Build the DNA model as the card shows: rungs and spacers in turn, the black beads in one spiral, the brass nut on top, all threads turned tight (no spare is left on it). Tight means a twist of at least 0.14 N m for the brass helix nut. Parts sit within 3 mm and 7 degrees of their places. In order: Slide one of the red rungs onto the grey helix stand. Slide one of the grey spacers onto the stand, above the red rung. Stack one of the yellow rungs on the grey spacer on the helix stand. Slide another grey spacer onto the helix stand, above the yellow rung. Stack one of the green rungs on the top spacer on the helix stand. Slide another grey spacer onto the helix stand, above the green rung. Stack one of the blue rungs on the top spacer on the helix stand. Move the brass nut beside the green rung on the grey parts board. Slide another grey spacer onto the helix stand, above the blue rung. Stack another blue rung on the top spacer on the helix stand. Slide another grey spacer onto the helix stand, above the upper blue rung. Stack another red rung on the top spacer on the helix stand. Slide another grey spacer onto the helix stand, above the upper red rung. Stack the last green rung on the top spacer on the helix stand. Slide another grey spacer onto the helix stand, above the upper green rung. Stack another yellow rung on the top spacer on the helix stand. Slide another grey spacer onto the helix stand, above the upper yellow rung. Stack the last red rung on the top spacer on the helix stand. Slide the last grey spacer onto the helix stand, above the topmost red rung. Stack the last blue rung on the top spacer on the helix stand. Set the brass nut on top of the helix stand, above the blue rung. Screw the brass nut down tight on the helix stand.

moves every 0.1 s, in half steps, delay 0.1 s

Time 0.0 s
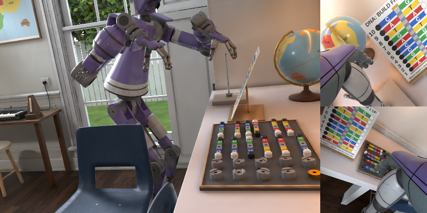C514 R492537563500600500588500453096t515488623i521606624m504606625r487607622e413535580 L572543625500600500412500547096t515512623i521394624m504394625r487393622e569533699

hold
B500498501
B499491505
B498483509
B498475513
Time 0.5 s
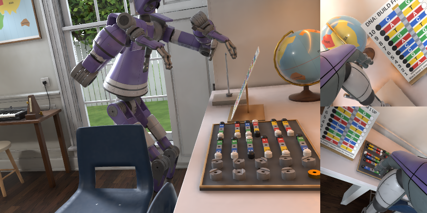C514 R492537562500600500589500454096t515488623i521606624m504606625r487607622e412535578 L572543625500600500411500546096t515512623i521394624m504394625r487393622e568533698

B498471515
B498470516
B497472515
B498476512
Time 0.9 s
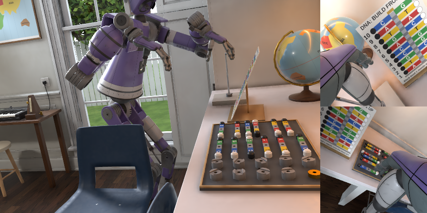C514 R491537552500600500591500458096t515488623i521606624m504606625r487607622e411535566 L568543619500600500409500542096t515512623i521394624m504394625r487393622e561533693

B499483508
B499493504
hold
hold
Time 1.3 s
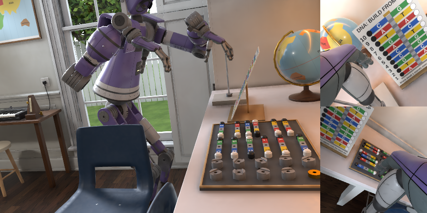C514 R490537547500600500592500460096t515488623i521606624m504606625r487607622e410535558 L566543615500600500408500540096t515512623i521394624m504394625r487393622e557533689

hold
hold
hold
hold
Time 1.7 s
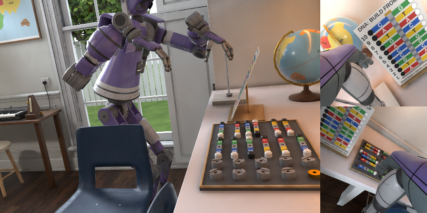C514 R490537548500600500592500460096t515488623i521606624m504606625r487607622e410535559 L566543616500600500408500540096t515512623i521394624m504394625r487393622e557533689

hold
hold
hold
hold
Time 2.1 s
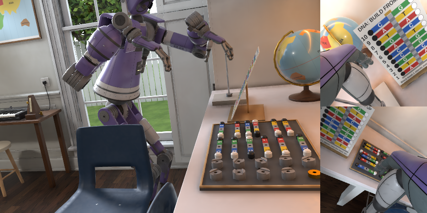C514 R490537548500600500592500460096t515488623i521606624m504606625r487607622e410535559 L566543616500600500408500540096t515512623i521394624m504394625r487393622e557533689

L497504500500500503500
L493510498500502506500
L489520496498504510500
L485528495496504514500
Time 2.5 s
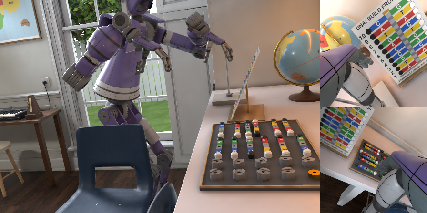C514 R490537548500600500592500460096t515488623i521606624m504606625r487607622e410535559 L565544616497600499409498541096t515512623i521394624m504394625r487393622e557534689

L479536497494504521500
L472542495493506525500
L466548495492506528500e472548511
L461552494491506532500e467554510
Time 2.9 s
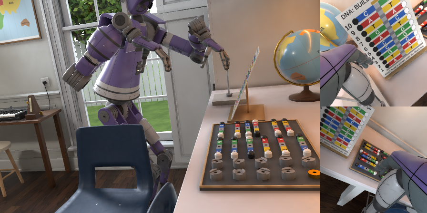C514 R490537548500600500592500460096t515488623i521606624m504606625r487607622e410535559 L559552615481598496412485545096t515512623i521394624m504394625r487393622e554541691

L452556494489506539500e461556516
L448558495486506542500e456558520
L444558496484504546500e447562525
L440558501482500550500e439562527
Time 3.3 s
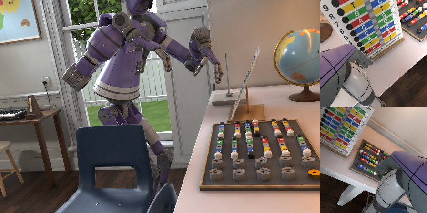C514 R490537548500600500592500460096t515488623i521606624m504606625r487607622e410535559 L547564613453588488421465551096t515512623i521394624m504394625r487393622e545552694

L439554503481498551500e431560531
L436552505479494552500e424560534
L437546507478490554500e418556537
L440544513478484557500e409552542
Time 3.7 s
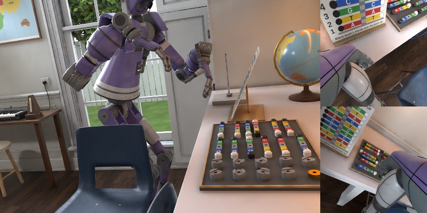C514 R490537548500600500592500460096t515488623i521606624m504606625r487607622e410535559 L533575613425561475438445556096t515512623i521394624m504394625r487393622e531566701

L445540519476480558500e402544546
L452538524478476557500e397536547
L457538530479470558500
L463540537482464558500
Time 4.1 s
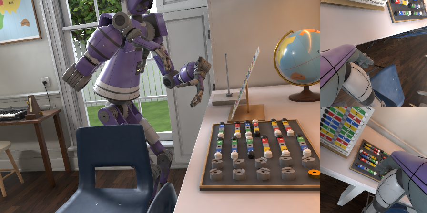C514 R490537548500600500592500460096t515488623i521606624m504606625r487607622e410535559 L521582617413519455455432558096t515512623i521394624m504394625r487393622e510575710

L473542545485460556500
L476546555488456553500
L481548564492454549500
L482552574497452548500e390474550
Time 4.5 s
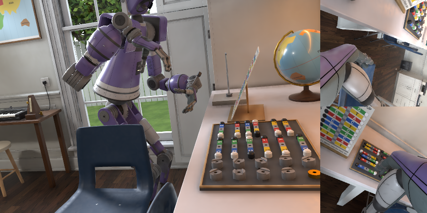C514 R490537548500600500592500460096t515488623i521606624m504606625r487607622e410535559 L516589626431480430467423554096t515512623i521394624m504394625r487393622e486577721

L483556584500450545500e396464551
L482558595504450541500e399454548
L480560605509448540500e403446544
L475560614512450538500e409440542
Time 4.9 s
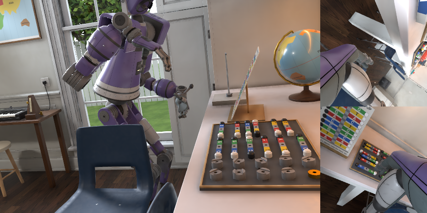C514 R490537548500600500592500460096t515488623i521606624m504606625r487607622e410535559 L514601645471465411476413542096t515512623i521394624m504394625r487393622e463570731

L469556620516452534500e418436537
L466550622518454530500e427432532
L463546628521456527500e433428529
L458538626522460526500e443430526
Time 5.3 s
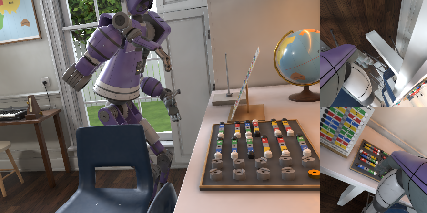C514 R490537548500600500592500460096t515488623i521606624m504606625r487607622e410535559 L509613671513474404486404524096t515512623i521394624m504394625r487393622e445556740

L456532626522462523500e449428523
L455522619521466519500e459432520
L455516613521470519500e465434517
L459510602522474516500e471442512
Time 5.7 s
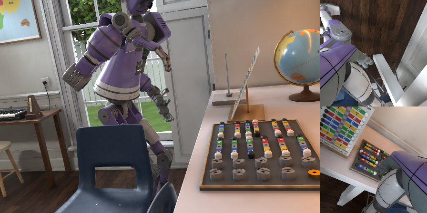C514 R490537548500600500592500460096t515488623i521606624m504606625r487607622e410535559 L500620698541495409499400505096t515512623i521394624m504394625r487393622e434540745

L462504591519478513500e477448510
L466500583516480510500e481452509
L471498567515484508500
L476496552512488508500
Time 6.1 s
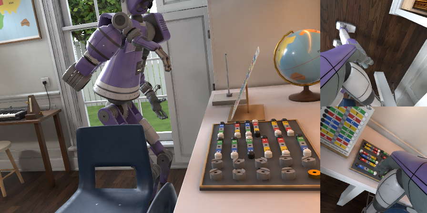C514 R490537548500600500592500460096t515488623i521606624m504606625r487607622e410535559 L493621718555511417508401492096t515512623i521394624m504394625r487393622e428529748

L483496539508492506500
L490498522504494502500
L495500510
hold
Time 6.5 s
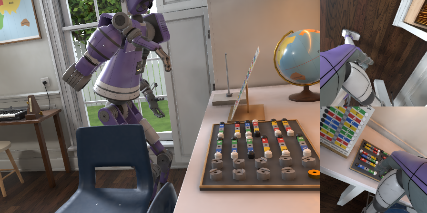C514 R490537548500600500592500460096t515488623i521606624m504606625r487607622e410535559 L490621725559518421512402487096t515512623i521394624m504394625r487393622e426524748

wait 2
R500506500 L500504500501500502500
R500520500501500502500e506522500 L497516500e502512496
R500536500e510540499 L496530501e502530487
R500546500e510554499 L496542501e501544480
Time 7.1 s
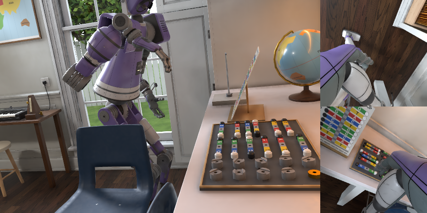C514 R490539548500600500592501460096t515488623i521606624m504606625r487607622e410537559 L490622725559518422513402486096t515512623i521394624m504394625r487393622e426525747

R500550500e507558505 L498550501500502500500e504552480
R500548500e504554505 L500550500e504552483
R500546500e504550502 L502546499e504548486
R500544500e506550500 L502546499e502546487
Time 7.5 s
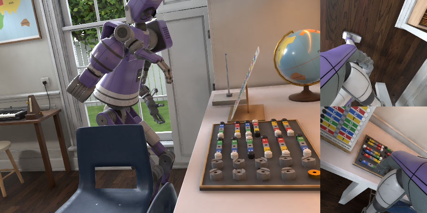C514 R490549548499600501592501460096t515488623i521606624m504606625r487607622e411549560 L489633726559519421513402486096t515512623i521394624m504394625r487393622e427535743

R500540500e506544500 L502542499e504544489
R500538500e503542500 L500540500e502540490
R500538500e503542500 L503540500e502542490
R500540500e504544502 L503540500e502544490
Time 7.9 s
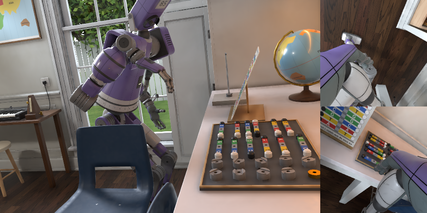C514 R490559548499600501592501460096t515488623i521606624m504606625r487607622e412559560 L489642725559519421513402486096t515512623i521394624m504394625r487393622e428545741

R500542500e503546503 L502542499e504544489
R500536500e503540500 L502538499e502540490
R500526500499500498500e505534496 L502530499499498498500e499534490
R500512500e505520496 L503516497e498522491
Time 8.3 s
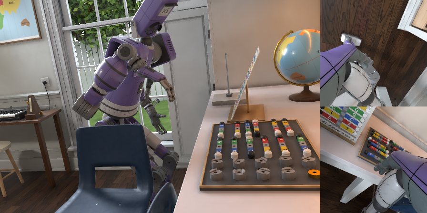C514 R490567548499600501592501460096t515488623i521606624m504606625r487607622e413568560 L490651725559519421513402486096t515512623i521394624m504394625r487393622e428554739

Le499508496
hold
hold
hold
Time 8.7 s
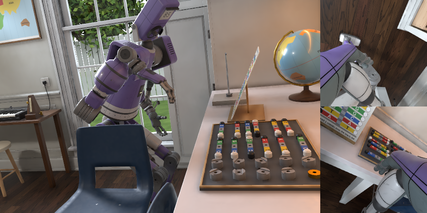C514 R490569548500600500592500460096t515488623i521606624m504606625r487607622e414571560 L490653725559518422512402487096t515512623i521394624m504394625r487393622e428557738

E505489
E513468
E522447
E524442
E517458
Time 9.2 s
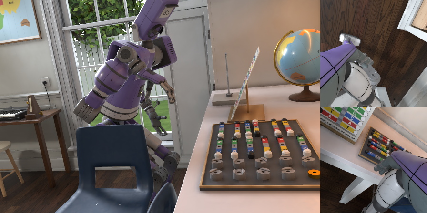C514 R490569548500600500592500460096t515488623i521606624m504606625r487607622e414571560 L490653725559518422512402487096t515512623i521394624m504394625r487393622e428557738

hold
hold
hold
hold
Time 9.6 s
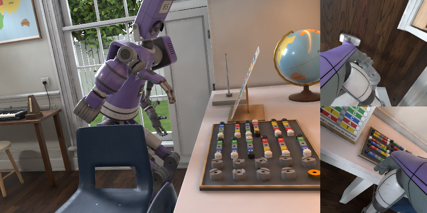C514 R490569548500600500592500460096t515488623i521606624m504606625r487607622e414571560 L490653725559518422512402487096t515512623i521394624m504394625r487393622e428557738

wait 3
Rr500499500
Ri501500500m501500500r500480501
Ri502500500m502500500r501448487
Rr502437457
Ri502500500r502457447
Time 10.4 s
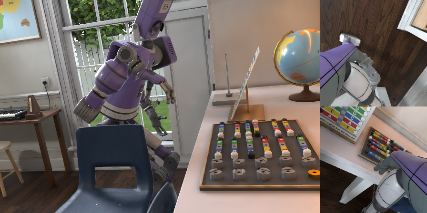C514 R490569548500600500592500460096t515488623i522605624m505606625r488583622e414571560 L490653725559518422512402487096t515512623i521394624m504394625r487393622e428557738

Rr502485460
Rr501498486
Rr500500495
Rr500501497
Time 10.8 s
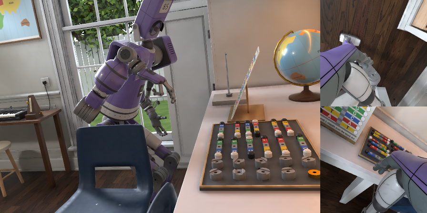C514 R490569548500600500592500460096t515488623i524605624m506606625r490540569e414571560 L490653725559518422512402487096t515512623i521394624m504394625r487393622e428557738

R503500498r500501497
R509500496502498499500
R519502492505496497500e515506494
R530502487505494494500e528512490
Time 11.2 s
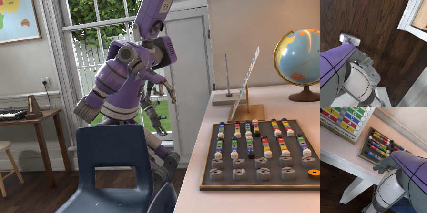C514 R491569548500600500592500461096t515488623i524605624m506606625r490540566e414570559 L490653725559518422512402487096t515512623i521394624m504394625r487393622e428557738

R539502482507494493500e534512486
R549500480509492491500e539508480
R557500477509490491500e547506477
R565502474507490493500e553504475
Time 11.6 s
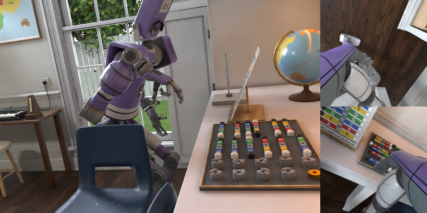C514 R499569545505600506594498465096t515488623i524605624m506606625r490540566e421573556 L490653725559518422512402487096t515512623i521394624m504394625r487393622e428557738

R571502472505490494500e556500475
R574502473505490494500e558496474
R577502470504490495500e562490473
R576502466502492499500e562484473
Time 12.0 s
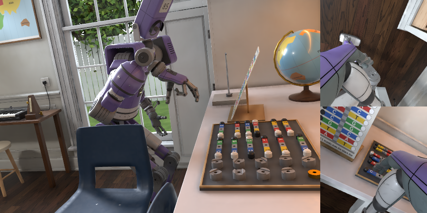C514 R514569539508599512596495472096t515488623i524605624m506606625r490540566e433572550 L490653725559518422512402487096t515512623i521394624m504394625r487393622e428557738

R573500465497494500500e556478475
R570500463496494501500e553474478
R563500461494496502500e547472479
R556500458492498503500e545468481
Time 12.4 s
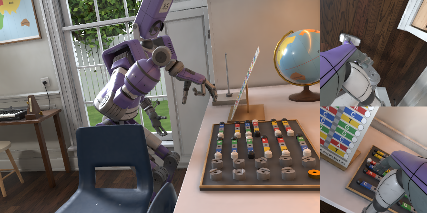C514 R530570532507599512597496478096t515488623i524605624m506606625r490540566e445567544 L490653725559518422512402487096t515512623i521394624m504394625r487393622e428557738

R546500458491500504500e537468484
R536496457491502504500e530468487
R529496458491502504500e524468488
R520498462491502504500e516474491
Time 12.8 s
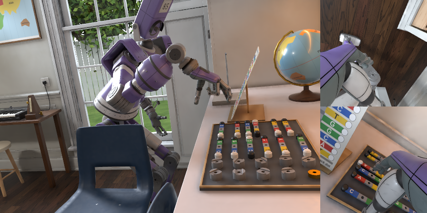C514 R540569522503600507598498479096t515488623i524605624m506606625r490540566e454560541 L490653725559518422512402487096t515512623i521394624m504394625r487393622e428557738

R515498465492504503500e511476492
R510496473494504502500e508480494
R505496482494502502500e505486497
R502498489e503492498
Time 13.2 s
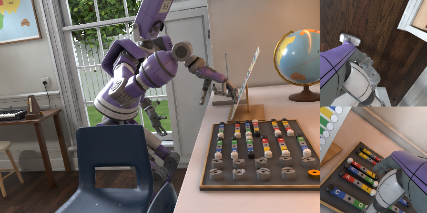C514 R544569515500600502597500477096t515488623i524605624m506606625r490540566e458554539 L490653725559518422512402487096t515512623i521394624m504394625r487393622e428557738

hold
hold
R514518495t500501500i500497501m500499500
R530540487t500506501i500490501m500493500
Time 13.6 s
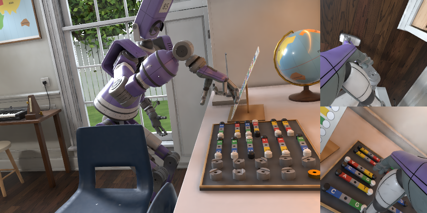C514 R544569513500600500597500476096t515488623i524605624m506606625r490540566e458554539 L490653725559518422512402487096t515512623i521394624m504394625r487393622e428557738

R545564478t500512501i500486501m500488500
R555576471t500514501i500488500m500488500
R549570475t500512500i500490500m500488500
R533548484499502498500t500512500i500489500m500488500
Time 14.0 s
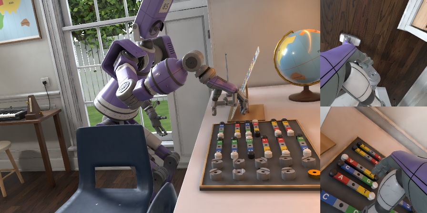C514 R553581509500600500597500477079t515499624i524592626m506595625r490540566e466558541 L490653725559518422512402487096t515512623i521394624m504394625r487393622e428557738

R516522491t500513500i500489500m500488500
Rt500513500i500489500m501488500
Rt500510500i500495500m501489500
Rt500503500i500495500m500495500
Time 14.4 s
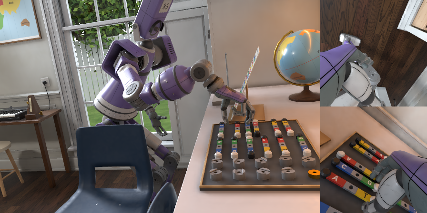C514 R557587507500600500597500476051t515514624i524579626m506581625r490540566e470560542 L490653725559518422512402487096t515512623i521394624m504394625r487393622e428557738

Rt500502500m500496500
Rt500502500i500497500
R500502500t500501500i500497500m500498500
R500506500t500506500i500494500m500495500
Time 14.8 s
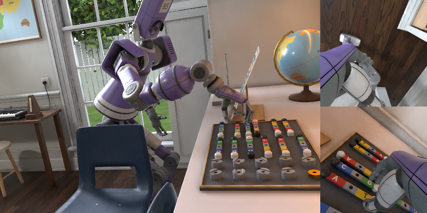C514 R557587507500600500597500476040t515519624i524574626m506574625r490540566e470560542 L490653725559518422512402487096t515512623i521394624m504394625r487393622e428557738

R498510501t500505500i500494500m500495500
R497510500t500505500i500494500m500495500
R497510500t500504500m500495500
R497512500t500504500
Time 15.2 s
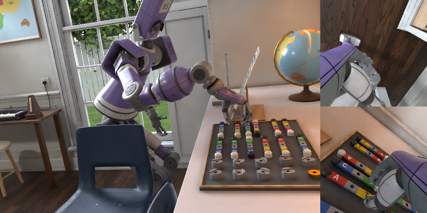C514 R557589507500600500597500476029t515524624i524567626m506569625r490540566e469561542 L490653725559518422512402487096t515512623i521394624m504394625r487393622e428557738

R498512501t501513497i499493498m500494498r500500499
R500510500t500502500i500500499m500499500r500499500
R502510499i500501500m500501500r500500501
R500514500r500500501
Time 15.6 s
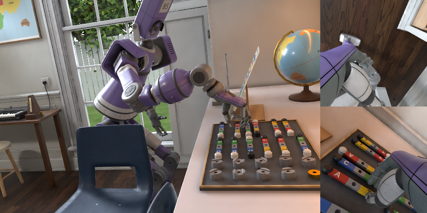C514 R557591507500600500597500476015t516533623i523562624m506563624r490540566e469562543 L490653725559518422512402487096t515512623i521394624m504394625r487393622e428557738

R500518500
R500520500
R500518500
R500514500
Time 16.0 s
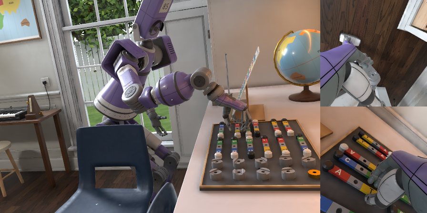C514 R557595507500600500597500476022t515528625i524565625m506565625r490540567e469563543 L490653725559518422512402487096t515512623i521394624m504394625r487393622e428557738

R500510500
R500506500
hold
hold
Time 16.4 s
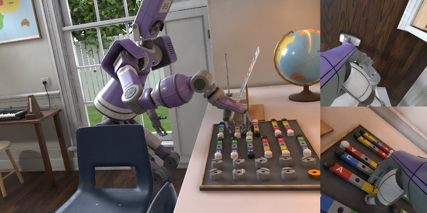C514 R557597507501600500597499476022t515528625i524565625m506565625r490540567e468564544 L490653725559518422512402487096t515512623i521394624m504394625r487393622e428557738

hold
Rt500506500i500495500m500496501
hold
Rt500506500i500495500m500496500
Ri500495500m500495500
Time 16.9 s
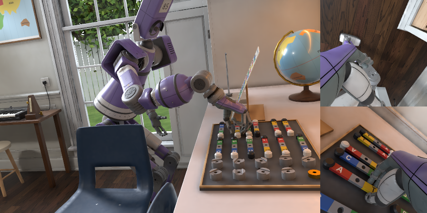C514 R557597507501600500597499476015t515532625i524562625m506562625r490540567e468564544 L490653725559518422512402487096t515512623i521394624m504394625r487393622e428557738

Rt500505498i500498499m500498499r500500499
Rt501512496i499495498m500495498r500500497
Rt502519493i498493497m499493496
Rt502519493i498492497m499492496r500500497
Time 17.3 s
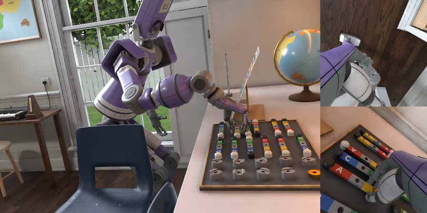C514 R557597507501600500597499476012t515533624i524560625m506560625r490540565e468564544 L490653725559518422512402487096t515512623i521394624m504394625r487393622e428557738

R500492500i499491497r500500497
R500472500t501518494i499491497r500500497
R494444512r500500497
R483418531r500500497
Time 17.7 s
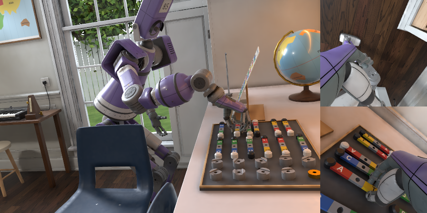C514 R557595507500600500597500476011t516534624i524560625m506560625r490540561e468563543 L490653725559518422512402487096t515512623i521394624m504394625r487393622e428557738

R470412555
R459418578r500501497
R450428592
R445430600e445470488
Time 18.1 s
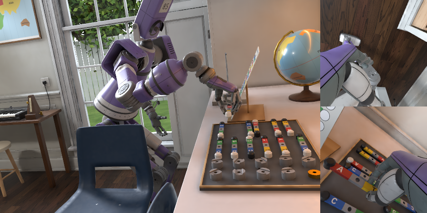C514 R551577517501600499597499476011t515534624i524560625m506560625r490540558e462559541 L490653725559518422512402487096t515512623i521394624m504394625r487393622e428557738

R447432598r500501499
R447432598
R448432600 L501500502
R446432601r500501499
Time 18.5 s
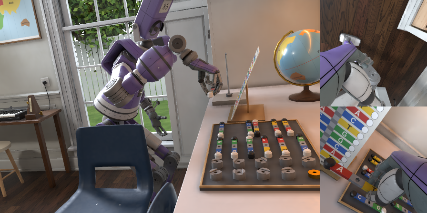C514 R540563538501600499597499476011t515534624i524560625m506560625r490542556e452552538 L490653725559518422512402487096t515512623i521394624m504394625r487393622e428557738

R447432598
R449432597e510458490
R453432599e515434490
R455432603e531426493
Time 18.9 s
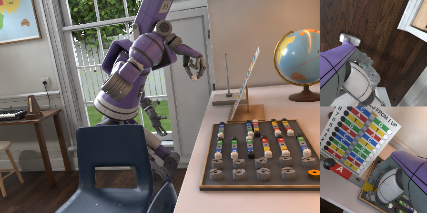C514 R528548560501600499597499476011t515534624i524560625m506560625r490543556e452545537 L490653725559518422512402487096t515512623i521394624m504394625r487393622e428557738

R470434607e563430495
R495440611e592418506 Le500500500
R524448615e607404520 Le501500502
R553458610e603400532 L500500500
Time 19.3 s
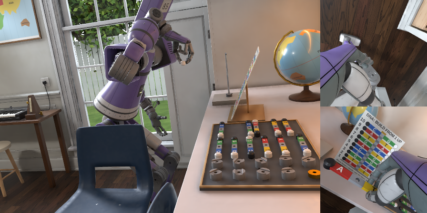C514 R522534582501600499597499475011t515534624i524560625m506560625r490543555e464529536 L490653725559518422512402487096t515512623i521394624m504394625r487393622e428557738

R576472598e589404543
R595484583503500500500e574416550
R606492574e579438557
R612494573e591464563
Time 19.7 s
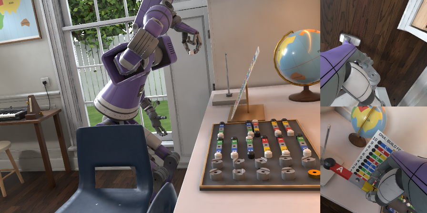C514 R537528603499600500597500475011t515534624i524560625m506560625r490543555e484509546 L490653725559518422512402487096t515512623i521394624m504394625r487393622e428557738

R614496572e592480568
R613498570
R608498566
R604498564
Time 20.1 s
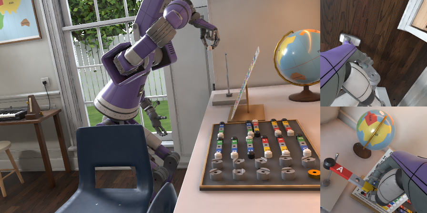C514 R560527618499600500597501475011t515534624i524560625m506560625r490543555e503502560 L490653725559518422512402487096t515512623i521394624m504394625r487393622e428557738

R587500554
R560500536
R534500520
R515500507
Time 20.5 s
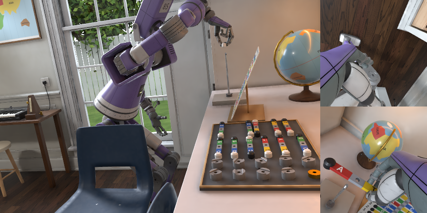C514 R578527630499600500597501475011t515534624i524560625m506560625r490543555e515502575 L490653725559518422512402487096t515512623i521394624m504394625r487393622e428557738

hold
hold
hold
R494524502
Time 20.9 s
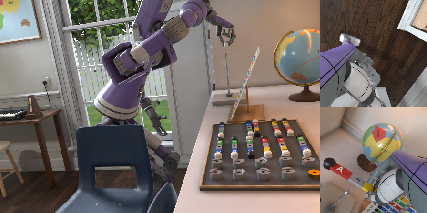C514 R580527630500600500597500476011t515534624i524560625m506560625r490543555e516502576 L490653725559518422512402487096t515512623i521394624m504394625r487393622e428557738

R488546504e500518486
R490544502e498514487
R494530502
R497520502
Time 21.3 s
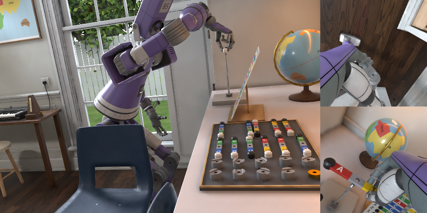C514 R578534631500600500597500476011t515534624i524560625m506560625r490543555e516504574 L490653725559518422512402487096t515512623i521394624m504394625r487393622e428557738

R500516500
R500510500
R500508500
hold
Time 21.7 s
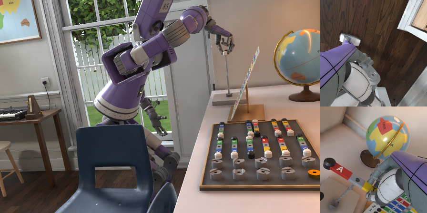C514 R578537631500600500597500476011t515534624i524560625m506560625r490543555e516506573 L490653725559518422512402487096t515512623i521394624m504394625r487393622e428557738

hold
hold
R500508500
R500516500t500517494i498490496m500492497
R502512499
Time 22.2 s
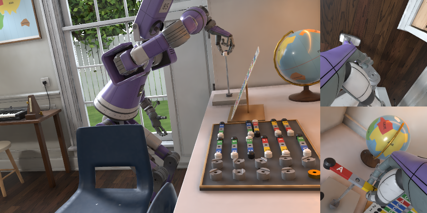C514 R578538631500600500597500476011t515534624i524560625m506560625r490543555e517507573 L490653725559518422512402487096t515512623i521394624m504394625r487393622e428557738

R503504498
R501502502
R498502504
R495502503
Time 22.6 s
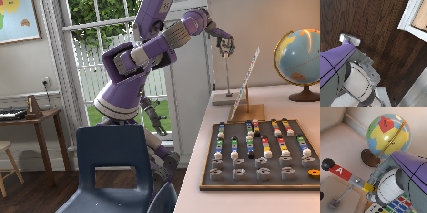C514 R578540631500600500597500476011t514534624i523560625m506560625r490543555e517508573 L490653725559518422512402487096t515512623i521394624m504394625r487393622e428557738

R494500499
R498500497
R501500494
R502502499
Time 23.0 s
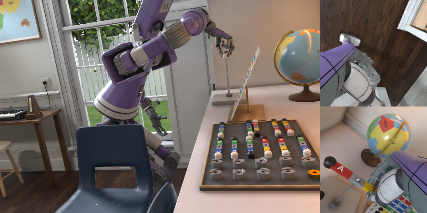C514 R578540631500600500597500475011t514534624i523560625m506560625r490543555e517508572 L490653725559518422512402487096t515512623i521394624m504394625r487393622e428557738

R501502502
Rt502517494i499491497
hold
hold
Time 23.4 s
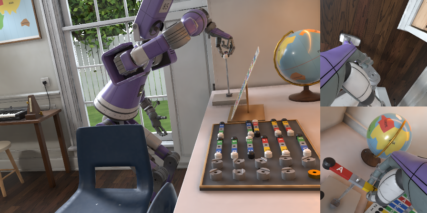C514 R578540631500600500597500475011t514534624i523560625m506560625r490543555e517508572 L490653725559518422512402487096t515512623i521394624m504394625r487393622e428557738

R500518500
R500538500
R500564500
R500586500e505538489
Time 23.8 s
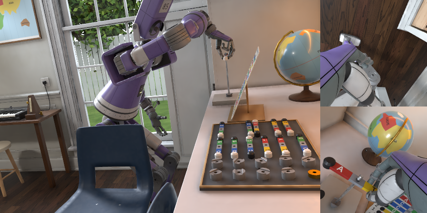C514 R578544631500600500597500476011t515534624i524560625m506560625r490543555e517510572 L490653725559518422512402487096t515512623i521394624m504394625r487393622e428557738

R500602500499498498500e505544489
R500606500
R500606500
R500608500
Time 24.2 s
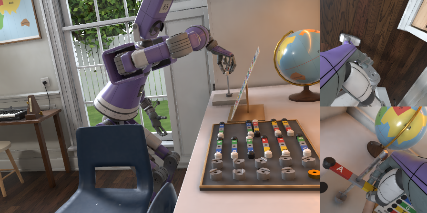C514 R578564631501600500597499476011t515534624i524560625m506560625r490543555e518520570 L490653725559518422512402487096t515512623i521394624m504394625r487393622e428557738

R500596500e503550498
R500580500e502538499
R500554500
R500536500
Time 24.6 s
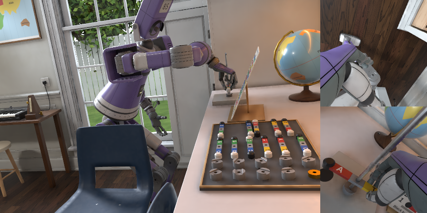C514 R578585631501600500597499476011t515534624i524560625m506560625r490543555e519531569 L490653725559518422512402487096t515512623i521394624m504394625r487393622e428557738

R500520500
R500512500
hold
R500502500
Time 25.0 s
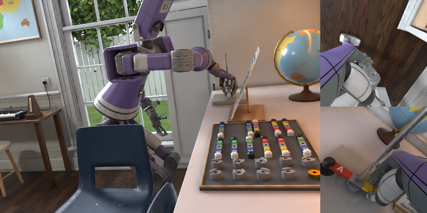C514 R578590631501600500597499476011t515534624i524560625m506560625r490543555e519534569 L490653725559518422512402487096t515512623i521394624m504394625r487393622e428557738

hold
hold
Rt501509498i499495499m500495498
R500502500t499500500i500499500m500499500
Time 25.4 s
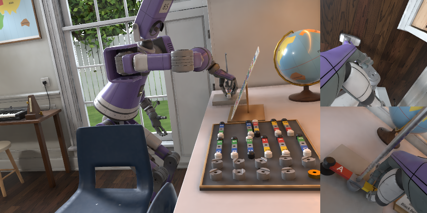C514 R578591631501600500597499476011t515534624i524560625m506560625r490543555e519535569 L490653725559518422512402487096t515512623i521394624m504394625r487393622e428557738

Rt500499500i500501500m500501500
R500496500t500499500i500502500m500502500
R499478498t500499500i500503500m500503500
R494458492t500498500i500503500m500503500
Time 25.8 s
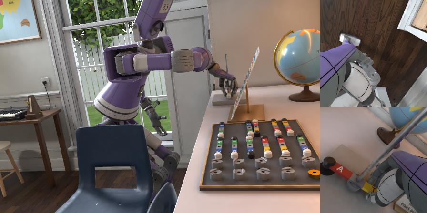C514 R578590631501600500597499476015t515532625i524562625m507562625r490543555e519535569 L490653725559518422512402487096t515512623i521394624m504394625r487393622e428557738

R474444470t500492500i500508500m500508500r500499504
R451436444t500489500i500510500m500510500r500497506e452458446
R433442422501502502500r500497507e429460427
R428456409503506500500r500499506e412474420
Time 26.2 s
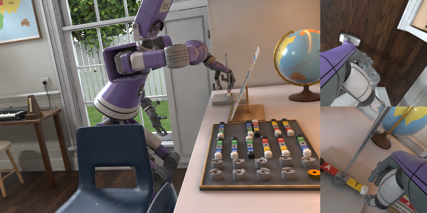C514 R571578623501600500597499476032t515523625i524571625m507571626r490541560e514528562 L490653725559518422512402487096t515512623i521394624m504394625r487393622e428557738

R431472392504512499500r500500504
R442480382506516501500i500501500r500501503
R455490377507520500500
R465498373506522498500r500500501e382508451
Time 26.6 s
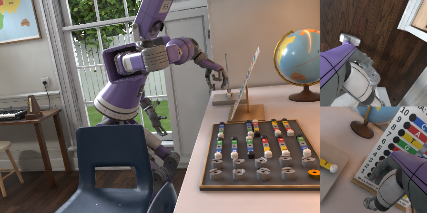C514 R557572600502600504594500467038t514520624i524574625m507573626r490540565e492526546 L490653725559518422512402487096t515512623i521394624m504394625r487393622e428557738

R472504370506524498500e385510461
R476506372508526497500e394512474
R479508373509526496500e404514485
R479510373508526494500e411512492
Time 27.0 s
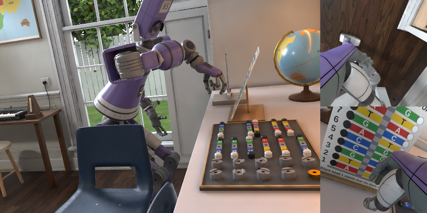C514 R552573572505599509587500450038t514520624i524574625m507573626r490540566e468529537 L490653725559518422512402487096t515512623i521394624m504394625r487393622e428557738

R479512373507528495500
R478510371507530495500
R479510373507530493500
R478510371507530493500
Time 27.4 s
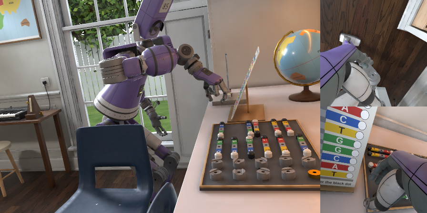C514 R547575545511598513575500434038t514520624i524574625m507573626r490540566e451531536 L490653725559518422512402487096t515512623i521394624m504394625r487393622e428557738

R479510373507528493500
R479508373504528492500
R478510371504528492500
R480510375504526492500
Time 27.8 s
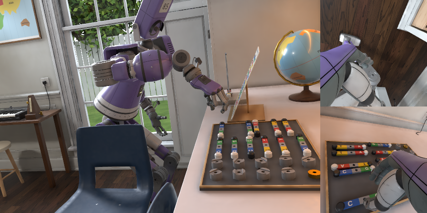C514 R543577517520597515559500419038t514520625i524574625m507573626r490540566e443533537 L490653725559518422512402487096t515512623i521394624m504394625r487393622e428557738

R479510373503524493500e508498497
R480510375503522493500e518496497
R481508372501522492500
R480512375500520493500
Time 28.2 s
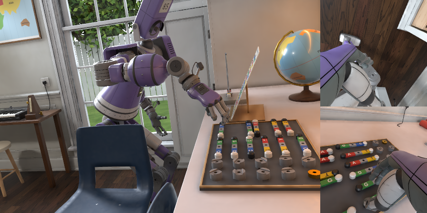C514 R539579490528595515544501410038t514520624i524574625m507573626r490540566e445533536 L490653725559518422512402487096t515512623i521394624m504394625r487393622e428557738

R483516385499516496500
R488520406500512497500
R493526441
R498530472
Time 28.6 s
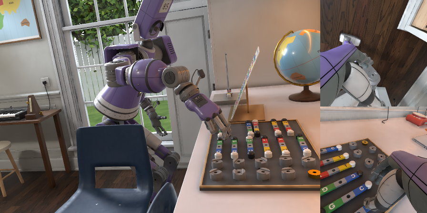C514 R535583467532594512534501406038t514520624i524574625m507573626r490540566e455535536 L490653725559518422512402487096t515512623i521394624m504394625r487393622e428557738

R501520492
hold
hold
hold
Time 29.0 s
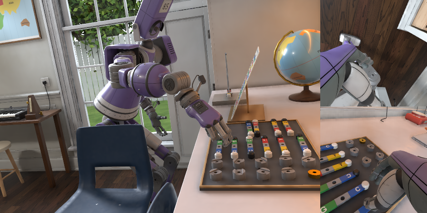C514 R535586465532594512534500406038t514520625i524574625m507573626r490540566e459537536 L490653725559518422512402487096t515512623i521394624m504394625r487393622e428557738

R501500502
hold
B501500500
B503500500
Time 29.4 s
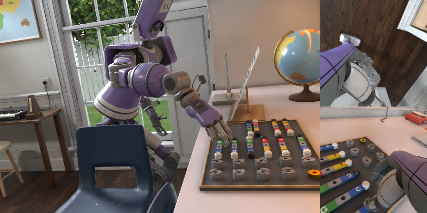C514 R535586465532594512534500406038t514520624i524574625m507573626r490540566e459537536 L490653725559518422512402487096t515512623i521394624m504394625r487393622e428557738

B505500499
B507500499
B508499499
B509499499
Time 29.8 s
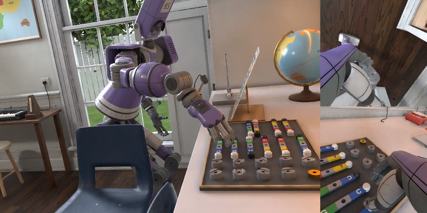C514 R537586464532594512534500406038t514520625i524574625m507573626r490540566e460537535 L492653724559518421512402487096t515512623i521394624m504394625r487393622e430557737

B510499499
B510499499
B510499499
B509500499
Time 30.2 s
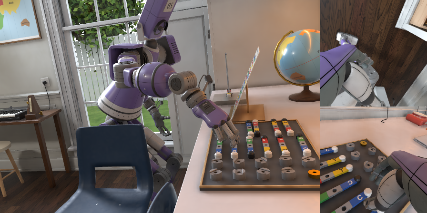C514 R540586462532594512534500406038t514520625i524574625m507573626r490540566e463537533 L496653722559518421512402487096t515512623i521394624m504394625r487393622e434557735

B507500499
B506500499
B504499499
hold
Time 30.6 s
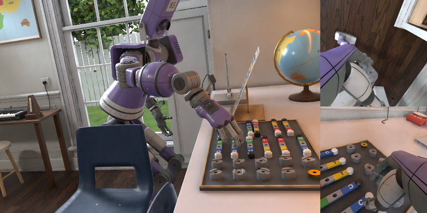C514 R542586460532594512534500406038t514520625i524574625m507573626r490540566e466537532 L499653720559518421512402487096t515512623i521394624m504394625r487393622e437557734

B501500500
hold
hold
B501500500
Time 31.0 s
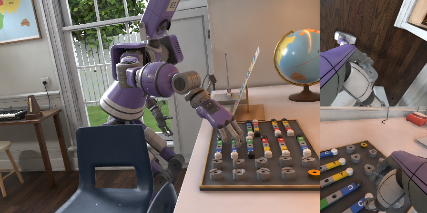C514 R542586460532594512533500406038t514520625i524574625m507573626r490540566e466537531 L500653720559518421512402487096t515512623i521394624m504394625r487393622e438557733

hold
B502500500
B503500500
hold
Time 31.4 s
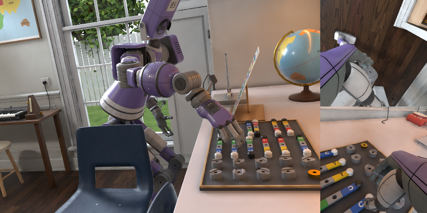C514 R543586460532594512533500406038t514520625i524574625m507573626r490540566e467537531 L500653720559518421512402487096t515512623i521394624m504394625r487393622e438557733

B503499499
B503499499
B504500499
B504500500
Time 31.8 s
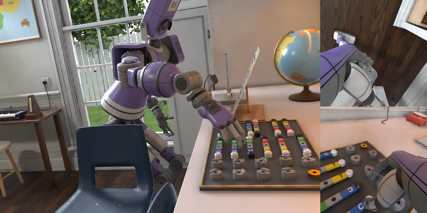C514 R543586458532594511533500406038t514520624i524574625m507573626r490540566e468537530 L501653719559518421512402487096t515512623i521394624m504394625r487393622e439557733

B504500500
B504500500
B504500499
B505499499
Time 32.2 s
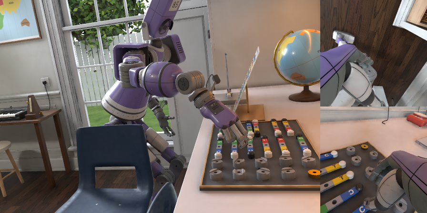C514 R545586458532594511533500406038t514520624i524574625m507573626r490540566e469537530 L503653718559518421512402487096t515512623i521394624m504394625r487393622e441557732

B505499499
B505500499
B505500499
B505500500
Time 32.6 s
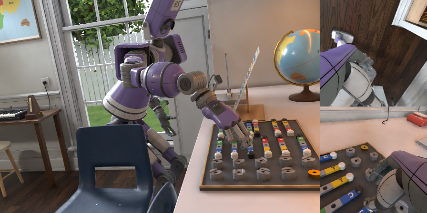C514 R546586456532594511533500406038t514520625i524574625m507573626r490540566e471537529 L505653717558518421512402487096t515512623i521394624m504394625r487393622e443557731

B505499500
B506499499
B500500500
hold
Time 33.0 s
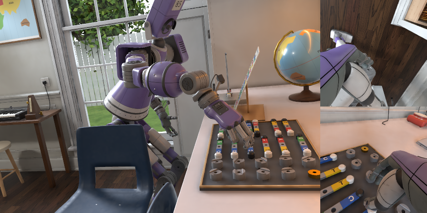C514 R548586455532594511533500406038t514520625i524574625m507573626r490540566e472537528 L507653716558518421512402487096t515512623i521394624m504394625r487393622e445557730

hold
hold
hold
hold
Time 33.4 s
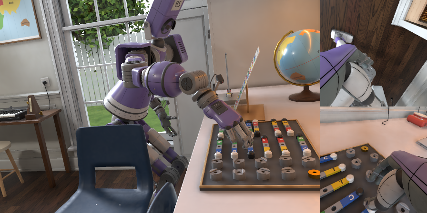C514 R547586456532594511533500406038t514520625i524574625m507573626r490540566e472537528 L506653716558518421512402487096t515512623i521394624m504394625r487393622e444557730

hold
hold
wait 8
B499500500
B497500500
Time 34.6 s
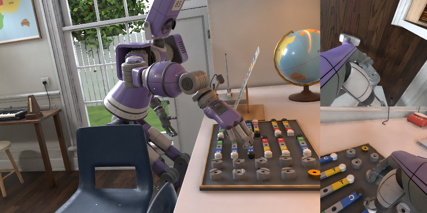C514 R547586456532594511533500406038t514520624i524574625m507573626r490540566e472537528 L506653716558518421512402487096t515512623i521394624m504394625r487393622e444557730

B495500501
B495501501
B500500500
R491498491500504500500
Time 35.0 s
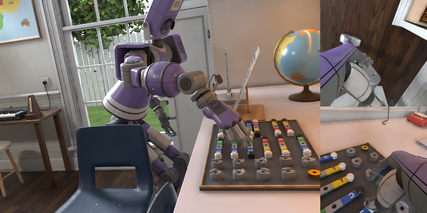C514 R546586457532594511533500406038t514520624i524574625m507573626r490540566e471537529 L504653717558518421512402487096t515512623i521394624m504394625r487393622e443557731

R480494475500508500500
R448488469500518500500
R416482472500532500500
R402488477500536500500
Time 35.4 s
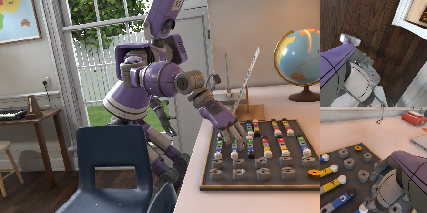C514 R541585452533594509526500404038t514520625i524574625m507573626r490540566e469536528 L505653717558518421512402487096t515512623i521394624m504394625r487393622e443557731

R402498484500532500500
R425512492500520500500
R458524496
R487522499
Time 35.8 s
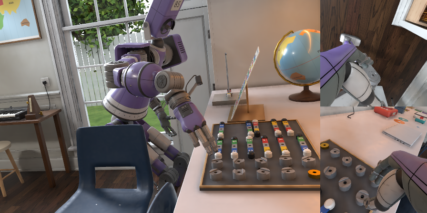C514 R522584448534594501504500400038t514520625i524574625m507573626r490540566e454535530 L505653717558518421512402487096t515512623i521394624m504394625r487393622e443557731

R497512500
hold
hold
R518512502
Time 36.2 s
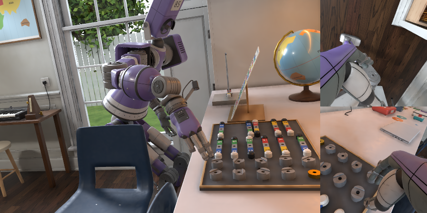C514 R520587448534594501504500400038t514520625i524574625m507573626r490540566e454535530 L505653717558518421512402487096t515512623i521394624m504394625r487393622e443557731

R536526501
R536534501
R523534501
R509528499
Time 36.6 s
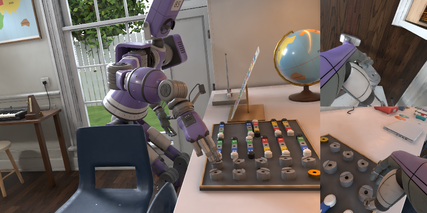C514 R525592449534594502504500400038t514520625i524574625m507573626r490540566e458537529 L505653717558518421512402487096t515512623i521394624m504394625r487393622e443557731

R503520500
R500510500
R500504500
hold
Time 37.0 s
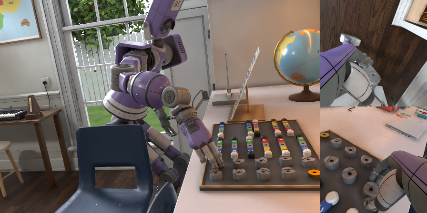C514 R526596449534594501504500400038t514520625i524574625m507573626r490540566e460538529 L505653717558518421512402487096t515512623i521394624m504394625r487393622e443557731

hold
Rt501503500i500498500m500496500
Rt501506500i500495500m500494500
hold
Rt500505500i500495500m500494500
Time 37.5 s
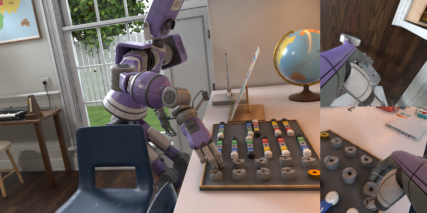C514 R527596449534594501504500400033t515523625i524572625m507570626r490540566e460538529 L505653717558518421512402487096t515512623i521394624m504394625r487393622e443557731

Rt500504500i500495500m500494500
Rt500499500i500495500m500499500
Rt500506498i500499499m500497498
Rt501513497i499498499m499496498r500500497
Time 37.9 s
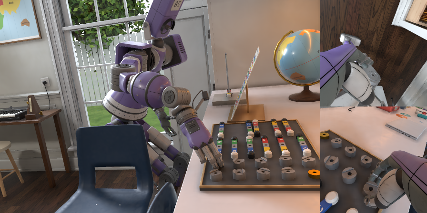C514 R526596449534594501504500400027t515524625i524567626m507566626r490540566e460538529 L505653717558518421512402487096t515512623i521394624m504394625r487393622e443557731

R500496500t501516496i499497499m499494498
R500480500t501513497i499495499r500500497
R501458504i499494498m500493497r500500497
R508440524500496500500i499493498m500492497
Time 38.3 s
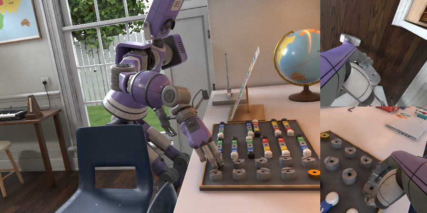C514 R526594449534594502504500400025t516527624i524569625m506567626r490540563e460538529 L505653717558518421512402487096t515512623i521394624m504394625r487393622e443557731

R516430550500490500500t500512497r500500497
R524438581500482500500t500513497r500500497
R531452604500476500500t501514497
R537460616500472500500r500501497
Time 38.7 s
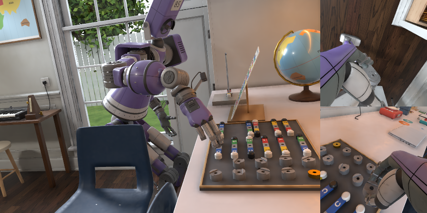C514 R529581459534594503511500401025t515527624i524568625m506566625r490540560e452534530 L505653717558518421512402487096t515512623i521394624m504394625r487393622e443557731

R538464621503468500500t501514496
R538466618503466500500
R538466618503464500500r500501499
R537468619503462500500
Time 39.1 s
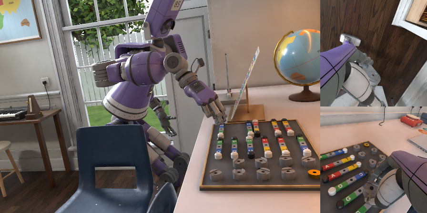C514 R537573483532594510532499405025t515527624i524568625m506566625r490541557e444532532 L505653717558518421512402487096t515512623i521394624m504394625r487393622e443557731

R538468618502460499500
R538468618502458499500
R538468613503458500500
R537468616501456502500
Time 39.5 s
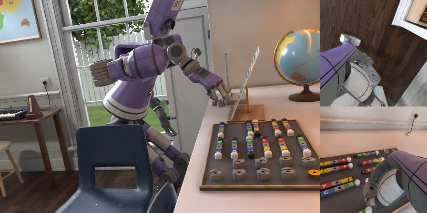C514 R545566509528594519557499418025t515527624i524568625m506566625r490542556e443532533 L505653717558518421512402487096t515512623i521394624m504394625r487393622e443557731

R538468613500458500500
R538468613502458499500e537490490 Le498500501
R538466613503458500500e545486490
R538464613501456502500e555486490
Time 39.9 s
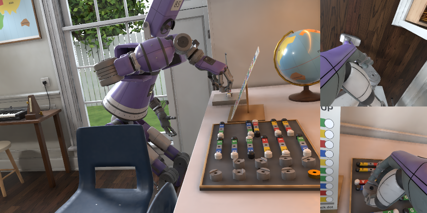C514 R552559534521594527580500440025t515527624i524568625m506566625r490542556e449531531 L505653717558518421512402487096t515512623i521394624m504394625r487393622e443557731

R536470612501458502500e562488490
R538466613502458499500e570484494
R538466613502458499500e576482497
R537466616502460499500e584480501
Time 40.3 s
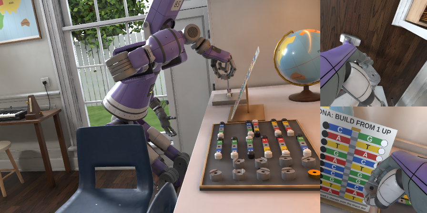C514 R560552558511594532595500468025t515527624i524568625m506566625r490542556e462528529 L505653717558518421512402487096t515512623i521394624m504394625r487393622e443557731

R537466616500462500500e591478506
R537466616500462500500e595478512
R538466618502462499500e600474522
R537466616502466499500t500514497r500501500
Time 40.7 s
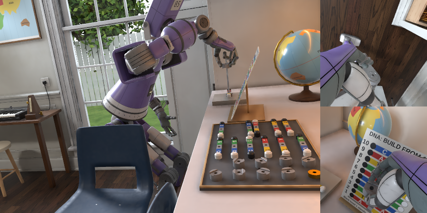C514 R568544584501594533600500497025t515527624i524568625m506566625r490542556e482523530 L505653717558518421512402487096t515512623i521394624m504394625r487393622e443557731

R537466616502468499500
R538468618500470500500
R538466621500474500500e597466558
R535466613502478499500e586466564
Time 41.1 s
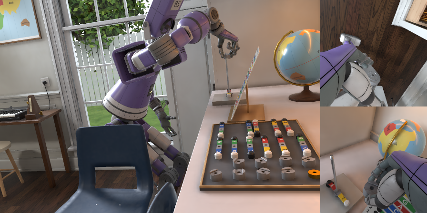C514 R575537609493594533598500521025t515527624i524568625m506566625r490543556e504517538 L505653717558518421512402487096t515512623i521394624m504394625r487393622e443557731

R532470603502482499500e573470563
R523478577
R515486551
R506494523502500499500
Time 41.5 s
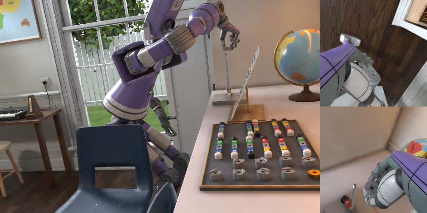C514 R582531630488594532594500534025t515527624i524568625m506566625r490543556e520511551 L505653717558518421512402487096t515512623i521394624m504394625r487393622e443557731

hold
hold
R495502511
R491506521
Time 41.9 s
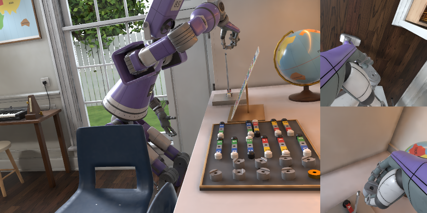C514 R583530633489594532594500534025t515527624i524568625m506566625r490543556e521510553 L505653717558518421512402487096t515512623i521394624m504394625r487393622e443557731

R489510525
R489514523
R493516515
R497518507
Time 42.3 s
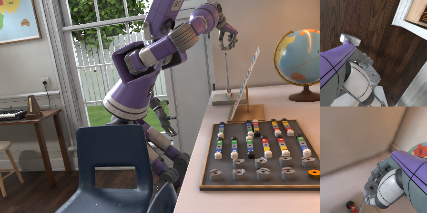C514 R581532638489594532594500534025t515527624i524568625m506566625r490543556e522510554 L505653717558518421512402487096t515512623i521394624m504394625r487393622e443557731

R501516502
R500514500
hold
hold
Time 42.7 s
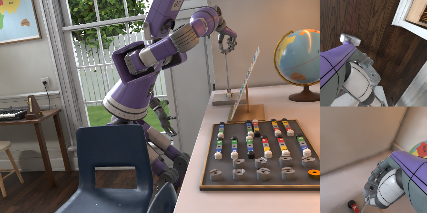C514 R580536639489594532594500534025t515527624i524568625m506566625r490543556e523511554 L505653717558518421512402487096t515512623i521394624m504394625r487393622e443557731

R500500500
hold
R500502500
R503508500
R503514500
R501512502
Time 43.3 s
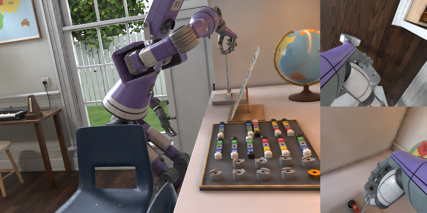C514 R580537639489594532594500534025t515527624i524568625m506566625r490543556e523512554 L505653717558518421512402487096t515512623i521394624m504394625r487393622e443557731

R497508502
R496504501
R498502497
R499502496
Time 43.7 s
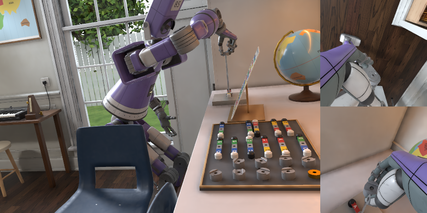C514 R580538639489594532594500534025t514527624i524568625m506566625r490543556e523513554 L505653717558518421512402487096t515512623i521394624m504394625r487393622e443557731

R502504496
R503504500
R501504502
hold
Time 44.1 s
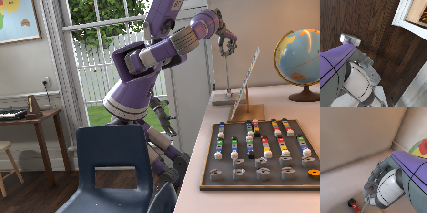C514 R580539639489594532594500534025t515527625i524568625m506566625r490543556e523513553 L505653717558518421512402487096t515512623i521394624m504394625r487393622e443557731

hold
hold
R500516500
R500536500
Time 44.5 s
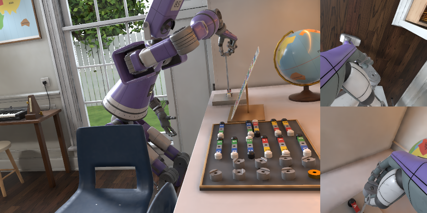C514 R580539639489594532594500534025t515527625i524568625m506566625r490543556e523513553 L505653717558518421512402487096t515512623i521394624m504394625r487393622e443557731

R500562500e499524491
R500582500e501534492
R500598500500498500500e501546492
R500602500
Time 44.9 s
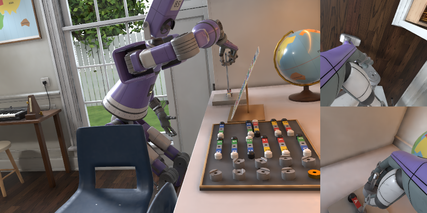C514 R580554639488594532594500534025t515527625i524568625m506566625r490543556e523519552 L505653717558518421512402487096t515512623i521394624m504394625r487393622e443557731

R500606500500498500500
R500602500
R500588500
R500576500e500540500
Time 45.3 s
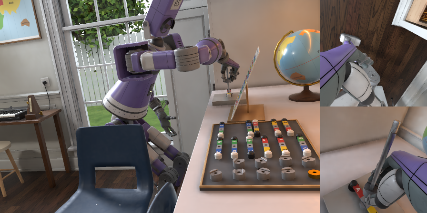C514 R580576639488594532594500535025t515527625i524568625m506566625r490543556e523531550 L505653717558518421512402487096t515512623i521394624m504394625r487393622e444557731

R500552500e500524500
R500534500e501516502
R500520500
R500514500
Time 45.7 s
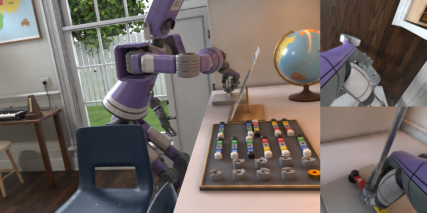C514 R580586639488594532594500535025t515527625i524568625m506566625r490543556e523538551 L505653717558518421512402487096t515512623i521394624m504394625r487393622e443557731

R500506500
hold
hold
Rt500511497i499495499m500494498
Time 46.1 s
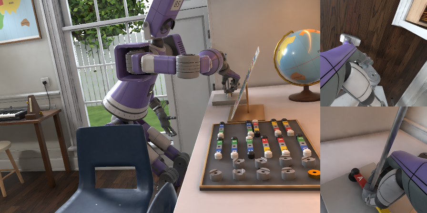C514 R580587639488594532594500535025t515527625i524568625m506566625r490543556e523539551 L505653717558518421512402487096t515512623i521394624m504394625r487393622e443557731

Rt500504499i500498499m500498499
Rt500499500i500501500m500501500
Rt500499500m500501500
Rt500498500i500502500m500502500
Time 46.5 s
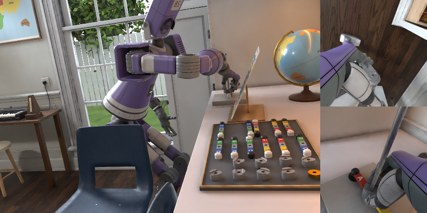C514 R580587639488594532594500535028t515526625i524569625m506567625r490543556e523539551 L505653717558518421512402487096t515512623i521394624m504394625r487393622e443557731

Rt500498500i500502500m500502500
Rt500494500i500505500m500506500r500499501
Rt500495500m500505500r500499505
Rt500497500i500502500r500499505
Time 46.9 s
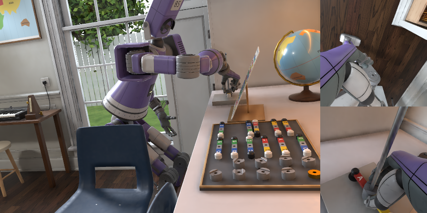C514 R580588639488594532594500535035t515522625i524573625m506572625r490542557e523539551 L505653717558518421512402487096t515512623i521394624m504394625r487393622e443557731

Rr500499505
R502496499r500499505
R501478494r500499504
R500458483r500499503
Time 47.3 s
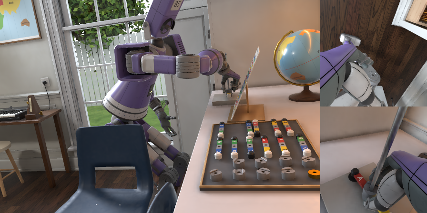C514 R580587639488594532594500535039t515520625i524574625m506574625r490541564e523539551 L505653717558518421512402487096t515512623i521394624m504394625r487393622e443557731

R490436458497502500500
R478422429497504500500
R468420407497506500500e425452443
R461426395494510499500e414456446
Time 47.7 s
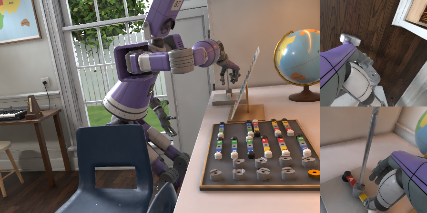C514 R577573628489594531594500533039t515520625i524574625m506574625r490540566e517532545 L505653717558518421512402487096t515512623i521394624m504394625r487393622e443557731

R459428392494510499500e406464449 Le500500500
R460430393494510499500e408472458
R460430393492512499500e408474468
R460428391490514500500
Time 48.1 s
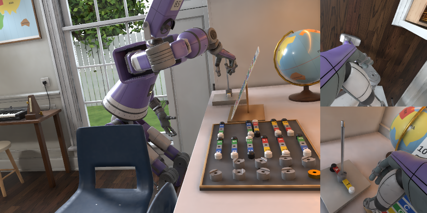C514 R569557605493596528597499525039t515520625i524574625m506574625r490540566e497524534 L505653717558518421512402487096t515512623i521394624m504394625r487393622e443557731

R460432393493514500500
R461430392492514499500
R460432391490516500500
R464434388490516500500
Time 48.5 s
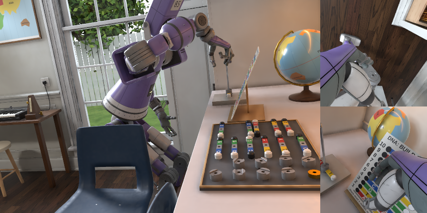C514 R561542582498597522599499515039t515520625i524574625m506574625r490540566e479521530 L505653717558518421512402487096t515512623i521394624m504394625r487393622e443557731

R472446380490516500500e450492499
R483466374491516501500e461492501
R503496374491516501500e477504499
R524526379488516501500
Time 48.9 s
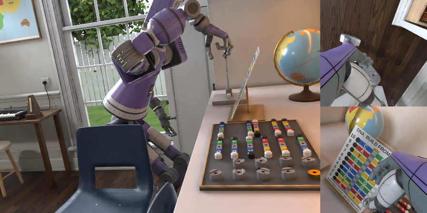C514 R555533556500599517600500503039t515520625i524574625m506574625r490540566e468520529 L505653717558518421512402487096t515512623i521394624m504394625r487393622e443557731

R541556386488516501500
R553574402490516500500
R560586412490514500500
R560590419490514500500
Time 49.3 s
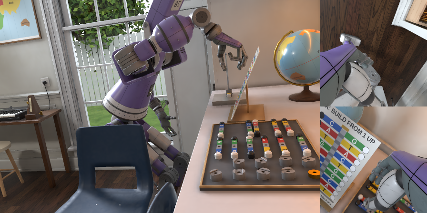C514 R564545533501599510600500492039t515520625i524574625m506574625r490540566e470523529 L505653717558518421512402487096t515512623i521394624m504394625r487393622e443557731

R563594420491514501500
R563594420491514501500e552518504
R565594419491512501500e563516509
R563590423492510499500
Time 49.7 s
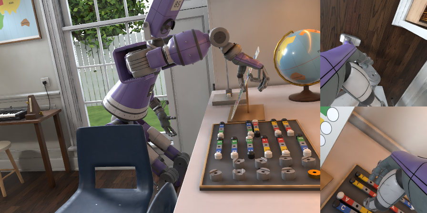C514 R577564515500600505598501482039t515520625i524574625m506574625r490540566e480527529 L505653717558518421512402487096t515512623i521394624m504394625r487393622e443557731

R559590428493508500500
R552588435494508499500
R535572460
R517552483
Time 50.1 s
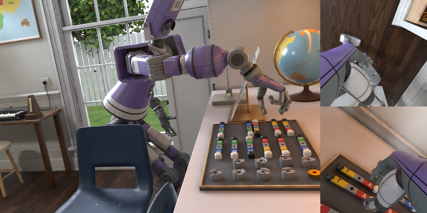C514 R588582500500600501597501476039t515520625i524574625m506574625r490540566e495533533 L505653717558518421512402487096t515512623i521394624m504394625r487393622e443557731

R506526495497500500500
R503510500
hold
hold
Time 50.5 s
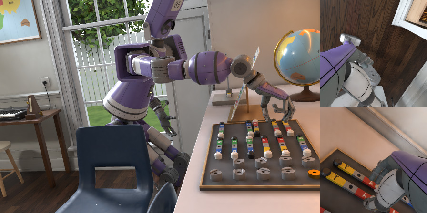C514 R589587499500600500597500476039t515520625i524574625m506574625r490540566e499537534 L505653717558518421512402487096t515512623i521394624m504394625r487393622e443557731

R500504500t500504500i500498501m500497500
R500508500t500506500i500496501m500495500
R498510501i500496500m500495500
R498510501t500505500i500494500m500495500
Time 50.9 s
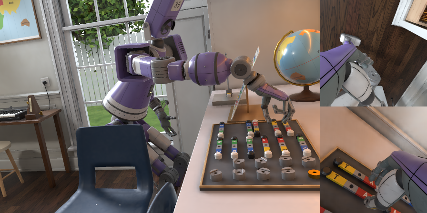C514 R589588499500600500597500476032t515524625i524571626m506570625r490540566e499537534 L505653717558518421512402487096t515512623i521394624m504394625r487393622e443557731

R498510501t500502499i500497499m500499499
R500510500t501507498i500495499m500497499r500500499
R500510500t500501500i500499500m500499500r500500501
R500512500t500505500i500497500m500497500r500500499
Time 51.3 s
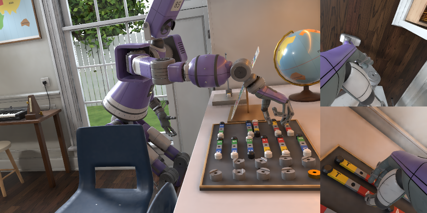C514 R589591499500600500597500476022t515530623i524566625m506567625r490540565e499538534 L505653717558518421512402487096t515512623i521394624m504394625r487393622e443557731

R500514500t500508498i499496499m500495499r500500497
R500514500t500499500i500499500m500499500r500500501
R500516500i500502501r500500502
R500520500
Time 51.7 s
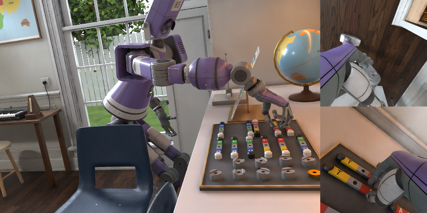C514 R589593499500600500597500476015t515533623i523563625m506564624r490540565e499540534 L505653717558518421512402487096t515512623i521394624m504394625r487393622e443557731

R500518500t500497501i500501500
R500514500
hold
R500504500
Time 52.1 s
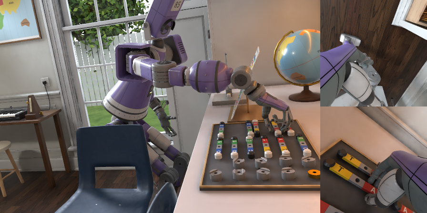C514 R589597499500600500597500476021t515528624i524565625m506564625r490540566e499541535 L505653717558518421512402487096t515512623i521394624m504394625r487393622e443557731

Rm501501501
hold
Rt500503500i500498500m500499501
Rt500505500i500496500m500496500
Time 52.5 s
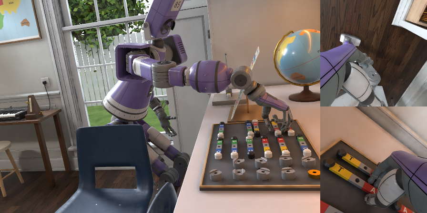C514 R589597499500600500597500476022t515528624i524565625m507565625r490540566e499541535 L505653717558518421512402487096t515512623i521394624m504394625r487393622e443557731

Rt500505500i500496500m500495500
Rt500505500i500496500m500495500
Rt500499500i500496500m500501500
Ri500495500
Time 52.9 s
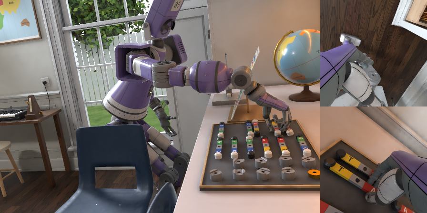C514 R589597499500600500597500476013t515532625i524561625m506560626r490540566e499541535 L505653717558518421512402487096t515512623i521394624m504394625r487393622e443557731

Rt500506498i500499499m500497499r500500499
Rt501515496i499497498m500494498r500500497
Rt502521493i499495497m499491497
Rt502520493i498492497r500500497
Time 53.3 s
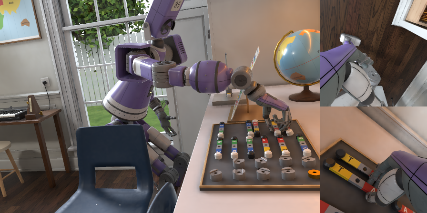C514 R589597499500600500597500476012t515533624i524560625m506559625r490540564e499541535 L505653717558518421512402487096t515512623i521394624m504394625r487393622e443557731

R500498500r500500497
R500480500t501518494m500491496r500500497
R501454502r500500497
R509418509r500500497e497458500
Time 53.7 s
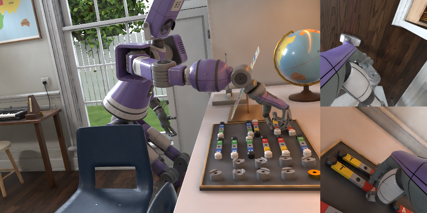C514 R589594499500600500597500476011t515534624i523560625m506560625r490540561e499541535 L505653717558518421512402487096t515512623i521394624m504394625r487393622e443557731

R516392518e508446501
R527380530r500501497e519444509
R533376538e526446516
R536378543500498500500e535442521
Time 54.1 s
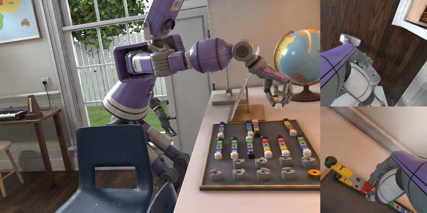C514 R593571504500600500597500476011t515534624i523560625m506559625r490541557e500531535 L505653717558518421512402487096t515512623i521394624m504394625r487393622e443557731

R537382547500494500500r500501499
R538386559500490500500
R538392569500488500500
R540396582500484500500r500501499
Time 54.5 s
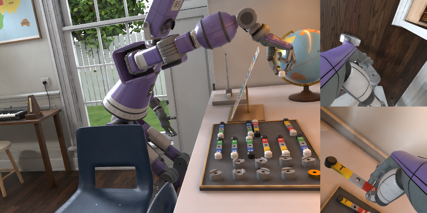C514 R601546515500600500598500481011t515534624i523560625m506559625r490542556e509519541 L505653717558518421512402487096t515512623i521394624m504394625r487393622e443557731

R538406591500484500500
R537418599500484500500
R535426603500482500500
R535430610500480500500e541454567
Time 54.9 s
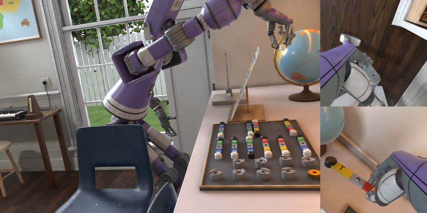C514 R609526535500600500600500493011t515534624i523560625m506559625r490543555e519508551 L505653717558518421512402487096t515512623i521394624m504394625r487393622e443557731

R532438615500482500500e538454566
R521448618500482500500
R510460623500480500500
R497476628500480500500
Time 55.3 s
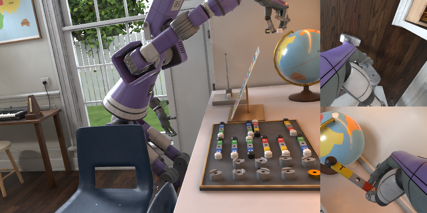C514 R615514560500600500600500508011t515534624i523560625m506559625r490543555e526500564 L505653717558518421512402487096t515512623i521394624m504394625r487393622e443557731

R481492630500482500500
R463508623502482499500e478500469
R452524621503482500500e478502469
R443536613503484500500e478506469
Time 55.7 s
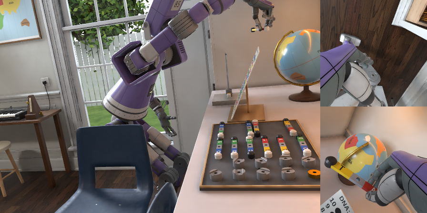C514 R610513588501600499598500522011t515534624i523560625m506559625r490543555e524499563 L505653717558518421512402487096t515512623i521394624m504394625r487393622e443557731

R439542611501484502500
R435544611501484502500
R437544610503486500500
R439542603503488500500t500517494
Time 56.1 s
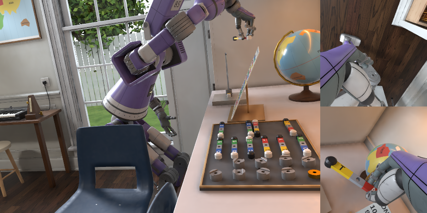C514 R597522612501600499594500533011t515534624i523560625m506559625r490543555e521500558 L505653717558518421512402487096t515512623i521394624m504394625r487393622e443557731

R445538594501492502500e507492513
R458530572501496502500
R474520549
R486510522
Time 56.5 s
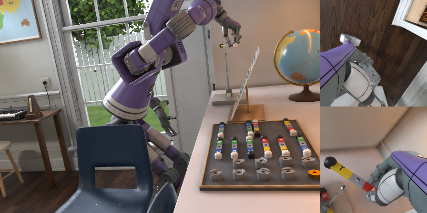C514 R586529630500600500593500537011t515534624i523560625m506560625r490543555e522499560 L505653717558518421512402487096t515512623i521394624m504394625r487393622e443557731

hold
hold
hold
R496512498
R490524497
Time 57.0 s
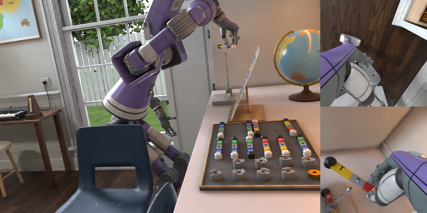C514 R585530632500600500593500537011t515534624i523560625m506560625r490543555e523499561 L505653717558518421512402487096t515512623i521394624m504394625r487393622e443557731

R490528497500498500500
R496524498
R500518500
R500514500
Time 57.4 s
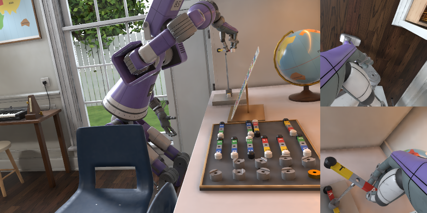C514 R584535631500600500592500538011t515534624i523560625m506560625r490543555e522502559 L505653717558518421512402487096t515512623i521394624m504394625r487393622e443557731

R500510500
R500508500
hold
R500502500
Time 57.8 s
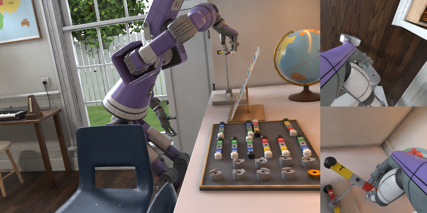C514 R584537631500600500592500538011t515534624i523560625m506560625r490543555e523503558 L505653717558518421512402487096t515512623i521394624m504394625r487393622e443557731

hold
hold
R500508500
R500516500
R501512502
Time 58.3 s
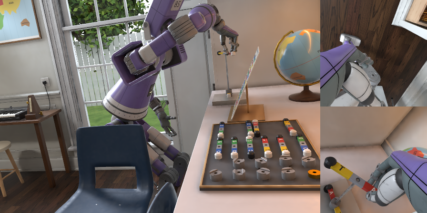C514 R584539632500600500592500538011t515534624i523560625m506560625r490543555e523503558 L505653717558518421512402487096t515512623i521394624m504394625r487393622e443557731

R503504500
R501502502
R497502502
R494502499
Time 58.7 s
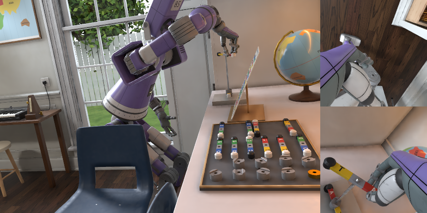C514 R584540632500600500592500538011t514534624i523560625m506560625r490543555e523504558 L505653717558518421512402487096t515512623i521394624m504394625r487393622e443557731

R496500495
R502500496
hold
hold
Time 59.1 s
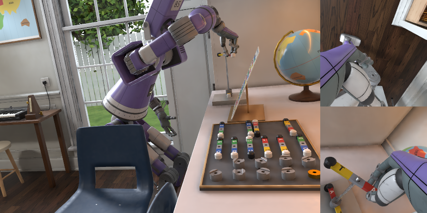C514 R583540631500600500592500538011t515534624i523560625m506560625r490543555e523504557 L505653717558518421512402487096t515512623i521394624m504394625r487393622e443557731

R500502500
hold
hold
hold
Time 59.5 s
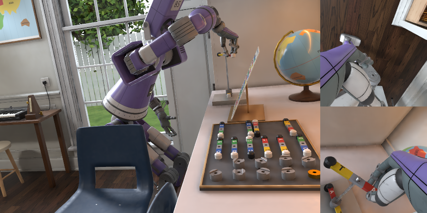C514 R583540631500600500592500538011t515534624i523560625m506560625r490543555e523504557 L505653717558518421512402487096t515512623i521394624m504394625r487393622e443557731

R500516500e500500500
R501534502
R501556502
R500576500
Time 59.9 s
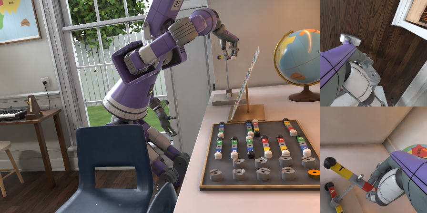C514 R584545632500600500592500538011t515534624i523560625m506560625r490543555e523505557 L505653717558518421512402487096t515512623i521394624m504394625r487393622e443557731

R502590499500498500500
R500598500500496500500e509546491
R500600500e509544496
R500594500500498500500i500492497m499490495
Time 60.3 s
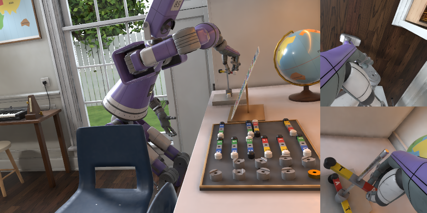C514 R584565632500600500592500540011t515534624i523560625m506560625r490543555e525514555 L505653717558518421512402487096t515512623i521394624m504394625r487393622e443557731

R500584500
R500568500
R500548500
R500530500
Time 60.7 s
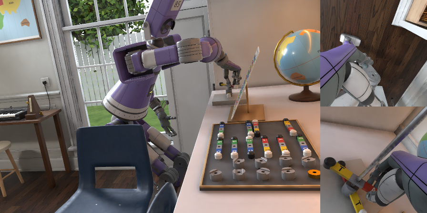C514 R584582631500600500591500540011t515534624i524560625m506559625r490543555e527524555 L505653717558518421512402487096t515512623i521394624m504394625r487393622e443557731

R500518500
R500512500
hold
hold
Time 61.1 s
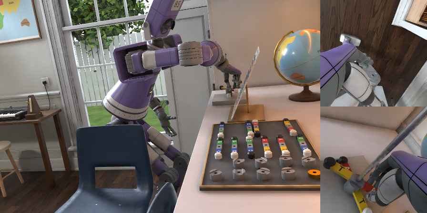C514 R584585632500600500592500540011t515534624i524560625m506559625r490543555e527528555 L505653717558518421512402487096t515512623i521394624m504394625r487393622e443557731

hold
R500502500t501509497i499496499m500495498
Rt500501500i500499500m500499500
Rt500499500i500501500m500501500
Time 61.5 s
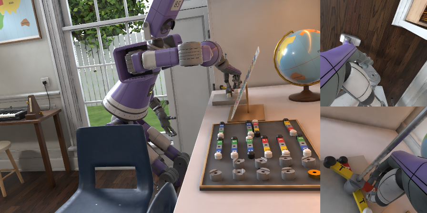C514 R584585632500600500592500540012t515533624i524560625m506559625r490543555e527528555 L505653717558518421512402487096t515512623i521394624m504394625r487393622e443557731

R500496500t500499500i500502500m500502500
R499478498t500499500i500503500m500502500
R493460493t500498500i500503500m500503500e490468493
R468448473500502500500t500492500i500509500m500509500r500499504
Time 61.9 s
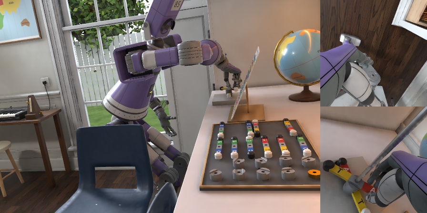C514 R584583631500600500592500540016t515531624i524562625m506562625r490543555e527527554 L505653717558518421512402487096t515512623i521394624m504394625r487393622e443557731

R442446451503506500500t500489500i500511500m500511500r500499505
R422456430504514502500i500508500m500509500r500500507
R412466416504520502500r500499506e398486428
R416478405504524502500i499501501r500499505e386492434
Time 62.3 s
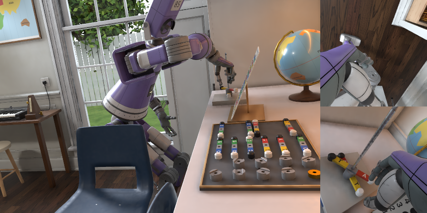C514 R570572620500600502594499534037t515521624i524573625m506573625r490542561e515521545 L505653717558518421512402487096t515512623i521394624m504394625r487393622e443557731

R425484394504528502500r500498503e371504438
R440492386505530504500r500499502e364512448
R453496381507530503500
R464504375507532503500
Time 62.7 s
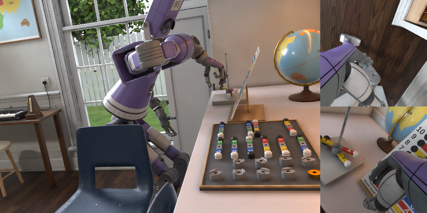C514 R556569597500600506599499513038t515520624i523574626m506573625r490540566e488521532 L505653717558518421512402487096t515512623i521394624m504394625r487393622e443557731

R473508374507534503500
R479510372507536503500
R483510374506538501500
R483512374506538498500
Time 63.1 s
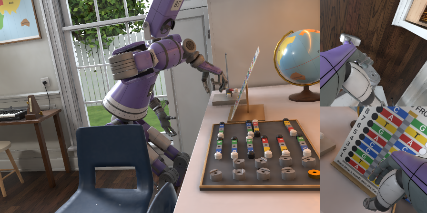C514 R550571570501599512599500488039t515520624i523573626m506573625r490540566e462528529 L505653717558518421512402487096t515512623i521394624m504394625r487393622e443557731

R485512373506538498500
R484512376506538498500
R486512375506540498500
R485512377506538495500
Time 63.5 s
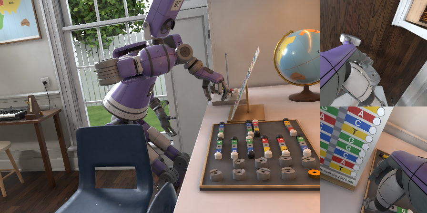C514 R547573543507598516592500460039t515520624i523573626m506573625r490540566e448531531 L505653717558518421512402487096t515512623i521394624m504394625r487393622e443557731

R483510374506540495500
R483510374505540496500
R485512373504538495500
R485512377504536495500
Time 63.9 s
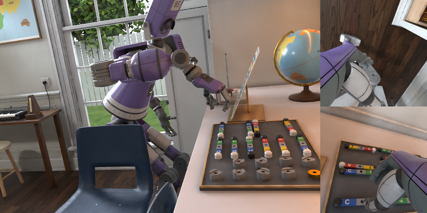C514 R544576516515597518576501435039t515520624i523573626m506573625r490540566e443532533 L505653717558518421512402487096t515512623i521394624m504394625r487393622e443557731

R483512374504536495500
R485512373504536495500
R486512375503534493500
R486510375501532494500e539494489 Le498500501
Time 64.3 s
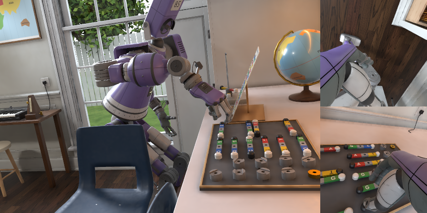C514 R540578488523596517557501418039t515520624i523573626m506574625r490540566e445533532 L505653717558518421512402487096t515512623i521394624m504394625r487393622e443557731

R485510373501530494500
R486508372501526494500
R487514376500524497500
R492512400498518497500
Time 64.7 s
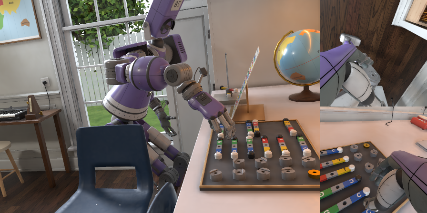C514 R537581461530594514539501408039t515520624i523573626m506574625r490540566e456532529 L505653717558518421512402487096t515512623i521394624m504394625r487393622e443557731

R494512423498512497500
R495514439499510498500
R500522456
R502530476
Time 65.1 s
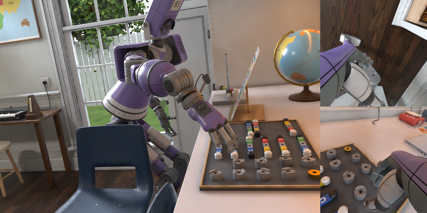C514 R535583445533594511530501405039t515520624i523573626m506574625r490540566e474534528 L505653717558518421512402487096t515512623i521394624m504394625r487393622e443557731

R502522489
R500508497
hold
hold
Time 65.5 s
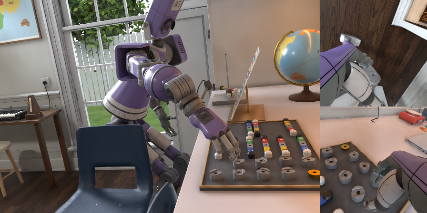C514 R535587443533594510530500405039t515520624i523573626m506574625r490540566e485538530 L505653717558518421512402487096t515512623i521394624m504394625r487393622e443557731

R518512504
R534526510
R533534511
R520534508e545520517
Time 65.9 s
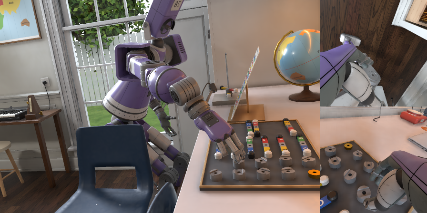C514 R539591444533594510530500405039t515520624i523573626m506574625r490540566e488539531 L505653717558518421512402487096t515512623i521394624m504394625r487393622e443557731

R508528504e524516510
R504522505e486508498
R500508500e479500495
Re490500500
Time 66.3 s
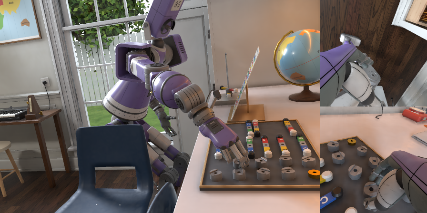C514 R541596445532594510530500405039t515520624i523573626m506574625r490540566e491542532 L505653717558518421512402487096t515512623i521394624m504394625r487393622e443557731

hold
hold
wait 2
Rt500505500i500493500m500495500
hold
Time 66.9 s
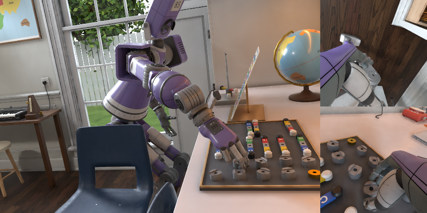C514 R541596445533594510530500404038t515520624i523573626m506573625r490540566e490542532 L505653717558518421512402487096t515512623i521394624m504394625r487393622e443557731

Rt500505500i500493499m500495500
Rt500504500i500493499m500495500
Rt500499500i500498500m500495500
Rm500495500
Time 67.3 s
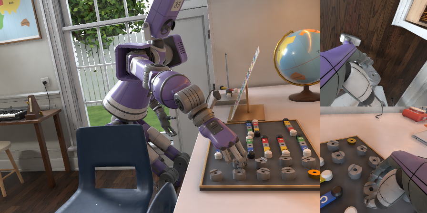C514 R541596445533594510530500404028t515524625i524566626m506567625r490540566e490542532 L505653717558518421512402487096t515512623i521394624m504394625r487393622e443557731

Rt501503500i500498500m500499500
Rt501510498i500496499m500499499r500500499
Rt501514497i499494498m500497498r500500497
hold
R500490500i499492498m500495498r500500497
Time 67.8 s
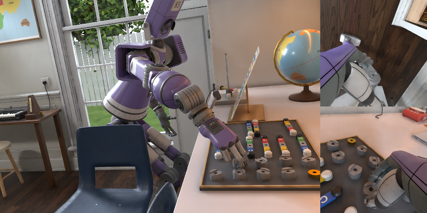C514 R541596445533594510530500404026t515525624i524566626m506566625r490540565e490542532 L505653717558518421512402487096t515512623i521394624m504394625r487393622e443557731

R500470497r500500497
R501454502t501512497
R503456515500498500500m500495498r500500497
R503460528500496500500t501513497m500494498r500501497
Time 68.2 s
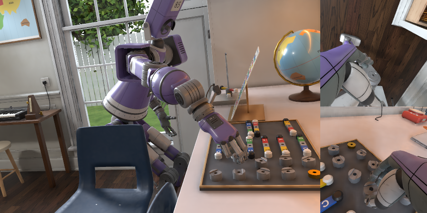C514 R542591445532594510530500405025t515525624i524565626m506565625r490540561e487539531 L505653717558518421512402487096t515512623i521394624m504394625r487393622e443557731

R505464531500496500500t501515497i498491498
R508462549500492500500m500493498r500501498
R513462579502484499500r500501498e417490501
R515460605502478499500i499491497e410492501
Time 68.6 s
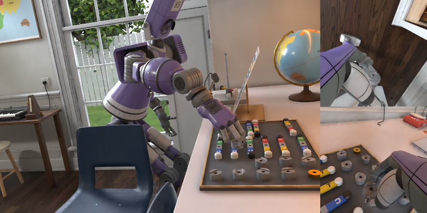C514 R543583452532594511533500406025t515525624i524565626m507565625r490541558e472532528 L505653717558518421512402487096t515512623i521394624m504394625r487393622e443557731

R516460614500476500500t502516496r500501499
R520464624502472499500
R521462625502470499500
R521466621503468500500
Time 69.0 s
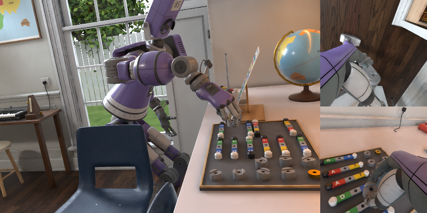C514 R546574476530594516549499413025t515525625i524565625m507565625r490542556e455531529 L505653717558518421512402487096t515512623i521394624m504394625r487393622e443557731

R522464622503466500500
R521464621503464500500
R521464621501462502500
R521466621501462502500
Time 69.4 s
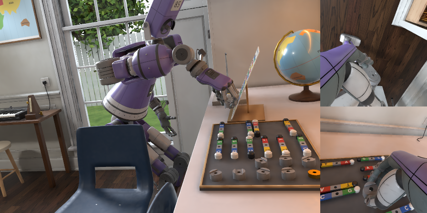C514 R550566502526594522568499426025t515525625i524565625m507565625r490542556e449531531 L505653717558518421512402487096t515512623i521394624m504394625r487393622e443557731

R522466620503462500500
R524466618503462500500
R525464620503460500500e526484496
R527466619503460500500e535478494 Le500500500
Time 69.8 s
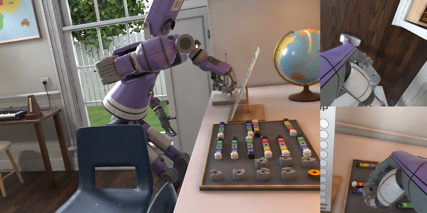C514 R554559528518594528585499447025t515525625i524565625m507565625r490542556e450530530 L505653717558518421512402487096t515512623i521394624m504394625r487393622e443557731

R531466621500460500500
R532468620500462500500
R533466617503464500500
R534468616503464500500
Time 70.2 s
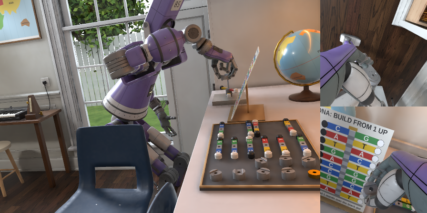C514 R560552554509594532596499473025t515525625i524565625m507565625r490542556e460525529 L505653717558518421512402487096t515512623i521394624m504394625r487393622e443557731

R534468616500464500500e577470504
R537468616500466500500e584464511
R538468621502466499500e589464517
R537468616502470499500e592468525
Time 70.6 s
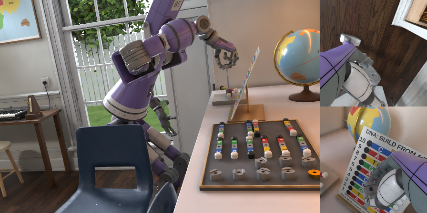C514 R567545579500594534600500500025t515525625i524565625m507565625r490542556e477519530 L505653717558518421512402487096t515512623i521394624m504394625r487393622e443557731

R537468619500470500500e596464534
R537468616500472500500e595466542
R537468619502476499500e594468551
R537470616502480499500e588470557
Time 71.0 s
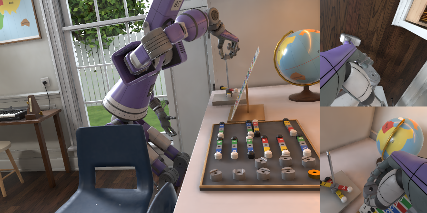C514 R575538605492594532597501522025t515525625i524565625m507565625r490542556e498511537 L505653717558518421512402487096t515512623i521394624m504394625r487393622e443557731

R535470610502482499500e582472562
R529474595502486499500e565474559
R519482568t503516496r499501499
R512488543
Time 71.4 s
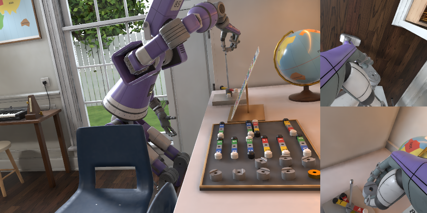C514 R582532628488594532594500535025t515525625i524565625m507565625r490542556e515505550 L505653717558518421512402487096t515512623i521394624m504394625r487393622e443557731

hold
hold
hold
R500500500
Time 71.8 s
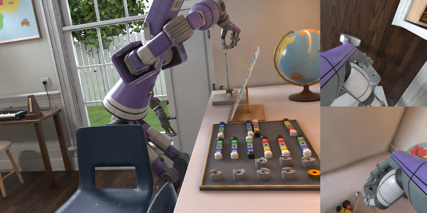C514 R583530633488594532593500536025t516525625i524565625m507565625r489543555e518503554 L505653717558518421512402487096t515512623i521394624m504394625r487393622e443557731

R498502504
R495504514
R491508521
R489510525
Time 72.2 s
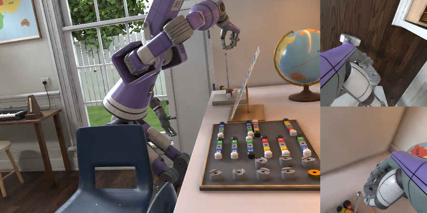C514 R583531635488594532593500536025t516525625i524565625m507565625r489543555e518503554 L505653717558518421512402487096t515512623i521394624m504394625r487393622e443557731

R491514521
R495516511
R498518504
R500516500
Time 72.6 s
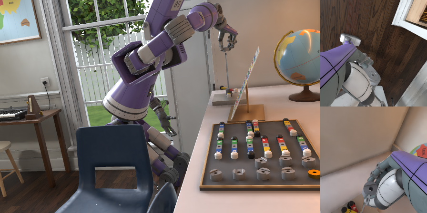C514 R581533639488594532593500536025t516525625i524565625m507565625r489543555e520503555 L505653717558518421512402487096t515512623i521394624m504394625r487393622e443557731

R500512500
R500506500
hold
hold
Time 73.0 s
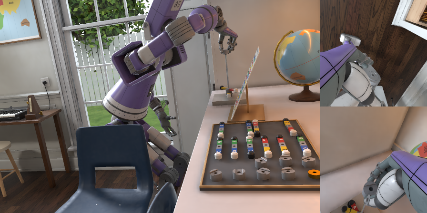C514 R581536639488594532593500536025t516525625i524565625m507565625r489543555e520504554 L505653717558518421512402487096t515512623i521394624m504394625r487393622e443557731

R501508502
R504516502
R500514503
R497506502t500516496
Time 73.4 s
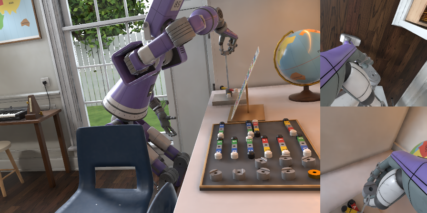C514 R581538639488594532593500536025t516525625i524565625m507564625r489543555e520505554 L505653717558518421512402487096t515512623i521394624m504394625r487393622e443557731

R496502498
R496502495
R499502496
R503502498
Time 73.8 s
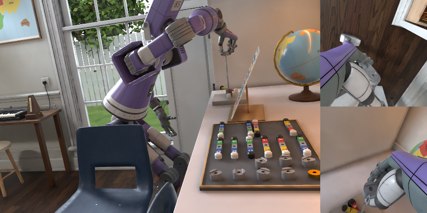C514 R581538639488594532593499536025t515525624i524565625m507565625r489543555e520505554 L505653717558518421512402487096t515512623i521394624m504394625r487393622e443557731

R503504498
R501504502
hold
hold
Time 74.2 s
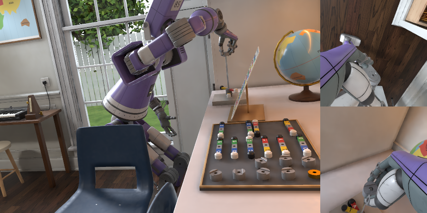C514 R581539639488594532593500536025t515525624i524565625m507565625r489543555e520506554 L505653717558518421512402487096t515512623i521394624m504394625r487393622e443557731

hold
R500518500e500500500
R500542500
R500574500500498500500
R500598500
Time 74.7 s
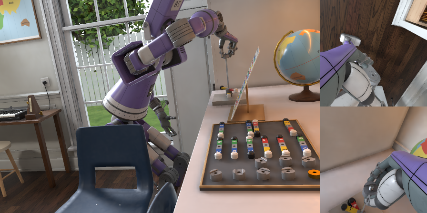C514 R581543639488594532593500536025t515525624i524565625m507565625r489543555e520507554 L505653717558518421512402487096t515512623i521394624m504394625r487393622e443557731

R500612500e510550490
R500610497500498500500e508544494
R499604498
R500590500
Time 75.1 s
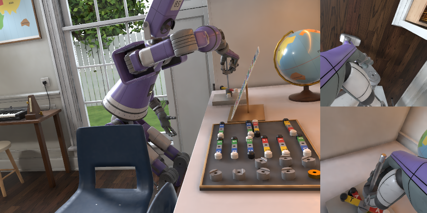C514 R581565639487594532593500537025t515525624i524565625m507565625r489543555e522517552 L505653717558518421512402487096t515512623i521394624m504394625r487393622e443557731

R502562499
R500544500
R500522500
R500514500
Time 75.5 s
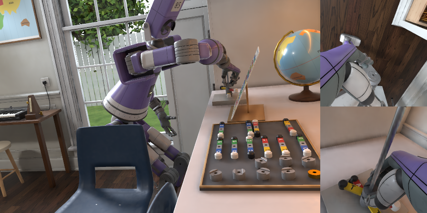C514 R581580639487594532593500537025t515525624i524565625m507565625r489543555e524525551 L505653717558518421512402487096t515512623i521394624m504394625r487393622e443557731

hold
hold
hold
Rt501508498i499496499m500497499
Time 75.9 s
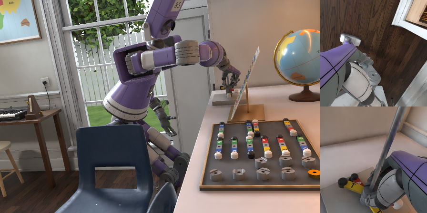C514 R581582639487594532593500537025t515525624i524565625m507565625r489543555e524526551 L505653717558518421512402487096t515512623i521394624m504394625r487393622e443557731

Rt501500500i500499500m500499500
Rt500499500i500501500m500501500
Rt500499500i500502500m500502500
Rt499499500i500502500m500503500
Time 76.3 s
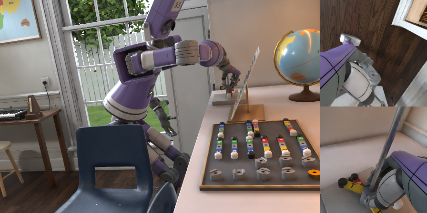C514 R581582639487594532593500537028t516523625i525567626m507566625r489543555e524526551 L505653717558518421512402487096t515512623i521394624m504394625r487393622e443557731

Rt500498500i500503500m500503500
Rt500495500i500506500m500506500r500498504
Rt500497500i499505500r501497506
Rt500499500r501498507
Rr500499506
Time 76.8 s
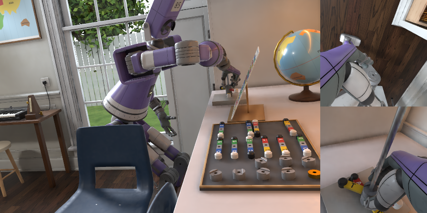C514 R581582639487594532593500537038t515520625i524572626m507572625r489541559e524526551 L505653717558518421512402487096t515512623i521394624m504394625r487393622e443557731

R500490497r500500505
R501472492
R496452471
R482438441499504498500
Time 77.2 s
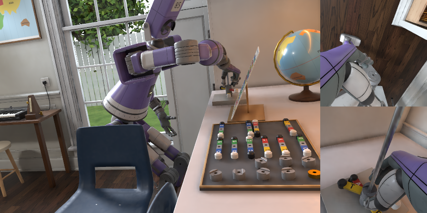C514 R581579638487594532593500537038t515520625i524573626m507573625r490540565e523525551 L505653717558518421512402487096t515512623i521394624m504394625r487393622e443557731

R469436413497506500500e428470448
R462446399496506501500e414474446
R459454392494508499500e401482446
R455456390494510499500
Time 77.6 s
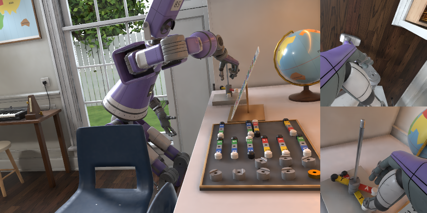C514 R576566621489595531594500534038t515520625i524573626m507573625r490541566e509519541 L505653717558518421512402487096t515512623i521394624m504394625r487393622e443557731

R454452388494512499500
R455456390493512500500
R454454385492512499500
R454454385492512499500e405502485
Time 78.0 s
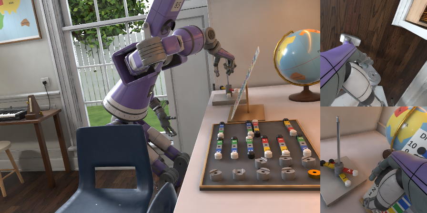C514 R566557598493596527597500525038t515520625i524573626m507573625r490541566e487519532 L505653717558518421512402487096t515512623i521394624m504394625r487393622e443557731

R457458386492514499500e413502492
R459462382490516500500
R462472379491516501500
R464484375491516501500
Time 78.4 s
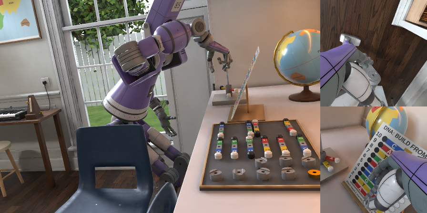C514 R557548573497598522599499516038t515520625i524573626m507573625r490541566e468520529 L505653717558518421512402487096t515512623i521394624m504394625r487393622e443557731

R471500378490514500500
R476512374490514500500
R480526376491516501500
R485538377491516501500
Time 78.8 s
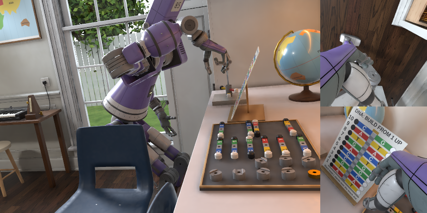C514 R550547547500599516600499505038t515520625i524573626m507573625r490541566e457525530 L505653717558518421512402487096t515512623i521394624m504394625r487393622e443557731

R489548379490516500500
R491552385490514500500
R492554387490514500500e498504501
R494554386491514501500e510502500
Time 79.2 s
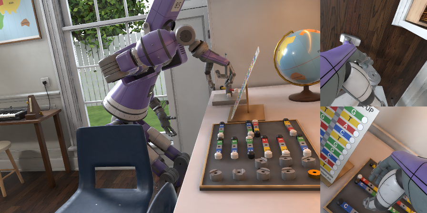C514 R547557520501599510600500493038t515520625i524573626m507573625r490541566e453529530 L505653717558518421512402487096t515512623i521394624m504394625r487393622e443557731

R496556385491514501500e519502499
R495556388491512501500e526502496
R496554385493510500500
R494556386493510500500
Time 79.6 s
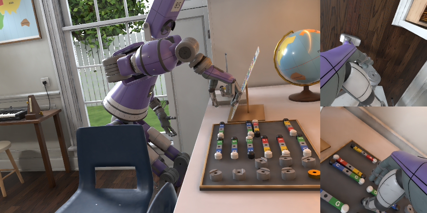C514 R546568495501600505599500484038t515520625i524573626m507573625r490541566e457529529 L505653717558518421512402487096t515512623i521394624m504394625r487393622e443557731

R496556392493510500500
R496556399493508500500
R499550424496504501500
R501544457
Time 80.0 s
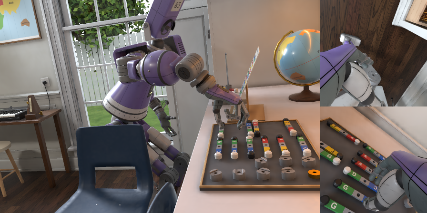C514 R544580472500600501597500477038t515520625i524573626m507573625r490541566e470532528 L505653717558518421512402487096t515512623i521394624m504394625r487393622e443557731

R504534485
R502516496
hold
hold
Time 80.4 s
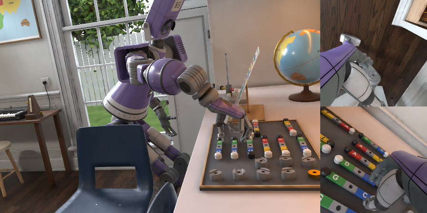C514 R544587466500600500597500477038t515520625i524573626m507573625r490541566e478535529 L505653717558518421512402487096t515512623i521394624m504394625r487393622e443557731

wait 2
R500504500500502500500t500506500i500494500m499495500
R500508500
R501510502t500506500i500494500m500495500
R503510500t500503499i500497499
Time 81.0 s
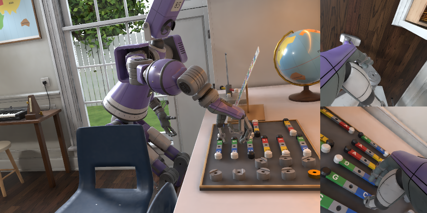C514 R544588466500600500597500476030t515524625i524569626m506569625r490541566e478535529 L505653717558518421512402487096t515512623i521394624m504394625r487393622e443557731

R500510500t500508498i500495499m500496499r500500498
R500512500t499501500i500499500m500499500r500499500
R500512500i500501500r500500501
R501512502
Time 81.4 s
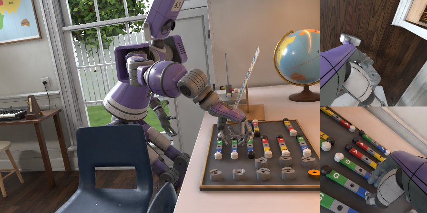C514 R544590466500600500597500476019t515530623i524564625m506566625r490540565e478536529 L505653717558518421512402487096t515512623i521394624m504394625r487393622e443557731

R500512500i500501500
R500514500t500499500
R500518500
R500520500
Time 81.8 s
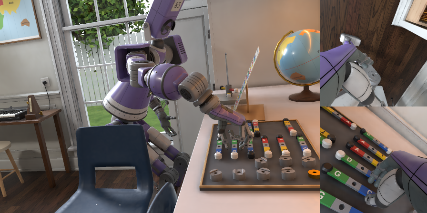C514 R544593466500600500597500476024t515528624i524566625m506566625r490541566e479537529 L505653717558518421512402487096t515512623i521394624m504394625r487393622e443557731

R500518500
R500514500
R500508500
hold
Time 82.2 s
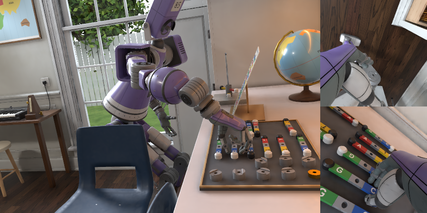C514 R544597466500600500597500476024t515527624i524566625m506566625r490541566e479539529 L505653717558518421512402487096t515512623i521394624m504394625r487393622e443557731

hold
hold
Rt500505500i500495500m500495500
hold
Rt500505500i500495500m500495500
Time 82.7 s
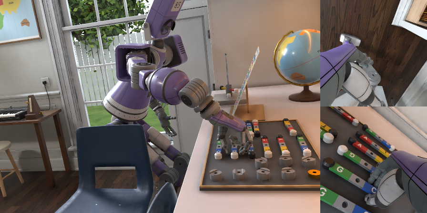C514 R544597466500600500597500476020t515529624i524564625m506564625r490541566e479539529 L505653717558518421512402487096t515512623i521394624m504394625r487393622e443557731

Rt500505500i500495500m500495500
Ri500495500m500495500
Rt500501500i500499500m500499500
Rt501508497i499497498m500497498r500500499
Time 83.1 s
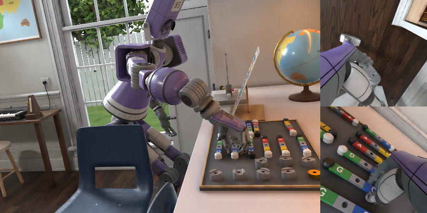C514 R544597466500600500597500476013t515532625i524560626m507560626r490541566e479539529 L505653717558518421512402487096t515512623i521394624m504394625r487393622e443557731

Rt502516494i499494497m499494496r500500497
Rt502520493i498492497m499491496
Rt502518494r500500497
R500488500i498491497r500500497
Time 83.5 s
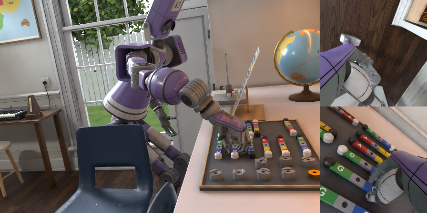C514 R544597466500600500597500476011t515534624i523560625m506560625r490541564e479539529 L505653717558518421512402487096t515512623i521394624m504394625r487393622e443557731

R500470500
R504446512500498500500t501517494r500500497e478470496
R507428534500494500500e458456496
R511424563500488500500r500501497e439462497
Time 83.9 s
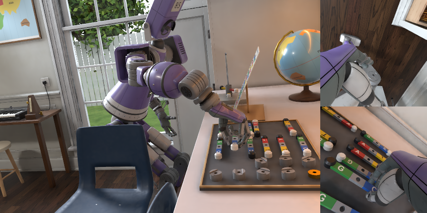C514 R545589468500600500597500477011t515534624i523560625m506560625r490541560e477536529 L505653717558518421512402487096t515512623i521394624m504394625r487393622e443557731

R517434592500484500500e434472498
R523444610500482500500
R524446616502480499500r500501498
R525448620503476500500
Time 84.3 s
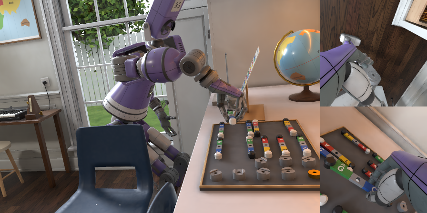C514 R549575488500600499599500488011t515534624i523560625m506560625r490542558e464530528 L505653717558518421512402487096t515512623i521394624m504394625r487393622e443557731

R524450616503474500500
R526452614503474500500
R526450617502472499500
R524450616500470500500e516480501
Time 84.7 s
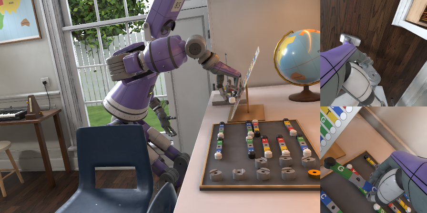C514 R554565513500600500600500507011t515534624i523560625m506560625r490542556e460528529 L505653717558518421512402487096t515512623i521394624m504394625r487393622e443557731

R523450614501470502500
R526448617503468500500
R526450617503468500500
R525452613500470500500
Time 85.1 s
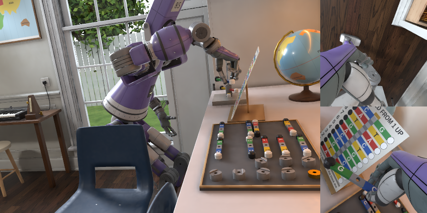C514 R559554538500600500596500530011t515534624i523560625m506560625r490542556e464524529 L505653717558518421512402487096t515512623i521394624m504394625r487393622e443557731

R524452611500470500500e551470505
R523452614503468500500e554460510
R525452613503470500500
R525452613500470500500
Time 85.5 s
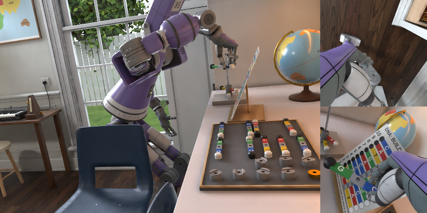C514 R564543562500600500586500550011t515534624i523560625m506560625r490542556e475518530 L505653717558518421512402487096t515512623i521394624m504394625r487393622e443557731

R524450616500470500500
R526452617502472499500e574460530
R529458615502474499500e574458538
R533466617502474499500t500517494i499491497r500501499e580460546
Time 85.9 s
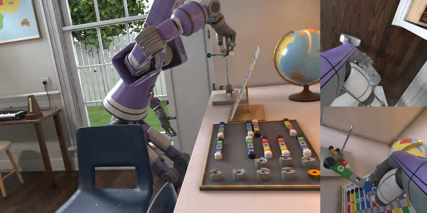C514 R570533587500600499574500568011t515534624i523560625m506560625r490542556e490510535 L505653717558518421512402487096t515512623i521394624m504394625r487393622e443557731

R537472619500476500500
R541480621500478500500
R546490622502478499500e588480570
R549500615502482499500e580486573
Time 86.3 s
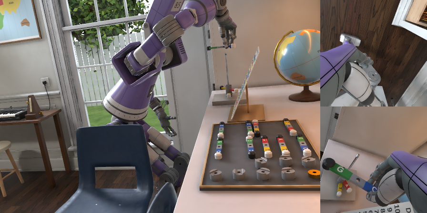C514 R578528613500600499561501580011t514534624i523560625m506560625r490543555e508502546 L505653717558518421512402487096t515512623i521394624m504394625r487393622e443557731

R548510604500486500500e573494573
R542512586502490499500e559498564
R529510558
R516506533
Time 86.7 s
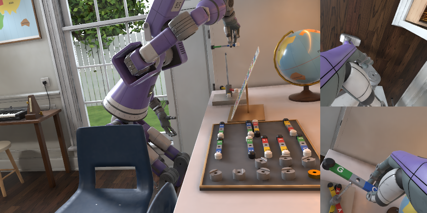C514 R588529634500600500552500585011t514534624i523560625m506560625r490543555e524500562 L505653717558518421512402487096t515512623i521394624m504394625r487393622e443557731

hold
hold
hold
hold
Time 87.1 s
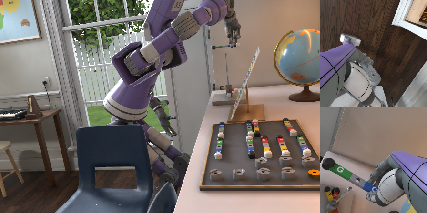C514 R589530636500600500553500585011t514534624i523560625m506560625r490543555e526500565 L505653717558518421512402487096t515512623i521394624m504394625r487393622e443557731

R498514497
R496526495
R496530495
R498526497
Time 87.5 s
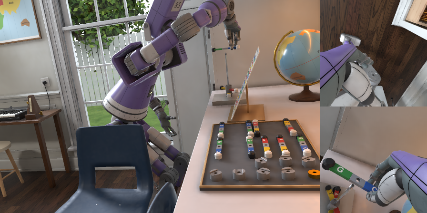C514 R588533636500600500553500585011t514534624i523560625m506560625r490543555e526502564 L505653717558518421512402487096t515512623i521394624m504394625r487393622e443557731

R497520500
R500514500
R500512500
R500508500
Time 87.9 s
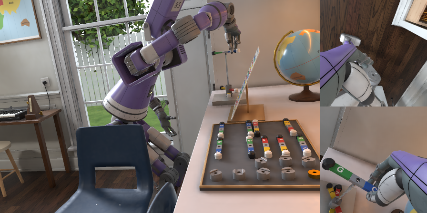C514 R588537635500600500553500585011t514534624i523560625m506560625r490543555e526504562 L505653717558518421512402487096t515512623i521394624m504394625r487393622e443557731

Rt502516494m500491495
hold
R500500500
hold
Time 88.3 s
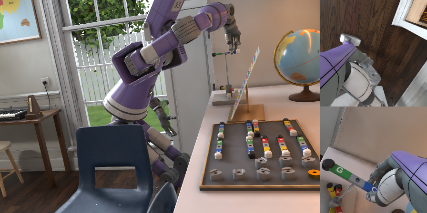C514 R588538635500600500553500585011t514533624i523559625m507559625r490543555e526504562 L505653717558518421512402487096t515512623i521394624m504394625r487393622e443557731

R500502500
R500508500
R500516500e499500498
R501512502
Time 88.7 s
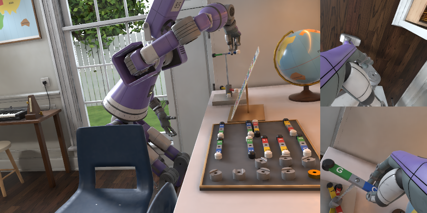C514 R588539635500600500553500585011t514533624i523559625m507559625r490543555e526505562 L505653717558518421512402487096t515512623i521394624m504394625r487393622e443557731

hold
R498502501
R496502501
R498502497
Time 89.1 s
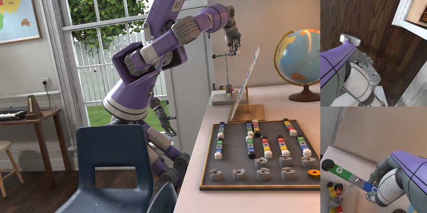C514 R588541636500600500553500585011t514533624i523559625m507559625r490543555e526504562 L505653717558518421512402487096t515512623i521394624m504394625r487393622e443557731

R499500496
R503500498
hold
hold
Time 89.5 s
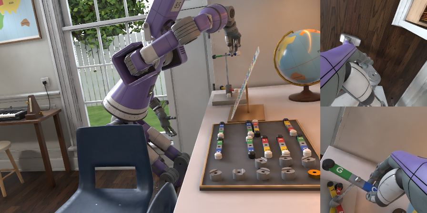C514 R588541635500600500553500585011t515533624i523559625m507559624r490543555e526505561 L505653717558518421512402487096t515512623i521394624m504394625r487393622e443557731

R500502503
hold
hold
hold
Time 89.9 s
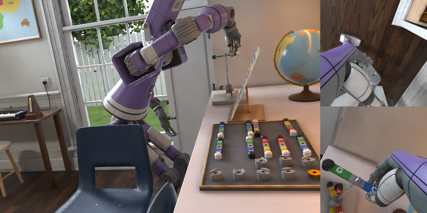C514 R588541635500600500553500585011t515533624i523559625m507559624r490543555e526505562 L505653717558518421512402487096t515512623i521394624m504394625r487393622e443557731

R499516498
R500538500
R500566500
R500586500e505530489
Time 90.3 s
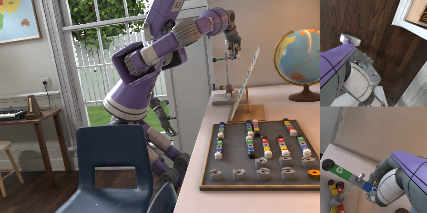C514 R588547636500600500553500585011t515533624i523559625m507559624r490543555e526507561 L505653717558518421512402487096t515512623i521394624m504394625r487393622e443557731

R500600497
R499602498500502500500
R500594500
R500580500e508536497
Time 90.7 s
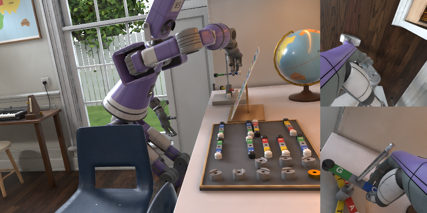C514 R588568635500600500553500585011t515533624i523559625m507559624r490543555e528515558 L505653717558518421512402487096t515512623i521394624m504394625r487393622e443557731

R500556500e504520499
R498536501
R500522500
R500512500
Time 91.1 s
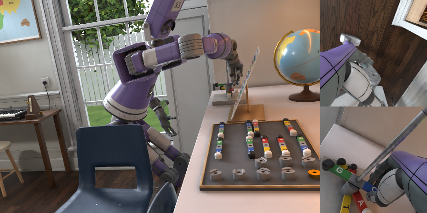C514 R588579635500600500553500585011t515533624i523559625m507559624r490543555e529521558 L505653717558518421512402487096t515512623i521394624m504394625r487393622e443557731

R500506500t502517494m499492497
hold
hold
hold
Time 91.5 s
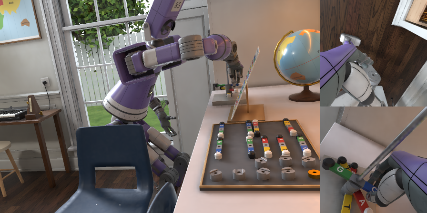C514 R588580635500600500553500585011t515533624i523559625m506560625r490543555e529522558 L505653717558518421512402487096t515512623i521394624m504394625r487393622e443557731

R500502500t501509498i499496499m500496499
Rt500500501i500499500m501500500
Rt500499500i500501500m500501500
R500496500t500499500i500502500m500502500
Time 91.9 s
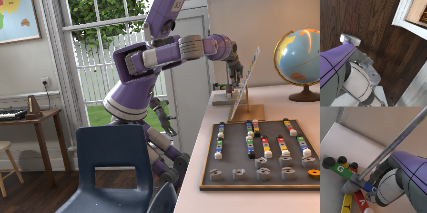C514 R588580635500600500553500585013t514532625i523560625m507560625r490543555e529522558 L505653717558518421512402487096t515512623i521394624m504394625r487393622e443557731

R499478498t500499499i500503500m499502500
R494460492t500498500i500503500m500503500
R478454466500506500500t500492500i500508500m500509500r500498504
R460462438501514502500t500490500i500511500m500511500r500497506e445468451
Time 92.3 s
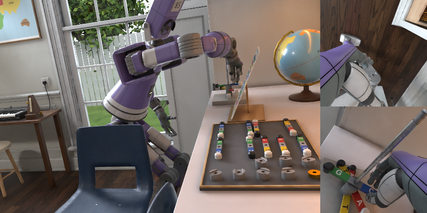C514 R587575634500600500554500584018t514530624i523563625m506563625r490543556e528520557 L505653717558518421512402487096t515512623i521394624m504394625r487393622e443557731

R445476414502524503500t501491500r500498507
R435488399502532503500r500499506
R430494393504536505500r500500504
R433496393504538505500t500499500r500500503e384500438
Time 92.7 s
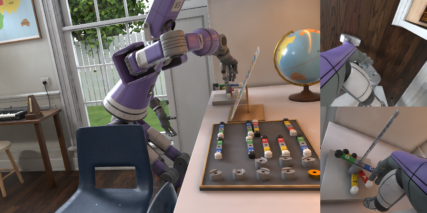C514 R575570615499600502569499572038t515520624i523573625m506573625r490540564e512515543 L505653717558518421512402487096t515512623i521394624m504394625r487393622e443557731

R434498392504542505500e379504449
R437498393504544505500e376512459
R440498393505546504500
R444500392505548504500
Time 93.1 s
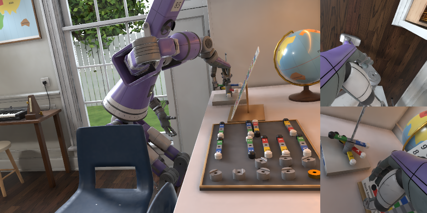C514 R560570592498600506588499547039t515520624i523574625m506574625r490541566e485517532 L505653717558518421512402487096t515512623i521394624m504394625r487393622e443557731

R446502391505550504500
R449502392505550504500
R450502393504552502500
R453504394506552501500
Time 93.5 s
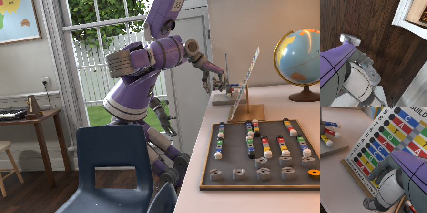C514 R549570569499599512599499512039t515520624i523574625m506574625r490541566e460525529 L505653717558518421512402487096t515512623i521394624m504394625r487393622e443557731

R453506391506554501500
R454506392506554501500
R454504392504554499500
R453504391506554498500
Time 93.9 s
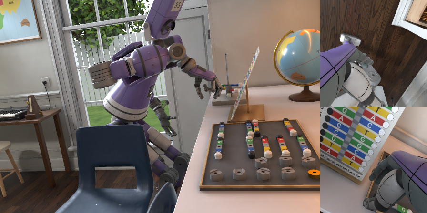C514 R539571546505599516596500471039t515520624i523574625m506574625r490541566e441533533 L505653717558518421512402487096t515512623i521394624m504394625r487393622e443557731

R455506394506552498500
R457506393505554496500e468522521
R463506394503554498500
R466508391503552498500
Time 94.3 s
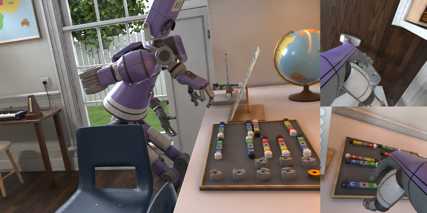C514 R530572523514598517577500436039t515520624i523574625m506574625r490541566e431538538 L505653717558518421512402487096t515512623i521394624m504394625r487393622e443557731

R469512389502552496500
R471510385503552493500
R476512384501550494500
R481514385501550494500
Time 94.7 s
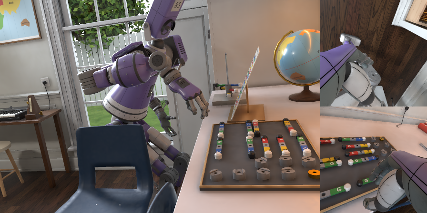C514 R523574498523596513547500412039t515520624i523574625m506574625r490541566e429539539 L505653717558518421512402487096t515512623i521394624m504394625r487393622e443557731

R486514385501548494500
R488516381499546496500
R492516380499544496500
R491516378499542496500
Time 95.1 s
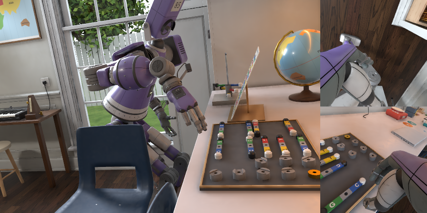C514 R520577473530595505514501401039t515520624i523574625m506574625r490541566e436536536 L505653717558518421512402487096t515512623i521394624m504394625r487393622e443557731

R491516375499540496500
R491518375498536497500e593480475 Le500502500
R495520388496528498500e601482479
R496518402496522498500
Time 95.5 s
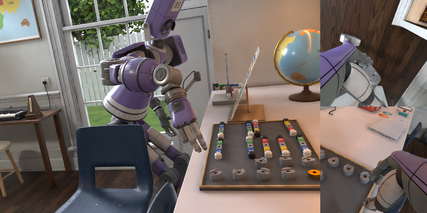C514 R517581446533594497486501401039t515520624i523574625m506574625r490541566e452532530 L505653717558518421512402487096t515512623i521394624m504394625r487393622e443557731

R499526437496514498500
R502530469
R503522488
hold
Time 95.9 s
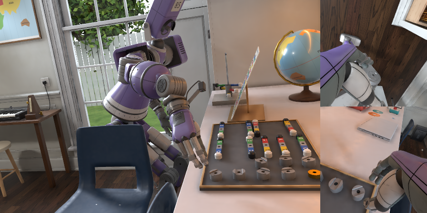C514 R516586434534594493478500403039t515520624i523574625m506574625r490541566e469533528 L505653717558518421512402487096t515512623i521394624m504394625r487393622e443557731

R504502499
hold
hold
R514510495
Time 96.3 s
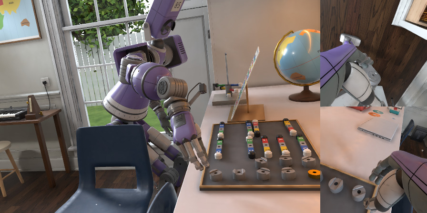C514 R517587434534594492478500403039t515520624i523574625m506574625r490541566e470533528 L505653717558518421512402487096t515512623i521394624m504394625r487393622e443557731

R529522489
R532532489
R524534492
R510530497
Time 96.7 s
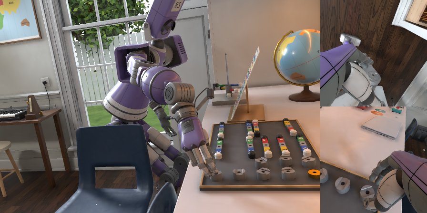C514 R522592432533594492478500402039t515520624i523574625m506574625r490541566e480537529 L505653717558518421512402487096t515512623i521394624m504394625r487393622e443557731

R503526500
R498514501
hold
R500500500
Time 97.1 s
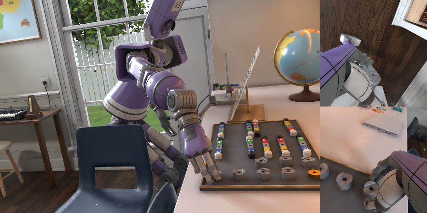C514 R523596433534594492478500403039t515520624i523574625m506574625r490541566e486542530 L505653717558518421512402487096t515512623i521394624m504394625r487393622e443557731

hold
Rt500501500i500499500m500498500
Rt500505500i500495500m500495500
Rm500495500
Rt500504500i500495500m500495500
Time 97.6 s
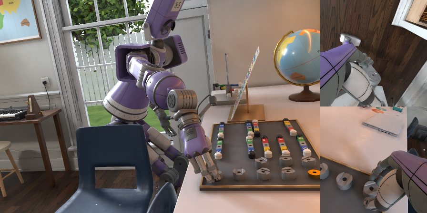C514 R522596432534594492478500403033t515522624i523571625m506570625r490541566e486542530 L505653717558518421512402487096t515512623i521394624m504394625r487393622e443557731

Rt500504500i500495500m500495500
Ri500495500m500495500
Rt500499500i500499500m500499500
Rt500505499i500498499m500498499
Rt501512498i499496499m500496498r500500497
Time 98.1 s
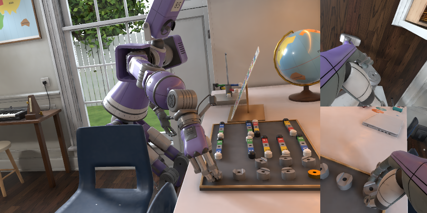C514 R523596432534594492478500403028t515524625i524567626m506566626r490541566e486542530 L505653717558518421512402487096t515512623i521394624m504394625r487393622e443557731

Rt501516496i499494498m500494497
Rr500500497
R500482497t501515496i499491498m500492497r500500497
R502460499m500492498
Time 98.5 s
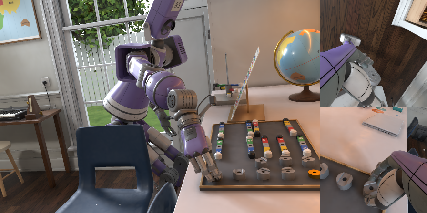C514 R522596432534594492478500403025t515526624i524567625m506566625r490541563e486542530 L505653717558518421512402487096t515512623i521394624m504394625r487393622e443557731

R504448509500496500500r500500497
R505454524500492500500r500501497
R507458534500490500500e427454491
R512458543500488500500r500501497
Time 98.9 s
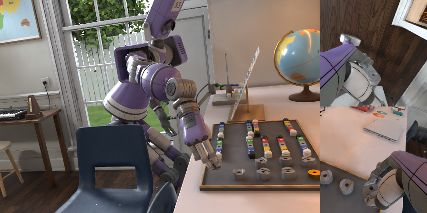C514 R523587434534594493480500402025t515526624i524567626m506566626r490541559e477535529 L505653717558518421512402487096t515512623i521394624m504394625r487393622e443557731

R518460566502482499500
R524462588503476500500
R529462602503468500500r500501499
R534462611502462499500
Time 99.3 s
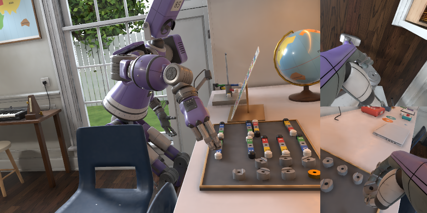C514 R527579448534594497492500400025t515526624i524567626m506565626r490542557e460529529 L505653717558518421512402487096t515512623i521394624m504394625r487393622e443557731

R533462614500460500500
R533462614500456500500
R535464613503454500500
R534462616503452500500
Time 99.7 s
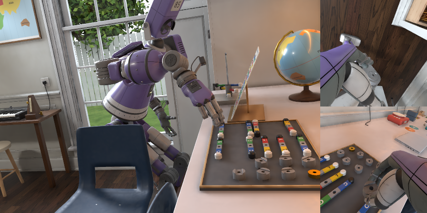C514 R534571472534594506521499402025t515526624i524567626m506565626r490543556e447531531 L505653717558518421512402487096t515512623i521394624m504394625r487393622e443557731

R534462611503450500500
R533464610503448500500
R535464610503448500500
R534464609502448499500
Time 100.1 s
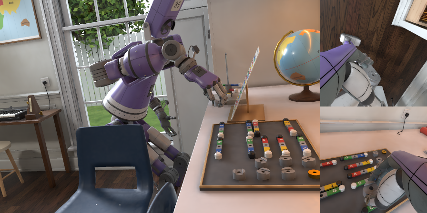C514 R540563497529594518554500416025t515526624i524567626m506565626r490543556e443532533 L505653717558518421512402487096t515512623i521394624m504394625r487393622e443557731

R534464609502446499500
R535464610501444502500
R535464610501446502500
R535464610503446500500
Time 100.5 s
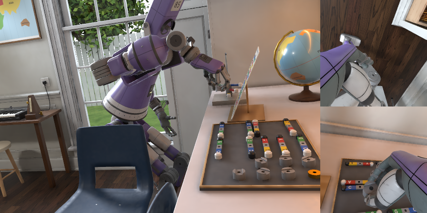C514 R547555520520594527581500442025t515526624i524567626m506565626r490543556e445530532 L505653717558518421512402487096t515512623i521394624m504394625r487393622e443557731

R535464610502446499500
R534464609502446499500
R533466607501448502500e563468494
R534464609501448502500e566464496
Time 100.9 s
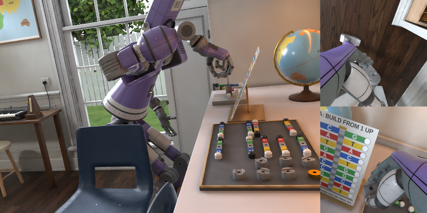C514 R554548544508594533597500478025t515526624i524567626m506565626r490543556e455526530 L505653717558518421512402487096t515512623i521394624m504394625r487393622e443557731

R534462609502450499500e572466500
R535464610502450499500e578462505
R534466611502450499500
R536464615502452499500
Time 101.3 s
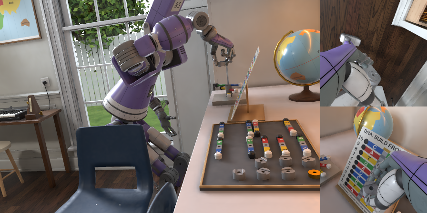C514 R560540567495594533599500515025t515526624i524567626m506565626r490543556e470518530 L505653717558518421512402487096t515512623i521394624m504394625r487393622e443557731

R536464615501454502500
R536464617500454500500e599464535
R537470616502458499500e599466544
R540474617502460499500e603474554
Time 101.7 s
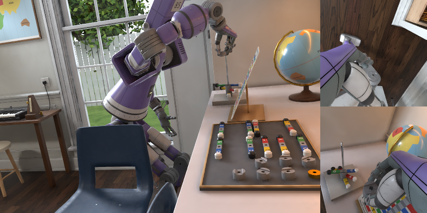C514 R568532592483594529587500549025t515526624i524567626m506565626r490543556e492511535 L505653717558518421512402487096t515512623i521394624m504394625r487393622e443557731

R544482619500464500500e606480564
R550488620500466500500e604486575
R552500613502470499500e595494580
R552510606502476499500e584498582
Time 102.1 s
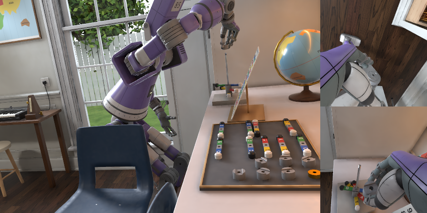C514 R577528617475594523570501571025t515526624i524567626m506565626r490543556e514506549 L505653717558518421512402487096t515512623i521394624m504394625r487393622e443557731

R541512581500486500500
R528510552
R515506524502500499500
R506502508
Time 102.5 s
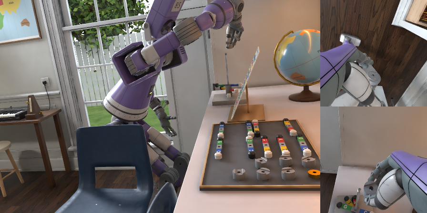C514 R585530635472594520561501580025t515526624i524567626m506565626r490543556e528506564 L505653717558518421512402487096t515512623i521394624m504394625r487393622e443557731

hold
hold
R489504505
R479508512
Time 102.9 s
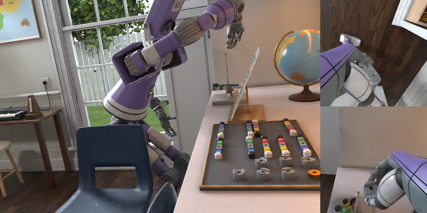C514 R586530636473594521561500579025t515526624i524567626m506565626r490543556e529506564 L505653717558518421512402487096t515512623i521394624m504394625r487393622e443557731

R476510515
R478512514
R484516509
R494518505
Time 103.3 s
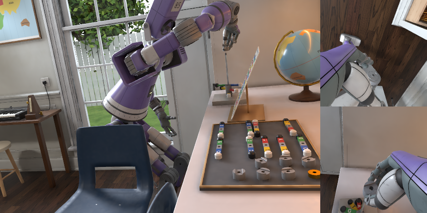C514 R581533639473594521561500579025t515526624i524567626m506565626r490543556e527506562 L505653717558518421512402487096t515512623i521394624m504394625r487393622e443557731

R498516501e498500497
R500514500
hold
hold
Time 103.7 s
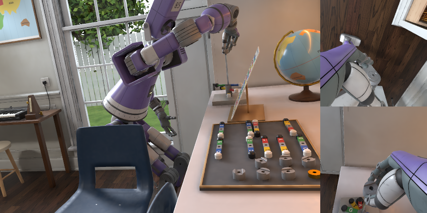C514 R581536639473594521561500579025t515526624i524567626m506565626r490543556e527507561 L505653717558518421512402487096t515512623i521394624m504394625r487393622e443557731

hold
R501508502
R502516503
R500514503
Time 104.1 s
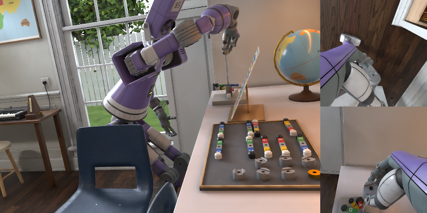C514 R581537640473594521561500579025t515526624i524567626m506565626r490543556e527508561 L505653717558518421512402487096t515512623i521394624m504394625r487393622e443557731

R496508501
R496504498t502515497
R499502496
R502502496
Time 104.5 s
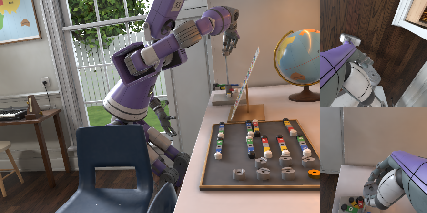C514 R581538639473594521561500579025t515526624i524566626m506565626r490543556e527508560 L505653717558518421512402487096t515512623i521394624m504394625r487393622e443557731

R503502498
R501504502
hold
R498504501
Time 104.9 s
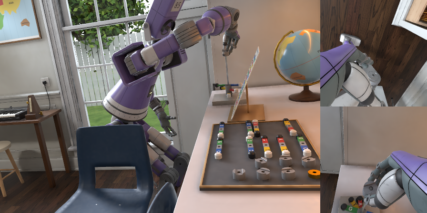C514 R581539639473594521561500579025t516526625i524566626m506565625r490543556e527509560 L505653717558518421512402487096t515512623i521394624m504394625r487393622e443557731

R498500501
hold
hold
R500516500
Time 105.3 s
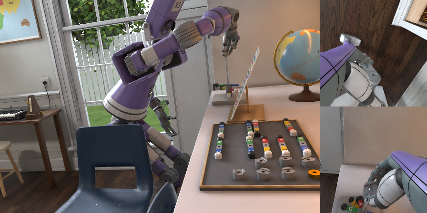C514 R581539639473594521561500579025t516526625i524566626m506565625r490543556e527509560 L505653717558518421512402487096t515512623i521394624m504394625r487393622e443557731

R500536500
R500562500500498500500e504526492
R500584500e505536489
R500598500500496500500e503544488
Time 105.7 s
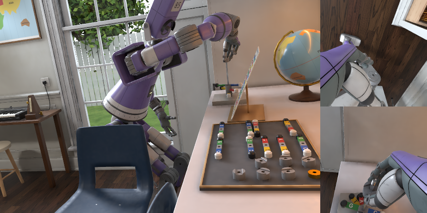C514 R581549639473594521560500580025t516526625i524566626m506565625r490543556e527512559 L505653717558518421512402487096t515512623i521394624m504394625r487393622e443557731

R500602500500496500500
R500590500
R500574500
R500554500
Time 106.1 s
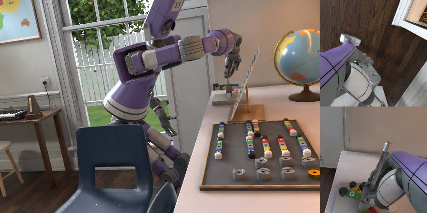C514 R581569639472594520559500581025t516526625i524566626m506565625r490543556e529522557 L505653717558518421512402487096t515512623i521394624m504394625r487393622e443557731

R500536500
R498522501
R500514500e500500500
hold
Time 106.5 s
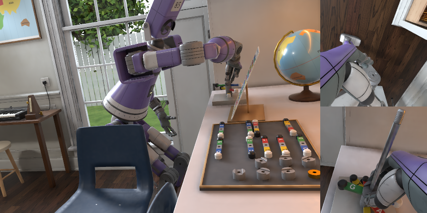C514 R581576639472594520559500581025t516526625i524566626m506565625r490543556e529528557 L505653717558518421512402487096t515512623i521394624m504394625r487393622e443557731

hold
hold
Rt501512497i499494498m500495498
Rt500504499i500498499m500498499
Rt500499500i500501500m500501500
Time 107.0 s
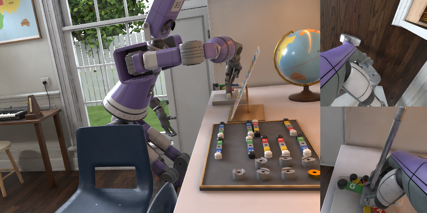C514 R581577639472594520559500581025t516525625i524566625m506565625r490543556e529527557 L505653717558518421512402487096t515512623i521394624m504394625r487393622e443557731

Rt500499500i500501500m500501500
Rt500498500i500502500m500502500
Rt500498500i500502500m500502500
Rt500495500i500505500m500507500r500499502
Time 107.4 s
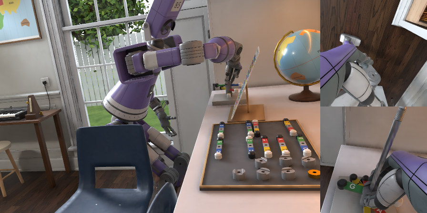C514 R581576639472594520559500581030t516523625i524568625m506567626r490543556e529527557 L505653717558518421512402487096t515512623i521394624m504394625r487393622e443557731

Rt500496500i500505500r500499505
Rt499498500r500499505
Ri500501500r500499506
R500496500r500499505
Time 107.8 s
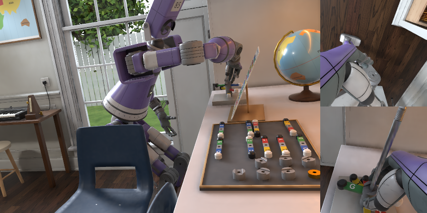C514 R581576639472594520559500581039t515519625i524574625m506573626r490542561e529527557 L505653717558518421512402487096t515512623i521394624m504394625r487393622e443557731

R503480498t500501500r500499504
R508458494
R518428487
R526404478499504498500r500500501e497454507 Le499500498
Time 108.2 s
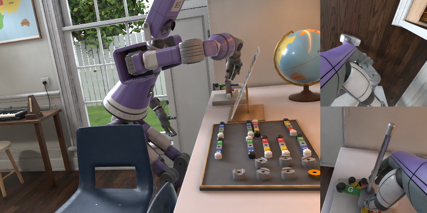C514 R582570638472594520559500581038t515520625i524573625m506574626r490540565e529525557 L505653717558518421512402487096t515512623i521394624m504394625r487393622e443557731

R531392471498510497500e493440507
R526392464498516497500e483442500
R501404450496518495500e466448480
R470426438495520496500e442454458
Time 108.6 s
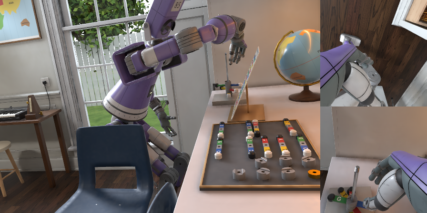C514 R588548632476595521566500576038t515520625i524573625m506574626r490540566e527514558 L505653717558518421512402487096t515512623i521394624m504394625r487393622e443557730

R437454427495524496500e413462434
R413482420495526496500
R406502415494528495500
R416514411494528495500
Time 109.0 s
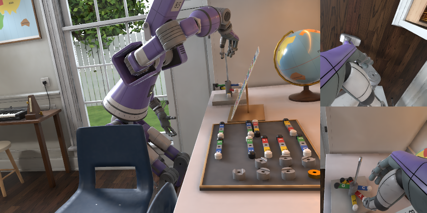C514 R573540616484596521578500562038t515520625i524573625m506574626r490540566e510507545 L505653717558518421512402487096t515512623i521394624m504394625r487393622e443557730

R428526404492530496500e384518448
R439534396490532497500e386534454
R454538392492530499500e404548466
R465546387490532497500e404552473
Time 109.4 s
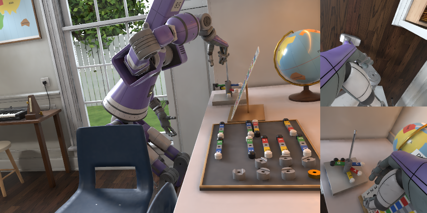C514 R559546594492598518590499543038t515520625i524573625m506574626r490540566e485511533 L505653717558518421512402487096t515512623i521394624m504394625r487393622e443557730

R472550390490532497500e413540486
R475548387489532498500
R479548389490532500500
R482550390490532500500
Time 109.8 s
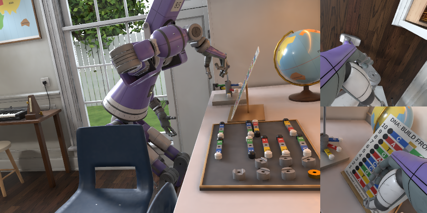C514 R553556570498599513598499520038t515520625i524573625m506574626r490540566e465521529 L505653717558518421512402487096t515512623i521394624m504394625r487393622e443557730

R480552386490530500500
R478550385490528500500
R481548388490528500500
R480550386491526501500
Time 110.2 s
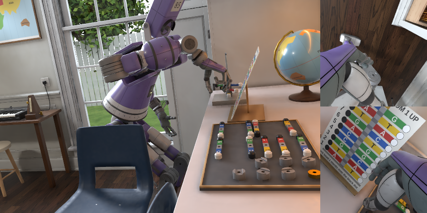C514 R549567546500600507600500498038t515520625i524573625m506574626r490540566e453529530 L505653717558518421512402487096t515512623i521394624m504394625r487393622e443557730

R480552386491524501500
R481552388493522500500
R482552397493518500500
R484552410496514501500
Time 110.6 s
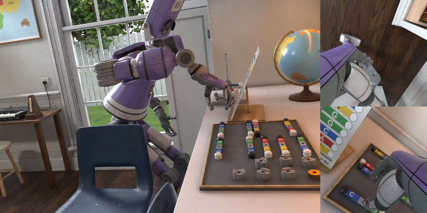C514 R545578521500600502598500481038t515520625i524573625m506574626r490540566e447532531 L505653717558518421512402487096t515512623i521394624m504394625r487393622e443557730

R488548439
R496536474
R500520493497502500500
hold
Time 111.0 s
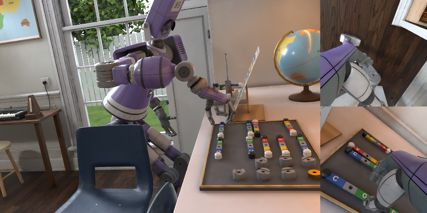C514 R543587510500600501597500476038t515520625i524573625m506574626r490540566e447534531 L505653717558518421512402487096t515512623i521394624m504394625r487393622e443557730

hold
hold
R500514500t500503500i500499500m500499500
R500528500t500507499i499497500m500497499r500500499
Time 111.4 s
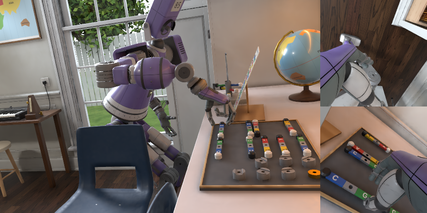C514 R543587510500600500597500476038t515520625i524573625m506574626r490540566e447534531 L505653717558518421512402487096t515512623i521394624m504394625r487393622e443557730

R501536502t500503500i500498500m500497500r500499500
R501536502t500504499i500498499m500498499r500500499
R500532500t500508498i500496499m500496499r500500498
R500522500t500499500i500499500m500499500r500500501
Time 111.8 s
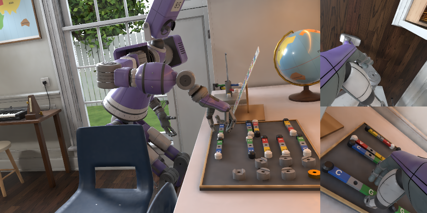C514 R543595510500600500597500476030t515526624i524570625m506571625r490540565e447535531 L505653717558518421512402487096t515512623i521394624m504394625r487393622e443557730

R500514500r500500501
hold
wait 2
Rt500504500i500496500m500495500
hold
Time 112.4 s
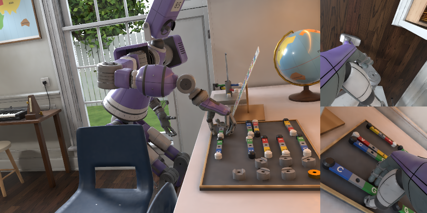C514 R543597510500600500597500476030t515524624i524570625m506570625r490540566e448535531 L505653717558518421512402487096t515512623i521394624m504394625r487393622e443557730

Rt500505500i500496500m500495500
Rt500504500i500495500m500495500
Rt500504500m500495500
Rt500504500i500495500m500495500
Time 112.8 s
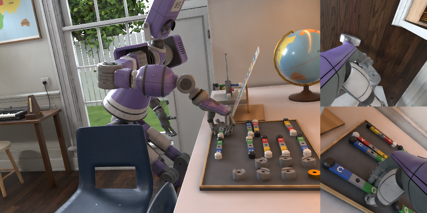C514 R543597510500600500597500476020t515529624i524565625m506564625r490540566e448535531 L505653717558518421512402487096t515512623i521394624m504394625r487393622e443557730

Rt500504500i500495500m500495500
Rt500499500i500495500m500500499
Rt500501500i500499500m500499500
Rt500509497i499498498m500496498r500500499
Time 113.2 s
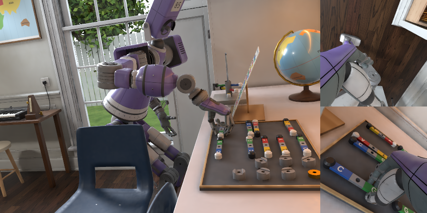C514 R543597510500600500597500476014t515531625i524560626m506560626r490540566e448535531 L505653717558518421512402487096t515512623i521394624m504394625r487393622e443557730

Rt501517495i499495498m499493498r500500497
Rt502520493i499492497m499491496
R500488500t502518494r500500497
R500470500i498491497m500490496r500500497
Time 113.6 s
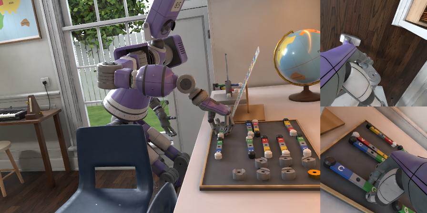C514 R543597510500600500597500476011t515533624i524560625m506559625r490540564e448535531 L505653717558518421512402487096t515512623i521394624m504394625r487393622e443557730

R504446512500496500500
R510424535500488500500r500500497
R520418562500480500500
R528428586501474502500m499491496r500501497
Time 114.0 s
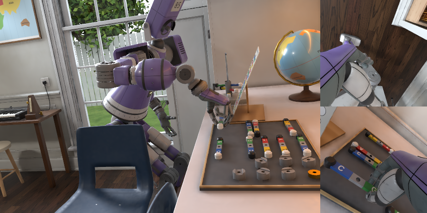C514 R544586514500600500598500480011t516533624i523559625m507559625r490540560e447534531 L505653717558518421512402487096t515512623i521394624m504394625r487393622e443557730

R531436601501468502500
R532442605500464500500
R533444604502460499500r500501498e541478492 Le499500498
R533444604503458500500
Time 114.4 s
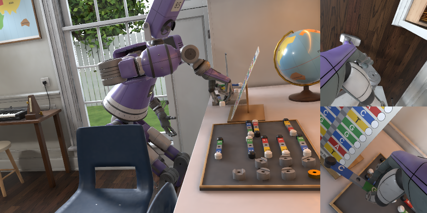C514 R550572534500600499600500502011t516533624i523559625m506559625r490541558e452531530 L505653717558518421512402487096t515512623i521394624m504394625r487393622e443557730

R532444603501456502500
R531446604500454500500
R532444603500454500500
R531444601502452499500e575466505
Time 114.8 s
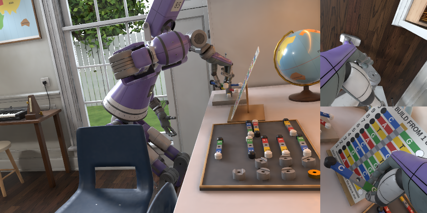C514 R557560556500600499594500534011t516533624i523559625m506559625r490542556e465526529 L505653717558518421512402487096t515512623i521394624m504394625r487393622e443557730

R532446598503452500500e579466510
R532446598501452502500e586464517
R531448601500454500500e592466525
R532444603502454499500e592466532
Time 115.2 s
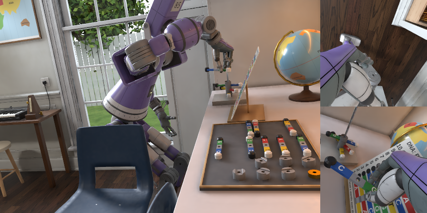C514 R564548578500600500576500565011t516533624i523559625m506559625r490542556e482519531 L505653717558518421512402487096t515512623i521394624m504394625r487393622e443557730

R531446601502456499500e590468539
R532444603500454500500e596464551
R532448603500456500500
R535448606500460500500
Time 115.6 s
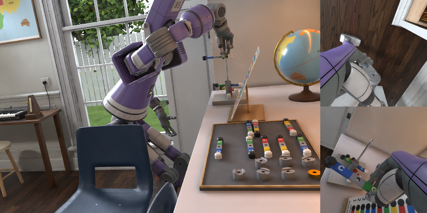C514 R570536600500600500550500587011t516533624i523559625m506559625r490542556e502511539 L505653717558518421512402487096t515512623i521394624m504394625r487393622e443557730

R537452609502462499500
R543460610502464499500t500517494i499492497r500501500e584472592
R549480605500470500500e576478598
R554502599500476500500e572496599
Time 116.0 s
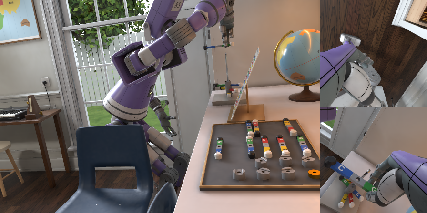C514 R579526623500600500523500597011t515533624i523559625m506559625r490542556e522505557 L505653717558518421512402487096t515512623i521394624m504394625r487393622e443557730

R548518576500484500500e556508581
R536524550e536512553
R522520524500498497500e514508522
R509510506
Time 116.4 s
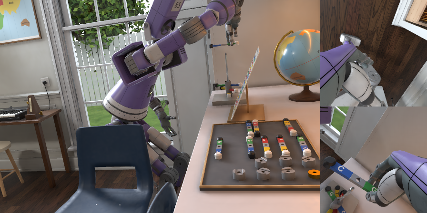C514 R588529640499600500510500599011t515533624i523559625m506559625r490543556e534505574 L505653717558518421512402487096t515512623i521394624m504394625r487393622e443557730

hold
hold
R499514496
R497528492
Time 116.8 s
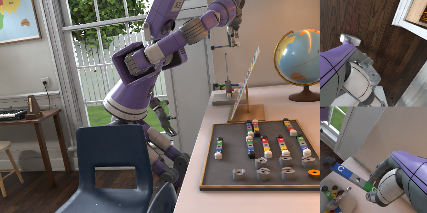C514 R590530641500600500510500600011t515533624i523559625m506559625r490543556e535506575 L505653717558518421512402487096t515512623i521394624m504394625r487393622e443557730

R497532492
R499526496
R499518498
R500514500
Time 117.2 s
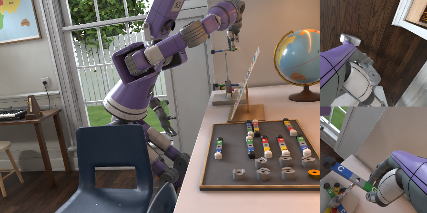C514 R589536639501600500510500600011t515533624i523559625m506559625r490543556e535509572 L505653717558518421512402487096t515512623i521394624m504394625r487393622e443557730

R500510500t501517494m499490495
R500508500
hold
hold
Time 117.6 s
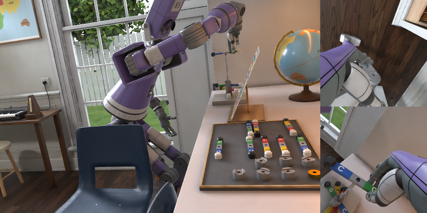C514 R589538639501600500510500600011t515533624i523559625m506559625r490543556e535511571 L505653717558518421512402487096t515512623i521394624m504394625r487393622e443557730

hold
R500508500
R500516500
R501514502
R500504503
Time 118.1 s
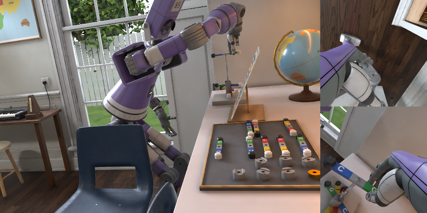C514 R589540639501600500510500600011t515533624i523559625m506559625r490543556e535512571 L505653717558518421512402487096t515512623i521394624m504394625r487393622e443557730

R498502501
R496502498
R499502496
R502500496
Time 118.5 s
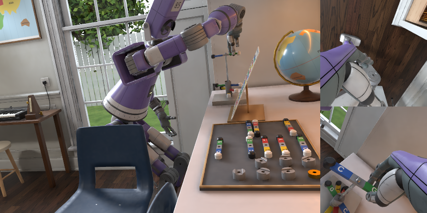C514 R589541639501600500510500600011t515533624i523559625m506559625r490543556e535512570 L505653717558518421512402487096t515512623i521394624m504394625r487393622e443557730

R504500499
R504500502
hold
R498502501
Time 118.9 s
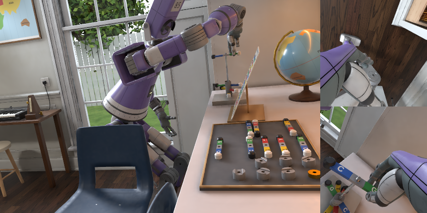C514 R589541639500600500510500600011t515533624i523559625m506558625r490543556e535512571 L505653717558518421512402487096t515512623i521394624m504394625r487393622e443557730

hold
hold
hold
R500514500
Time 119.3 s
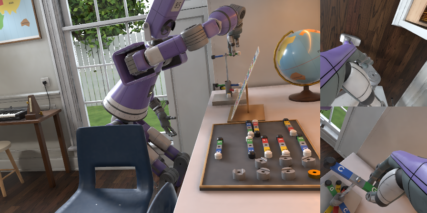C514 R589541639501600500510500600011t515533624i523559625m506558625r490543556e535512570 L505653717558518421512402487096t515512623i521394624m504394625r487393622e443557730

R500532500501496502500e502512496
R501556502501490502500e505524496
R501574504500484500500
R500588507500478500500
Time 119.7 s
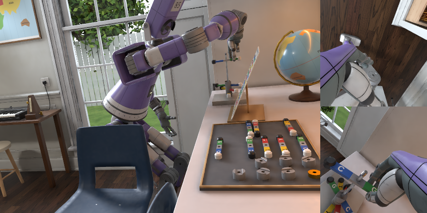C514 R589550639500600500505500600011t515533624i523559625m506558625r490543556e536515570 L505653717558518421512402487096t515512623i521394624m504394625r487393622e443557730

R501592509500476500500
R500582507500484500500
R500566503499492498500e502530499
R500550500
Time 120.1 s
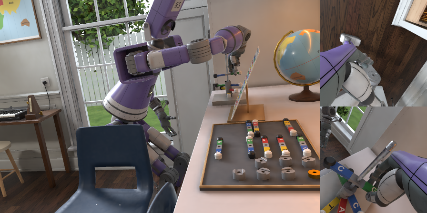C514 R589568641500600500491500600011t515533624i523559625m506558625r490543556e538527571 L505653717558518421512402487096t515512623i521394624m504394625r487393622e443557730

R500534500
R500518500
R500512500
hold
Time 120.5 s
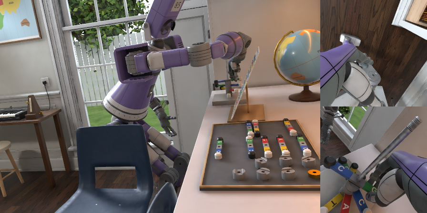C514 R589574641500600500490500600011t515533624i523559625m506558625r490543556e538531571 L505653717558518421512402487096t515512623i521394624m504394625r487393622e443557730

hold
hold
R500502500t501509498i500496499m500495498
Rt501500500i500499500m500499500
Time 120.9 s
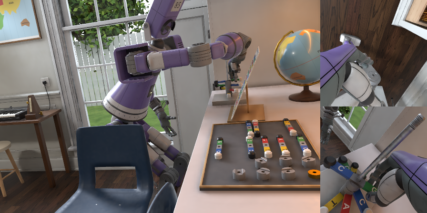C514 R589575641500600500490500600011t515533624i523559625m506558625r490543556e538531571 L505653717558518421512402487096t515512623i521394624m504394625r487393622e443557730

Rt500499500i500501500m500501500
R502496499t500499500i500502500m500502500
R502478499t500499500i500503500m500503500
R503452500t500498500i500503500m500503500
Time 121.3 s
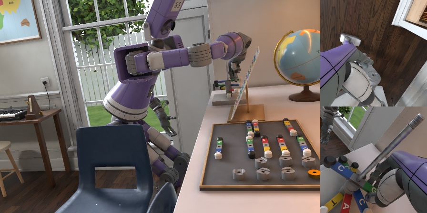C514 R589574641500600500491500600015t515530625i524561625m506560625r490543556e538531571 L505653717558518421512402487096t515512623i521394624m504394625r487393622e443557730

R512420506500508500500t500492500i500508500m500509500r500499504e502452513
R523398508500518500500t500491500i500510500m500511500r500498506e502438520
R520388498500524500500r500497507e494434512
R508394477500528500500r500499505e485440493
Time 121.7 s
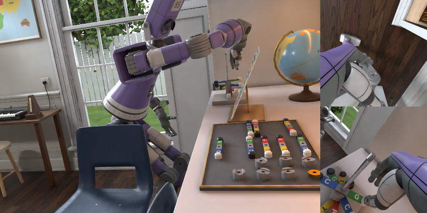C514 R593556642500600500499500600032t515523625i524570625m506570625r490541560e539522573 L505653717558518421512402487096t515512623i521394624m504394625r487393622e443557730

R485406445501532502500i500502500r500499504e463448455
R463422418500536500500e439454423
R451448398500540500500r500500502e420468403
R445474389500542500500e407484399
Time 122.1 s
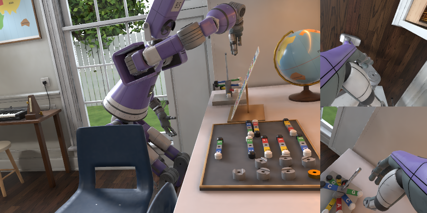C514 R588537629500600500524500597037t515521624i524573625m506573625r490540565e531511565 L505653717558518421512402487096t515512623i521394624m504394625r487393622e443557730

R447498385501544502500e401500404
R451512388501544502500e400510417
R451522388498546501500e396512427
R451526392498548501500e394516439
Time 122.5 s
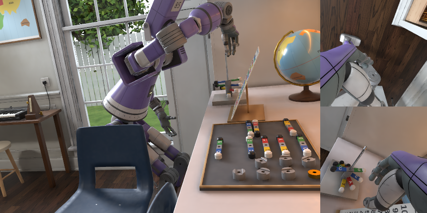C514 R577537604500600501554499584037t515521624i524573625m506573625r490540566e510509544 L505653717558518421512402487096t515512623i521394624m504394625r487393622e443557730

R453528391500550500500e394520449
R454530388500552500500e396524459
R454528392500550500500e402526470
R454530395500550503500e405528478
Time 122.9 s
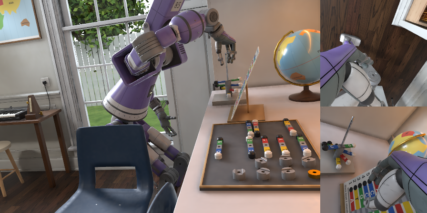C514 R567544580501600500582499558037t515521624i524573625m506573625r490540566e487514533 L505653717558518421512402487096t515512623i521394624m504394625r487393622e443557730

R454530395500552503500e411528486
R455528394498552501500e417532491
R454528392498552501500e420534496
R454528395500552500500e428528503
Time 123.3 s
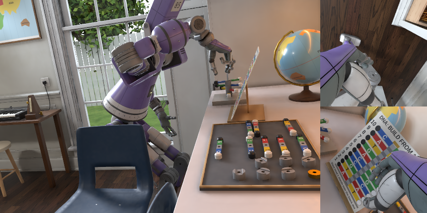C514 R557550557500600500598500522037t515521624i524573625m506573625r490540566e467521529 L505653717558518421512402487096t515512623i521394624m504394625r487393622e443557730

R455530394500552500500
R455530394498552501500
R455528394498552501500
R454528392498552501500
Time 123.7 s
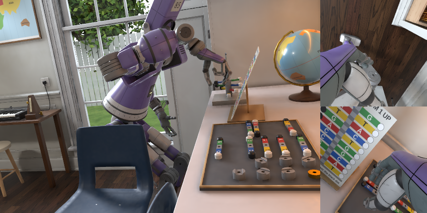C514 R547556534500600501599500483037t515521624i524573625m506573625r490540566e452527530 L505653717558518421512402487096t515512623i521394624m504394625r487393622e443557730

R453530394498552501500
R454530395498550501500
R454528392498550501500
R453530391500550500500
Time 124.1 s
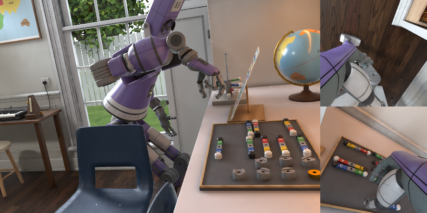C514 R536563511500600501585501447037t515521624i524573625m506573625r490540566e444532532 L505653717558518421512402487096t515512623i521394624m504394625r487393622e443557730

R453530391499548498500
R453530391497546500500
R454530388498544501500
R455532387498542501500
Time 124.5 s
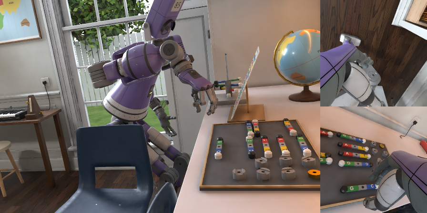C514 R526569487500600501561500421037t515521624i524573625m506573625r490540566e441533533 L505653717558518421512402487096t515512623i521394624m504394625r487393622e443557730

R454532385498540501500
R452532386498538501500
R452530386497536500500
R455532387497534500500e554488486 Le498500501
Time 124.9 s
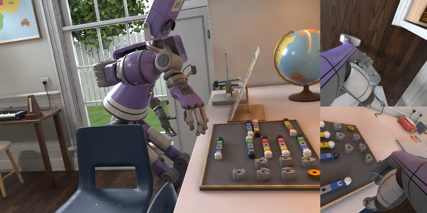C514 R515576463500600501535501406037t515521624i524573625m506573625r490540566e446533532 L505653717558518421512402487096t515512623i521394624m504394625r487393622e443557730

R456534391498528501500
R462530404497522500500
R477538440497512500500
R492536469
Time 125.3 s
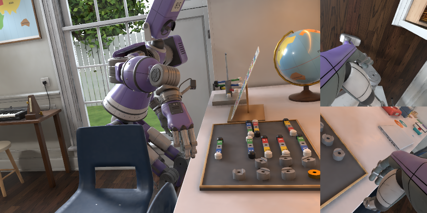C514 R506584441500600501515501401037t515521624i524573625m506573625r490540566e460531529 L505653717558518421512402487096t515512623i521394624m504394625r487393622e443557730

R500520490
hold
hold
hold
hold
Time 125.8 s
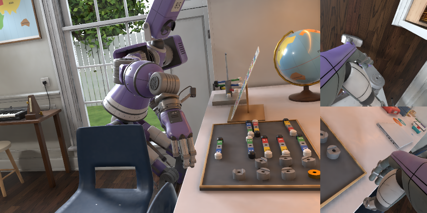C514 R505587439500600500515500401037t515521624i524573625m506573625r490540566e464533528 L505653717558518421512402487096t515512623i521394624m504394625r487393622e443557730

B501500500
B508504501
B522510503
B536516505
B545520506
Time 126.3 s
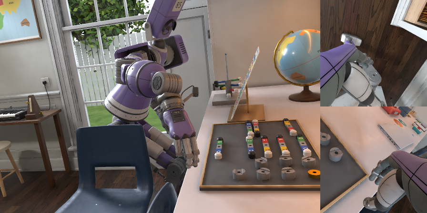C514 R509587439501600500516500401037t515521624i524573625m506573625r490540566e469533528 L508653717559517421511402487096t515512623i521394624m504394625r487393622e447557730

R504502499 B549522507
B545520507
B538516506
B524510503
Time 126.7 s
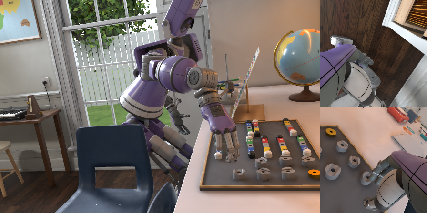C514 R537587440500600500518500402037t515521624i524573625m506573625r490540566e493533528 L530653718560518422512402487096t515512623i521394624m504394625r487393622e467557730

B510503501
B510495501
B522488503
B536482506
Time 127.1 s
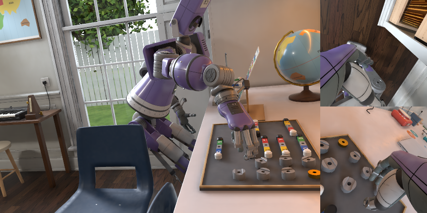C514 R545587440500600499518499402037t515521624i524573625m506573625r490540566e502533527 L537653717561517422512402487096t515512623i521394624m504394625r487393622e475557728

B546479507
B551477507
B548479507
B539483506
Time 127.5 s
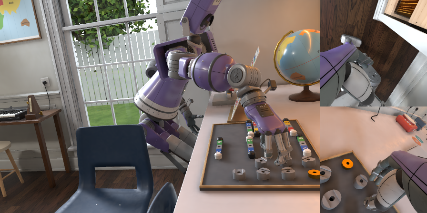C514 R563587425500600500520500402037t515521624i524573625m506573625r490540566e517533512 L549653703562518424512402487096t515512623i521394624m504394625r487393622e487557713

B526488504
hold
hold
hold
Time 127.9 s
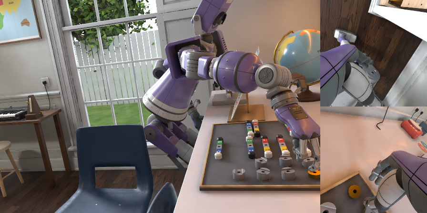C514 R576588416500600500521500402037t515521624i524573625m506573625r490540566e529533502 L558653693563518425513402487096t515512623i521394624m504394625r487393622e495557703

hold
hold
hold
hold
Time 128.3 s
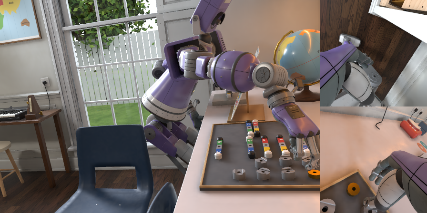C514 R575588417500600500521500402037t515521624i524573625m506573625r490540566e528533503 L557653694563518424513402487096t515512623i521394624m504394625r487393622e495557704

R518512503
R535528506
R535536506
R524538504
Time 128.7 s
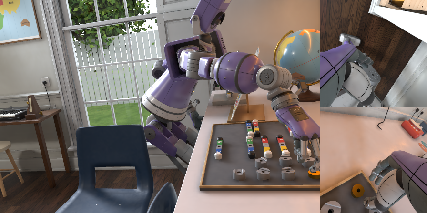C514 R578590417500600500521500402037t515521624i524573625m506573625r490540566e531534503 L557653694563518424513402487096t515512623i521394624m504394625r487393622e495557703

R511530502
R503522501
R500512500
hold
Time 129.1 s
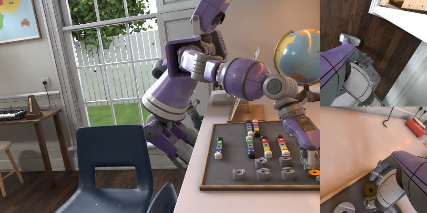C514 R581597418500600500521500402037t515521624i524573625m506573625r490540566e535536503 L557653694563518424513402487096t515512623i521394624m504394625r487393622e495557703

hold
hold
Rt500506500i500496500m500495500
hold
Ri500496500m500495500
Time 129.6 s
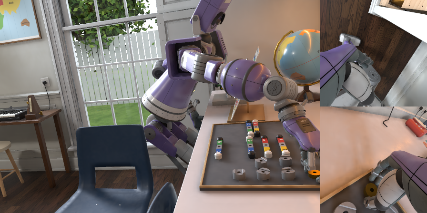C514 R582597418500600500521500402032t515523625i524571625m506570625r490540566e535537503 L557653694563518424513402487096t515512623i521394624m504394625r487393622e495557703

Rt500505500i500496500m500495500
Rt500505500i500496500m500495500
Rt500500499i500496500m500499500
Rt500504499i500499500m500498499
Rt501510497i499498499m500496498r500500498
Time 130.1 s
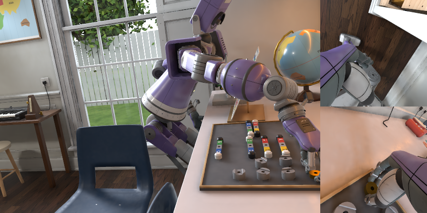C514 R582597418500600500521500402025t515526625i524567625m506566626r490540566e535537503 L557653694563518424513402487096t515512623i521394624m504394625r487393622e495557703

Rt501516496i499496498m500494497r500500497
Ri499494498m500493497
R500490500r500500497
R499472503r500500497
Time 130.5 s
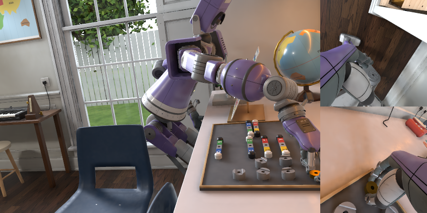C514 R582597418500600500521500402023t515529624i524567625m506566625r490540564e535537503 L557653694563518424513402487096t515512623i521394624m504394625r487393622e495557703

R493456519500498500500
R484448546500490500500r500500497
R472452572500482500500
R465460594500472500500
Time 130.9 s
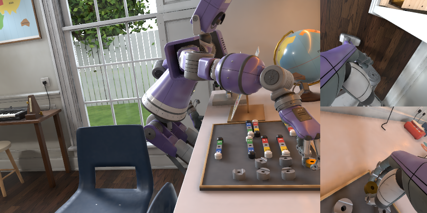C514 R580590422500600500524500403023t515529624i524567625m506566625r490540560e525533503 L558653694563518424513402487096t515512623i521394624m504394625r487393622e495557703

R463470602502462499500r500501497
R461476607503456501500
R461482607503454501500e404528542
R461488607503450501500r500501499e411536547
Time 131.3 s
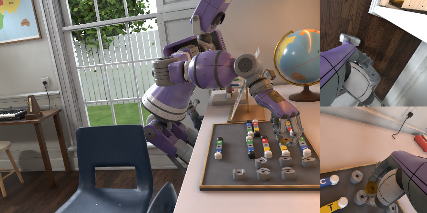C514 R572582443500600499548499412023t515529624i524567625m506566625r490541557e499536509 L557653694563518424513402487096t515512623i521394624m504394625r487393622e495557703

R460496606503450501500
R462502605503450501500
R461508607503450501500
R461514607503450501500e441528556
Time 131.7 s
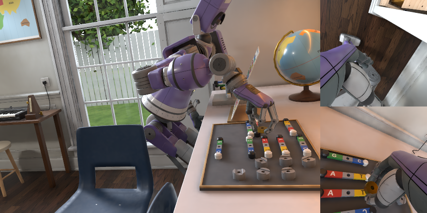C514 R564581466500600499575499434023t515529624i524567625m506566625r490542556e481542519 L557653694563518424513402487096t515512623i521394624m504394625r487393622e495557703

R460520606503452501500
R460524606503456501500
R463532602503462501500
R470544583502472499500e463518557
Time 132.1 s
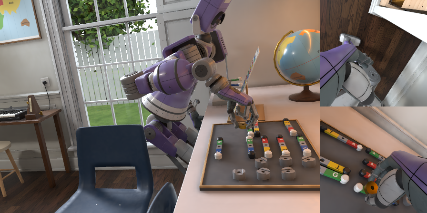C514 R555585489500600499593500464023t515529624i524567625m506566625r490542556e469547532 L557653694563518424513402487096t515512623i521394624m504394625r487393622e495557703

R478552559502482499500e476518544
R489546528e491514523
R495536508501496502500e499506506
R499522498e502504499
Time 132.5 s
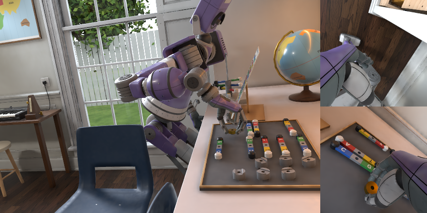C514 R551594502501600499597499477023t515529624i524567625m506566625r490542556e463551542 L557653694563518424513402487096t515512623i521394624m504394625r487393622e495557703

hold
hold
R500500500t500511497i499495499m500495498r500501500
Rt500504499i500498499m500498499
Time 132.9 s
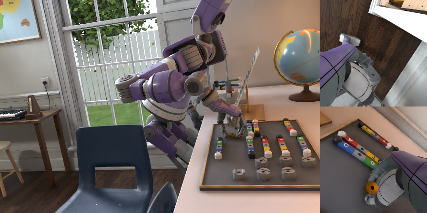C514 R551597501500600500598500478023t515529624i524567625m506566625r490542556e463551542 L557653694563518424513402487096t515512623i521394624m504394625r487393622e495557703

Rt500499500i500501500m500501500r500499500
Rt500499500i500501500m500501500r500499500
Rt500498500i500502500m500502500
Rt500498500i500503500m500502500
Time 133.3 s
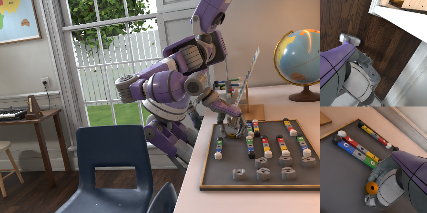C514 R551597501500600500598500478026t515527624i524569625m506567625r490542556e463551542 L557653694563518424513402487096t515512623i521394624m504394625r487393622e495557703

Rt500494500i500505500m500506500r500500501
Rr500499505
hold
Rt500498500r500499506
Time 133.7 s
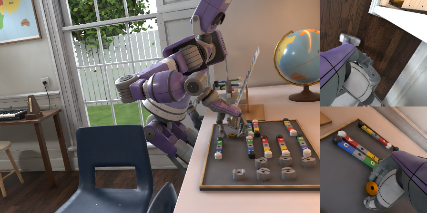C514 R551597501500600500598500478037t515522624i524573625m506573625r490541559e463551542 L557653694563518424513402487096t515512623i521394624m504394625r487393622e495557703

R500498500r500499505
R502482499t500499500r500499504
R501462494500502500500r500500503
R505448466503508498500
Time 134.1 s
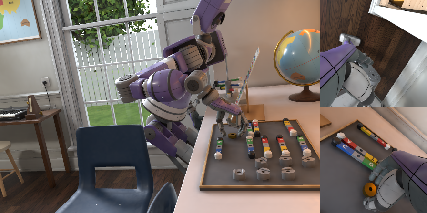C514 R551595501500600500598500478038t515520624i524574625m506574625r490540565e463551541 L557653694563518424513402487096t515512623i521394624m504394625r487393622e495557703

R508442434506516498500e525488458
R510448404510528496500e538486445
R511458391511538495500e540486447
R512466388513544494500e542482447
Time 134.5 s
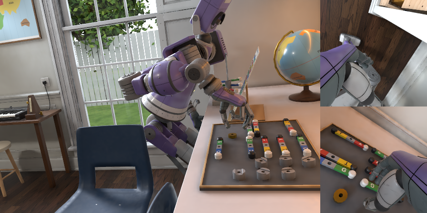C514 R552583486502600505593500463039t515520624i524574625m506574625r490540566e468548534 L557653694563518424513402487096t515512623i521394624m504394625r487393622e495557703

R511472387512548493500e543482452
R510482389511550491500e541482457
R511488387511552488500e546480457
R510498385511554488500e548484460
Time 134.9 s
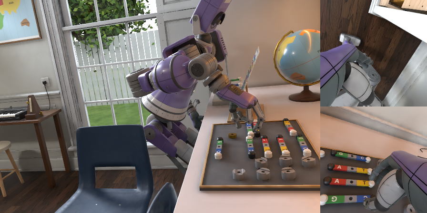C514 R555578462512598513574500433039t515520624i524574625m506574625r490540566e477544523 L557653694563518424513402487096t515512623i521394624m504394625r487393622e495557703

R508506386509552487500
R510514382507550489500
R512520384504544488500
R510526389502538489500
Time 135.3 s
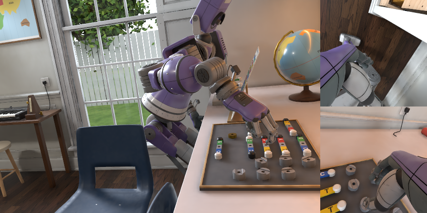C514 R558579438526596514546501411039t515520624i524574625m506574625r490540566e489540514 L557653694563518424513402487096t515512623i521394624m504394625r487393622e495557703

R507530403502528492500
R505534433498516497500
R500534467
R497524488
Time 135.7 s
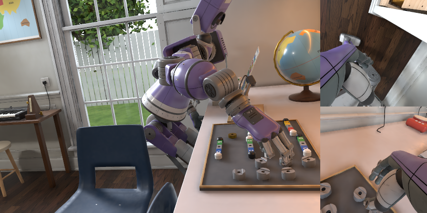C514 R561585421533594511530500405039t515520624i524574625m506574625r490540566e505535506 L558653694563518424513402487096t515512623i521394624m504394625r487393622e495557703

R498510497498502501500
hold
hold
R517512504
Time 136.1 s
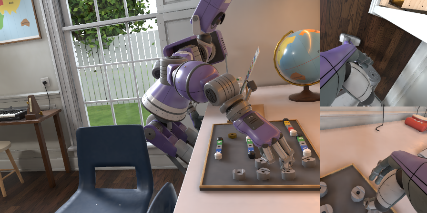C514 R560587420533594510530500404039t515520624i524574625m506574625r490540566e507535506 L557653694563518424513402487096t515512623i521394624m504394625r487393622e495557703

R531526508
R533534510
R520534506
R509528504
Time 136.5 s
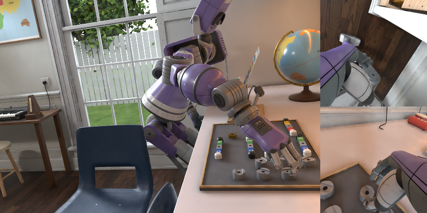C514 R566592421533594510530500404039t515520624i524574625m506574625r490540566e509535505 L558653694563518424513402487096t515512623i521394624m504394625r487393622e495557703

R503520501
R500512500
hold
hold
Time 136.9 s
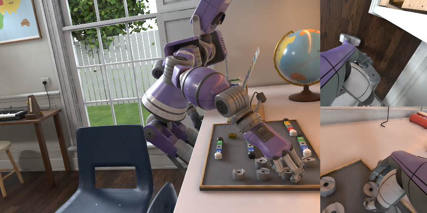C514 R566596422532594510530500405039t515520624i524574625m506574625r490540566e510536505 L557653694563518424513402487096t515512623i521394624m504394625r487393622e495557703

hold
Rt500505500i500496500m500495500
hold
Rm500495500
Rt500504500i500496500m500495500
Rm500495500
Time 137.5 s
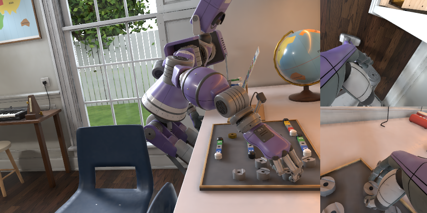C514 R566596422532594510530500404030t515524624i524570625m506569625r490540566e510536505 L557653694563518424513402487096t515512623i521394624m504394625r487393622e495557703

Rt500501500i500496500m500495500
Rt500502499i499500500m500499499
Rt501508498i499498499m500497498r500500498
Rt501515497i499497499m500496498r500500497
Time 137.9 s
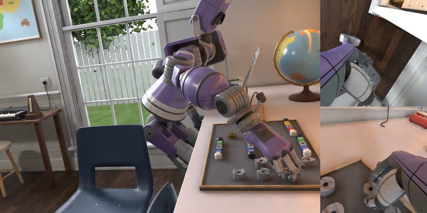C514 R566596422533594510530500404027t515524624i524568625m506566626r490540566e510536505 L557653694563518424513402487096t515512623i521394624m504394625r487393622e495557703

Rt501515497i499495499m500494498
R500490500i499494499m500493498r500500497
R500476500i499493499r500500497
R500456504502500499500t500512497
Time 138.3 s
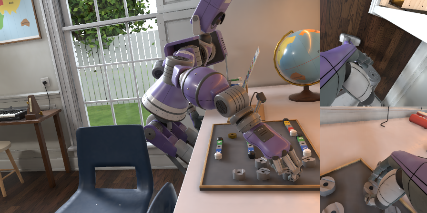C514 R566595422532594510530500404025t515527624i523569625m506567625r490540563e510536505 L557653694563518424513402487096t515512623i521394624m504394625r487393622e495557703

R499438513r500500497
R495438518500500500500
R493454519
R495476515r500501498
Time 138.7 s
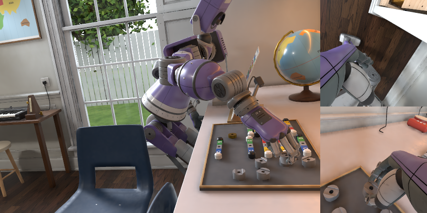C514 R566584424533594510529500404025t515527624i523568625m506566625r490540559e505535507 L557653694563518424513402487096t515512623i521394624m504394625r487393622e495557703

R497492507
hold
Rr500501498
hold
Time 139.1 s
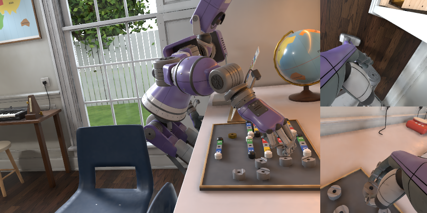C514 R565581426533594510529500404025t515527624i523568625m506566625r490542556e502535507 L557653694563518424513402487096t515512623i521394624m504394625r487393622e495557703

hold
hold
R501502502
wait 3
B496502500
B485507499
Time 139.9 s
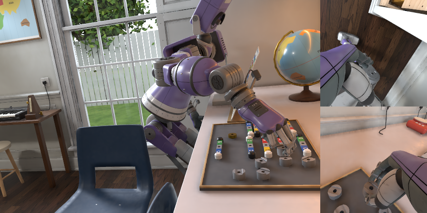C514 R565581426533594510530500404025t515527624i523568625m506566625r490542556e502536508 L557653694563518424513402487096t515512623i521394624m504394625r487393622e495557703

B470513499
B458518498
B453520498
B455519498
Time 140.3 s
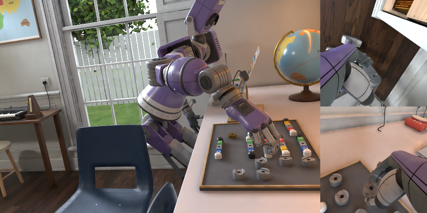C514 R556581434533594510529500404025t515527624i523568625m506566625r490542556e493535516 L549653702563518424513402487096t515512623i521394624m504394625r487393622e486557712

B464516499
B478510499
B490504499
B488502499
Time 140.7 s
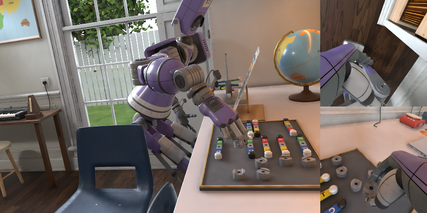C514 R542581447533594510529500404025t515527624i523568625m506566625r490542556e480536528 L537653715563517424512402488096t515512623i521394624m504394625r487393622e474557724

B475504499
B460508498
B450511498
B448511498
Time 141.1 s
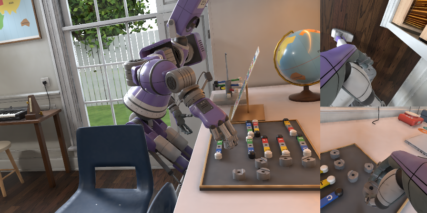C514 R534582451533594510528500404025t515527624i523568625m506566625r490542556e471535534 L529653719562518424513402487096t515512623i521394624m504394625r487393622e466557730

B455510498
B467507498
B483504499
hold
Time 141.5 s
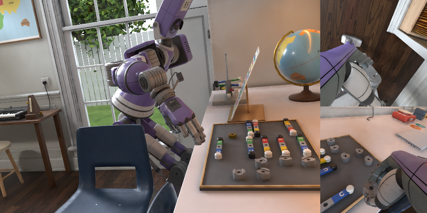C514 R515581463533594509528500404025t515527624i523568625m506566625r490542556e454536545 L512653731562517423512402487096t515512623i521394624m504394625r487393622e450557741

hold
hold
hold
hold
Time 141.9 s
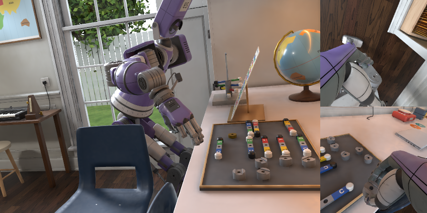C514 R515581463533594510528500404025t515527624i523568625m506566625r490542556e453536546 L512653731562518423513402487096t515512623i521394624m504394625r487393622e449557742

hold
R502500503
R508494519500498500500
R514488539500496500500
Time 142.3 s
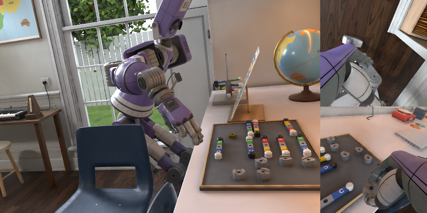C514 R515581463533594509528500404025t515527624i523568625m506566625r490542556e453536546 L512653731562518423512402487096t515512623i521394624m504394625r487393622e449557742

R526478569500492500500
R536472594500488500500
R541466609500486500500
R544464617502484499500e466510520
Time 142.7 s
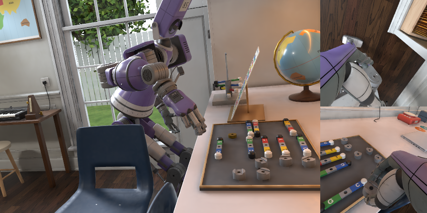C514 R520577477532594511533499406025t515527624i523568625m506566625r490542556e444537549 L512653731562518423512402487096t515512623i521394624m504394625r487393622e449557742

R547464618503480501500e477514515
R547466618503478501500
R547466618502478499500
R547466618502476499500
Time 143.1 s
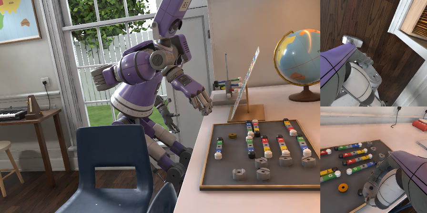C514 R529569502531594515545499411025t515527624i523568625m506566625r490542556e438539553 L512653731562518423512402487096t515512623i521394624m504394625r487393622e449557742

R547464618503474501500
R547464618503474501500e515496490
R548464619503474501500e528496484
R548464619500474500500e533492481
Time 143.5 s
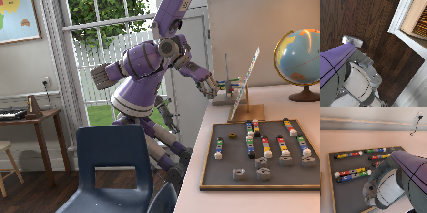C514 R539562527528594520560500420025t515527624i523568625m506566625r490542556e439538552 L512653731562518423512402487096t515512623i521394624m504394625r487393622e449557742

R547464618500474500500e542486477
R546464616503474501500
R547464618503474501500
R546466616502474499500
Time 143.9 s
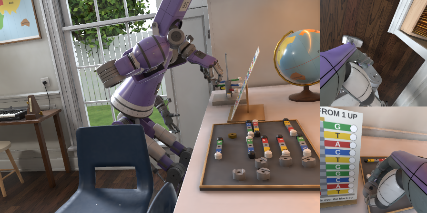C514 R548554553523594525574500432025t515527624i523568625m506566625r490542556e448535548 L512653731562518423512402487096t515512623i521394624m504394625r487393622e449557742

R547466618502474499500
R546464616500476500500
R546464616500476500500e602452488
R547464618502478499500e602446495
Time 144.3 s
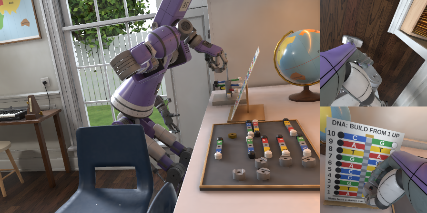C514 R558547578518594528585500447025t515527624i523568625m506566625r490542556e465528542 L512653731562518423512402487096t515512623i521394624m504394625r487393622e449557742

R545464619503480501500e611444506
R544466617501480502500e614444516
R546466616500482500500e612442529
R546464616502484499500e609442541
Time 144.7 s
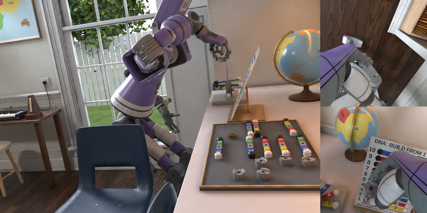C514 R567539603513594531592501461025t515527624i523568625m506566625r490542556e489515544 L512653731562518423512402487096t515512623i521394624m504394625r487393622e449557742

R542466611502486499500e600448549
R539470603502488499500e590452556
R528478575e563468545
R519484550e547486531
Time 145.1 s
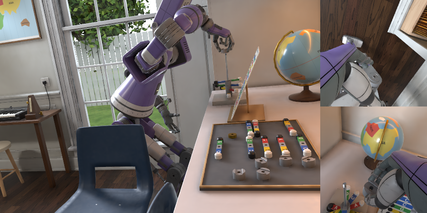C514 R576532627509594533596501470025t515527624i523568625m506566625r490542556e511504554 L512653731562518423512402487096t515512623i521394624m504394625r487393622e449557742

R510492522e526500514
hold
hold
hold
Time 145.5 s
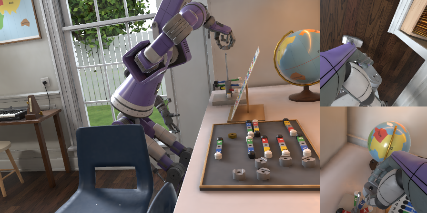C514 R579530634509594533596500471025t515527624i523568625m506566625r490542556e518502558 L512653731562518423512402487096t515512623i521394624m504394625r487393622e449557742

hold
Rt499512497i500494498m499493497r500501500
hold
R501500497
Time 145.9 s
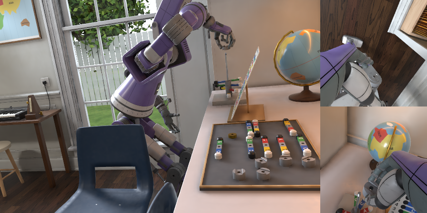C514 R579530634510594533596500471025t514527624i524568625m506566625r490543556e518502558 L512653731562518423512402487096t515512623i521394624m504394625r487393622e449557742

hold
hold
hold
R501504512
R503508522t502512497m500493498
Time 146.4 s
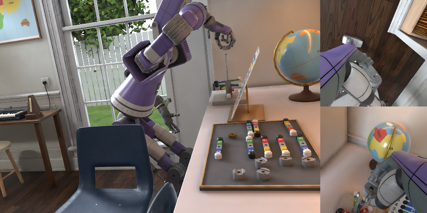C514 R579530633510594533596500471025t514527624i524567625m506566625r490543556e517502558 L512653731562518423512402487096t515512623i521394624m504394625r487393622e449557742

R504512528499498498500
R504514524
R501516516500500500500
R500516507
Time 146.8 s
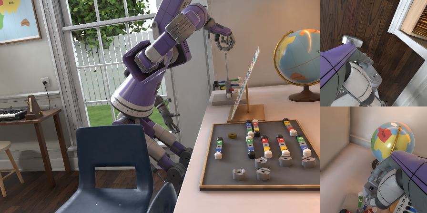C514 R580532638510594533596500472025t514527624i524567625m506566625r490543556e521502561 L512653731562518423512402487096t515512623i521394624m504394625r487393622e449557742

R501516502
R500514500
R500508500
hold
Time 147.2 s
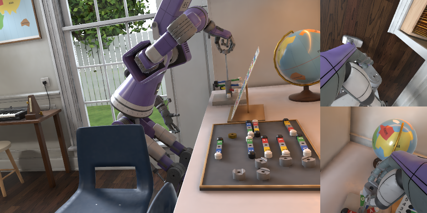C514 R580536639510594533596500472025t514527624i524567625m506566625r490543556e522503561 L512653731562518423512402487096t515512623i521394624m504394625r487393622e449557742

hold
R502508499
R503516498
R501514502
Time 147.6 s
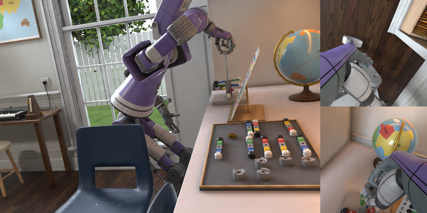C514 R580537639510594533596500472025t514527624i524567625m506566625r490543556e522503561 L512653731562518423512402487096t515512623i521394624m504394625r487393622e449557742

R498506504
R497504502
R496504501
R498502497
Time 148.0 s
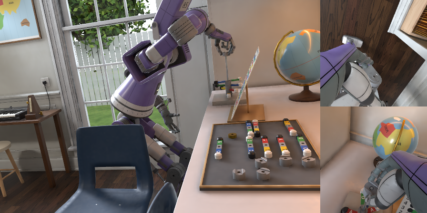C514 R580539639510594533596500471025t514527624i524567625m506566625r490543556e523504560 L512653731562518423512402487096t515512623i521394624m504394625r487393622e449557742

R499500496
R502502499
hold
R501502502
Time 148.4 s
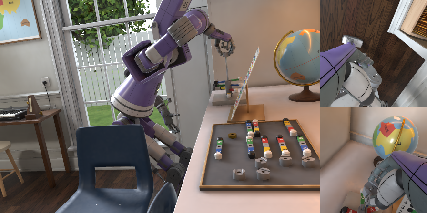C514 R580539639510594533596500472025t515527624i524567625m506566625r490543556e523504560 L512653731562518423512402487096t515512623i521394624m504394625r487393622e449557742

hold
hold
hold
R500514500500502500500
R500532500500504500500
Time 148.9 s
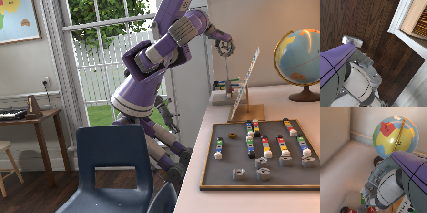C514 R580539639510594533596500471025t515527624i524567625m506566625r490543556e523505560 L512653731562518423512402487096t515512623i521394624m504394625r487393622e449557742

R498552501500514500500e511506505
R498568501500524500500
R498580501500530500500
R498586501500532500500
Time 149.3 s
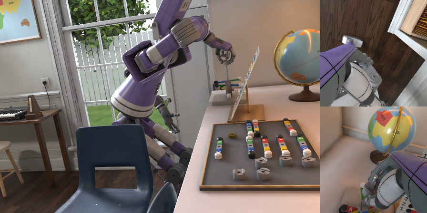C514 R580552639514594531591500459025t515527624i524567625m506566625r490543556e526507561 L512653731562518423512402487096t515512623i521394624m504394625r487393622e449557742

R498576501500522500500
R498566501500512500500e525526512
R498548501
R500530500
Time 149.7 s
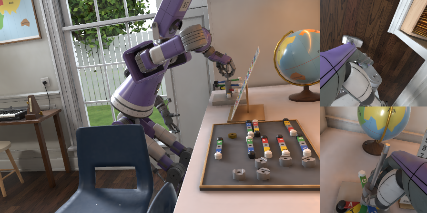C514 R580567639518594529585500447025t515527624i524567625m506566625r490543556e533513565 L512653731562518423512402487096t515512623i521394624m504394625r487393622e449557742

R500520500
R500512500
R500506500
hold
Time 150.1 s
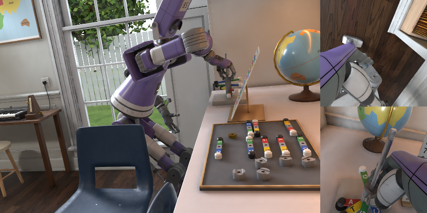C514 R580571639518594529585500447025t515527624i524567625m506566625r490543556e534516565 L512653731562518423512402487096t515512623i521394624m504394625r487393622e449557742

hold
Rt501506498i499497499m500497499
Rt499500500i500499500m500499500
Rt500499500i500501500m500501500
Rt500499500i500502500m500502500
Rt500498500i500503500m500503500
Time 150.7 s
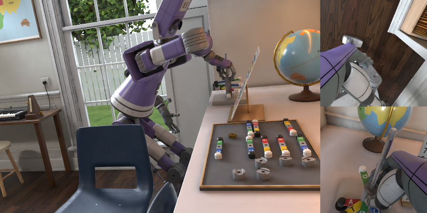C514 R580571639518594529585500447027t515525624i524568625m506566625r490543556e534516565 L512653731562518423512402487096t515512623i521394624m504394625r487393622e449557742

Rt500498500i500503500m500503500
Rt500496500i500503500m500504500
Rm500504500r500498504
Rr500499505
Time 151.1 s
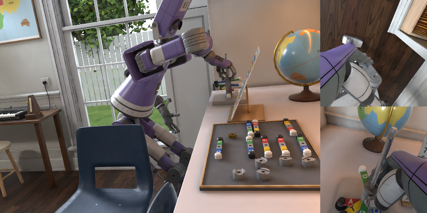C514 R580571639518594529585500447033t515523624i524572625m506570625r490543556e534516565 L512653731562518423512402487096t515512623i521394624m504394625r487393622e449557742

Rr500499505
R498488497r500499506
R494470492m501500500r500499505
R487452470498500501500r500499504
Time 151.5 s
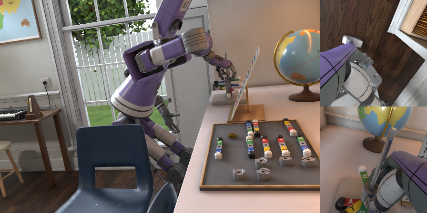C514 R579570639518594529585500447037t515521624i524573625m506573625r490541562e534515565 L512653731562518423512402487096t515512623i521394624m504394625r487393622e449557742

R474442436497498502500e423472445
R462446406497496502500e387482426
R455454388495494503500
R454462384493492504500
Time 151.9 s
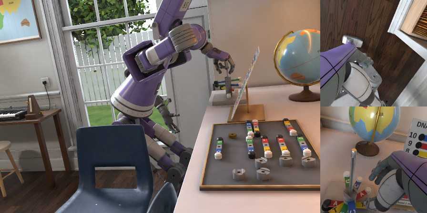C514 R574559626517595528585500448037t515521624i524573625m507573625r490540566e518511555 L512653731562518423512402487096t515512623i521394624m504394625r487393622e449557742

R454464379493492504500
R455466381491492504500
R455464381491490504500
R454464379490490507500
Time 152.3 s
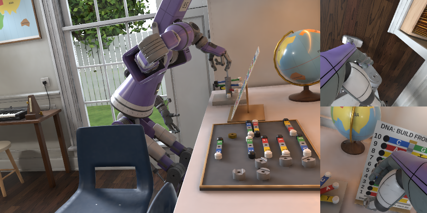C514 R564552601513596524588500453037t515521624i524573625m507573625r490540566e488517543 L512653731562518423512402487096t515512623i521394624m504394625r487393622e449557742

R456468378490490507500
R462478374489488505500
R470492371489488505500
R482508371489490505500
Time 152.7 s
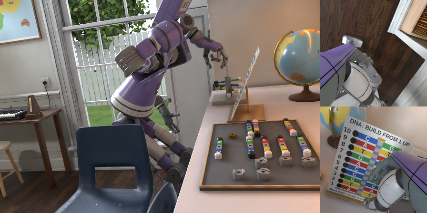C514 R555545574508598518592500460037t515521624i524573625m507573625r490540566e466526542 L512653731562518423512402487096t515512623i521394624m504394625r487393622e449557742

R496526371488490503500
R511544378488488503500
R522560387488490503500
R532572393488490503500
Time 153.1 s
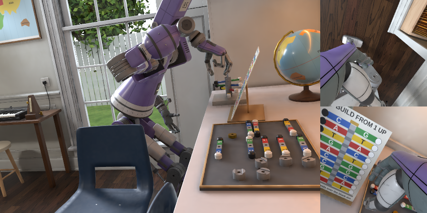C514 R553550547504599512595500468037t515521624i524573625m507573625r490540566e459530544 L512653731562518423512402487096t515512623i521394624m504394625r487393622e449557742

R538578398488490503500
R540582401489492502500
R542584400489492502500
R541584406491492501500e557500491 Le499500498
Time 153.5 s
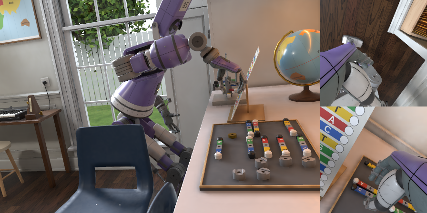C514 R560566524501600505597500474037t515521624i524573625m507573625r490540566e465531542 L512653731562518423512402487096t515512623i521394624m504394625r487393622e449557742

R539582414493494500500
R531570434
R518558466496498501500
R508536487
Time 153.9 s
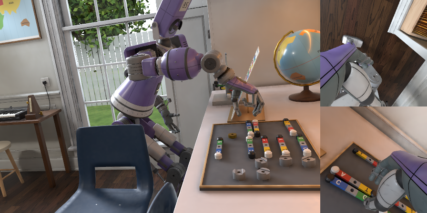C514 R567582506500600501598500478037t515521624i524573625m507573625r490540566e477533541 L512653731562518423512402487096t515512623i521394624m504394625r487393622e449557742

R503516498
hold
hold
hold
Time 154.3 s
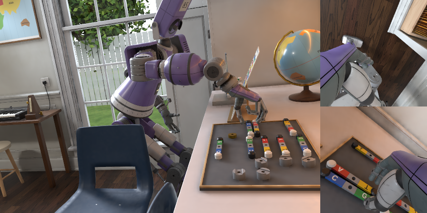C514 R568587504500600500598500479037t515521624i524573625m507573625r490540566e479534541 L512653731562518423512402487096t515512623i521394624m504394625r487393622e449557742

hold
R488514503
R477528505
R479532504
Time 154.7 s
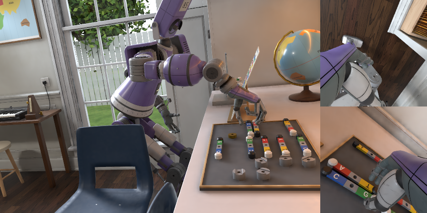C514 R566589504500600500598500479037t515521624i524573625m507573625r490540566e478534541 L512653731562518423512402487096t515512623i521394624m504394625r487393622e449557741

R489524502
R497518502
R498512501
R500506500
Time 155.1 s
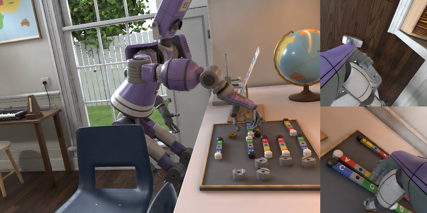C514 R564594505500600500598500479037t515521624i524573625m507573625r490540566e475535541 L512653731562518423512402487096t515512623i521394624m504394625r487393622e449557742

R504502499
R509502499
R511502498i499501501
R515502497m499501500
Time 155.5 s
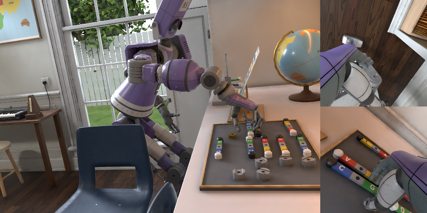C514 R565594505500600500598500479037t515521624i524572625m507572625r490540566e476536541 L512653731562518423512402487096t515512623i521394624m504394625r487393622e449557742

R517502496
R518500495
R517498496
R511496498m501500500
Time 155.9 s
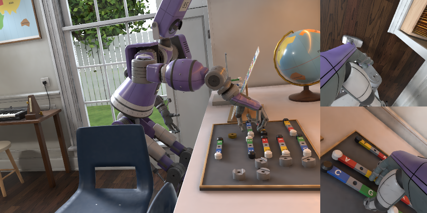C514 R569595504500600500598500479038t515521624i523573626m506573625r490540566e480536541 L512653731562518423512402487096t515512623i521394624m504394625r487393622e449557742

R503492501
hold
hold
hold
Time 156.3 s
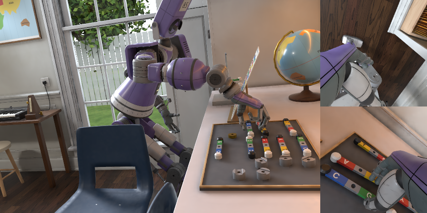C514 R570593504500600500598500479038t515521624i523573626m507573625r490540566e481536541 L512653731562518423512402487096t515512623i521394624m504394625r487393622e449557742

R496500501t500502500i500496499m500498500
R491502501t500505500i500495499m500495500
R491504501
R494508502m500499500
R498512501t500501500m500499500
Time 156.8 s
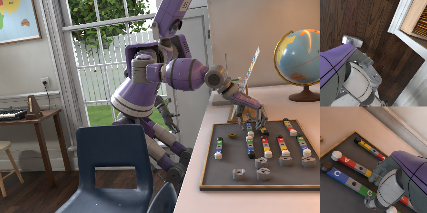C514 R568594504500600500598500479030t515524624i523569625m507569625r490540566e479536541 L512653731562518423512402487096t515512623i521394624m504394625r487393622e449557742

R500514500t500503499m500498499
R500512500t501508499i500497500m499495499r500500498
R500510500t500501500i500501500m499500500r500500501
Rt500504499i500498500m500498500r500500499
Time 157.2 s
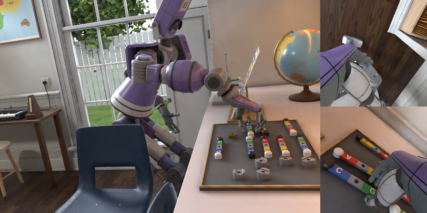C514 R568596504500600500598500479025t515528624i523568625m506567624r490540565e479537541 L512653731562518423512402487096t515512623i521394624m504394625r487393622e449557742

Rt499495501i500501501m500502501r500500501
hold
hold
hold
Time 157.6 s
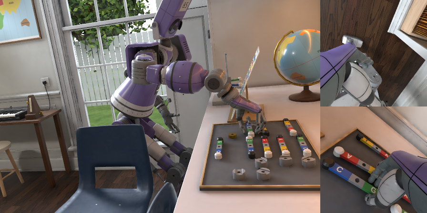C514 R568597504500600500598500479026t515527624i523568626m506567625r490540565e479537541 L512653731562518423512402487096t515512623i521394624m504394625r487393622e449557742

Rt500503500i500496500m500497500
Rt500506500i500494500m500495500
Ri500493500
Rt500505500i500493500m500495500
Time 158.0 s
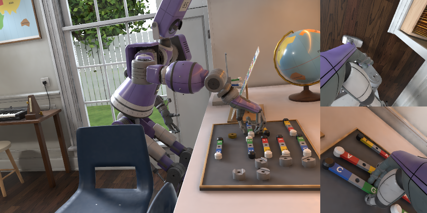C514 R568597504500600500598500479020t515529624i523564626m506564625r490540566e479537541 L512653731562518423512402487096t515512623i521394624m504394625r487393622e449557742

Rt500504500i500493500m500495500
Rt500504500i500493499m500495500
Rt501500500i500499499m500495500
Rt501506498i500496498m500498499
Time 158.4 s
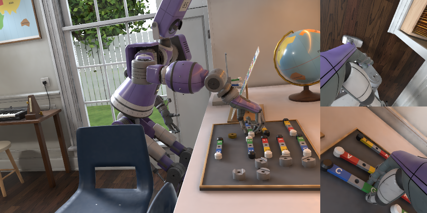C514 R568597504500600500598500479013t514531625i524558626m506560626r490540566e479537541 L512653731562518423512402487096t515512623i521394624m504394625r487393622e449557742

Rt502514496i499493498m500496498r500500498
Rt502521493i498490497m500494496r500500497
R500498500i498489497m500492496
R500480500t502520493r500500497
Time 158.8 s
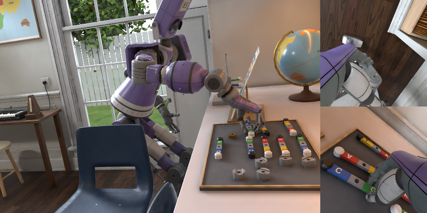C514 R568597504500600500598500479011t515533624i524558626m506559625r490540563e479537541 L512653731562518423512402487096t515512623i521394624m504394625r487393622e449557742

R496456501i498488496m499491496r500500497
R474432505
R449418510r500500497
R426420522
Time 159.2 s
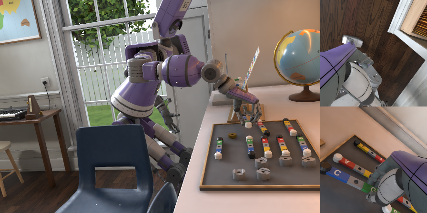C514 R564586505500600500598500479011t514533624i525558626m506559625r490540560e476535541 L512653731562518423512402487096t515512623i521394624m504394625r487393622e449557741

R414426537500498500500
R424420555502490499500t503520493r500501498
R440410573503482501500
R454402583501476502500
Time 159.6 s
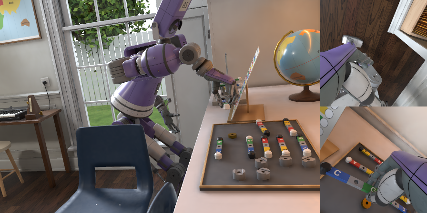C514 R548569514501600499599499483011t514533624i525557626m506559625r490541558e458533544 L512653731562518423512402487096t515512623i521394624m504394625r487393622e449557741

R464400586501474502500r500501499
R470402585503472501500
R472402588503470501500
R474404587501468502500
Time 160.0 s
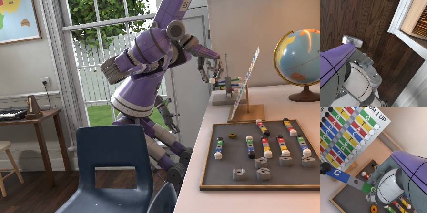C514 R540548532501600499600499502011t514533624i525557626m506559625r490542556e452532546 L512653731562518423512402487096t515512623i521394624m504394625r487393622e449557741

R475402589501464502500
R475404586501464502500
R475402586503462501500
R475402589503460501500e552462492
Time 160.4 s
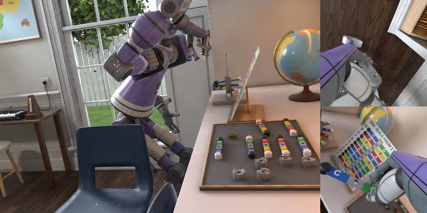C514 R534528550501600499596500527011t514533624i525557626m506559625r490542556e456529545 L512653731562518423512402487096t515512623i521394624m504394625r487393622e449557741

R475402589501460502500t504520493r500501499
R474402587501462502500
R475402589501460502500
R479404591501458502500
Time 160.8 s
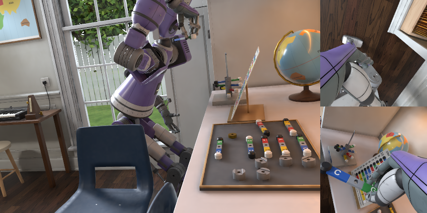C514 R529507569500600499585500552011t515533624i525558626m506559625r490543555e467520543 L512653731562518423512402487096t515512623i521394624m504394625r487393622e449557741

R485410594501458502500
R501428600503460501500
R522446610503460501500
R549484607501462502500
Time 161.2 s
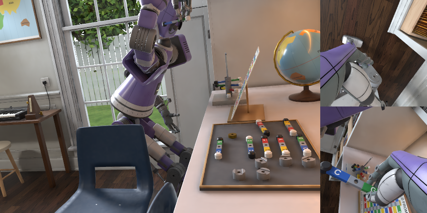C514 R527490589501600500566500575011t515533624i525558626m506559625r490543555e483506546 L512653731562518423512402487096t515512623i521394624m504394625r487393622e449557741

R572518599501462502500
R586544582502464499500
R593562573502464499500e579516518
R595570567502464499500e578522520
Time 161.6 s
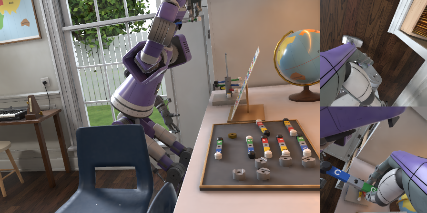C514 R542494609500600499543500590011t515533624i525558626m506559625r490543555e501502551 L512653731562518423512402487096t515512623i521394624m504394625r487393622e449557742

R594570563502466499500e583524527
R593570561500470500500e582524534
R591572562500472500500e582526541
R595574564502472499500e582528549
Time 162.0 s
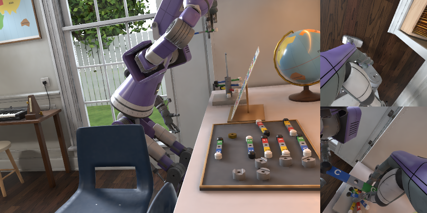C514 R562509623499600499519501598011t515533624i525558626m506559625r490543555e519506557 L512653731562518423512402487096t515512623i521394624m504394625r487393622e449557742

R595570564502476499500
R587566560499480498500
R580560555499484498500t504520493i497488495m500492496
R562546540
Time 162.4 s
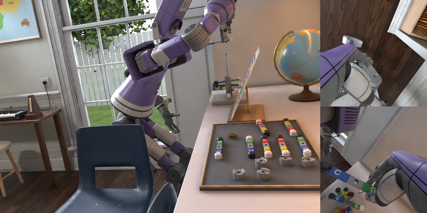C514 R582524637499600499502501600011t515533624i525558626m506559625r490543555e536512569 L512653731562518423512402487096t515512623i521394624m504394625r487393622e449557741

R541530526502498499500
R517514511
hold
R502500499499500498500
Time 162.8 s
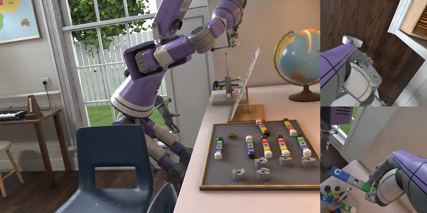C514 R589530642500600500499500600011t515533624i524557626m507559625r490543555e543516576 L512653731562518423512402487096t515512623i521394624m504394625r487393622e449557741

hold
hold
R499508498
R499518496
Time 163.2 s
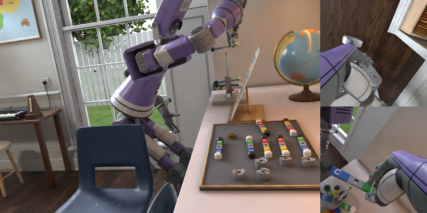C514 R589530642500600500499500600011t515533624i524557626m507559625r490543555e543516576 L512653731562518423512402487096t515512623i521394624m504394625r487393622e449557741

R501524494
R501524497
R500518500
R500514500e497502495
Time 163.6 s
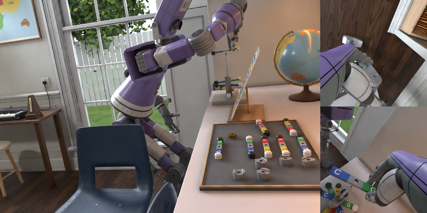C514 R589535641500600500499500600011t515533624i524557626m507559625r490543555e543519575 L512653731562518423512402487096t515512623i521394624m504394625r487393622e449557741

R500510500
R500506500
R500504500
hold
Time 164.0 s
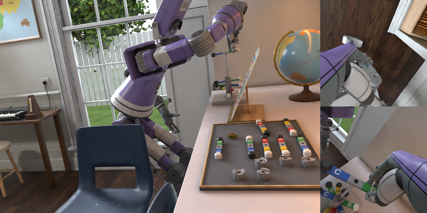C514 R589537641500600500499500600011t515533624i524557626m507559625r490543555e542519574 L512653731562518423512402487096t515512623i521394624m504394625r487393622e449557741

hold
R500508500
R500516500
R501514502
R499504503
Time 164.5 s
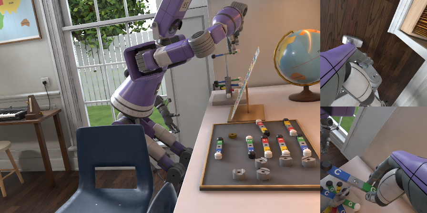C514 R589539641500600500499500600011t515533624i524557626m507559625r490543555e542520573 L512653731562518423512402487096t515512623i521394624m504394625r487393622e449557742

R498502501
R496502498
R499500496
R502500496
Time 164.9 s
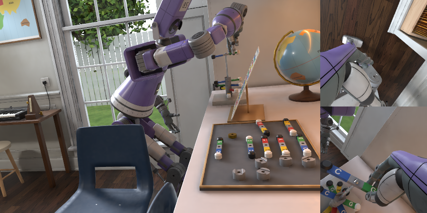C514 R589540641500600500499500600011t515533624i524558626m507559625r490543555e542521573 L512653731562518423512402487096t515512623i521394624m504394625r487393622e449557742

R503500501
R504500502
R501500502
R498502501
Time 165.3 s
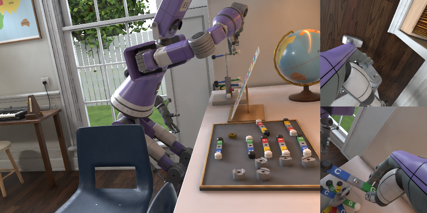C514 R590540641500600500499500600011t516533624i524558626m507559625r490543555e543521573 L512653731562518423512402487096t515512623i521394624m504394625r487393622e449557742

hold
hold
hold
R499516503500494500500
R499534506500484500500
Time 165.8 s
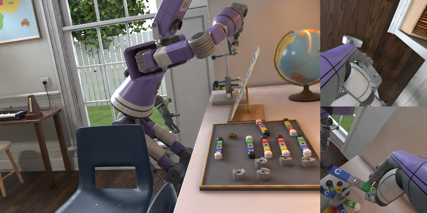C514 R590540641500600500499500600011t516533624i524558626m507559625r490543555e542521573 L512653731562518423512402487096t515512623i521394624m504394625r487393622e449557742

R498548511500466500500
R497556514500450500500e525530531
R493558519500438500500e531530544
R492556520500438500500e527530545
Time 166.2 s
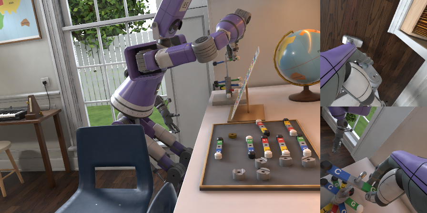C514 R589549643500600500476500597011t516533624i524558626m507559625r490543555e546527577 L512653731562518423512402487096t515512623i521394624m504394625r487393622e449557741

R491560515500448500500e523528538
R494562509500462500500
R496550505500480500500
R499540503
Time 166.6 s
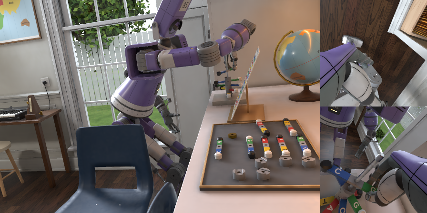C514 R587562646500600500441500581011t516533624i524558626m507559625r490543555e551533585 L512653731562518423512402487096t515512623i521394624m504394625r487393622e449557742

R501524502m499493497
R500514500
hold
R500502500
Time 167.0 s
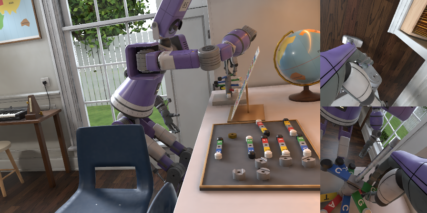C514 R587568646500600500439500579011t516533624i524558626m506559625r490543555e551537585 L512653731562518423512402487096t515512623i521394624m504394625r487393622e449557741

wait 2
Rt502515495i498491497m500495498
Rt501505499i499497499m500498499
Rt500499500i500501500m500501500
R500496500t500499500i500501500m500501500
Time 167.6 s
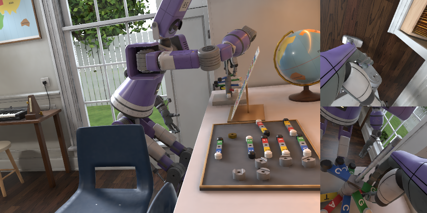C514 R587568646500600500439500579011t516532625i524558626m507559625r490543555e551537585 L512653731562518423512402487096t515512623i521394624m504394625r487393622e449557742

R500478500t500498500i500502500m500502500
R500454500t500498500i500502500m500502500
R500422500498510501500t500495500i500507500m500506500r500499502e502450503
R500398500498522501500t500491499i500512499m500511500r500499505e496440498
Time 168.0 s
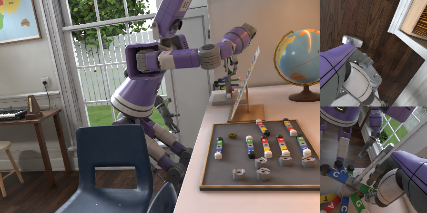C514 R587564646500600500439500579016t515530625i524560626m507561625r490543555e551535585 L512653731562518423512402487096t515512623i521394624m504394625r487393622e449557742

R498384494498532501500t500491499i499512499m500511500r500499505e490436492
R493384486499536503500t500494500r500499505e483434485 Le501500502
R478404459501540504500r500499505
R463430433499544506500r500499505
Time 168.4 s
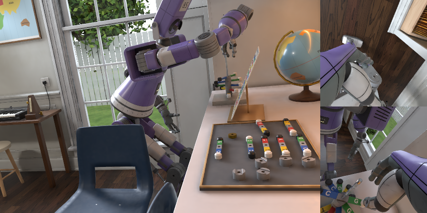C514 R587540645499600499457500590037t515520624i524573625m507573625r490542561e549521584 L512653731562518423512402487096t515512623i521394624m504394625r487393622e449557742

R452460409498548504500
R448484400499550503500r500499502e412504395
R447500398501552504500e400512399
R449508397502554506500e393514410
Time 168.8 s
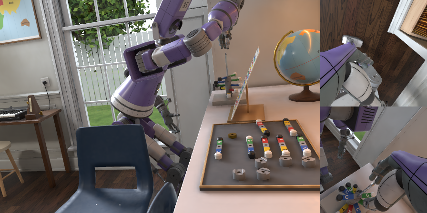C514 R577530627496600499491500600039t515520625i523574625m507574625r490541566e535518565 L512653731562518423512402487096t515512623i521394624m504394625r487393622e449557742

R452514398502554506500e390516424
R454520398502556506500
R454522398502558506500
R457524399502558506500
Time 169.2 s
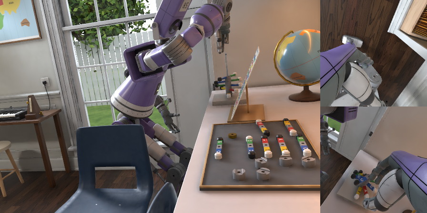C514 R566533606493600503531500595039t515520625i523574625m507574625r490540566e511522548 L512653731562518423512402487096t515512623i521394624m504394625r487393622e449557742

R459524402502558506500
R461528404503560505500
R460528407502560503500
R461528404502560503500
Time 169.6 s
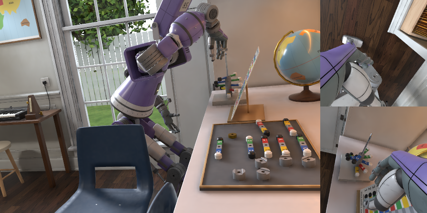C514 R557538585491599509569500572039t515520625i523574625m507574625r490540566e486527541 L512653731562518423512402487096t515512623i521394624m504394625r487393622e449557742

R461528404504560502500
R460528407504560502500
R459528405504562502500
R459528405506562501500
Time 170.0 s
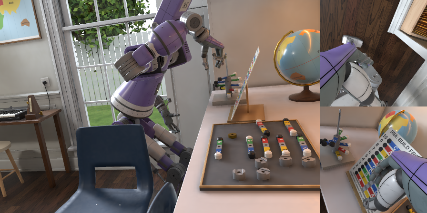C514 R549544564495599515594500534039t515520625i523574625m507574625r490540566e464530542 L512653731562518423512402487096t515512623i521394624m504394625r487393622e449557742

R461528408506560501500
R460528407504560499500e437506525
R459530405504562499500e444506525
R459528405504562499500e452502525
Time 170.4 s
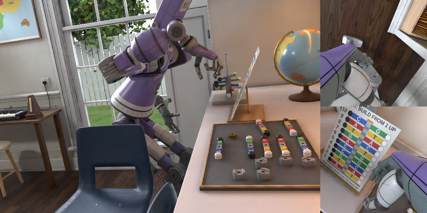C514 R540550544502598520599500489039t515520625i523574625m507574625r490540566e448531548 L512653731562518423512402487096t515512623i521394624m504394625r487393622e449557742

R460528407503560498500e459502522
R458530408502558499500
R457530406503560498500
R459530405503558498500
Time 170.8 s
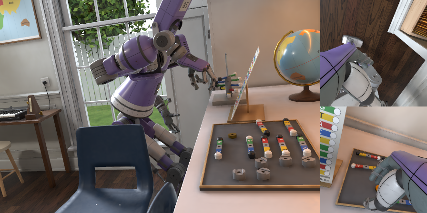C514 R532557524513597520584500446039t515520625i523574625m507574625r490540566e438532553 L512653731562518423512402487096t515512623i521394624m504394625r487393622e449557742

R459528405502558496500
R459530405501558497500e495500503
R458532403501556497500e502502499
R458530401499554496500e508500494
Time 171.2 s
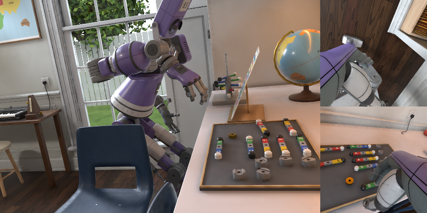C514 R523563503523596515553500415039t515520625i523574625m507574625r490540566e435531555 L512653731562518423512402487096t515512623i521394624m504394625r487393622e449557742

R457532399499554496500e515498490
R457532399501552497500e523504485
R459532398501550497500
R459532395499548496500
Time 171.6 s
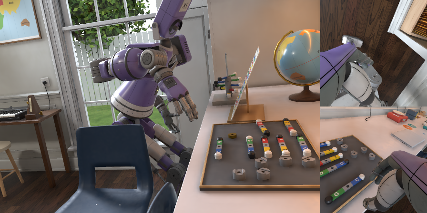C514 R513570481530595505516500401039t515520625i523574625m507574625r490540566e439532553 L512653731562518423512402487096t515512623i521394624m504394625r487393622e449557742

R457534392498546497500
R456536393498542497500
R461538401499536498500
R467536414499528498500
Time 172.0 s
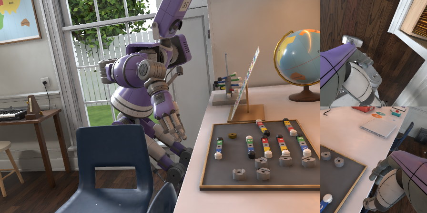C514 R504577457533594495482501402039t515520625i523574625m507574625r490540566e449533547 L512653731562518423512402487096t515512623i521394624m504394625r487393622e449557742

R483524449497516499500
R495510482
hold
hold
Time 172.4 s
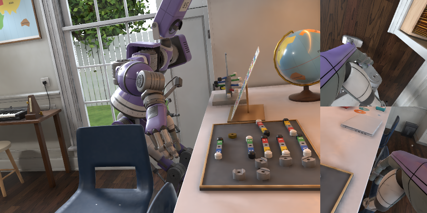C514 R499582445533594490469500405039t515520625i523574625m507574625r490540566e460535543 L512653731562518423512402487096t515512623i521394624m504394625r487393622e449557742

hold
hold
R503500501
R503500501
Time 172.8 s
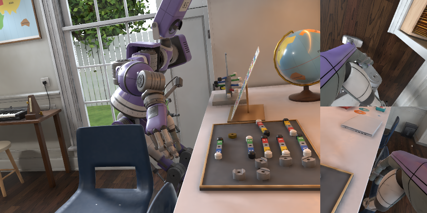C514 R499582445533594489469500405039t515520625i523574625m507574625r490540566e460535543 L512653731562518423512402487096t515512623i521394624m504394625r487393622e449557742

R503500501
hold
hold
R498516497
R494528492
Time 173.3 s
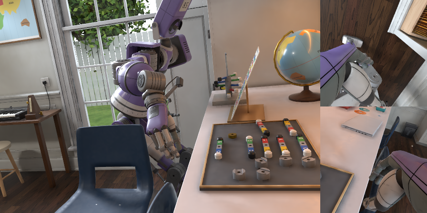C514 R499582445533594489469500405039t515520625i523574625m507574625r490540566e460535543 L512653731562518423512402487096t515512623i521394624m504394625r487393622e449557742

R497522492
R498508497
hold
hold
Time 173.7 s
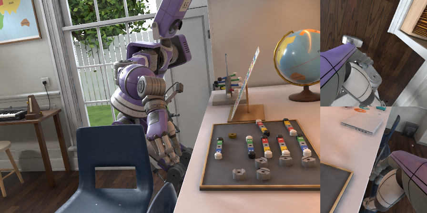C514 R499586444533594489469500405039t515520625i523574625m507574625r490540566e462536543 L512653731562518423512402487096t515512623i521394624m504394625r487393622e449557742

hold
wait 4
B504499502
B515496506
R502502499 B531491512
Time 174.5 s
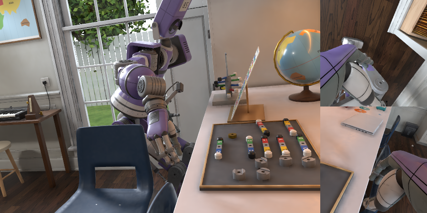C514 R500586444533594489470500405039t515520625i523574625m507574625r490540566e463536543 L512653731562517424512402487096t515512623i521394624m504394625r487393622e449557741

B544487517
B552486521
B552486521
B545488518
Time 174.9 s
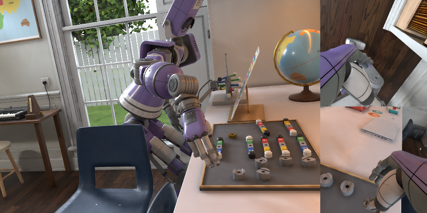C514 R528587433533594491475500403039t515520625i523574625m507574625r490540566e482536532 L525653720566518427513402488096t515512623i521394624m504394625r487393622e460557729

B534490514
B519495508
hold
hold
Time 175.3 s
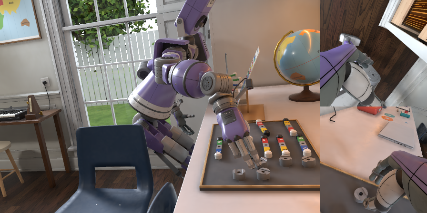C514 R547587427533594493478500402039t515520625i523574625m507574625r490540566e501536522 L534653714568518429514402488096t515512623i521394624m504394625r487393622e470557719

hold
hold
hold
hold
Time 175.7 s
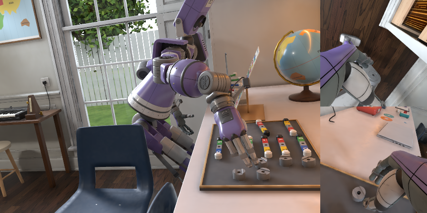C514 R546586428533594492478500402039t515520625i523574625m507574625r490540566e501536523 L533653714568518429514402488096t515512623i521394624m504394625r487393622e470557719

hold
hold
R515514494
R529528491
R529538491
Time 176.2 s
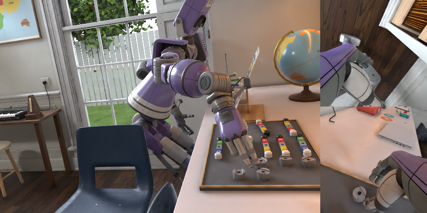C514 R547587427534594492478500402039t515520625i523574625m507574625r490540566e502536522 L533653714568518429513402488096t515512623i521394624m504394625r487393622e470557719

R520538491
R509532495
R504522498
R500512500
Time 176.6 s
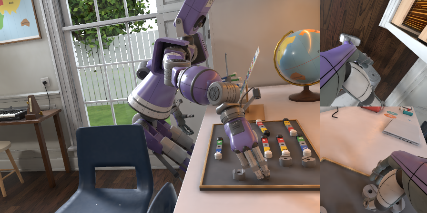C514 R552595426534594493478500402039t515520625i523574625m507574625r490540566e511540522 L533653714568518429514402488096t515512623i521394624m504394625r487393622e470557719

hold
hold
hold
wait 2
R498498501
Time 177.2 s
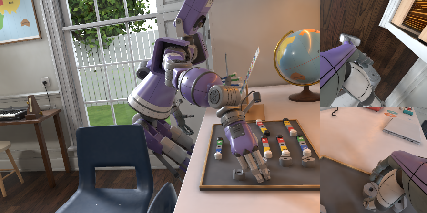C514 R552596426534594492478500402039t515520625i523574625m507574625r490540566e511541522 L533653714568518429514402488096t515512623i521394624m504394625r487393622e470557719

hold
hold
hold
Rt500504500i500498500m500497500
Rt500506500i500496500m500495500
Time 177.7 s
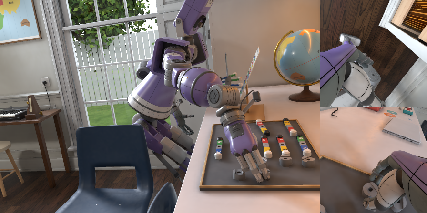C514 R551596426534594492478500402039t515520625i523574625m507574625r490540566e511540522 L533653714568518429514402488096t515512623i521394624m504394625r487393622e470557719

Ri500496500
Rt500505500i500496500m500495500
Rt500505500i500496500m500495500
Rt500502500i500496500m500495500
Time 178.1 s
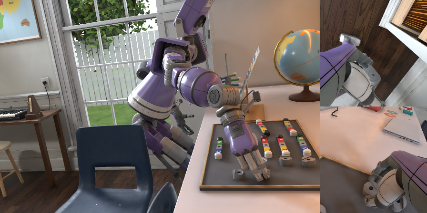C514 R551596426534594492478500402028t515525625i524570625m507568625r490540566e511540522 L533653714568518429514402488096t515512623i521394624m504394625r487393622e470557719

Rt500503499i500499500m500499499
Rt500509497i500498499m499497498r500500498
Rt501516496i499496499m499495498r500500497
Rt501515496i499494498
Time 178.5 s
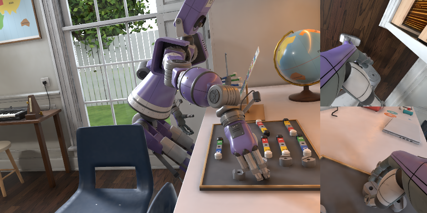C514 R551596426534594492478500402026t515527624i524569625m506567625r490540565e511540522 L533653714568518429514402488096t515512623i521394624m504394625r487393622e470557719

R500498500i499493499m500493498r500500497
R500484500i499492498r500500497
R500466500
R498446508r500500497
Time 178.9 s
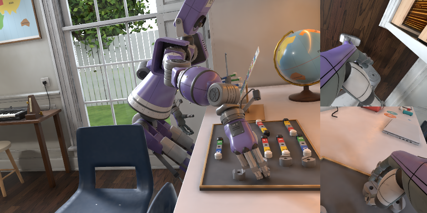C514 R552594426533594492478500402025t515528624i523569625m506567625r490540561e510540522 L533653714568518429514402488096t515512623i521394624m504394625r487393622e470557719

R494436514
R493446517r500501497
R494466519
R498484513
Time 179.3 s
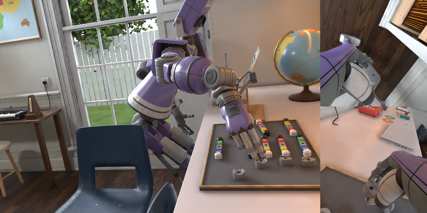C514 R550582429533594492478500402025t515528624i523569625m506567625r490541558e503536522 L533653714568518429514402488096t515512623i521394624m504394625r487393622e470557719

Rr500501498
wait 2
Rr500501499
B499500500
B491503500
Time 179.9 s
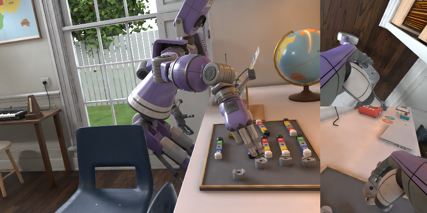C514 R550581430534594492478500402025t515528624i523569625m506567625r490542556e500535523 L533653714568518429514402488096t515512623i521394624m504394625r487393622e470557719

B477508499
B462513499
B453516499
B451516499
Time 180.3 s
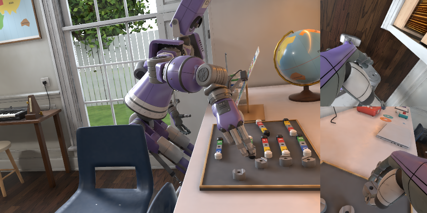C514 R543582435533594493478500402025t515528624i523569625m506567625r490543555e493535528 L526653719568518429514402488096t515512623i521394624m504394625r487393622e463557725

B457514499
B471509499
B487504500
hold
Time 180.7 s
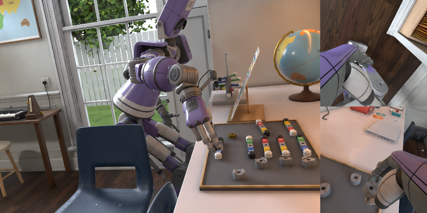C514 R525580446534594492478500403025t515528624i523569625m506567625r490543555e477535539 L510653731568517429513402489096t515512623i521394624m504394625r487393622e447557736

hold
hold
hold
hold
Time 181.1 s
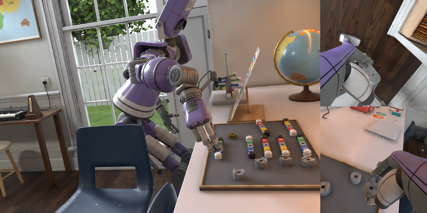C514 R526581446533594492478500402025t515528624i523569625m506567625r490543555e477535539 L510653730568518429514402488096t515512623i521394624m504394625r487393622e447557736

hold
R505496518500496500500
R511488542500492500500
R519480569500486500500
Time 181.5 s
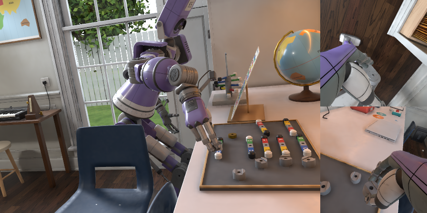C514 R527581447534594493479500402025t515528624i523569625m506567625r490543555e475535539 L510653730568518429514402488096t515512623i521394624m504394625r487393622e447557736

R529474591500478500500
R532470605502472499500
R536468612502468499500
R535470615503464501500e451490522
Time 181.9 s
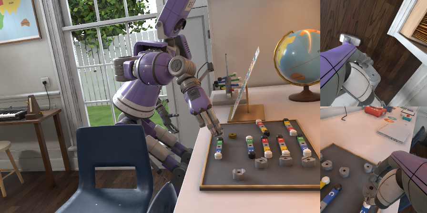C514 R532576465534594497493499400025t515528624i523569625m506567625r490543555e461531543 L510653731568518429514402488096t515512623i521394624m504394625r487393622e447557736

R537470614503462501500e457496521
R536468612502460499500t500513497m500493497e466500516
R537466614502458499500
R535470611502456499500
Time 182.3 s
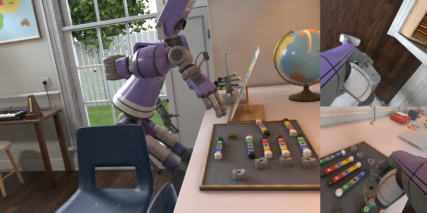C514 R539569490534594506520499402025t515528624i523569625m506567625r490543555e452530547 L510653731568518429513402488096t515512623i521394624m504394625r487393622e447557736

R535472611503454501500
R537468610502452499500
R538468607502452499500e502506499
R539468609502452499500e512508493
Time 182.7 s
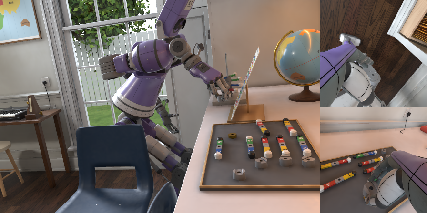C514 R546563514530594517550500413025t515527624i523568625m506566625r490543555e448529549 L510653731568518429514402488096t515512623i521394624m504394625r487393622e447557736

R537468610500452500500e519506490
R537468610500450500500e526502486
R538468612502450499500e533504482
R539470609503452501500e547504477
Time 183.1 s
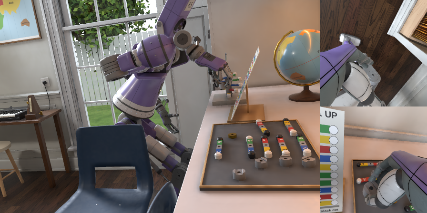C514 R554556538522594525576499436025t515527624i523568625m506566625r490543555e451530548 L510653731568518429513402488096t515512623i521394624m504394625r487393622e447557736

R537470610503452501500e556506474
R536470608502454499500
R537468610502454499500
R537470610500456500500
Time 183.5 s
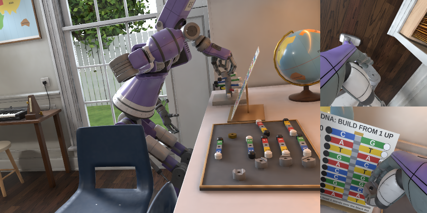C514 R561550561512594532594500466025t515527624i523568625m506566625r490543555e463531543 L510653731568518429514402488096t515512623i521394624m504394625r487393622e447557736

R537470610500458500500
R537468614502458499500
R536468612502460499500
R536470612500462500500e616484503 Le499500498
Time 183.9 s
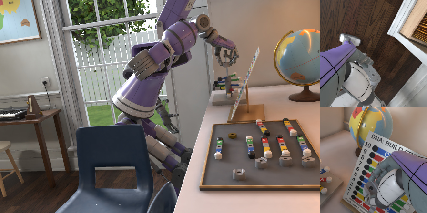C514 R569543585501594534600500497025t515527624i523568625m506566625r490543555e483530538 L510653731568518429514402488096t515512623i521394624m504394625r487393622e447557736

R538468616500462500500
R538468616502466499500
R537470614502470499500
R534472609502476499500t502514496m500494498e605474543
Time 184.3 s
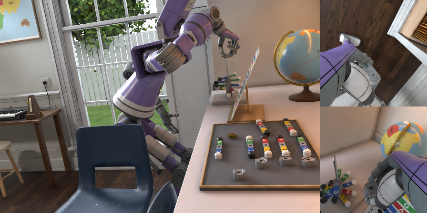C514 R576536610491594533597500525025t515527624i523568625m506566625r490543555e509527541 L510653731568518429513402488096t515512623i521394624m504394625r487393622e447557736

R530474602500480500500e595470549
R522480574500490500500e564476538
R514486547e536484524
R507494521502500499500
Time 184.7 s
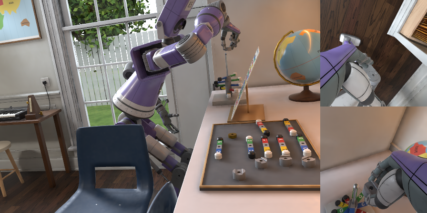C514 R582531631486594531592501539025t515527624i523568625m507566625r490543555e529521551 L510653731568518429514402488096t515512623i521394624m504394625r487393622e447557736

hold
hold
hold
hold
hold
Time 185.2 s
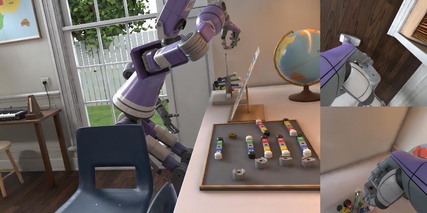C514 R583530634487594532592500539025t515527624i523568625m507566625r490543555e531520552 L510653731568518429513402488096t515512623i521394624m504394625r487393622e447557736

R502500499
hold
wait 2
R494502510
R488506520
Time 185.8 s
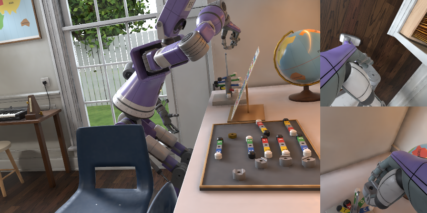C514 R583530634487594532592500539025t515527624i523568625m507566625r490543555e531520552 L510653731568518429514402488096t515512623i521394624m504394625r487393622e447557736

R487510523
R488512520
R492516514
R497518506
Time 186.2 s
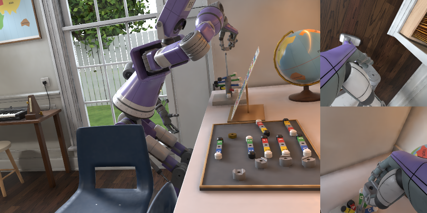C514 R581532638487594531592500539025t515527624i523568625m507566625r490543555e532520553 L510653731568518429514402488096t515512623i521394624m504394625r487393622e447557736

R499518503
R500514500
R502508499
hold
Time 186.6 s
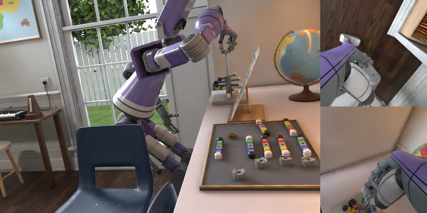C514 R580536639487594532592500539025t515527624i523568625m507566625r490543555e532522553 L510653731568518429514402488096t515512623i521394624m504394625r487393622e447557736

R500500500
hold
R500502500
R501508502
R503514501
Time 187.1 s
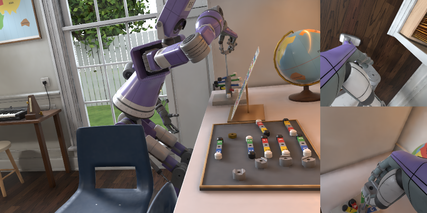C514 R581536639487594532592500539025t515527624i523568625m507566625r490543555e532522553 L510653731568518429513402488096t515512623i521394624m504394625r487393622e447557736

R499512503
R496508502
R497504499
R498504496
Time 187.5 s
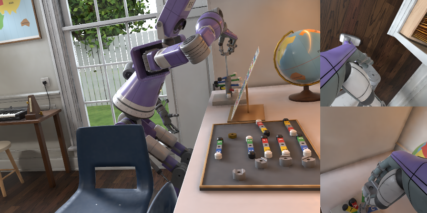C514 R580538639487594532592500539025t516527624i523568625m507567625r490543555e532523552 L510653731568518429514402488096t515512623i521394624m504394625r487393622e447557736

R500504496
R503500496
R503500501
R501502502
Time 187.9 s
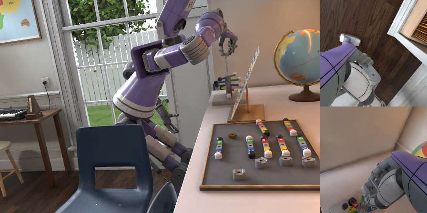C514 R580539639487594532592500539025t516527624i523568625m507567625r490543555e532523552 L510653731568518429513402488096t515512623i521394624m504394625r487393622e447557736

hold
Rt500513497
hold
hold
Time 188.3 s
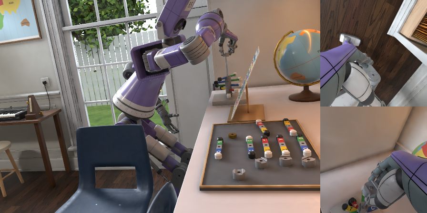C514 R580539639487594532592500539025t516527624i523568625m507567625r490543555e532524552 L510653731568518429513402488096t515512623i521394624m504394625r487393622e447557736

R500516500
R500536500500498500500
R500564500500496500500
R500584500500496500500e486538487
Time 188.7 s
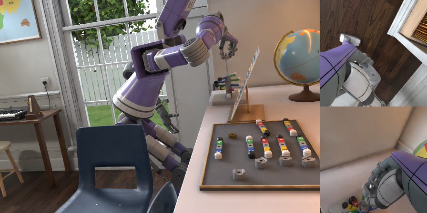C514 R580544639486594531592500540025t515527624i523568625m507567625r490543555e532526551 L510653731568518429513402488096t515512623i521394624m504394625r487393622e447557736

R500586500500496500500
R500574500
R500556500500498500500
R500536500
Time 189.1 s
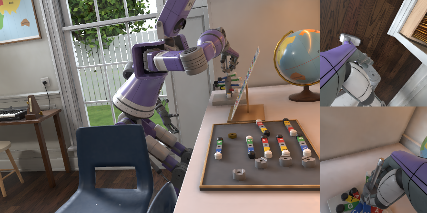C514 R580561639486594531591500542025t515527624i523568625m507567625r490543555e529534549 L510653731568518429514402488096t515512623i521394624m504394625r487393622e447557736

R500522500
R500512500
R500506500
hold
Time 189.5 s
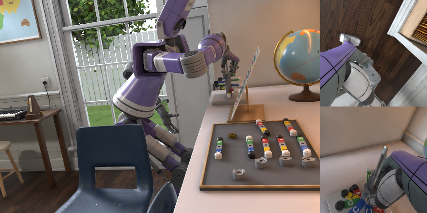C514 R580566639486594531591500542025t515527624i523568625m507567625r490543555e529537549 L510653731568518429513402488096t515512623i521394624m504394625r487393622e447557736

hold
Rt500507498i500497499m500497499
Rt499500500i500500501m500499500
Rt500499500i500501500m500501500
Rt500499500i500502500m500502500
Rt500498500i500502500m500503500
Rt500497500i500503500m500503500
Rt500496500i500503500m500503500
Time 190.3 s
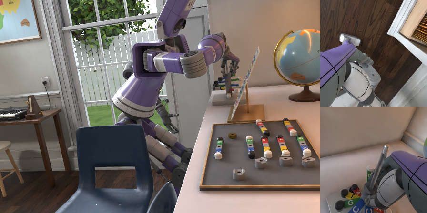C514 R580566639486594531591500542030t515525624i524570625m507569625r490543555e529537549 L510653731568518429513402488096t515512623i521394624m504394625r487393622e447557736

Rt500496500i500501500
Rt500496500
Rm500501500
R501490497
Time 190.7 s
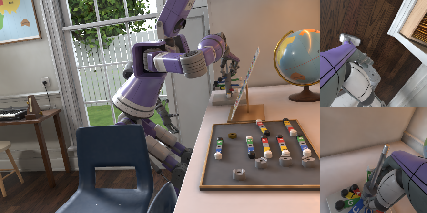C514 R580566639486594531591500542036t515521624i524572625m507572625r490543555e529537549 L510653731568518429513402488096t515512623i521394624m504394625r487393622e447557736

R502472492t500501500
R494464472t500501500r500499503
R479472445m500501500r500499505
R464490417i500501500r500499505
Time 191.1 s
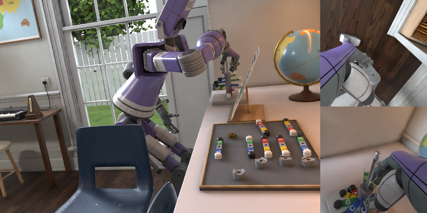C514 R580560635486594531591500542037t515521624i524572625m507572625r490542557e527535548 L510653731568518429514402488096t515512623i521394624m504394625r487393622e447557736

R453510396r500499506
R444524385r500499505e361500462
R443528383r500499505
R446526384
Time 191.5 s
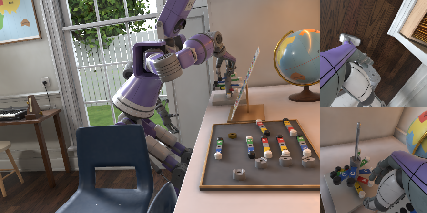C514 R569563612486594531591500542038t515521624i524573625m507573625r490541564e503536539 L510653731568518429513402488096t515512623i521394624m504394625r487393622e447557736

R450526379
R457522387498512501500
R460518397496534500500
R465512410495554498500
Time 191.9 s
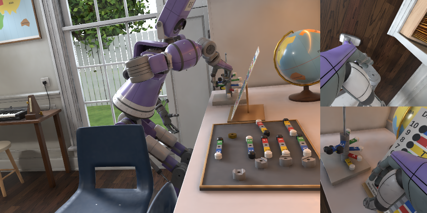C514 R559568587488594532594500535038t515521624i524573625m507573625r490540566e476534539 L510653731568518429513402488096t515512623i521394624m504394625r487393622e447557736

R471510425493564499500
R477508433492572502500e428482530
R481508440492574502500
R483506443494574501500
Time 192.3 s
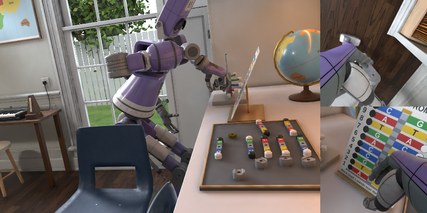C514 R554570571504596529599500487038t515521624i524573625m507573625r490540566e456528546 L510653731568518429513402488096t515512623i521394624m504394625r487393622e447557736

R483506448493574504500
R484504450493576504500
R487502450493578504500e510504493
R488502449494578506500e531512481
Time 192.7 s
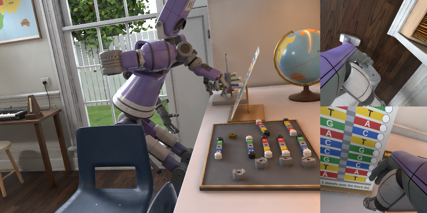C514 R550571559515597519577501436038t515521624i524573625m507573625r490540566e450525549 L510653731568518429514402488096t515512623i521394624m504394625r487393622e447557736

R490504453497576506500e549518473
R490504453497578506500
R491502455497578506500
R491504455498578508500
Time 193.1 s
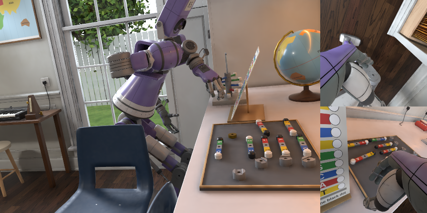C514 R548572549519598507531500405038t515521624i524573625m507573625r490540566e458528545 L510653731568518429514402488096t515512623i521394624m504394625r487393622e447557736

R491506455499578510500
R493504463500562509500
R497504481501534506500
R498502492500516504500
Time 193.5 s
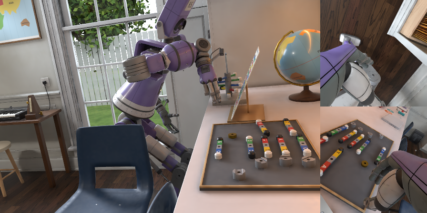C514 R546572539515599498481500402038t515521624i524573625m507573625r490540566e473533540 L510653731568518429514402488096t515512623i521394624m504394625r487393622e447557736

R499502494501512502500
R499502494501510502500
R499502494500510500500
R500502496500510500500e510498497
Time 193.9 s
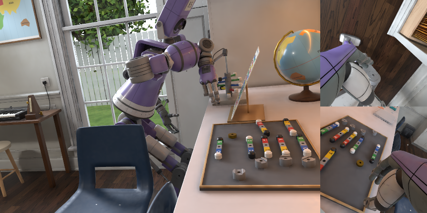C514 R546573538514599497473500404038t515521624i524573625m507573625r490540566e476534539 L510653731568518429514402488096t515512623i521394624m504394625r487393622e447557736

R500500496501510502500
R501500493501510502500
R499502494499510503500
R499500494499512503500e508486498
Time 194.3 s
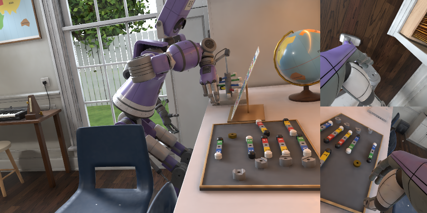C514 R546573537513599496466501406038t515521624i524573625m507573625r490540566e478534539 L510653731568518429514402488096t515512623i521394624m504394625r487393622e447557736

R499502494501512502500e508486498
R498500492500512500500
R498498492498512501500e507488501
R498500488501518502500
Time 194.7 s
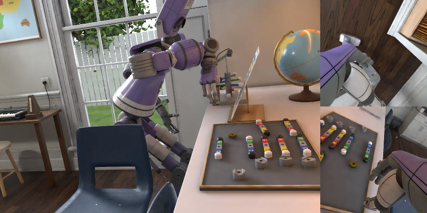C514 R545573535512599495458500409038t515521624i524573625m507573625r490540566e479530539 L510653731568518429513402488096t515512623i521394624m504394625r487393622e447557736

R496502472502542504500e527466499
R494506455503566505500e543442504
R492502443504580507500e551440506
R494502442506578506500e547458507
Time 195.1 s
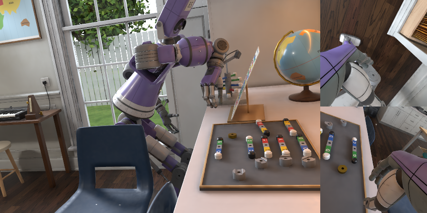C514 R544574528507600493428500430038t515521624i524573625m507573625r490540566e485523539 L510653731568518429513402488096t515512623i521394624m504394625r487393622e447557736

R494510442506574503500e549480506
R497510440505572502500
R504512436505572502500
R510518435505570502500
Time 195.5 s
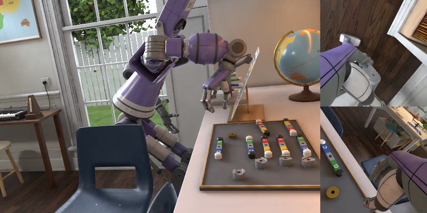C514 R543576515501600497402500479038t515521624i524573625m507573625r490540566e495517540 L510653731568518429513402488096t515512623i521394624m504394625r487393622e447557736

R517526443504558500500
R519528451502548499500
R517532464500534500500
R513536477500516500500
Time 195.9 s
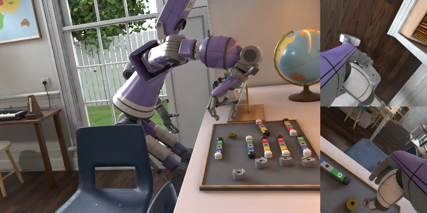C514 R547581504500600500402500521038t515521624i524573625m507573625r490540566e513521543 L510653731568518429513402488096t515512623i521394624m504394625r487393622e447557736

R505530488
R501516493
hold
hold
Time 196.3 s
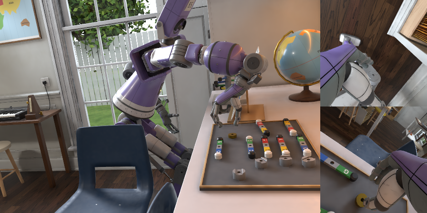C514 R548586502500600500403499524038t515521624i524573625m507573625r490540566e520526545 L510653731568518429513402488096t515512623i521394624m504394625r487393622e447557736

hold
B505498500
B516494500
B529490500
B535488500
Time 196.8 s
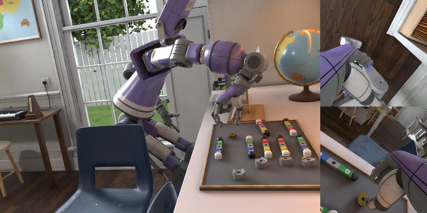C514 R550586501500600500403500524038t515521624i524573625m507573625r490540566e522526543 L512653729568517429513402489096t515512623i521394624m504394625r487393622e449557734

B531489500
B517494500
B511496500
R494494506 B518493500
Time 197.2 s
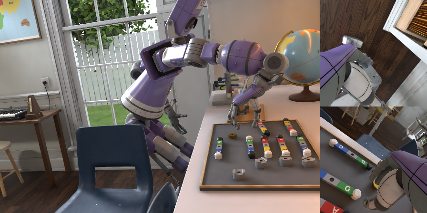C514 R561587492499600500403499524038t515521624i524573625m507573625r490540566e532526536 L524653721568518429514402488096t515512623i521394624m504394625r487393622e460557726

B532488500
B544484500
B549482500
B545483500
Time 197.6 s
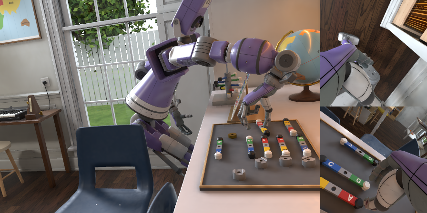C514 R571586485500600500403500524038t515521624i524573625m507573625r490540566e543526528 L533653713568518429513402488096t515512623i521394624m504394625r487393622e470557718

B535486500
B520492500
hold
R494494506499500498500
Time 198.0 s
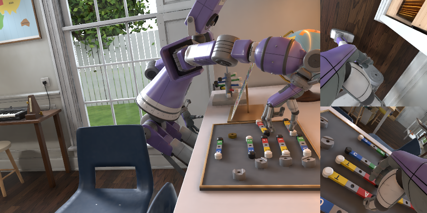C514 R585587474499600500403499524038t515521624i524573625m507573625r490540566e556526518 L547653703568518429514402488096t515512623i521394624m504394625r487393622e483557708

hold
hold
hold
R502500499
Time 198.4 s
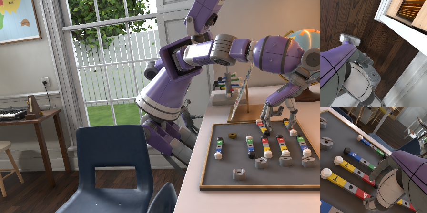C514 R584586475500600500403500524038t515521624i524573625m507573625r490540566e555525518 L546653704568518429514402488096t515512623i521394624m504394625r487393622e483557709

hold
hold
hold
R498504501t500505500i500495500m500496500
R496508502
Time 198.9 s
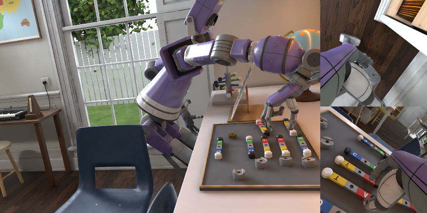C514 R584586475500600500403500524038t515521624i524573625m507573625r490540566e555525518 L546653703568518429514402488096t515512623i521394624m504394625r487393622e483557708

R496512502t500505500i500495500m500496500
R497512504t499500500i500499500m499500500
R496512502t500504499i500498499m499498499r500500499
R498512501t500501500i500498500m500498500r499500500
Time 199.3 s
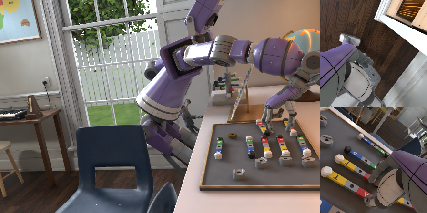C514 R583588475500600500403500524028t515526624i524568625m507569625r490540566e554526517 L546653703568518429513402488096t515512623i521394624m504394625r487393622e483557708

R498514501t500503500m500499500r499500500
R500512500t501507499i500497500m500497500r500500498
R500514500t500500501i500500501m500499500r501500500
R500516500t500498500i500501500
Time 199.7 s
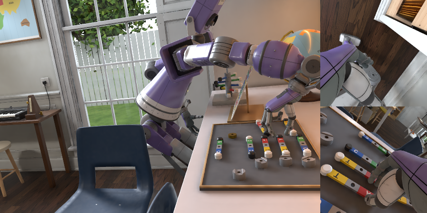C514 R583591475500600500403500524023t515529624i524566625m506568625r489540565e554527517 L546653703568518429514402488096t515512623i521394624m504394625r487393622e483557708

R500520500i500501500m500500501
R500522500
R500520500
R500516500
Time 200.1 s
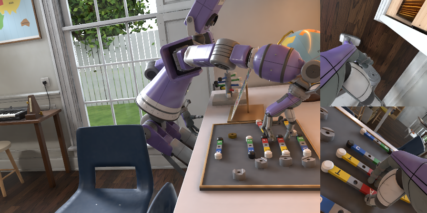C514 R583595475500600500403500524024t515527624i524566625m506567625r490540566e555529517 L546653703568518429514402488096t515512623i521394624m504394625r487393622e483557708

hold
hold
R500500500
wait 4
R499500503
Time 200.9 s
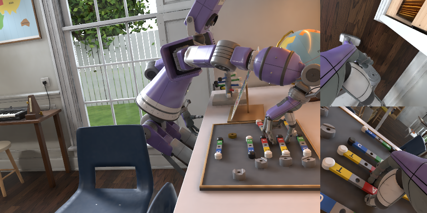C514 R583597475500600500403500524024t515527624i524566625m506566626r490540566e555530517 L546653703568518429513402488096t515512623i521394624m504394625r487393622e483557708

hold
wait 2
Rt500504500i500495500m500494500
hold
Ri500495500m500494500
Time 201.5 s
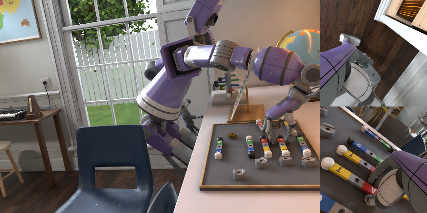C514 R583597476500600500403500524023t515528624i524565625m506565626r490540566e554530517 L546653703568518429513402488096t515512623i521394624m504394625r487393622e483557708

Rt500503501i500495500m500494500
Rt500503501i500495500m500494500
Rt500499500i500495500m500499499
Rt500505498i500498499m500497498
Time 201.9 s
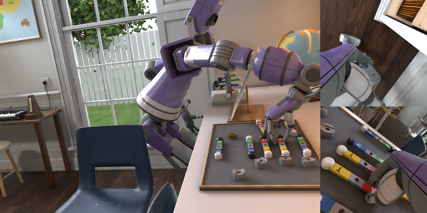C514 R583597476500600500403500524014t515530625i524559626m506559626r490540566e554530517 L546653703568518429513402488096t515512623i521394624m504394625r487393622e483557708

Rt501513496i499496498m500495497r500500498
Rt502520494i498494497m500492497r500500497
Rt502521493i498492497m499490496
R500492500t502519494i498491497r500500497
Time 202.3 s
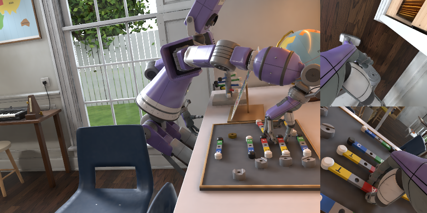C514 R583597476500600500403500524011t515532624i524558625m507558625r490540564e554530517 L546653703568518429513402488096t515512623i521394624m504394625r487393622e483557708

R500476500r500500497
R499456503
R496438509t501519494r500500497
R495438516
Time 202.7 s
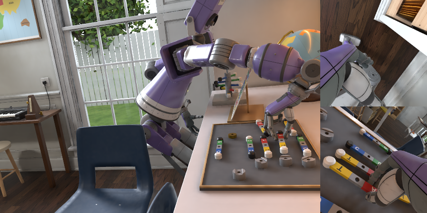C514 R583592476500600500403500524011t516532624i523558625m506558625r491540560e553528517 L546653703568518429514402488096t515512623i521394624m504394625r487393622e483557708

R493456520r500501497e473468496
R495476516
hold
Rr499501499
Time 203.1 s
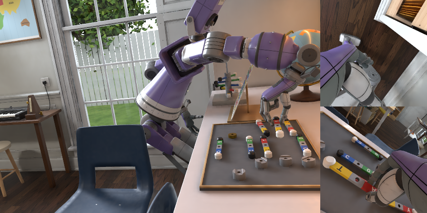C514 R582582480500600500403500524011t515532624i523558625m506558626r490541557e548521515 L546653703568518429513402488096t515512623i521394624m504394625r487393622e483557708

hold
hold
B496502499
B484507495
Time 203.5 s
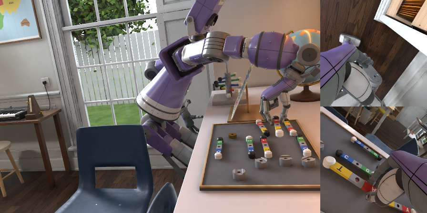C514 R582582480500600500403500524011t515532624i523558625m506558626r490542556e548521515 L546653703568518429514402488096t515512623i521394624m504394625r487393622e483557708

B470513491
B460517488
B459518488
B467514490
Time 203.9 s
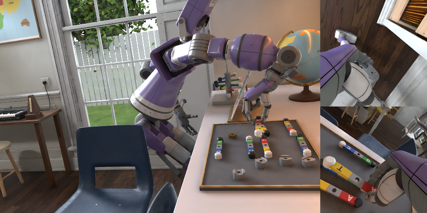C514 R566582487500600500404500527011t515532624i523558625m506558626r490542556e536522522 L537653712566518427513402488096t515512623i521394624m504394625r487393622e475557717

B482508494
B490504497
B484504495
B469508491
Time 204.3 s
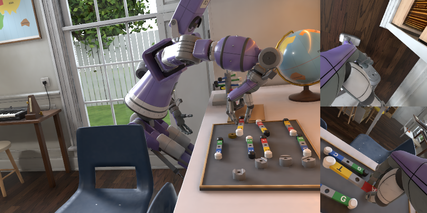C514 R557583492500600500404500528011t515532624i523558625m506558626r490542556e525521529 L531653717565518426513402488096t515512623i521394624m504394625r487393622e468557725

B457511487
R491494505t500518494m500491496r500501499 B455512487
B465510489
B481506494
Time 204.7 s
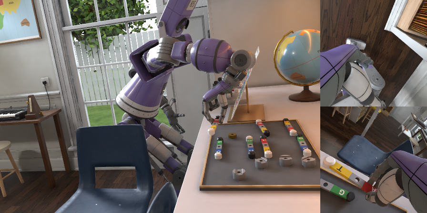C514 R535582501500600500405500532011t515532624i523558625m506558626r489543556e507521538 L518653727562517424512402487096t515512623i521394624m504394625r487393622e457557735

hold
hold
hold
hold
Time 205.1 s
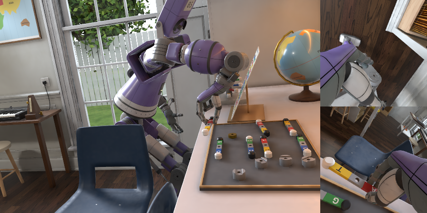C514 R533583502500600500405500532011t515532624i523558625m506558626r489543555e502521541 L517653728562518423513402487096t515512623i521394624m504394625r487393622e454557739

hold
hold
R501500502
R500496519500492500500
R502492539500484500500
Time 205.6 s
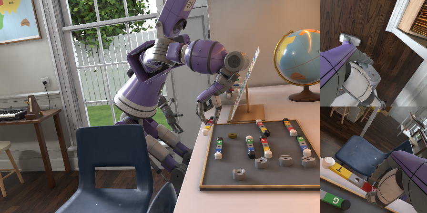C514 R533582502500600500405500532011t515532624i523558625m506558626r489543555e502521540 L517653728562518423512402487096t515512623i521394624m504394625r487393622e454557738

R505488562500472500500
R508486574500464500500e458480499
R509482583500456500500e471454507
R507480594501448502500e477444513
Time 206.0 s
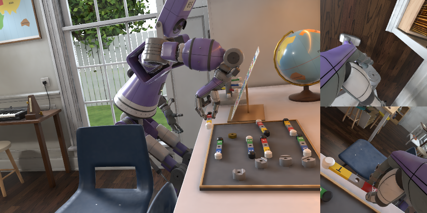C514 R534580514500600499401500514011t515532624i523558625m506558626r489543555e494519540 L517653728562518423512402487096t515512623i521394624m504394625r487393622e454557738

R506482599503440501500e476470507
R506484599503436501500e477502498
R508482595503432501500e488512496
R509480593501432502500e499504498
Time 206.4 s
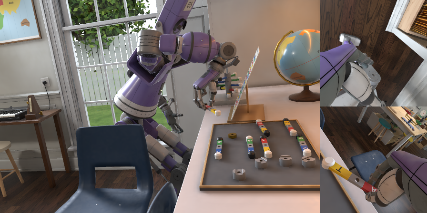C514 R535576534500600500404500471011t515532624i523558625m506558626r489543555e488512541 L517653728562518423512402487096t515512623i521394624m504394625r487393622e454557738

R511478589500430500500e508486504
R515474584500430500500e513480506
R517470580503430501500e519482507
R519468576503430501500e522484507
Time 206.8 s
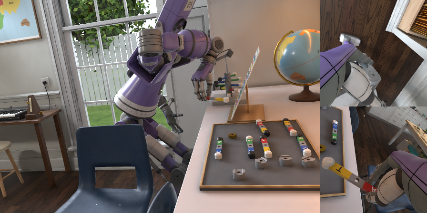C514 R538571553501600499431500428011t515532624i523558625m506558626r489543555e490510542 L517653728562518423512402487096t515512623i521394624m504394625r487393622e454557738

R522464569501430502500e523480509
R525458567501428502500e522484507
R528456561503430501500
R532454556502430499500e509486506
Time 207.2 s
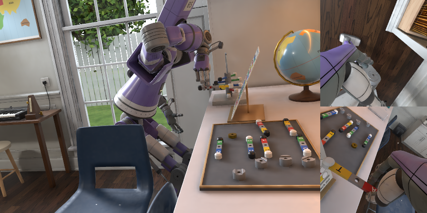C514 R542563569500600499478499403011t515532624i523558625m506558626r489543555e495507543 L517653728562518423512402487096t515512623i521394624m504394625r487393622e454557738

R534448552502428499500e505492504
R534446547500428500500e503500501
R536444543500428500500e501506497
R538446542501428502500e504512495
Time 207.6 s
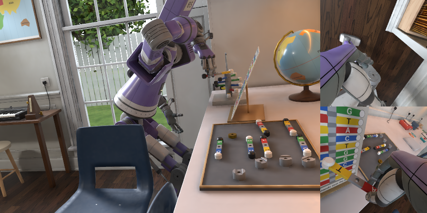C514 R549552580500600499530499405011t515532624i523558625m506558626r489543555e497504545 L517653728562518423512402487096t515512623i521394624m504394625r487393622e454557738

R538448542501428502500e503508498
R538450547502428499500e508510497
R537454552502428499500e516512499
R539458558500428500500e522506500
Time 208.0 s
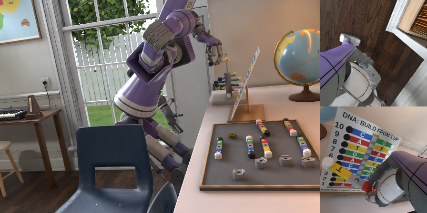C514 R557541590500600500575500433011t515532624i523558625m506558626r489543555e498506544 L517653728562518423512402487096t515512623i521394624m504394625r487393622e454557738

R536464562500428500500
R538466568502428499500e539510505
R535474571502430499500e550512510
R532480574500430500500
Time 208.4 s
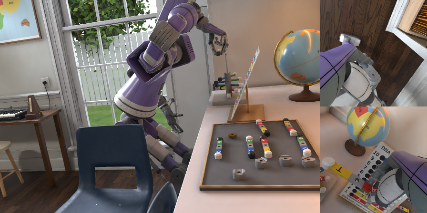C514 R565533603500600500598500481011t515532624i523558625m506558626r489543555e505507545 L517653728562518423512402487096t515512623i521394624m504394625r487393622e454557738

R532484582500430500500
R532488584502432499500
R530492588502434499500
R530496593500434500500
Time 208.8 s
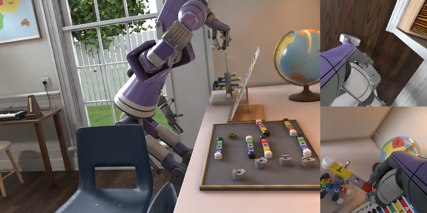C514 R572529620500600500595500532011t515532624i523558625m506558626r489543555e518508550 L517653728562518423512402487096t515512623i521394624m504394625r487393622e454557738

R531496594500436500500e576504550
R533496601503438501500e580504562
R532496599502444499500e579504572
R532496599500452500500e572502577
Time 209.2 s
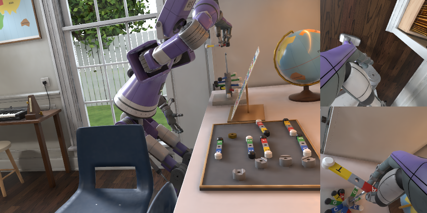C514 R579528641500600500569500573011t515532624i523558625m506558626r489543555e535510561 L517653728562518423512402487096t515512623i521394624m504394625r487393622e454557739

R527496585500466500500
R519498564502484499500
R511498538502496499500
hold
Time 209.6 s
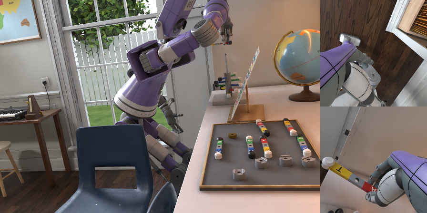C514 R585527659500600500548500588011t515532624i523558625m506558626r489543555e548509576 L517653728562518423513402487096t515512623i521394624m504394625r487393622e454557738

R501500502
hold
hold
hold
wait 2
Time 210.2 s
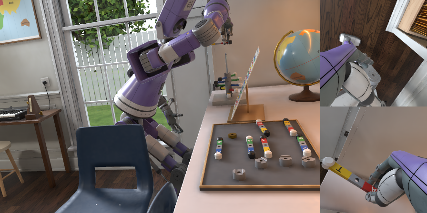C514 R585527661500600500548500588011t515532624i523558625m506558626r489543555e549509577 L517653728562518423512402487096t515512623i521394624m504394625r487393622e454557738

R502500499
hold
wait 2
R508500490500508500500
R519500478500518500500
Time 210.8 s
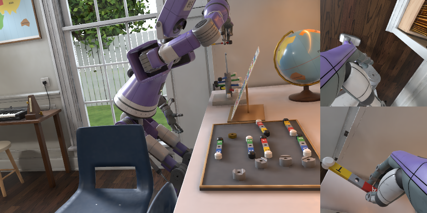C514 R586527661500600500548500588011t515532624i523558625m506558626r489543555e549509577 L517653728562518423512402487096t515512623i521394624m504394625r487393622e454557738

R526500463499534498500
R531500453499550498500
R522498447500560500500e466474470
R509498444500564500500e460464472
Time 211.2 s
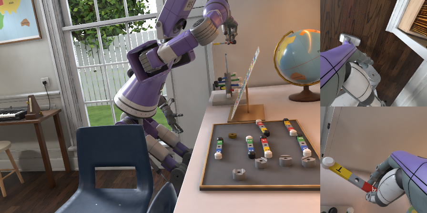C514 R591527654500600500568500574011t515532624i523558625m506558626r489543555e545507573 L517653728562518423512402487096t515512623i521394624m504394625r487393622e454557738

R491498443500566500500
R479500442500566500500
R467500443500556500500
R463500443500546500500
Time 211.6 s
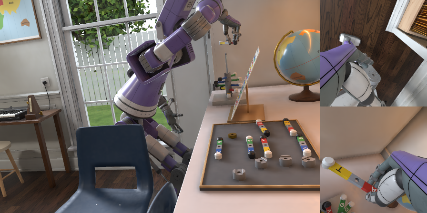C514 R590527642500600500594500534011t515532624i523558625m506558626r489543555e537501567 L517653728562518423512402487096t515512623i521394624m504394625r487393622e454557738

R467500454500528500500
R476500468
R486500483
hold
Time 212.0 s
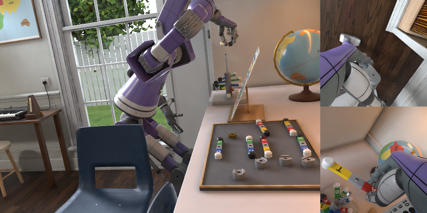C514 R583527632501600500599499512011t515532624i523558625m506558626r489543555e529499561 L517653728562518423512402487096t515512623i521394624m504394625r487393622e454557738

hold
hold
hold
R497524499
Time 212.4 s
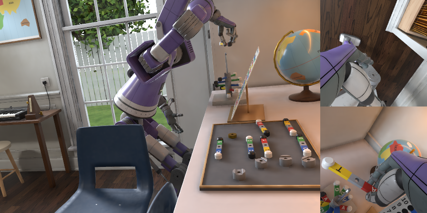C514 R582527631500600500599500512011t515532624i523558625m506558626r489543555e529499561 L517653728562518423512402487096t515512623i521394624m504394625r487393622e454557738

R495546496e495514489
R497546495
R496530498
R498520501t502518494i499491497
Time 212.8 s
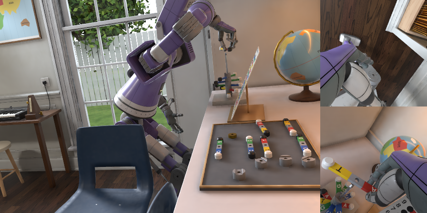C514 R582534630500600500599500512011t515532624i523558625m506558626r489543555e528502559 L517653728562518423512402487096t515512623i521394624m504394625r487393622e454557738

R500514500
R502510499
R500508500
hold
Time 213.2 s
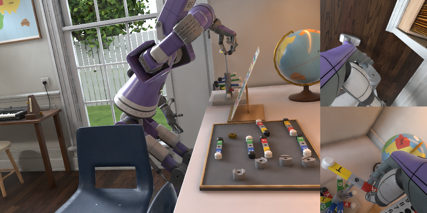C514 R582537630500600500599500512011t515532624i524558625m506558626r489543555e528503558 L517653728562518423512402487096t515512623i521394624m504394625r487393622e454557738

hold
hold
R500508500
R500516500
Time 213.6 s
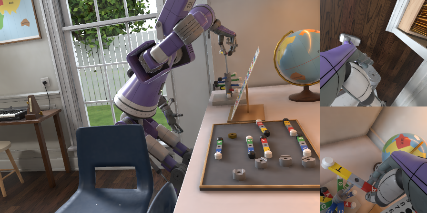C514 R582538631500600500599500512011t515532624i524558625m506558626r489543555e528504558 L517653728562518423512402487096t515512623i521394624m504394625r487393622e454557738

R503514501
hold
hold
R497500502
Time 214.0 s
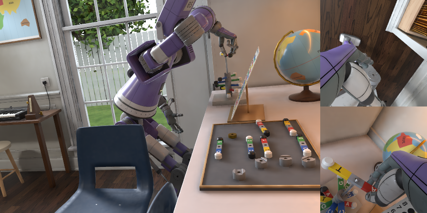C514 R582540631500600500599500512011t515532624i524558625m506558626r489543555e529505558 L517653728562518423512402487096t515512623i521394624m504394625r487393622e454557738

R496502501
R496500498
R501500497
R502500496
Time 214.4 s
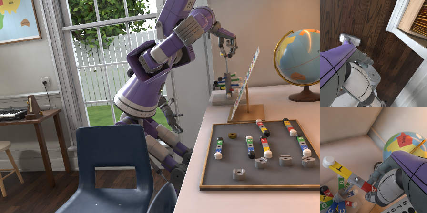C514 R581540630500600500599500512011t516532624i524558626m506558626r489543555e529505558 L517653728562518423512402487096t515512623i521394624m504394625r487393622e454557738

R502502499
R501502502
hold
hold
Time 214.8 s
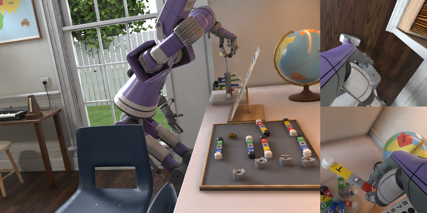C514 R582541630500600500599500512011t516532624i524558626m506558626r489543555e529505558 L517653728562518423512402487096t515512623i521394624m504394625r487393622e454557738

hold
R498516501500504500500
R496536501500512500500
R490552499500528500500
R487562499500540500500
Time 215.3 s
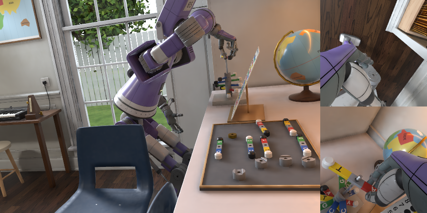C514 R581544631500600500600500508011t516532624i524558626m506558626r489543555e530506558 L517653728562518423512402487096t515512623i521394624m504394625r487393622e454557738

R487566502500540500500e526500521
R489562502500530500500
R494550502500518500500
R498536501
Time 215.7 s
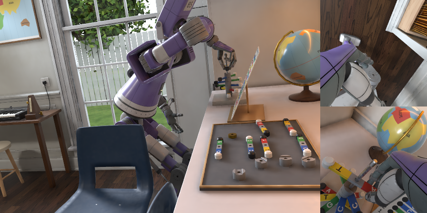C514 R579558631500600500598500482011t515532624i524558626m506558626r489543555e535507561 L517653728562518423512402487096t515512623i521394624m504394625r487393622e454557738

R500522500
R500514500
hold
hold
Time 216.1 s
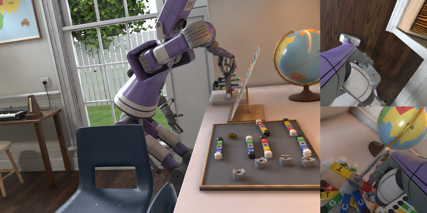C514 R578563631500600500598500479011t515532624i524558626m506558626r489543555e537510562 L517653728562518423512402487096t515512623i521394624m504394625r487393622e454557738

R500500500
hold
Rt500514495i499493497m499493497
Rt500505499i500498499m500498499
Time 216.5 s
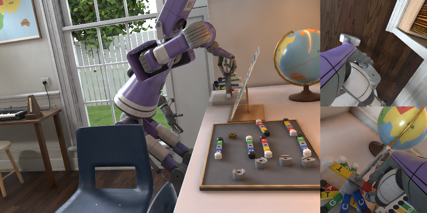C514 R579564631500600500598500479011t515532624i524558626m506558626r489543555e537510562 L517653728562518423512402487096t515512623i521394624m504394625r487393622e454557738

R500502500t500499500i500501500m500501500
Rt500499500i500502500m500501500
R500496500t500499500i500502500m500502500
R499478498t500498500i500503500m500502500
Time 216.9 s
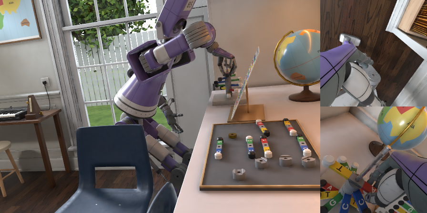C514 R578564631500600500598500479015t515530625i524560625m506559626r489543555e537510562 L517653728562518423512402487096t515512623i521394624m504394625r487393622e454557738

R498462489t500495500i500506500m500507500r500499502
R488460460500504500500t500490500i500511500m500512500r500499505
R476466427502506499500t500491500i500511500m500512500r500499506e426496446
R466482398504510499500m500508499r500499505e398514429
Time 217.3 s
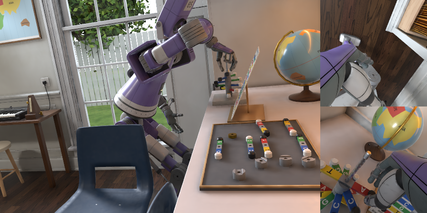C514 R577557625500600500597500477030t515523625i524568625m506569626r490542559e532508559 L517653728562518423512402487096t515512623i521394624m504394625r487393622e454557738

R461496379504514499500t500498500r500499505e376534421
R458504372504518499500r500499504e367546432
R457506370506522498500e357550446
R458506372506522498500r500499502
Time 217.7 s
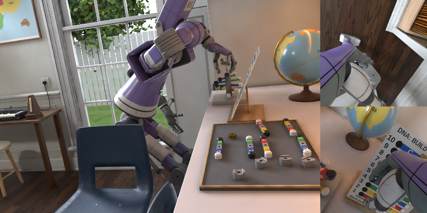C514 R569556600502600504594500467039t515520625i524574625m506574625r490541565e507514543 L517653728562518423512402487096t515512623i521394624m504394625r487393622e454557738

R457506370506524498500
R463508371507526496500
R466512372507526496500
R468514368507528496500
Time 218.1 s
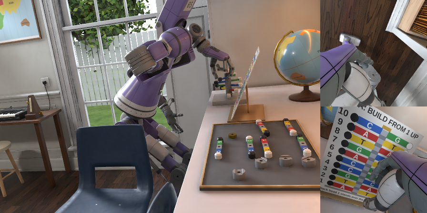C514 R560557572506599509587500450039t515520625i524574625m506574625r490540566e478526539 L517653728562518423512402487096t515512623i521394624m504394625r487393622e454557738

R472516370507528496500
R477520371506528494500
R481524369506530494500
R484526367506530494500
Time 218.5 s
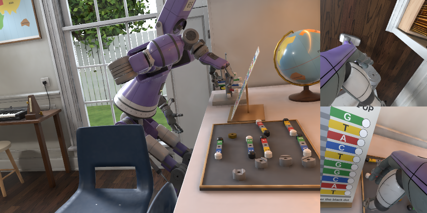C514 R555561544512598513575500434039t515520625i524574625m506574625r490540566e459533542 L517653728562518423512402487096t515512623i521394624m504394625r487393622e454557738

R487528372506528494500
R489530371504528492500
R491530370504528492500
R492530371503528493500
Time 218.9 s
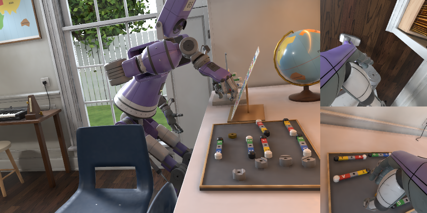C514 R552567516519597515560500420039t515520625i524574625m506574625r490540566e455534544 L517653728562518423512402487096t515512623i521394624m504394625r487393622e454557738

R492530371503526493500
R492530371502524492500
R493530373502522492500
R493530373502522492500
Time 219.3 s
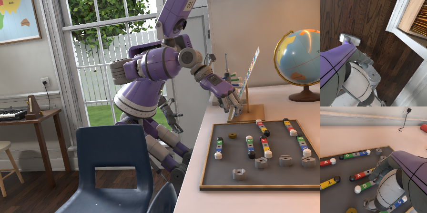C514 R550574488526595513544501410039t515520625i524574625m506574625r490540566e460534542 L517653728562518423512402487096t515512623i521394624m504394625r487393622e454557738

R494530375501520494500e573492483 Le498500501
R494530386499516496500
R498526398497512495500
R501536432499508498500
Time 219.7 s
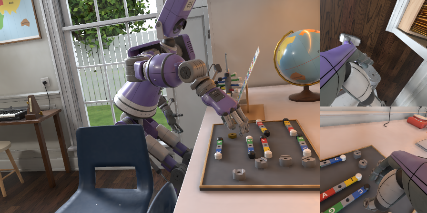C514 R547580462532594511532501405039t515520625i524574625m506574625r490540566e474533539 L517653728562518423512402487096t515512623i521394624m504394625r487393622e454557738

R506534465
R507522488
R503510498
hold
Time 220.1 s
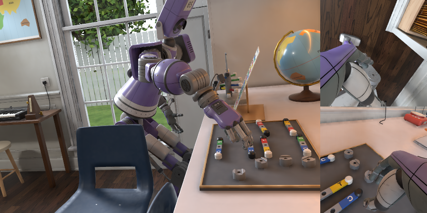C514 R547586455533594510530500404039t515520625i524574625m506574625r490540566e486535538 L517653728562518423512402487096t515512623i521394624m504394625r487393622e454557739

hold
hold
hold
B503499500
B512497500
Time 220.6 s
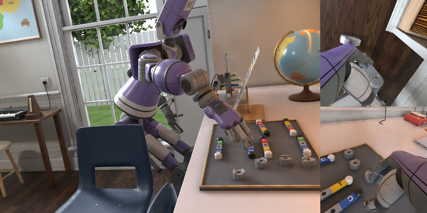C514 R547586455533594510530500404039t515520625i524574625m506574625r490540566e486536538 L517653728562518423512402487096t515512623i521394624m504394625r487393622e454557739

B527493500
B541490500
B551487500
B554486500
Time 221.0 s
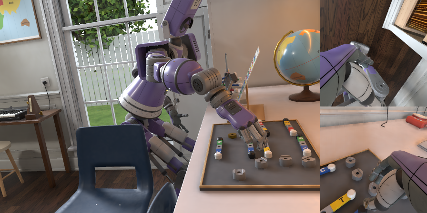C514 R558586447533594510530500404039t515520625i524574625m506574625r490540566e495536531 L528653720562518423512402487096t515512623i521394624m504394625r487393622e463557732

B555486500
B548488500
B537491500
B521495500
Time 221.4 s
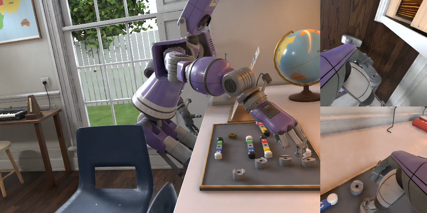C514 R577587434532594510530500404039t515520625i524574625m506574625r490540566e514536518 L546653706562518423513402487096t515512623i521394624m504394625r487393622e482557718

hold
hold
hold
hold
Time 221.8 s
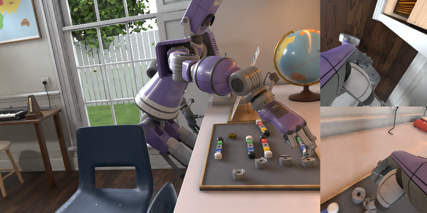C514 R579586432533594510530500404039t515520625i524574625m506574625r490540566e518536514 L549653705562518423512402487096t515512623i521394624m504394625r487393622e486557715

hold
hold
hold
R515514504
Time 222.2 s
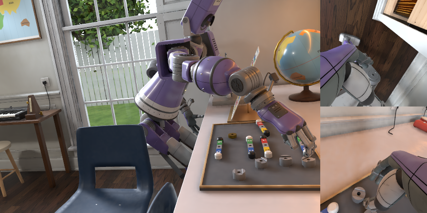C514 R579586432533594510530500404039t515520625i524574625m506574625r490540566e518536515 L549653705562518423512402487096t515512623i521394624m504394625r487393622e486557715

R530528509
R530536509
R519536507
R508532502
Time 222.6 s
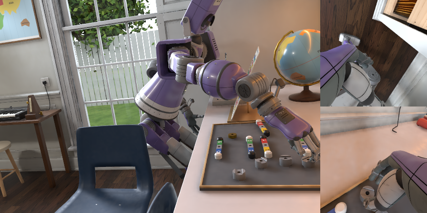C514 R584592434533594510530500404039t515520625i524574625m506574625r490540566e521537515 L549653705562518423512402487096t515512623i521394624m504394625r487393622e486557715

R503522501
R500512500
hold
R500500500
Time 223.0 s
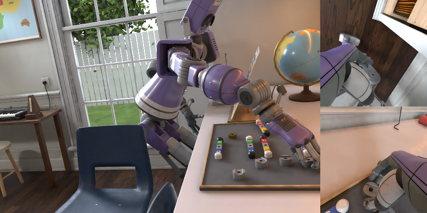C514 R585596434533594510530500404039t515520625i524574625m506574625r490540566e523540515 L549653705562518423512402487096t515512623i521394624m504394625r487393622e486557715

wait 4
R498500501
hold
hold
hold
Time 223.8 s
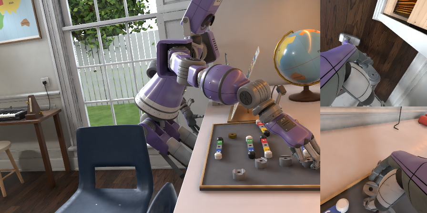C514 R585596434533594510529500404039t515520625i524574625m506574625r490540566e522540515 L549653705562518423512402487096t515512623i521394624m504394625r487393622e486557715

Rt500504500i499497500m500498500
Rt500506500i499495500m500496500
Ri500495500m500496500
Rt500505500i500495500m500496500
Rt500505500i500495500m500496500
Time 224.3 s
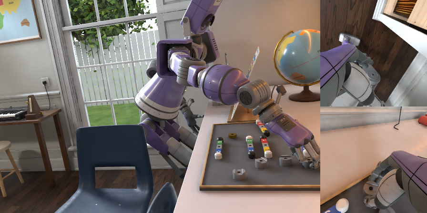C514 R585596434533594510530500404030t515525625i524569626m506570625r490540566e522540515 L549653705562518423512402487096t515512623i521394624m504394625r487393622e486557715

Rt500500499i500499500m500496501
Rm500496500
Rm500495500
Rt500505499i500496499m500499499
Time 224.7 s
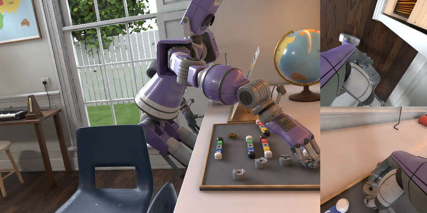C514 R585596434533594510530500404028t515524624i524568626m506566626r490540566e522540515 L549653705562518423512402487096t515512623i521394624m504394625r487393622e486557715

Rt501511499i499494499m500498499r500501498
Rt501513498i499494499m500497499r501500497
Rm500496499
R500496500i499493498m500495498r500500497
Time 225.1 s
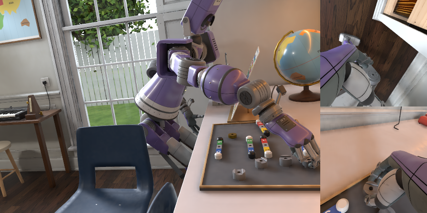C514 R585596434533594510530500404025t515526624i524567626m506566625r490540564e522540515 L549653705562518423512402487096t515512623i521394624m504394625r487393622e486557715

R500484500r500500497
R501466502t501511497r500500497
R498446508t501512497r500500497
R494436513r500501497
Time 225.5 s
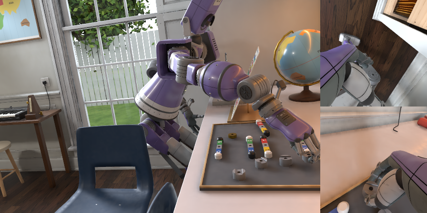C514 R585591434533594510530500404025t515526624i524567625m506566625r490540560e521538515 L549653705562518423512402487096t515512623i521394624m504394625r487393622e486557715

R492448517
R493466519t501513497i499493498m500495498r500501498
R496484512t501514497i499492498r500501498
hold
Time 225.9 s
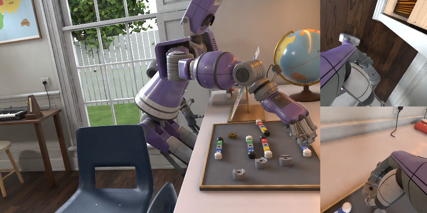C514 R583581438533594510529500404025t515526624i524567625m506566625r490541557e513534515 L549653705562518423512402487096t515512623i521394624m504394625r487393622e486557715

Rr500501499
Rm499494498r500501499
R501500502t502515496 B498500500
B490503496
Rm500494498 B476507489
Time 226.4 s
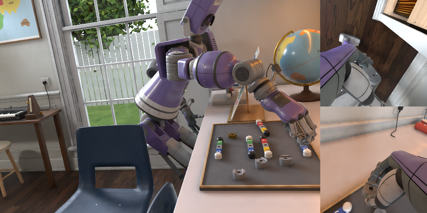C514 R583581438533594510530500404025t515526624i524567625m506566625r490543556e513534515 L549653705562518423512402487096t515512623i521394624m504394625r487393622e486557715

B464510484
B462511483
B470509487
B484504493
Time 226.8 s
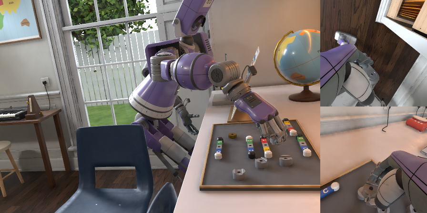C514 R564580444533594509526500403025t515527624i524567625m506566625r490543555e497534523 L540653712559518421512402487096t515512623i521394624m504394625r487393622e478557725

B489500495
B481497491
B471495487
B469495487
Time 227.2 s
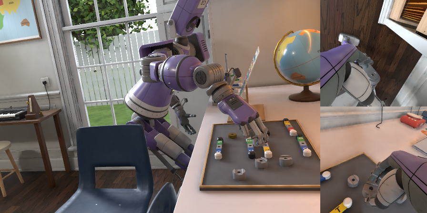C514 R554582446533594508524500403025t515527624i524567625m506566625r490543555e487534527 L536653714556518420512402486096t515512623i521394624m504394625r487393622e473557729

B479497491
hold
hold
hold
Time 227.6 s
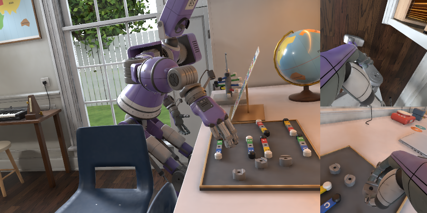C514 R537581448534594507521500402025t515527624i524567625m506566625r490543555e474534530 L527653717554518418511402486096t515512623i521394624m504394625r487393622e466557733

hold
hold
hold
hold
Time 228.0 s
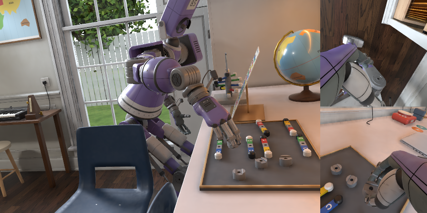C514 R539581448533594507521500402025t515527624i524567625m506566625r490543555e475534530 L528653716554518418511402486096t515512623i521394624m504394625r487393622e467557732

hold
R500498503
R505494519500498500500
R510488541500494500500
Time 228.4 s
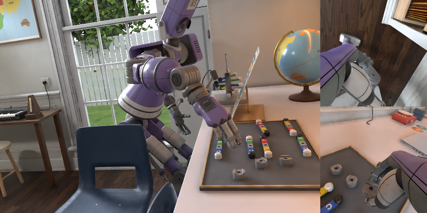C514 R539581448533594507521500402025t515527624i524567625m506566625r490543555e475534530 L528653716554518418511402486096t515512623i521394624m504394625r487393622e467557733

R516478572500488500500
R521470596500482500500
R525466611500478500500
R527464617502474499500
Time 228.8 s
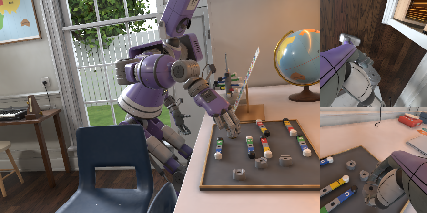C514 R542577462533594509529499404025t515527624i524567625m506566625r490543555e464533533 L528653716554518418511402486096t515512623i521394624m504394625r487393622e467557733

R527464620503472500500
R527464620503470500500
R528464621503466500500
R528464621501464502500
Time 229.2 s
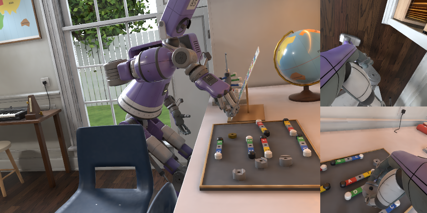C514 R547569487530594515546499411025t515527624i524567625m506566625r490543555e454534536 L528653716554518418511402486096t515512623i521394624m504394625r487393622e467557733

R528464621501464502500
R527464620503462500500
R527466617503462500500
R528464618502460499500
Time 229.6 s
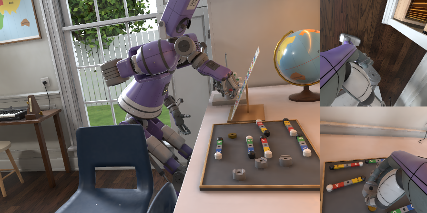C514 R553561513525594522567500426025t515527624i524567625m506566625r490543555e452533537 L528653716554518418511402486096t515512623i521394624m504394625r487393622e467557733

R531464619502460499500t500514496i499491498m500495498
R528466616503462500500
R528464618501460502500
R528464618501460502500e549480484 Le498500501
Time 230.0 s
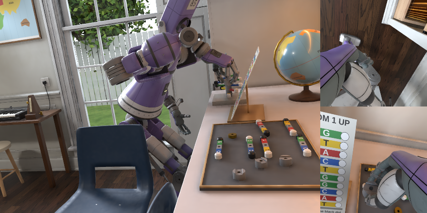C514 R558554538518594529585500448025t514527624i524567626m506566625r490543555e457532535 L528653716554518418511402486096t515512623i521394624m504394625r487393622e467557733

R528464618502462499500e554474485
R527464617502462499500t503514496e560472485
R528466618501464502500e573470485
R530464617501466502500e579460490
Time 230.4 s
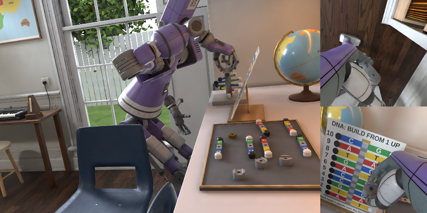C514 R564546564509594532597500474025t514527624i524567626m506566625r490543555e468527532 L528653716554518418511402486096t515512623i521394624m504394625r487393622e467557733

R528464618502466499500
R528464621502466499500
R528466618502468499500
R529466620502470499500e602454521
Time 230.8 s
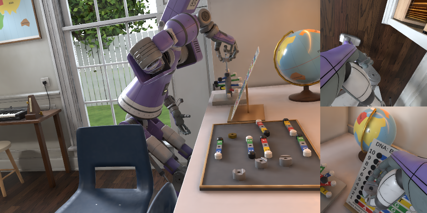C514 R569538590500594534600500499025t514527624i524567626m506566625r490543555e487518531 L528653716554518418511402486096t515512623i521394624m504394625r487393622e467557733

R529468620501474502500e602450531
R532470620501476502500e603450543
R536480612502480499500e597462548
R538488605502484499500e590468551
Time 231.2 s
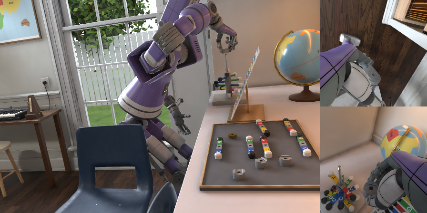C514 R576532615493594533598501520025t514527624i524567626m506566625r490543555e510508538 L528653716554518418511402486096t515512623i521394624m504394625r487393622e467557733

R531496577e565476543
R520500548502498499500
R510502522
hold
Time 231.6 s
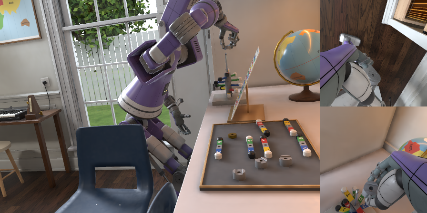C514 R582530633490594533596501527025t514527624i524567626m506566625r490543555e524502547 L528653716554518418511402486096t515512623i521394624m504394625r487393622e467557733

hold
hold
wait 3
R502500499
Rt503514497i498491497m500495499
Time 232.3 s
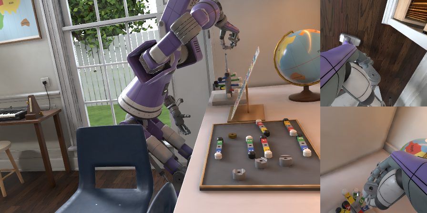C514 R582530634491594533596500527025t514527624i524567626m506566625r490543555e525502547 L528653716554518418511402486096t515512623i521394624m504394625r487393622e467557733

hold
hold
R495502509
R491506520
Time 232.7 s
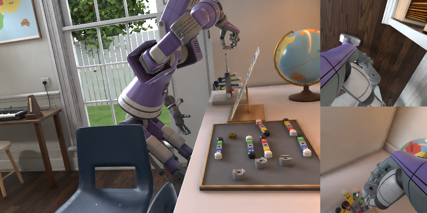C514 R583530633491594533596500527025t515526624i524567625m506565625r490543555e525502547 L528653716554518418511402486096t515512623i521394624m504394625r487393622e467557733

R490508526
R490512523
R494516515
R498518507
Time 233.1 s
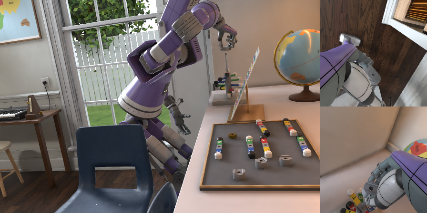C514 R580533638491594533596500527025t515526624i524567625m506565625r490543555e527501549 L528653716554518418511402486096t515512623i521394624m504394625r487393622e467557733

R500516500
R500514500
R500508500
hold
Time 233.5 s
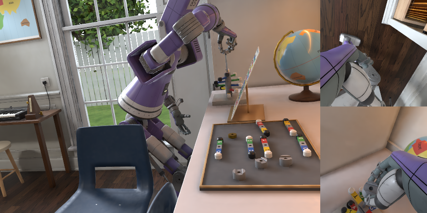C514 R580536639491594533596500527025t515526624i524567625m506565625r490543555e527502549 L528653716554518418511402486096t515512623i521394624m504394625r487393622e467557733

hold
R503508500
R503516500
R500514503
R497506502t501515496
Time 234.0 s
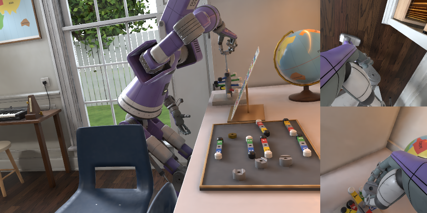C514 R581538639491594533596500527025t516526624i524567625m506565625r490543555e528503549 L528653716554518418511402486096t515512623i521394624m504394625r487393622e467557733

R496502501
R496502498
R499502496
R502502496
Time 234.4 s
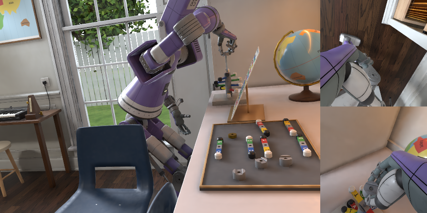C514 R580538639491594533596500527025t515527624i524567625m506566625r490543555e528503549 L528653716554518418511402486096t515512623i521394624m504394625r487393622e467557733

R502502499
R501502502
Re497492502
hold
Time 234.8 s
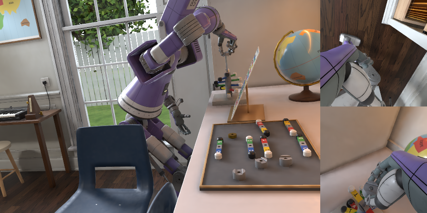C514 R580539639491594533596500527025t515527624i524567625m506566625r490543555e528504548 L528653716554518418511402486096t515512623i521394624m504394625r487393622e467557733

R500500500
hold
R500502500
R500512500
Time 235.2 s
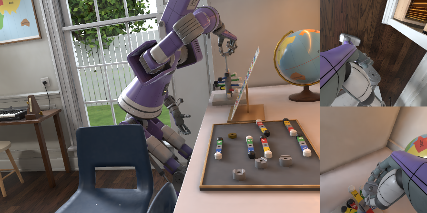C514 R580539639491594533596500527025t515527624i524567625m506566625r490543555e527503549 L528653716554518418511402486096t515512623i521394624m504394625r487393622e467557733

R500528500
R500550500500504500500
R499564498500506500500
R499566498
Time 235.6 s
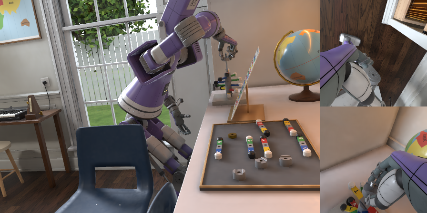C514 R580547639491594533597500525025t515527624i524567625m506566625r490543555e528505548 L528653716554518418511402486096t515512623i521394624m504394625r487393622e467557733

R500560500500502500500
R500544500e507516499
R500528500e503506500
R500518500
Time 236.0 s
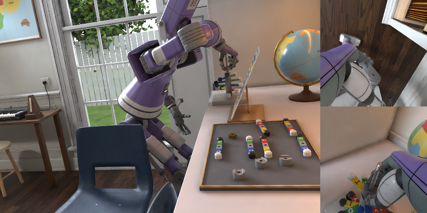C514 R580558639492594533597500524025t515527624i524567625m506566625r490543555e530511547 L528653716554518418511402486096t515512623i521394624m504394625r487393622e467557733

R500512500
hold
hold
hold
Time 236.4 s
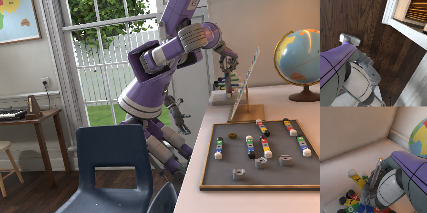C514 R580560639492594533597500524025t515527624i524567625m506566625r490543555e531512547 L528653716554518418511402486096t515512623i521394624m504394625r487393622e467557733

Rt500507499i499495499m500497499
Rt501500500i500499500m500499500
Rt500499500i500501500m500501500
Rt500499500i500502500m500502500
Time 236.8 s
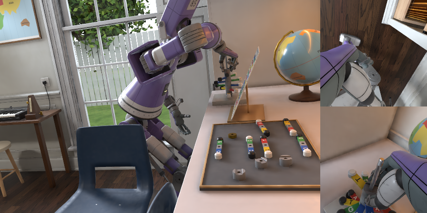C514 R580560639492594533597500524027t515525625i524567625m506566625r490543555e531512547 L528653716554518418511402486096t515512623i521394624m504394625r487393622e467557733

Rt500499500i500503500m500503500
Rt500498500i500503500m500503500
Rt500496500i500504500m500506500r500499504
Rr500497506
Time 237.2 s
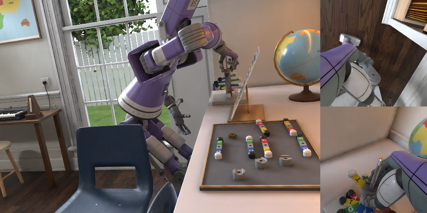C514 R580560639492594533597500524032t515523625i524571625m506569626r490543556e531512547 L528653716554518418511402486096t515512623i521394624m504394625r487393622e467557733

Rr500497507
Rm500501500r500499506
R500490497r500500504
R501470492r500501503
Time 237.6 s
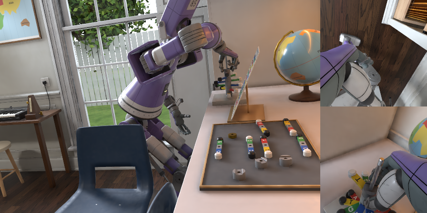C514 R580560639492594533597500524038t515520625i524573625m506574626r490540564e531512547 L528653716554518418511402486096t515512623i521394624m504394625r487393622e467557733

R499452470500504500500r500500502
R493442437499512498500
R487446410497524500500
R482456397496540501500e410480464
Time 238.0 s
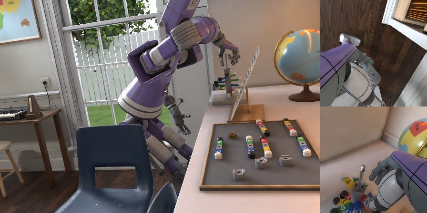C514 R580550629495594533598499518038t515520625i524573625m506574626r490540566e524509543 L528653716554518418511402486096t515512623i521394624m504394625r487393622e467557733

R477472398496550501500e413486472
R474484398493558501500e429504475
R473496399493562501500e441516478
R471504406494564502500e456520484
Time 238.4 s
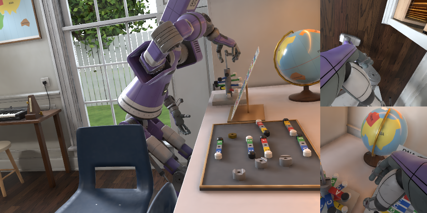C514 R575544607507595530598500480038t515520625i524573625m506574626r490540566e506508536 L528653716554518418511402486096t515512623i521394624m504394625r487393622e467557733

R470510411493566503500
R470514414494568505500
R471518418494566505500
R471520418494568505500
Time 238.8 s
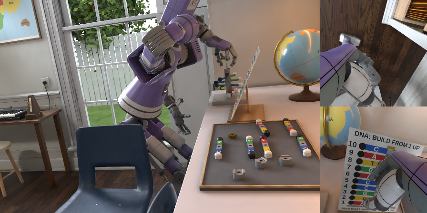C514 R569546588517596521577500436038t515520625i524573625m506574626r490540566e497511534 L528653716554518418511402486096t515512623i521394624m504394625r487393622e467557733

R472520423495568507500
R473522424495570507500e504494502
R473524424495570507500e508496504
R473522424496570508500e505494503
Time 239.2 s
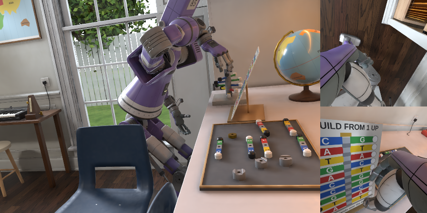C514 R563551570520598508536501407038t515520625i524573625m506574626r490540566e495511533 L528653716554518418511402486096t515512623i521394624m504394625r487393622e467557733

R474524426499570508500e507500502
R476524425498572507500e508502501
R476526425499570508500e502492503
R476526425499570508500e497480505
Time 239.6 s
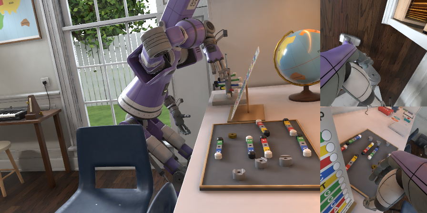C514 R557556554516599498486501401038t515520625i524573625m506574626r490540566e495511533 L528653716554518418511402486096t515512623i521394624m504394625r487393622e467557733

R477526423501570507500e498478507
R476528422502570506500e502486506
R477528423502568506500e504496502
R476530422502568506500e504504499
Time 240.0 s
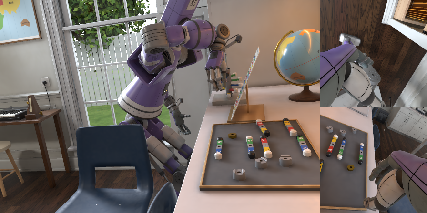C514 R551562537509599494438501422038t515520625i524573625m506574626r490540566e494508534 L528653716554518418511402486096t515512623i521394624m504394625r487393622e467557733

R476532419504566505500e506510498
R477534416505566503500e509516495
R475536415505566503500e511522494
R476536412504564502500e516524495
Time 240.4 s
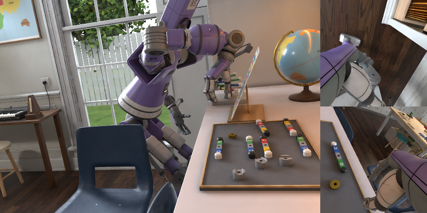C514 R546568520502600495408500461038t515520625i524573625m506574626r490540566e495510534 L528653716554518418511402486096t515512623i521394624m504394625r487393622e467557733

R473538406504562502500
R472538404503556500500
R472542404504552499500
R473546409502544499500
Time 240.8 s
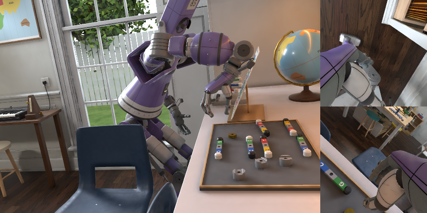C514 R540577500500600499400500505038t515520625i524573625m506574626r490540566e500516533 L528653716554518418511402486096t515512623i521394624m504394625r487393622e467557733

R481548428502530499500
R489544458500514500500
R497530484
R499514496
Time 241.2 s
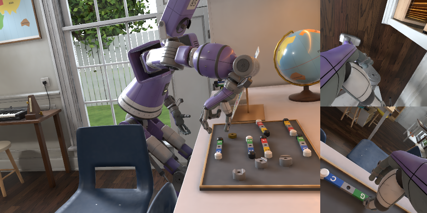C514 R536586487500600501403499524038t515520625i524573625m506574626r490540566e511525534 L528653716554518418511402486096t515512623i521394624m504394625r487393622e467557733

hold
hold
hold
hold
R500514500t500502500i500499500m500499500
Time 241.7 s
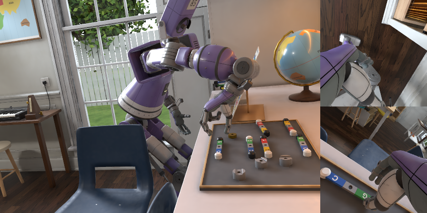C514 R536587487500600500403500524038t515520625i524573625m506574626r490540566e511526534 L528653716554518418511402486096t515512623i521394624m504394625r487393622e467557733

R500528500t500506499i500497499m500497499r500500499
R500536500t500503500i500498500m500497500r499500500
R502536499t500503500i500498500m500498500r500500499
R500532500t500507499i500496500m500496499r500500498
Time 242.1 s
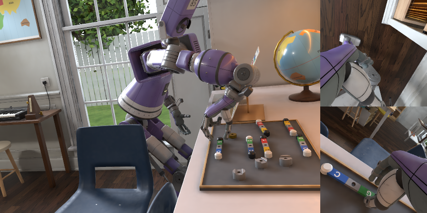C514 R536593487500600500403500524032t515524624i524571625m506571625r490540566e511529534 L528653716554518418511402486096t515512623i521394624m504394625r487393622e467557733

R500524500t500501500i500499500m500499500r501500500
Rt500498500r500500501
hold
R500500500
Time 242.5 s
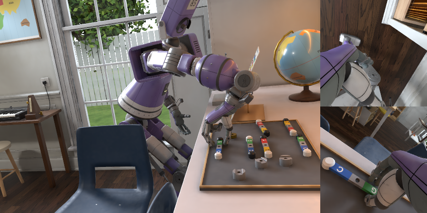C514 R536597487500600500403500524029t515525624i524570625m506569625r490540566e512532534 L528653716554518418511402486096t515512623i521394624m504394625r487393622e467557733

hold
Rt500502500i500498500m500497500
Rt500504500i500496500m500495500
Rt500504500i500496500m500495500
Rt500504500i500495500m500495500
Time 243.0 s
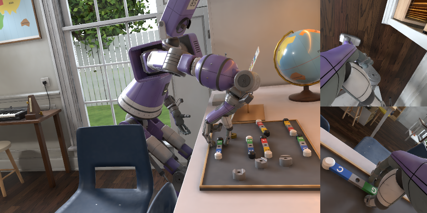C514 R536597487500600500403500524025t515526624i524567625m506566625r490540566e512532534 L528653716554518418511402486096t515512623i521394624m504394625r487393622e467557733

Rt500504500i500496500m500495500
Ri500495500m500495500
Rt500503500i500495500m500495500
Rt500504500i500495500m500495500
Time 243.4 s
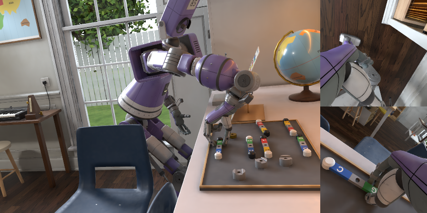C514 R536597487500600500403500524016t515530624i524562625m506560625r490540566e512532534 L528653716554518418511402486096t515512623i521394624m504394625r487393622e467557733

Rt500499500i500495500m500499500
Rt500501500i500499500m500499499
Rt500508498i499497499m500496498r500500499
Rt501516495i499495498m500493497r500500497
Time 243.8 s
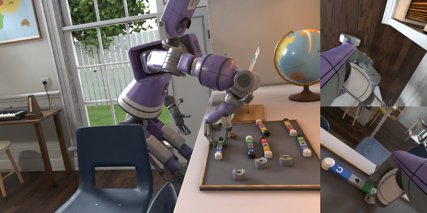C514 R536597487500600500403500524014t515530625i524559626m506559625r490540566e512532534 L528653716554518418511402486096t515512623i521394624m504394625r487393622e467557733

R500496500t502520493i498492497m499491496
R500480500m499491496r500500497e500484500
R501458504500498500500i498491496m499490495r500500497e489470499
R503436523500486500500m500490496e461448493 Le500500500
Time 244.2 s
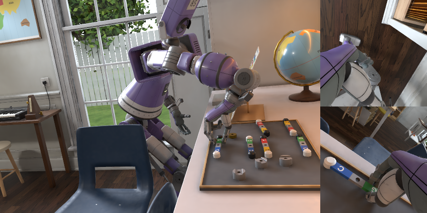C514 R536594487500600500403500523011t516533624i523559626m506558625r490540562e512530534 L528653716554518418511402486096t515512623i521394624m504394625r487393622e467557733

R505424545500472500500t501517495r500500497e440436492
R507432566500458500500
R511442584500446500500t501518494i499491497r500501497
R510452589500440500500
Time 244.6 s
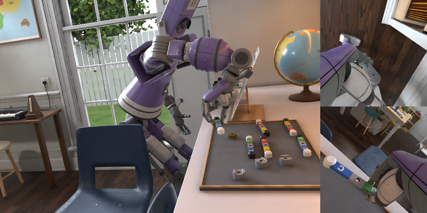C514 R538580498500600499400500499011t515532624i523558625m507558625r490540559e501519532 L528653716554518418511402486096t515512623i521394624m504394625r487393622e467557733

R512456588501438502500
R512460585503436500500r500501498e467476503
R511462581503434500500e471476505
R510462579501434502500e477478506
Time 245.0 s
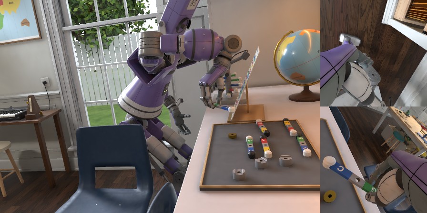C514 R540570517501600499411500454011t515532624i524558625m507558625r490542557e490513532 L528653716554518418511402486096t515512623i521394624m504394625r487393622e467557733

R508464578501432502500r500501499e479480506
R509464575501432502500
R510466574501432502500
R509466572503432500500e486500501
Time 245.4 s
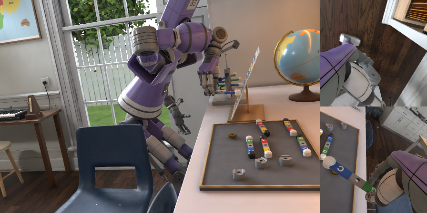C514 R542562533500600499445499416011t515532624i524558625m507558625r490543555e485509534 L528653716554518418511402486096t515512623i521394624m504394625r487393622e467557733

R508466571503432500500e488512497
R508468571501430502500e492512496
R512470570500430500500e495514494
R515468570502430499500e503518495
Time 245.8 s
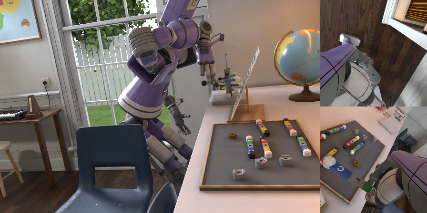C514 R544555549500600499494499400011t515532624i524558625m507558625r490543555e483509533 L528653716554518418511402486096t515512623i521394624m504394625r487393622e467557733

R517470569503430500500e505512496
R519472569501428502500e506504498
R522472569501430502500e507502497
R525472570503430500500
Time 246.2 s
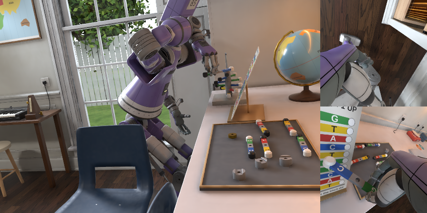C514 R548549564500600499546499411011t515532624i524558625m507558625r490543555e484511533 L528653716554518418511402486096t515512623i521394624m504394625r487393622e467557733

R528474567503430500500e514502499
R528478567502430499500e517504499
R531480570502428499500e520500502
R533480571503430500500
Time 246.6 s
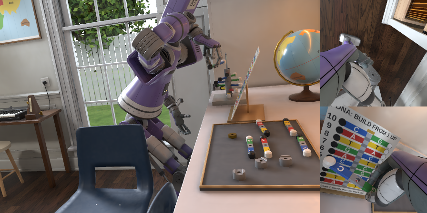C514 R553544578500600499584499445011t515532624i524558625m507558625r490543555e488511533 L528653716554518418511402486096t515512623i521394624m504394625r487393622e467557733

R537480572503430500500
R542482572503430500500
R546482571503432500500
R547482572503432500500e558494512
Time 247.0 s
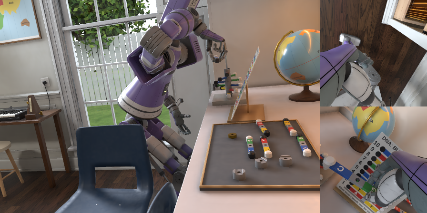C514 R561539594500600499600500495011t515532624i524558625m507558625r490543555e495511533 L528653716554518418511402486096t515512623i521394624m504394625r487393622e467557733

R549484574502434499500
R550484575502436499500
R554484580501436502500
R556482583501438502500
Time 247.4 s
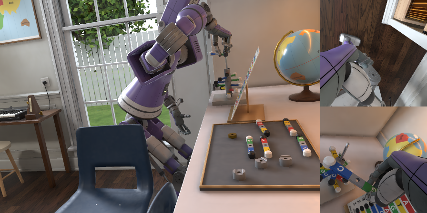C514 R571536610500600499591500542011t515532624i524558625m507558625r490543555e510510537 L528653716554518418511402486096t515512623i521394624m504394625r487393622e467557733

R559480586502440499500e596500549
R555480584502450499500e587492558
R552482581502458499500i499492498m499490495
R540488563500476500500
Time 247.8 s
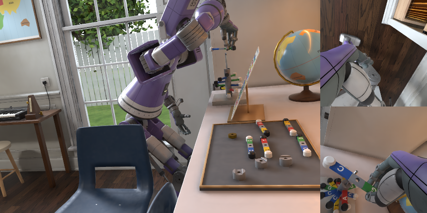C514 R583531628500600500566500575011t515532624i524558625m507558625r490543555e530509548 L528653716554518418511402486096t515512623i521394624m504394625r487393622e467557733

R527492540
R512496518500500497500
hold
R500500500
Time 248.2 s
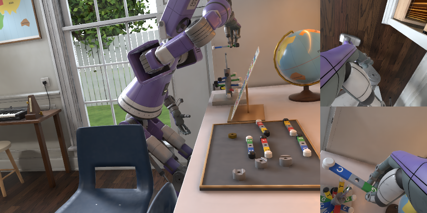C514 R588530636500600500561500580011t515532624i524558626m507558625r490543555e539508556 L528653716554518418511402486096t515512623i521394624m504394625r487393622e467557733

hold
R499502498
R496510495
R497520493
R498526494
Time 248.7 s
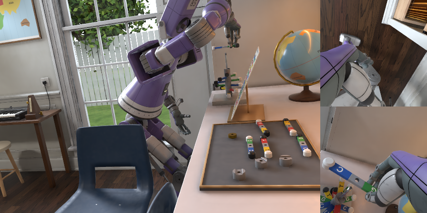C514 R588531635500600500561500579011t515532624i524558626m507558625r490543555e539509555 L528653716554518418511402486096t515512623i521394624m504394625r487393622e467557733

R498524497
R497520500
R500514500
R500510500
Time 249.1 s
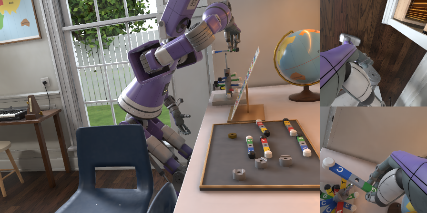C514 R588536634500600500561500579011t515532624i524558626m507558625r490543555e539512554 L528653716554518418511402486096t515512623i521394624m504394625r487393622e467557733

R500508500
hold
hold
hold
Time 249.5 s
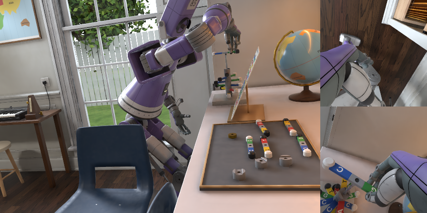C514 R588537634500600500561500579011t515532624i524558626m507558625r490543555e539512553 L528653716554518418511402486096t515512623i521394624m504394625r487393622e467557733

R500508500
R500516500e498502497
R501514502
R501504502
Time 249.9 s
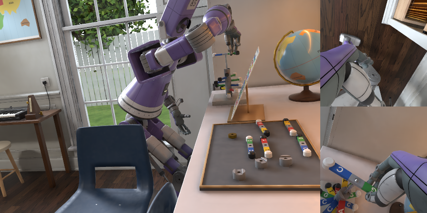C514 R588540634500600500561500579011t515532624i524558626m507558625r490543555e538513553 L528653716554518418511402486096t515512623i521394624m504394625r487393622e467557733

R498502501t502518494i498492497
R497502500
R498500497
R499500496
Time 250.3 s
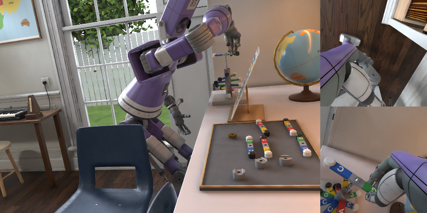C514 R588540635500600500561500579011t516532624i524558626m507558625r490543555e538513553 L528653716554518418511402486096t515512623i521394624m504394625r487393622e467557733

R502500496
R504500499
hold
R500502503
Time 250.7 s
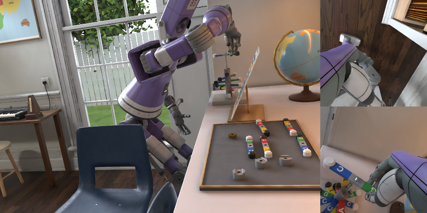C514 R588540634500600500561500579011t516532624i524558626m507557625r490543555e538513553 L528653716554518418511402486096t515512623i521394624m504394625r487393622e467557733

hold
hold
hold
R498514497500508500500
R496528495500520500500
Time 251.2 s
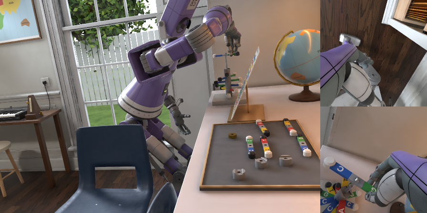C514 R588540634500600500561500579011t516532624i524558626m507557625r490543555e538513553 L528653716554518418511402486096t515512623i521394624m504394625r487393622e467557733

R491536492501536502500
R487540490500550500500
R487544490500554500500
R487544493500548500500m499491497e493484501
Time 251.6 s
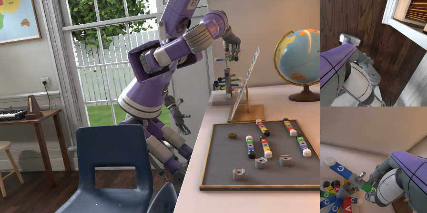C514 R586547633500600500578500562011t516532624i524558626m507557625r490543555e536513550 L528653716554518418511402486096t515512623i521394624m504394625r487393622e467557733

R492538496500530500500e498492501
R496532498
R500524500
R500516500
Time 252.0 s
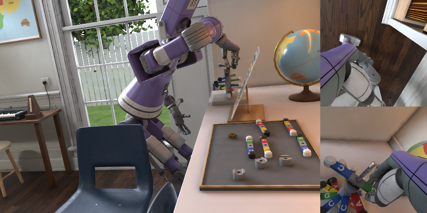C514 R584556632500600500591500542011t516532624i524558626m506557626r490543555e535512550 L528653716554518418511402486096t515512623i521394624m504394625r487393622e467557733

hold
hold
hold
R500500500t500509498i499496499m500495498
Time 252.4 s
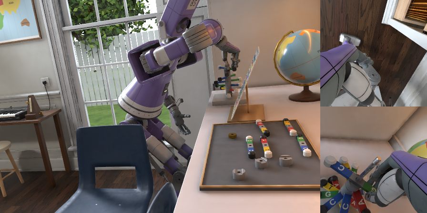C514 R584558632500600500591500542011t516532624i524558626m506557626r490543555e535513550 L528653716554518418511402486096t515512623i521394624m504394625r487393622e467557733

R500502500t499500500i500499500m500499500
Rt500499500i500501500m500501500
R500496500t500499500i500502500m500502500
R499478498t500499500i500503500m500503500
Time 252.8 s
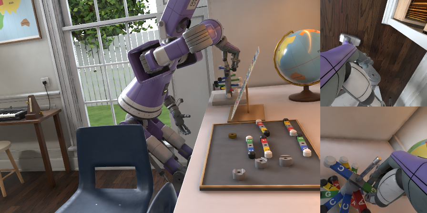C514 R584558632500600500591500543014t516530625i524559626m507558626r490543555e535513550 L528653716554518418511402486096t515512623i521394624m504394625r487393622e467557733

R498462491t500498500i500503500m500503500
R488456463t500492499i500509499m500510499r500499504
R476462432500502500500t500489500i500512500m500514499r500499505
R467476404501506502500t499492500m500511499r500499505e408506440
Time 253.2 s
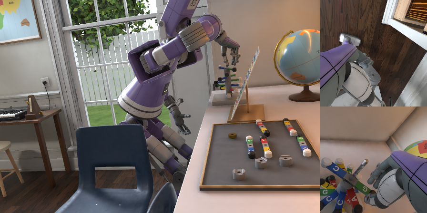C514 R582550626500600500591500542025t516525624i524566625m507565626r490542557e532511548 L528653716554518418511402486096t515512623i521394624m504394625r487393622e467557733

R462490385501512502500r500499506
R461496378504524502500i500502500r500499505
R461496378504534502500r500499504
R462498382504540502500
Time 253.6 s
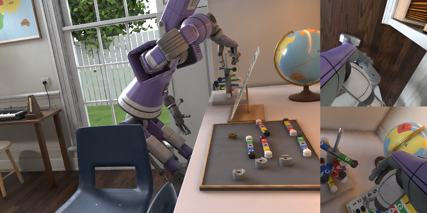C514 R574548602500600503595499530039t515519625i524574626m507574625r490541564e510515535 L528653716554518418511402486096t515512623i521394624m504394625r487393622e467557733

R462498382504544502500r500500501
R463498383507548502500r500500501e397520490
R464498388507548502500
R467500388507552499500
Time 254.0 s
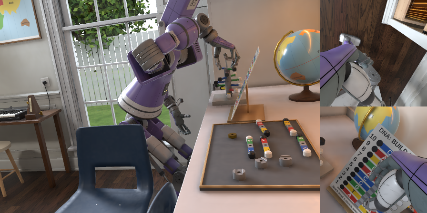C514 R566548577501600507600500497040t515519625i524574626m507574625r490540566e486521531 L528653716554518418511402486096t515512623i521394624m504394625r487393622e467557733

R472506389507554499500
R478512387506554498500
R485514392506554498500
R488518392506556498500
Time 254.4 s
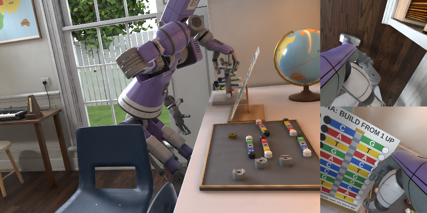C514 R561549553506599512591500459040t515519625i524574626m507574625r490540566e470526532 L528653716554518418511402486096t515512623i521394624m504394625r487393622e467557733

R493522393505556496500
R497528394503556495500
R503532392505558493500
R509534396505558493500
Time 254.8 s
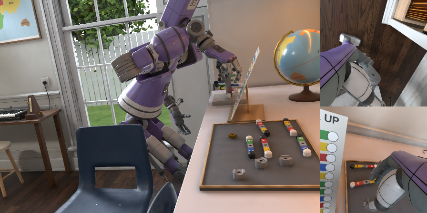C514 R560554530514598513566500425040t515519625i524574626m507574625r490540566e465530533 L528653716554518418511402486096t515512623i521394624m504394625r487393622e467557733

R513536398502556493500
R514538396502556493500e526498494 Le499500498
R516538398501554492500
R517538397499554493500
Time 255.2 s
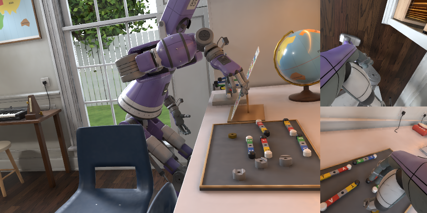C514 R562562507523597508530501405040t515519625i524574626m507574625r490540566e468531532 L528653716554518418511402486096t515512623i521394624m504394625r487393622e467557732

R517540397499552493500
R517540394497550493500
R518540391497546493500
R519542390498544494500e576504496
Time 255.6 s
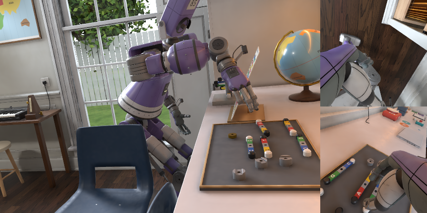C514 R565570484529596498492500400040t515519625i524574626m507574625r490540566e478531530 L528653716554518418511402486096t515512623i521394624m504394625r487393622e467557732

R519544390498540494500e587504500
R522542396495534494500e593510505
R519546408496526495500
R514544440498516497500
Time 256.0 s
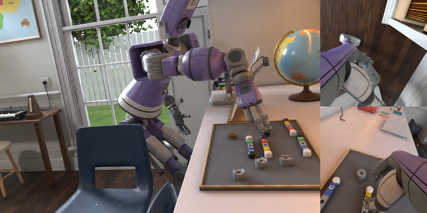C514 R568580460531594489465501406040t515519625i524574626m507574625r490540566e495533530 L528653716554518418511402486096t515512623i521394624m504394625r487393622e467557732

R508536475
R507524492
hold
hold
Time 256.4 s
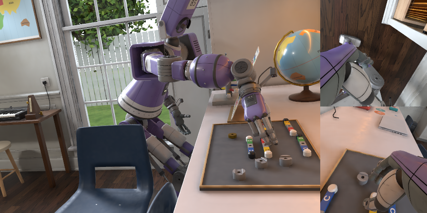C514 R569586454532594487461501408040t515519625i524574626m507574625r490540566e505536532 L528653716554518418511402486096t515512623i521394624m504394625r487393622e467557732

hold
hold
hold
B505501497
B517502487
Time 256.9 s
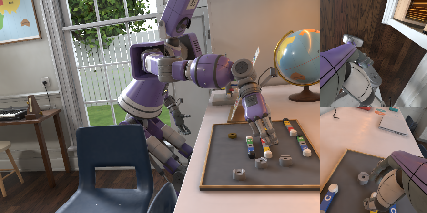C514 R570586455532594487461500408040t515519625i524574626m507574625r490540566e505537532 L528653716554518418511402486096t515512623i521394624m504394625r487393622e467557732

B530503476
B537503471
B533503475
B518502486
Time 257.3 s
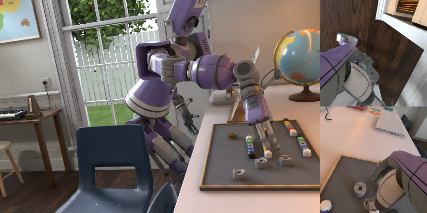C514 R567586445531594485455500411040t515519625i524574626m507574625r490540566e507537527 L544653709549518414510402485096t515512623i521394624m504394625r487393622e481557730

hold
hold
hold
hold
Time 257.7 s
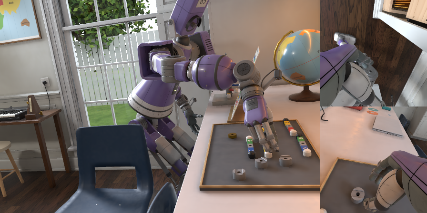C514 R566586443531594484453500412040t515519625i524574626m507574625r490540566e508537525 L546653707547518414510402485096t515512623i521394624m504394625r487393622e487557728

hold
hold
R513512493
R529528487
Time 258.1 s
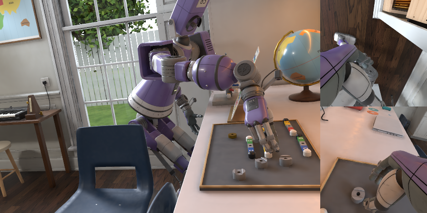C514 R566586443531594484453500411040t515519625i524574626m507574625r490540566e508537525 L546653707547518414510402485096t515512623i521394624m504394625r487393622e487557728

R530538488
R519538491
R507530496
R501522499499500501500
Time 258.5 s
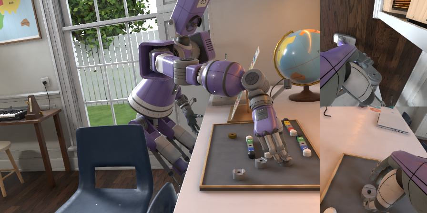C514 R572594440531594485454501411040t515519625i524574626m507574625r490540566e519540528 L547653707547518414510402485096t515512623i521394624m504394625r487393622e487557728

R499512499
hold
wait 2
Rt500506500i500494500m500495500
hold
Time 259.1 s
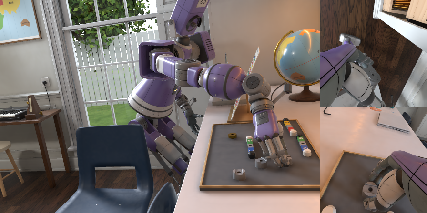C514 R572596440530594484454500411040t515519625i524574626m507574625r490540566e521542528 L547653707547518414510402485096t515512623i521394624m504394625r487393622e487557728

Ri500494500m500495500
Rt500505500i500494500m500495500
Rt500500499i500498500m500495500
Rm500495500
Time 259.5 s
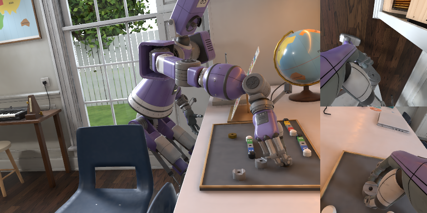C514 R572596440530594484454500411028t515525625i524568626m507568625r490540566e521542528 L547653707547518414510402485096t515512623i521394624m504394625r487393622e487557728

Rt500502500i500497499m499500500
Rt501509499i499495499m500499499r500500499
Rt501515497i499493498m500497498r500500497
Rt502517496i499491498m500494498
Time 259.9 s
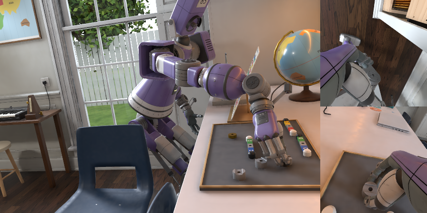C514 R572596440530594484454500411027t515524625i524566626m506566625r490540566e520542528 L547653707547518414510402485096t515512623i521394624m504394625r487393622e487557728

R500488500r500500497
R500470500r500500497
R500446511500496500500
R498428532500490500500r500500497
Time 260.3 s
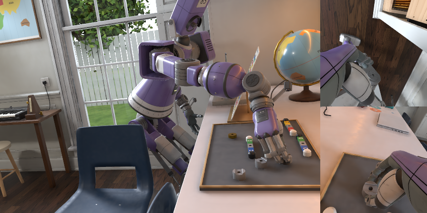C514 R572593440530594484454500411025t514526624i525567626m506565625r490540562e520541528 L547653707547518414510402485096t515512623i521394624m504394625r487393622e487557728

R494422558500482500500
R492432582501474499500i498490497r500501497e391466487
R490438600501468499500e390470494
R490444606501462501500
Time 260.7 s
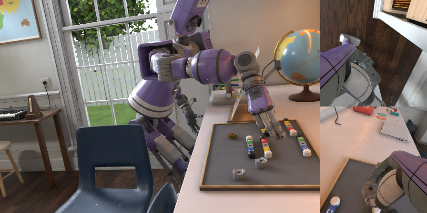C514 R571578452532594487465499406024t514526624i524567626m506565625r490541559e501534524 L547653707547518414510402485096t515512623i521394624m504394625r487393622e487557728

R490444609501456501500r500501498
R490448606503454500500
R490450603503452500500
R492448602503450500500
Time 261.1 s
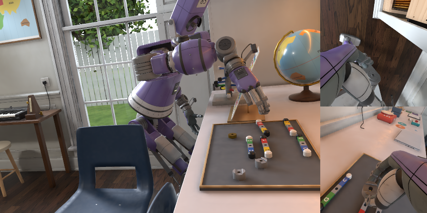C514 R569566475534594497494499400024t514526624i524566626m506565625r490542556e482531525 L547653707547518414510402485096t515512623i521394624m504394625r487393622e487557728

R493448603503448500500
R493448603503448500500
R493450600501446501500
R493450600501444501500
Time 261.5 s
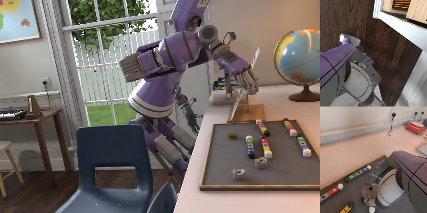C514 R567555497533594510530499405024t514526624i524566626m506565625r490542556e471530528 L547653707547518414510402485096t515512623i521394624m504394625r487393622e487557728

R493448600503444500500
R494448599503442500500
R494448599501442499500
R496452598501444499500
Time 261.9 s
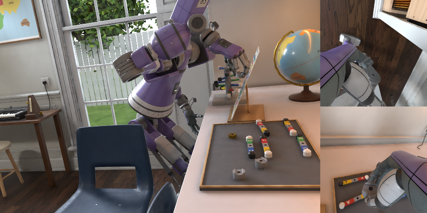C514 R565545519525594522566500424024t514526624i524566626m506565625r490542556e467529530 L547653707547518414510402485096t515512623i521394624m504394625r487393622e487557728

R497452602503442500500
R501456603501442501500e523480495
R507462606501442501500
R511466608501442499500
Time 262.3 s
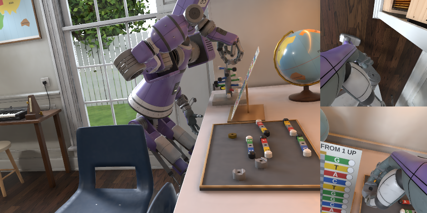C514 R564535540515594530590500456024t514526624i524566626m506565625r490542556e469527529 L547653707547518414510402485096t515512623i521394624m504394625r487393622e487557728

R514474608503444500500
R518478612503444500500
R524484612501446501500
R529490613500448500500e581470492
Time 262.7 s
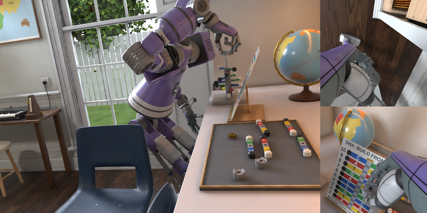C514 R566529563501594534600500496024t514526624i524566626m506565625r490542556e480522527 L547653707547518414510402485096t515512623i521394624m504394625r487393622e487557728

R532496615501448499500e589470498
R535502616503450500500e599476503
R536504614503454500500e609480510
R536504614501456499500e613480520
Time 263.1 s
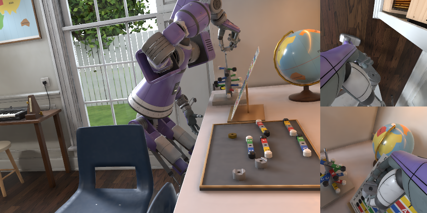C514 R572528588488594531594500534024t514526624i524566626m506565625r490542556e499516526 L547653707547518414510402485096t515512623i521394624m504394625r487393622e487557728

R536506620501458499500t504515497r500501500e617476533
R536506617501462501500
R536504617500466500500
R535504613501470499500
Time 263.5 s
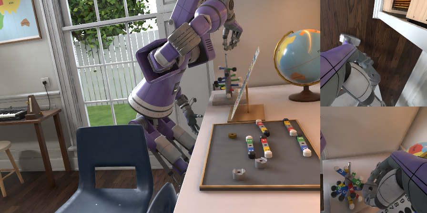C514 R579529613478594526579501562024t516526625i524566626m506564625r490543556e524511533 L547653707547518414510402485096t515512623i521394624m504394625r487393622e487557728

R530504598501478499500t501515496e583484559
R521504571
R512502541501498499500
R505500517
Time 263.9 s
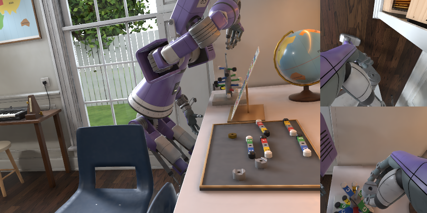C514 R585530633474594522567501574024t516526625i524566626m506564625r490543556e542508545 L547653707547518414510402485096t515512623i521394624m504394625r487393622e487557728

hold
hold
hold
R491504505
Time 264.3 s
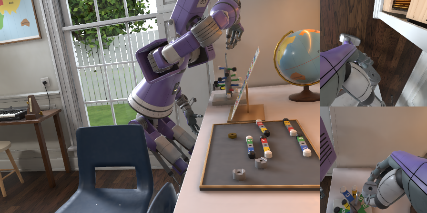C514 R586530636475594523567500574024t515526625i524566626m506564625r490543556e544508546 L547653707547518414510402485096t515512623i521394624m504394625r487393622e487557728

R483508514
R478510515
R481512515
R487516510
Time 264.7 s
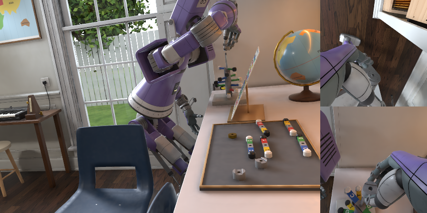C514 R582532638475594523567500574024t515526625i524566626m506564625r490543556e544507546 L547653707547518414510402485096t515512623i521394624m504394625r487393622e487557728

R496518504
R499516501
R500514500
hold
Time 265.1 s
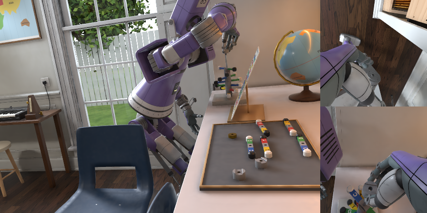C514 R581535639475594523567500574024t515526625i524566626m506564625r490543556e544508545 L547653707547518414510402485096t515512623i521394624m504394625r487393622e487557728

hold
R500500500
hold
R500502500
R501508501
R503514503e500500500
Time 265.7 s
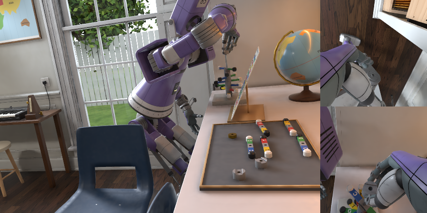C514 R581536639475594523567500574024t515526625i524566626m506564625r490543556e544509545 L547653707547518414510402485096t515512623i521394624m504394625r487393622e487557728

R499512501
R496506501
R496504498t501516496i499491498
R499504496
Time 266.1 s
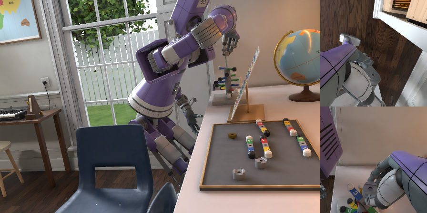C514 R581538639475594523568500574024t515526625i524566626m506564625r490543556e544509545 L547653707547518414510402485096t515512623i521394624m504394625r487393622e487557728

R502504496
R504502499
R503502500
R500502503
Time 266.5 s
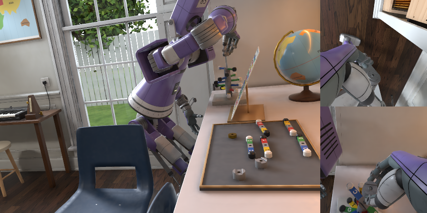C514 R581539639475594523567500574024t515526624i525567626m506565625r490543556e543510545 L547653707547518414510402485096t515512623i521394624m504394625r487393622e487557728

hold
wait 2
R500500500
R500502500
R500516500
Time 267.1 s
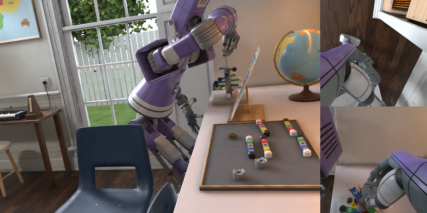C514 R581539639475594523567500574024t515526624i525567626m506565625r490543556e544510545 L547653707547518414510402485096t515512623i521394624m504394625r487393622e487557728

R500534500500504500500
R500552500500508500500
R499560499500508500500e496514493
R500550500500506500500
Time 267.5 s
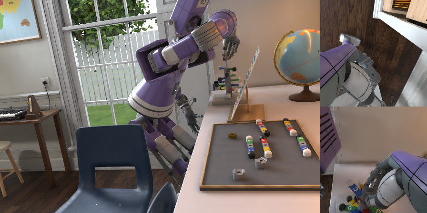C514 R581546639475594524570500572024t515526624i525566626m506565625r490543556e543512544 L547653707547518414510402485096t515512623i521394624m504394625r487393622e487557728

R500534500
R500522500
R500514500
hold
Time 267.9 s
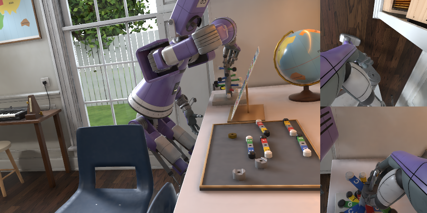C514 R581554639476594524571500570024t514526624i525566626m506565625r490543556e543515543 L547653707547518414510402485096t515512623i521394624m504394625r487393622e487557728

hold
Rt502511497i498493498m500496498
Rt501504499i499497499m500499499
Rt500499500i500501500m500501500
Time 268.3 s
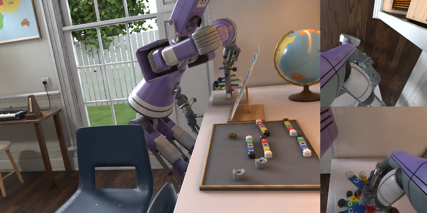C514 R581555639476594524571500570024t515526624i525567626m506565625r490543556e543515542 L547653707547518414510402485096t515512623i521394624m504394625r487393622e487557728

Rt500499500
Rt500498500i500502500m500502500
Rt500498500i500502500m500503500
Rt500495500i500507500m500506501r500499501
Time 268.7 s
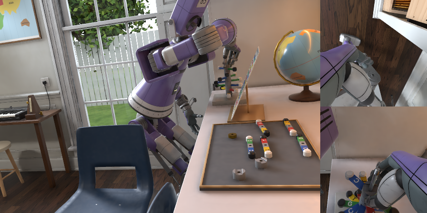C514 R581555639476594524571500570028t515524625i525568626m506566625r490543556e543515543 L547653707547518414510402485096t515512623i521394624m504394625r487393622e487557728

Rt500496500i500505500m500506501r500499505
Ri499503499r500497506
Rm500502500r500498507
R501496499t501500500r500499505
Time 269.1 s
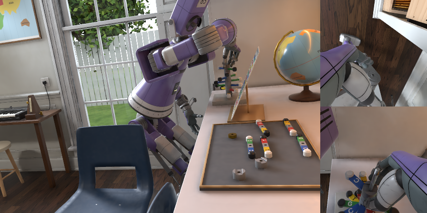C514 R581555639476594524571500570038t515520624i524574626m506572626r490541560e543515543 L547653707547518414510402485096t515512623i521394624m504394625r487393622e487557728

R503480494
R505458485r500500502
R506438453500502500500
R504428419499504499500
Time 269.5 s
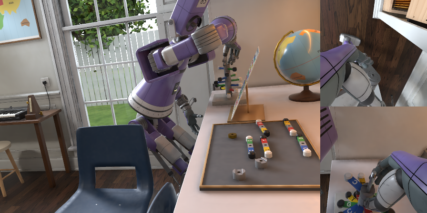C514 R582550638476594524571500570038t515520624i524574625m506573626r490540565e542514542 L547653707547518414510402485096t515512623i521394624m504394625r487393622e487557728

R500432395499508499500e432488463
R498438384496512498500
R496442380494514497500
R495446378494516497500
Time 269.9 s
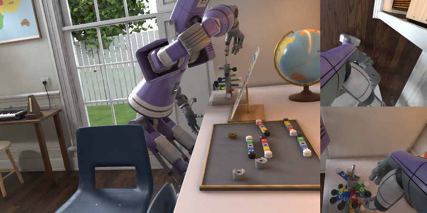C514 R582536617479595525576500565038t515520624i524574625m506573626r490540566e528512534 L547653707547518414510402485096t515512623i521394624m504394625r487393622e487557728

R491452374493518496500e424498475
R485460374493520496500e424496481
R478472372492522497500
R472480372492522497500
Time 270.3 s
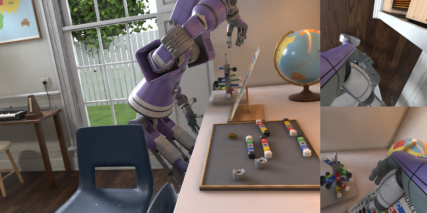C514 R580525590485596523584499555038t515520624i524574625m506573626r490540566e512513529 L547653707547518414510402485096t515512623i521394624m504394625r487393622e487557728

R465490373490522495500
R461500372489524497500e424518492
R457510373490524498500e425518496
R454516376490524498500e428522499
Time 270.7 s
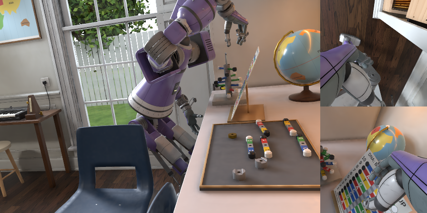C514 R573523563492598519592500540038t515520624i524574625m506573626r490540566e496516526 L547653707547518414510402485096t515512623i521394624m504394625r487393622e487557728

R453522374490526498500
R455526377489526497500
R464538380490524498500
R478554386489522500500
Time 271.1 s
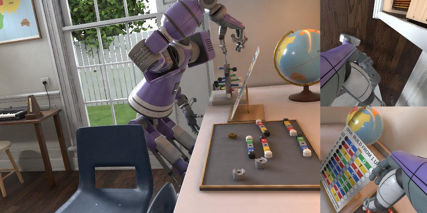C514 R564527536497599514598500522038t515520624i524574625m506573626r490540566e482522526 L547653707547518414510402485096t515512623i521394624m504394625r487393622e487557728

R497576401489522500500
R514594415492522500500
R530610436492522500500
R547618456490520498500e503520497
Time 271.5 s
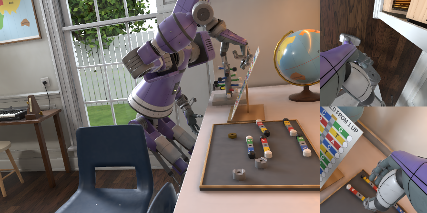C514 R562543513499600508600500506038t515520624i524574625m506573626r490540566e476527527 L547653707547518414510402485096t515512623i521394624m504394625r487393622e487557728

R555622470492518500500e511518495
R559622478492516500500e526516492
R557620482494514500500
R547604486496510498500
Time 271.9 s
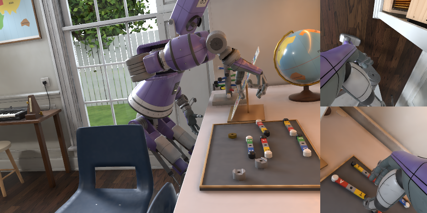C514 R572568505499600502600501492038t515520624i524574625m506573626r490540566e479531526 L547653707547518414510402485096t515512623i521394624m504394625r487393622e487557728

R531582492
R517558500499502499500
R508528503
R504508502499500499500
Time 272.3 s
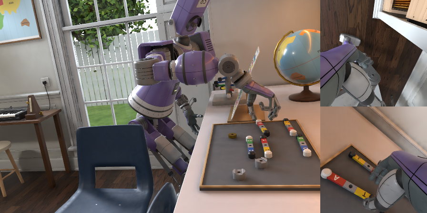C514 R579586503499600501599501487038t515520624i524574625m506573626r490540566e484536525 L547653707547518414510402485096t515512623i521394624m504394625r487393622e487557728

hold
hold
hold
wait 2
R500500503
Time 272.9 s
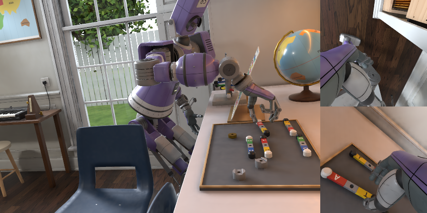C514 R579587503500600500599500487038t515520624i524574625m506573626r490540566e484536525 L547653707547518414510402485096t515512623i521394624m504394625r487393622e487557728

hold
hold
hold
R501512499500498500500t500501500i500499500m500499500
R503526497t500505499i500498500m500497499
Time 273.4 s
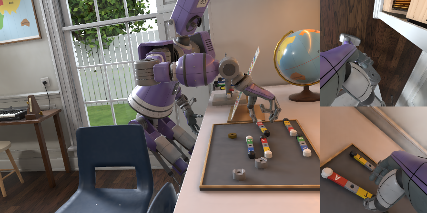C514 R579587503500600500599500487038t515520624i524574625m506573626r490540566e484536525 L547653707547518414510402485096t515512623i521394624m504394625r487393622e487557728

R504536496500498500500t500502500m500497500
R503538497500498500500t500502500i500499500m500499500
R501534499t500507499i500497500m500497499r500500499
R500522500t499500500i500501500m500499500r500500501
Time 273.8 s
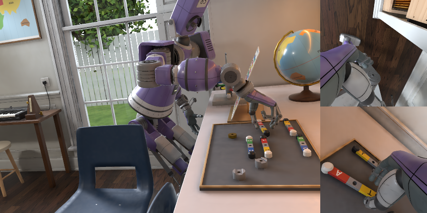C514 R580594502500600500599500489034t515523624i524572625m506570625r490540566e486538525 L547653707547518414510402485096t515512623i521394624m504394625r487393622e487557728

R500512500t500505499i500498500m500497499r500500499
Rt500498501m500501501r500500501
hold
hold
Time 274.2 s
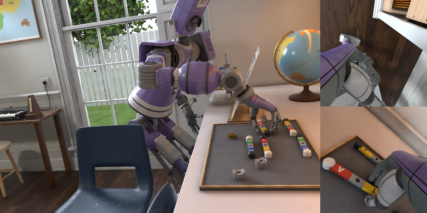C514 R580597502500600500599500489029t515526624i524570625m506569625r490540566e486539525 L547653707547518414510402485096t515512623i521394624m504394625r487393622e487557728

Rt500502500i500498500m500497500
Rt500506500i500496501m500495500
Rm500495500
Rt500505500i500495500m500495500
Rt500505500i500493500m500495500
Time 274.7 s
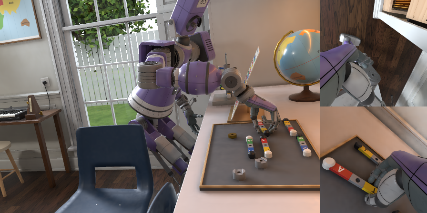C514 R580597502500600500599500489022t515529625i524566626m506565626r490540566e486539525 L547653707547518414510402485096t515512623i521394624m504394625r487393622e487557728

Rt500505500i500493500m500494500
Rt500505500i500494500m500494500
Rt500502499i500498499m500499499
Rt500509497i499495498m500497498r500500498
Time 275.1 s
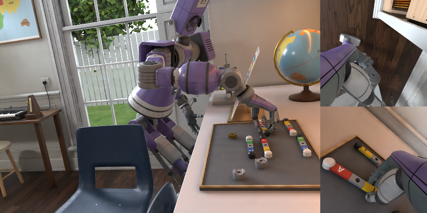C514 R580597502500600500599500489013t515532625i524560626m506560626r490540566e486539525 L547653707547518414510402485096t515512623i521394624m504394625r487393622e487557728

Rt501516494i499493497m499494496r500500497
R500498500t502520493i498491497m499491496
R500480500r500500497
R496458498i498490497r500500497
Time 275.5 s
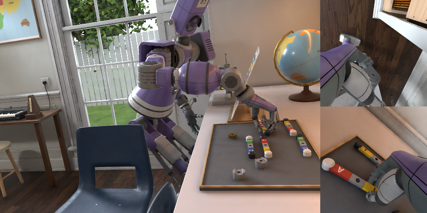C514 R580597502500600500599500489011t515534624i524560626m506560625r490540564e486539525 L547653707547518414510402485096t515512623i521394624m504394625r487393622e487557728

R476438498500498500500
R449432496500494500500r500500497
R414438493500490500500
R390452491500488500500r500501497
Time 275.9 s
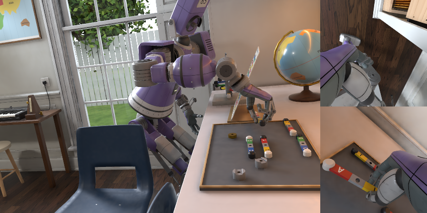C514 R575585502500600500600500491011t515534624i523560626m506560625r490540561e480536526 L547653707547518414510402485096t515512623i521394624m504394625r487393622e487557728

R379456491501486501500
R379450494501482501500
R398428506501480501500r500501498
R424406519501480501500
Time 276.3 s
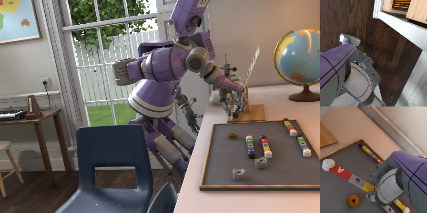C514 R550575500500600499600500501011t515534624i523560626m506560625r490541558e461533532 L547653707547518414510402485096t515512623i521394624m504394625r487393622e487557728

R455386528501480501500
R486378535501478501500
R510376540501478501500
R526378545501476501500
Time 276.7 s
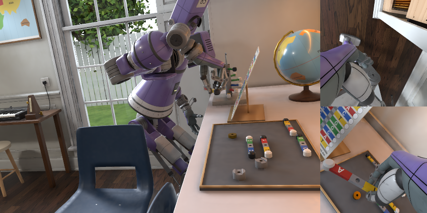C514 R539552506500600499599500516011t515534624i523560626m506560625r490542556e458531534 L547653707547518414510402485096t515512623i521394624m504394625r487393622e487557728

R533386552501476501500e570468472 Le500502500
R538394563501476501500
R540408580500476500500
R545428595501476499500
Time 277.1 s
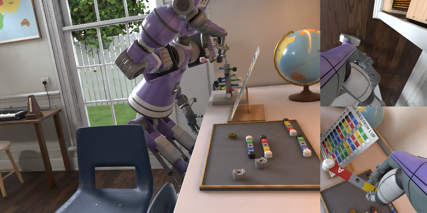C514 R545528517500600500594501533011t515534624i523560626m506560625r490542556e472525528 L547653707547518414510402485096t515512623i521394624m504394625r487393622e487557728

R545452606501476499500
R546474616500476500500
R545496623500476500500e541482497
R543510621503476500500e537484498
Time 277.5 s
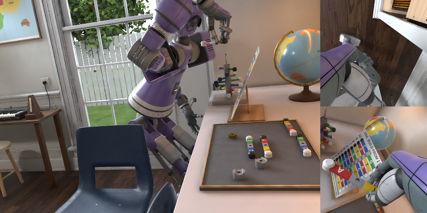C514 R555516539500600499587501549011t515534624i523560626m506560625r490542556e484519526 L547653707547518414510402485096t515512623i521394624m504394625r487393622e487557728

R542516620503476500500e545486498
R543520624503476500500e555484500
R545520623501478499500
R543518624501478499500
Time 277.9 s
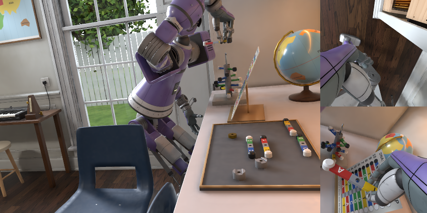C514 R564519565499600499577501564011t515534624i523560626m506560625r490542556e494516526 L547653707547518414510402485096t515512623i521394624m504394625r487393622e487557728

R543520621503478500500
R543520619503480500500e586476521
R543520621501482499500e588472529
R542518623501484499500e594474538
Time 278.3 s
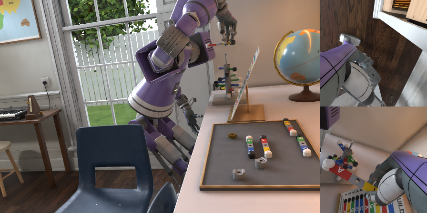C514 R573523592499600500566501575011t515534624i523560626m506560625r490542556e512511529 L547653707547518414510402485096t515512623i521394624m504394625r487393622e487557728

R545518623501484499500e598474548
R545518623501484499500e596474558
R542518614501488499500e586478562
R538516604501490499500e576482563
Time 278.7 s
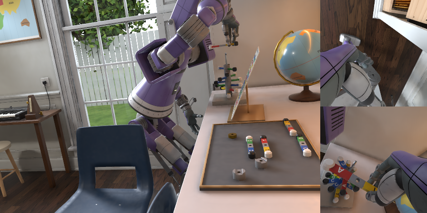C514 R582527618499600499556501583011t515534624i523560626m506560625r490542556e533505540 L547653707547518414510402485096t515512623i521394624m504394625r487393622e487557728

R529512577
R520508550
R511502523
hold
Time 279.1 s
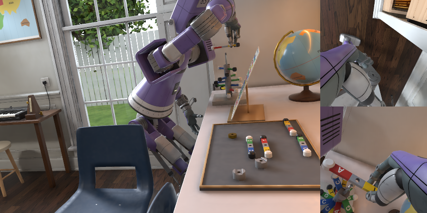C514 R588530636499600499552501586011t515534624i523560626m506560625r490542556e545502551 L547653707547518414510402485096t515512623i521394624m504394625r487393622e487557728

R500500500
R500500500501500499500
hold
R501502499t502518494i498489496m500492497r500501500
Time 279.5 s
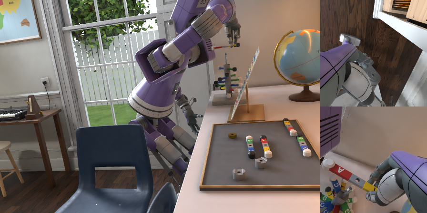C514 R589530637500600500552500585011t515534624i523560626m506560625r490542556e546502551 L547653707547518414510402485096t515512623i521394624m504394625r487393622e487557728

R497512494
R495522491
R495526494
R497524497
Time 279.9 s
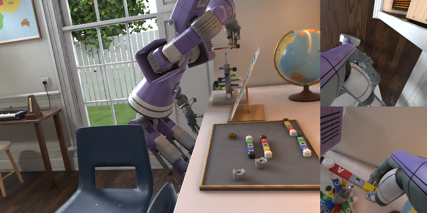C514 R588532636500600500552500585011t515534624i523559626m506560625r490543556e545503550 L547653707547518414510402485096t515512623i521394624m504394625r487393622e487558728

R500520500
R500516500
R500510500
R500506500
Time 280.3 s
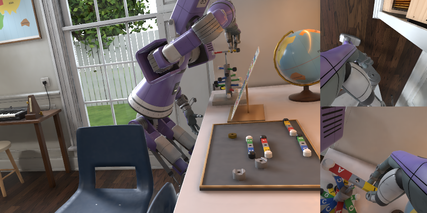C514 R588537636500600500552500585011t515534624i523559626m506560625r490543556e546505549 L547653707547518414510402485096t515512623i521394624m504394625r487393622e487557728

R500504500
hold
hold
hold
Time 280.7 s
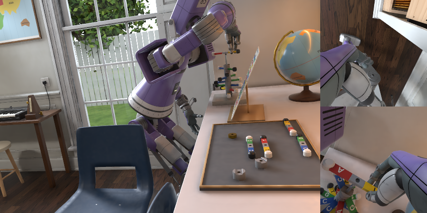C514 R588538635500600500552500585011t515534624i523559626m506560625r490543556e546506548 L547653707547518414510402485096t515512623i521394624m504394625r487393622e487557728

R500508500
R500516500
R501512501
hold
R499502501
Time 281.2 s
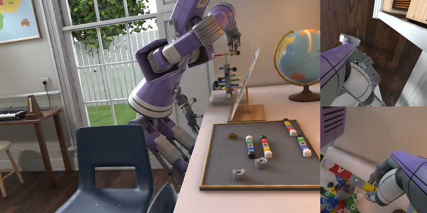C514 R588540635500600500552500585011t515534624i523559626m506560625r490543556e546507548 L547653707547518414510402485096t515512623i521394624m504394625r487393622e487557728

R496502501
R497502497
R499500496
R503500497e496494498
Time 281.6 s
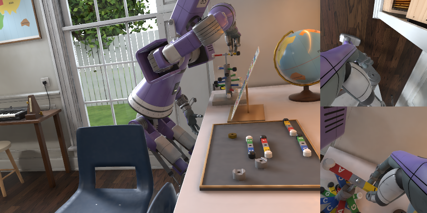C514 R588540635500600500552500585011t515534624i523559626m506560625r490543556e546507548 L547653707547518414510402485096t515512623i521394624m504394625r487393622e487557728

hold
R503502500
R499502501
hold
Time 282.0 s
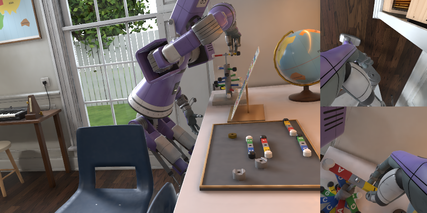C514 R588540635500600500552500585011t515534624i523559626m506560625r490543556e545506548 L547653707547518414510402485096t515512623i521394624m504394625r487393622e487557728

hold
hold
R500512500
R500526500
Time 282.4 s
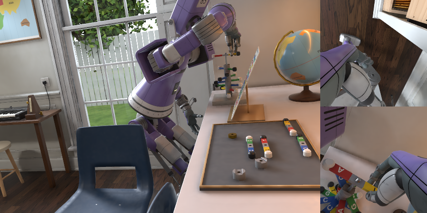C514 R588541635500600500552500585011t515534624i523559626m506560625r490543556e545506548 L547653707547518414510402485096t515512623i521394624m504394625r487393622e487557728

R500540500
R500546500
R500538500
R500526500
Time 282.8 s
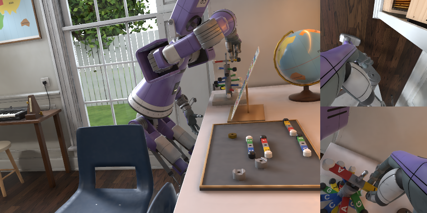C514 R588549635500600500552500585011t515534624i523559626m506560625r490543556e546510547 L547653707547518414510402485096t515512623i521394624m504394625r487393622e487557728

R500516500
R500510500
R500506500
hold
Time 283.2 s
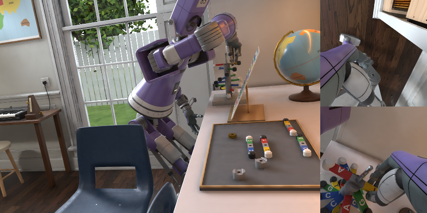C514 R588552635500600500552500585011t515534624i523559626m506560625r490543556e547512546 L547653707547518414510402485096t515512623i521394624m504394625r487393622e487557728

hold
hold
Rt501509497i500495498m500496498
R500502500t499500500i500499500m500499500
R500500500t500499500i500501500m500501500
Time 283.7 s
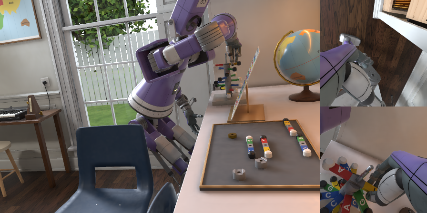C514 R588553635500600500552500585012t515533624i524560626m506560625r490543556e547512546 L547653707547518414510402485096t515512623i521394624m504394625r487393622e487557728

R500496500t500499500i499502500m500502500
R499478499t500499500i499503500m500503500
R496460490500502500500t500498500i500503500m500503500e487478498
R484448463500508500500t500492500i500508500m500508500r500499504e460472478
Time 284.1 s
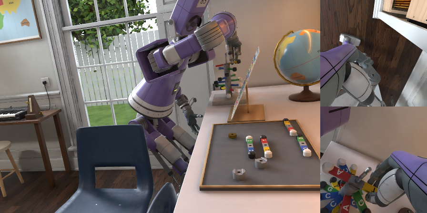C514 R588550635500600500552500585016t515531625i523562626m506563626r490543556e546512546 L547653707547518414510402485096t515512623i521394624m504394625r487393622e487557728

R469446433501514501500t500489500i501511500m500511500r500498506
R456454407503522503500r500497507
R451466393501528504500r500499505
R451476384501532504500r500500504e381510444
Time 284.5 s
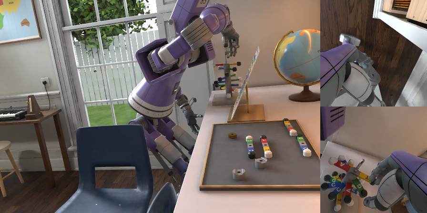C514 R581539619499600502563499578037t515521625i524573626m506573626r490540563e534509538 L547653707547518414510402485096t515512623i521394624m504394625r487393622e487557728

R454486384503534506500e378518453
R457496381504538504500e377530463
R461508380504542504500e379536474
R465516382504542504500
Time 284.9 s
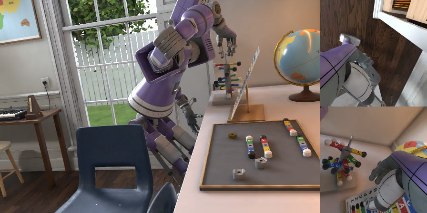C514 R571537594498600505581499558039t515520624i524574626m506574626r490541566e507513528 L547653707547518414510402485096t515512623i521394624m504394625r487393622e487557728

R469520383504542504500
R469528383504546504500
R471530385506548503500
R473532387504548502500
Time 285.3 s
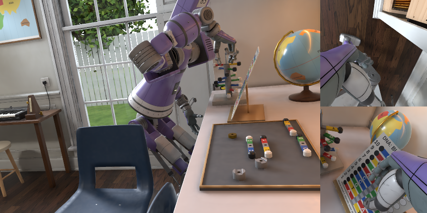C514 R564542569497599510596500528039t515520624i524574626m506574626r490541566e483522526 L547653707547518414510402485096t515512623i521394624m504394625r487393622e487557728

R475532386504548502500
R473532385504548502500
R473532387506548500500
R472532389506550500500
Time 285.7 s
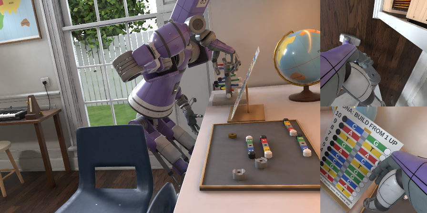C514 R558549545501599515600500493039t515520624i524574626m506574626r490541566e467529530 L547653707547518414510402485096t515512623i521394624m504394625r487393622e487557728

R473532390506550500500
R473532390506548497500
R473532387504550496500
R473530390503548497500e481510509
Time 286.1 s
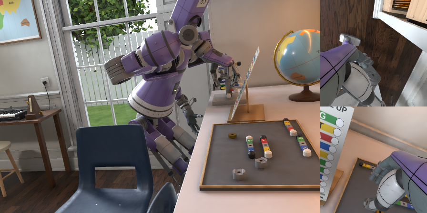C514 R552556521509598519590500457039t515520624i524574626m506574626r490541566e457532535 L547653707547518414510402485096t515512623i521394624m504394625r487393622e487557728

R473532390503548497500e490508504
R473532390504548496500e494506500
R473530390503546494500e500502497
R473532387503546494500e507500493
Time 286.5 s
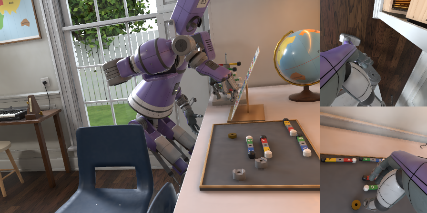C514 R547563497518597518569501428039t515520624i524574626m506574626r490541566e454533536 L547653707547518414510402485096t515512623i521394624m504394625r487393622e487557728

R475532389502544496500e516500491
R473534385502544496500
R475534386500542494500
R475534383500540494500
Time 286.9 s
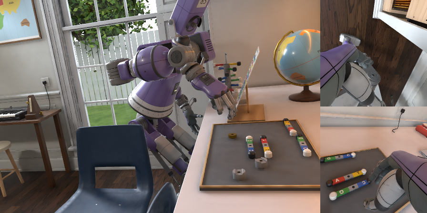C514 R541570472526596513543501410039t515520624i524574626m506574626r490541566e457533534 L547653707547518414510402485096t515512623i521394624m504394625r487393622e487558728

R475534380500538494500
R475534383499536496500
R476534385499532496500e574502471
R480534398499526496500e584500473
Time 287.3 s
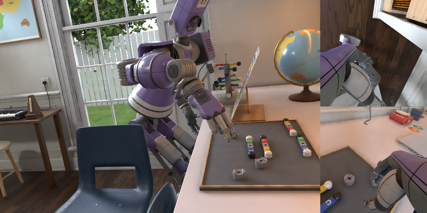C514 R534577447532595506517501401039t515520624i524574626m506574626r490541566e468534529 L547653707547518414510402485096t515512623i521394624m504394625r487393622e487558728

R484530410497520497500
R490532437497512500500
R498534466
R502526484
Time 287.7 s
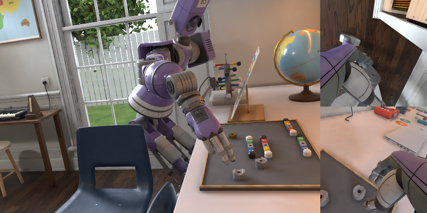C514 R530585431534594502504501400039t515520624i524574626m506574626r490541566e486535525 L547653707547518414510402485096t515512623i521394624m504394625r487393622e487558728

R503512494
hold
hold
hold
hold
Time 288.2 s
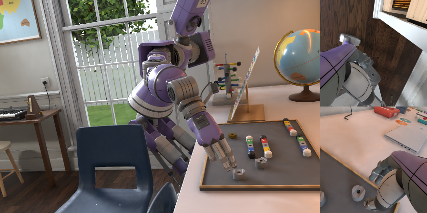C514 R531587429534594502504500400039t515520624i524574626m506574626r490541566e491538524 L547653707547518414510402485096t515512623i521394624m504394625r487393622e487557728

R518512499
R533524499
R535534500
R523534498
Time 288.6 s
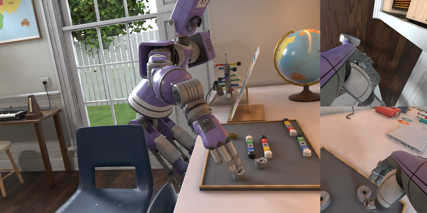C514 R535590429534594502504500400039t515520624i524574626m506574626r490541566e495539524 L547653707547518414510402485096t515512623i521394624m504394625r487393622e487557728

R510530499
R503520500
R500510500
hold
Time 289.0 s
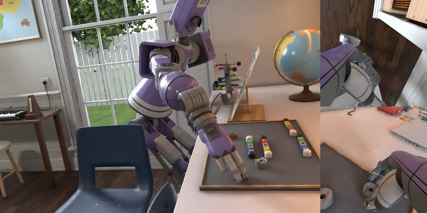C514 R537596429534594502504500400039t515520624i524574626m506574626r490541566e501542525 L547653707547518414510402485096t515512623i521394624m504394625r487393622e487557728

hold
Rt500504500i500495500m500496500
Rt500506500i500493500m500494500
Ri500493500
Rt500505500i500493500m500494500
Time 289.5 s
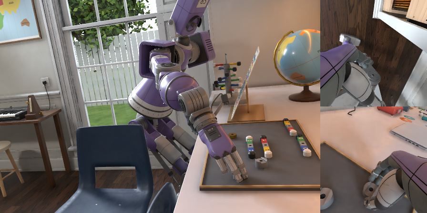C514 R537596429534594501504500400032t515523625i524570626m506571626r490541566e502543525 L547653707547518414510402485096t515512623i521394624m504394625r487393622e487557728

Rt501500500i500498500m500494500
Ri500498499m500494500
Rt501505499i499495499m500499499
Rt500512497i499493498m500498498r500500499
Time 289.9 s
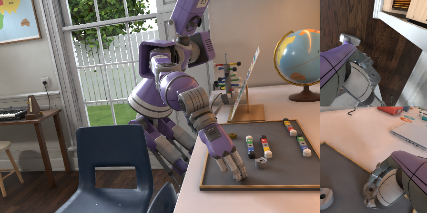C514 R537596429534594501504500400028t515523625i524566626m506565626r490541566e502543525 L547653707547518414510402485096t515512623i521394624m504394625r487393622e487557728

Rt500518496i499491498m500496498r500500497
Rt501518496m500494498
R500498500t502516496r500500497
R500484500i498491497m499493497r500500497
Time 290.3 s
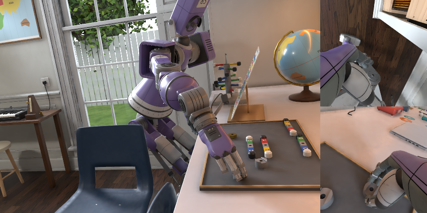C514 R537596429534594501504500400025t514526624i524565626m507566625r490541563e502543525 L547653707547518414510402485096t515512623i521394624m504394625r487393622e487557728

R500466500
R498446507r500500497
R494436514
R491446520i499491498m500494498r500501497
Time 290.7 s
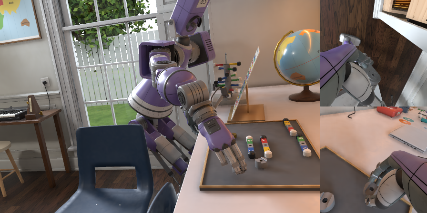C514 R537589430534594501504500400025t514525624i524565626m506565625r490541560e496539524 L547653707547518414510402485096t515512623i521394624m504394625r487393622e487557728

R494464520
R498486513
Rr500501498
R500500500
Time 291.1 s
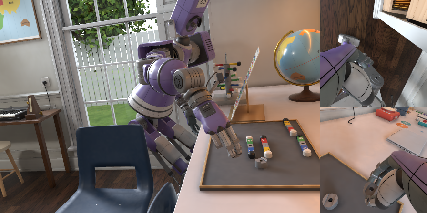C514 R536581433534594501504500400025t514526624i524565626m506565625r490542557e486535525 L547653707547518414510402485096t515512623i521394624m504394625r487393622e487558728

hold
B499500500
B490502500
B476505501
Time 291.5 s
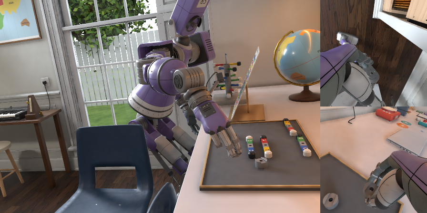C514 R536581433534594501504500400025t514526624i524565626m506565625r490543556e486535525 L547653707547518414510402485096t515512623i521394624m504394625r487393622e487558728

B465508501
B463508501
B473506500
hold
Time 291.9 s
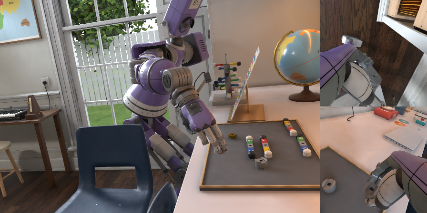C514 R527581442534594501504500400025t514526624i524565626m506565625r490543556e477535534 L537653716548518414510402485096t515512623i521394624m504394625r487393622e477557737

hold
hold
R500500500
hold
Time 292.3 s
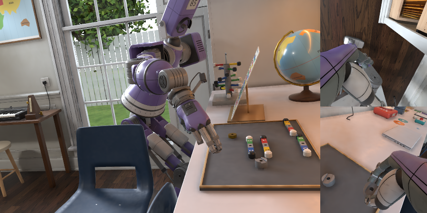C514 R526581444534594502505500400025t514526624i524565626m506565625r490543556e475535536 L536653718548518414510402485096t515512623i521394624m504394625r487393622e475558739

hold
hold
R507494519500496500500
R513488546500492500500
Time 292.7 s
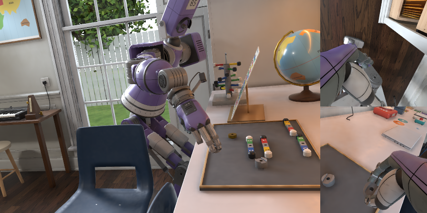C514 R525581444534594502505500400025t514526624i524565626m506565625r490543556e475535535 L535653718548518414510402485096t515512623i521394624m504394625r487393622e475558739

R522480576500488500500
R530474599500482500500
R536468614501476499500
R537466621503470500500
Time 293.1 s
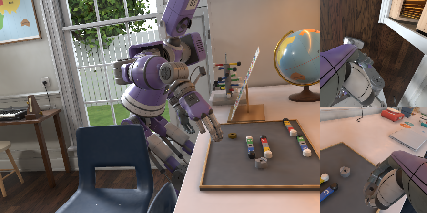C514 R530577459533594504513499401025t514526624i524565626m506565625r490543556e461534539 L535653718548518414510402485096t515512623i521394624m504394625r487393622e475557739

R539466623503466500500
R537468621501466499500
R537468619501464499500
R539466620503462500500
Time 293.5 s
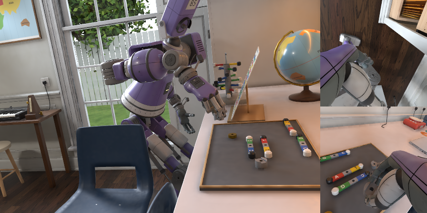C514 R537570485532594511535499406025t514526624i524565626m506565625r490543556e450533543 L535653718548518414510402485096t515512623i521394624m504394625r487393622e475557739

R537468619501460501500
R537468619503458500500
R539466620503456500500
R540466619503456500500
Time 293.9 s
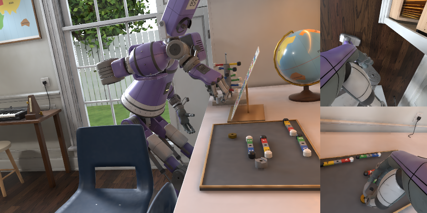C514 R545563511527594520560499420025t514526624i524565626m506565625r490543556e447533545 L535653718548518414510402485096t515512623i521394624m504394625r487393622e475557739

R539468617501456499500
R540468619501456499500
R539468617501458501500
R542466620501456501500e549484479 Le499500501
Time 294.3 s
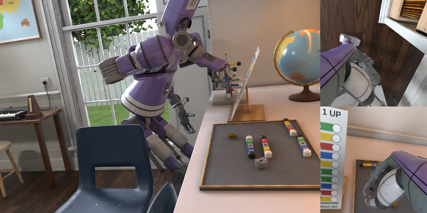C514 R553556536520594527582499442025t514526624i524565626m506565625r490543556e451532543 L535653718548518414510402485096t515512623i521394624m504394625r487393622e475557739

R540466619501456499500
R537466619501458499500
R537470619501460501500
R539468617501462501500
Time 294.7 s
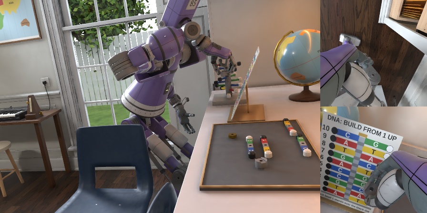C514 R561549562510594532596500471025t514526624i524565626m506565625r490543556e463528538 L535653718548518414510402485096t515512623i521394624m504394625r487393622e475557739

R540468621503462500500e591468489
R539468620501464499500e596462497
R539468620501466499500e605460506
R539466623501466499500e610460515
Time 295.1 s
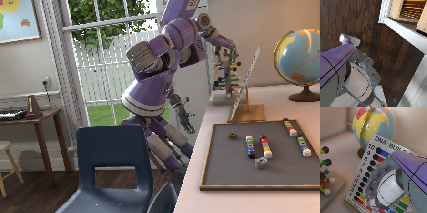C514 R569542588500594534600500499025t514526624i524565626m506565625r490543556e482521536 L535653718548518414510402485096t515512623i521394624m504394625r487393622e475557739

R540466624501468499500e614460525
R539466623501472499500e609458534
R537468619501478499500
R534472609501482501500
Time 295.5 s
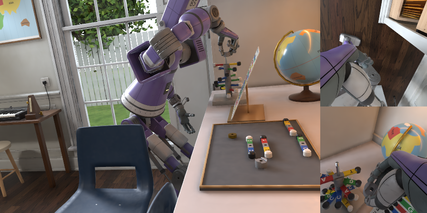C514 R577535614492594533598500522025t514526624i524565626m506565625r490543556e506512541 L535653718548518414510402485096t515512623i521394624m504394625r487393622e475557739

R526478583
R517486553501496499500
R506492524
hold
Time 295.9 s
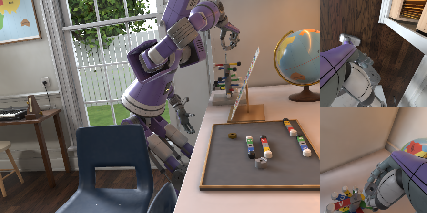C514 R582531633489594532595501531025t514526624i524565626m506565625r490543556e522506550 L535653718548518414510402485096t515512623i521394624m504394625r487393622e475557739

hold
hold
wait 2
R500502497
hold
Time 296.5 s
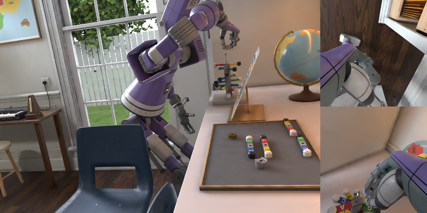C514 R583530633490594533595500531025t514526624i524565626m506565625r490543556e523506550 L535653718548518414510402485096t515512623i521394624m504394625r487393622e475557739

hold
hold
R497502511
R494504522
R491508528e507488510
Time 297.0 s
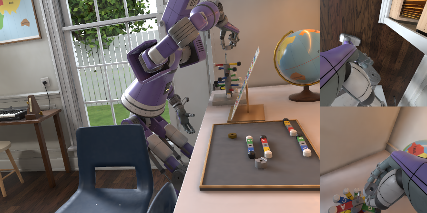C514 R582531635490594533595500531025t514526624i524565626m506565625r490543556e523506550 L535653718548518414510402485096t515512623i521394624m504394625r487393622e475557739

R491512525e505490509
R494516514e504498504
R498516507
R499516501
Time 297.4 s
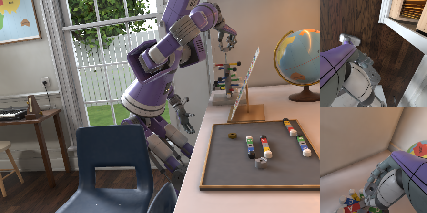C514 R581533639490594533595500531025t514526624i524565626m506565625r490543556e524504552 L535653718548518414510402485096t515512623i521394624m504394625r487393622e475557739

R500514500
R500508500
hold
R500500500
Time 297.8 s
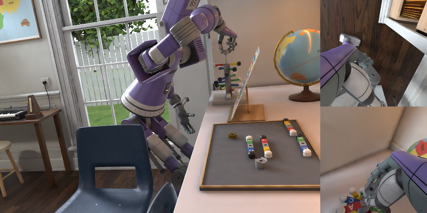C514 R581536639490594533595500531025t514526624i524565626m506565625r490543556e524505552 L535653718548518414510402485096t515512623i521394624m504394625r487393622e475557739

Rt501516496i498490497m500495498r500501500
R501502499
R503508500
R501514501
R500512503
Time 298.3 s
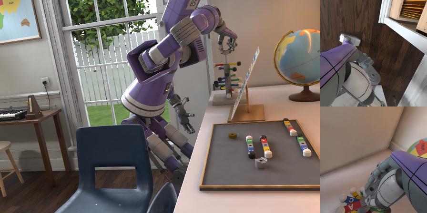C514 R581537639490594533595500531025t514526624i523565626m506566625r490544556e524506552 L535653718548518414510402485096t515512623i521394624m504394625r487393622e475557739

R499508501
R497504500
R496504496
R499504496
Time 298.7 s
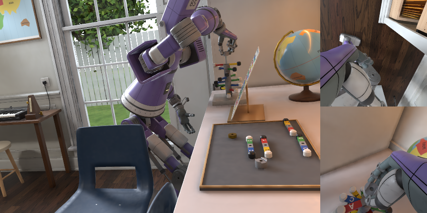C514 R580538639490594533595500531025t514526624i523565626m506566625r490544556e525506551 L535653718548518414510402485096t515512623i521394624m504394625r487393622e475557739

R504500496
R503502497
R500502500
R500502500
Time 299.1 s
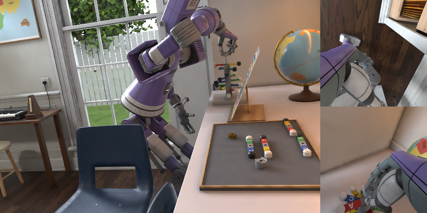C514 R581539639490594533595500531025t514526624i524565626m506566625r490544556e525507551 L535653718548518414510402485096t515512623i521394624m504394625r487393622e475557739

hold
hold
R500520500
R500540500500502500500
R500544500
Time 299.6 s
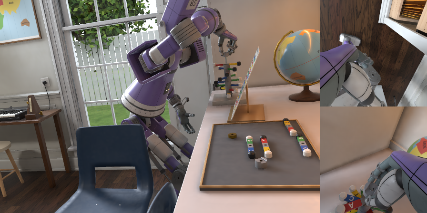C514 R581540639490594533595500531025t514526624i523565626m506566625r490544556e525508551 L535653718548518414510402485096t515512623i521394624m504394625r487393622e475557739

R500536500e500508497
R500526500
R500514500
R501506499
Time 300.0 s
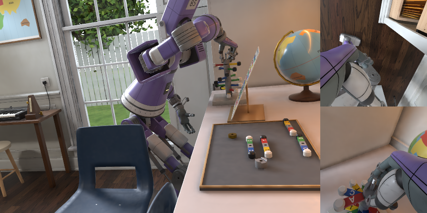C514 R581548639490594533595500530025t514526624i523565626m506566625r490544556e525510550 L535653718548518414510402485096t515512623i521394624m504394625r487393622e475557739

hold
R500502500
hold
hold
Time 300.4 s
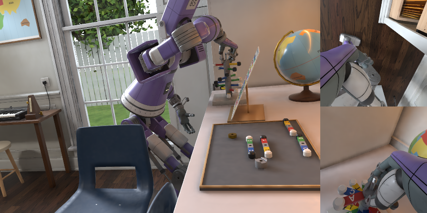C514 R581549639490594533595500530025t514526624i523565626m506566625r490544556e525511550 L535653718548518414510402485096t515512623i521394624m504394625r487393622e475557739

hold
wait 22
Rt503516496i499490497m500495499
hold
hold
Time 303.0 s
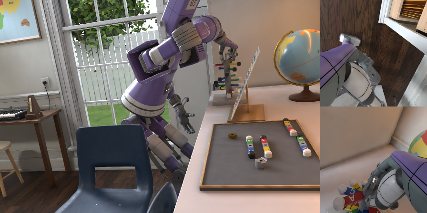C514 R581549639490594533595500530025t514526624i524565626m506566625r490544556e525511550 L535653718548518414510402485096t515512623i521394624m504394625r487393622e475557739

hold
hold
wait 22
Rt501513497i499492498m500497500
Rt500505499i500497499m500499500
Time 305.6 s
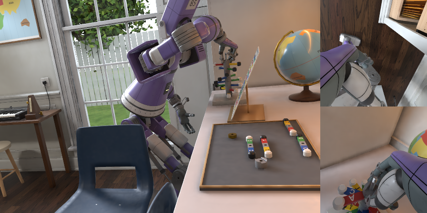C514 R581549639490594533595500530025t515526624i524565626m506566625r490544556e525511550 L535653718548518414510402485096t515512623i521394624m504394625r487393622e475557739

Rt500499500i500501500m500501500
Rt500499500i500501500m500501500
Rt500498500i499502500m500502500
R500502500t500498500i500502500m500503500
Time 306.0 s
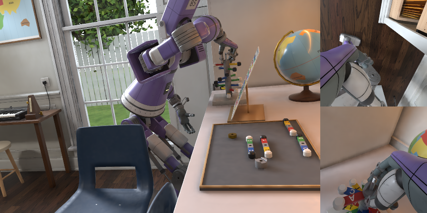C514 R581549639490594533595500530028t514524625i524567626m506566625r490544556e525511550 L535653718548518414510402485096t515512623i521394624m504394625r487393622e475557739

Rt500495500i500506500m500506500r500499501
Rt501496500i500506500m500508501r500498505
Rt501498500m500508501r500497506
Rm500504501r500498507
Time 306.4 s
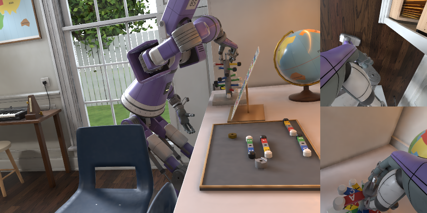C514 R581549639490594533595500530037t514520624i524572626m506571625r490542557e525511550 L535653718548518414510402485096t515512623i521394624m504394625r487393622e475557739

R500498500m500499500r500499505
R500482494r500500504
R502462484
R500454453500512500500
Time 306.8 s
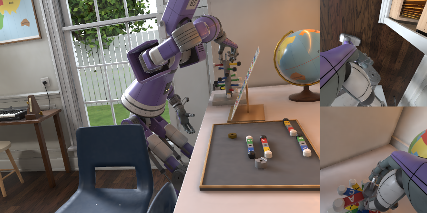C514 R581548639490594533595500530039t515520624i524574626m506574626r490540565e525510550 L535653718548518414510402485096t515512623i521394624m504394625r487393622e475557739

R497462423497528500500
R487478399496542498500
R478500395494552500500e413492469
R469514397493560501500e412492473
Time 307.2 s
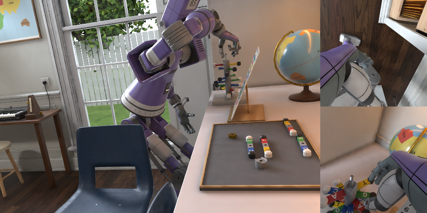C514 R580540624497594533599500512039t515520624i524574626m506573625r490540566e513508545 L535653718548518414510402485096t515512623i521394624m504394625r487393622e475557739

R463520400493564501500e419496481
R463524408494564503500e441512484
R463526414494568503500e458516487
R463528417493568504500
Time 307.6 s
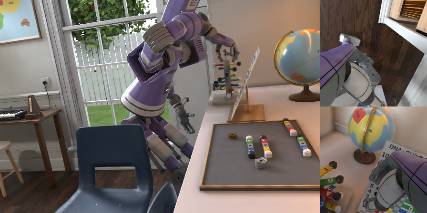C514 R573544602510596528594500466039t515520624i524574626m506573625r490541566e496509540 L535653718548518414510402485096t515512623i521394624m504394625r487393622e475557739

R463528420493570504500
R463526422494572505500
R463526422496572507500
R465526425496570507500
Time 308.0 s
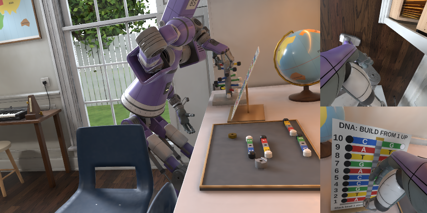C514 R565550584519597516565500424039t515520624i524574626m506573625r490541566e490511539 L535653718548518414510402485096t515512623i521394624m504394625r487393622e475557739

R467526424496572507500e508498503
R467526427497572508500e507490504
R468526428498572510500e508492503
R470526427498572510500e510504499
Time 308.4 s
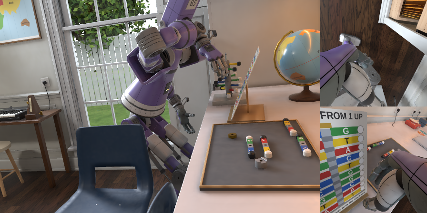C514 R558555568520598504518501402039t515520624i524574626m506573625r490541566e490511539 L535653718548518414510402485096t515512623i521394624m504394625r487393622e475557739

R470526427500572508500e509512497
R468526425500572508500e500498500
R467526424501572507500e496488504
R467524424501572507500e496486504
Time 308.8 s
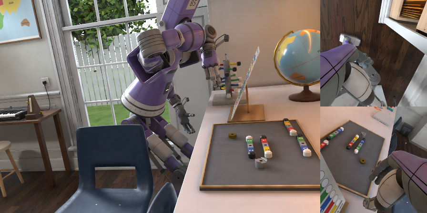C514 R551561551514599496465501406039t515520624i524574626m506573625r490541566e490511538 L535653718548518414510402485096t515512623i521394624m504394625r487393622e475557739

R468524423503572506500e497490503
R468526423504570504500e499496501
R466526420504570504500e499504499
R464526415504568504500e502514496
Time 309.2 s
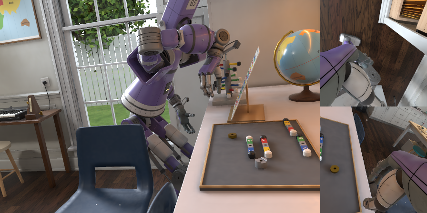C514 R544566535506600493422501438039t515520624i524574626m506573625r490541566e489509539 L535653718548518414510402485096t515512623i521394624m504394625r487393622e475557739

R464528415506566503500e504514496
R462530413504566502500
R460530408504566502500
R458530403506564500500
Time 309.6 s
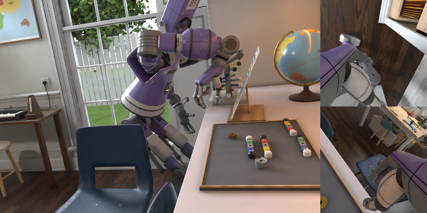C514 R536572517501600496401500483039t515520624i524574626m506573625r490541566e490513538 L535653718548518414510402485096t515512623i521394624m504394625r487393622e475557739

R458532400504558499500
R462532413501546499500
R467532424500536500500
R476530440500526500500
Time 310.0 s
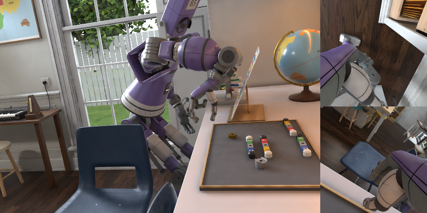C514 R526579496500600500404500527039t515520624i524574626m506573625r490541566e496520537 L535653718548518414510402485096t515512623i521394624m504394625r487393622e475557739

R486534461
R493532481
R499518493
hold
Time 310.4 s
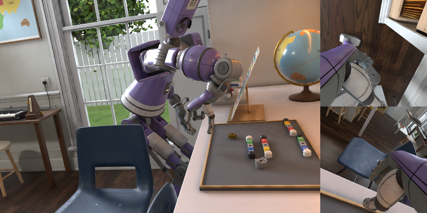C514 R522586488500600501408499538039t515520624i524574626m506573625r490541566e504527537 L535653718548518414510402485096t515512623i521394624m504394625r487393622e475557739

hold
hold
B503499503
B513496514
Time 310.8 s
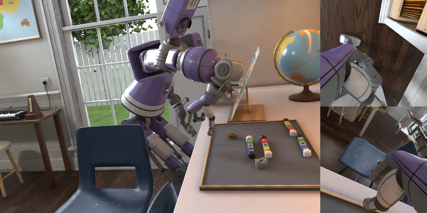C514 R522586487500600500407500538039t515520624i524574626m506573625r490541566e504528537 L535653718548518414510402485096t515512623i521394624m504394625r487393622e475557739

B528493529
B542490542
B548488548
B544489545
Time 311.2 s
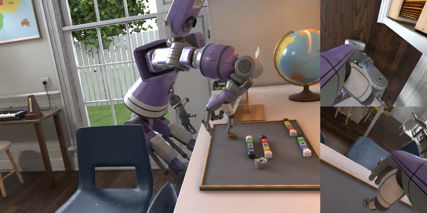C514 R543586483500600500405500530039t515520624i524574626m506573625r490541566e521528531 L538653714554518418511402486096t515512623i521394624m504394625r487393622e477557730

R497498502500502500500 B533492534
B516496517
hold
hold
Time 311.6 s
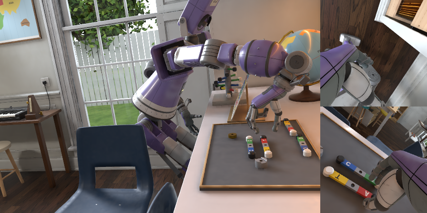C514 R573587477499600500402499521039t515520624i524574626m506573625r490541566e546528524 L545653707562518424513402487096t515512623i521394624m504394625r487393622e482557717

hold
hold
hold
hold
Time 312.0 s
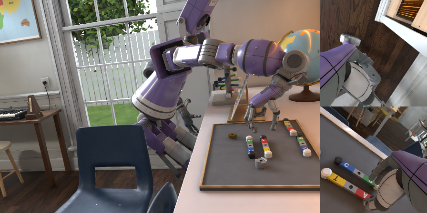C514 R571586478500600500402500522039t515520624i524574626m506573625r490541566e545528525 L544653708562518424513402487096t515512623i521394624m504394625r487393622e481557718

R498504501t500502500i500496500m500498500
R498508501t500505500i500493500m500495500
R498512501t500505500m500495500
R498512501t500505500i500495500m500495500
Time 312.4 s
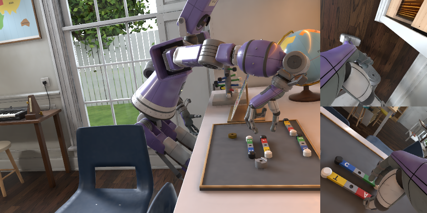C514 R571587478500600500402500522034t515522624i524570626m506571625r490541566e545528524 L544653708562518424512402487096t515512623i521394624m504394625r487393622e481557718

R498512501t500504500m500496500
R500512500t500503499i499497499m500498499
R500512500t500508498i499495498m500496498r500500498
R500512500t500501500i500500499m500499500r500500501
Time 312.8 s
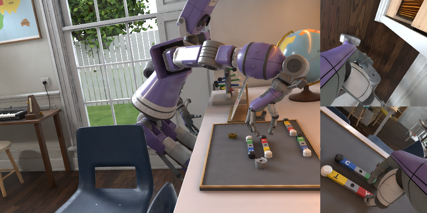C514 R571590478500600500402500522023t515527624i524565626m506566625r490541566e544529524 L544653708562518424512402487096t515512623i521394624m504394625r487393622e481557718

R500514500i500502501m500500501
R500516500
R501518502
R500520500
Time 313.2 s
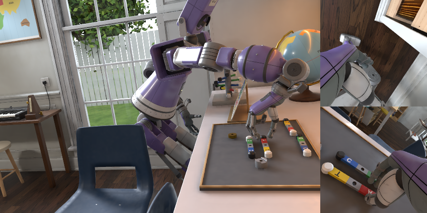C514 R571593478500600500402500522022t515529624i523565626m506565625r490540566e545531524 L544653708562518424512402487096t515512623i521394624m504394625r487393622e481557718

R500518500
R500516500
hold
hold
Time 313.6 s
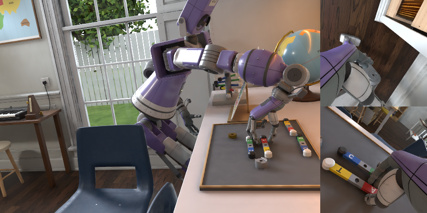C514 R571597478500600500402500522022t515528624i523566626m506565625r490541566e545533524 L544653708562518424512402487096t515512623i521394624m504394625r487393622e481557718

hold
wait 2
R498500501
hold
hold
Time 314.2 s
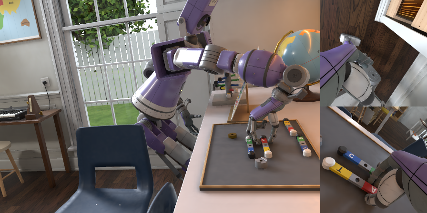C514 R571597479500600500402500522022t515528624i523566626m506565625r490541566e545533524 L544653708562518424512402487096t515512623i521394624m504394625r487393622e481557718

hold
Rt500505500i500493500m500495500
hold
Ri500493499m500494500
Ri500494499m500494500
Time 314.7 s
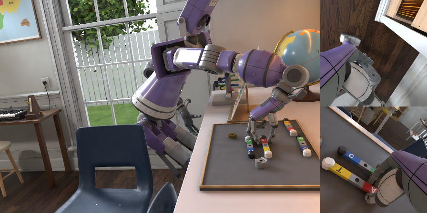C514 R571597479500600500402500522015t515531624i523561626m506562626r490541566e545533524 L544653708562518424512402487096t515512623i521394624m504394625r487393622e481557718

Rt500501499i500497499m500499499
Rt501509498i499495499m500497498r500500499
Rt501517495i499493498m499495497r500500497
Rt502521493i498491496m499492496
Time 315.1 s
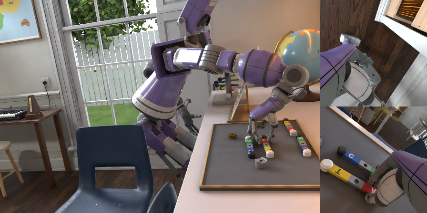C514 R571597479500600500402500522013t515531624i524558626m507559625r490541566e545533524 L544653708562518424512402487096t515512623i521394624m504394625r487393622e481557718

R500492500t502519493i498490496r500500497
R500476500t502519494i498489496m500491496r500500497
R498456504r500500497
R495438510r500500497
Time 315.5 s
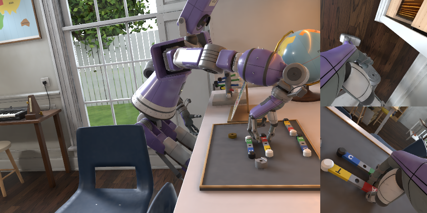C514 R571595479500600500402500522011t515533624i524559626m506559625r490541562e545532524 L544653708562518424512402487096t515512623i521394624m504394625r487393622e481557718

R494438516
R494456520r500501497
R495476515e481478496 Le499500498
R497490507
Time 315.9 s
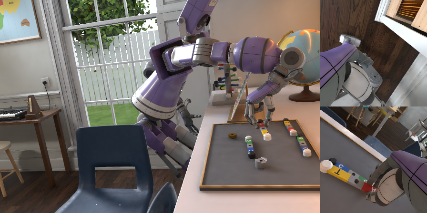C514 R570583482500600500402500521011t515533624i524558626m507559625r490541559e538525522 L544653708562518424512402487096t515512623i521394624m504394625r487393622e481557718

Rt503519493r500501498
hold
hold
B495501497
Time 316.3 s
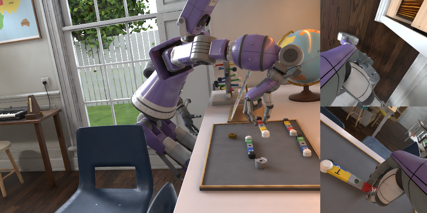C514 R570582483500600500402500522011t515533624i524558626m507559625r490542556e537523522 L544653708562518424512402487096t515512623i521394624m504394625r487393622e481558718

B485505490
B473509483
B469510480
R495496503499500498500 B476508485
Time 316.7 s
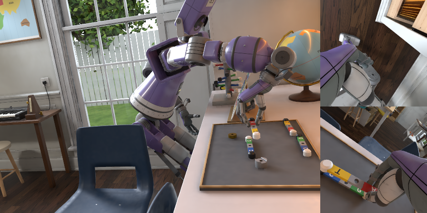C514 R561582485499600500403499524011t515533624i524558626m507559625r490542556e530523525 L541653710560518422512402487096t515512623i521394624m504394625r487393622e478558722

B487503492
B488498492
B481495487
B477495485
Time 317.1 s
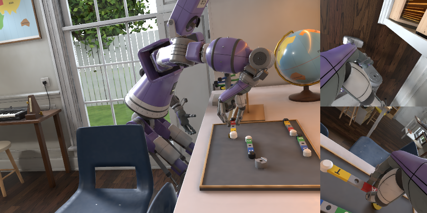C514 R548582488500600500404500528011t515533624i524558626m507559625r490542556e517523529 L536653714557518420512402486096t515512623i521394624m504394625r487393622e474558728

B483497490
hold
hold
hold
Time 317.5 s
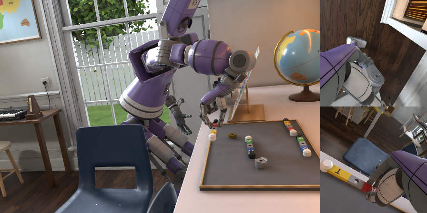C514 R535581489501600500405501531011t515533624i524558626m507559625r490542556e507523530 L530653715555518418511402486096t515512623i521394624m504394625r487393622e469558730

hold
hold
hold
R504500502500488500500
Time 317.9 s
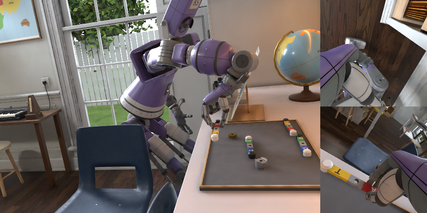C514 R536582488500600500405500530011t515533624i524558626m507559625r490542556e507523530 L531653715555518418511402486096t515512623i521394624m504394625r487393622e470558730

R505498506500472500500
R506498511500454500500
R503500513500440500500
R497500515500428500500
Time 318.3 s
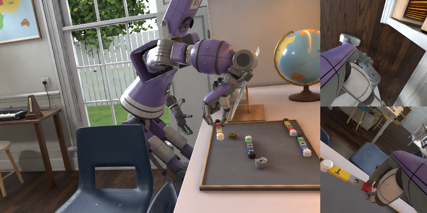C514 R537582490500600500401500512011t515533624i524558626m507559625r490542556e504522530 L531653715555518418511402486096t515512623i521394624m504394625r487393622e470558730

R488500517500424500500
R481500521500422500500
R477500523500422500500e405528499
R475500523503422500500e401540504
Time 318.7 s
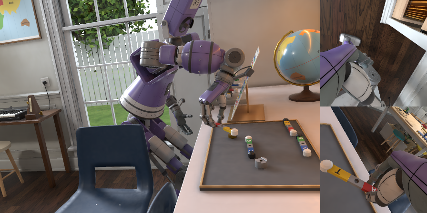C514 R535582493500600500409500458011t515533624i524558626m507559625r490542556e488522529 L531653715555518418511402486096t515512623i521394624m504394625r487393622e470558730

R472496522501424502500e405544509
R473492527500426500500t504519494r500501500
R475488530500426500500
R482478535500426500500
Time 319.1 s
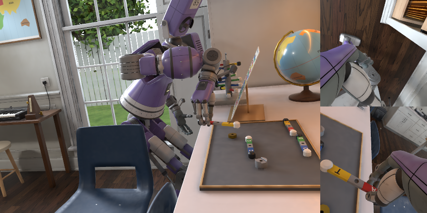C514 R529581498500600500448500415011t515533624i524558626m507559625r490543556e468531531 L531653715555518418511402486096t515512623i521394624m504394625r487393622e470558730

R489468537500424500500
R502458542500426500500
R516450546501430502500
R531440552503432500500e483496508
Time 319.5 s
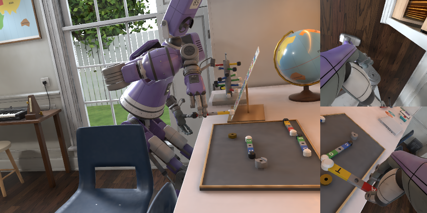C514 R527574506500600499500499400011t516533624i524558626m507559625r490543556e452538538 L531653715555518418511402486096t515512623i521394624m504394625r487393622e470558730

R545434556503434500500e502482496
R557430559500438500500t502520493m499493497
R566428560500444500500
R570428559502450499500
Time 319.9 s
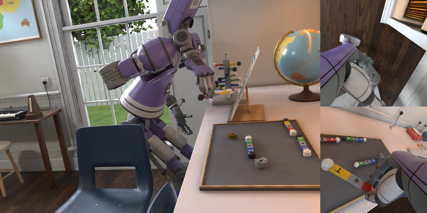C514 R536560518500600500547500412011t516533624i524558626m507559625r490543556e452536537 L531653715555518418511402486096t515512623i521394624m504394625r487393622e470558730

R574430561502454499500
R577428561500454500500
R578428563500454500500
R573428562502454499500
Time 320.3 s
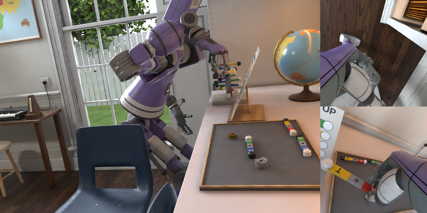C514 R552544531500600499576500435011t516533624i524558626m507559625r490543556e466527532 L531653715555518418511402486096t515512623i521394624m504394625r487393622e470558730

R566426567502452499500e579462491
R556432573500448500500e575470494
R545444579500444500500
R537452585502442499500
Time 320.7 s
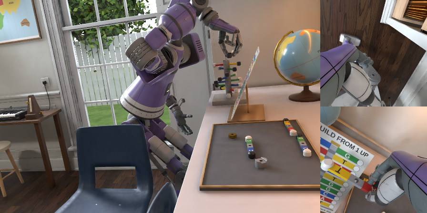C514 R566529546500600500594500466011t516533624i524558626m507559625r490543556e483518530 L531653715555518418511402486096t515512623i521394624m504394625r487393622e470558730

R534460591502440499500
R532468595500438500500
R532474598500438500500e563476511
R530480599502438499500e565480515
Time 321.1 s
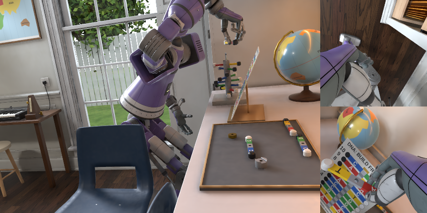C514 R574520565500600500599500511011t516533624i524558626m507559625r490543556e496513531 L531653715555518418511402486096t515512623i521394624m504394625r487393622e470558730

R528486600502438499500e572482520
R528496600500440500500e577488523
R527502601500440500500e581492528
R525508605503440500500e582498532
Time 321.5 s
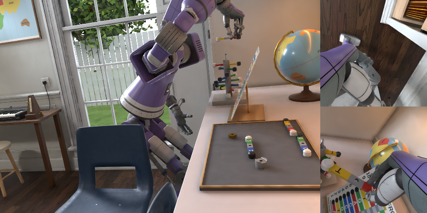C514 R580517587500600499584500554011t516533624i524558626m507559625r490543556e511509535 L531653715555518418511402486096t515512623i521394624m504394625r487393622e470558730

R523512607503440500500e587504538
R521518603500440500500e586508544
R519522605500440500500e585506552
R517526602500444500500
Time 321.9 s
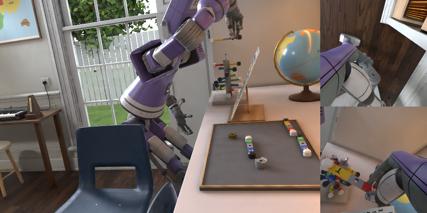C514 R585520610500600500552500586011t516533624i524558626m507559625r490543556e530509543 L531653715555518418511402486096t515512623i521394624m504394625r487393622e470558730

R515530603502444499500
R514534598502446499500
R513532587500452500500e566516570
R507526563500464500500e538498551
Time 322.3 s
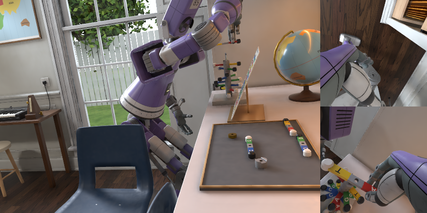C514 R588526632500600500512500599011t516533624i524558626m507559625r490543556e547512557 L531653715555518418511402486096t515512623i521394624m504394625r487393622e470558730

R504518543500476500500
R502508522500488500500
Rt501520493m499493498
hold
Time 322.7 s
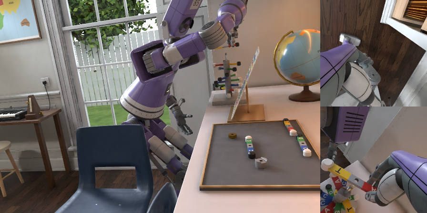C514 R590530642500600500493500600011t516533624i524558626m507559625r490543556e554512566 L531653715555518418511402486096t515512623i521394624m504394625r487393622e469558730

hold
hold
hold
R502500499
hold
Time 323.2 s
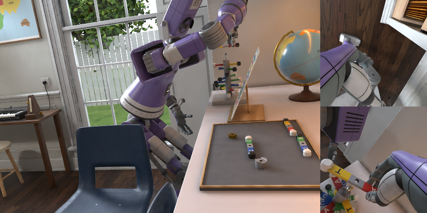C514 R590530642500600500493500600011t515533624i524558626m506560626r490543556e554512566 L531653715555518418511402486096t515512623i521394624m504394625r487393622e470558730

hold
hold
R499512498500498500500
R496526498
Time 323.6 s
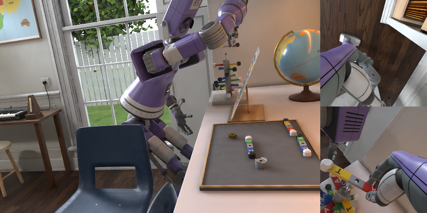C514 R590530642500600500493500600011t515533624i524558626m506560626r490543556e554512566 L531653715555518418511402486096t515512623i521394624m504394625r487393622e470558730

R499528498
R500524500
R500520500
R499516498t504519493i498488496m500491496
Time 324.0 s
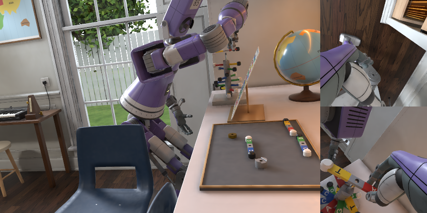C514 R589536642500600500492500600011t515533624i524558626m506560626r490543556e554516564 L531653715555518418511402486096t515512623i521394624m504394625r487393622e470558730

R500510500
R500508500
hold
hold
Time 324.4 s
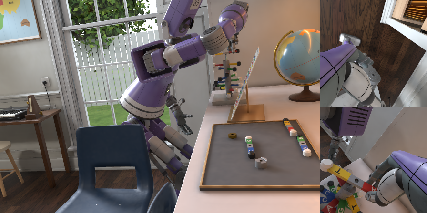C514 R589538641500600500492500600011t516533624i525558626m507559626r490543556e554518564 L531653715555518418511402486096t515512623i521394624m504394625r487393622e470558730

hold
R500508500
R500516500
R500512503
R500504503
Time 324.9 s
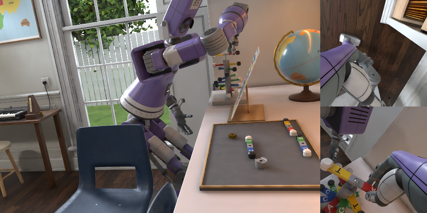C514 R589540641500600500492500600011t516533624i525558626m507559626r490543556e554519563 L531653715555518418511402486096t515512623i521394624m504394625r487393622e470558730

R498502501
R498502497
R499502496
R502502496
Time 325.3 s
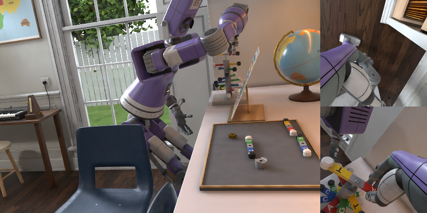C514 R589540641500600500492500600011t515533624i525558626m507559626r490543556e554519563 L531653715555518418511402486096t515512623i521394624m504394625r487393622e470558730

R503500498
R504500502
R500502503
hold
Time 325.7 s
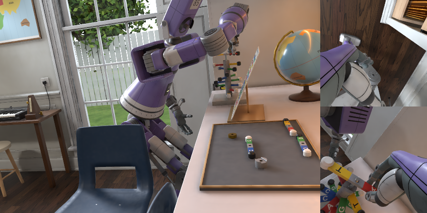C514 R590540641500600500492500600011t516533624i525558626m507559626r490543556e554519563 L531653715555518418511402486096t515512623i521394624m504394625r487393622e470558730

R497502500
hold
R500500500
hold
R500502500
R500512500500504500500e494498492
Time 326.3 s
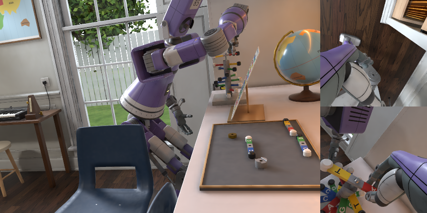C514 R589541641500600500492500600011t516533624i525558626m507559626r490543556e554520563 L531653715555518418511402486096t515512623i521394624m504394625r487393622e470558730

R499522498500506500500
R499524498500506500500
R500522497
R502518499500502500500
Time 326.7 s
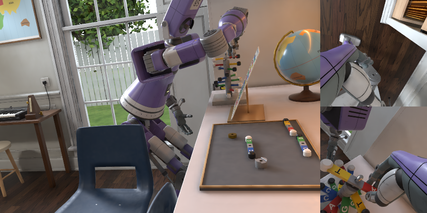C514 R589545641500600500495500600011t515533624i525558626m507559626r490543556e553520561 L531653715555518418511402486096t515512623i521394624m504394625r487393622e469558730

R500512500
hold
hold
hold
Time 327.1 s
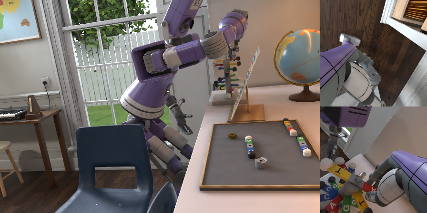C514 R589547641500600500496500600011t516533624i525558626m507559626r490543556e553522561 L531653715555518418511402486096t515512623i521394624m504394625r487393622e469558730

R500502500t502510497i498494498m500496498
Rt499500500i500499500m500499500
Rt500499500i500501500m500501500
R500496500t500499500i500502500m500502500
R499478498t500499500i500503500m500503500
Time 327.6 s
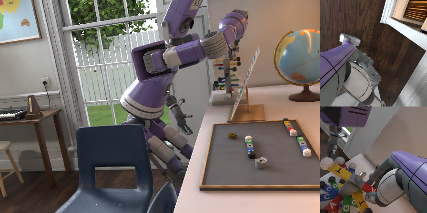C514 R589547641500600500496500600014t515531625i525559626m507560626r490543556e553522561 L531653715555518418511402486096t515512623i521394624m504394625r487393622e469558730

R499456493500502500500t500498500i500503500m500503500
R502438470500508500500t500492500i500510500m500508500r500498504
R501434443501516502500t500488500i499513499m500512499r500499505e472466474
R488450418501526504500t500491500r500499505e448472447
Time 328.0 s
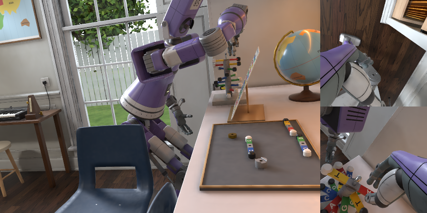C514 R590539638500600500499500600021t515528625i525563626m507564626r490543557e552518560 L531653715555518418511402486096t515512623i521394624m504394625r487393622e469558730

R473472399500534503500t500496500m499505500r500499505
R457494388501538504500r500499504
R448502386501542504500r500499504
R444510388502546506500e385514426
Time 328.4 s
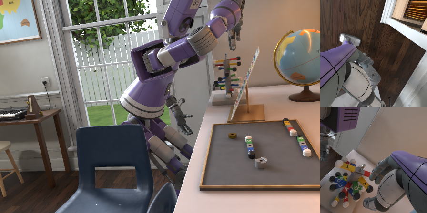C514 R584532618498600501522500598039t515520625i524574625m506574626r490541564e537516546 L531653715555518418511402486096t515512623i521394624m504394625r487393622e470558730

R446514390502550506500e374516434
R447516391502552506500e376518450
R450520389502554506500e376522463
R456522390503556508500e378522475
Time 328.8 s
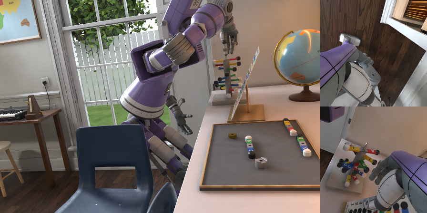C514 R572535595495600504555499583039t515520625i524574625m506574626r490541566e511520532 L531653715555518418511402486096t515512623i521394624m504394625r487393622e470558730

R461524390505556506500
R467524391504558505500
R471528393504558505500
R475530392505558503500
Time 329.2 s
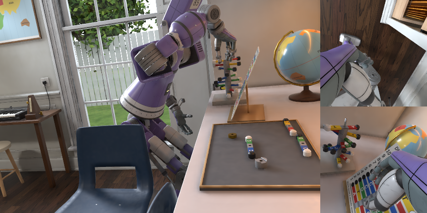C514 R564540571494599510585500553039t515520625i524574625m506574626r490541566e486526528 L531653715555518418511402486096t515512623i521394624m504394625r487393622e470558730

R480532391505558503500
R484534393504558502500
R488534392506558501500
R488536392506560501500
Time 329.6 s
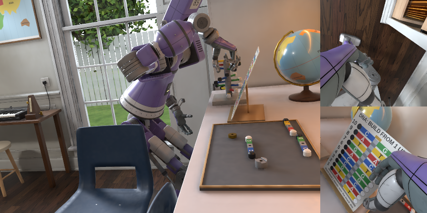C514 R559547548498599517599500512039t515520625i524574625m506574626r490541566e469530531 L531653715555518418511402486096t515512623i521394624m504394625r487393622e470558730

R488536392504560499500
R488536392505560496500
R489536393505558496500
R488536392505558496500
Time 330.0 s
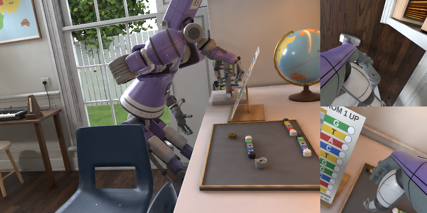C514 R557554525507598521595500468039t515520625i524574625m506574626r490541566e461532533 L531653715555518418511402486096t515512623i521394624m504394625r487393622e470558730

R490536391503558498500
R490536391503556498500
R491538389503556495500
R490540388503554495500
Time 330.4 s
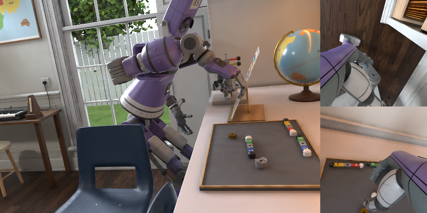C514 R555562501518597519573500431039t515520625i524574625m506574626r490541566e459532534 L531653715555518418511402486096t515512623i521394624m504394625r487393622e470558730

R490540388502552496500
R492540387501550494500
R490540385501548494500e544504485 Le498500501
R491542382499546496500
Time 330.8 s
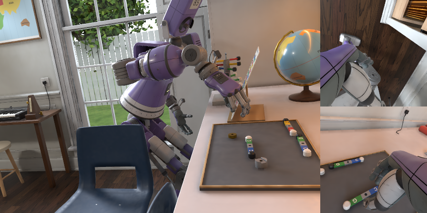C514 R552570476528595513541501409039t515520625i524574625m506574626r490541566e465534532 L531653715555518418511402486096t515512623i521394624m504394625r487393622e470558730

R494536383499542496500
R493544388500536497500
R494544400498528497500
R497544436497516500500
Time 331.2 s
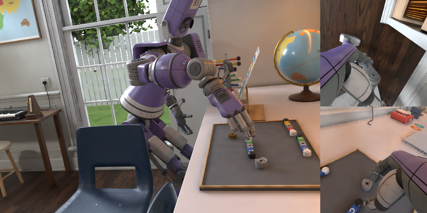C514 R550579451533594505511501401039t515520625i524574625m506574626r490541566e479536528 L531653715555518418511402486096t515512623i521394624m504394625r487393622e470558730

R502540470497506500500
R505522491
hold
hold
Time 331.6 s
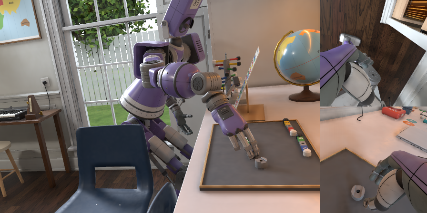C514 R549587442534594501504500400039t515520625i524574625m506574626r490541566e489539528 L531653715555518418511402486096t515512623i521394624m504394625r487393622e470558730

hold
hold
R519512498
R534526498
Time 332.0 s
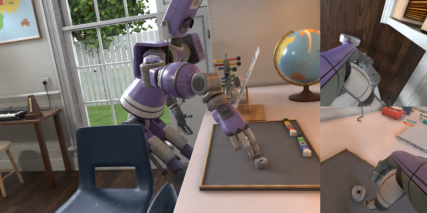C514 R549587441534594501504500400039t515520625i524574625m506574626r490541566e489539528 L531653715555518418511402486096t515512623i521394624m504394625r487393622e470558730

R536534500
R523534500
R510528500
R502520499
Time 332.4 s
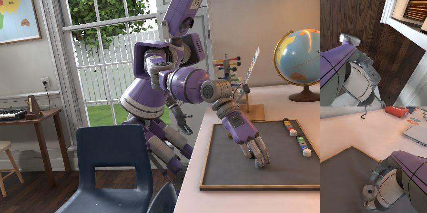C514 R556594441534594501504500400039t515520625i524574625m506574626r490541566e497542528 L531653715555518418511402486096t515512623i521394624m504394625r487393622e470558730

R502510499
R500504500
hold
hold
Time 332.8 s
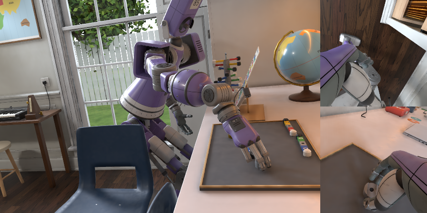C514 R556596441534594501504500400039t515520625i524574625m506574626r490541566e499543529 L531653715555518418511402486096t515512623i521394624m504394625r487393622e470558730

Rt500504500i500497500m500496500
Rt500506500i500495500m500494500
hold
Rt500505500i500495500m500494500
Rt500505500i500495500m500494500
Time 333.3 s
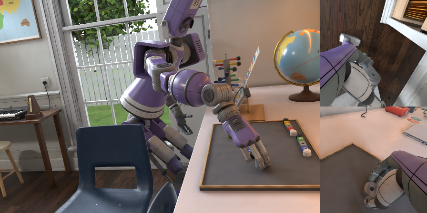C514 R556596441534594501504500400030t515524625i524570625m506569626r490541566e498543529 L531653715555518418511402486096t515512623i521394624m504394625r487393622e470558730

Rt500500499i500495500m500499499
Rt500503499i500499500m500498499
Rt500509498i500498499m500496498r500500499
Rt501515497i499496499m500493498r500500497
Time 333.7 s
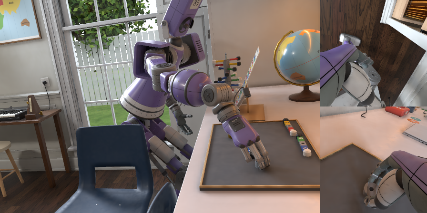C514 R556596441534594501504500400028t515524625i524567626m506567626r490541566e498543529 L531653715555518418511402486096t515512623i521394624m504394625r487393622e470558730

Rt501517496i499494498m500492497
R500496500r500500497
R500478500t501515496i499493498m500491497r500500497
R501456504
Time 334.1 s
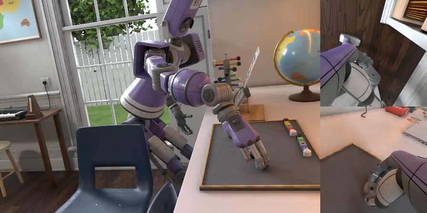C514 R556596441534594501504500400025t515527624i524567625m506566626r490541563e498543529 L531653715555518418511402486096t515512623i521394624m504394625r487393622e470558730

R501432527500494500500r500500497
R501422556500486500500e419462495
R499426585500478500500r500501497e402462502
R502438608502474499500e402474509
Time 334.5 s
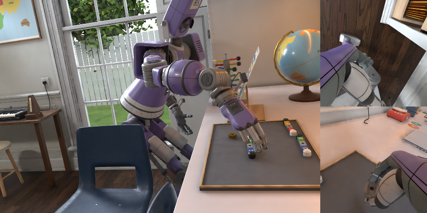C514 R556583447534594502509499400025t516527624i524567625m506566626r490541559e488537528 L531653715555518418511402486096t515512623i521394624m504394625r487393622e470558730

R502446618503470500500
R502448621503466500500r500501498
R503448620503462500500
R503448623503460500500
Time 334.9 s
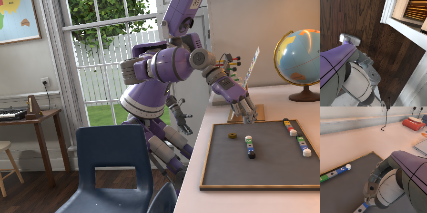C514 R556571471533594509529499404025t516527624i524567625m506566626r490542557e470533530 L531653715555518418511402486096t515512623i521394624m504394625r487393622e470558730

R503448620503458500500
R504450617502458499500
R504450617502456499500
R505448619503454500500
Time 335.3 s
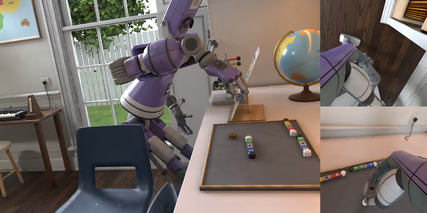C514 R557560497529594518555499417025t516527624i524567625m506566626r490542556e460532534 L531653715555518418511402486096t515512623i521394624m504394625r487393622e470558730

R506450620501452502500
R508454619501454502500
R511458617503454500500
R516460617503452500500
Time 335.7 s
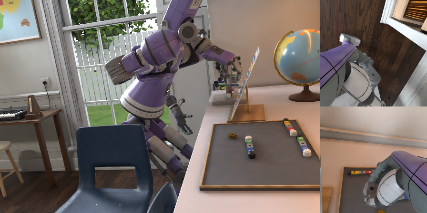C514 R557550522521594526579499439025t516527624i524567625m506566626r490542556e458531534 L531653715555518418511402486096t515512623i521394624m504394625r487393622e470558730

R522464621503452500500
R524468624503454500500
R527474621502454499500e554484485
R530476622502454499500e564480485
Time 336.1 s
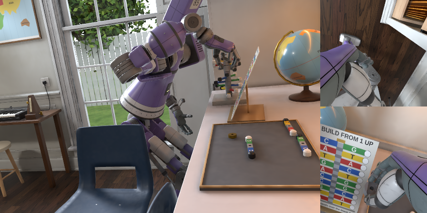C514 R561542548510594532595500469025t516527624i524567625m506566626r490542556e466530532 L531653715555518418511402486096t515512623i521394624m504394625r487393622e470558730

R533480622501456502500e577478485
R534484623501458502500e590480487
R537484624502460499500e595476494
R538484625502460499500
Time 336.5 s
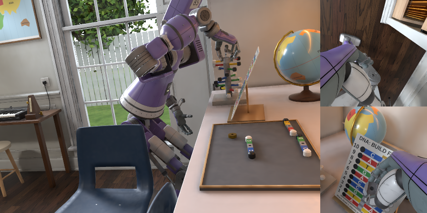C514 R567538574499594534600500501025t516527624i524567625m506566626r490542556e482525529 L531653715555518418511402486096t515512623i521394624m504394625r487393622e470558730

R537484624502462499500
R538484628502464499500
R537484627500468500500e615466532
R536484625500472500500
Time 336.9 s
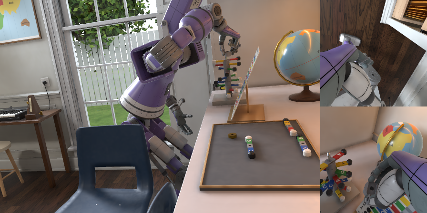C514 R575534601490594532596500529025t516527624i524567625m506566626r490542556e506520531 L531653715555518418511402486096t515512623i521394624m504394625r487393622e470557730

R534484623502476499500
R533488612502480499500
R523490584e567476549
R514494553502496499500e535480531
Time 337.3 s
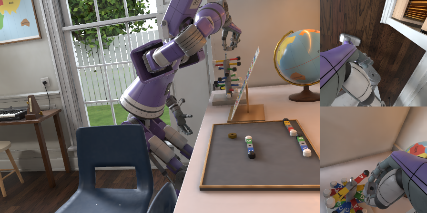C514 R582531627484594530588500547025t516527624i524567625m506566626r490542556e530513542 L531653715555518418511402486096t515512623i521394624m504394625r487393622e470557730

R506496523502500499500
hold
hold
hold
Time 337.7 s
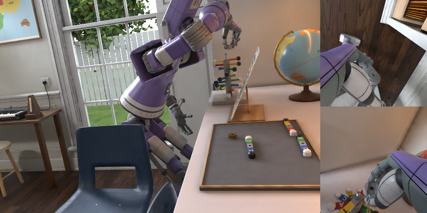C514 R584530634484594530588500548025t516527624i524567625m506566626r490542556e534510546 L531653715555518418511402486096t515512623i521394624m504394625r487393622e470558730

R493502511
R488506520
R485512522
R485514520
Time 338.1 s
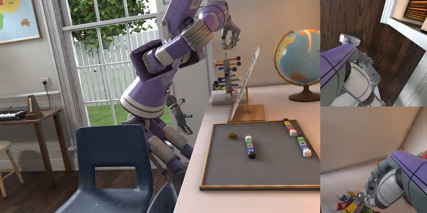C514 R583531636484594530588500548025t516527624i524567625m506566626r490542556e535510547 L531653715555518418511402486096t515512623i521394624m504394625r487393622e470558730

R490516513
R495516507
R500516503
R500514500
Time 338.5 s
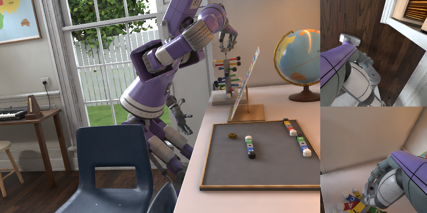C514 R580534639484594530588500548025t516527624i524567625m506566626r490542556e536510547 L531653715555518418511402486096t515512623i521394624m504394625r487393622e470558730

R500508500
hold
R500500500
hold
R500502500
R503508500
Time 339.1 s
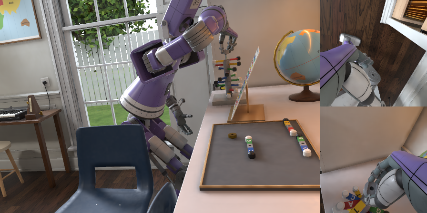C514 R580536639484594530588500548025t516527624i524567625m506566626r490542556e536511547 L531653715555518418511402486096t515512623i521394624m504394625r487393622e470558730

R504514502
R500512503
R497508502
R496504498
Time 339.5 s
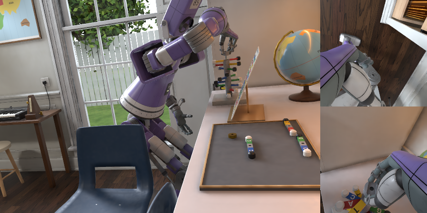C514 R581538639484594530588500548025t516526624i524566625m506566625r490542556e536512547 L531653715555518418511402486096t515512623i521394624m504394625r487393622e470558730

R496502495
R499502496
R503502498
R503504500
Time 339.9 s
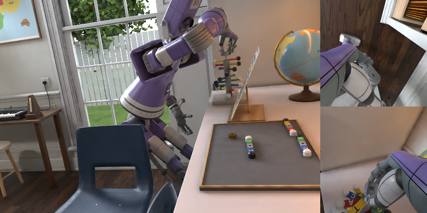C514 R580538639484594530588499548025t516527624i524567625m506566626r490542556e536513546 L531653715555518418511402486096t515512623i521394624m504394625r487393622e470558730

hold
hold
R498500501
hold
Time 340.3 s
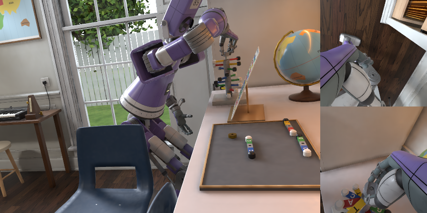C514 R581539639484594530588500548025t516526624i524567625m506566626r490542556e536513546 L531653715555518418511402486096t515512623i521394624m504394625r487393622e470558730

R500500500
hold
R500508500500496500500
R500516500500492500500
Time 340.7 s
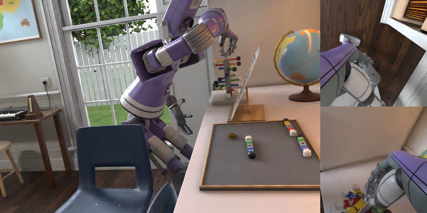C514 R580539639484594530588500548025t516526624i524567625m506566626r490542556e536513546 L531653715555518418511402486096t515512623i521394624m504394625r487393622e470558730

R502518499500492500500t499515496m499493498r500501500
R502516499500494500500
R500512500
R500510500e497496500
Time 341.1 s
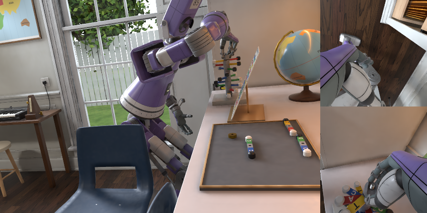C514 R580543639482594529585500553025t515527624i524567625m506566626r490543556e537516546 L531653715555518418511402486096t515512623i521394624m504394625r487393622e470558730

Re498496501
R500504500
hold
hold
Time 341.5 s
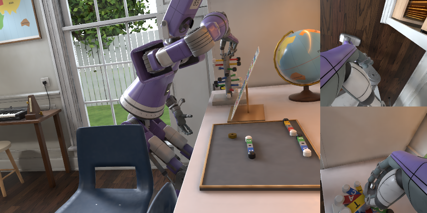C514 R581543639483594529585499552025t515527624i524567625m506566626r490543556e536516546 L531653715555518418511402486096t515512623i521394624m504394625r487393622e470558730

R500500500500500500500
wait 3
Rt500509498i500496499m500495498
Rt500502500i500499500m500499500
Rt500499500i500501500m500501500
Rt500499500i500502500m500502500
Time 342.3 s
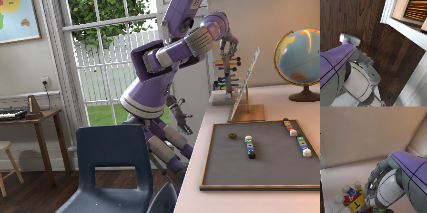C514 R581543639483594529585499552026t515525625i524567625m506567626r490543556e536516546 L531653715555518418511402486096t515512623i521394624m504394625r487393622e470558730

Rt500499500i500503500m500503500
Rt500498500i500503500m500503500
Rt500495500i500504500m500507500r500499503
Rt500496500r500499505
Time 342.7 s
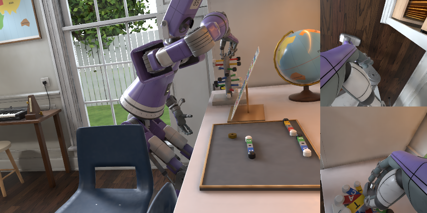C514 R581543639483594529585499552031t515524625i524570625m506569626r490543556e536516546 L531653715555518418511402486096t515512623i521394624m504394625r487393622e470558730

Rm501506500r500499505
Rr500499505
R500494497m501501499r500499505
R503478490m500498500r500498504
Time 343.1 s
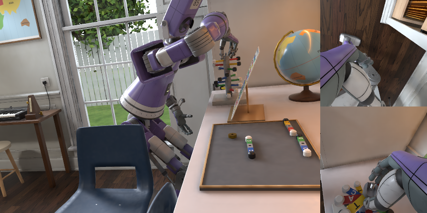C514 R581543639483594529585499553039t515520625i524573625m506576626r490542562e536516546 L531653715555518418511402486096t515512623i521394624m504394625r487393622e470558730

R500464474
R490466442498504501500r500499501
R477478411497506500500m500499500
R468496385496508498500e407520444
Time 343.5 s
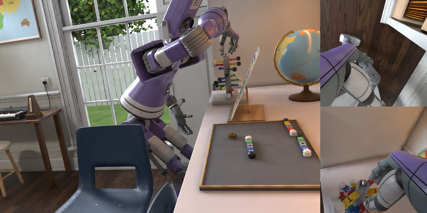C514 R579537630483594529586500551038t515520625i524573625m506574626r490540566e532515543 L531653715555518418511402486096t515512623i521394624m504394625r487393622e470558730

R462508372496512498500e387524444
R460512373494514499500
R460514373493516498500
R460512373492516496500
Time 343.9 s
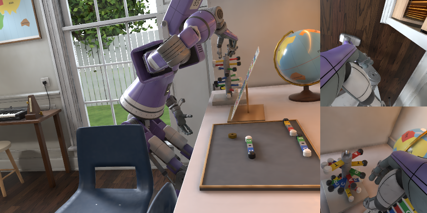C514 R572538603488595527590499543038t515520625i524573625m506574625r490540566e510520531 L531653715555518418511402486096t515512623i521394624m504394625r487393622e470558730

R460514373492516499500
R462514372492518499500e396518498
R466516371490520497500
R469520374490520497500
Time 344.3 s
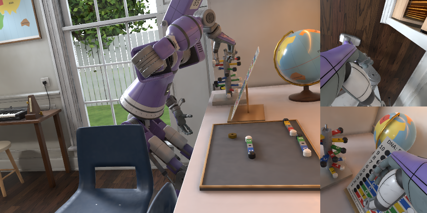C514 R563541575493597523595499530038t515520625i524573625m506574625r490540566e485527528 L531653715555518418511402486096t515512623i521394624m504394625r487393622e470558730

R473526373490520500500
R478530372490520500500
R482536371489520499500
R487542375489520499500
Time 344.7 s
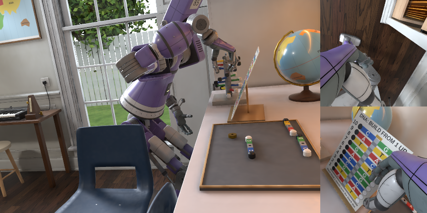C514 R558547548497598518599500516038t515520625i524573625m506574625r490540566e469530531 L531653715555518418511402486096t515512623i521394624m504394625r487393622e470558730

R491546377490520500500
R495550378490520500500
R499552380490520500500
R501552379490520500500
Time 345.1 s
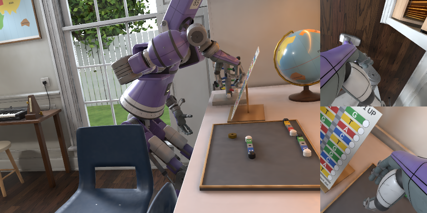C514 R556558520500599511600500501038t515520625i524573625m506574625r490540566e465532532 L531653715555518418511402486096t515512623i521394624m504394625r487393622e470558730

R503554378490518500500
R503554378490516500500
R503556378490516500500e541506488
R504554379492514499500e553504486
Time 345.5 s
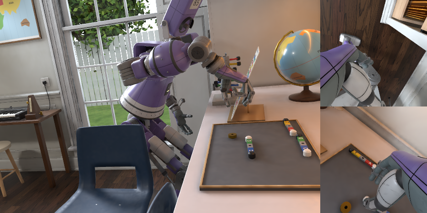C514 R556569493500600505599501488038t515520625i524573625m506574625r490540566e469534530 L531653715555518418511402486096t515512623i521394624m504394625r487393622e470558730

R505552384493514501500
R504552392493512501500
R506550411494508499500
R506546444
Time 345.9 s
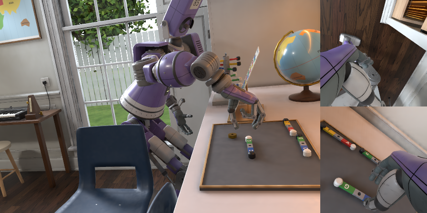C514 R555581469500600501598500479038t515520625i524573625m506574625r490540566e483536528 L531653715555518418511402486096t515512623i521394624m504394625r487393622e470558730

R506538475
R505524491
hold
hold
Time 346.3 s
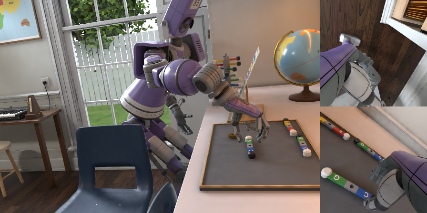C514 R556588464500600501598500478038t515520625i524573625m506574625r490540566e493539528 L531653715555518418511402486096t515512623i521394624m504394625r487393622e470558730

hold
R502512499t500504500i500497500m500496500
R503526498498498501500t500504499i500499500m500498499
R504536499t501509499i499496500m500496499r500501498
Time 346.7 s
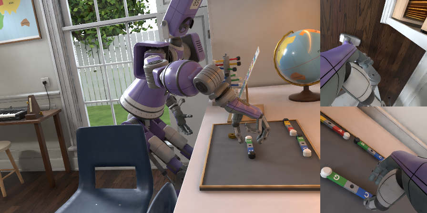C514 R556589463500600500598500478035t515522625i524572625m506572625r490540566e493539528 L531653715555518418511402486096t515512623i521394624m504394625r487393622e470558730

R502536499t500502500i499500500m500499500r500500501
R500530500t500505499i500498500m500497500r500500499
R500522500t499497500i501500500m500500501r500500501
R502512499
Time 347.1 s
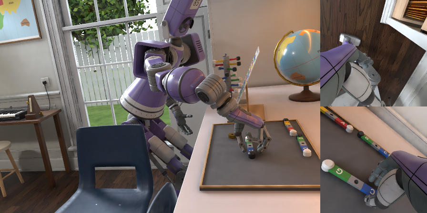C514 R556596463500600500598500479027t515527624i523570625m506569625r490540565e495542528 L531653715555518418511402486096t515512623i521394624m504394625r487393622e470558730

Rm500501500
hold
hold
Rt500504500i500495500m500495500
hold
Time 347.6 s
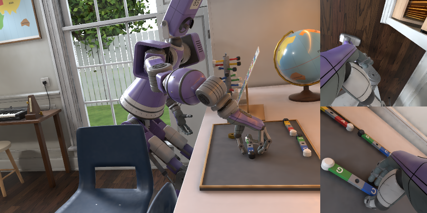C514 R557597463500600500598500479031t515524624i524570625m506570625r490540566e496543528 L531653715555518418511402486096t515512623i521394624m504394625r487393622e470558730

hold
Rt500503500i500495500m500495500
Rt500503500i500495500m500495500
Ri500495500m500495500
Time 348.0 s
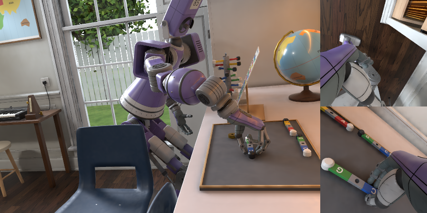C514 R557597463500600500598500479020t515529624i524563625m506563625r490540566e496543528 L531653715555518418511402486096t515512623i521394624m504394625r487393622e470558730

Rt500503500i499495500m500495500
Rt500503500i500495500m500495500
Rt500499500i500495500m500497500
Rt500504499i500498499m500498499
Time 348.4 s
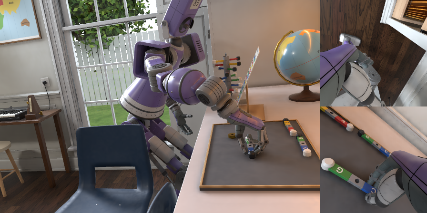C514 R557597463500600500598500479013t515530624i524558626m507558626r490540566e496543528 L531653715555518418511402486096t515512623i521394624m504394625r487393622e470558730

Rt501512497i499496498m499496497r500500498
Rt502520494i498494497m499493496r500500497
R500492500t502519494i498493497
R500476500t502518494i498491497m500491496r500500497
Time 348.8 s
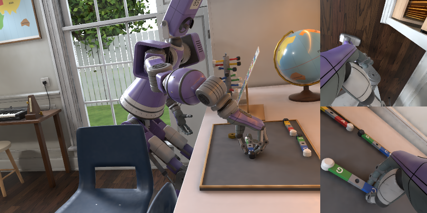C514 R557597463500600500598500479011t515532624i524558625m506558625r490541563e496543528 L531653715555518418511402486096t515512623i521394624m504394625r487393622e470558730

R498456504r500500497
R496438511
R494438518r500500497
R495456519
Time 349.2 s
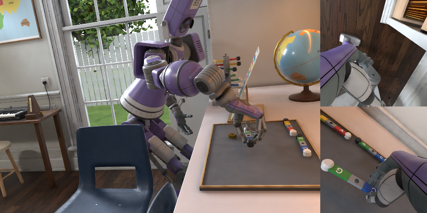C514 R556587465500600499598500479011t515532624i524558625m507558625r490541560e492540528 L531653715555518418511402486096t515512623i521394624m504394625r487393622e470558730

R497474515e476482499
Rr500501498e490490500
R500498503502498499500
hold
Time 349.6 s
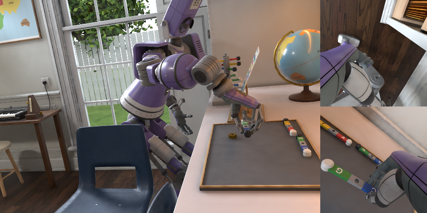C514 R556582467500600500598500479011t515532624i524558625m507558625r490541558e487537528 L531653715555518418511402486096t515512623i521394624m504394625r487393622e470558730

Rr500501499
hold
B495501503
B483502512
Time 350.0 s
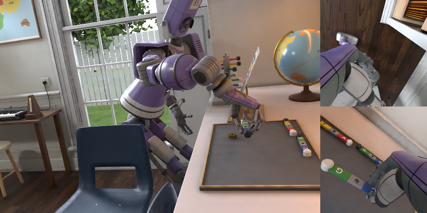C514 R556582467500600500598500480011t515532624i524558625m507558625r490542556e487537528 L531653715555518418511402486096t515512623i521394624m504394625r487393622e470558730

B468503522
B459504528
B461504526
B473503518
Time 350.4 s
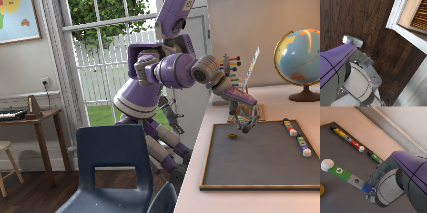C514 R556582479500600500599500486011t515532624i524558625m507558625r490542556e485537534 L515653725560518422512402487096t515512623i521394624m504394625r487393622e456558735

B488502508
hold
hold
hold
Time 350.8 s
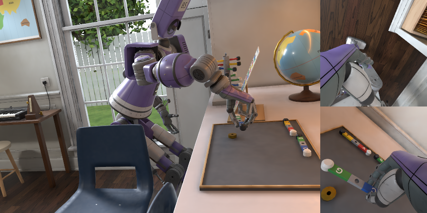C514 R556582484500600500599500488011t515532624i524558625m507558625r490542556e482537538 L510653728562518423512402487096t515512623i521394624m504394625r487393622e447558738

hold
hold
R500500500
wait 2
R502488518500496500500
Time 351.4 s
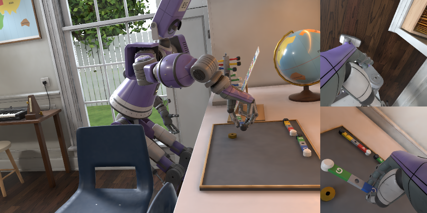C514 R556582483500600500599500488011t515532624i524558625m507558625r490542556e483537538 L510653728562518423512402487096t515512623i521394624m504394625r487393622e448558738

R505474537500492500500
R507454562500488500500
R513438585500482500500
R515430598500476500500
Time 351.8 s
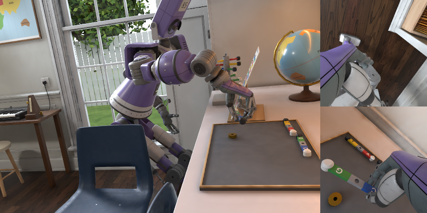C514 R557577491500600500600500493011t515532624i524558625m507558625r490542556e478535538 L510653728562518423512402487096t515512623i521394624m504394625r487393622e448558738

R515426603502470499500
R515424605503466501500
R515426603501466502500
R516426604500464500500e516482499
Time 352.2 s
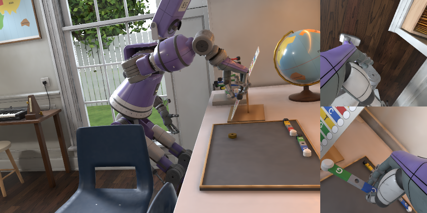C514 R560561512500600500599500514011t515532624i524558625m507558625r490542556e473533538 L510653728562518423512402487096t515512623i521394624m504394625r487393622e448558738

R516426604502460499500e524478501 Le500500500
R514428601503460501500e534478501
R515428603503458501500e544478502
R516426604501458502500
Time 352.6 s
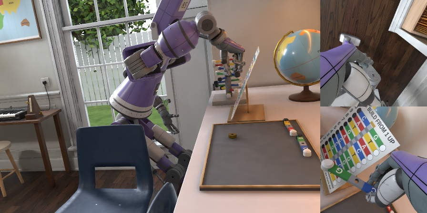C514 R563546534500600500591500541011t515532624i524558625m507558625r490542556e478529538 L510653728562518423512402487096t515512623i521394624m504394625r487393622e448558738

R517428602501458502500
R516428600502458499500
R515430598502458499500
R516434604500458500500e569460521
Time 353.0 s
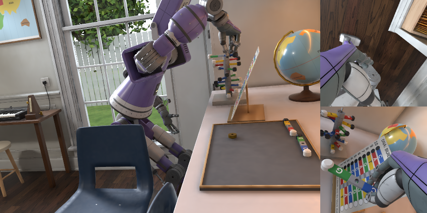C514 R567530556500600500575500567011t515532624i524558625m507558625r490542556e490523539 L510653728562518423512402487096t515512623i521394624m504394625r487393622e448558738

R518442608500460500500e573462526
R523452614501458502500e577466533
R525466618501460502500e577470538
R529484617500462500500e572478541
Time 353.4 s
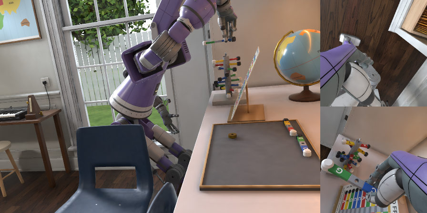C514 R570518580500600500550500587011t515532624i524558625m507558625r490542556e506515545 L510653728562518423512402487096t515512623i521394624m504394625r487393622e448557738

R533498619502462499500e576486546
R536514620502464499500e579494551
R537526617500468500500e573502552
R538538619500470500500e571508556
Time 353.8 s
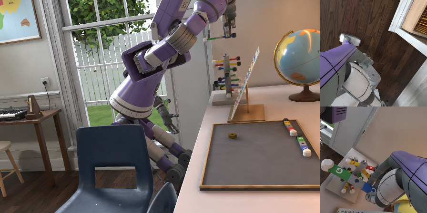C514 R577517605500600500524500597011t515532624i524558625m507558625r490542556e522511555 L510653728562518423512402487096t515512623i521394624m504394625r487393622e448558738

R539542613502474499500e569512560
R538544609503476501500e564512564
R535538599502482499500e552506561
R525528574500490500500t502518494m499492497r500501499
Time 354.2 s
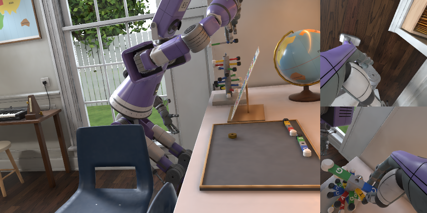C514 R585525630500600500504500600011t515532624i524558625m507558625r490542556e537513568 L510653728562518423512402487096t515512623i521394624m504394625r487393622e448557738

R515518545
R507510522
hold
R500500500
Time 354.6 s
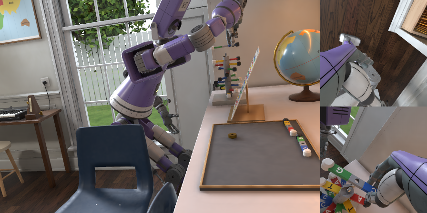C514 R589530642499600500499500600011t515532624i524558625m506558625r490543555e543514576 L510653728562518423512402487096t515512623i521394624m504394625r487393622e448558738

hold
R502502499
R499512496
R498522494
R499526496
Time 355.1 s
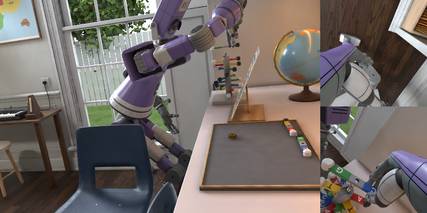C514 R589531641500600500499500600011t515532624i524558625m506558625r490543555e543515575 L510653728562518423512402487096t515512623i521394624m504394625r487393622e448558738

R501526497
R500520500
R500514500
R500510500
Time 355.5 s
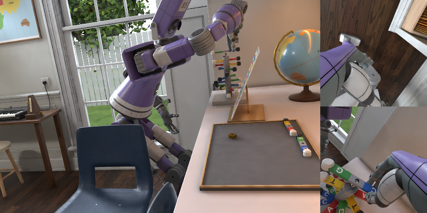C514 R589536641500600500499500600011t515532624i524558625m506558625r490543555e543518573 L510653728562518423512402487096t515512623i521394624m504394625r487393622e448558738

R500508500
hold
hold
hold
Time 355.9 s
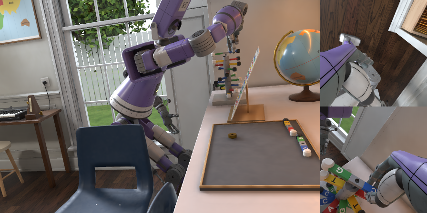C514 R589538641500600500499500600011t515532624i524558625m506558625r490543555e543519573 L510653728562518423512402487096t515512623i521394624m504394625r487393622e448558738

R500508500
R500516500
R501512502
R499504503
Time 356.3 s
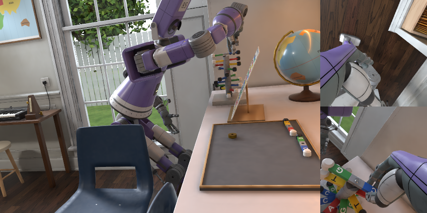C514 R589540641500600500499500600011t515532624i524558625m506558625r490543555e543520572 L510653728562518423512402487096t515512623i521394624m504394625r487393622e448558738

R498502501
R498502497
R499500496
R502500496
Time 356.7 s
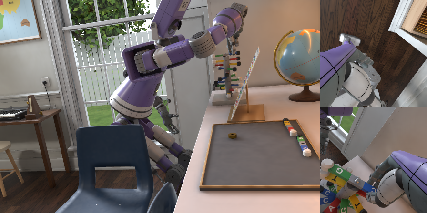C514 R589540641500600500499500600011t515532624i524558625m506558626r490543555e543521572 L510653728562518423512402487096t515512623i521394624m504394625r487393622e448558738

R504500499
R504500502
R501502502
R498502501
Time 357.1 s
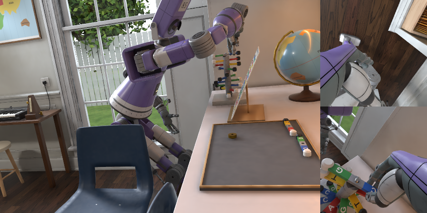C514 R590540641500600500499500600011t515532624i524558625m506558625r490543555e543521573 L510653728562518423512402487096t515512623i521394624m504394625r487393622e448558738

hold
hold
R499500503500492500500
R499500506500480500500e507494514
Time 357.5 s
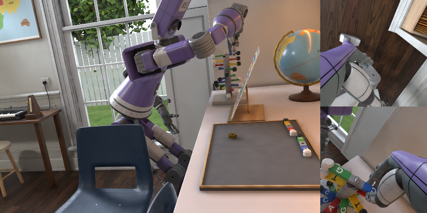C514 R589540641500600500499500600011t515532624i524558625m506558625r490543555e543521572 L510653728562518423512402487096t515512623i521394624m504394625r487393622e448558738

R498500511500466500500
R497500514499454498500
R495502518500446500500
R494500516500444500500
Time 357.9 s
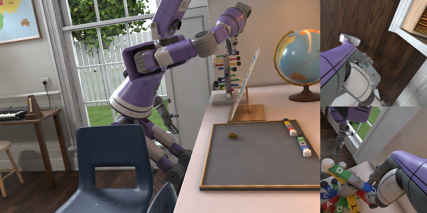C514 R589540643500600500471500596011t515532624i524558625m506558625r490543555e546521578 L510653728562518423512402487096t515512623i521394624m504394625r487393622e448558738

R493500514500448500500e520490549 Le500500500
R493500512500458500500e510478537
R494500509500470500500e505478526
R496500505500482500500e508492519
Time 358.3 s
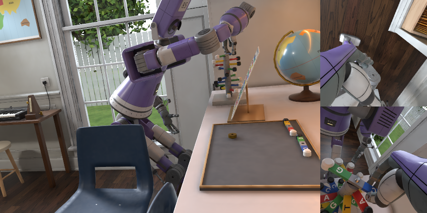C514 R587541646500600500440500580011t515532624i524558625m506558625r490543555e550519588 L510653728562518423512402487096t515512623i521394624m504394625r487393622e448558738

R498504501
R500508500498498501500
hold
R500502500499500498500
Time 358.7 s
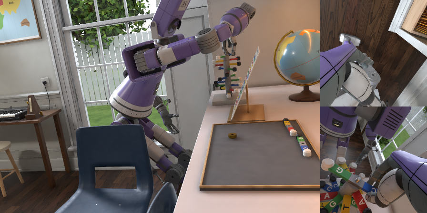C514 R587542646500600500435500576011t515532624i524558625m506558625r490543555e551519590 L510653728562518423512402487096t515512623i521394624m504394625r487393622e448557738

R500500500
hold
Rt501513496i499493497m499494497
Rt500504499i500498499m500498499
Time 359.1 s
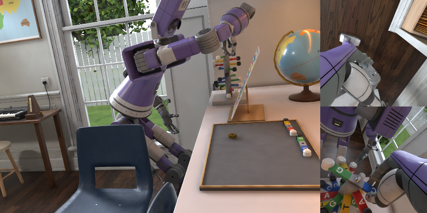C514 R587542646500600500435500576011t515532624i524558625m506558625r490543555e551519590 L510653728562518423512402487096t515512623i521394624m504394625r487393622e448557738

R500502500t500499500i500501500m500501500
Rt500499500i500501500m500501500
R502496499t500499500i500502500m500502500
R499478498t500498500i500502500m500502500
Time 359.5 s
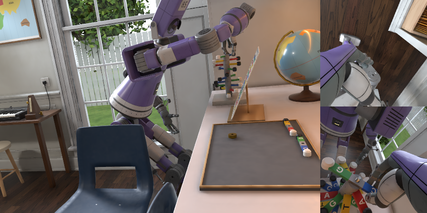C514 R587542646500600500435500576015t515530624i524559625m506560626r490543555e551519590 L510653728562518423512402487096t515512623i521394624m504394625r487393622e448557738

R496462493t500494500i499507500m500507500r500499502
R478458471500508500500t500489500i499512500m500512500r500499505
R459464445501518502500t500492500i500511500m500511500r500499505e468486430
R443474420500532500500t500496500i500507500r500499505e442498390
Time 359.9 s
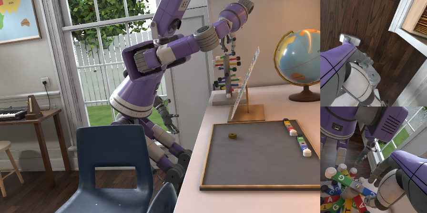C514 R584534642500600500438500579031t515522624i523568625m506569626r490542559e550516588 L510653728562518423512402487096t515512623i521394624m504394625r487393622e448557738

R435488409500542500500r500499505e427512378
R433496405501548502500r500499505e411516379
R436502403501552502500r500499504e397516388
R443508406501554502500r500499502e390518402
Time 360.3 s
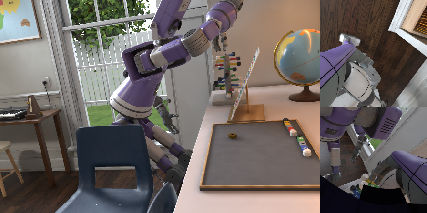C514 R570532623501600500466500594038t515520624i524573625m506573626r490541565e535517564 L510653728562518423512402487096t515512623i521394624m504394625r487393622e448558738

R451512408501556502500e386520417
R457518406501558502500e384518433
R464522406500560500500e380518445
R470526407500560500500
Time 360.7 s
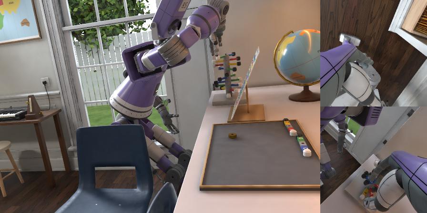C514 R560535603500600500509500600038t515520624i524573625m506573626r490540566e510521545 L510653728562518423512402487096t515512623i521394624m504394625r487393622e448558738

R475530408500560500500
R480536408498562501500
R484538410498564501500
R490540413500564500500
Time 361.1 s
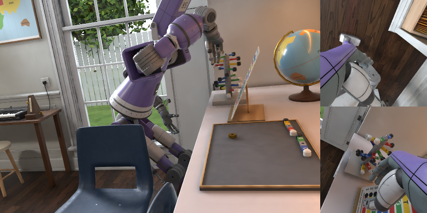C514 R555542583500600500552500585038t515520624i524573625m506573626r490540566e486526538 L510653728562518423512402487096t515512623i521394624m504394625r487393622e448558738

R490542413500562500500
R490542413500562500500
R492542412500564500500
R492542412500564500500
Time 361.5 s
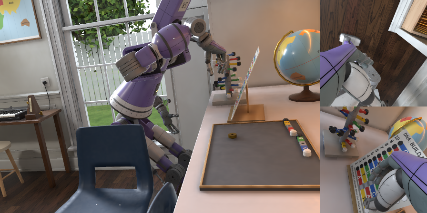C514 R553551564500600500586500552038t515520624i524573625m506573626r490540566e468530538 L510653728562518423512402487096t515512623i521394624m504394625r487393622e448558738

R492542412500562500500
R492544412498560501500
R491544410497560499500
R490544406497562499500
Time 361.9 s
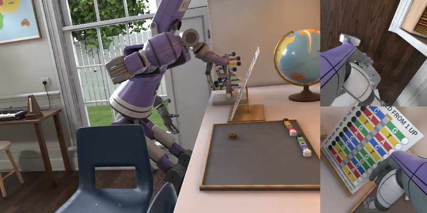C514 R551561545500600501600500508038t515520624i524573625m506573626r490540566e457532541 L510653728562518423512402487096t515512623i521394624m504394625r487393622e448558738

R490544406500558500500
R492546405500556500500
R492550400497556499500
R490550398497552499500
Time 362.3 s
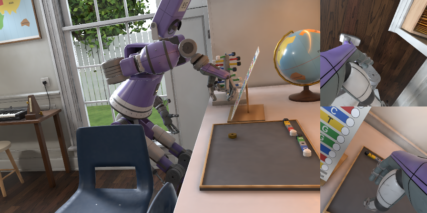C514 R549570524500600501594500465038t515520624i524573625m506573626r490540566e453532542 L510653728562518423512402487096t515512623i521394624m504394625r487393622e448558738

R489552397500548500500
R490554398500542500500
R494556411498534501500
R496550443498520501500
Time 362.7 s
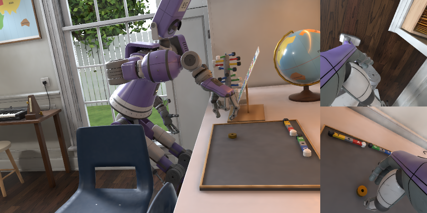C514 R547581503500600501577500436038t515520624i524573625m506573626r490540566e455534541 L510653728562518423512402487096t515512623i521394624m504394625r487393622e448558738

R500542474
R502524492
hold
hold
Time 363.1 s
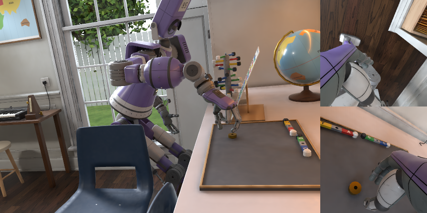C514 R546589497500600500573500432038t515520624i524573625m506573626r490540566e458535540 L510653728562518423512402487096t515512623i521394624m504394625r487393622e448558738

hold
R515512512
R527524523
R527532523
R517534515
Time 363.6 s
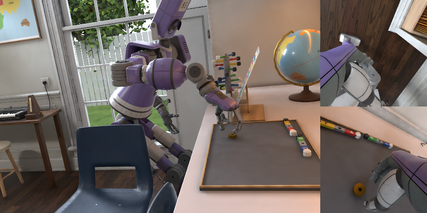C514 R549591499500600500573500432038t515520624i524573625m506573626r490540566e460536540 L510653728562518423512402487096t515512623i521394624m504394625r487393622e448558738

R509528506
R504520502
R500512500
hold
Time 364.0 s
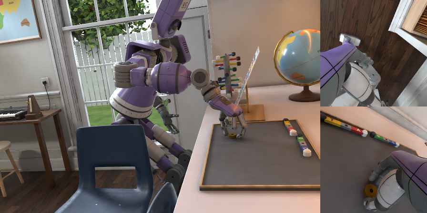C514 R551597501500600500573500432038t515520624i524573625m506573626r490540566e462537539 L510653728562518423512402487096t515512623i521394624m504394625r487393622e448558738

hold
Rt500503500i500497500m500497500
Rt500505500i500495500m500494500
Ri500495500
Rt500504500i500495500m500494500
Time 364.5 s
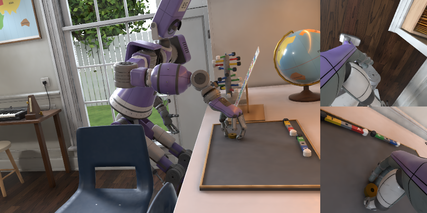C514 R551597501500600500573500432033t515523624i524570626m506570626r490540566e462537539 L510653728562518423512402487096t515512623i521394624m504394625r487393622e448558738

Rt500504500i500495500m500494500
Rt500504500i500495500m500494500
Rt501500500i500499500m500499499
Rt501506498i500498499m500497498r500500499
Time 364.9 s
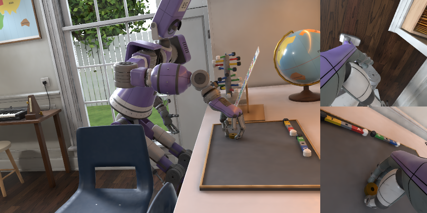C514 R552597501500600500573500432025t515525625i524565626m506565626r490540566e462537539 L510653728562518423512402487096t515512623i521394624m504394625r487393622e448558738

Rt501512497i499496498m500495497r500500497
Rt501516496i499493498m500493497
R500496500r500500497
R500478500r500500497
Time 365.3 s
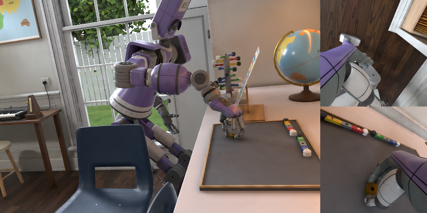C514 R551597501500600500573500432023t515526624i524565625m506564625r490540564e462537539 L510653728562518423512402487096t515512623i521394624m504394625r487393622e448558738

R501456504r500500497
R503430522r500500497
R506412546
R512408573500498500500r500501497
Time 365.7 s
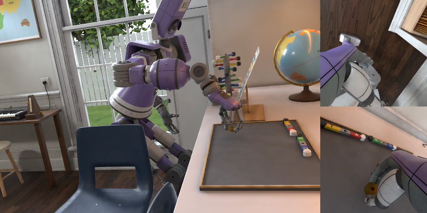C514 R552589503500600500573500432023t515527624i524565625m507564625r490540560e461536540 L510653728562518423512402487096t515512623i521394624m504394625r487393622e448558738

R516416593500494500500
R517424602500482500500
R516428604500470500500r500501498
R515428603501462502500
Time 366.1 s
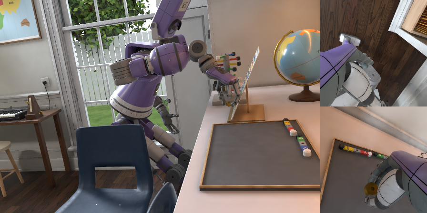C514 R555571521501600499577499436023t515527624i524565625m507564625r490541557e460534540 L510653728562518423512402487096t515512623i521394624m504394625r487393622e448558738

R516430600501458502500
R517432599503454501500r499501499
R517432599503450501500e537486495 Le499500498
R515434595500448500500e542484494
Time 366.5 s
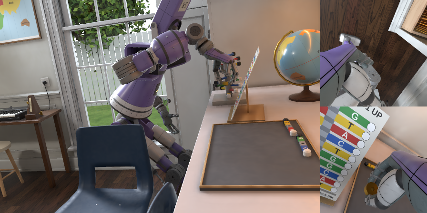C514 R558555543500600500593500462023t515527624i524565625m507564625r490542556e465533539 L510653728562518423512402487096t515512623i521394624m504394625r487393622e448558738

R515432595500446500500e553484496
R516436593501446502500e561484498
R516436593503446501500e565478500
R515436591503446501500
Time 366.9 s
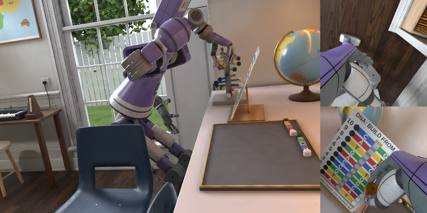C514 R561541563500600499600500500023t515527624i524565625m507564625r489543555e476529538 L510653728562518423512402487096t515512623i521394624m504394625r487393622e447558738

R515436591500446500500
R520440595500444500500
R521448597500446500500
R525458599500448500500e588472528
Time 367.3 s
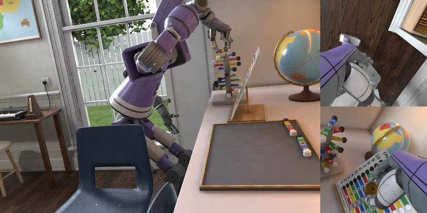C514 R564528583500600499592500540023t515527624i524565625m507564625r489543555e493523540 L510653728562518423512402487096t515512623i521394624m504394625r487393622e447558738

R531468604503448501500e591474536
R537484607503450501500e594480544
R544498610500452500500e594486551
R547516608500456500500
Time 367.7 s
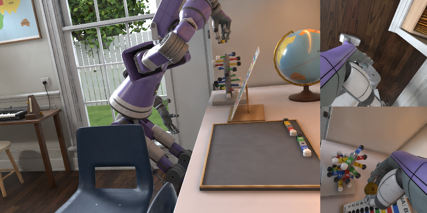C514 R571521605500600500569500572023t515527624i524565625m507564625r489543555e513518547 L510653728562518423512402487096t515512623i521394624m504394625r487393622e447558738

R549528607502460499500
R551540598502466499500
R546540585502474499500
R537534567500486500500
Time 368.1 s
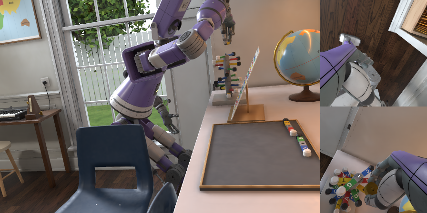C514 R581526628500600500545500589023t515527624i524565625m507564625r489543555e532519560 L510653728562518423512402487096t515512623i521394624m504394625r487393622e447558738

R523520542e521498524
R510510519e506494508
R503502505e501498502
Re499502498
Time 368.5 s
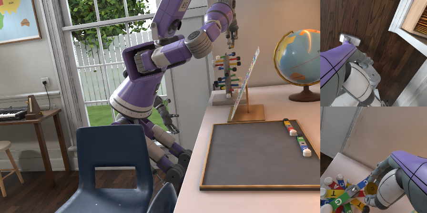C514 R587531638500600500539500592023t515527624i524565625m507564625r489543555e538520567 L510653728562518423512402487096t515512623i521394624m504394625r487393622e447558738

hold
R497500499
R488504503
R477508508
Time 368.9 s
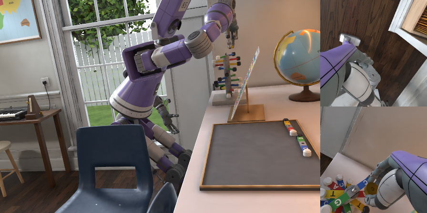C514 R586531638500600500539500592023t515527624i524565625m507564625r489543555e538520567 L510653728562518423512402487096t515512623i521394624m504394625r487393622e447558738

R472510509
R474512508
R484512505500498500500
R492512503
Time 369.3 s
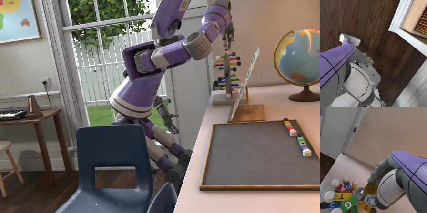C514 R581533640500600500539500592023t515527624i524565625m507564625r489543555e537521565 L510653728562518423512402487096t515512623i521394624m504394625r487393622e447558738

R497514499
R500514500
R500512500
R500510500i499493498m499494498
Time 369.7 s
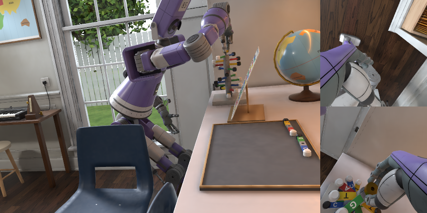C514 R580536640500600500538500592023t515527624i524565625m507564625r489543555e536523564 L510653728562518423512402487096t515512623i521394624m504394625r487393622e447558738

hold
hold
R502502503500542500500t502516496i499493498
R504500502500584500500t502517495m500493498
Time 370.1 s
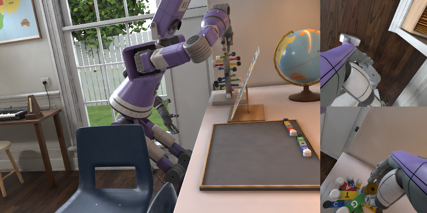C514 R580537640500600500539500592023t515526624i524564625m506564625r489543555e536524564 L510653728562518423512402487096t515512623i521394624m504394625r487393622e447558738

R502500503500602500500i499493498m500494498
R504500502500604500500
R503500501502602499500e500434529
R503500501501602497500
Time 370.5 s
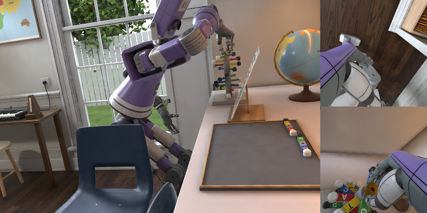C514 R581537640499600500588501547022t514526624i524563625m506563625r489543555e533514563 L510653728562518423512402487096t515512623i521394624m504394625r487393622e447558738

R503500501499604498500
R503500501500604500500e522434574
R503500501500602500500
R502500499500602500500t505518495e514438587
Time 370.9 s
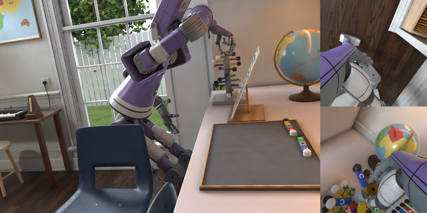C514 R581537640500600501597501474022t513526624i524563625m506564625r489543555e536500574 L510653728562518423512402487096t515512623i521394624m504394625r487393622e447558738

R502500499498602501500e511444589
R500500500497596499500e504450586
R500500500497562499500
Re497484524
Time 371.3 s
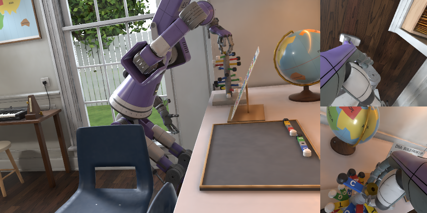C514 R580537640500600500555500416022t513526624i524563625m506564625r489543555e538489591 L510653728562518423512402487096t515512623i521394624m504394625r487393622e447558738

R502500499500504500500
hold
Rt504513497i499494499m500495499
R503498501501498502500t501504499i499498499m500498499
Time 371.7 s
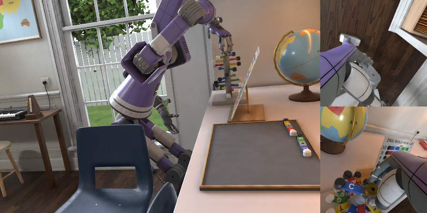C514 R580537640501600500546500411022t513527624i524564625m506564625r489543555e538487594 L510653728562518423512402487096t515512623i521394624m504394625r487393622e447558738

R503496501501494502500t500499500i500501500m500501500
R503496501500486500500t500499500i500501500m500501500
R500498500500472500500t500499500i500502500m500502500
R500500500500442500500t500498500i500503500m500502500
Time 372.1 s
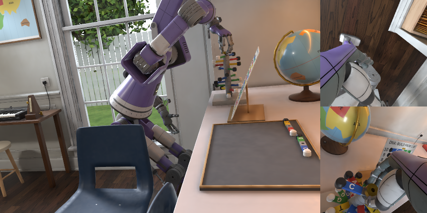C514 R581537640501600500552500415026t513524624i524565625m506566626r489543555e537487593 L510653728562518423512402487096t515512623i521394624m504394625r487393622e447558738

R500500500500416500500i500503500m500503500
R500500500500404500500t500498500e476528420
R501500502500402500500t501500500i500502500m500503500r500499503
R501500502500398500500t501501500i500502500r500498504
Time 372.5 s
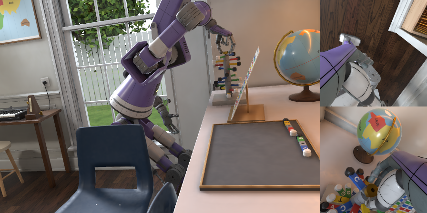C514 R581537640500600500592500461031t513522624i524568625m506569626r489543555e534491580 L510653728562518423512402487096t515512623i521394624m504394625r487393622e447558738

R500500500500400500500r500499505e479558428
R500500500500400500500r501499504
R498500501501402502500
R501502502501402502500
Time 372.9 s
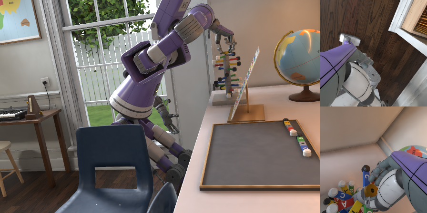C514 R581537640501600499594500533033t514522624i524570625m506570626r490541561e530503565 L510653728562518423512402487096t515512623i521394624m504394625r487393622e447558738

R501502502500400500500
R500500500500400500500e524552503
R498500501501400502500
R499500503500402500500t500502500
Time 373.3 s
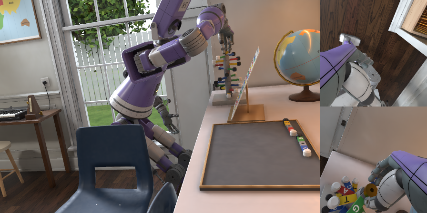C514 R581537640500600500547500588033t514522624i524570625m506570626r490541562e532516561 L510653728562518423512402487096t515512623i521394624m504394625r487393622e447558738

R500502500500400500500
R500502500498400501500e550514561
R498504501498398501500
R497502502497400499500e536468569 Le499500498
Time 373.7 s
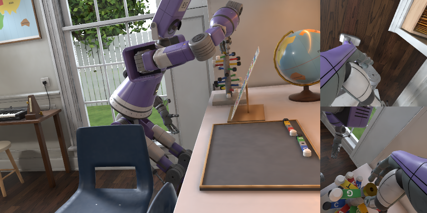C514 R580537640500600500476500597032t515523624i524570625m506571626r490541562e542523571 L510653728562518423512402487096t515512623i521394624m504394625r487393622e447558738

R498502501497406499500e520442563
R498498501499442498500
R500498500500476500500
hold
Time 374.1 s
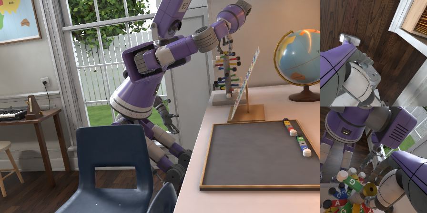C514 R580537641500600501429500571032t515523624i524570625m506571626r490541562e548516583 L510653728562518423512402487096t515512623i521394624m504394625r487393622e447558738

hold
Rt501503500i500498500m501497500r500499505
Rt501505500i500495500m501494500
Rt501500500
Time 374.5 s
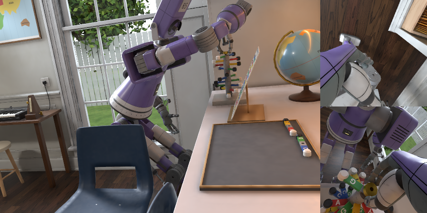C514 R580537641500600501429500570030t515524624i524569625m506569626r490540564e548516584 L510653728562518423512402487096t515512623i521394624m504394625r487393622e447558738

Ri500495500m500494500
R498500501i500498500m500494500
Ri499500500m500494500
Rt500506499i499498500m500498499r500501499
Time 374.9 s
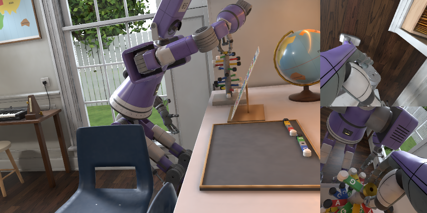C514 R580537641500600500429500570026t515523625i524564625m507563626r490540566e548516584 L510653728562518423512402487096t515512623i521394624m504394625r487393622e447558738

Rt501513497i499495498m499496497r500501498
R502500499500508500500t501515497i499494498r500500497e494492492
R500500500500544500500t501513497m499495497r500500497e478492459
R500500500499582498500i499494499m500495498r500500497
R500500500500598500500t502513497i499493498r500500497e449490423
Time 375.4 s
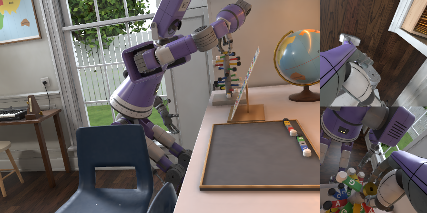C514 R580537641500600500439500579022t514525624i524564625m506562625r490540564e546515580 L510653728562518423512402487096t515512623i521394624m504394625r487393622e447558738

R500500500500604500500t504515496i499492498m500494498r500500497
R500500500502602499500t504517496r500500497e436470436
R500500500502606499500t505518496i499492498m500493498r500501497
R498500501502606499500r500501497e435440466
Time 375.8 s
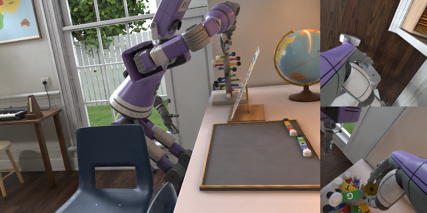C514 R581537640500600499508501600022t513525624i524563625m506561625r490540560e534511565 L510653728562518423512402487096t515512623i521394624m504394625r487393622e447558738

R499500503502604499500
R499500503502600499500
R498500501502602499500t506518495r500501499e481450518
R499502503500600500500e518484527
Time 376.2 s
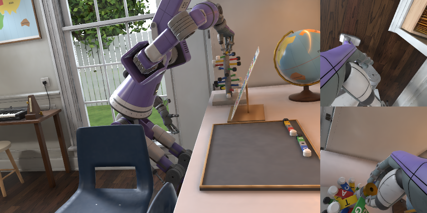C514 R581537640500600499575500566022t513525624i524563625m506561625r490541557e522498562 L510653728562518423512402487096t515512623i521394624m504394625r487393622e447558738

R499500503500604500500e546502541
R499500503500604500500e562510555
R501500504500606500500
R501500504499604498500
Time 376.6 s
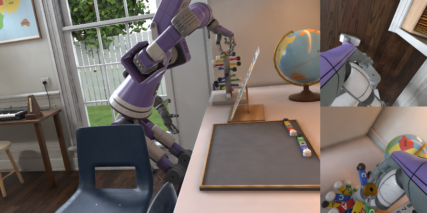C514 R581537639499600500600501497022t513526624i524563625m506561625r490542556e529497569 L510653728562518423512402487096t515512623i521394624m504394625r487393622e447558738

R501500504499606498500
R501500504499606498500t507518495i498491497r499501499e524460594
R502500506498600501500
R503500505497564499500
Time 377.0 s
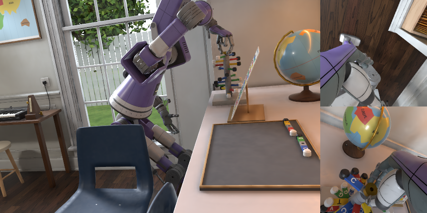C514 R580537639500600501569501428022t513525624i524563625m506561625r490543556e536489587 L510653728562518423512402487096t515512623i521394624m504394625r487393622e447558738

R503500505499528498500
hold
hold
R505498504500498500500t506514497i499493498m500494498
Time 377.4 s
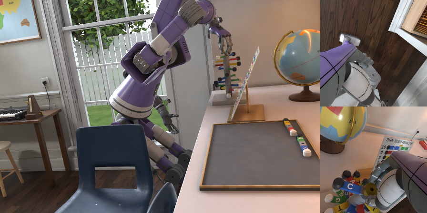C514 R580537639501600500545500411022t513526624i524563625m506561625r489543555e538487594 L510653728562518423512402487096t515512623i521394624m504394625r487393622e447558738

R505498504500494500500t502505499i500497499m500498499
R505498504500484500500t500499500i500501500m500501500
R505498504500472500500t500499500i500501500
R505498504500442500500t500498500i500502500m500501500e485506459
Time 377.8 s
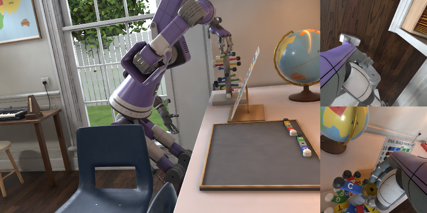C514 R580537639500600500550500413024t513525624i524564625m506563626r489543555e537488593 L510653728562518423512402487096t515512623i521394624m504394625r487393622e447558738

R502500503500416500500t500498500i500503500m500501500
R499500503500402500500t500497500i500504500m500503499
R501500502500400500500t500497500e477542414
R501500502500402500500t500499500m500502499
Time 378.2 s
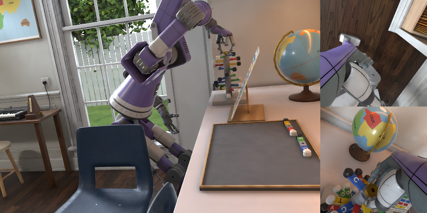C514 R581537640500600500588500453030t513522624i524567625m506566626r489543555e534492580 L510653728562518423512402487096t515512623i521394624m504394625r487393622e447558738

R500500500500400500500t501501500i500501500m500503500r500499503
R500500500500400500500t501502500i500501500m500503500r500499505e483562437
R500500500500400500500t502502500i500501500r500499505
R498500501501402502500r500499505
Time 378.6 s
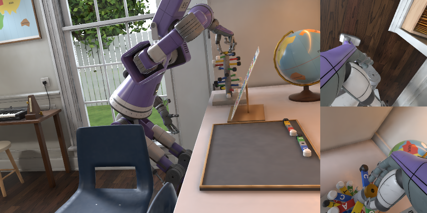C514 R581537640500600499597500525033t513522624i524569625m506569625r489542558e530503565 L510653728562518423512402487096t515512623i521394624m504394625r487393622e447558738

R500502500501400502500r501499504
R500502500500398500500r501498504
R500502500500398500500t500501500
R499500503500400500500e543534536 Le500500500
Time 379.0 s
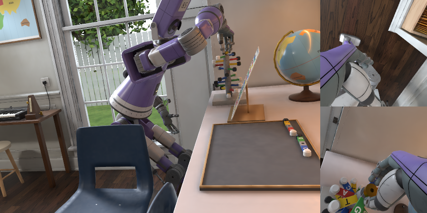C514 R581537640500600500556500583033t515522624i524570625m506570625r490541564e532517561 L510653728562518423512402487096t515512623i521394624m504394625r487393622e447558738

R499500503500400500500
R498502501499400498500
R497504499497400499500e548502569 Le500500500
R498502501497400499500e536466569 Le499500498
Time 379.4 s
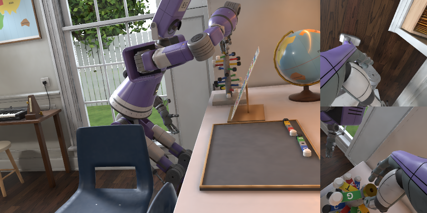C514 R580537641500600501484499599033t515522624i524570625m506570625r490540565e542523571 L510653728562518423512402487096t515512623i521394624m504394625r487393622e447558738

R498500501497404499500t500501500e526444569
R500500500497442499500e511460543
hold
Rt500502500
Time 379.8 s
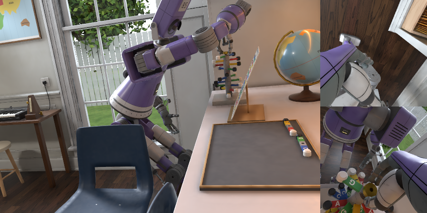C514 R580537641500600501430500571033t515522624i524570625m506570625r490540565e548516584 L510653728562518423512402487096t515512623i521394624m504394625r487393622e447558737

R499500498500500500500
hold
Ri500497500m500498500r500500501
Rt500501500i500495500m500495500
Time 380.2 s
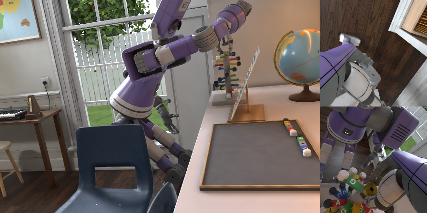C514 R580537641500600501429500570032t515523625i524570625m506570625r490540565e548516584 L510653728562518423512402487096t515512623i521394624m504394625r487393622e447558737

Ri500495500
Ri500495500m500495500
Ri500495500m500495500
Ri500495500m500495500
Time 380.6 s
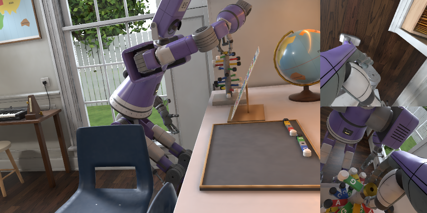C514 R580537641500600500429500570027t515523625i524564626m506564625r490540566e548516584 L510653728562518423512402487096t515512623i521394624m504394625r487393622e447558737

Ri500500499m500495500
Rt501506499i499497499m500499499
Rt501513497i499494498m500497498r500501498
Rt502518496i499491498m500495497r500500497
R500500500500508500500t501514497i499492498
R500500500500542500500r500500497e480494463
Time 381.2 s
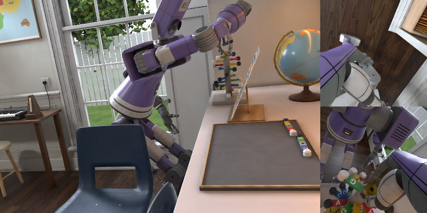C514 R580537641500600500429500571023t515525624i524563626m507562625r490540563e548516584 L510653728562518423512402487096t515512623i521394624m504394625r487393622e447558737

R500500500500580500500t501514497r500500497
R500500500500600500500t502514497m499494498
R502500499500606500500t503516496i498492497r500500497e438478424
R502500499502604499500t504518495i498491497m499492497
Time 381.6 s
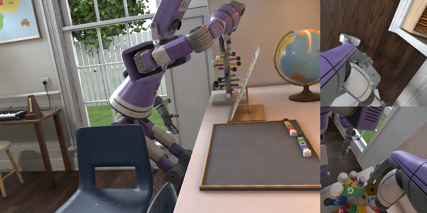C514 R580538641500600499480501598023t513525624i524562625m506562625r490540560e541515572 L510653728562518423512402487096t515512623i521394624m504394625r487393622e447558737

R502500499502604499500r500501497
R500500500502604499500e439444469
R501500502502604499500t504518496
R500500500502602499500r500501499
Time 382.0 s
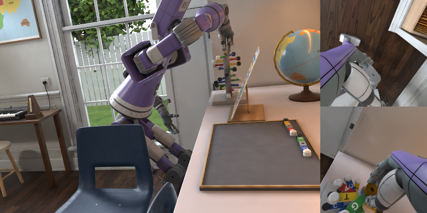C514 R581538640500600500554500584022t513525624i524562625m506562625r490541557e528506561 L510653728562518423512402487096t515512623i521394624m504394625r487393622e447558737

R500500500500600500500e480444520
R500500500500602500500e514476529
R500500500499602498500t505518495r499501499e545502540
R500500500499606498500e565514555
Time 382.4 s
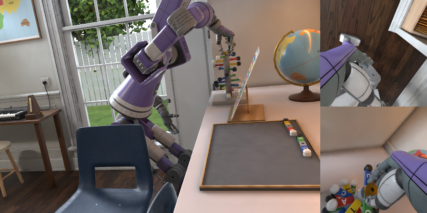C514 R581538640500600500597500526022t513525624i524563625m506562625r490542556e523495564 L510653728562518423512402487096t515512623i521394624m504394625r487393622e447558737

R501500502500606500500
R499500503500606500500
R499500503497606499500e526450593
R499500503497604499500
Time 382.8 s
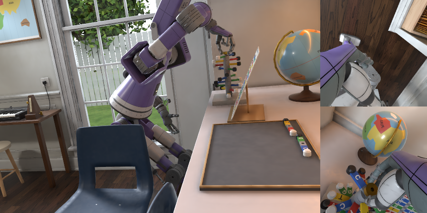C514 R581538639500600501587501451022t514525624i524563625m506562625r489543556e534493577 L510653728562518423512402487096t515512623i521394624m504394625r487393622e447558737

R499498503497600499500e520470588
R499500503498566501500
hold
R501498502500506500500
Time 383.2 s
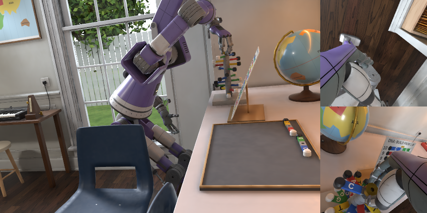C514 R580538639500600500546500411022t513525624i524563625m506562625r489543556e537487593 L510653728562518423512402487096t515512623i521394624m504394625r487393622e447558737

hold
R502500503
Rt504514497i499492498m500493498
R502498503500498500500t502505499i499497499m500497499
R502498503500494500500t500499500i500501500m500501500
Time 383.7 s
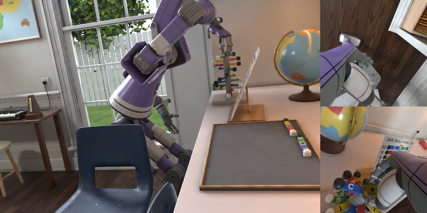C514 R580538639500600500545500411022t514525624i524563626m506562625r489543556e538487594 L510653728562518423512402487096t515512623i521394624m504394625r487393622e447558737

R502498503500486500500t500499500i500501500
R502498503500474500500t500498500i500502500m500502500
R501498502500446500500t500498500i500502500m500502500
R500500500500418500500t500496500i500504500m500503500
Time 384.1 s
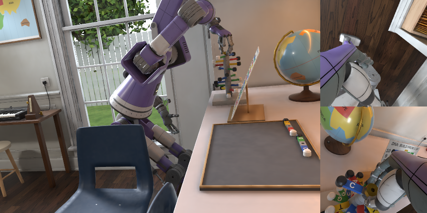C514 R581537640500600500558500419027t513523624i524565626m506565626r489543556e537487592 L510653728562518423512402487096t515512623i521394624m504394625r487393622e447558737

R500500500500402500500t500498500i500503500m500503499e476528420
R501500502500400500500t501500500i500504500m500503500r500499502
R501500502500402500500t501502500m500503500r500499505
R500500500500402500500r501497506e479556428
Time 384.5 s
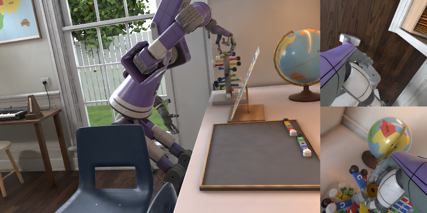C514 R581537640500600500597500477033t514521624i524569626m506569625r489542557e533494576 L510653728562518423512402487096t515512623i521394624m504394625r487393622e447558737

R500500500500400500500t501502500m501501500r501498506
R498500501500400500500t501501500r500499505
R500502500500400500500r500500503
R500500500500400500500
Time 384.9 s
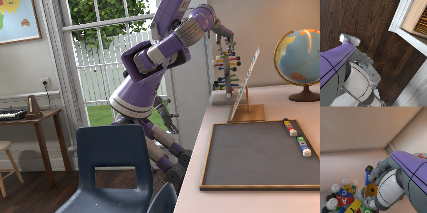C514 R581537640500600499588500548033t515523624i524570626m506570625r490540564e529506563 L510653728562518423512402487096t515512623i521394624m504394625r487393622e447558737

R500500500501400502500e524552503
R499502503500398500500
R499502503500400500500
R500502500500402500500
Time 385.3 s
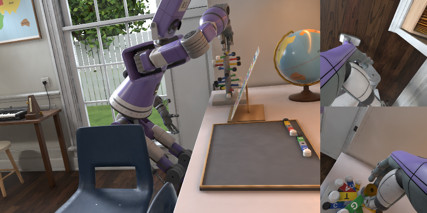C514 R580537641500600500532500595033t515522624i524570626m507570625r490540565e534519562 L510653728562518423512402487096t515512623i521394624m504394625r487393622e447558737

R500502500500402500500
R498502501497400499500e547502567
R498502501497400499500e536466569 Le500500500
R497500499497402499500e530448571
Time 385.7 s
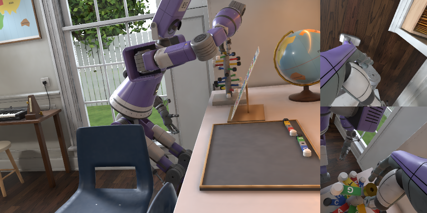C514 R580538641500600501460499592033t515522624i524570626m507570625r490540565e544524574 L510653728562518423512402487096t515512623i521394624m504394625r487393622e447558737

R497500499497436499500
hold
hold
hold
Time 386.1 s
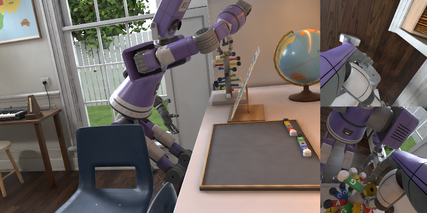C514 R580538641500600500429500571033t515522624i524570626m507570625r490540565e548518584 L510653728562518423512402487096t515512623i521394624m504394625r487393622e447558738

R500500500500500500500t500503500i500497500m500497500r500500501
Rt500505500i500494500m500495500
Rt500501500i500494500m500495500r500500501
Ri500494500m500495500
Ri500494500m500495500
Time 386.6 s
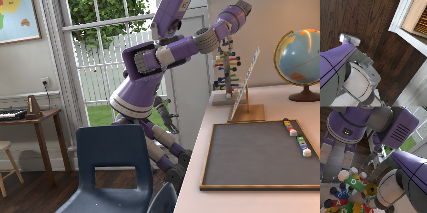C514 R580538640500600500429500571027t515524625i524565626m507566625r490540566e548518584 L510653728562518423512402487096t515512623i521394624m504394625r487393622e447558737

Ri500498500m500495500
Rt500504499i499497499m500499499
Rt501511498i499495498m500497498r500500499
Rt501517496i499492497m499494497r500500497
Ri499491497m499493497
R500498500500504500500t501516496m499492497r500500497e498492497
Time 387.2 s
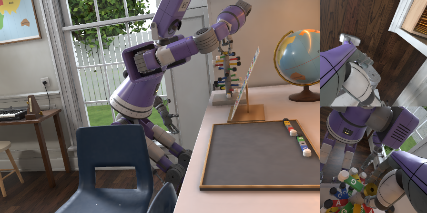C514 R580538640500600500429500571023t515524624i524563626m507563625r490540565e548518584 L510653728562518423512402487096t515512623i521394624m504394625r487393622e447558737

R501500502500538500500r500500497e480490466
R501500502500578500500
R502498499500598500500t501513497i498492498m500496499r500500497
R502500499500602500500t502515497r500501497
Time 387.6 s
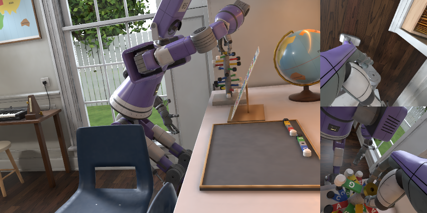C514 R580538641500600500452500588022t514525624i525562625m506561625r490540561e544516577 L510653728562518423512402487096t515512623i521394624m504394625r487393622e447558737

R502500499502604499500t503516496i498491497m500494497e436470432
R500500500502604499500t503518496i498490497m500493497r500501498
R500500500502604499500r500501498
R500500500500602500500e446436483
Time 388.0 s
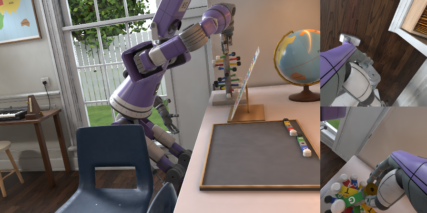C514 R580538640500600499527500596022t514525624i524562626m506562625r490541558e532511563 L510653728562518423512402487096t515512623i521394624m504394625r487393622e447558737

R500500500500604500500t504518495r500501499
R500500500500606500500e482448517
R500500500500606500500e519482528
R500500500499606498500e544498541
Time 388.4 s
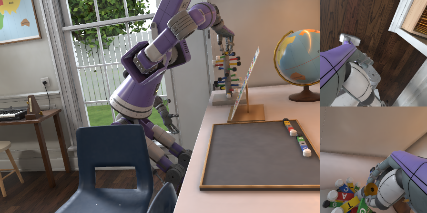C514 R581538640499600500585501552022t513526624i525562626m506562625r490542556e523498562 L510653728562518423512402487096t515512623i521394624m504394625r487393622e447558737

R500500500499604498500e552494557
R501500502499606498500t505517495i497489496r500501500
R501500502499604498500
R499500503497604499500e525450592
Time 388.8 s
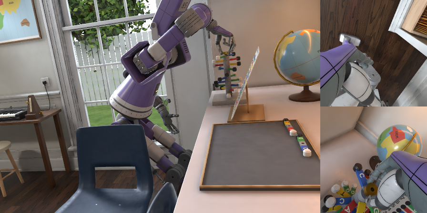C514 R581538640500600501597501477022t513525624i524562626m506562625r490543556e532496573 L510653728562518423512402487096t515512623i521394624m504394625r487393622e447558738

R498500501498604501500e520454595
R498498501498600501500
R499498503497566499500
hold
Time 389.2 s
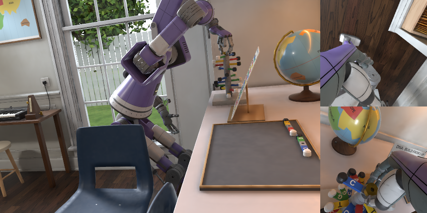C514 R580538639500600501556501417022t514525624i524562626m505562625r490543556e537488591 L510653728562518423512402487096t515512623i521394624m504394625r487393622e447558738

hold
R501498502500500500500
Rt503514497i499491497m500494498
R501498502500498500500t501505499i499497499m500498499
R502498503500496500500t500499500i500501500m500501500
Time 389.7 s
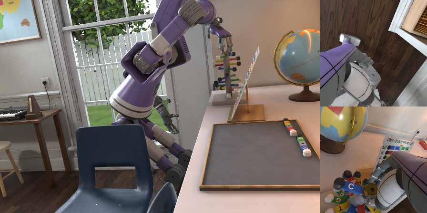C514 R580538639500600500546500411022t514525624i524563626m505562625r490543556e538487594 L510653728562518423512402487096t515512623i521394624m504394625r487393622e447558738

R502498503500486500500t500499500
R501498502500474500500t500498500i500502500m500502500
R501498502500446500500t500498500i500502500m500502500
R501500502498418501500t500496500i500504500m500503500e479514435
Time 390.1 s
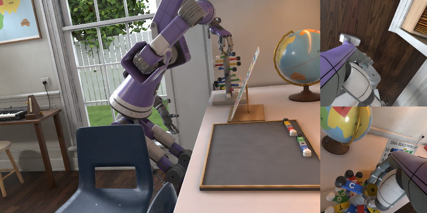C514 R581538640501600500555500416026t514523624i524564626m505564625r490543556e537488592 L510653728562518423512402487096t515512623i521394624m504394625r487393622e447558738

R500500500500402500500t500498500m500503500
R500500500500400500500t501501500i500503500m500504500r500499501
R501498502500400500500i500503500r500499505
R501500502500400500500m501502500r500497507e478556426
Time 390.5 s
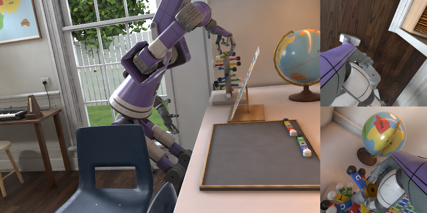C514 R581538640500600500595500468032t514521624i524568626m505568625r490543556e533493576 L510653728562518423512402487096t515512623i521394624m504394625r487393622e447558738

R498500501500400500500r500498507
R498500501500400500500t500501500
R500502500501400502500r500500502
R502502499501400502500r500500502
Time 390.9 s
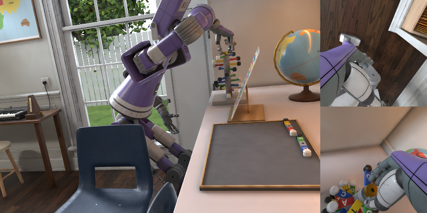C514 R580537640501600499592500540033t515523624i524570626m506570625r490540564e529506563 L510653728562518423512402487096t515512623i521394624m504394625r487393622e447558738

R500500500500402500500r500500501
R499500503500400500500e534546518
R499502503500400500500
R500502500500400500500
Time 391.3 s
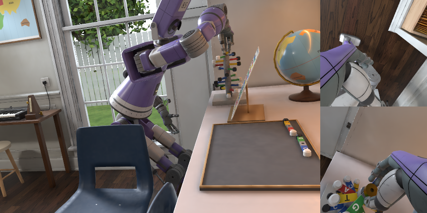C514 R580537641500600500541500591033t515523624i524571626m506570625r490540565e534519562 L510653728562518423512402487096t515512623i521394624m504394625r487393622e447558738

R500502500500398500500
R498502501497398499500e549502571 Le500502500
R497502502497398499500e539468570 Le500502500
R497502499497402499500e529452569
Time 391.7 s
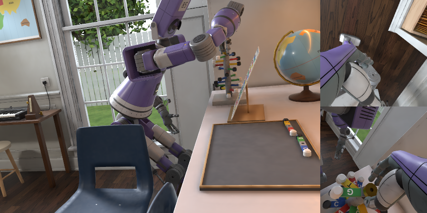C514 R580538641500600501469499595033t515523624i524571626m506570625r490540565e544524574 L510653728562518423512402487096t515512623i521394624m504394625r487393622e447558737

R499500498497438499500
R500500500497476499500t500501500e507484522
hold
hold
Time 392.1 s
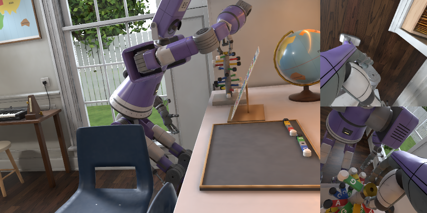C514 R580538641500600501429500571033t515522624i524571626m506570625r490540565e548517584 L510653728562518423512402487096t515512623i521394624m504394625r487393622e447558737

Rt500503500i500496500m500497500r500500501
R500500500500500500500t500501500i500494500m500495500
Ri500494500m500495500
Ri500493500m500494500
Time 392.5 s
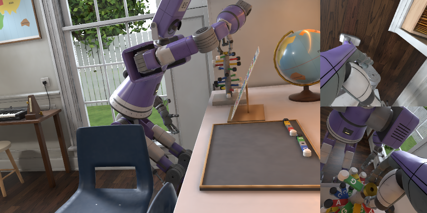C514 R580538641500600500429500571029t515523624i524567626m506568626r490540566e548517584 L510653728562518423512402487096t515512623i521394624m504394625r487393622e447558737

Ri500493500m500494500
Ri500498499m500494500
Rt501503499i499496498m500499499
Rt501511498i499493498m500497498r500500498
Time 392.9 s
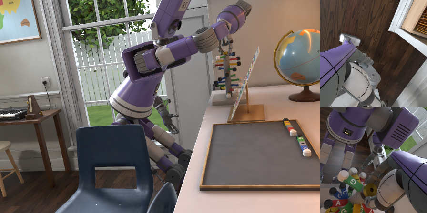C514 R580538641500600500429500571025t515522625i524563626m506562626r490540566e548517584 L510653728562518423512402487096t515512623i521394624m504394625r487393622e447558737

Rt502517497i498490498m500494497r500500497
Rt501513498i499491498m500494498
R500500500500504500500t501513497i498491497r500500497
R500500500500538500500m499494497r500500497
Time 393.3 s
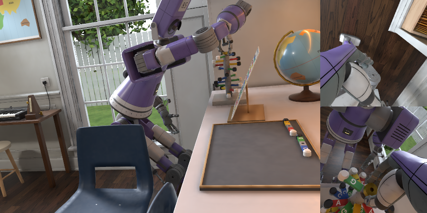C514 R580538641500600500429500571023t514524625i525563626m507562625r490540564e548517584 L510653728562518423512402487096t515512623i521394624m504394625r487393622e447558737

R502500499500578500500e463496433
R502500499500600500500t502514496i498491497r500500497
R502500499500604500500t503516496i498490497m500494497e439480423
R502500499502602499500t504517496i498489497m500493497r500501497
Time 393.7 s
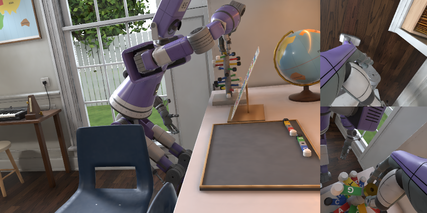C514 R580538641500600499479501598022t513525624i524562626m506561625r490540560e542516573 L510653728562518423512402487096t515512623i521394624m504394625r487393622e447558737

R502500499502602499500r500501497
R500500500502604499500e438446464
R500500500502604499500
R500500500502604499500r500501499
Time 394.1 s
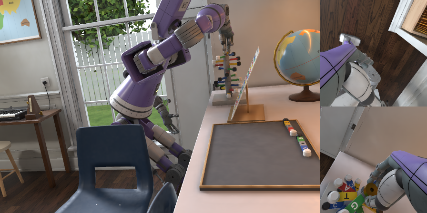C514 R581538640500600499553500585022t514525624i524562626m506561625r490541557e529508561 L510653728562518423512402487096t515512623i521394624m504394625r487393622e447558737

R500500500500602500500e484450515
R498500501500606500500e519480528
R498500501500606500500e541492545
R500500500500604500500e550492558
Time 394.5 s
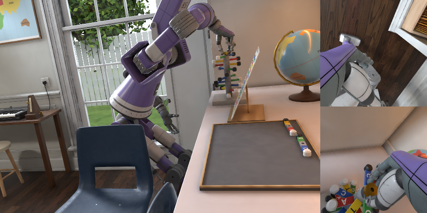C514 R581538640500600500597500526022t513525624i524562626m506562625r490542556e525498564 L510653728562518423512402487096t515512623i521394624m504394625r487393622e447558737

R498500501499606498500
R498500501499606498500
R499500503497604499500t506518495i498489496r500501500e526452591
R499500503498604501500e521458594
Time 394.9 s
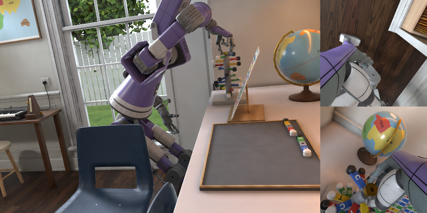C514 R581538639500600501587500451022t513525624i524562626m506562625r490542556e534493578 L510653728562518423512402487096t515512623i521394624m504394625r487393622e447558737

R499500503500600500500
R499500503499566498500
R499500503497526499500
hold
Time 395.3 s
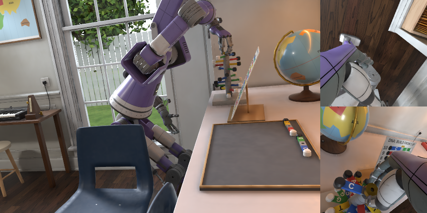C514 R580538639501600500546500411022t513525624i524562626m506562625r490543556e537488593 L510653728562518423512402487096t515512623i521394624m504394625r487393622e447558737

hold
R502498503500498500500t504514497i498490497m500494498
R502498503500494500500t502505499i499496499m500498499
R502498503500486500500t500499500i500501500m500501500
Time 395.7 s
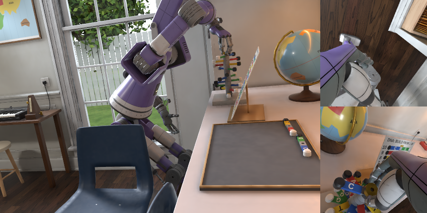C514 R580538639501600500547500412022t514525624i524563626m506562625r490543556e538488594 L510653728562518423512402487096t515512623i521394624m504394625r487393622e447558737

R502498503500472500500t500499500i500501500m500501500
R502498503500442500500t500498500i500502500m500502500e487506458
R501500502501416502500t500498500i500502500m500501500
R500500500500404500500t500496500i500504500m500503500
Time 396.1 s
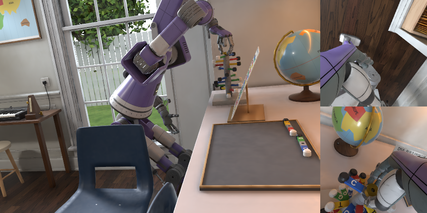C514 R581538640500600500572500430027t514523624i524565626m506565626r490543556e536488589 L510653728562518423512402487096t515512623i521394624m504394625r487393622e447558737

R500500500500400500500t500498500m500503499e477542417
R501500502500398500500t501500500i500504500m500504500r500499501
R499500503500400500500t501502500i500504499r500499505e476554427
R500500500500402500500i500502499r500497507
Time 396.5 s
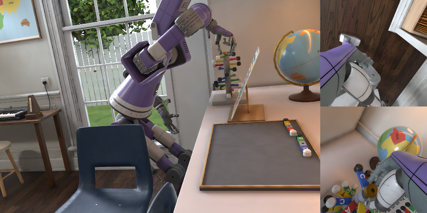C514 R581538640500600500600500497033t514521624i524569626m506569625r490543557e532497571 L510653728562518423512402487096t515512623i521394624m504394625r487393622e447558737

R500500500500400500500t501502500m501501500r500498507
R500502500501402502500r500499505
R500502500501400502500
R500500500500400500500
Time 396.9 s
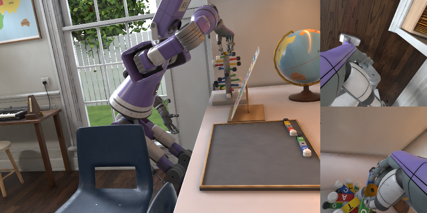C514 R581538640500600500576500565033t515523624i524570625m506570625r490540565e530510561 L510653728562518423512402487096t515512623i521394624m504394625r487393622e447558737

R498500501500400500500e535546520
R499502503500398500500
R499502503499400498500
R498502501499400498500e550516561 Le501500502
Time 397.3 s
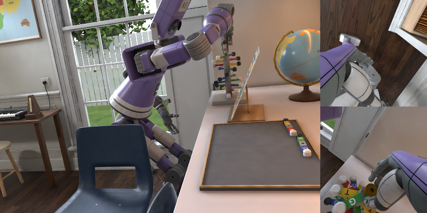C514 R580538641500600500512500599033t515523624i524570625m507570625r490541565e537521565 L510653728562518423512402487096t515512623i521394624m504394625r487393622e447558737

R497502499498400501500e547498567
R498502501498398501500e537470571 Le500500500
R500502500497404499500e530456571
R500500500499440498500e515462545
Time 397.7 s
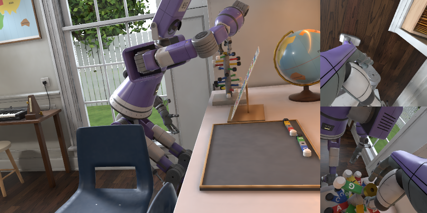C514 R580538641500600501443499582033t515522624i524570625m507570625r490541565e546521578 L510653728562518423512402487096t515512623i521394624m504394625r487393622e447558738

R500500500497478499500
hold
R499500498
Rt500503500i500498500m500497500r500500501
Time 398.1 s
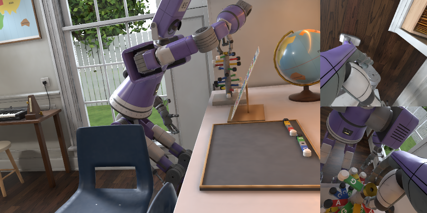C514 R580538641500600500429500571033t515523624i524570625m507570625r490541565e548516584 L510653728562518423512402487096t515512623i521394624m504394625r487393622e447558738

Rt500505500i500496500m500495500
Rt500499500i500496500m500495500
Rt500499500i500496500m500495500
Ri500496500m500495500
Ri500496500m500495500
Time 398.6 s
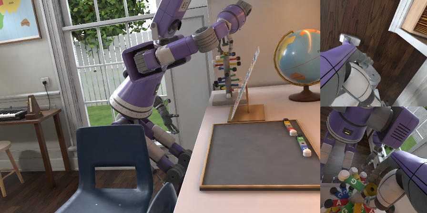C514 R580538640500600500429500571027t515522624i524566625m507564626r490541566e548516584 L510653728562518423512402487096t515512623i521394624m504394625r487393622e447558738

Ri500496500m500499500
hold
Rt501508499i499498499m499496498r500500499
Rt501514497i499495498m499492497r500500497
R502500499500506500500
R500500500500542500500i499494498r500500497
R500500500500582500500r500500497
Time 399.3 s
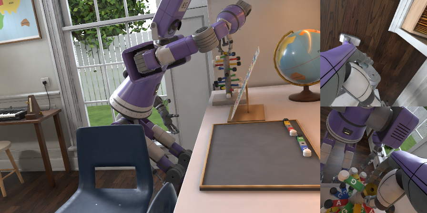C514 R580538640500600500430500572023t515525624i524563625m506562626r490541564e548516583 L510653728562518423512402487096t515512623i521394624m504394625r487393622e447558738

R502500499502600499500e445492417
R502500499502602499500t501514497i499493498m500492497r500500497
R502500499500604500500t502515496m500491496
R502500499500606500500t502517496i498492498m500490496r500501497e434456448
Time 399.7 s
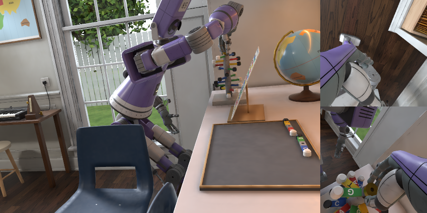C514 R580538641500600499489501599023t514525624i524563625m506562626r490541561e538515568 L510653728562518423512402487096t515512623i521394624m504394625r487393622e447558738

R500500500502606499500r500501497
R500500500502602499500
R500500500502602499500r500501498
R500500500500604500500e485450517
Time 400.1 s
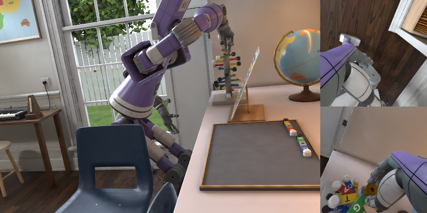C514 R581538640500600500562500579022t514525624i523562625m506562625r490542557e526504561 L510653728562518423512402487096t515512623i521394624m504394625r487393622e447558738

R499500498500604500500e520482530
R500500500500604500500e540492543
R500500500499606498500e550488561
R498500501499604498500
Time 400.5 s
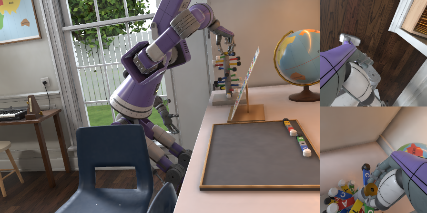C514 R581538640499600501599501514022t514525624i523562625m506562626r490542556e528498566 L510653728562518423512402487096t515512623i521394624m504394625r487393622e447558738

R498500501500606500500
R498500501498604501500e526454591
R498500501498604501500e522458596
R498500501497598499500
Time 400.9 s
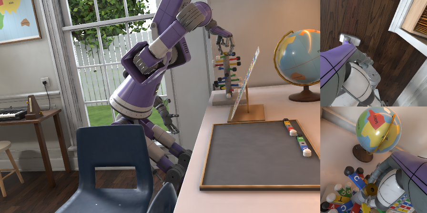C514 R581538639500600501581501442022t513525624i523562625m506562626r490542556e535491582 L510653728562518423512402487096t515512623i521394624m504394625r487393622e447558738

R499500503497564499500
R499500503
Rt505517496r500501500
hold
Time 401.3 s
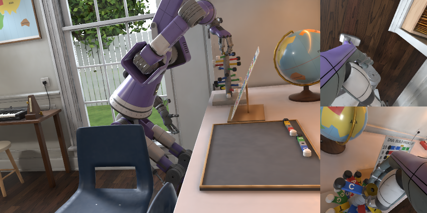C514 R580538639501600500546500411022t513525624i523562625m506562626r490542556e538487594 L510653728562518423512402487096t515512623i521394624m504394625r487393622e447558738

Rt503511498i499495499m500493498
R501498502t500504499i500498499m500498499r500499500
R501498502500494500500t499499500i500501500m500501500r500499500
R501498502500486500500t499499500
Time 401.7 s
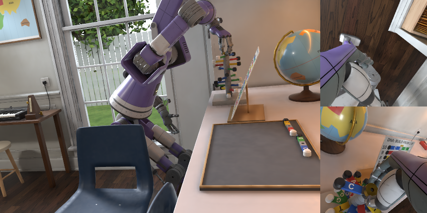C514 R580538639501600500546500411023t514524624i523563625m506562626r490543556e538487594 L510653728562518423512402487096t515512623i521394624m504394625r487393622e447558738

R501498502500472500500t500498500i500502500m500502500
R501500502501442502500t500498500i500502500m500502500
R499500503499416503500t500496500i500504500m500503500e479516432
R500500500500404500500t500498500i500503500m500503499
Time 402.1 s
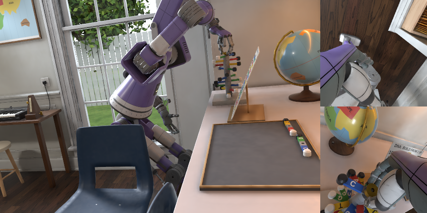C514 R581538640500600500566500425028t513522624i524565625m506566626r490542556e536489588 L510653728562518423512402487096t515512623i521394624m504394625r487393622e447558738

R500500500500400500500t500501500i500503500r500500501
R501500502500400500500t501503500i500502500m500504499r500499505e475548418
R501500502500400500500i500502500m500503500r500498506
R498500501500402500500m500502500r500498507
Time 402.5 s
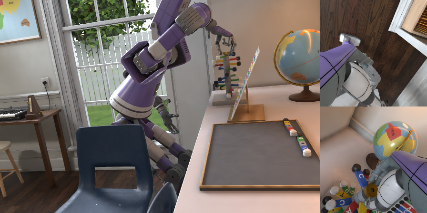C514 R581538640500600500599500488032t513522624i524569625m506569625r490542557e531496572 L510653728562518423512402487096t515512623i521394624m504394625r487393622e447558738

R498502501500400500500t501501500r500499505
R500500500500402500500
R502500499501402502500e509556485
R500500500501402502500r500500501
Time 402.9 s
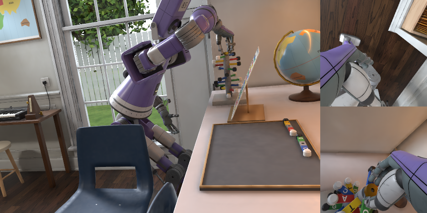C514 R580538640500600499582500558032t514523624i524570625m506571625r490540565e530510561 L510653728562518423512402487096t515512623i521394624m504394625r487393622e447558738

R500500500500398500500
R499502503500398500500
R499502503500402500500
R498502501500402500500e549516559 Le501500502
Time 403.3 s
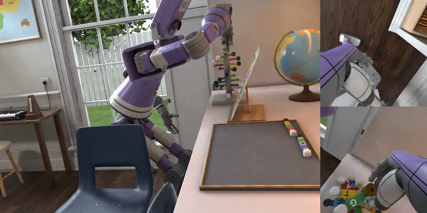C514 R580538640500600500521500598032t515523624i524570625m506571625r490540566e537521565 L510653728562518423512402487096t515512623i521394624m504394625r487393622e447558738

R497502499499400498500
R498502501497400499500e540478572 Le500500500
R498502501497408499500e527450566
R500500500497440499500
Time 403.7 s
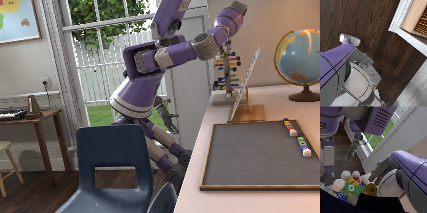C514 R580538641500600501451499587033t515523624i524570625m506571625r490540566e546522578 L510653728562518423512402487096t515512623i521394624m504394625r487393622e447558738

R499500498497478499500e504484517
R499500498
Rt500502500
Rt500504500i500497500m500497500
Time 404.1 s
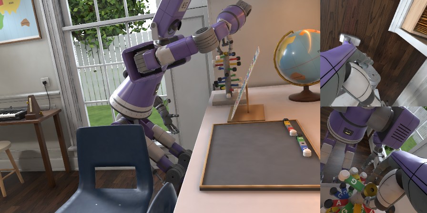C514 R580538640500600500429500570033t515523624i524570625m506571625r490540566e548517584 L510653728562518423512402487096t515512623i521394624m504394625r487393622e447558738

Rt500501500i500495500m500495500
Ri500495500m500495500
Ri500495500m500495500
Ri500495500m500495500
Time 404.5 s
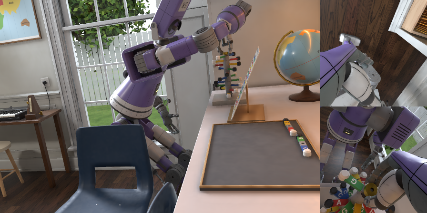C514 R580538640500600500429500570028t515523625i524566625m506567625r490540566e548517584 L510653728562518423512402487096t515512623i521394624m504394625r487393622e447558738

Ri500495500m500495500
Ri500499500m500497500
Rt501508499i499497499m500498499
Rt501515497i499494498m500495498r500500497
Rt502520495i499491497m500493496
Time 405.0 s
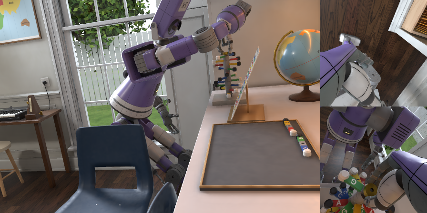C514 R580538641500600500429500570024t515524625i524563626m506563626r490540565e548517584 L510653728562518423512402487096t515512623i521394624m504394625r487393622e447558738

R500500500500508500500t502518495r500500497
R500500500500544500500t502519495i498490497m499491496r500500497
R500500500500582500500e458492429
R502500499502600499500r500500497
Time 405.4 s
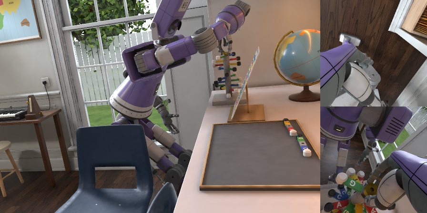C514 R580538641500600499446501584022t515525624i524562626m506562625r490540561e547517580 L510653728562518423512402487096t515512623i521394624m504394625r487393622e447558738

R503500501502604499500
R503500501502604499500r500501497e438474435
R502500499502604499500
R500500500502604499500e439444466
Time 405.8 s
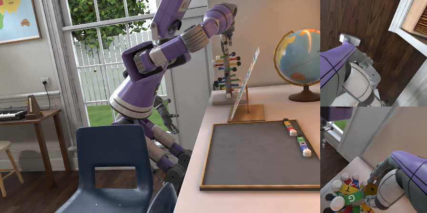C514 R580538640500600499519501598022t514525624i524563626m506562625r490541558e535513565 L510653728562518423512402487096t515512623i521394624m504394625r487393622e447558738

R500500500503604501500m500492497r500501498
R500500500503602501500
R500500500500604500500e486450519
R500502500500604500500e521482532
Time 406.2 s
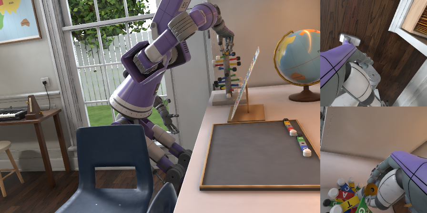C514 R581538640500600500581500558022t513525624i524562626m506562625r490542556e523500561 L510653728562518423512402487096t515512623i521394624m504394625r487393622e447558738

R500500500500604500500e546498544
R500500500500606500500e554492560
R500500500498606501500
R500500500498604501500t505518496i498490497r500501500
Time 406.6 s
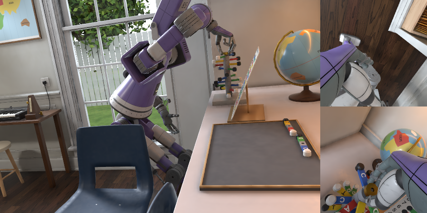C514 R581538640500600501599500486022t513525624i524562626m506562625r490542556e530497569 L510653728562518423512402487096t515512623i521394624m504394625r487393622e447558738

R500500500498606501500e527452595
R498500501498606501500e520456595
R498500501498600501500
R498500501498562501500
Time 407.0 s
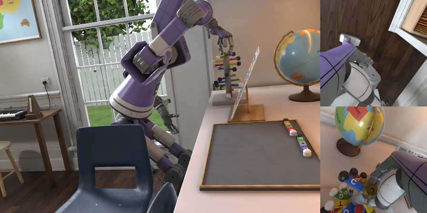C514 R581538639501600501561501421022t514525625i523562626m506562625r490543556e536488587 L510653728562518423512402487096t515512623i521394624m504394625r487393622e447558738

R499500503498522501500
hold
hold
R501500502498498501500t504514497i499492498m500493498
R501498502498494501500t501505499i500497499m500498499
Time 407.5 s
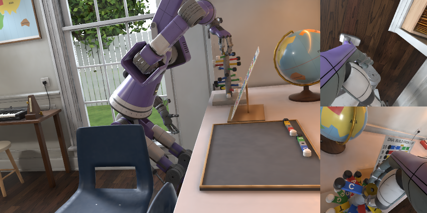C514 R580538639501600501546500411022t514525625i523562626m506562625r490543556e538487594 L510653728562518423512402487096t515512623i521394624m504394625r487393622e447558738

R501498502499486503500t500499500i500501500m500501500
R501500502499472503500t500499500i500502500m500501500
R501500502500442500500t500498500m500502500e484506458
R499500503500414500500t500498500i500502500m500502500
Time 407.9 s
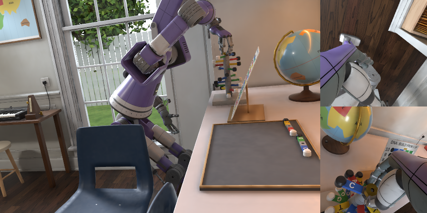C514 R581538639500600500555500417026t514523625i524564626m506564626r490543556e537488592 L510653728562518423512402487096t515512623i521394624m504394625r487393622e447558738

R498498501500402500500t500496500i500506500m500506500r500499502
R500500500500402500500t501498500r500499505e477540417
R501500502500402500500t501501500r500499505
R501500502500402500500r500499505
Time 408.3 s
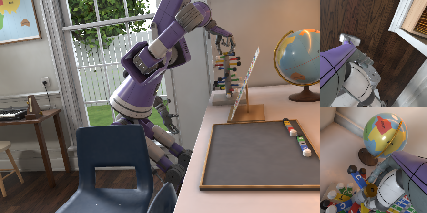C514 R581538640500600500595500470034t514520625i524569626m506569626r490542558e532493576 L510653728562518423512402487096t515512623i521394624m504394625r487393622e447558738

R500500500500400500500t501503500r500499505
R500500500500398500500r500499505e487566448
R500502500501400502500
R500502500499400503500
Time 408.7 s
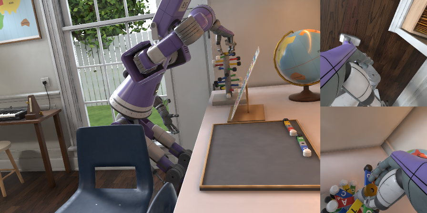C514 R581538640501600500591500542033t515523625i524570626m506571626r490541564e529506562 L510653728562518423512402487096t515512623i521394624m504394625r487393622e447558738

R500500500500402500500
R499500503500400500500
R498502501500400500500e542536535
R498502501500400500500
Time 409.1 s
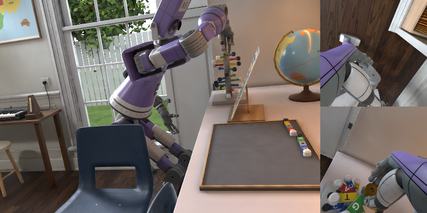C514 R580538640500600500539500592033t515523625i524570626m506571626r490541566e534519562 L510653728562518423512402487096t515512623i521394624m504394625r487393622e447558738

R498502501500400500500t499501499
R498502501497400499500
R498504501497398499500e542478575 Le501500502
R498502501497406499500e528446568
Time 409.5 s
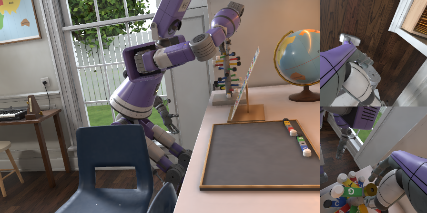C514 R580538640500600501468499595032t515523624i524570626m506571626r490541566e544524574 L510653728562518423512402487096t515512623i521394624m504394625r487393622e447558738

R500498500497442499500t500501500
Re506482520
R499500498500496500500
hold
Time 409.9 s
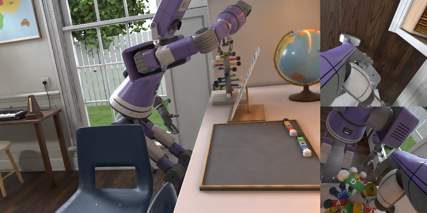C514 R580538641500600500429500571033t515523624i524570626m506571626r490541566e548517584 L510653728562518423512402487096t515512623i521394624m504394625r487393622e447558738

hold
Rt500500501i500495499m500496499
Rt500499500i500493499m500494499
hold
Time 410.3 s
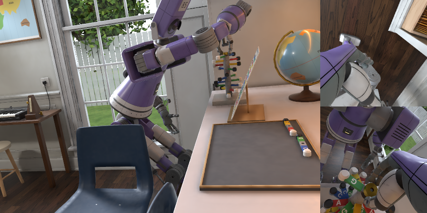C514 R580538640500600501429500571031t515522625i524568625m506569625r490541566e548517583 L510653728562518423512402487096t515512623i521394624m504394625r487393622e448558738

Ri500495500m501495500
Ri500496500m501496500
Ri500501500m500496500
Rt501502500i500499500m499500500
Rt501513498i499494498m499495498r500500499
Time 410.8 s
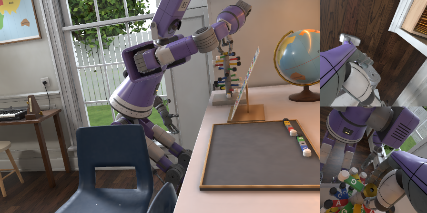C514 R580538641500600500429500571027t515522624i524564625m506563625r490541566e548517583 L510653728562518423512402487096t515512623i521394624m504394625r487393622e448558738

Rt502521495i498489497m500491496r500500497
Rt501518496i498490497m500492497
R500500500500506500500t502519495i498489497m500491496r500500497
R500500500500542500500r500500497
R501500502500580500500e460492433
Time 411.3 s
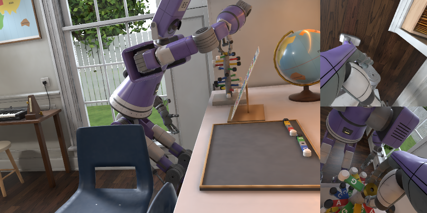C514 R580538640500600500431500572023t514525624i524563625m506562625r490541563e548517583 L510653728562518423512402487096t515512623i521394624m504394625r487393622e448558738

R502500499500598500500r500500497
R502500499500602500500t503522493i498488496m499491496r500500497
R502500499500604500500t504525492i498487495m499489495e434470433
R502500499502604499500t504528490i498485494m499488494r500501497
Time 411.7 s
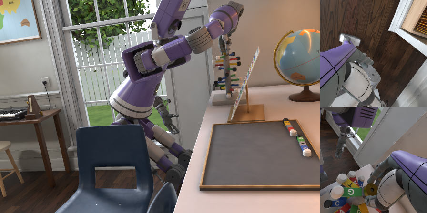C514 R580538641500600499489501599022t514525624i524562626m506562625r490541559e538515568 L510653728562518423512402487096t515512623i521394624m504394625r487393622e447558738

R500500500502604499500t504527491
R500500500502606499500e442434481
R500500500502602499500r500501499
R500500500500598500500e482450517
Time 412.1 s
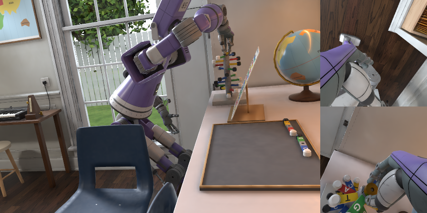C514 R581538640500600500561500579021t514526624i525562625m505561624r490542556e525504561 L510653728562518423512402487096t515512623i521394624m504394625r487393622e447558738

R500500500500576500500e507482517
R501500502499550498500e516498513
R500500500499536498500e517500515
R501500502500534500500e520504516
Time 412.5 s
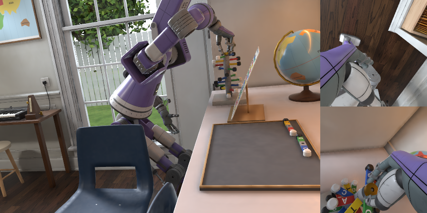C514 R581538640500600500594500535021t514526624i525562625m505562624r490542556e524498564 L510653728562518423512402487096t515512623i521394624m504394625r487393622e447558738

R501500502500534500500t505524492i497487495m501490496r500501500e521504517
R500500500500536500500t505520494i497489496m501492497
R500500500500536500500t505523493i497488496m501490496e518494524
R500500500498534501500t505526491i497486495m500489495e523502523
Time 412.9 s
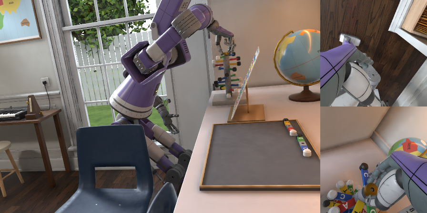C514 R581538640500600501600500510022t514525624i524562625m506562625r490543556e528498567 L510653728562518423512402487096t515512623i521394624m504394625r487393622e447558738

R500500500500534500500t505527491i497485495m499488495
R500500500499536498500
R500500500497536499500t507527491
R500500500498532501500
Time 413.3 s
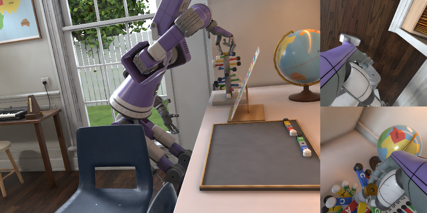C514 R581538640501600500599499484022t512526624i524562625m506562625r490543556e531496572 L510653728562518423512402487096t515512623i521394624m504394625r487393622e447558738

R499500498500526500500
R499500498500518500500
R499500498500512500500
R499500498500512500500t509527491m500486494
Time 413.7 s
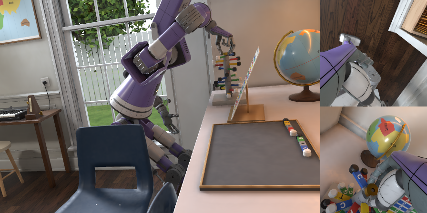C514 R581538640501600500594499465021t512526624i523561625m505563625r490543556e533494577 L510653728562518423512402487096t515512623i521394624m504394625r487393622e447558738

R499500498500512500500
R499500498501512502500
R499500498501512502500t510527491
R499500498500514500500
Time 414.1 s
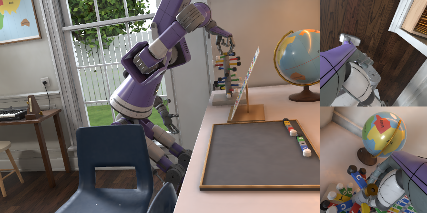C514 R581538640501600500591500458021t512526624i523561625m506563625r490543556e534493578 L510653728562518423512402487096t515512623i521394624m504394625r487393622e447558738

R500500500500498500500
Rt511528491
hold
R500500500500500500500
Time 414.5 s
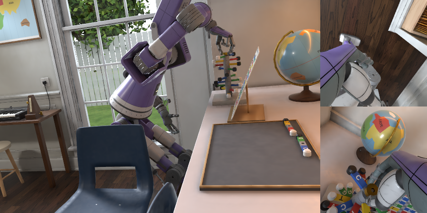C514 R581538640500600501590500457021t513525624i523561625m506563625r490543556e534493578 L510653728562518423512402487096t515512623i521394624m504394625r487393622e447558738

hold
R500500500500504500500
R497500499498510501500
R497500499498516501500
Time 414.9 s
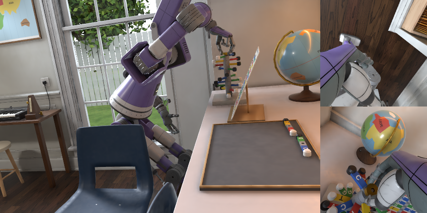C514 R581538640500600500590500456022t514525624i523561625m506563625r490543556e534493578 L510653728562518423512402487096t515512623i521394624m504394625r487393622e447558738

R497500499500520500500
R497500499500520500500
R500500500500498500500
hold
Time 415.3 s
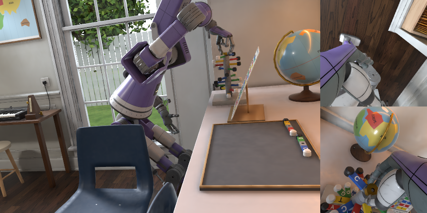C514 R581538640500600500585500447022t514526624i523561625m506563625r490543556e535492582 L510653728562518423512402487096t515512623i521394624m504394625r487393622e447558738

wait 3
Rt507524493i498488496m499488495
Rt503510498i499495498m500495498
Rt500499500i500501500m501500500
Rt500499500i500501500m500501500
Rt501499500i500502500m500502500
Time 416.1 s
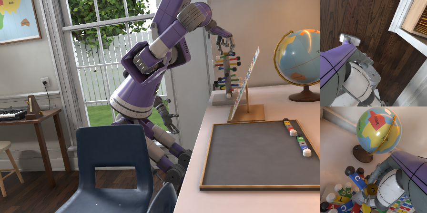C514 R581538640500600500587500450024t515524624i523562625m506563625r490543556e535492580 L510653728562518423512402487096t515512623i521394624m504394625r487393622e447558738

Rt501498500i500502500m500502500
Rt501496500i500505500m500505500
Rt500495500i500508500m500507500r500498504
Rt500498500r500497506
Rt500501500r500497507
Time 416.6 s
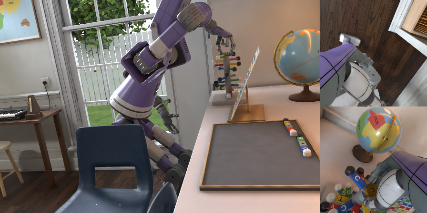C514 R581538640500600500587500450034t515520624i524568625m506569626r490543557e535492581 L510653728562518423512402487096t515512623i521394624m504394625r487393622e447558738

Rr500499506
Rr500500504
hold
Rr500500501
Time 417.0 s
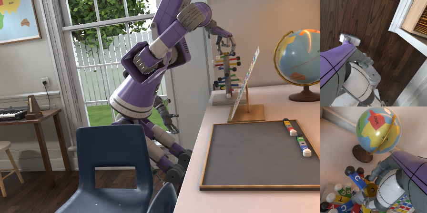C514 R581538640500600500587500450036t515521624i524572625m506572626r490540565e535492581 L510653728562518423512402487096t515512623i521394624m504394625r487393622e447558738

hold
R500498500t500499500i500502500m500502500
R499484498t500493500i500507500m500507500
R500466493t500488500i500512500m500512500
R505458468
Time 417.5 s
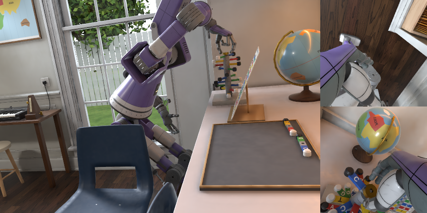C514 R581536640500600500587500450044t515517624i524577625m506577626r490540566e534492581 L510653728562518423512402487096t515512623i521394624m504394625r487393622e447558738

R509462437
R505474403501494502500
R498488381500484500500e436530406
R482490371500478500500e414538396
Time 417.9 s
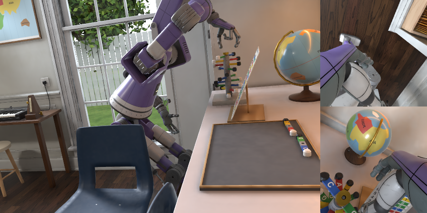C514 R582529624500600500588500453060t515509624i524584625m506584626r490540566e528493572 L510653728562518423512402487096t515512623i521394624m504394625r487393622e447558738

R462488374500478500500e404542405
R452484388500480500500e405544421
R450484399498482501500e409540438
R459488419498490501500
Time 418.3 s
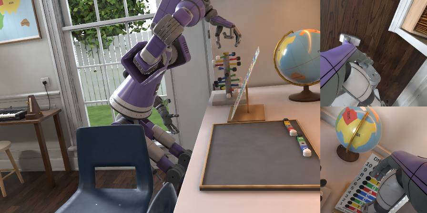C514 R574526598500600501595500468060t515509624i524585625m506584626r490540566e509501551 L510653728562518423512402487096t515512623i521394624m504394625r487393622e447558738

R473492448
R488494474
R496498491
R499500498500500500500
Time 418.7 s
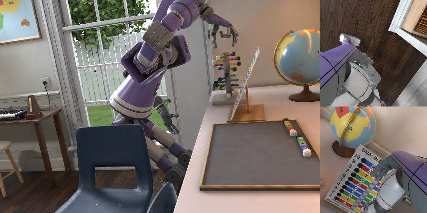C514 R569525588500600500595500470060t515509624i524585625m506584626r490540566e497506545 L510653728562518423512402487096t515512623i521394624m504394625r487393622e447558738

hold
hold
R501500502
hold
hold
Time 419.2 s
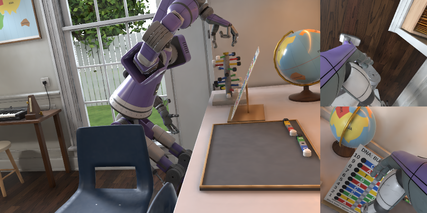C514 R569525588500600500595500470060t515509624i524585625m506584626r490540566e497506545 L510653728562518423512402487096t515512623i521394624m504394625r487393622e447558738

hold
hold
hold
hold
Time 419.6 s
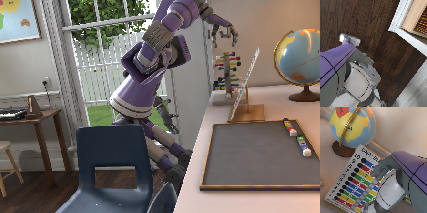C514 R569525588500600500595500470060t515509624i524585625m506584626r490540566e497506545 L510653728562518423512402487096t515512623i521394624m504394625r487393622e447558738

hold
hold
hold
hold
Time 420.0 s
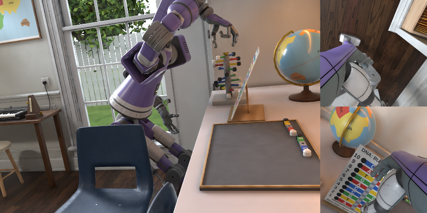C514 R569525588500600500595500470060t515509624i524585625m506584626r490540566e497506545 L510653728562518423512402487096t515512623i521394624m504394625r487393622e447558738

done
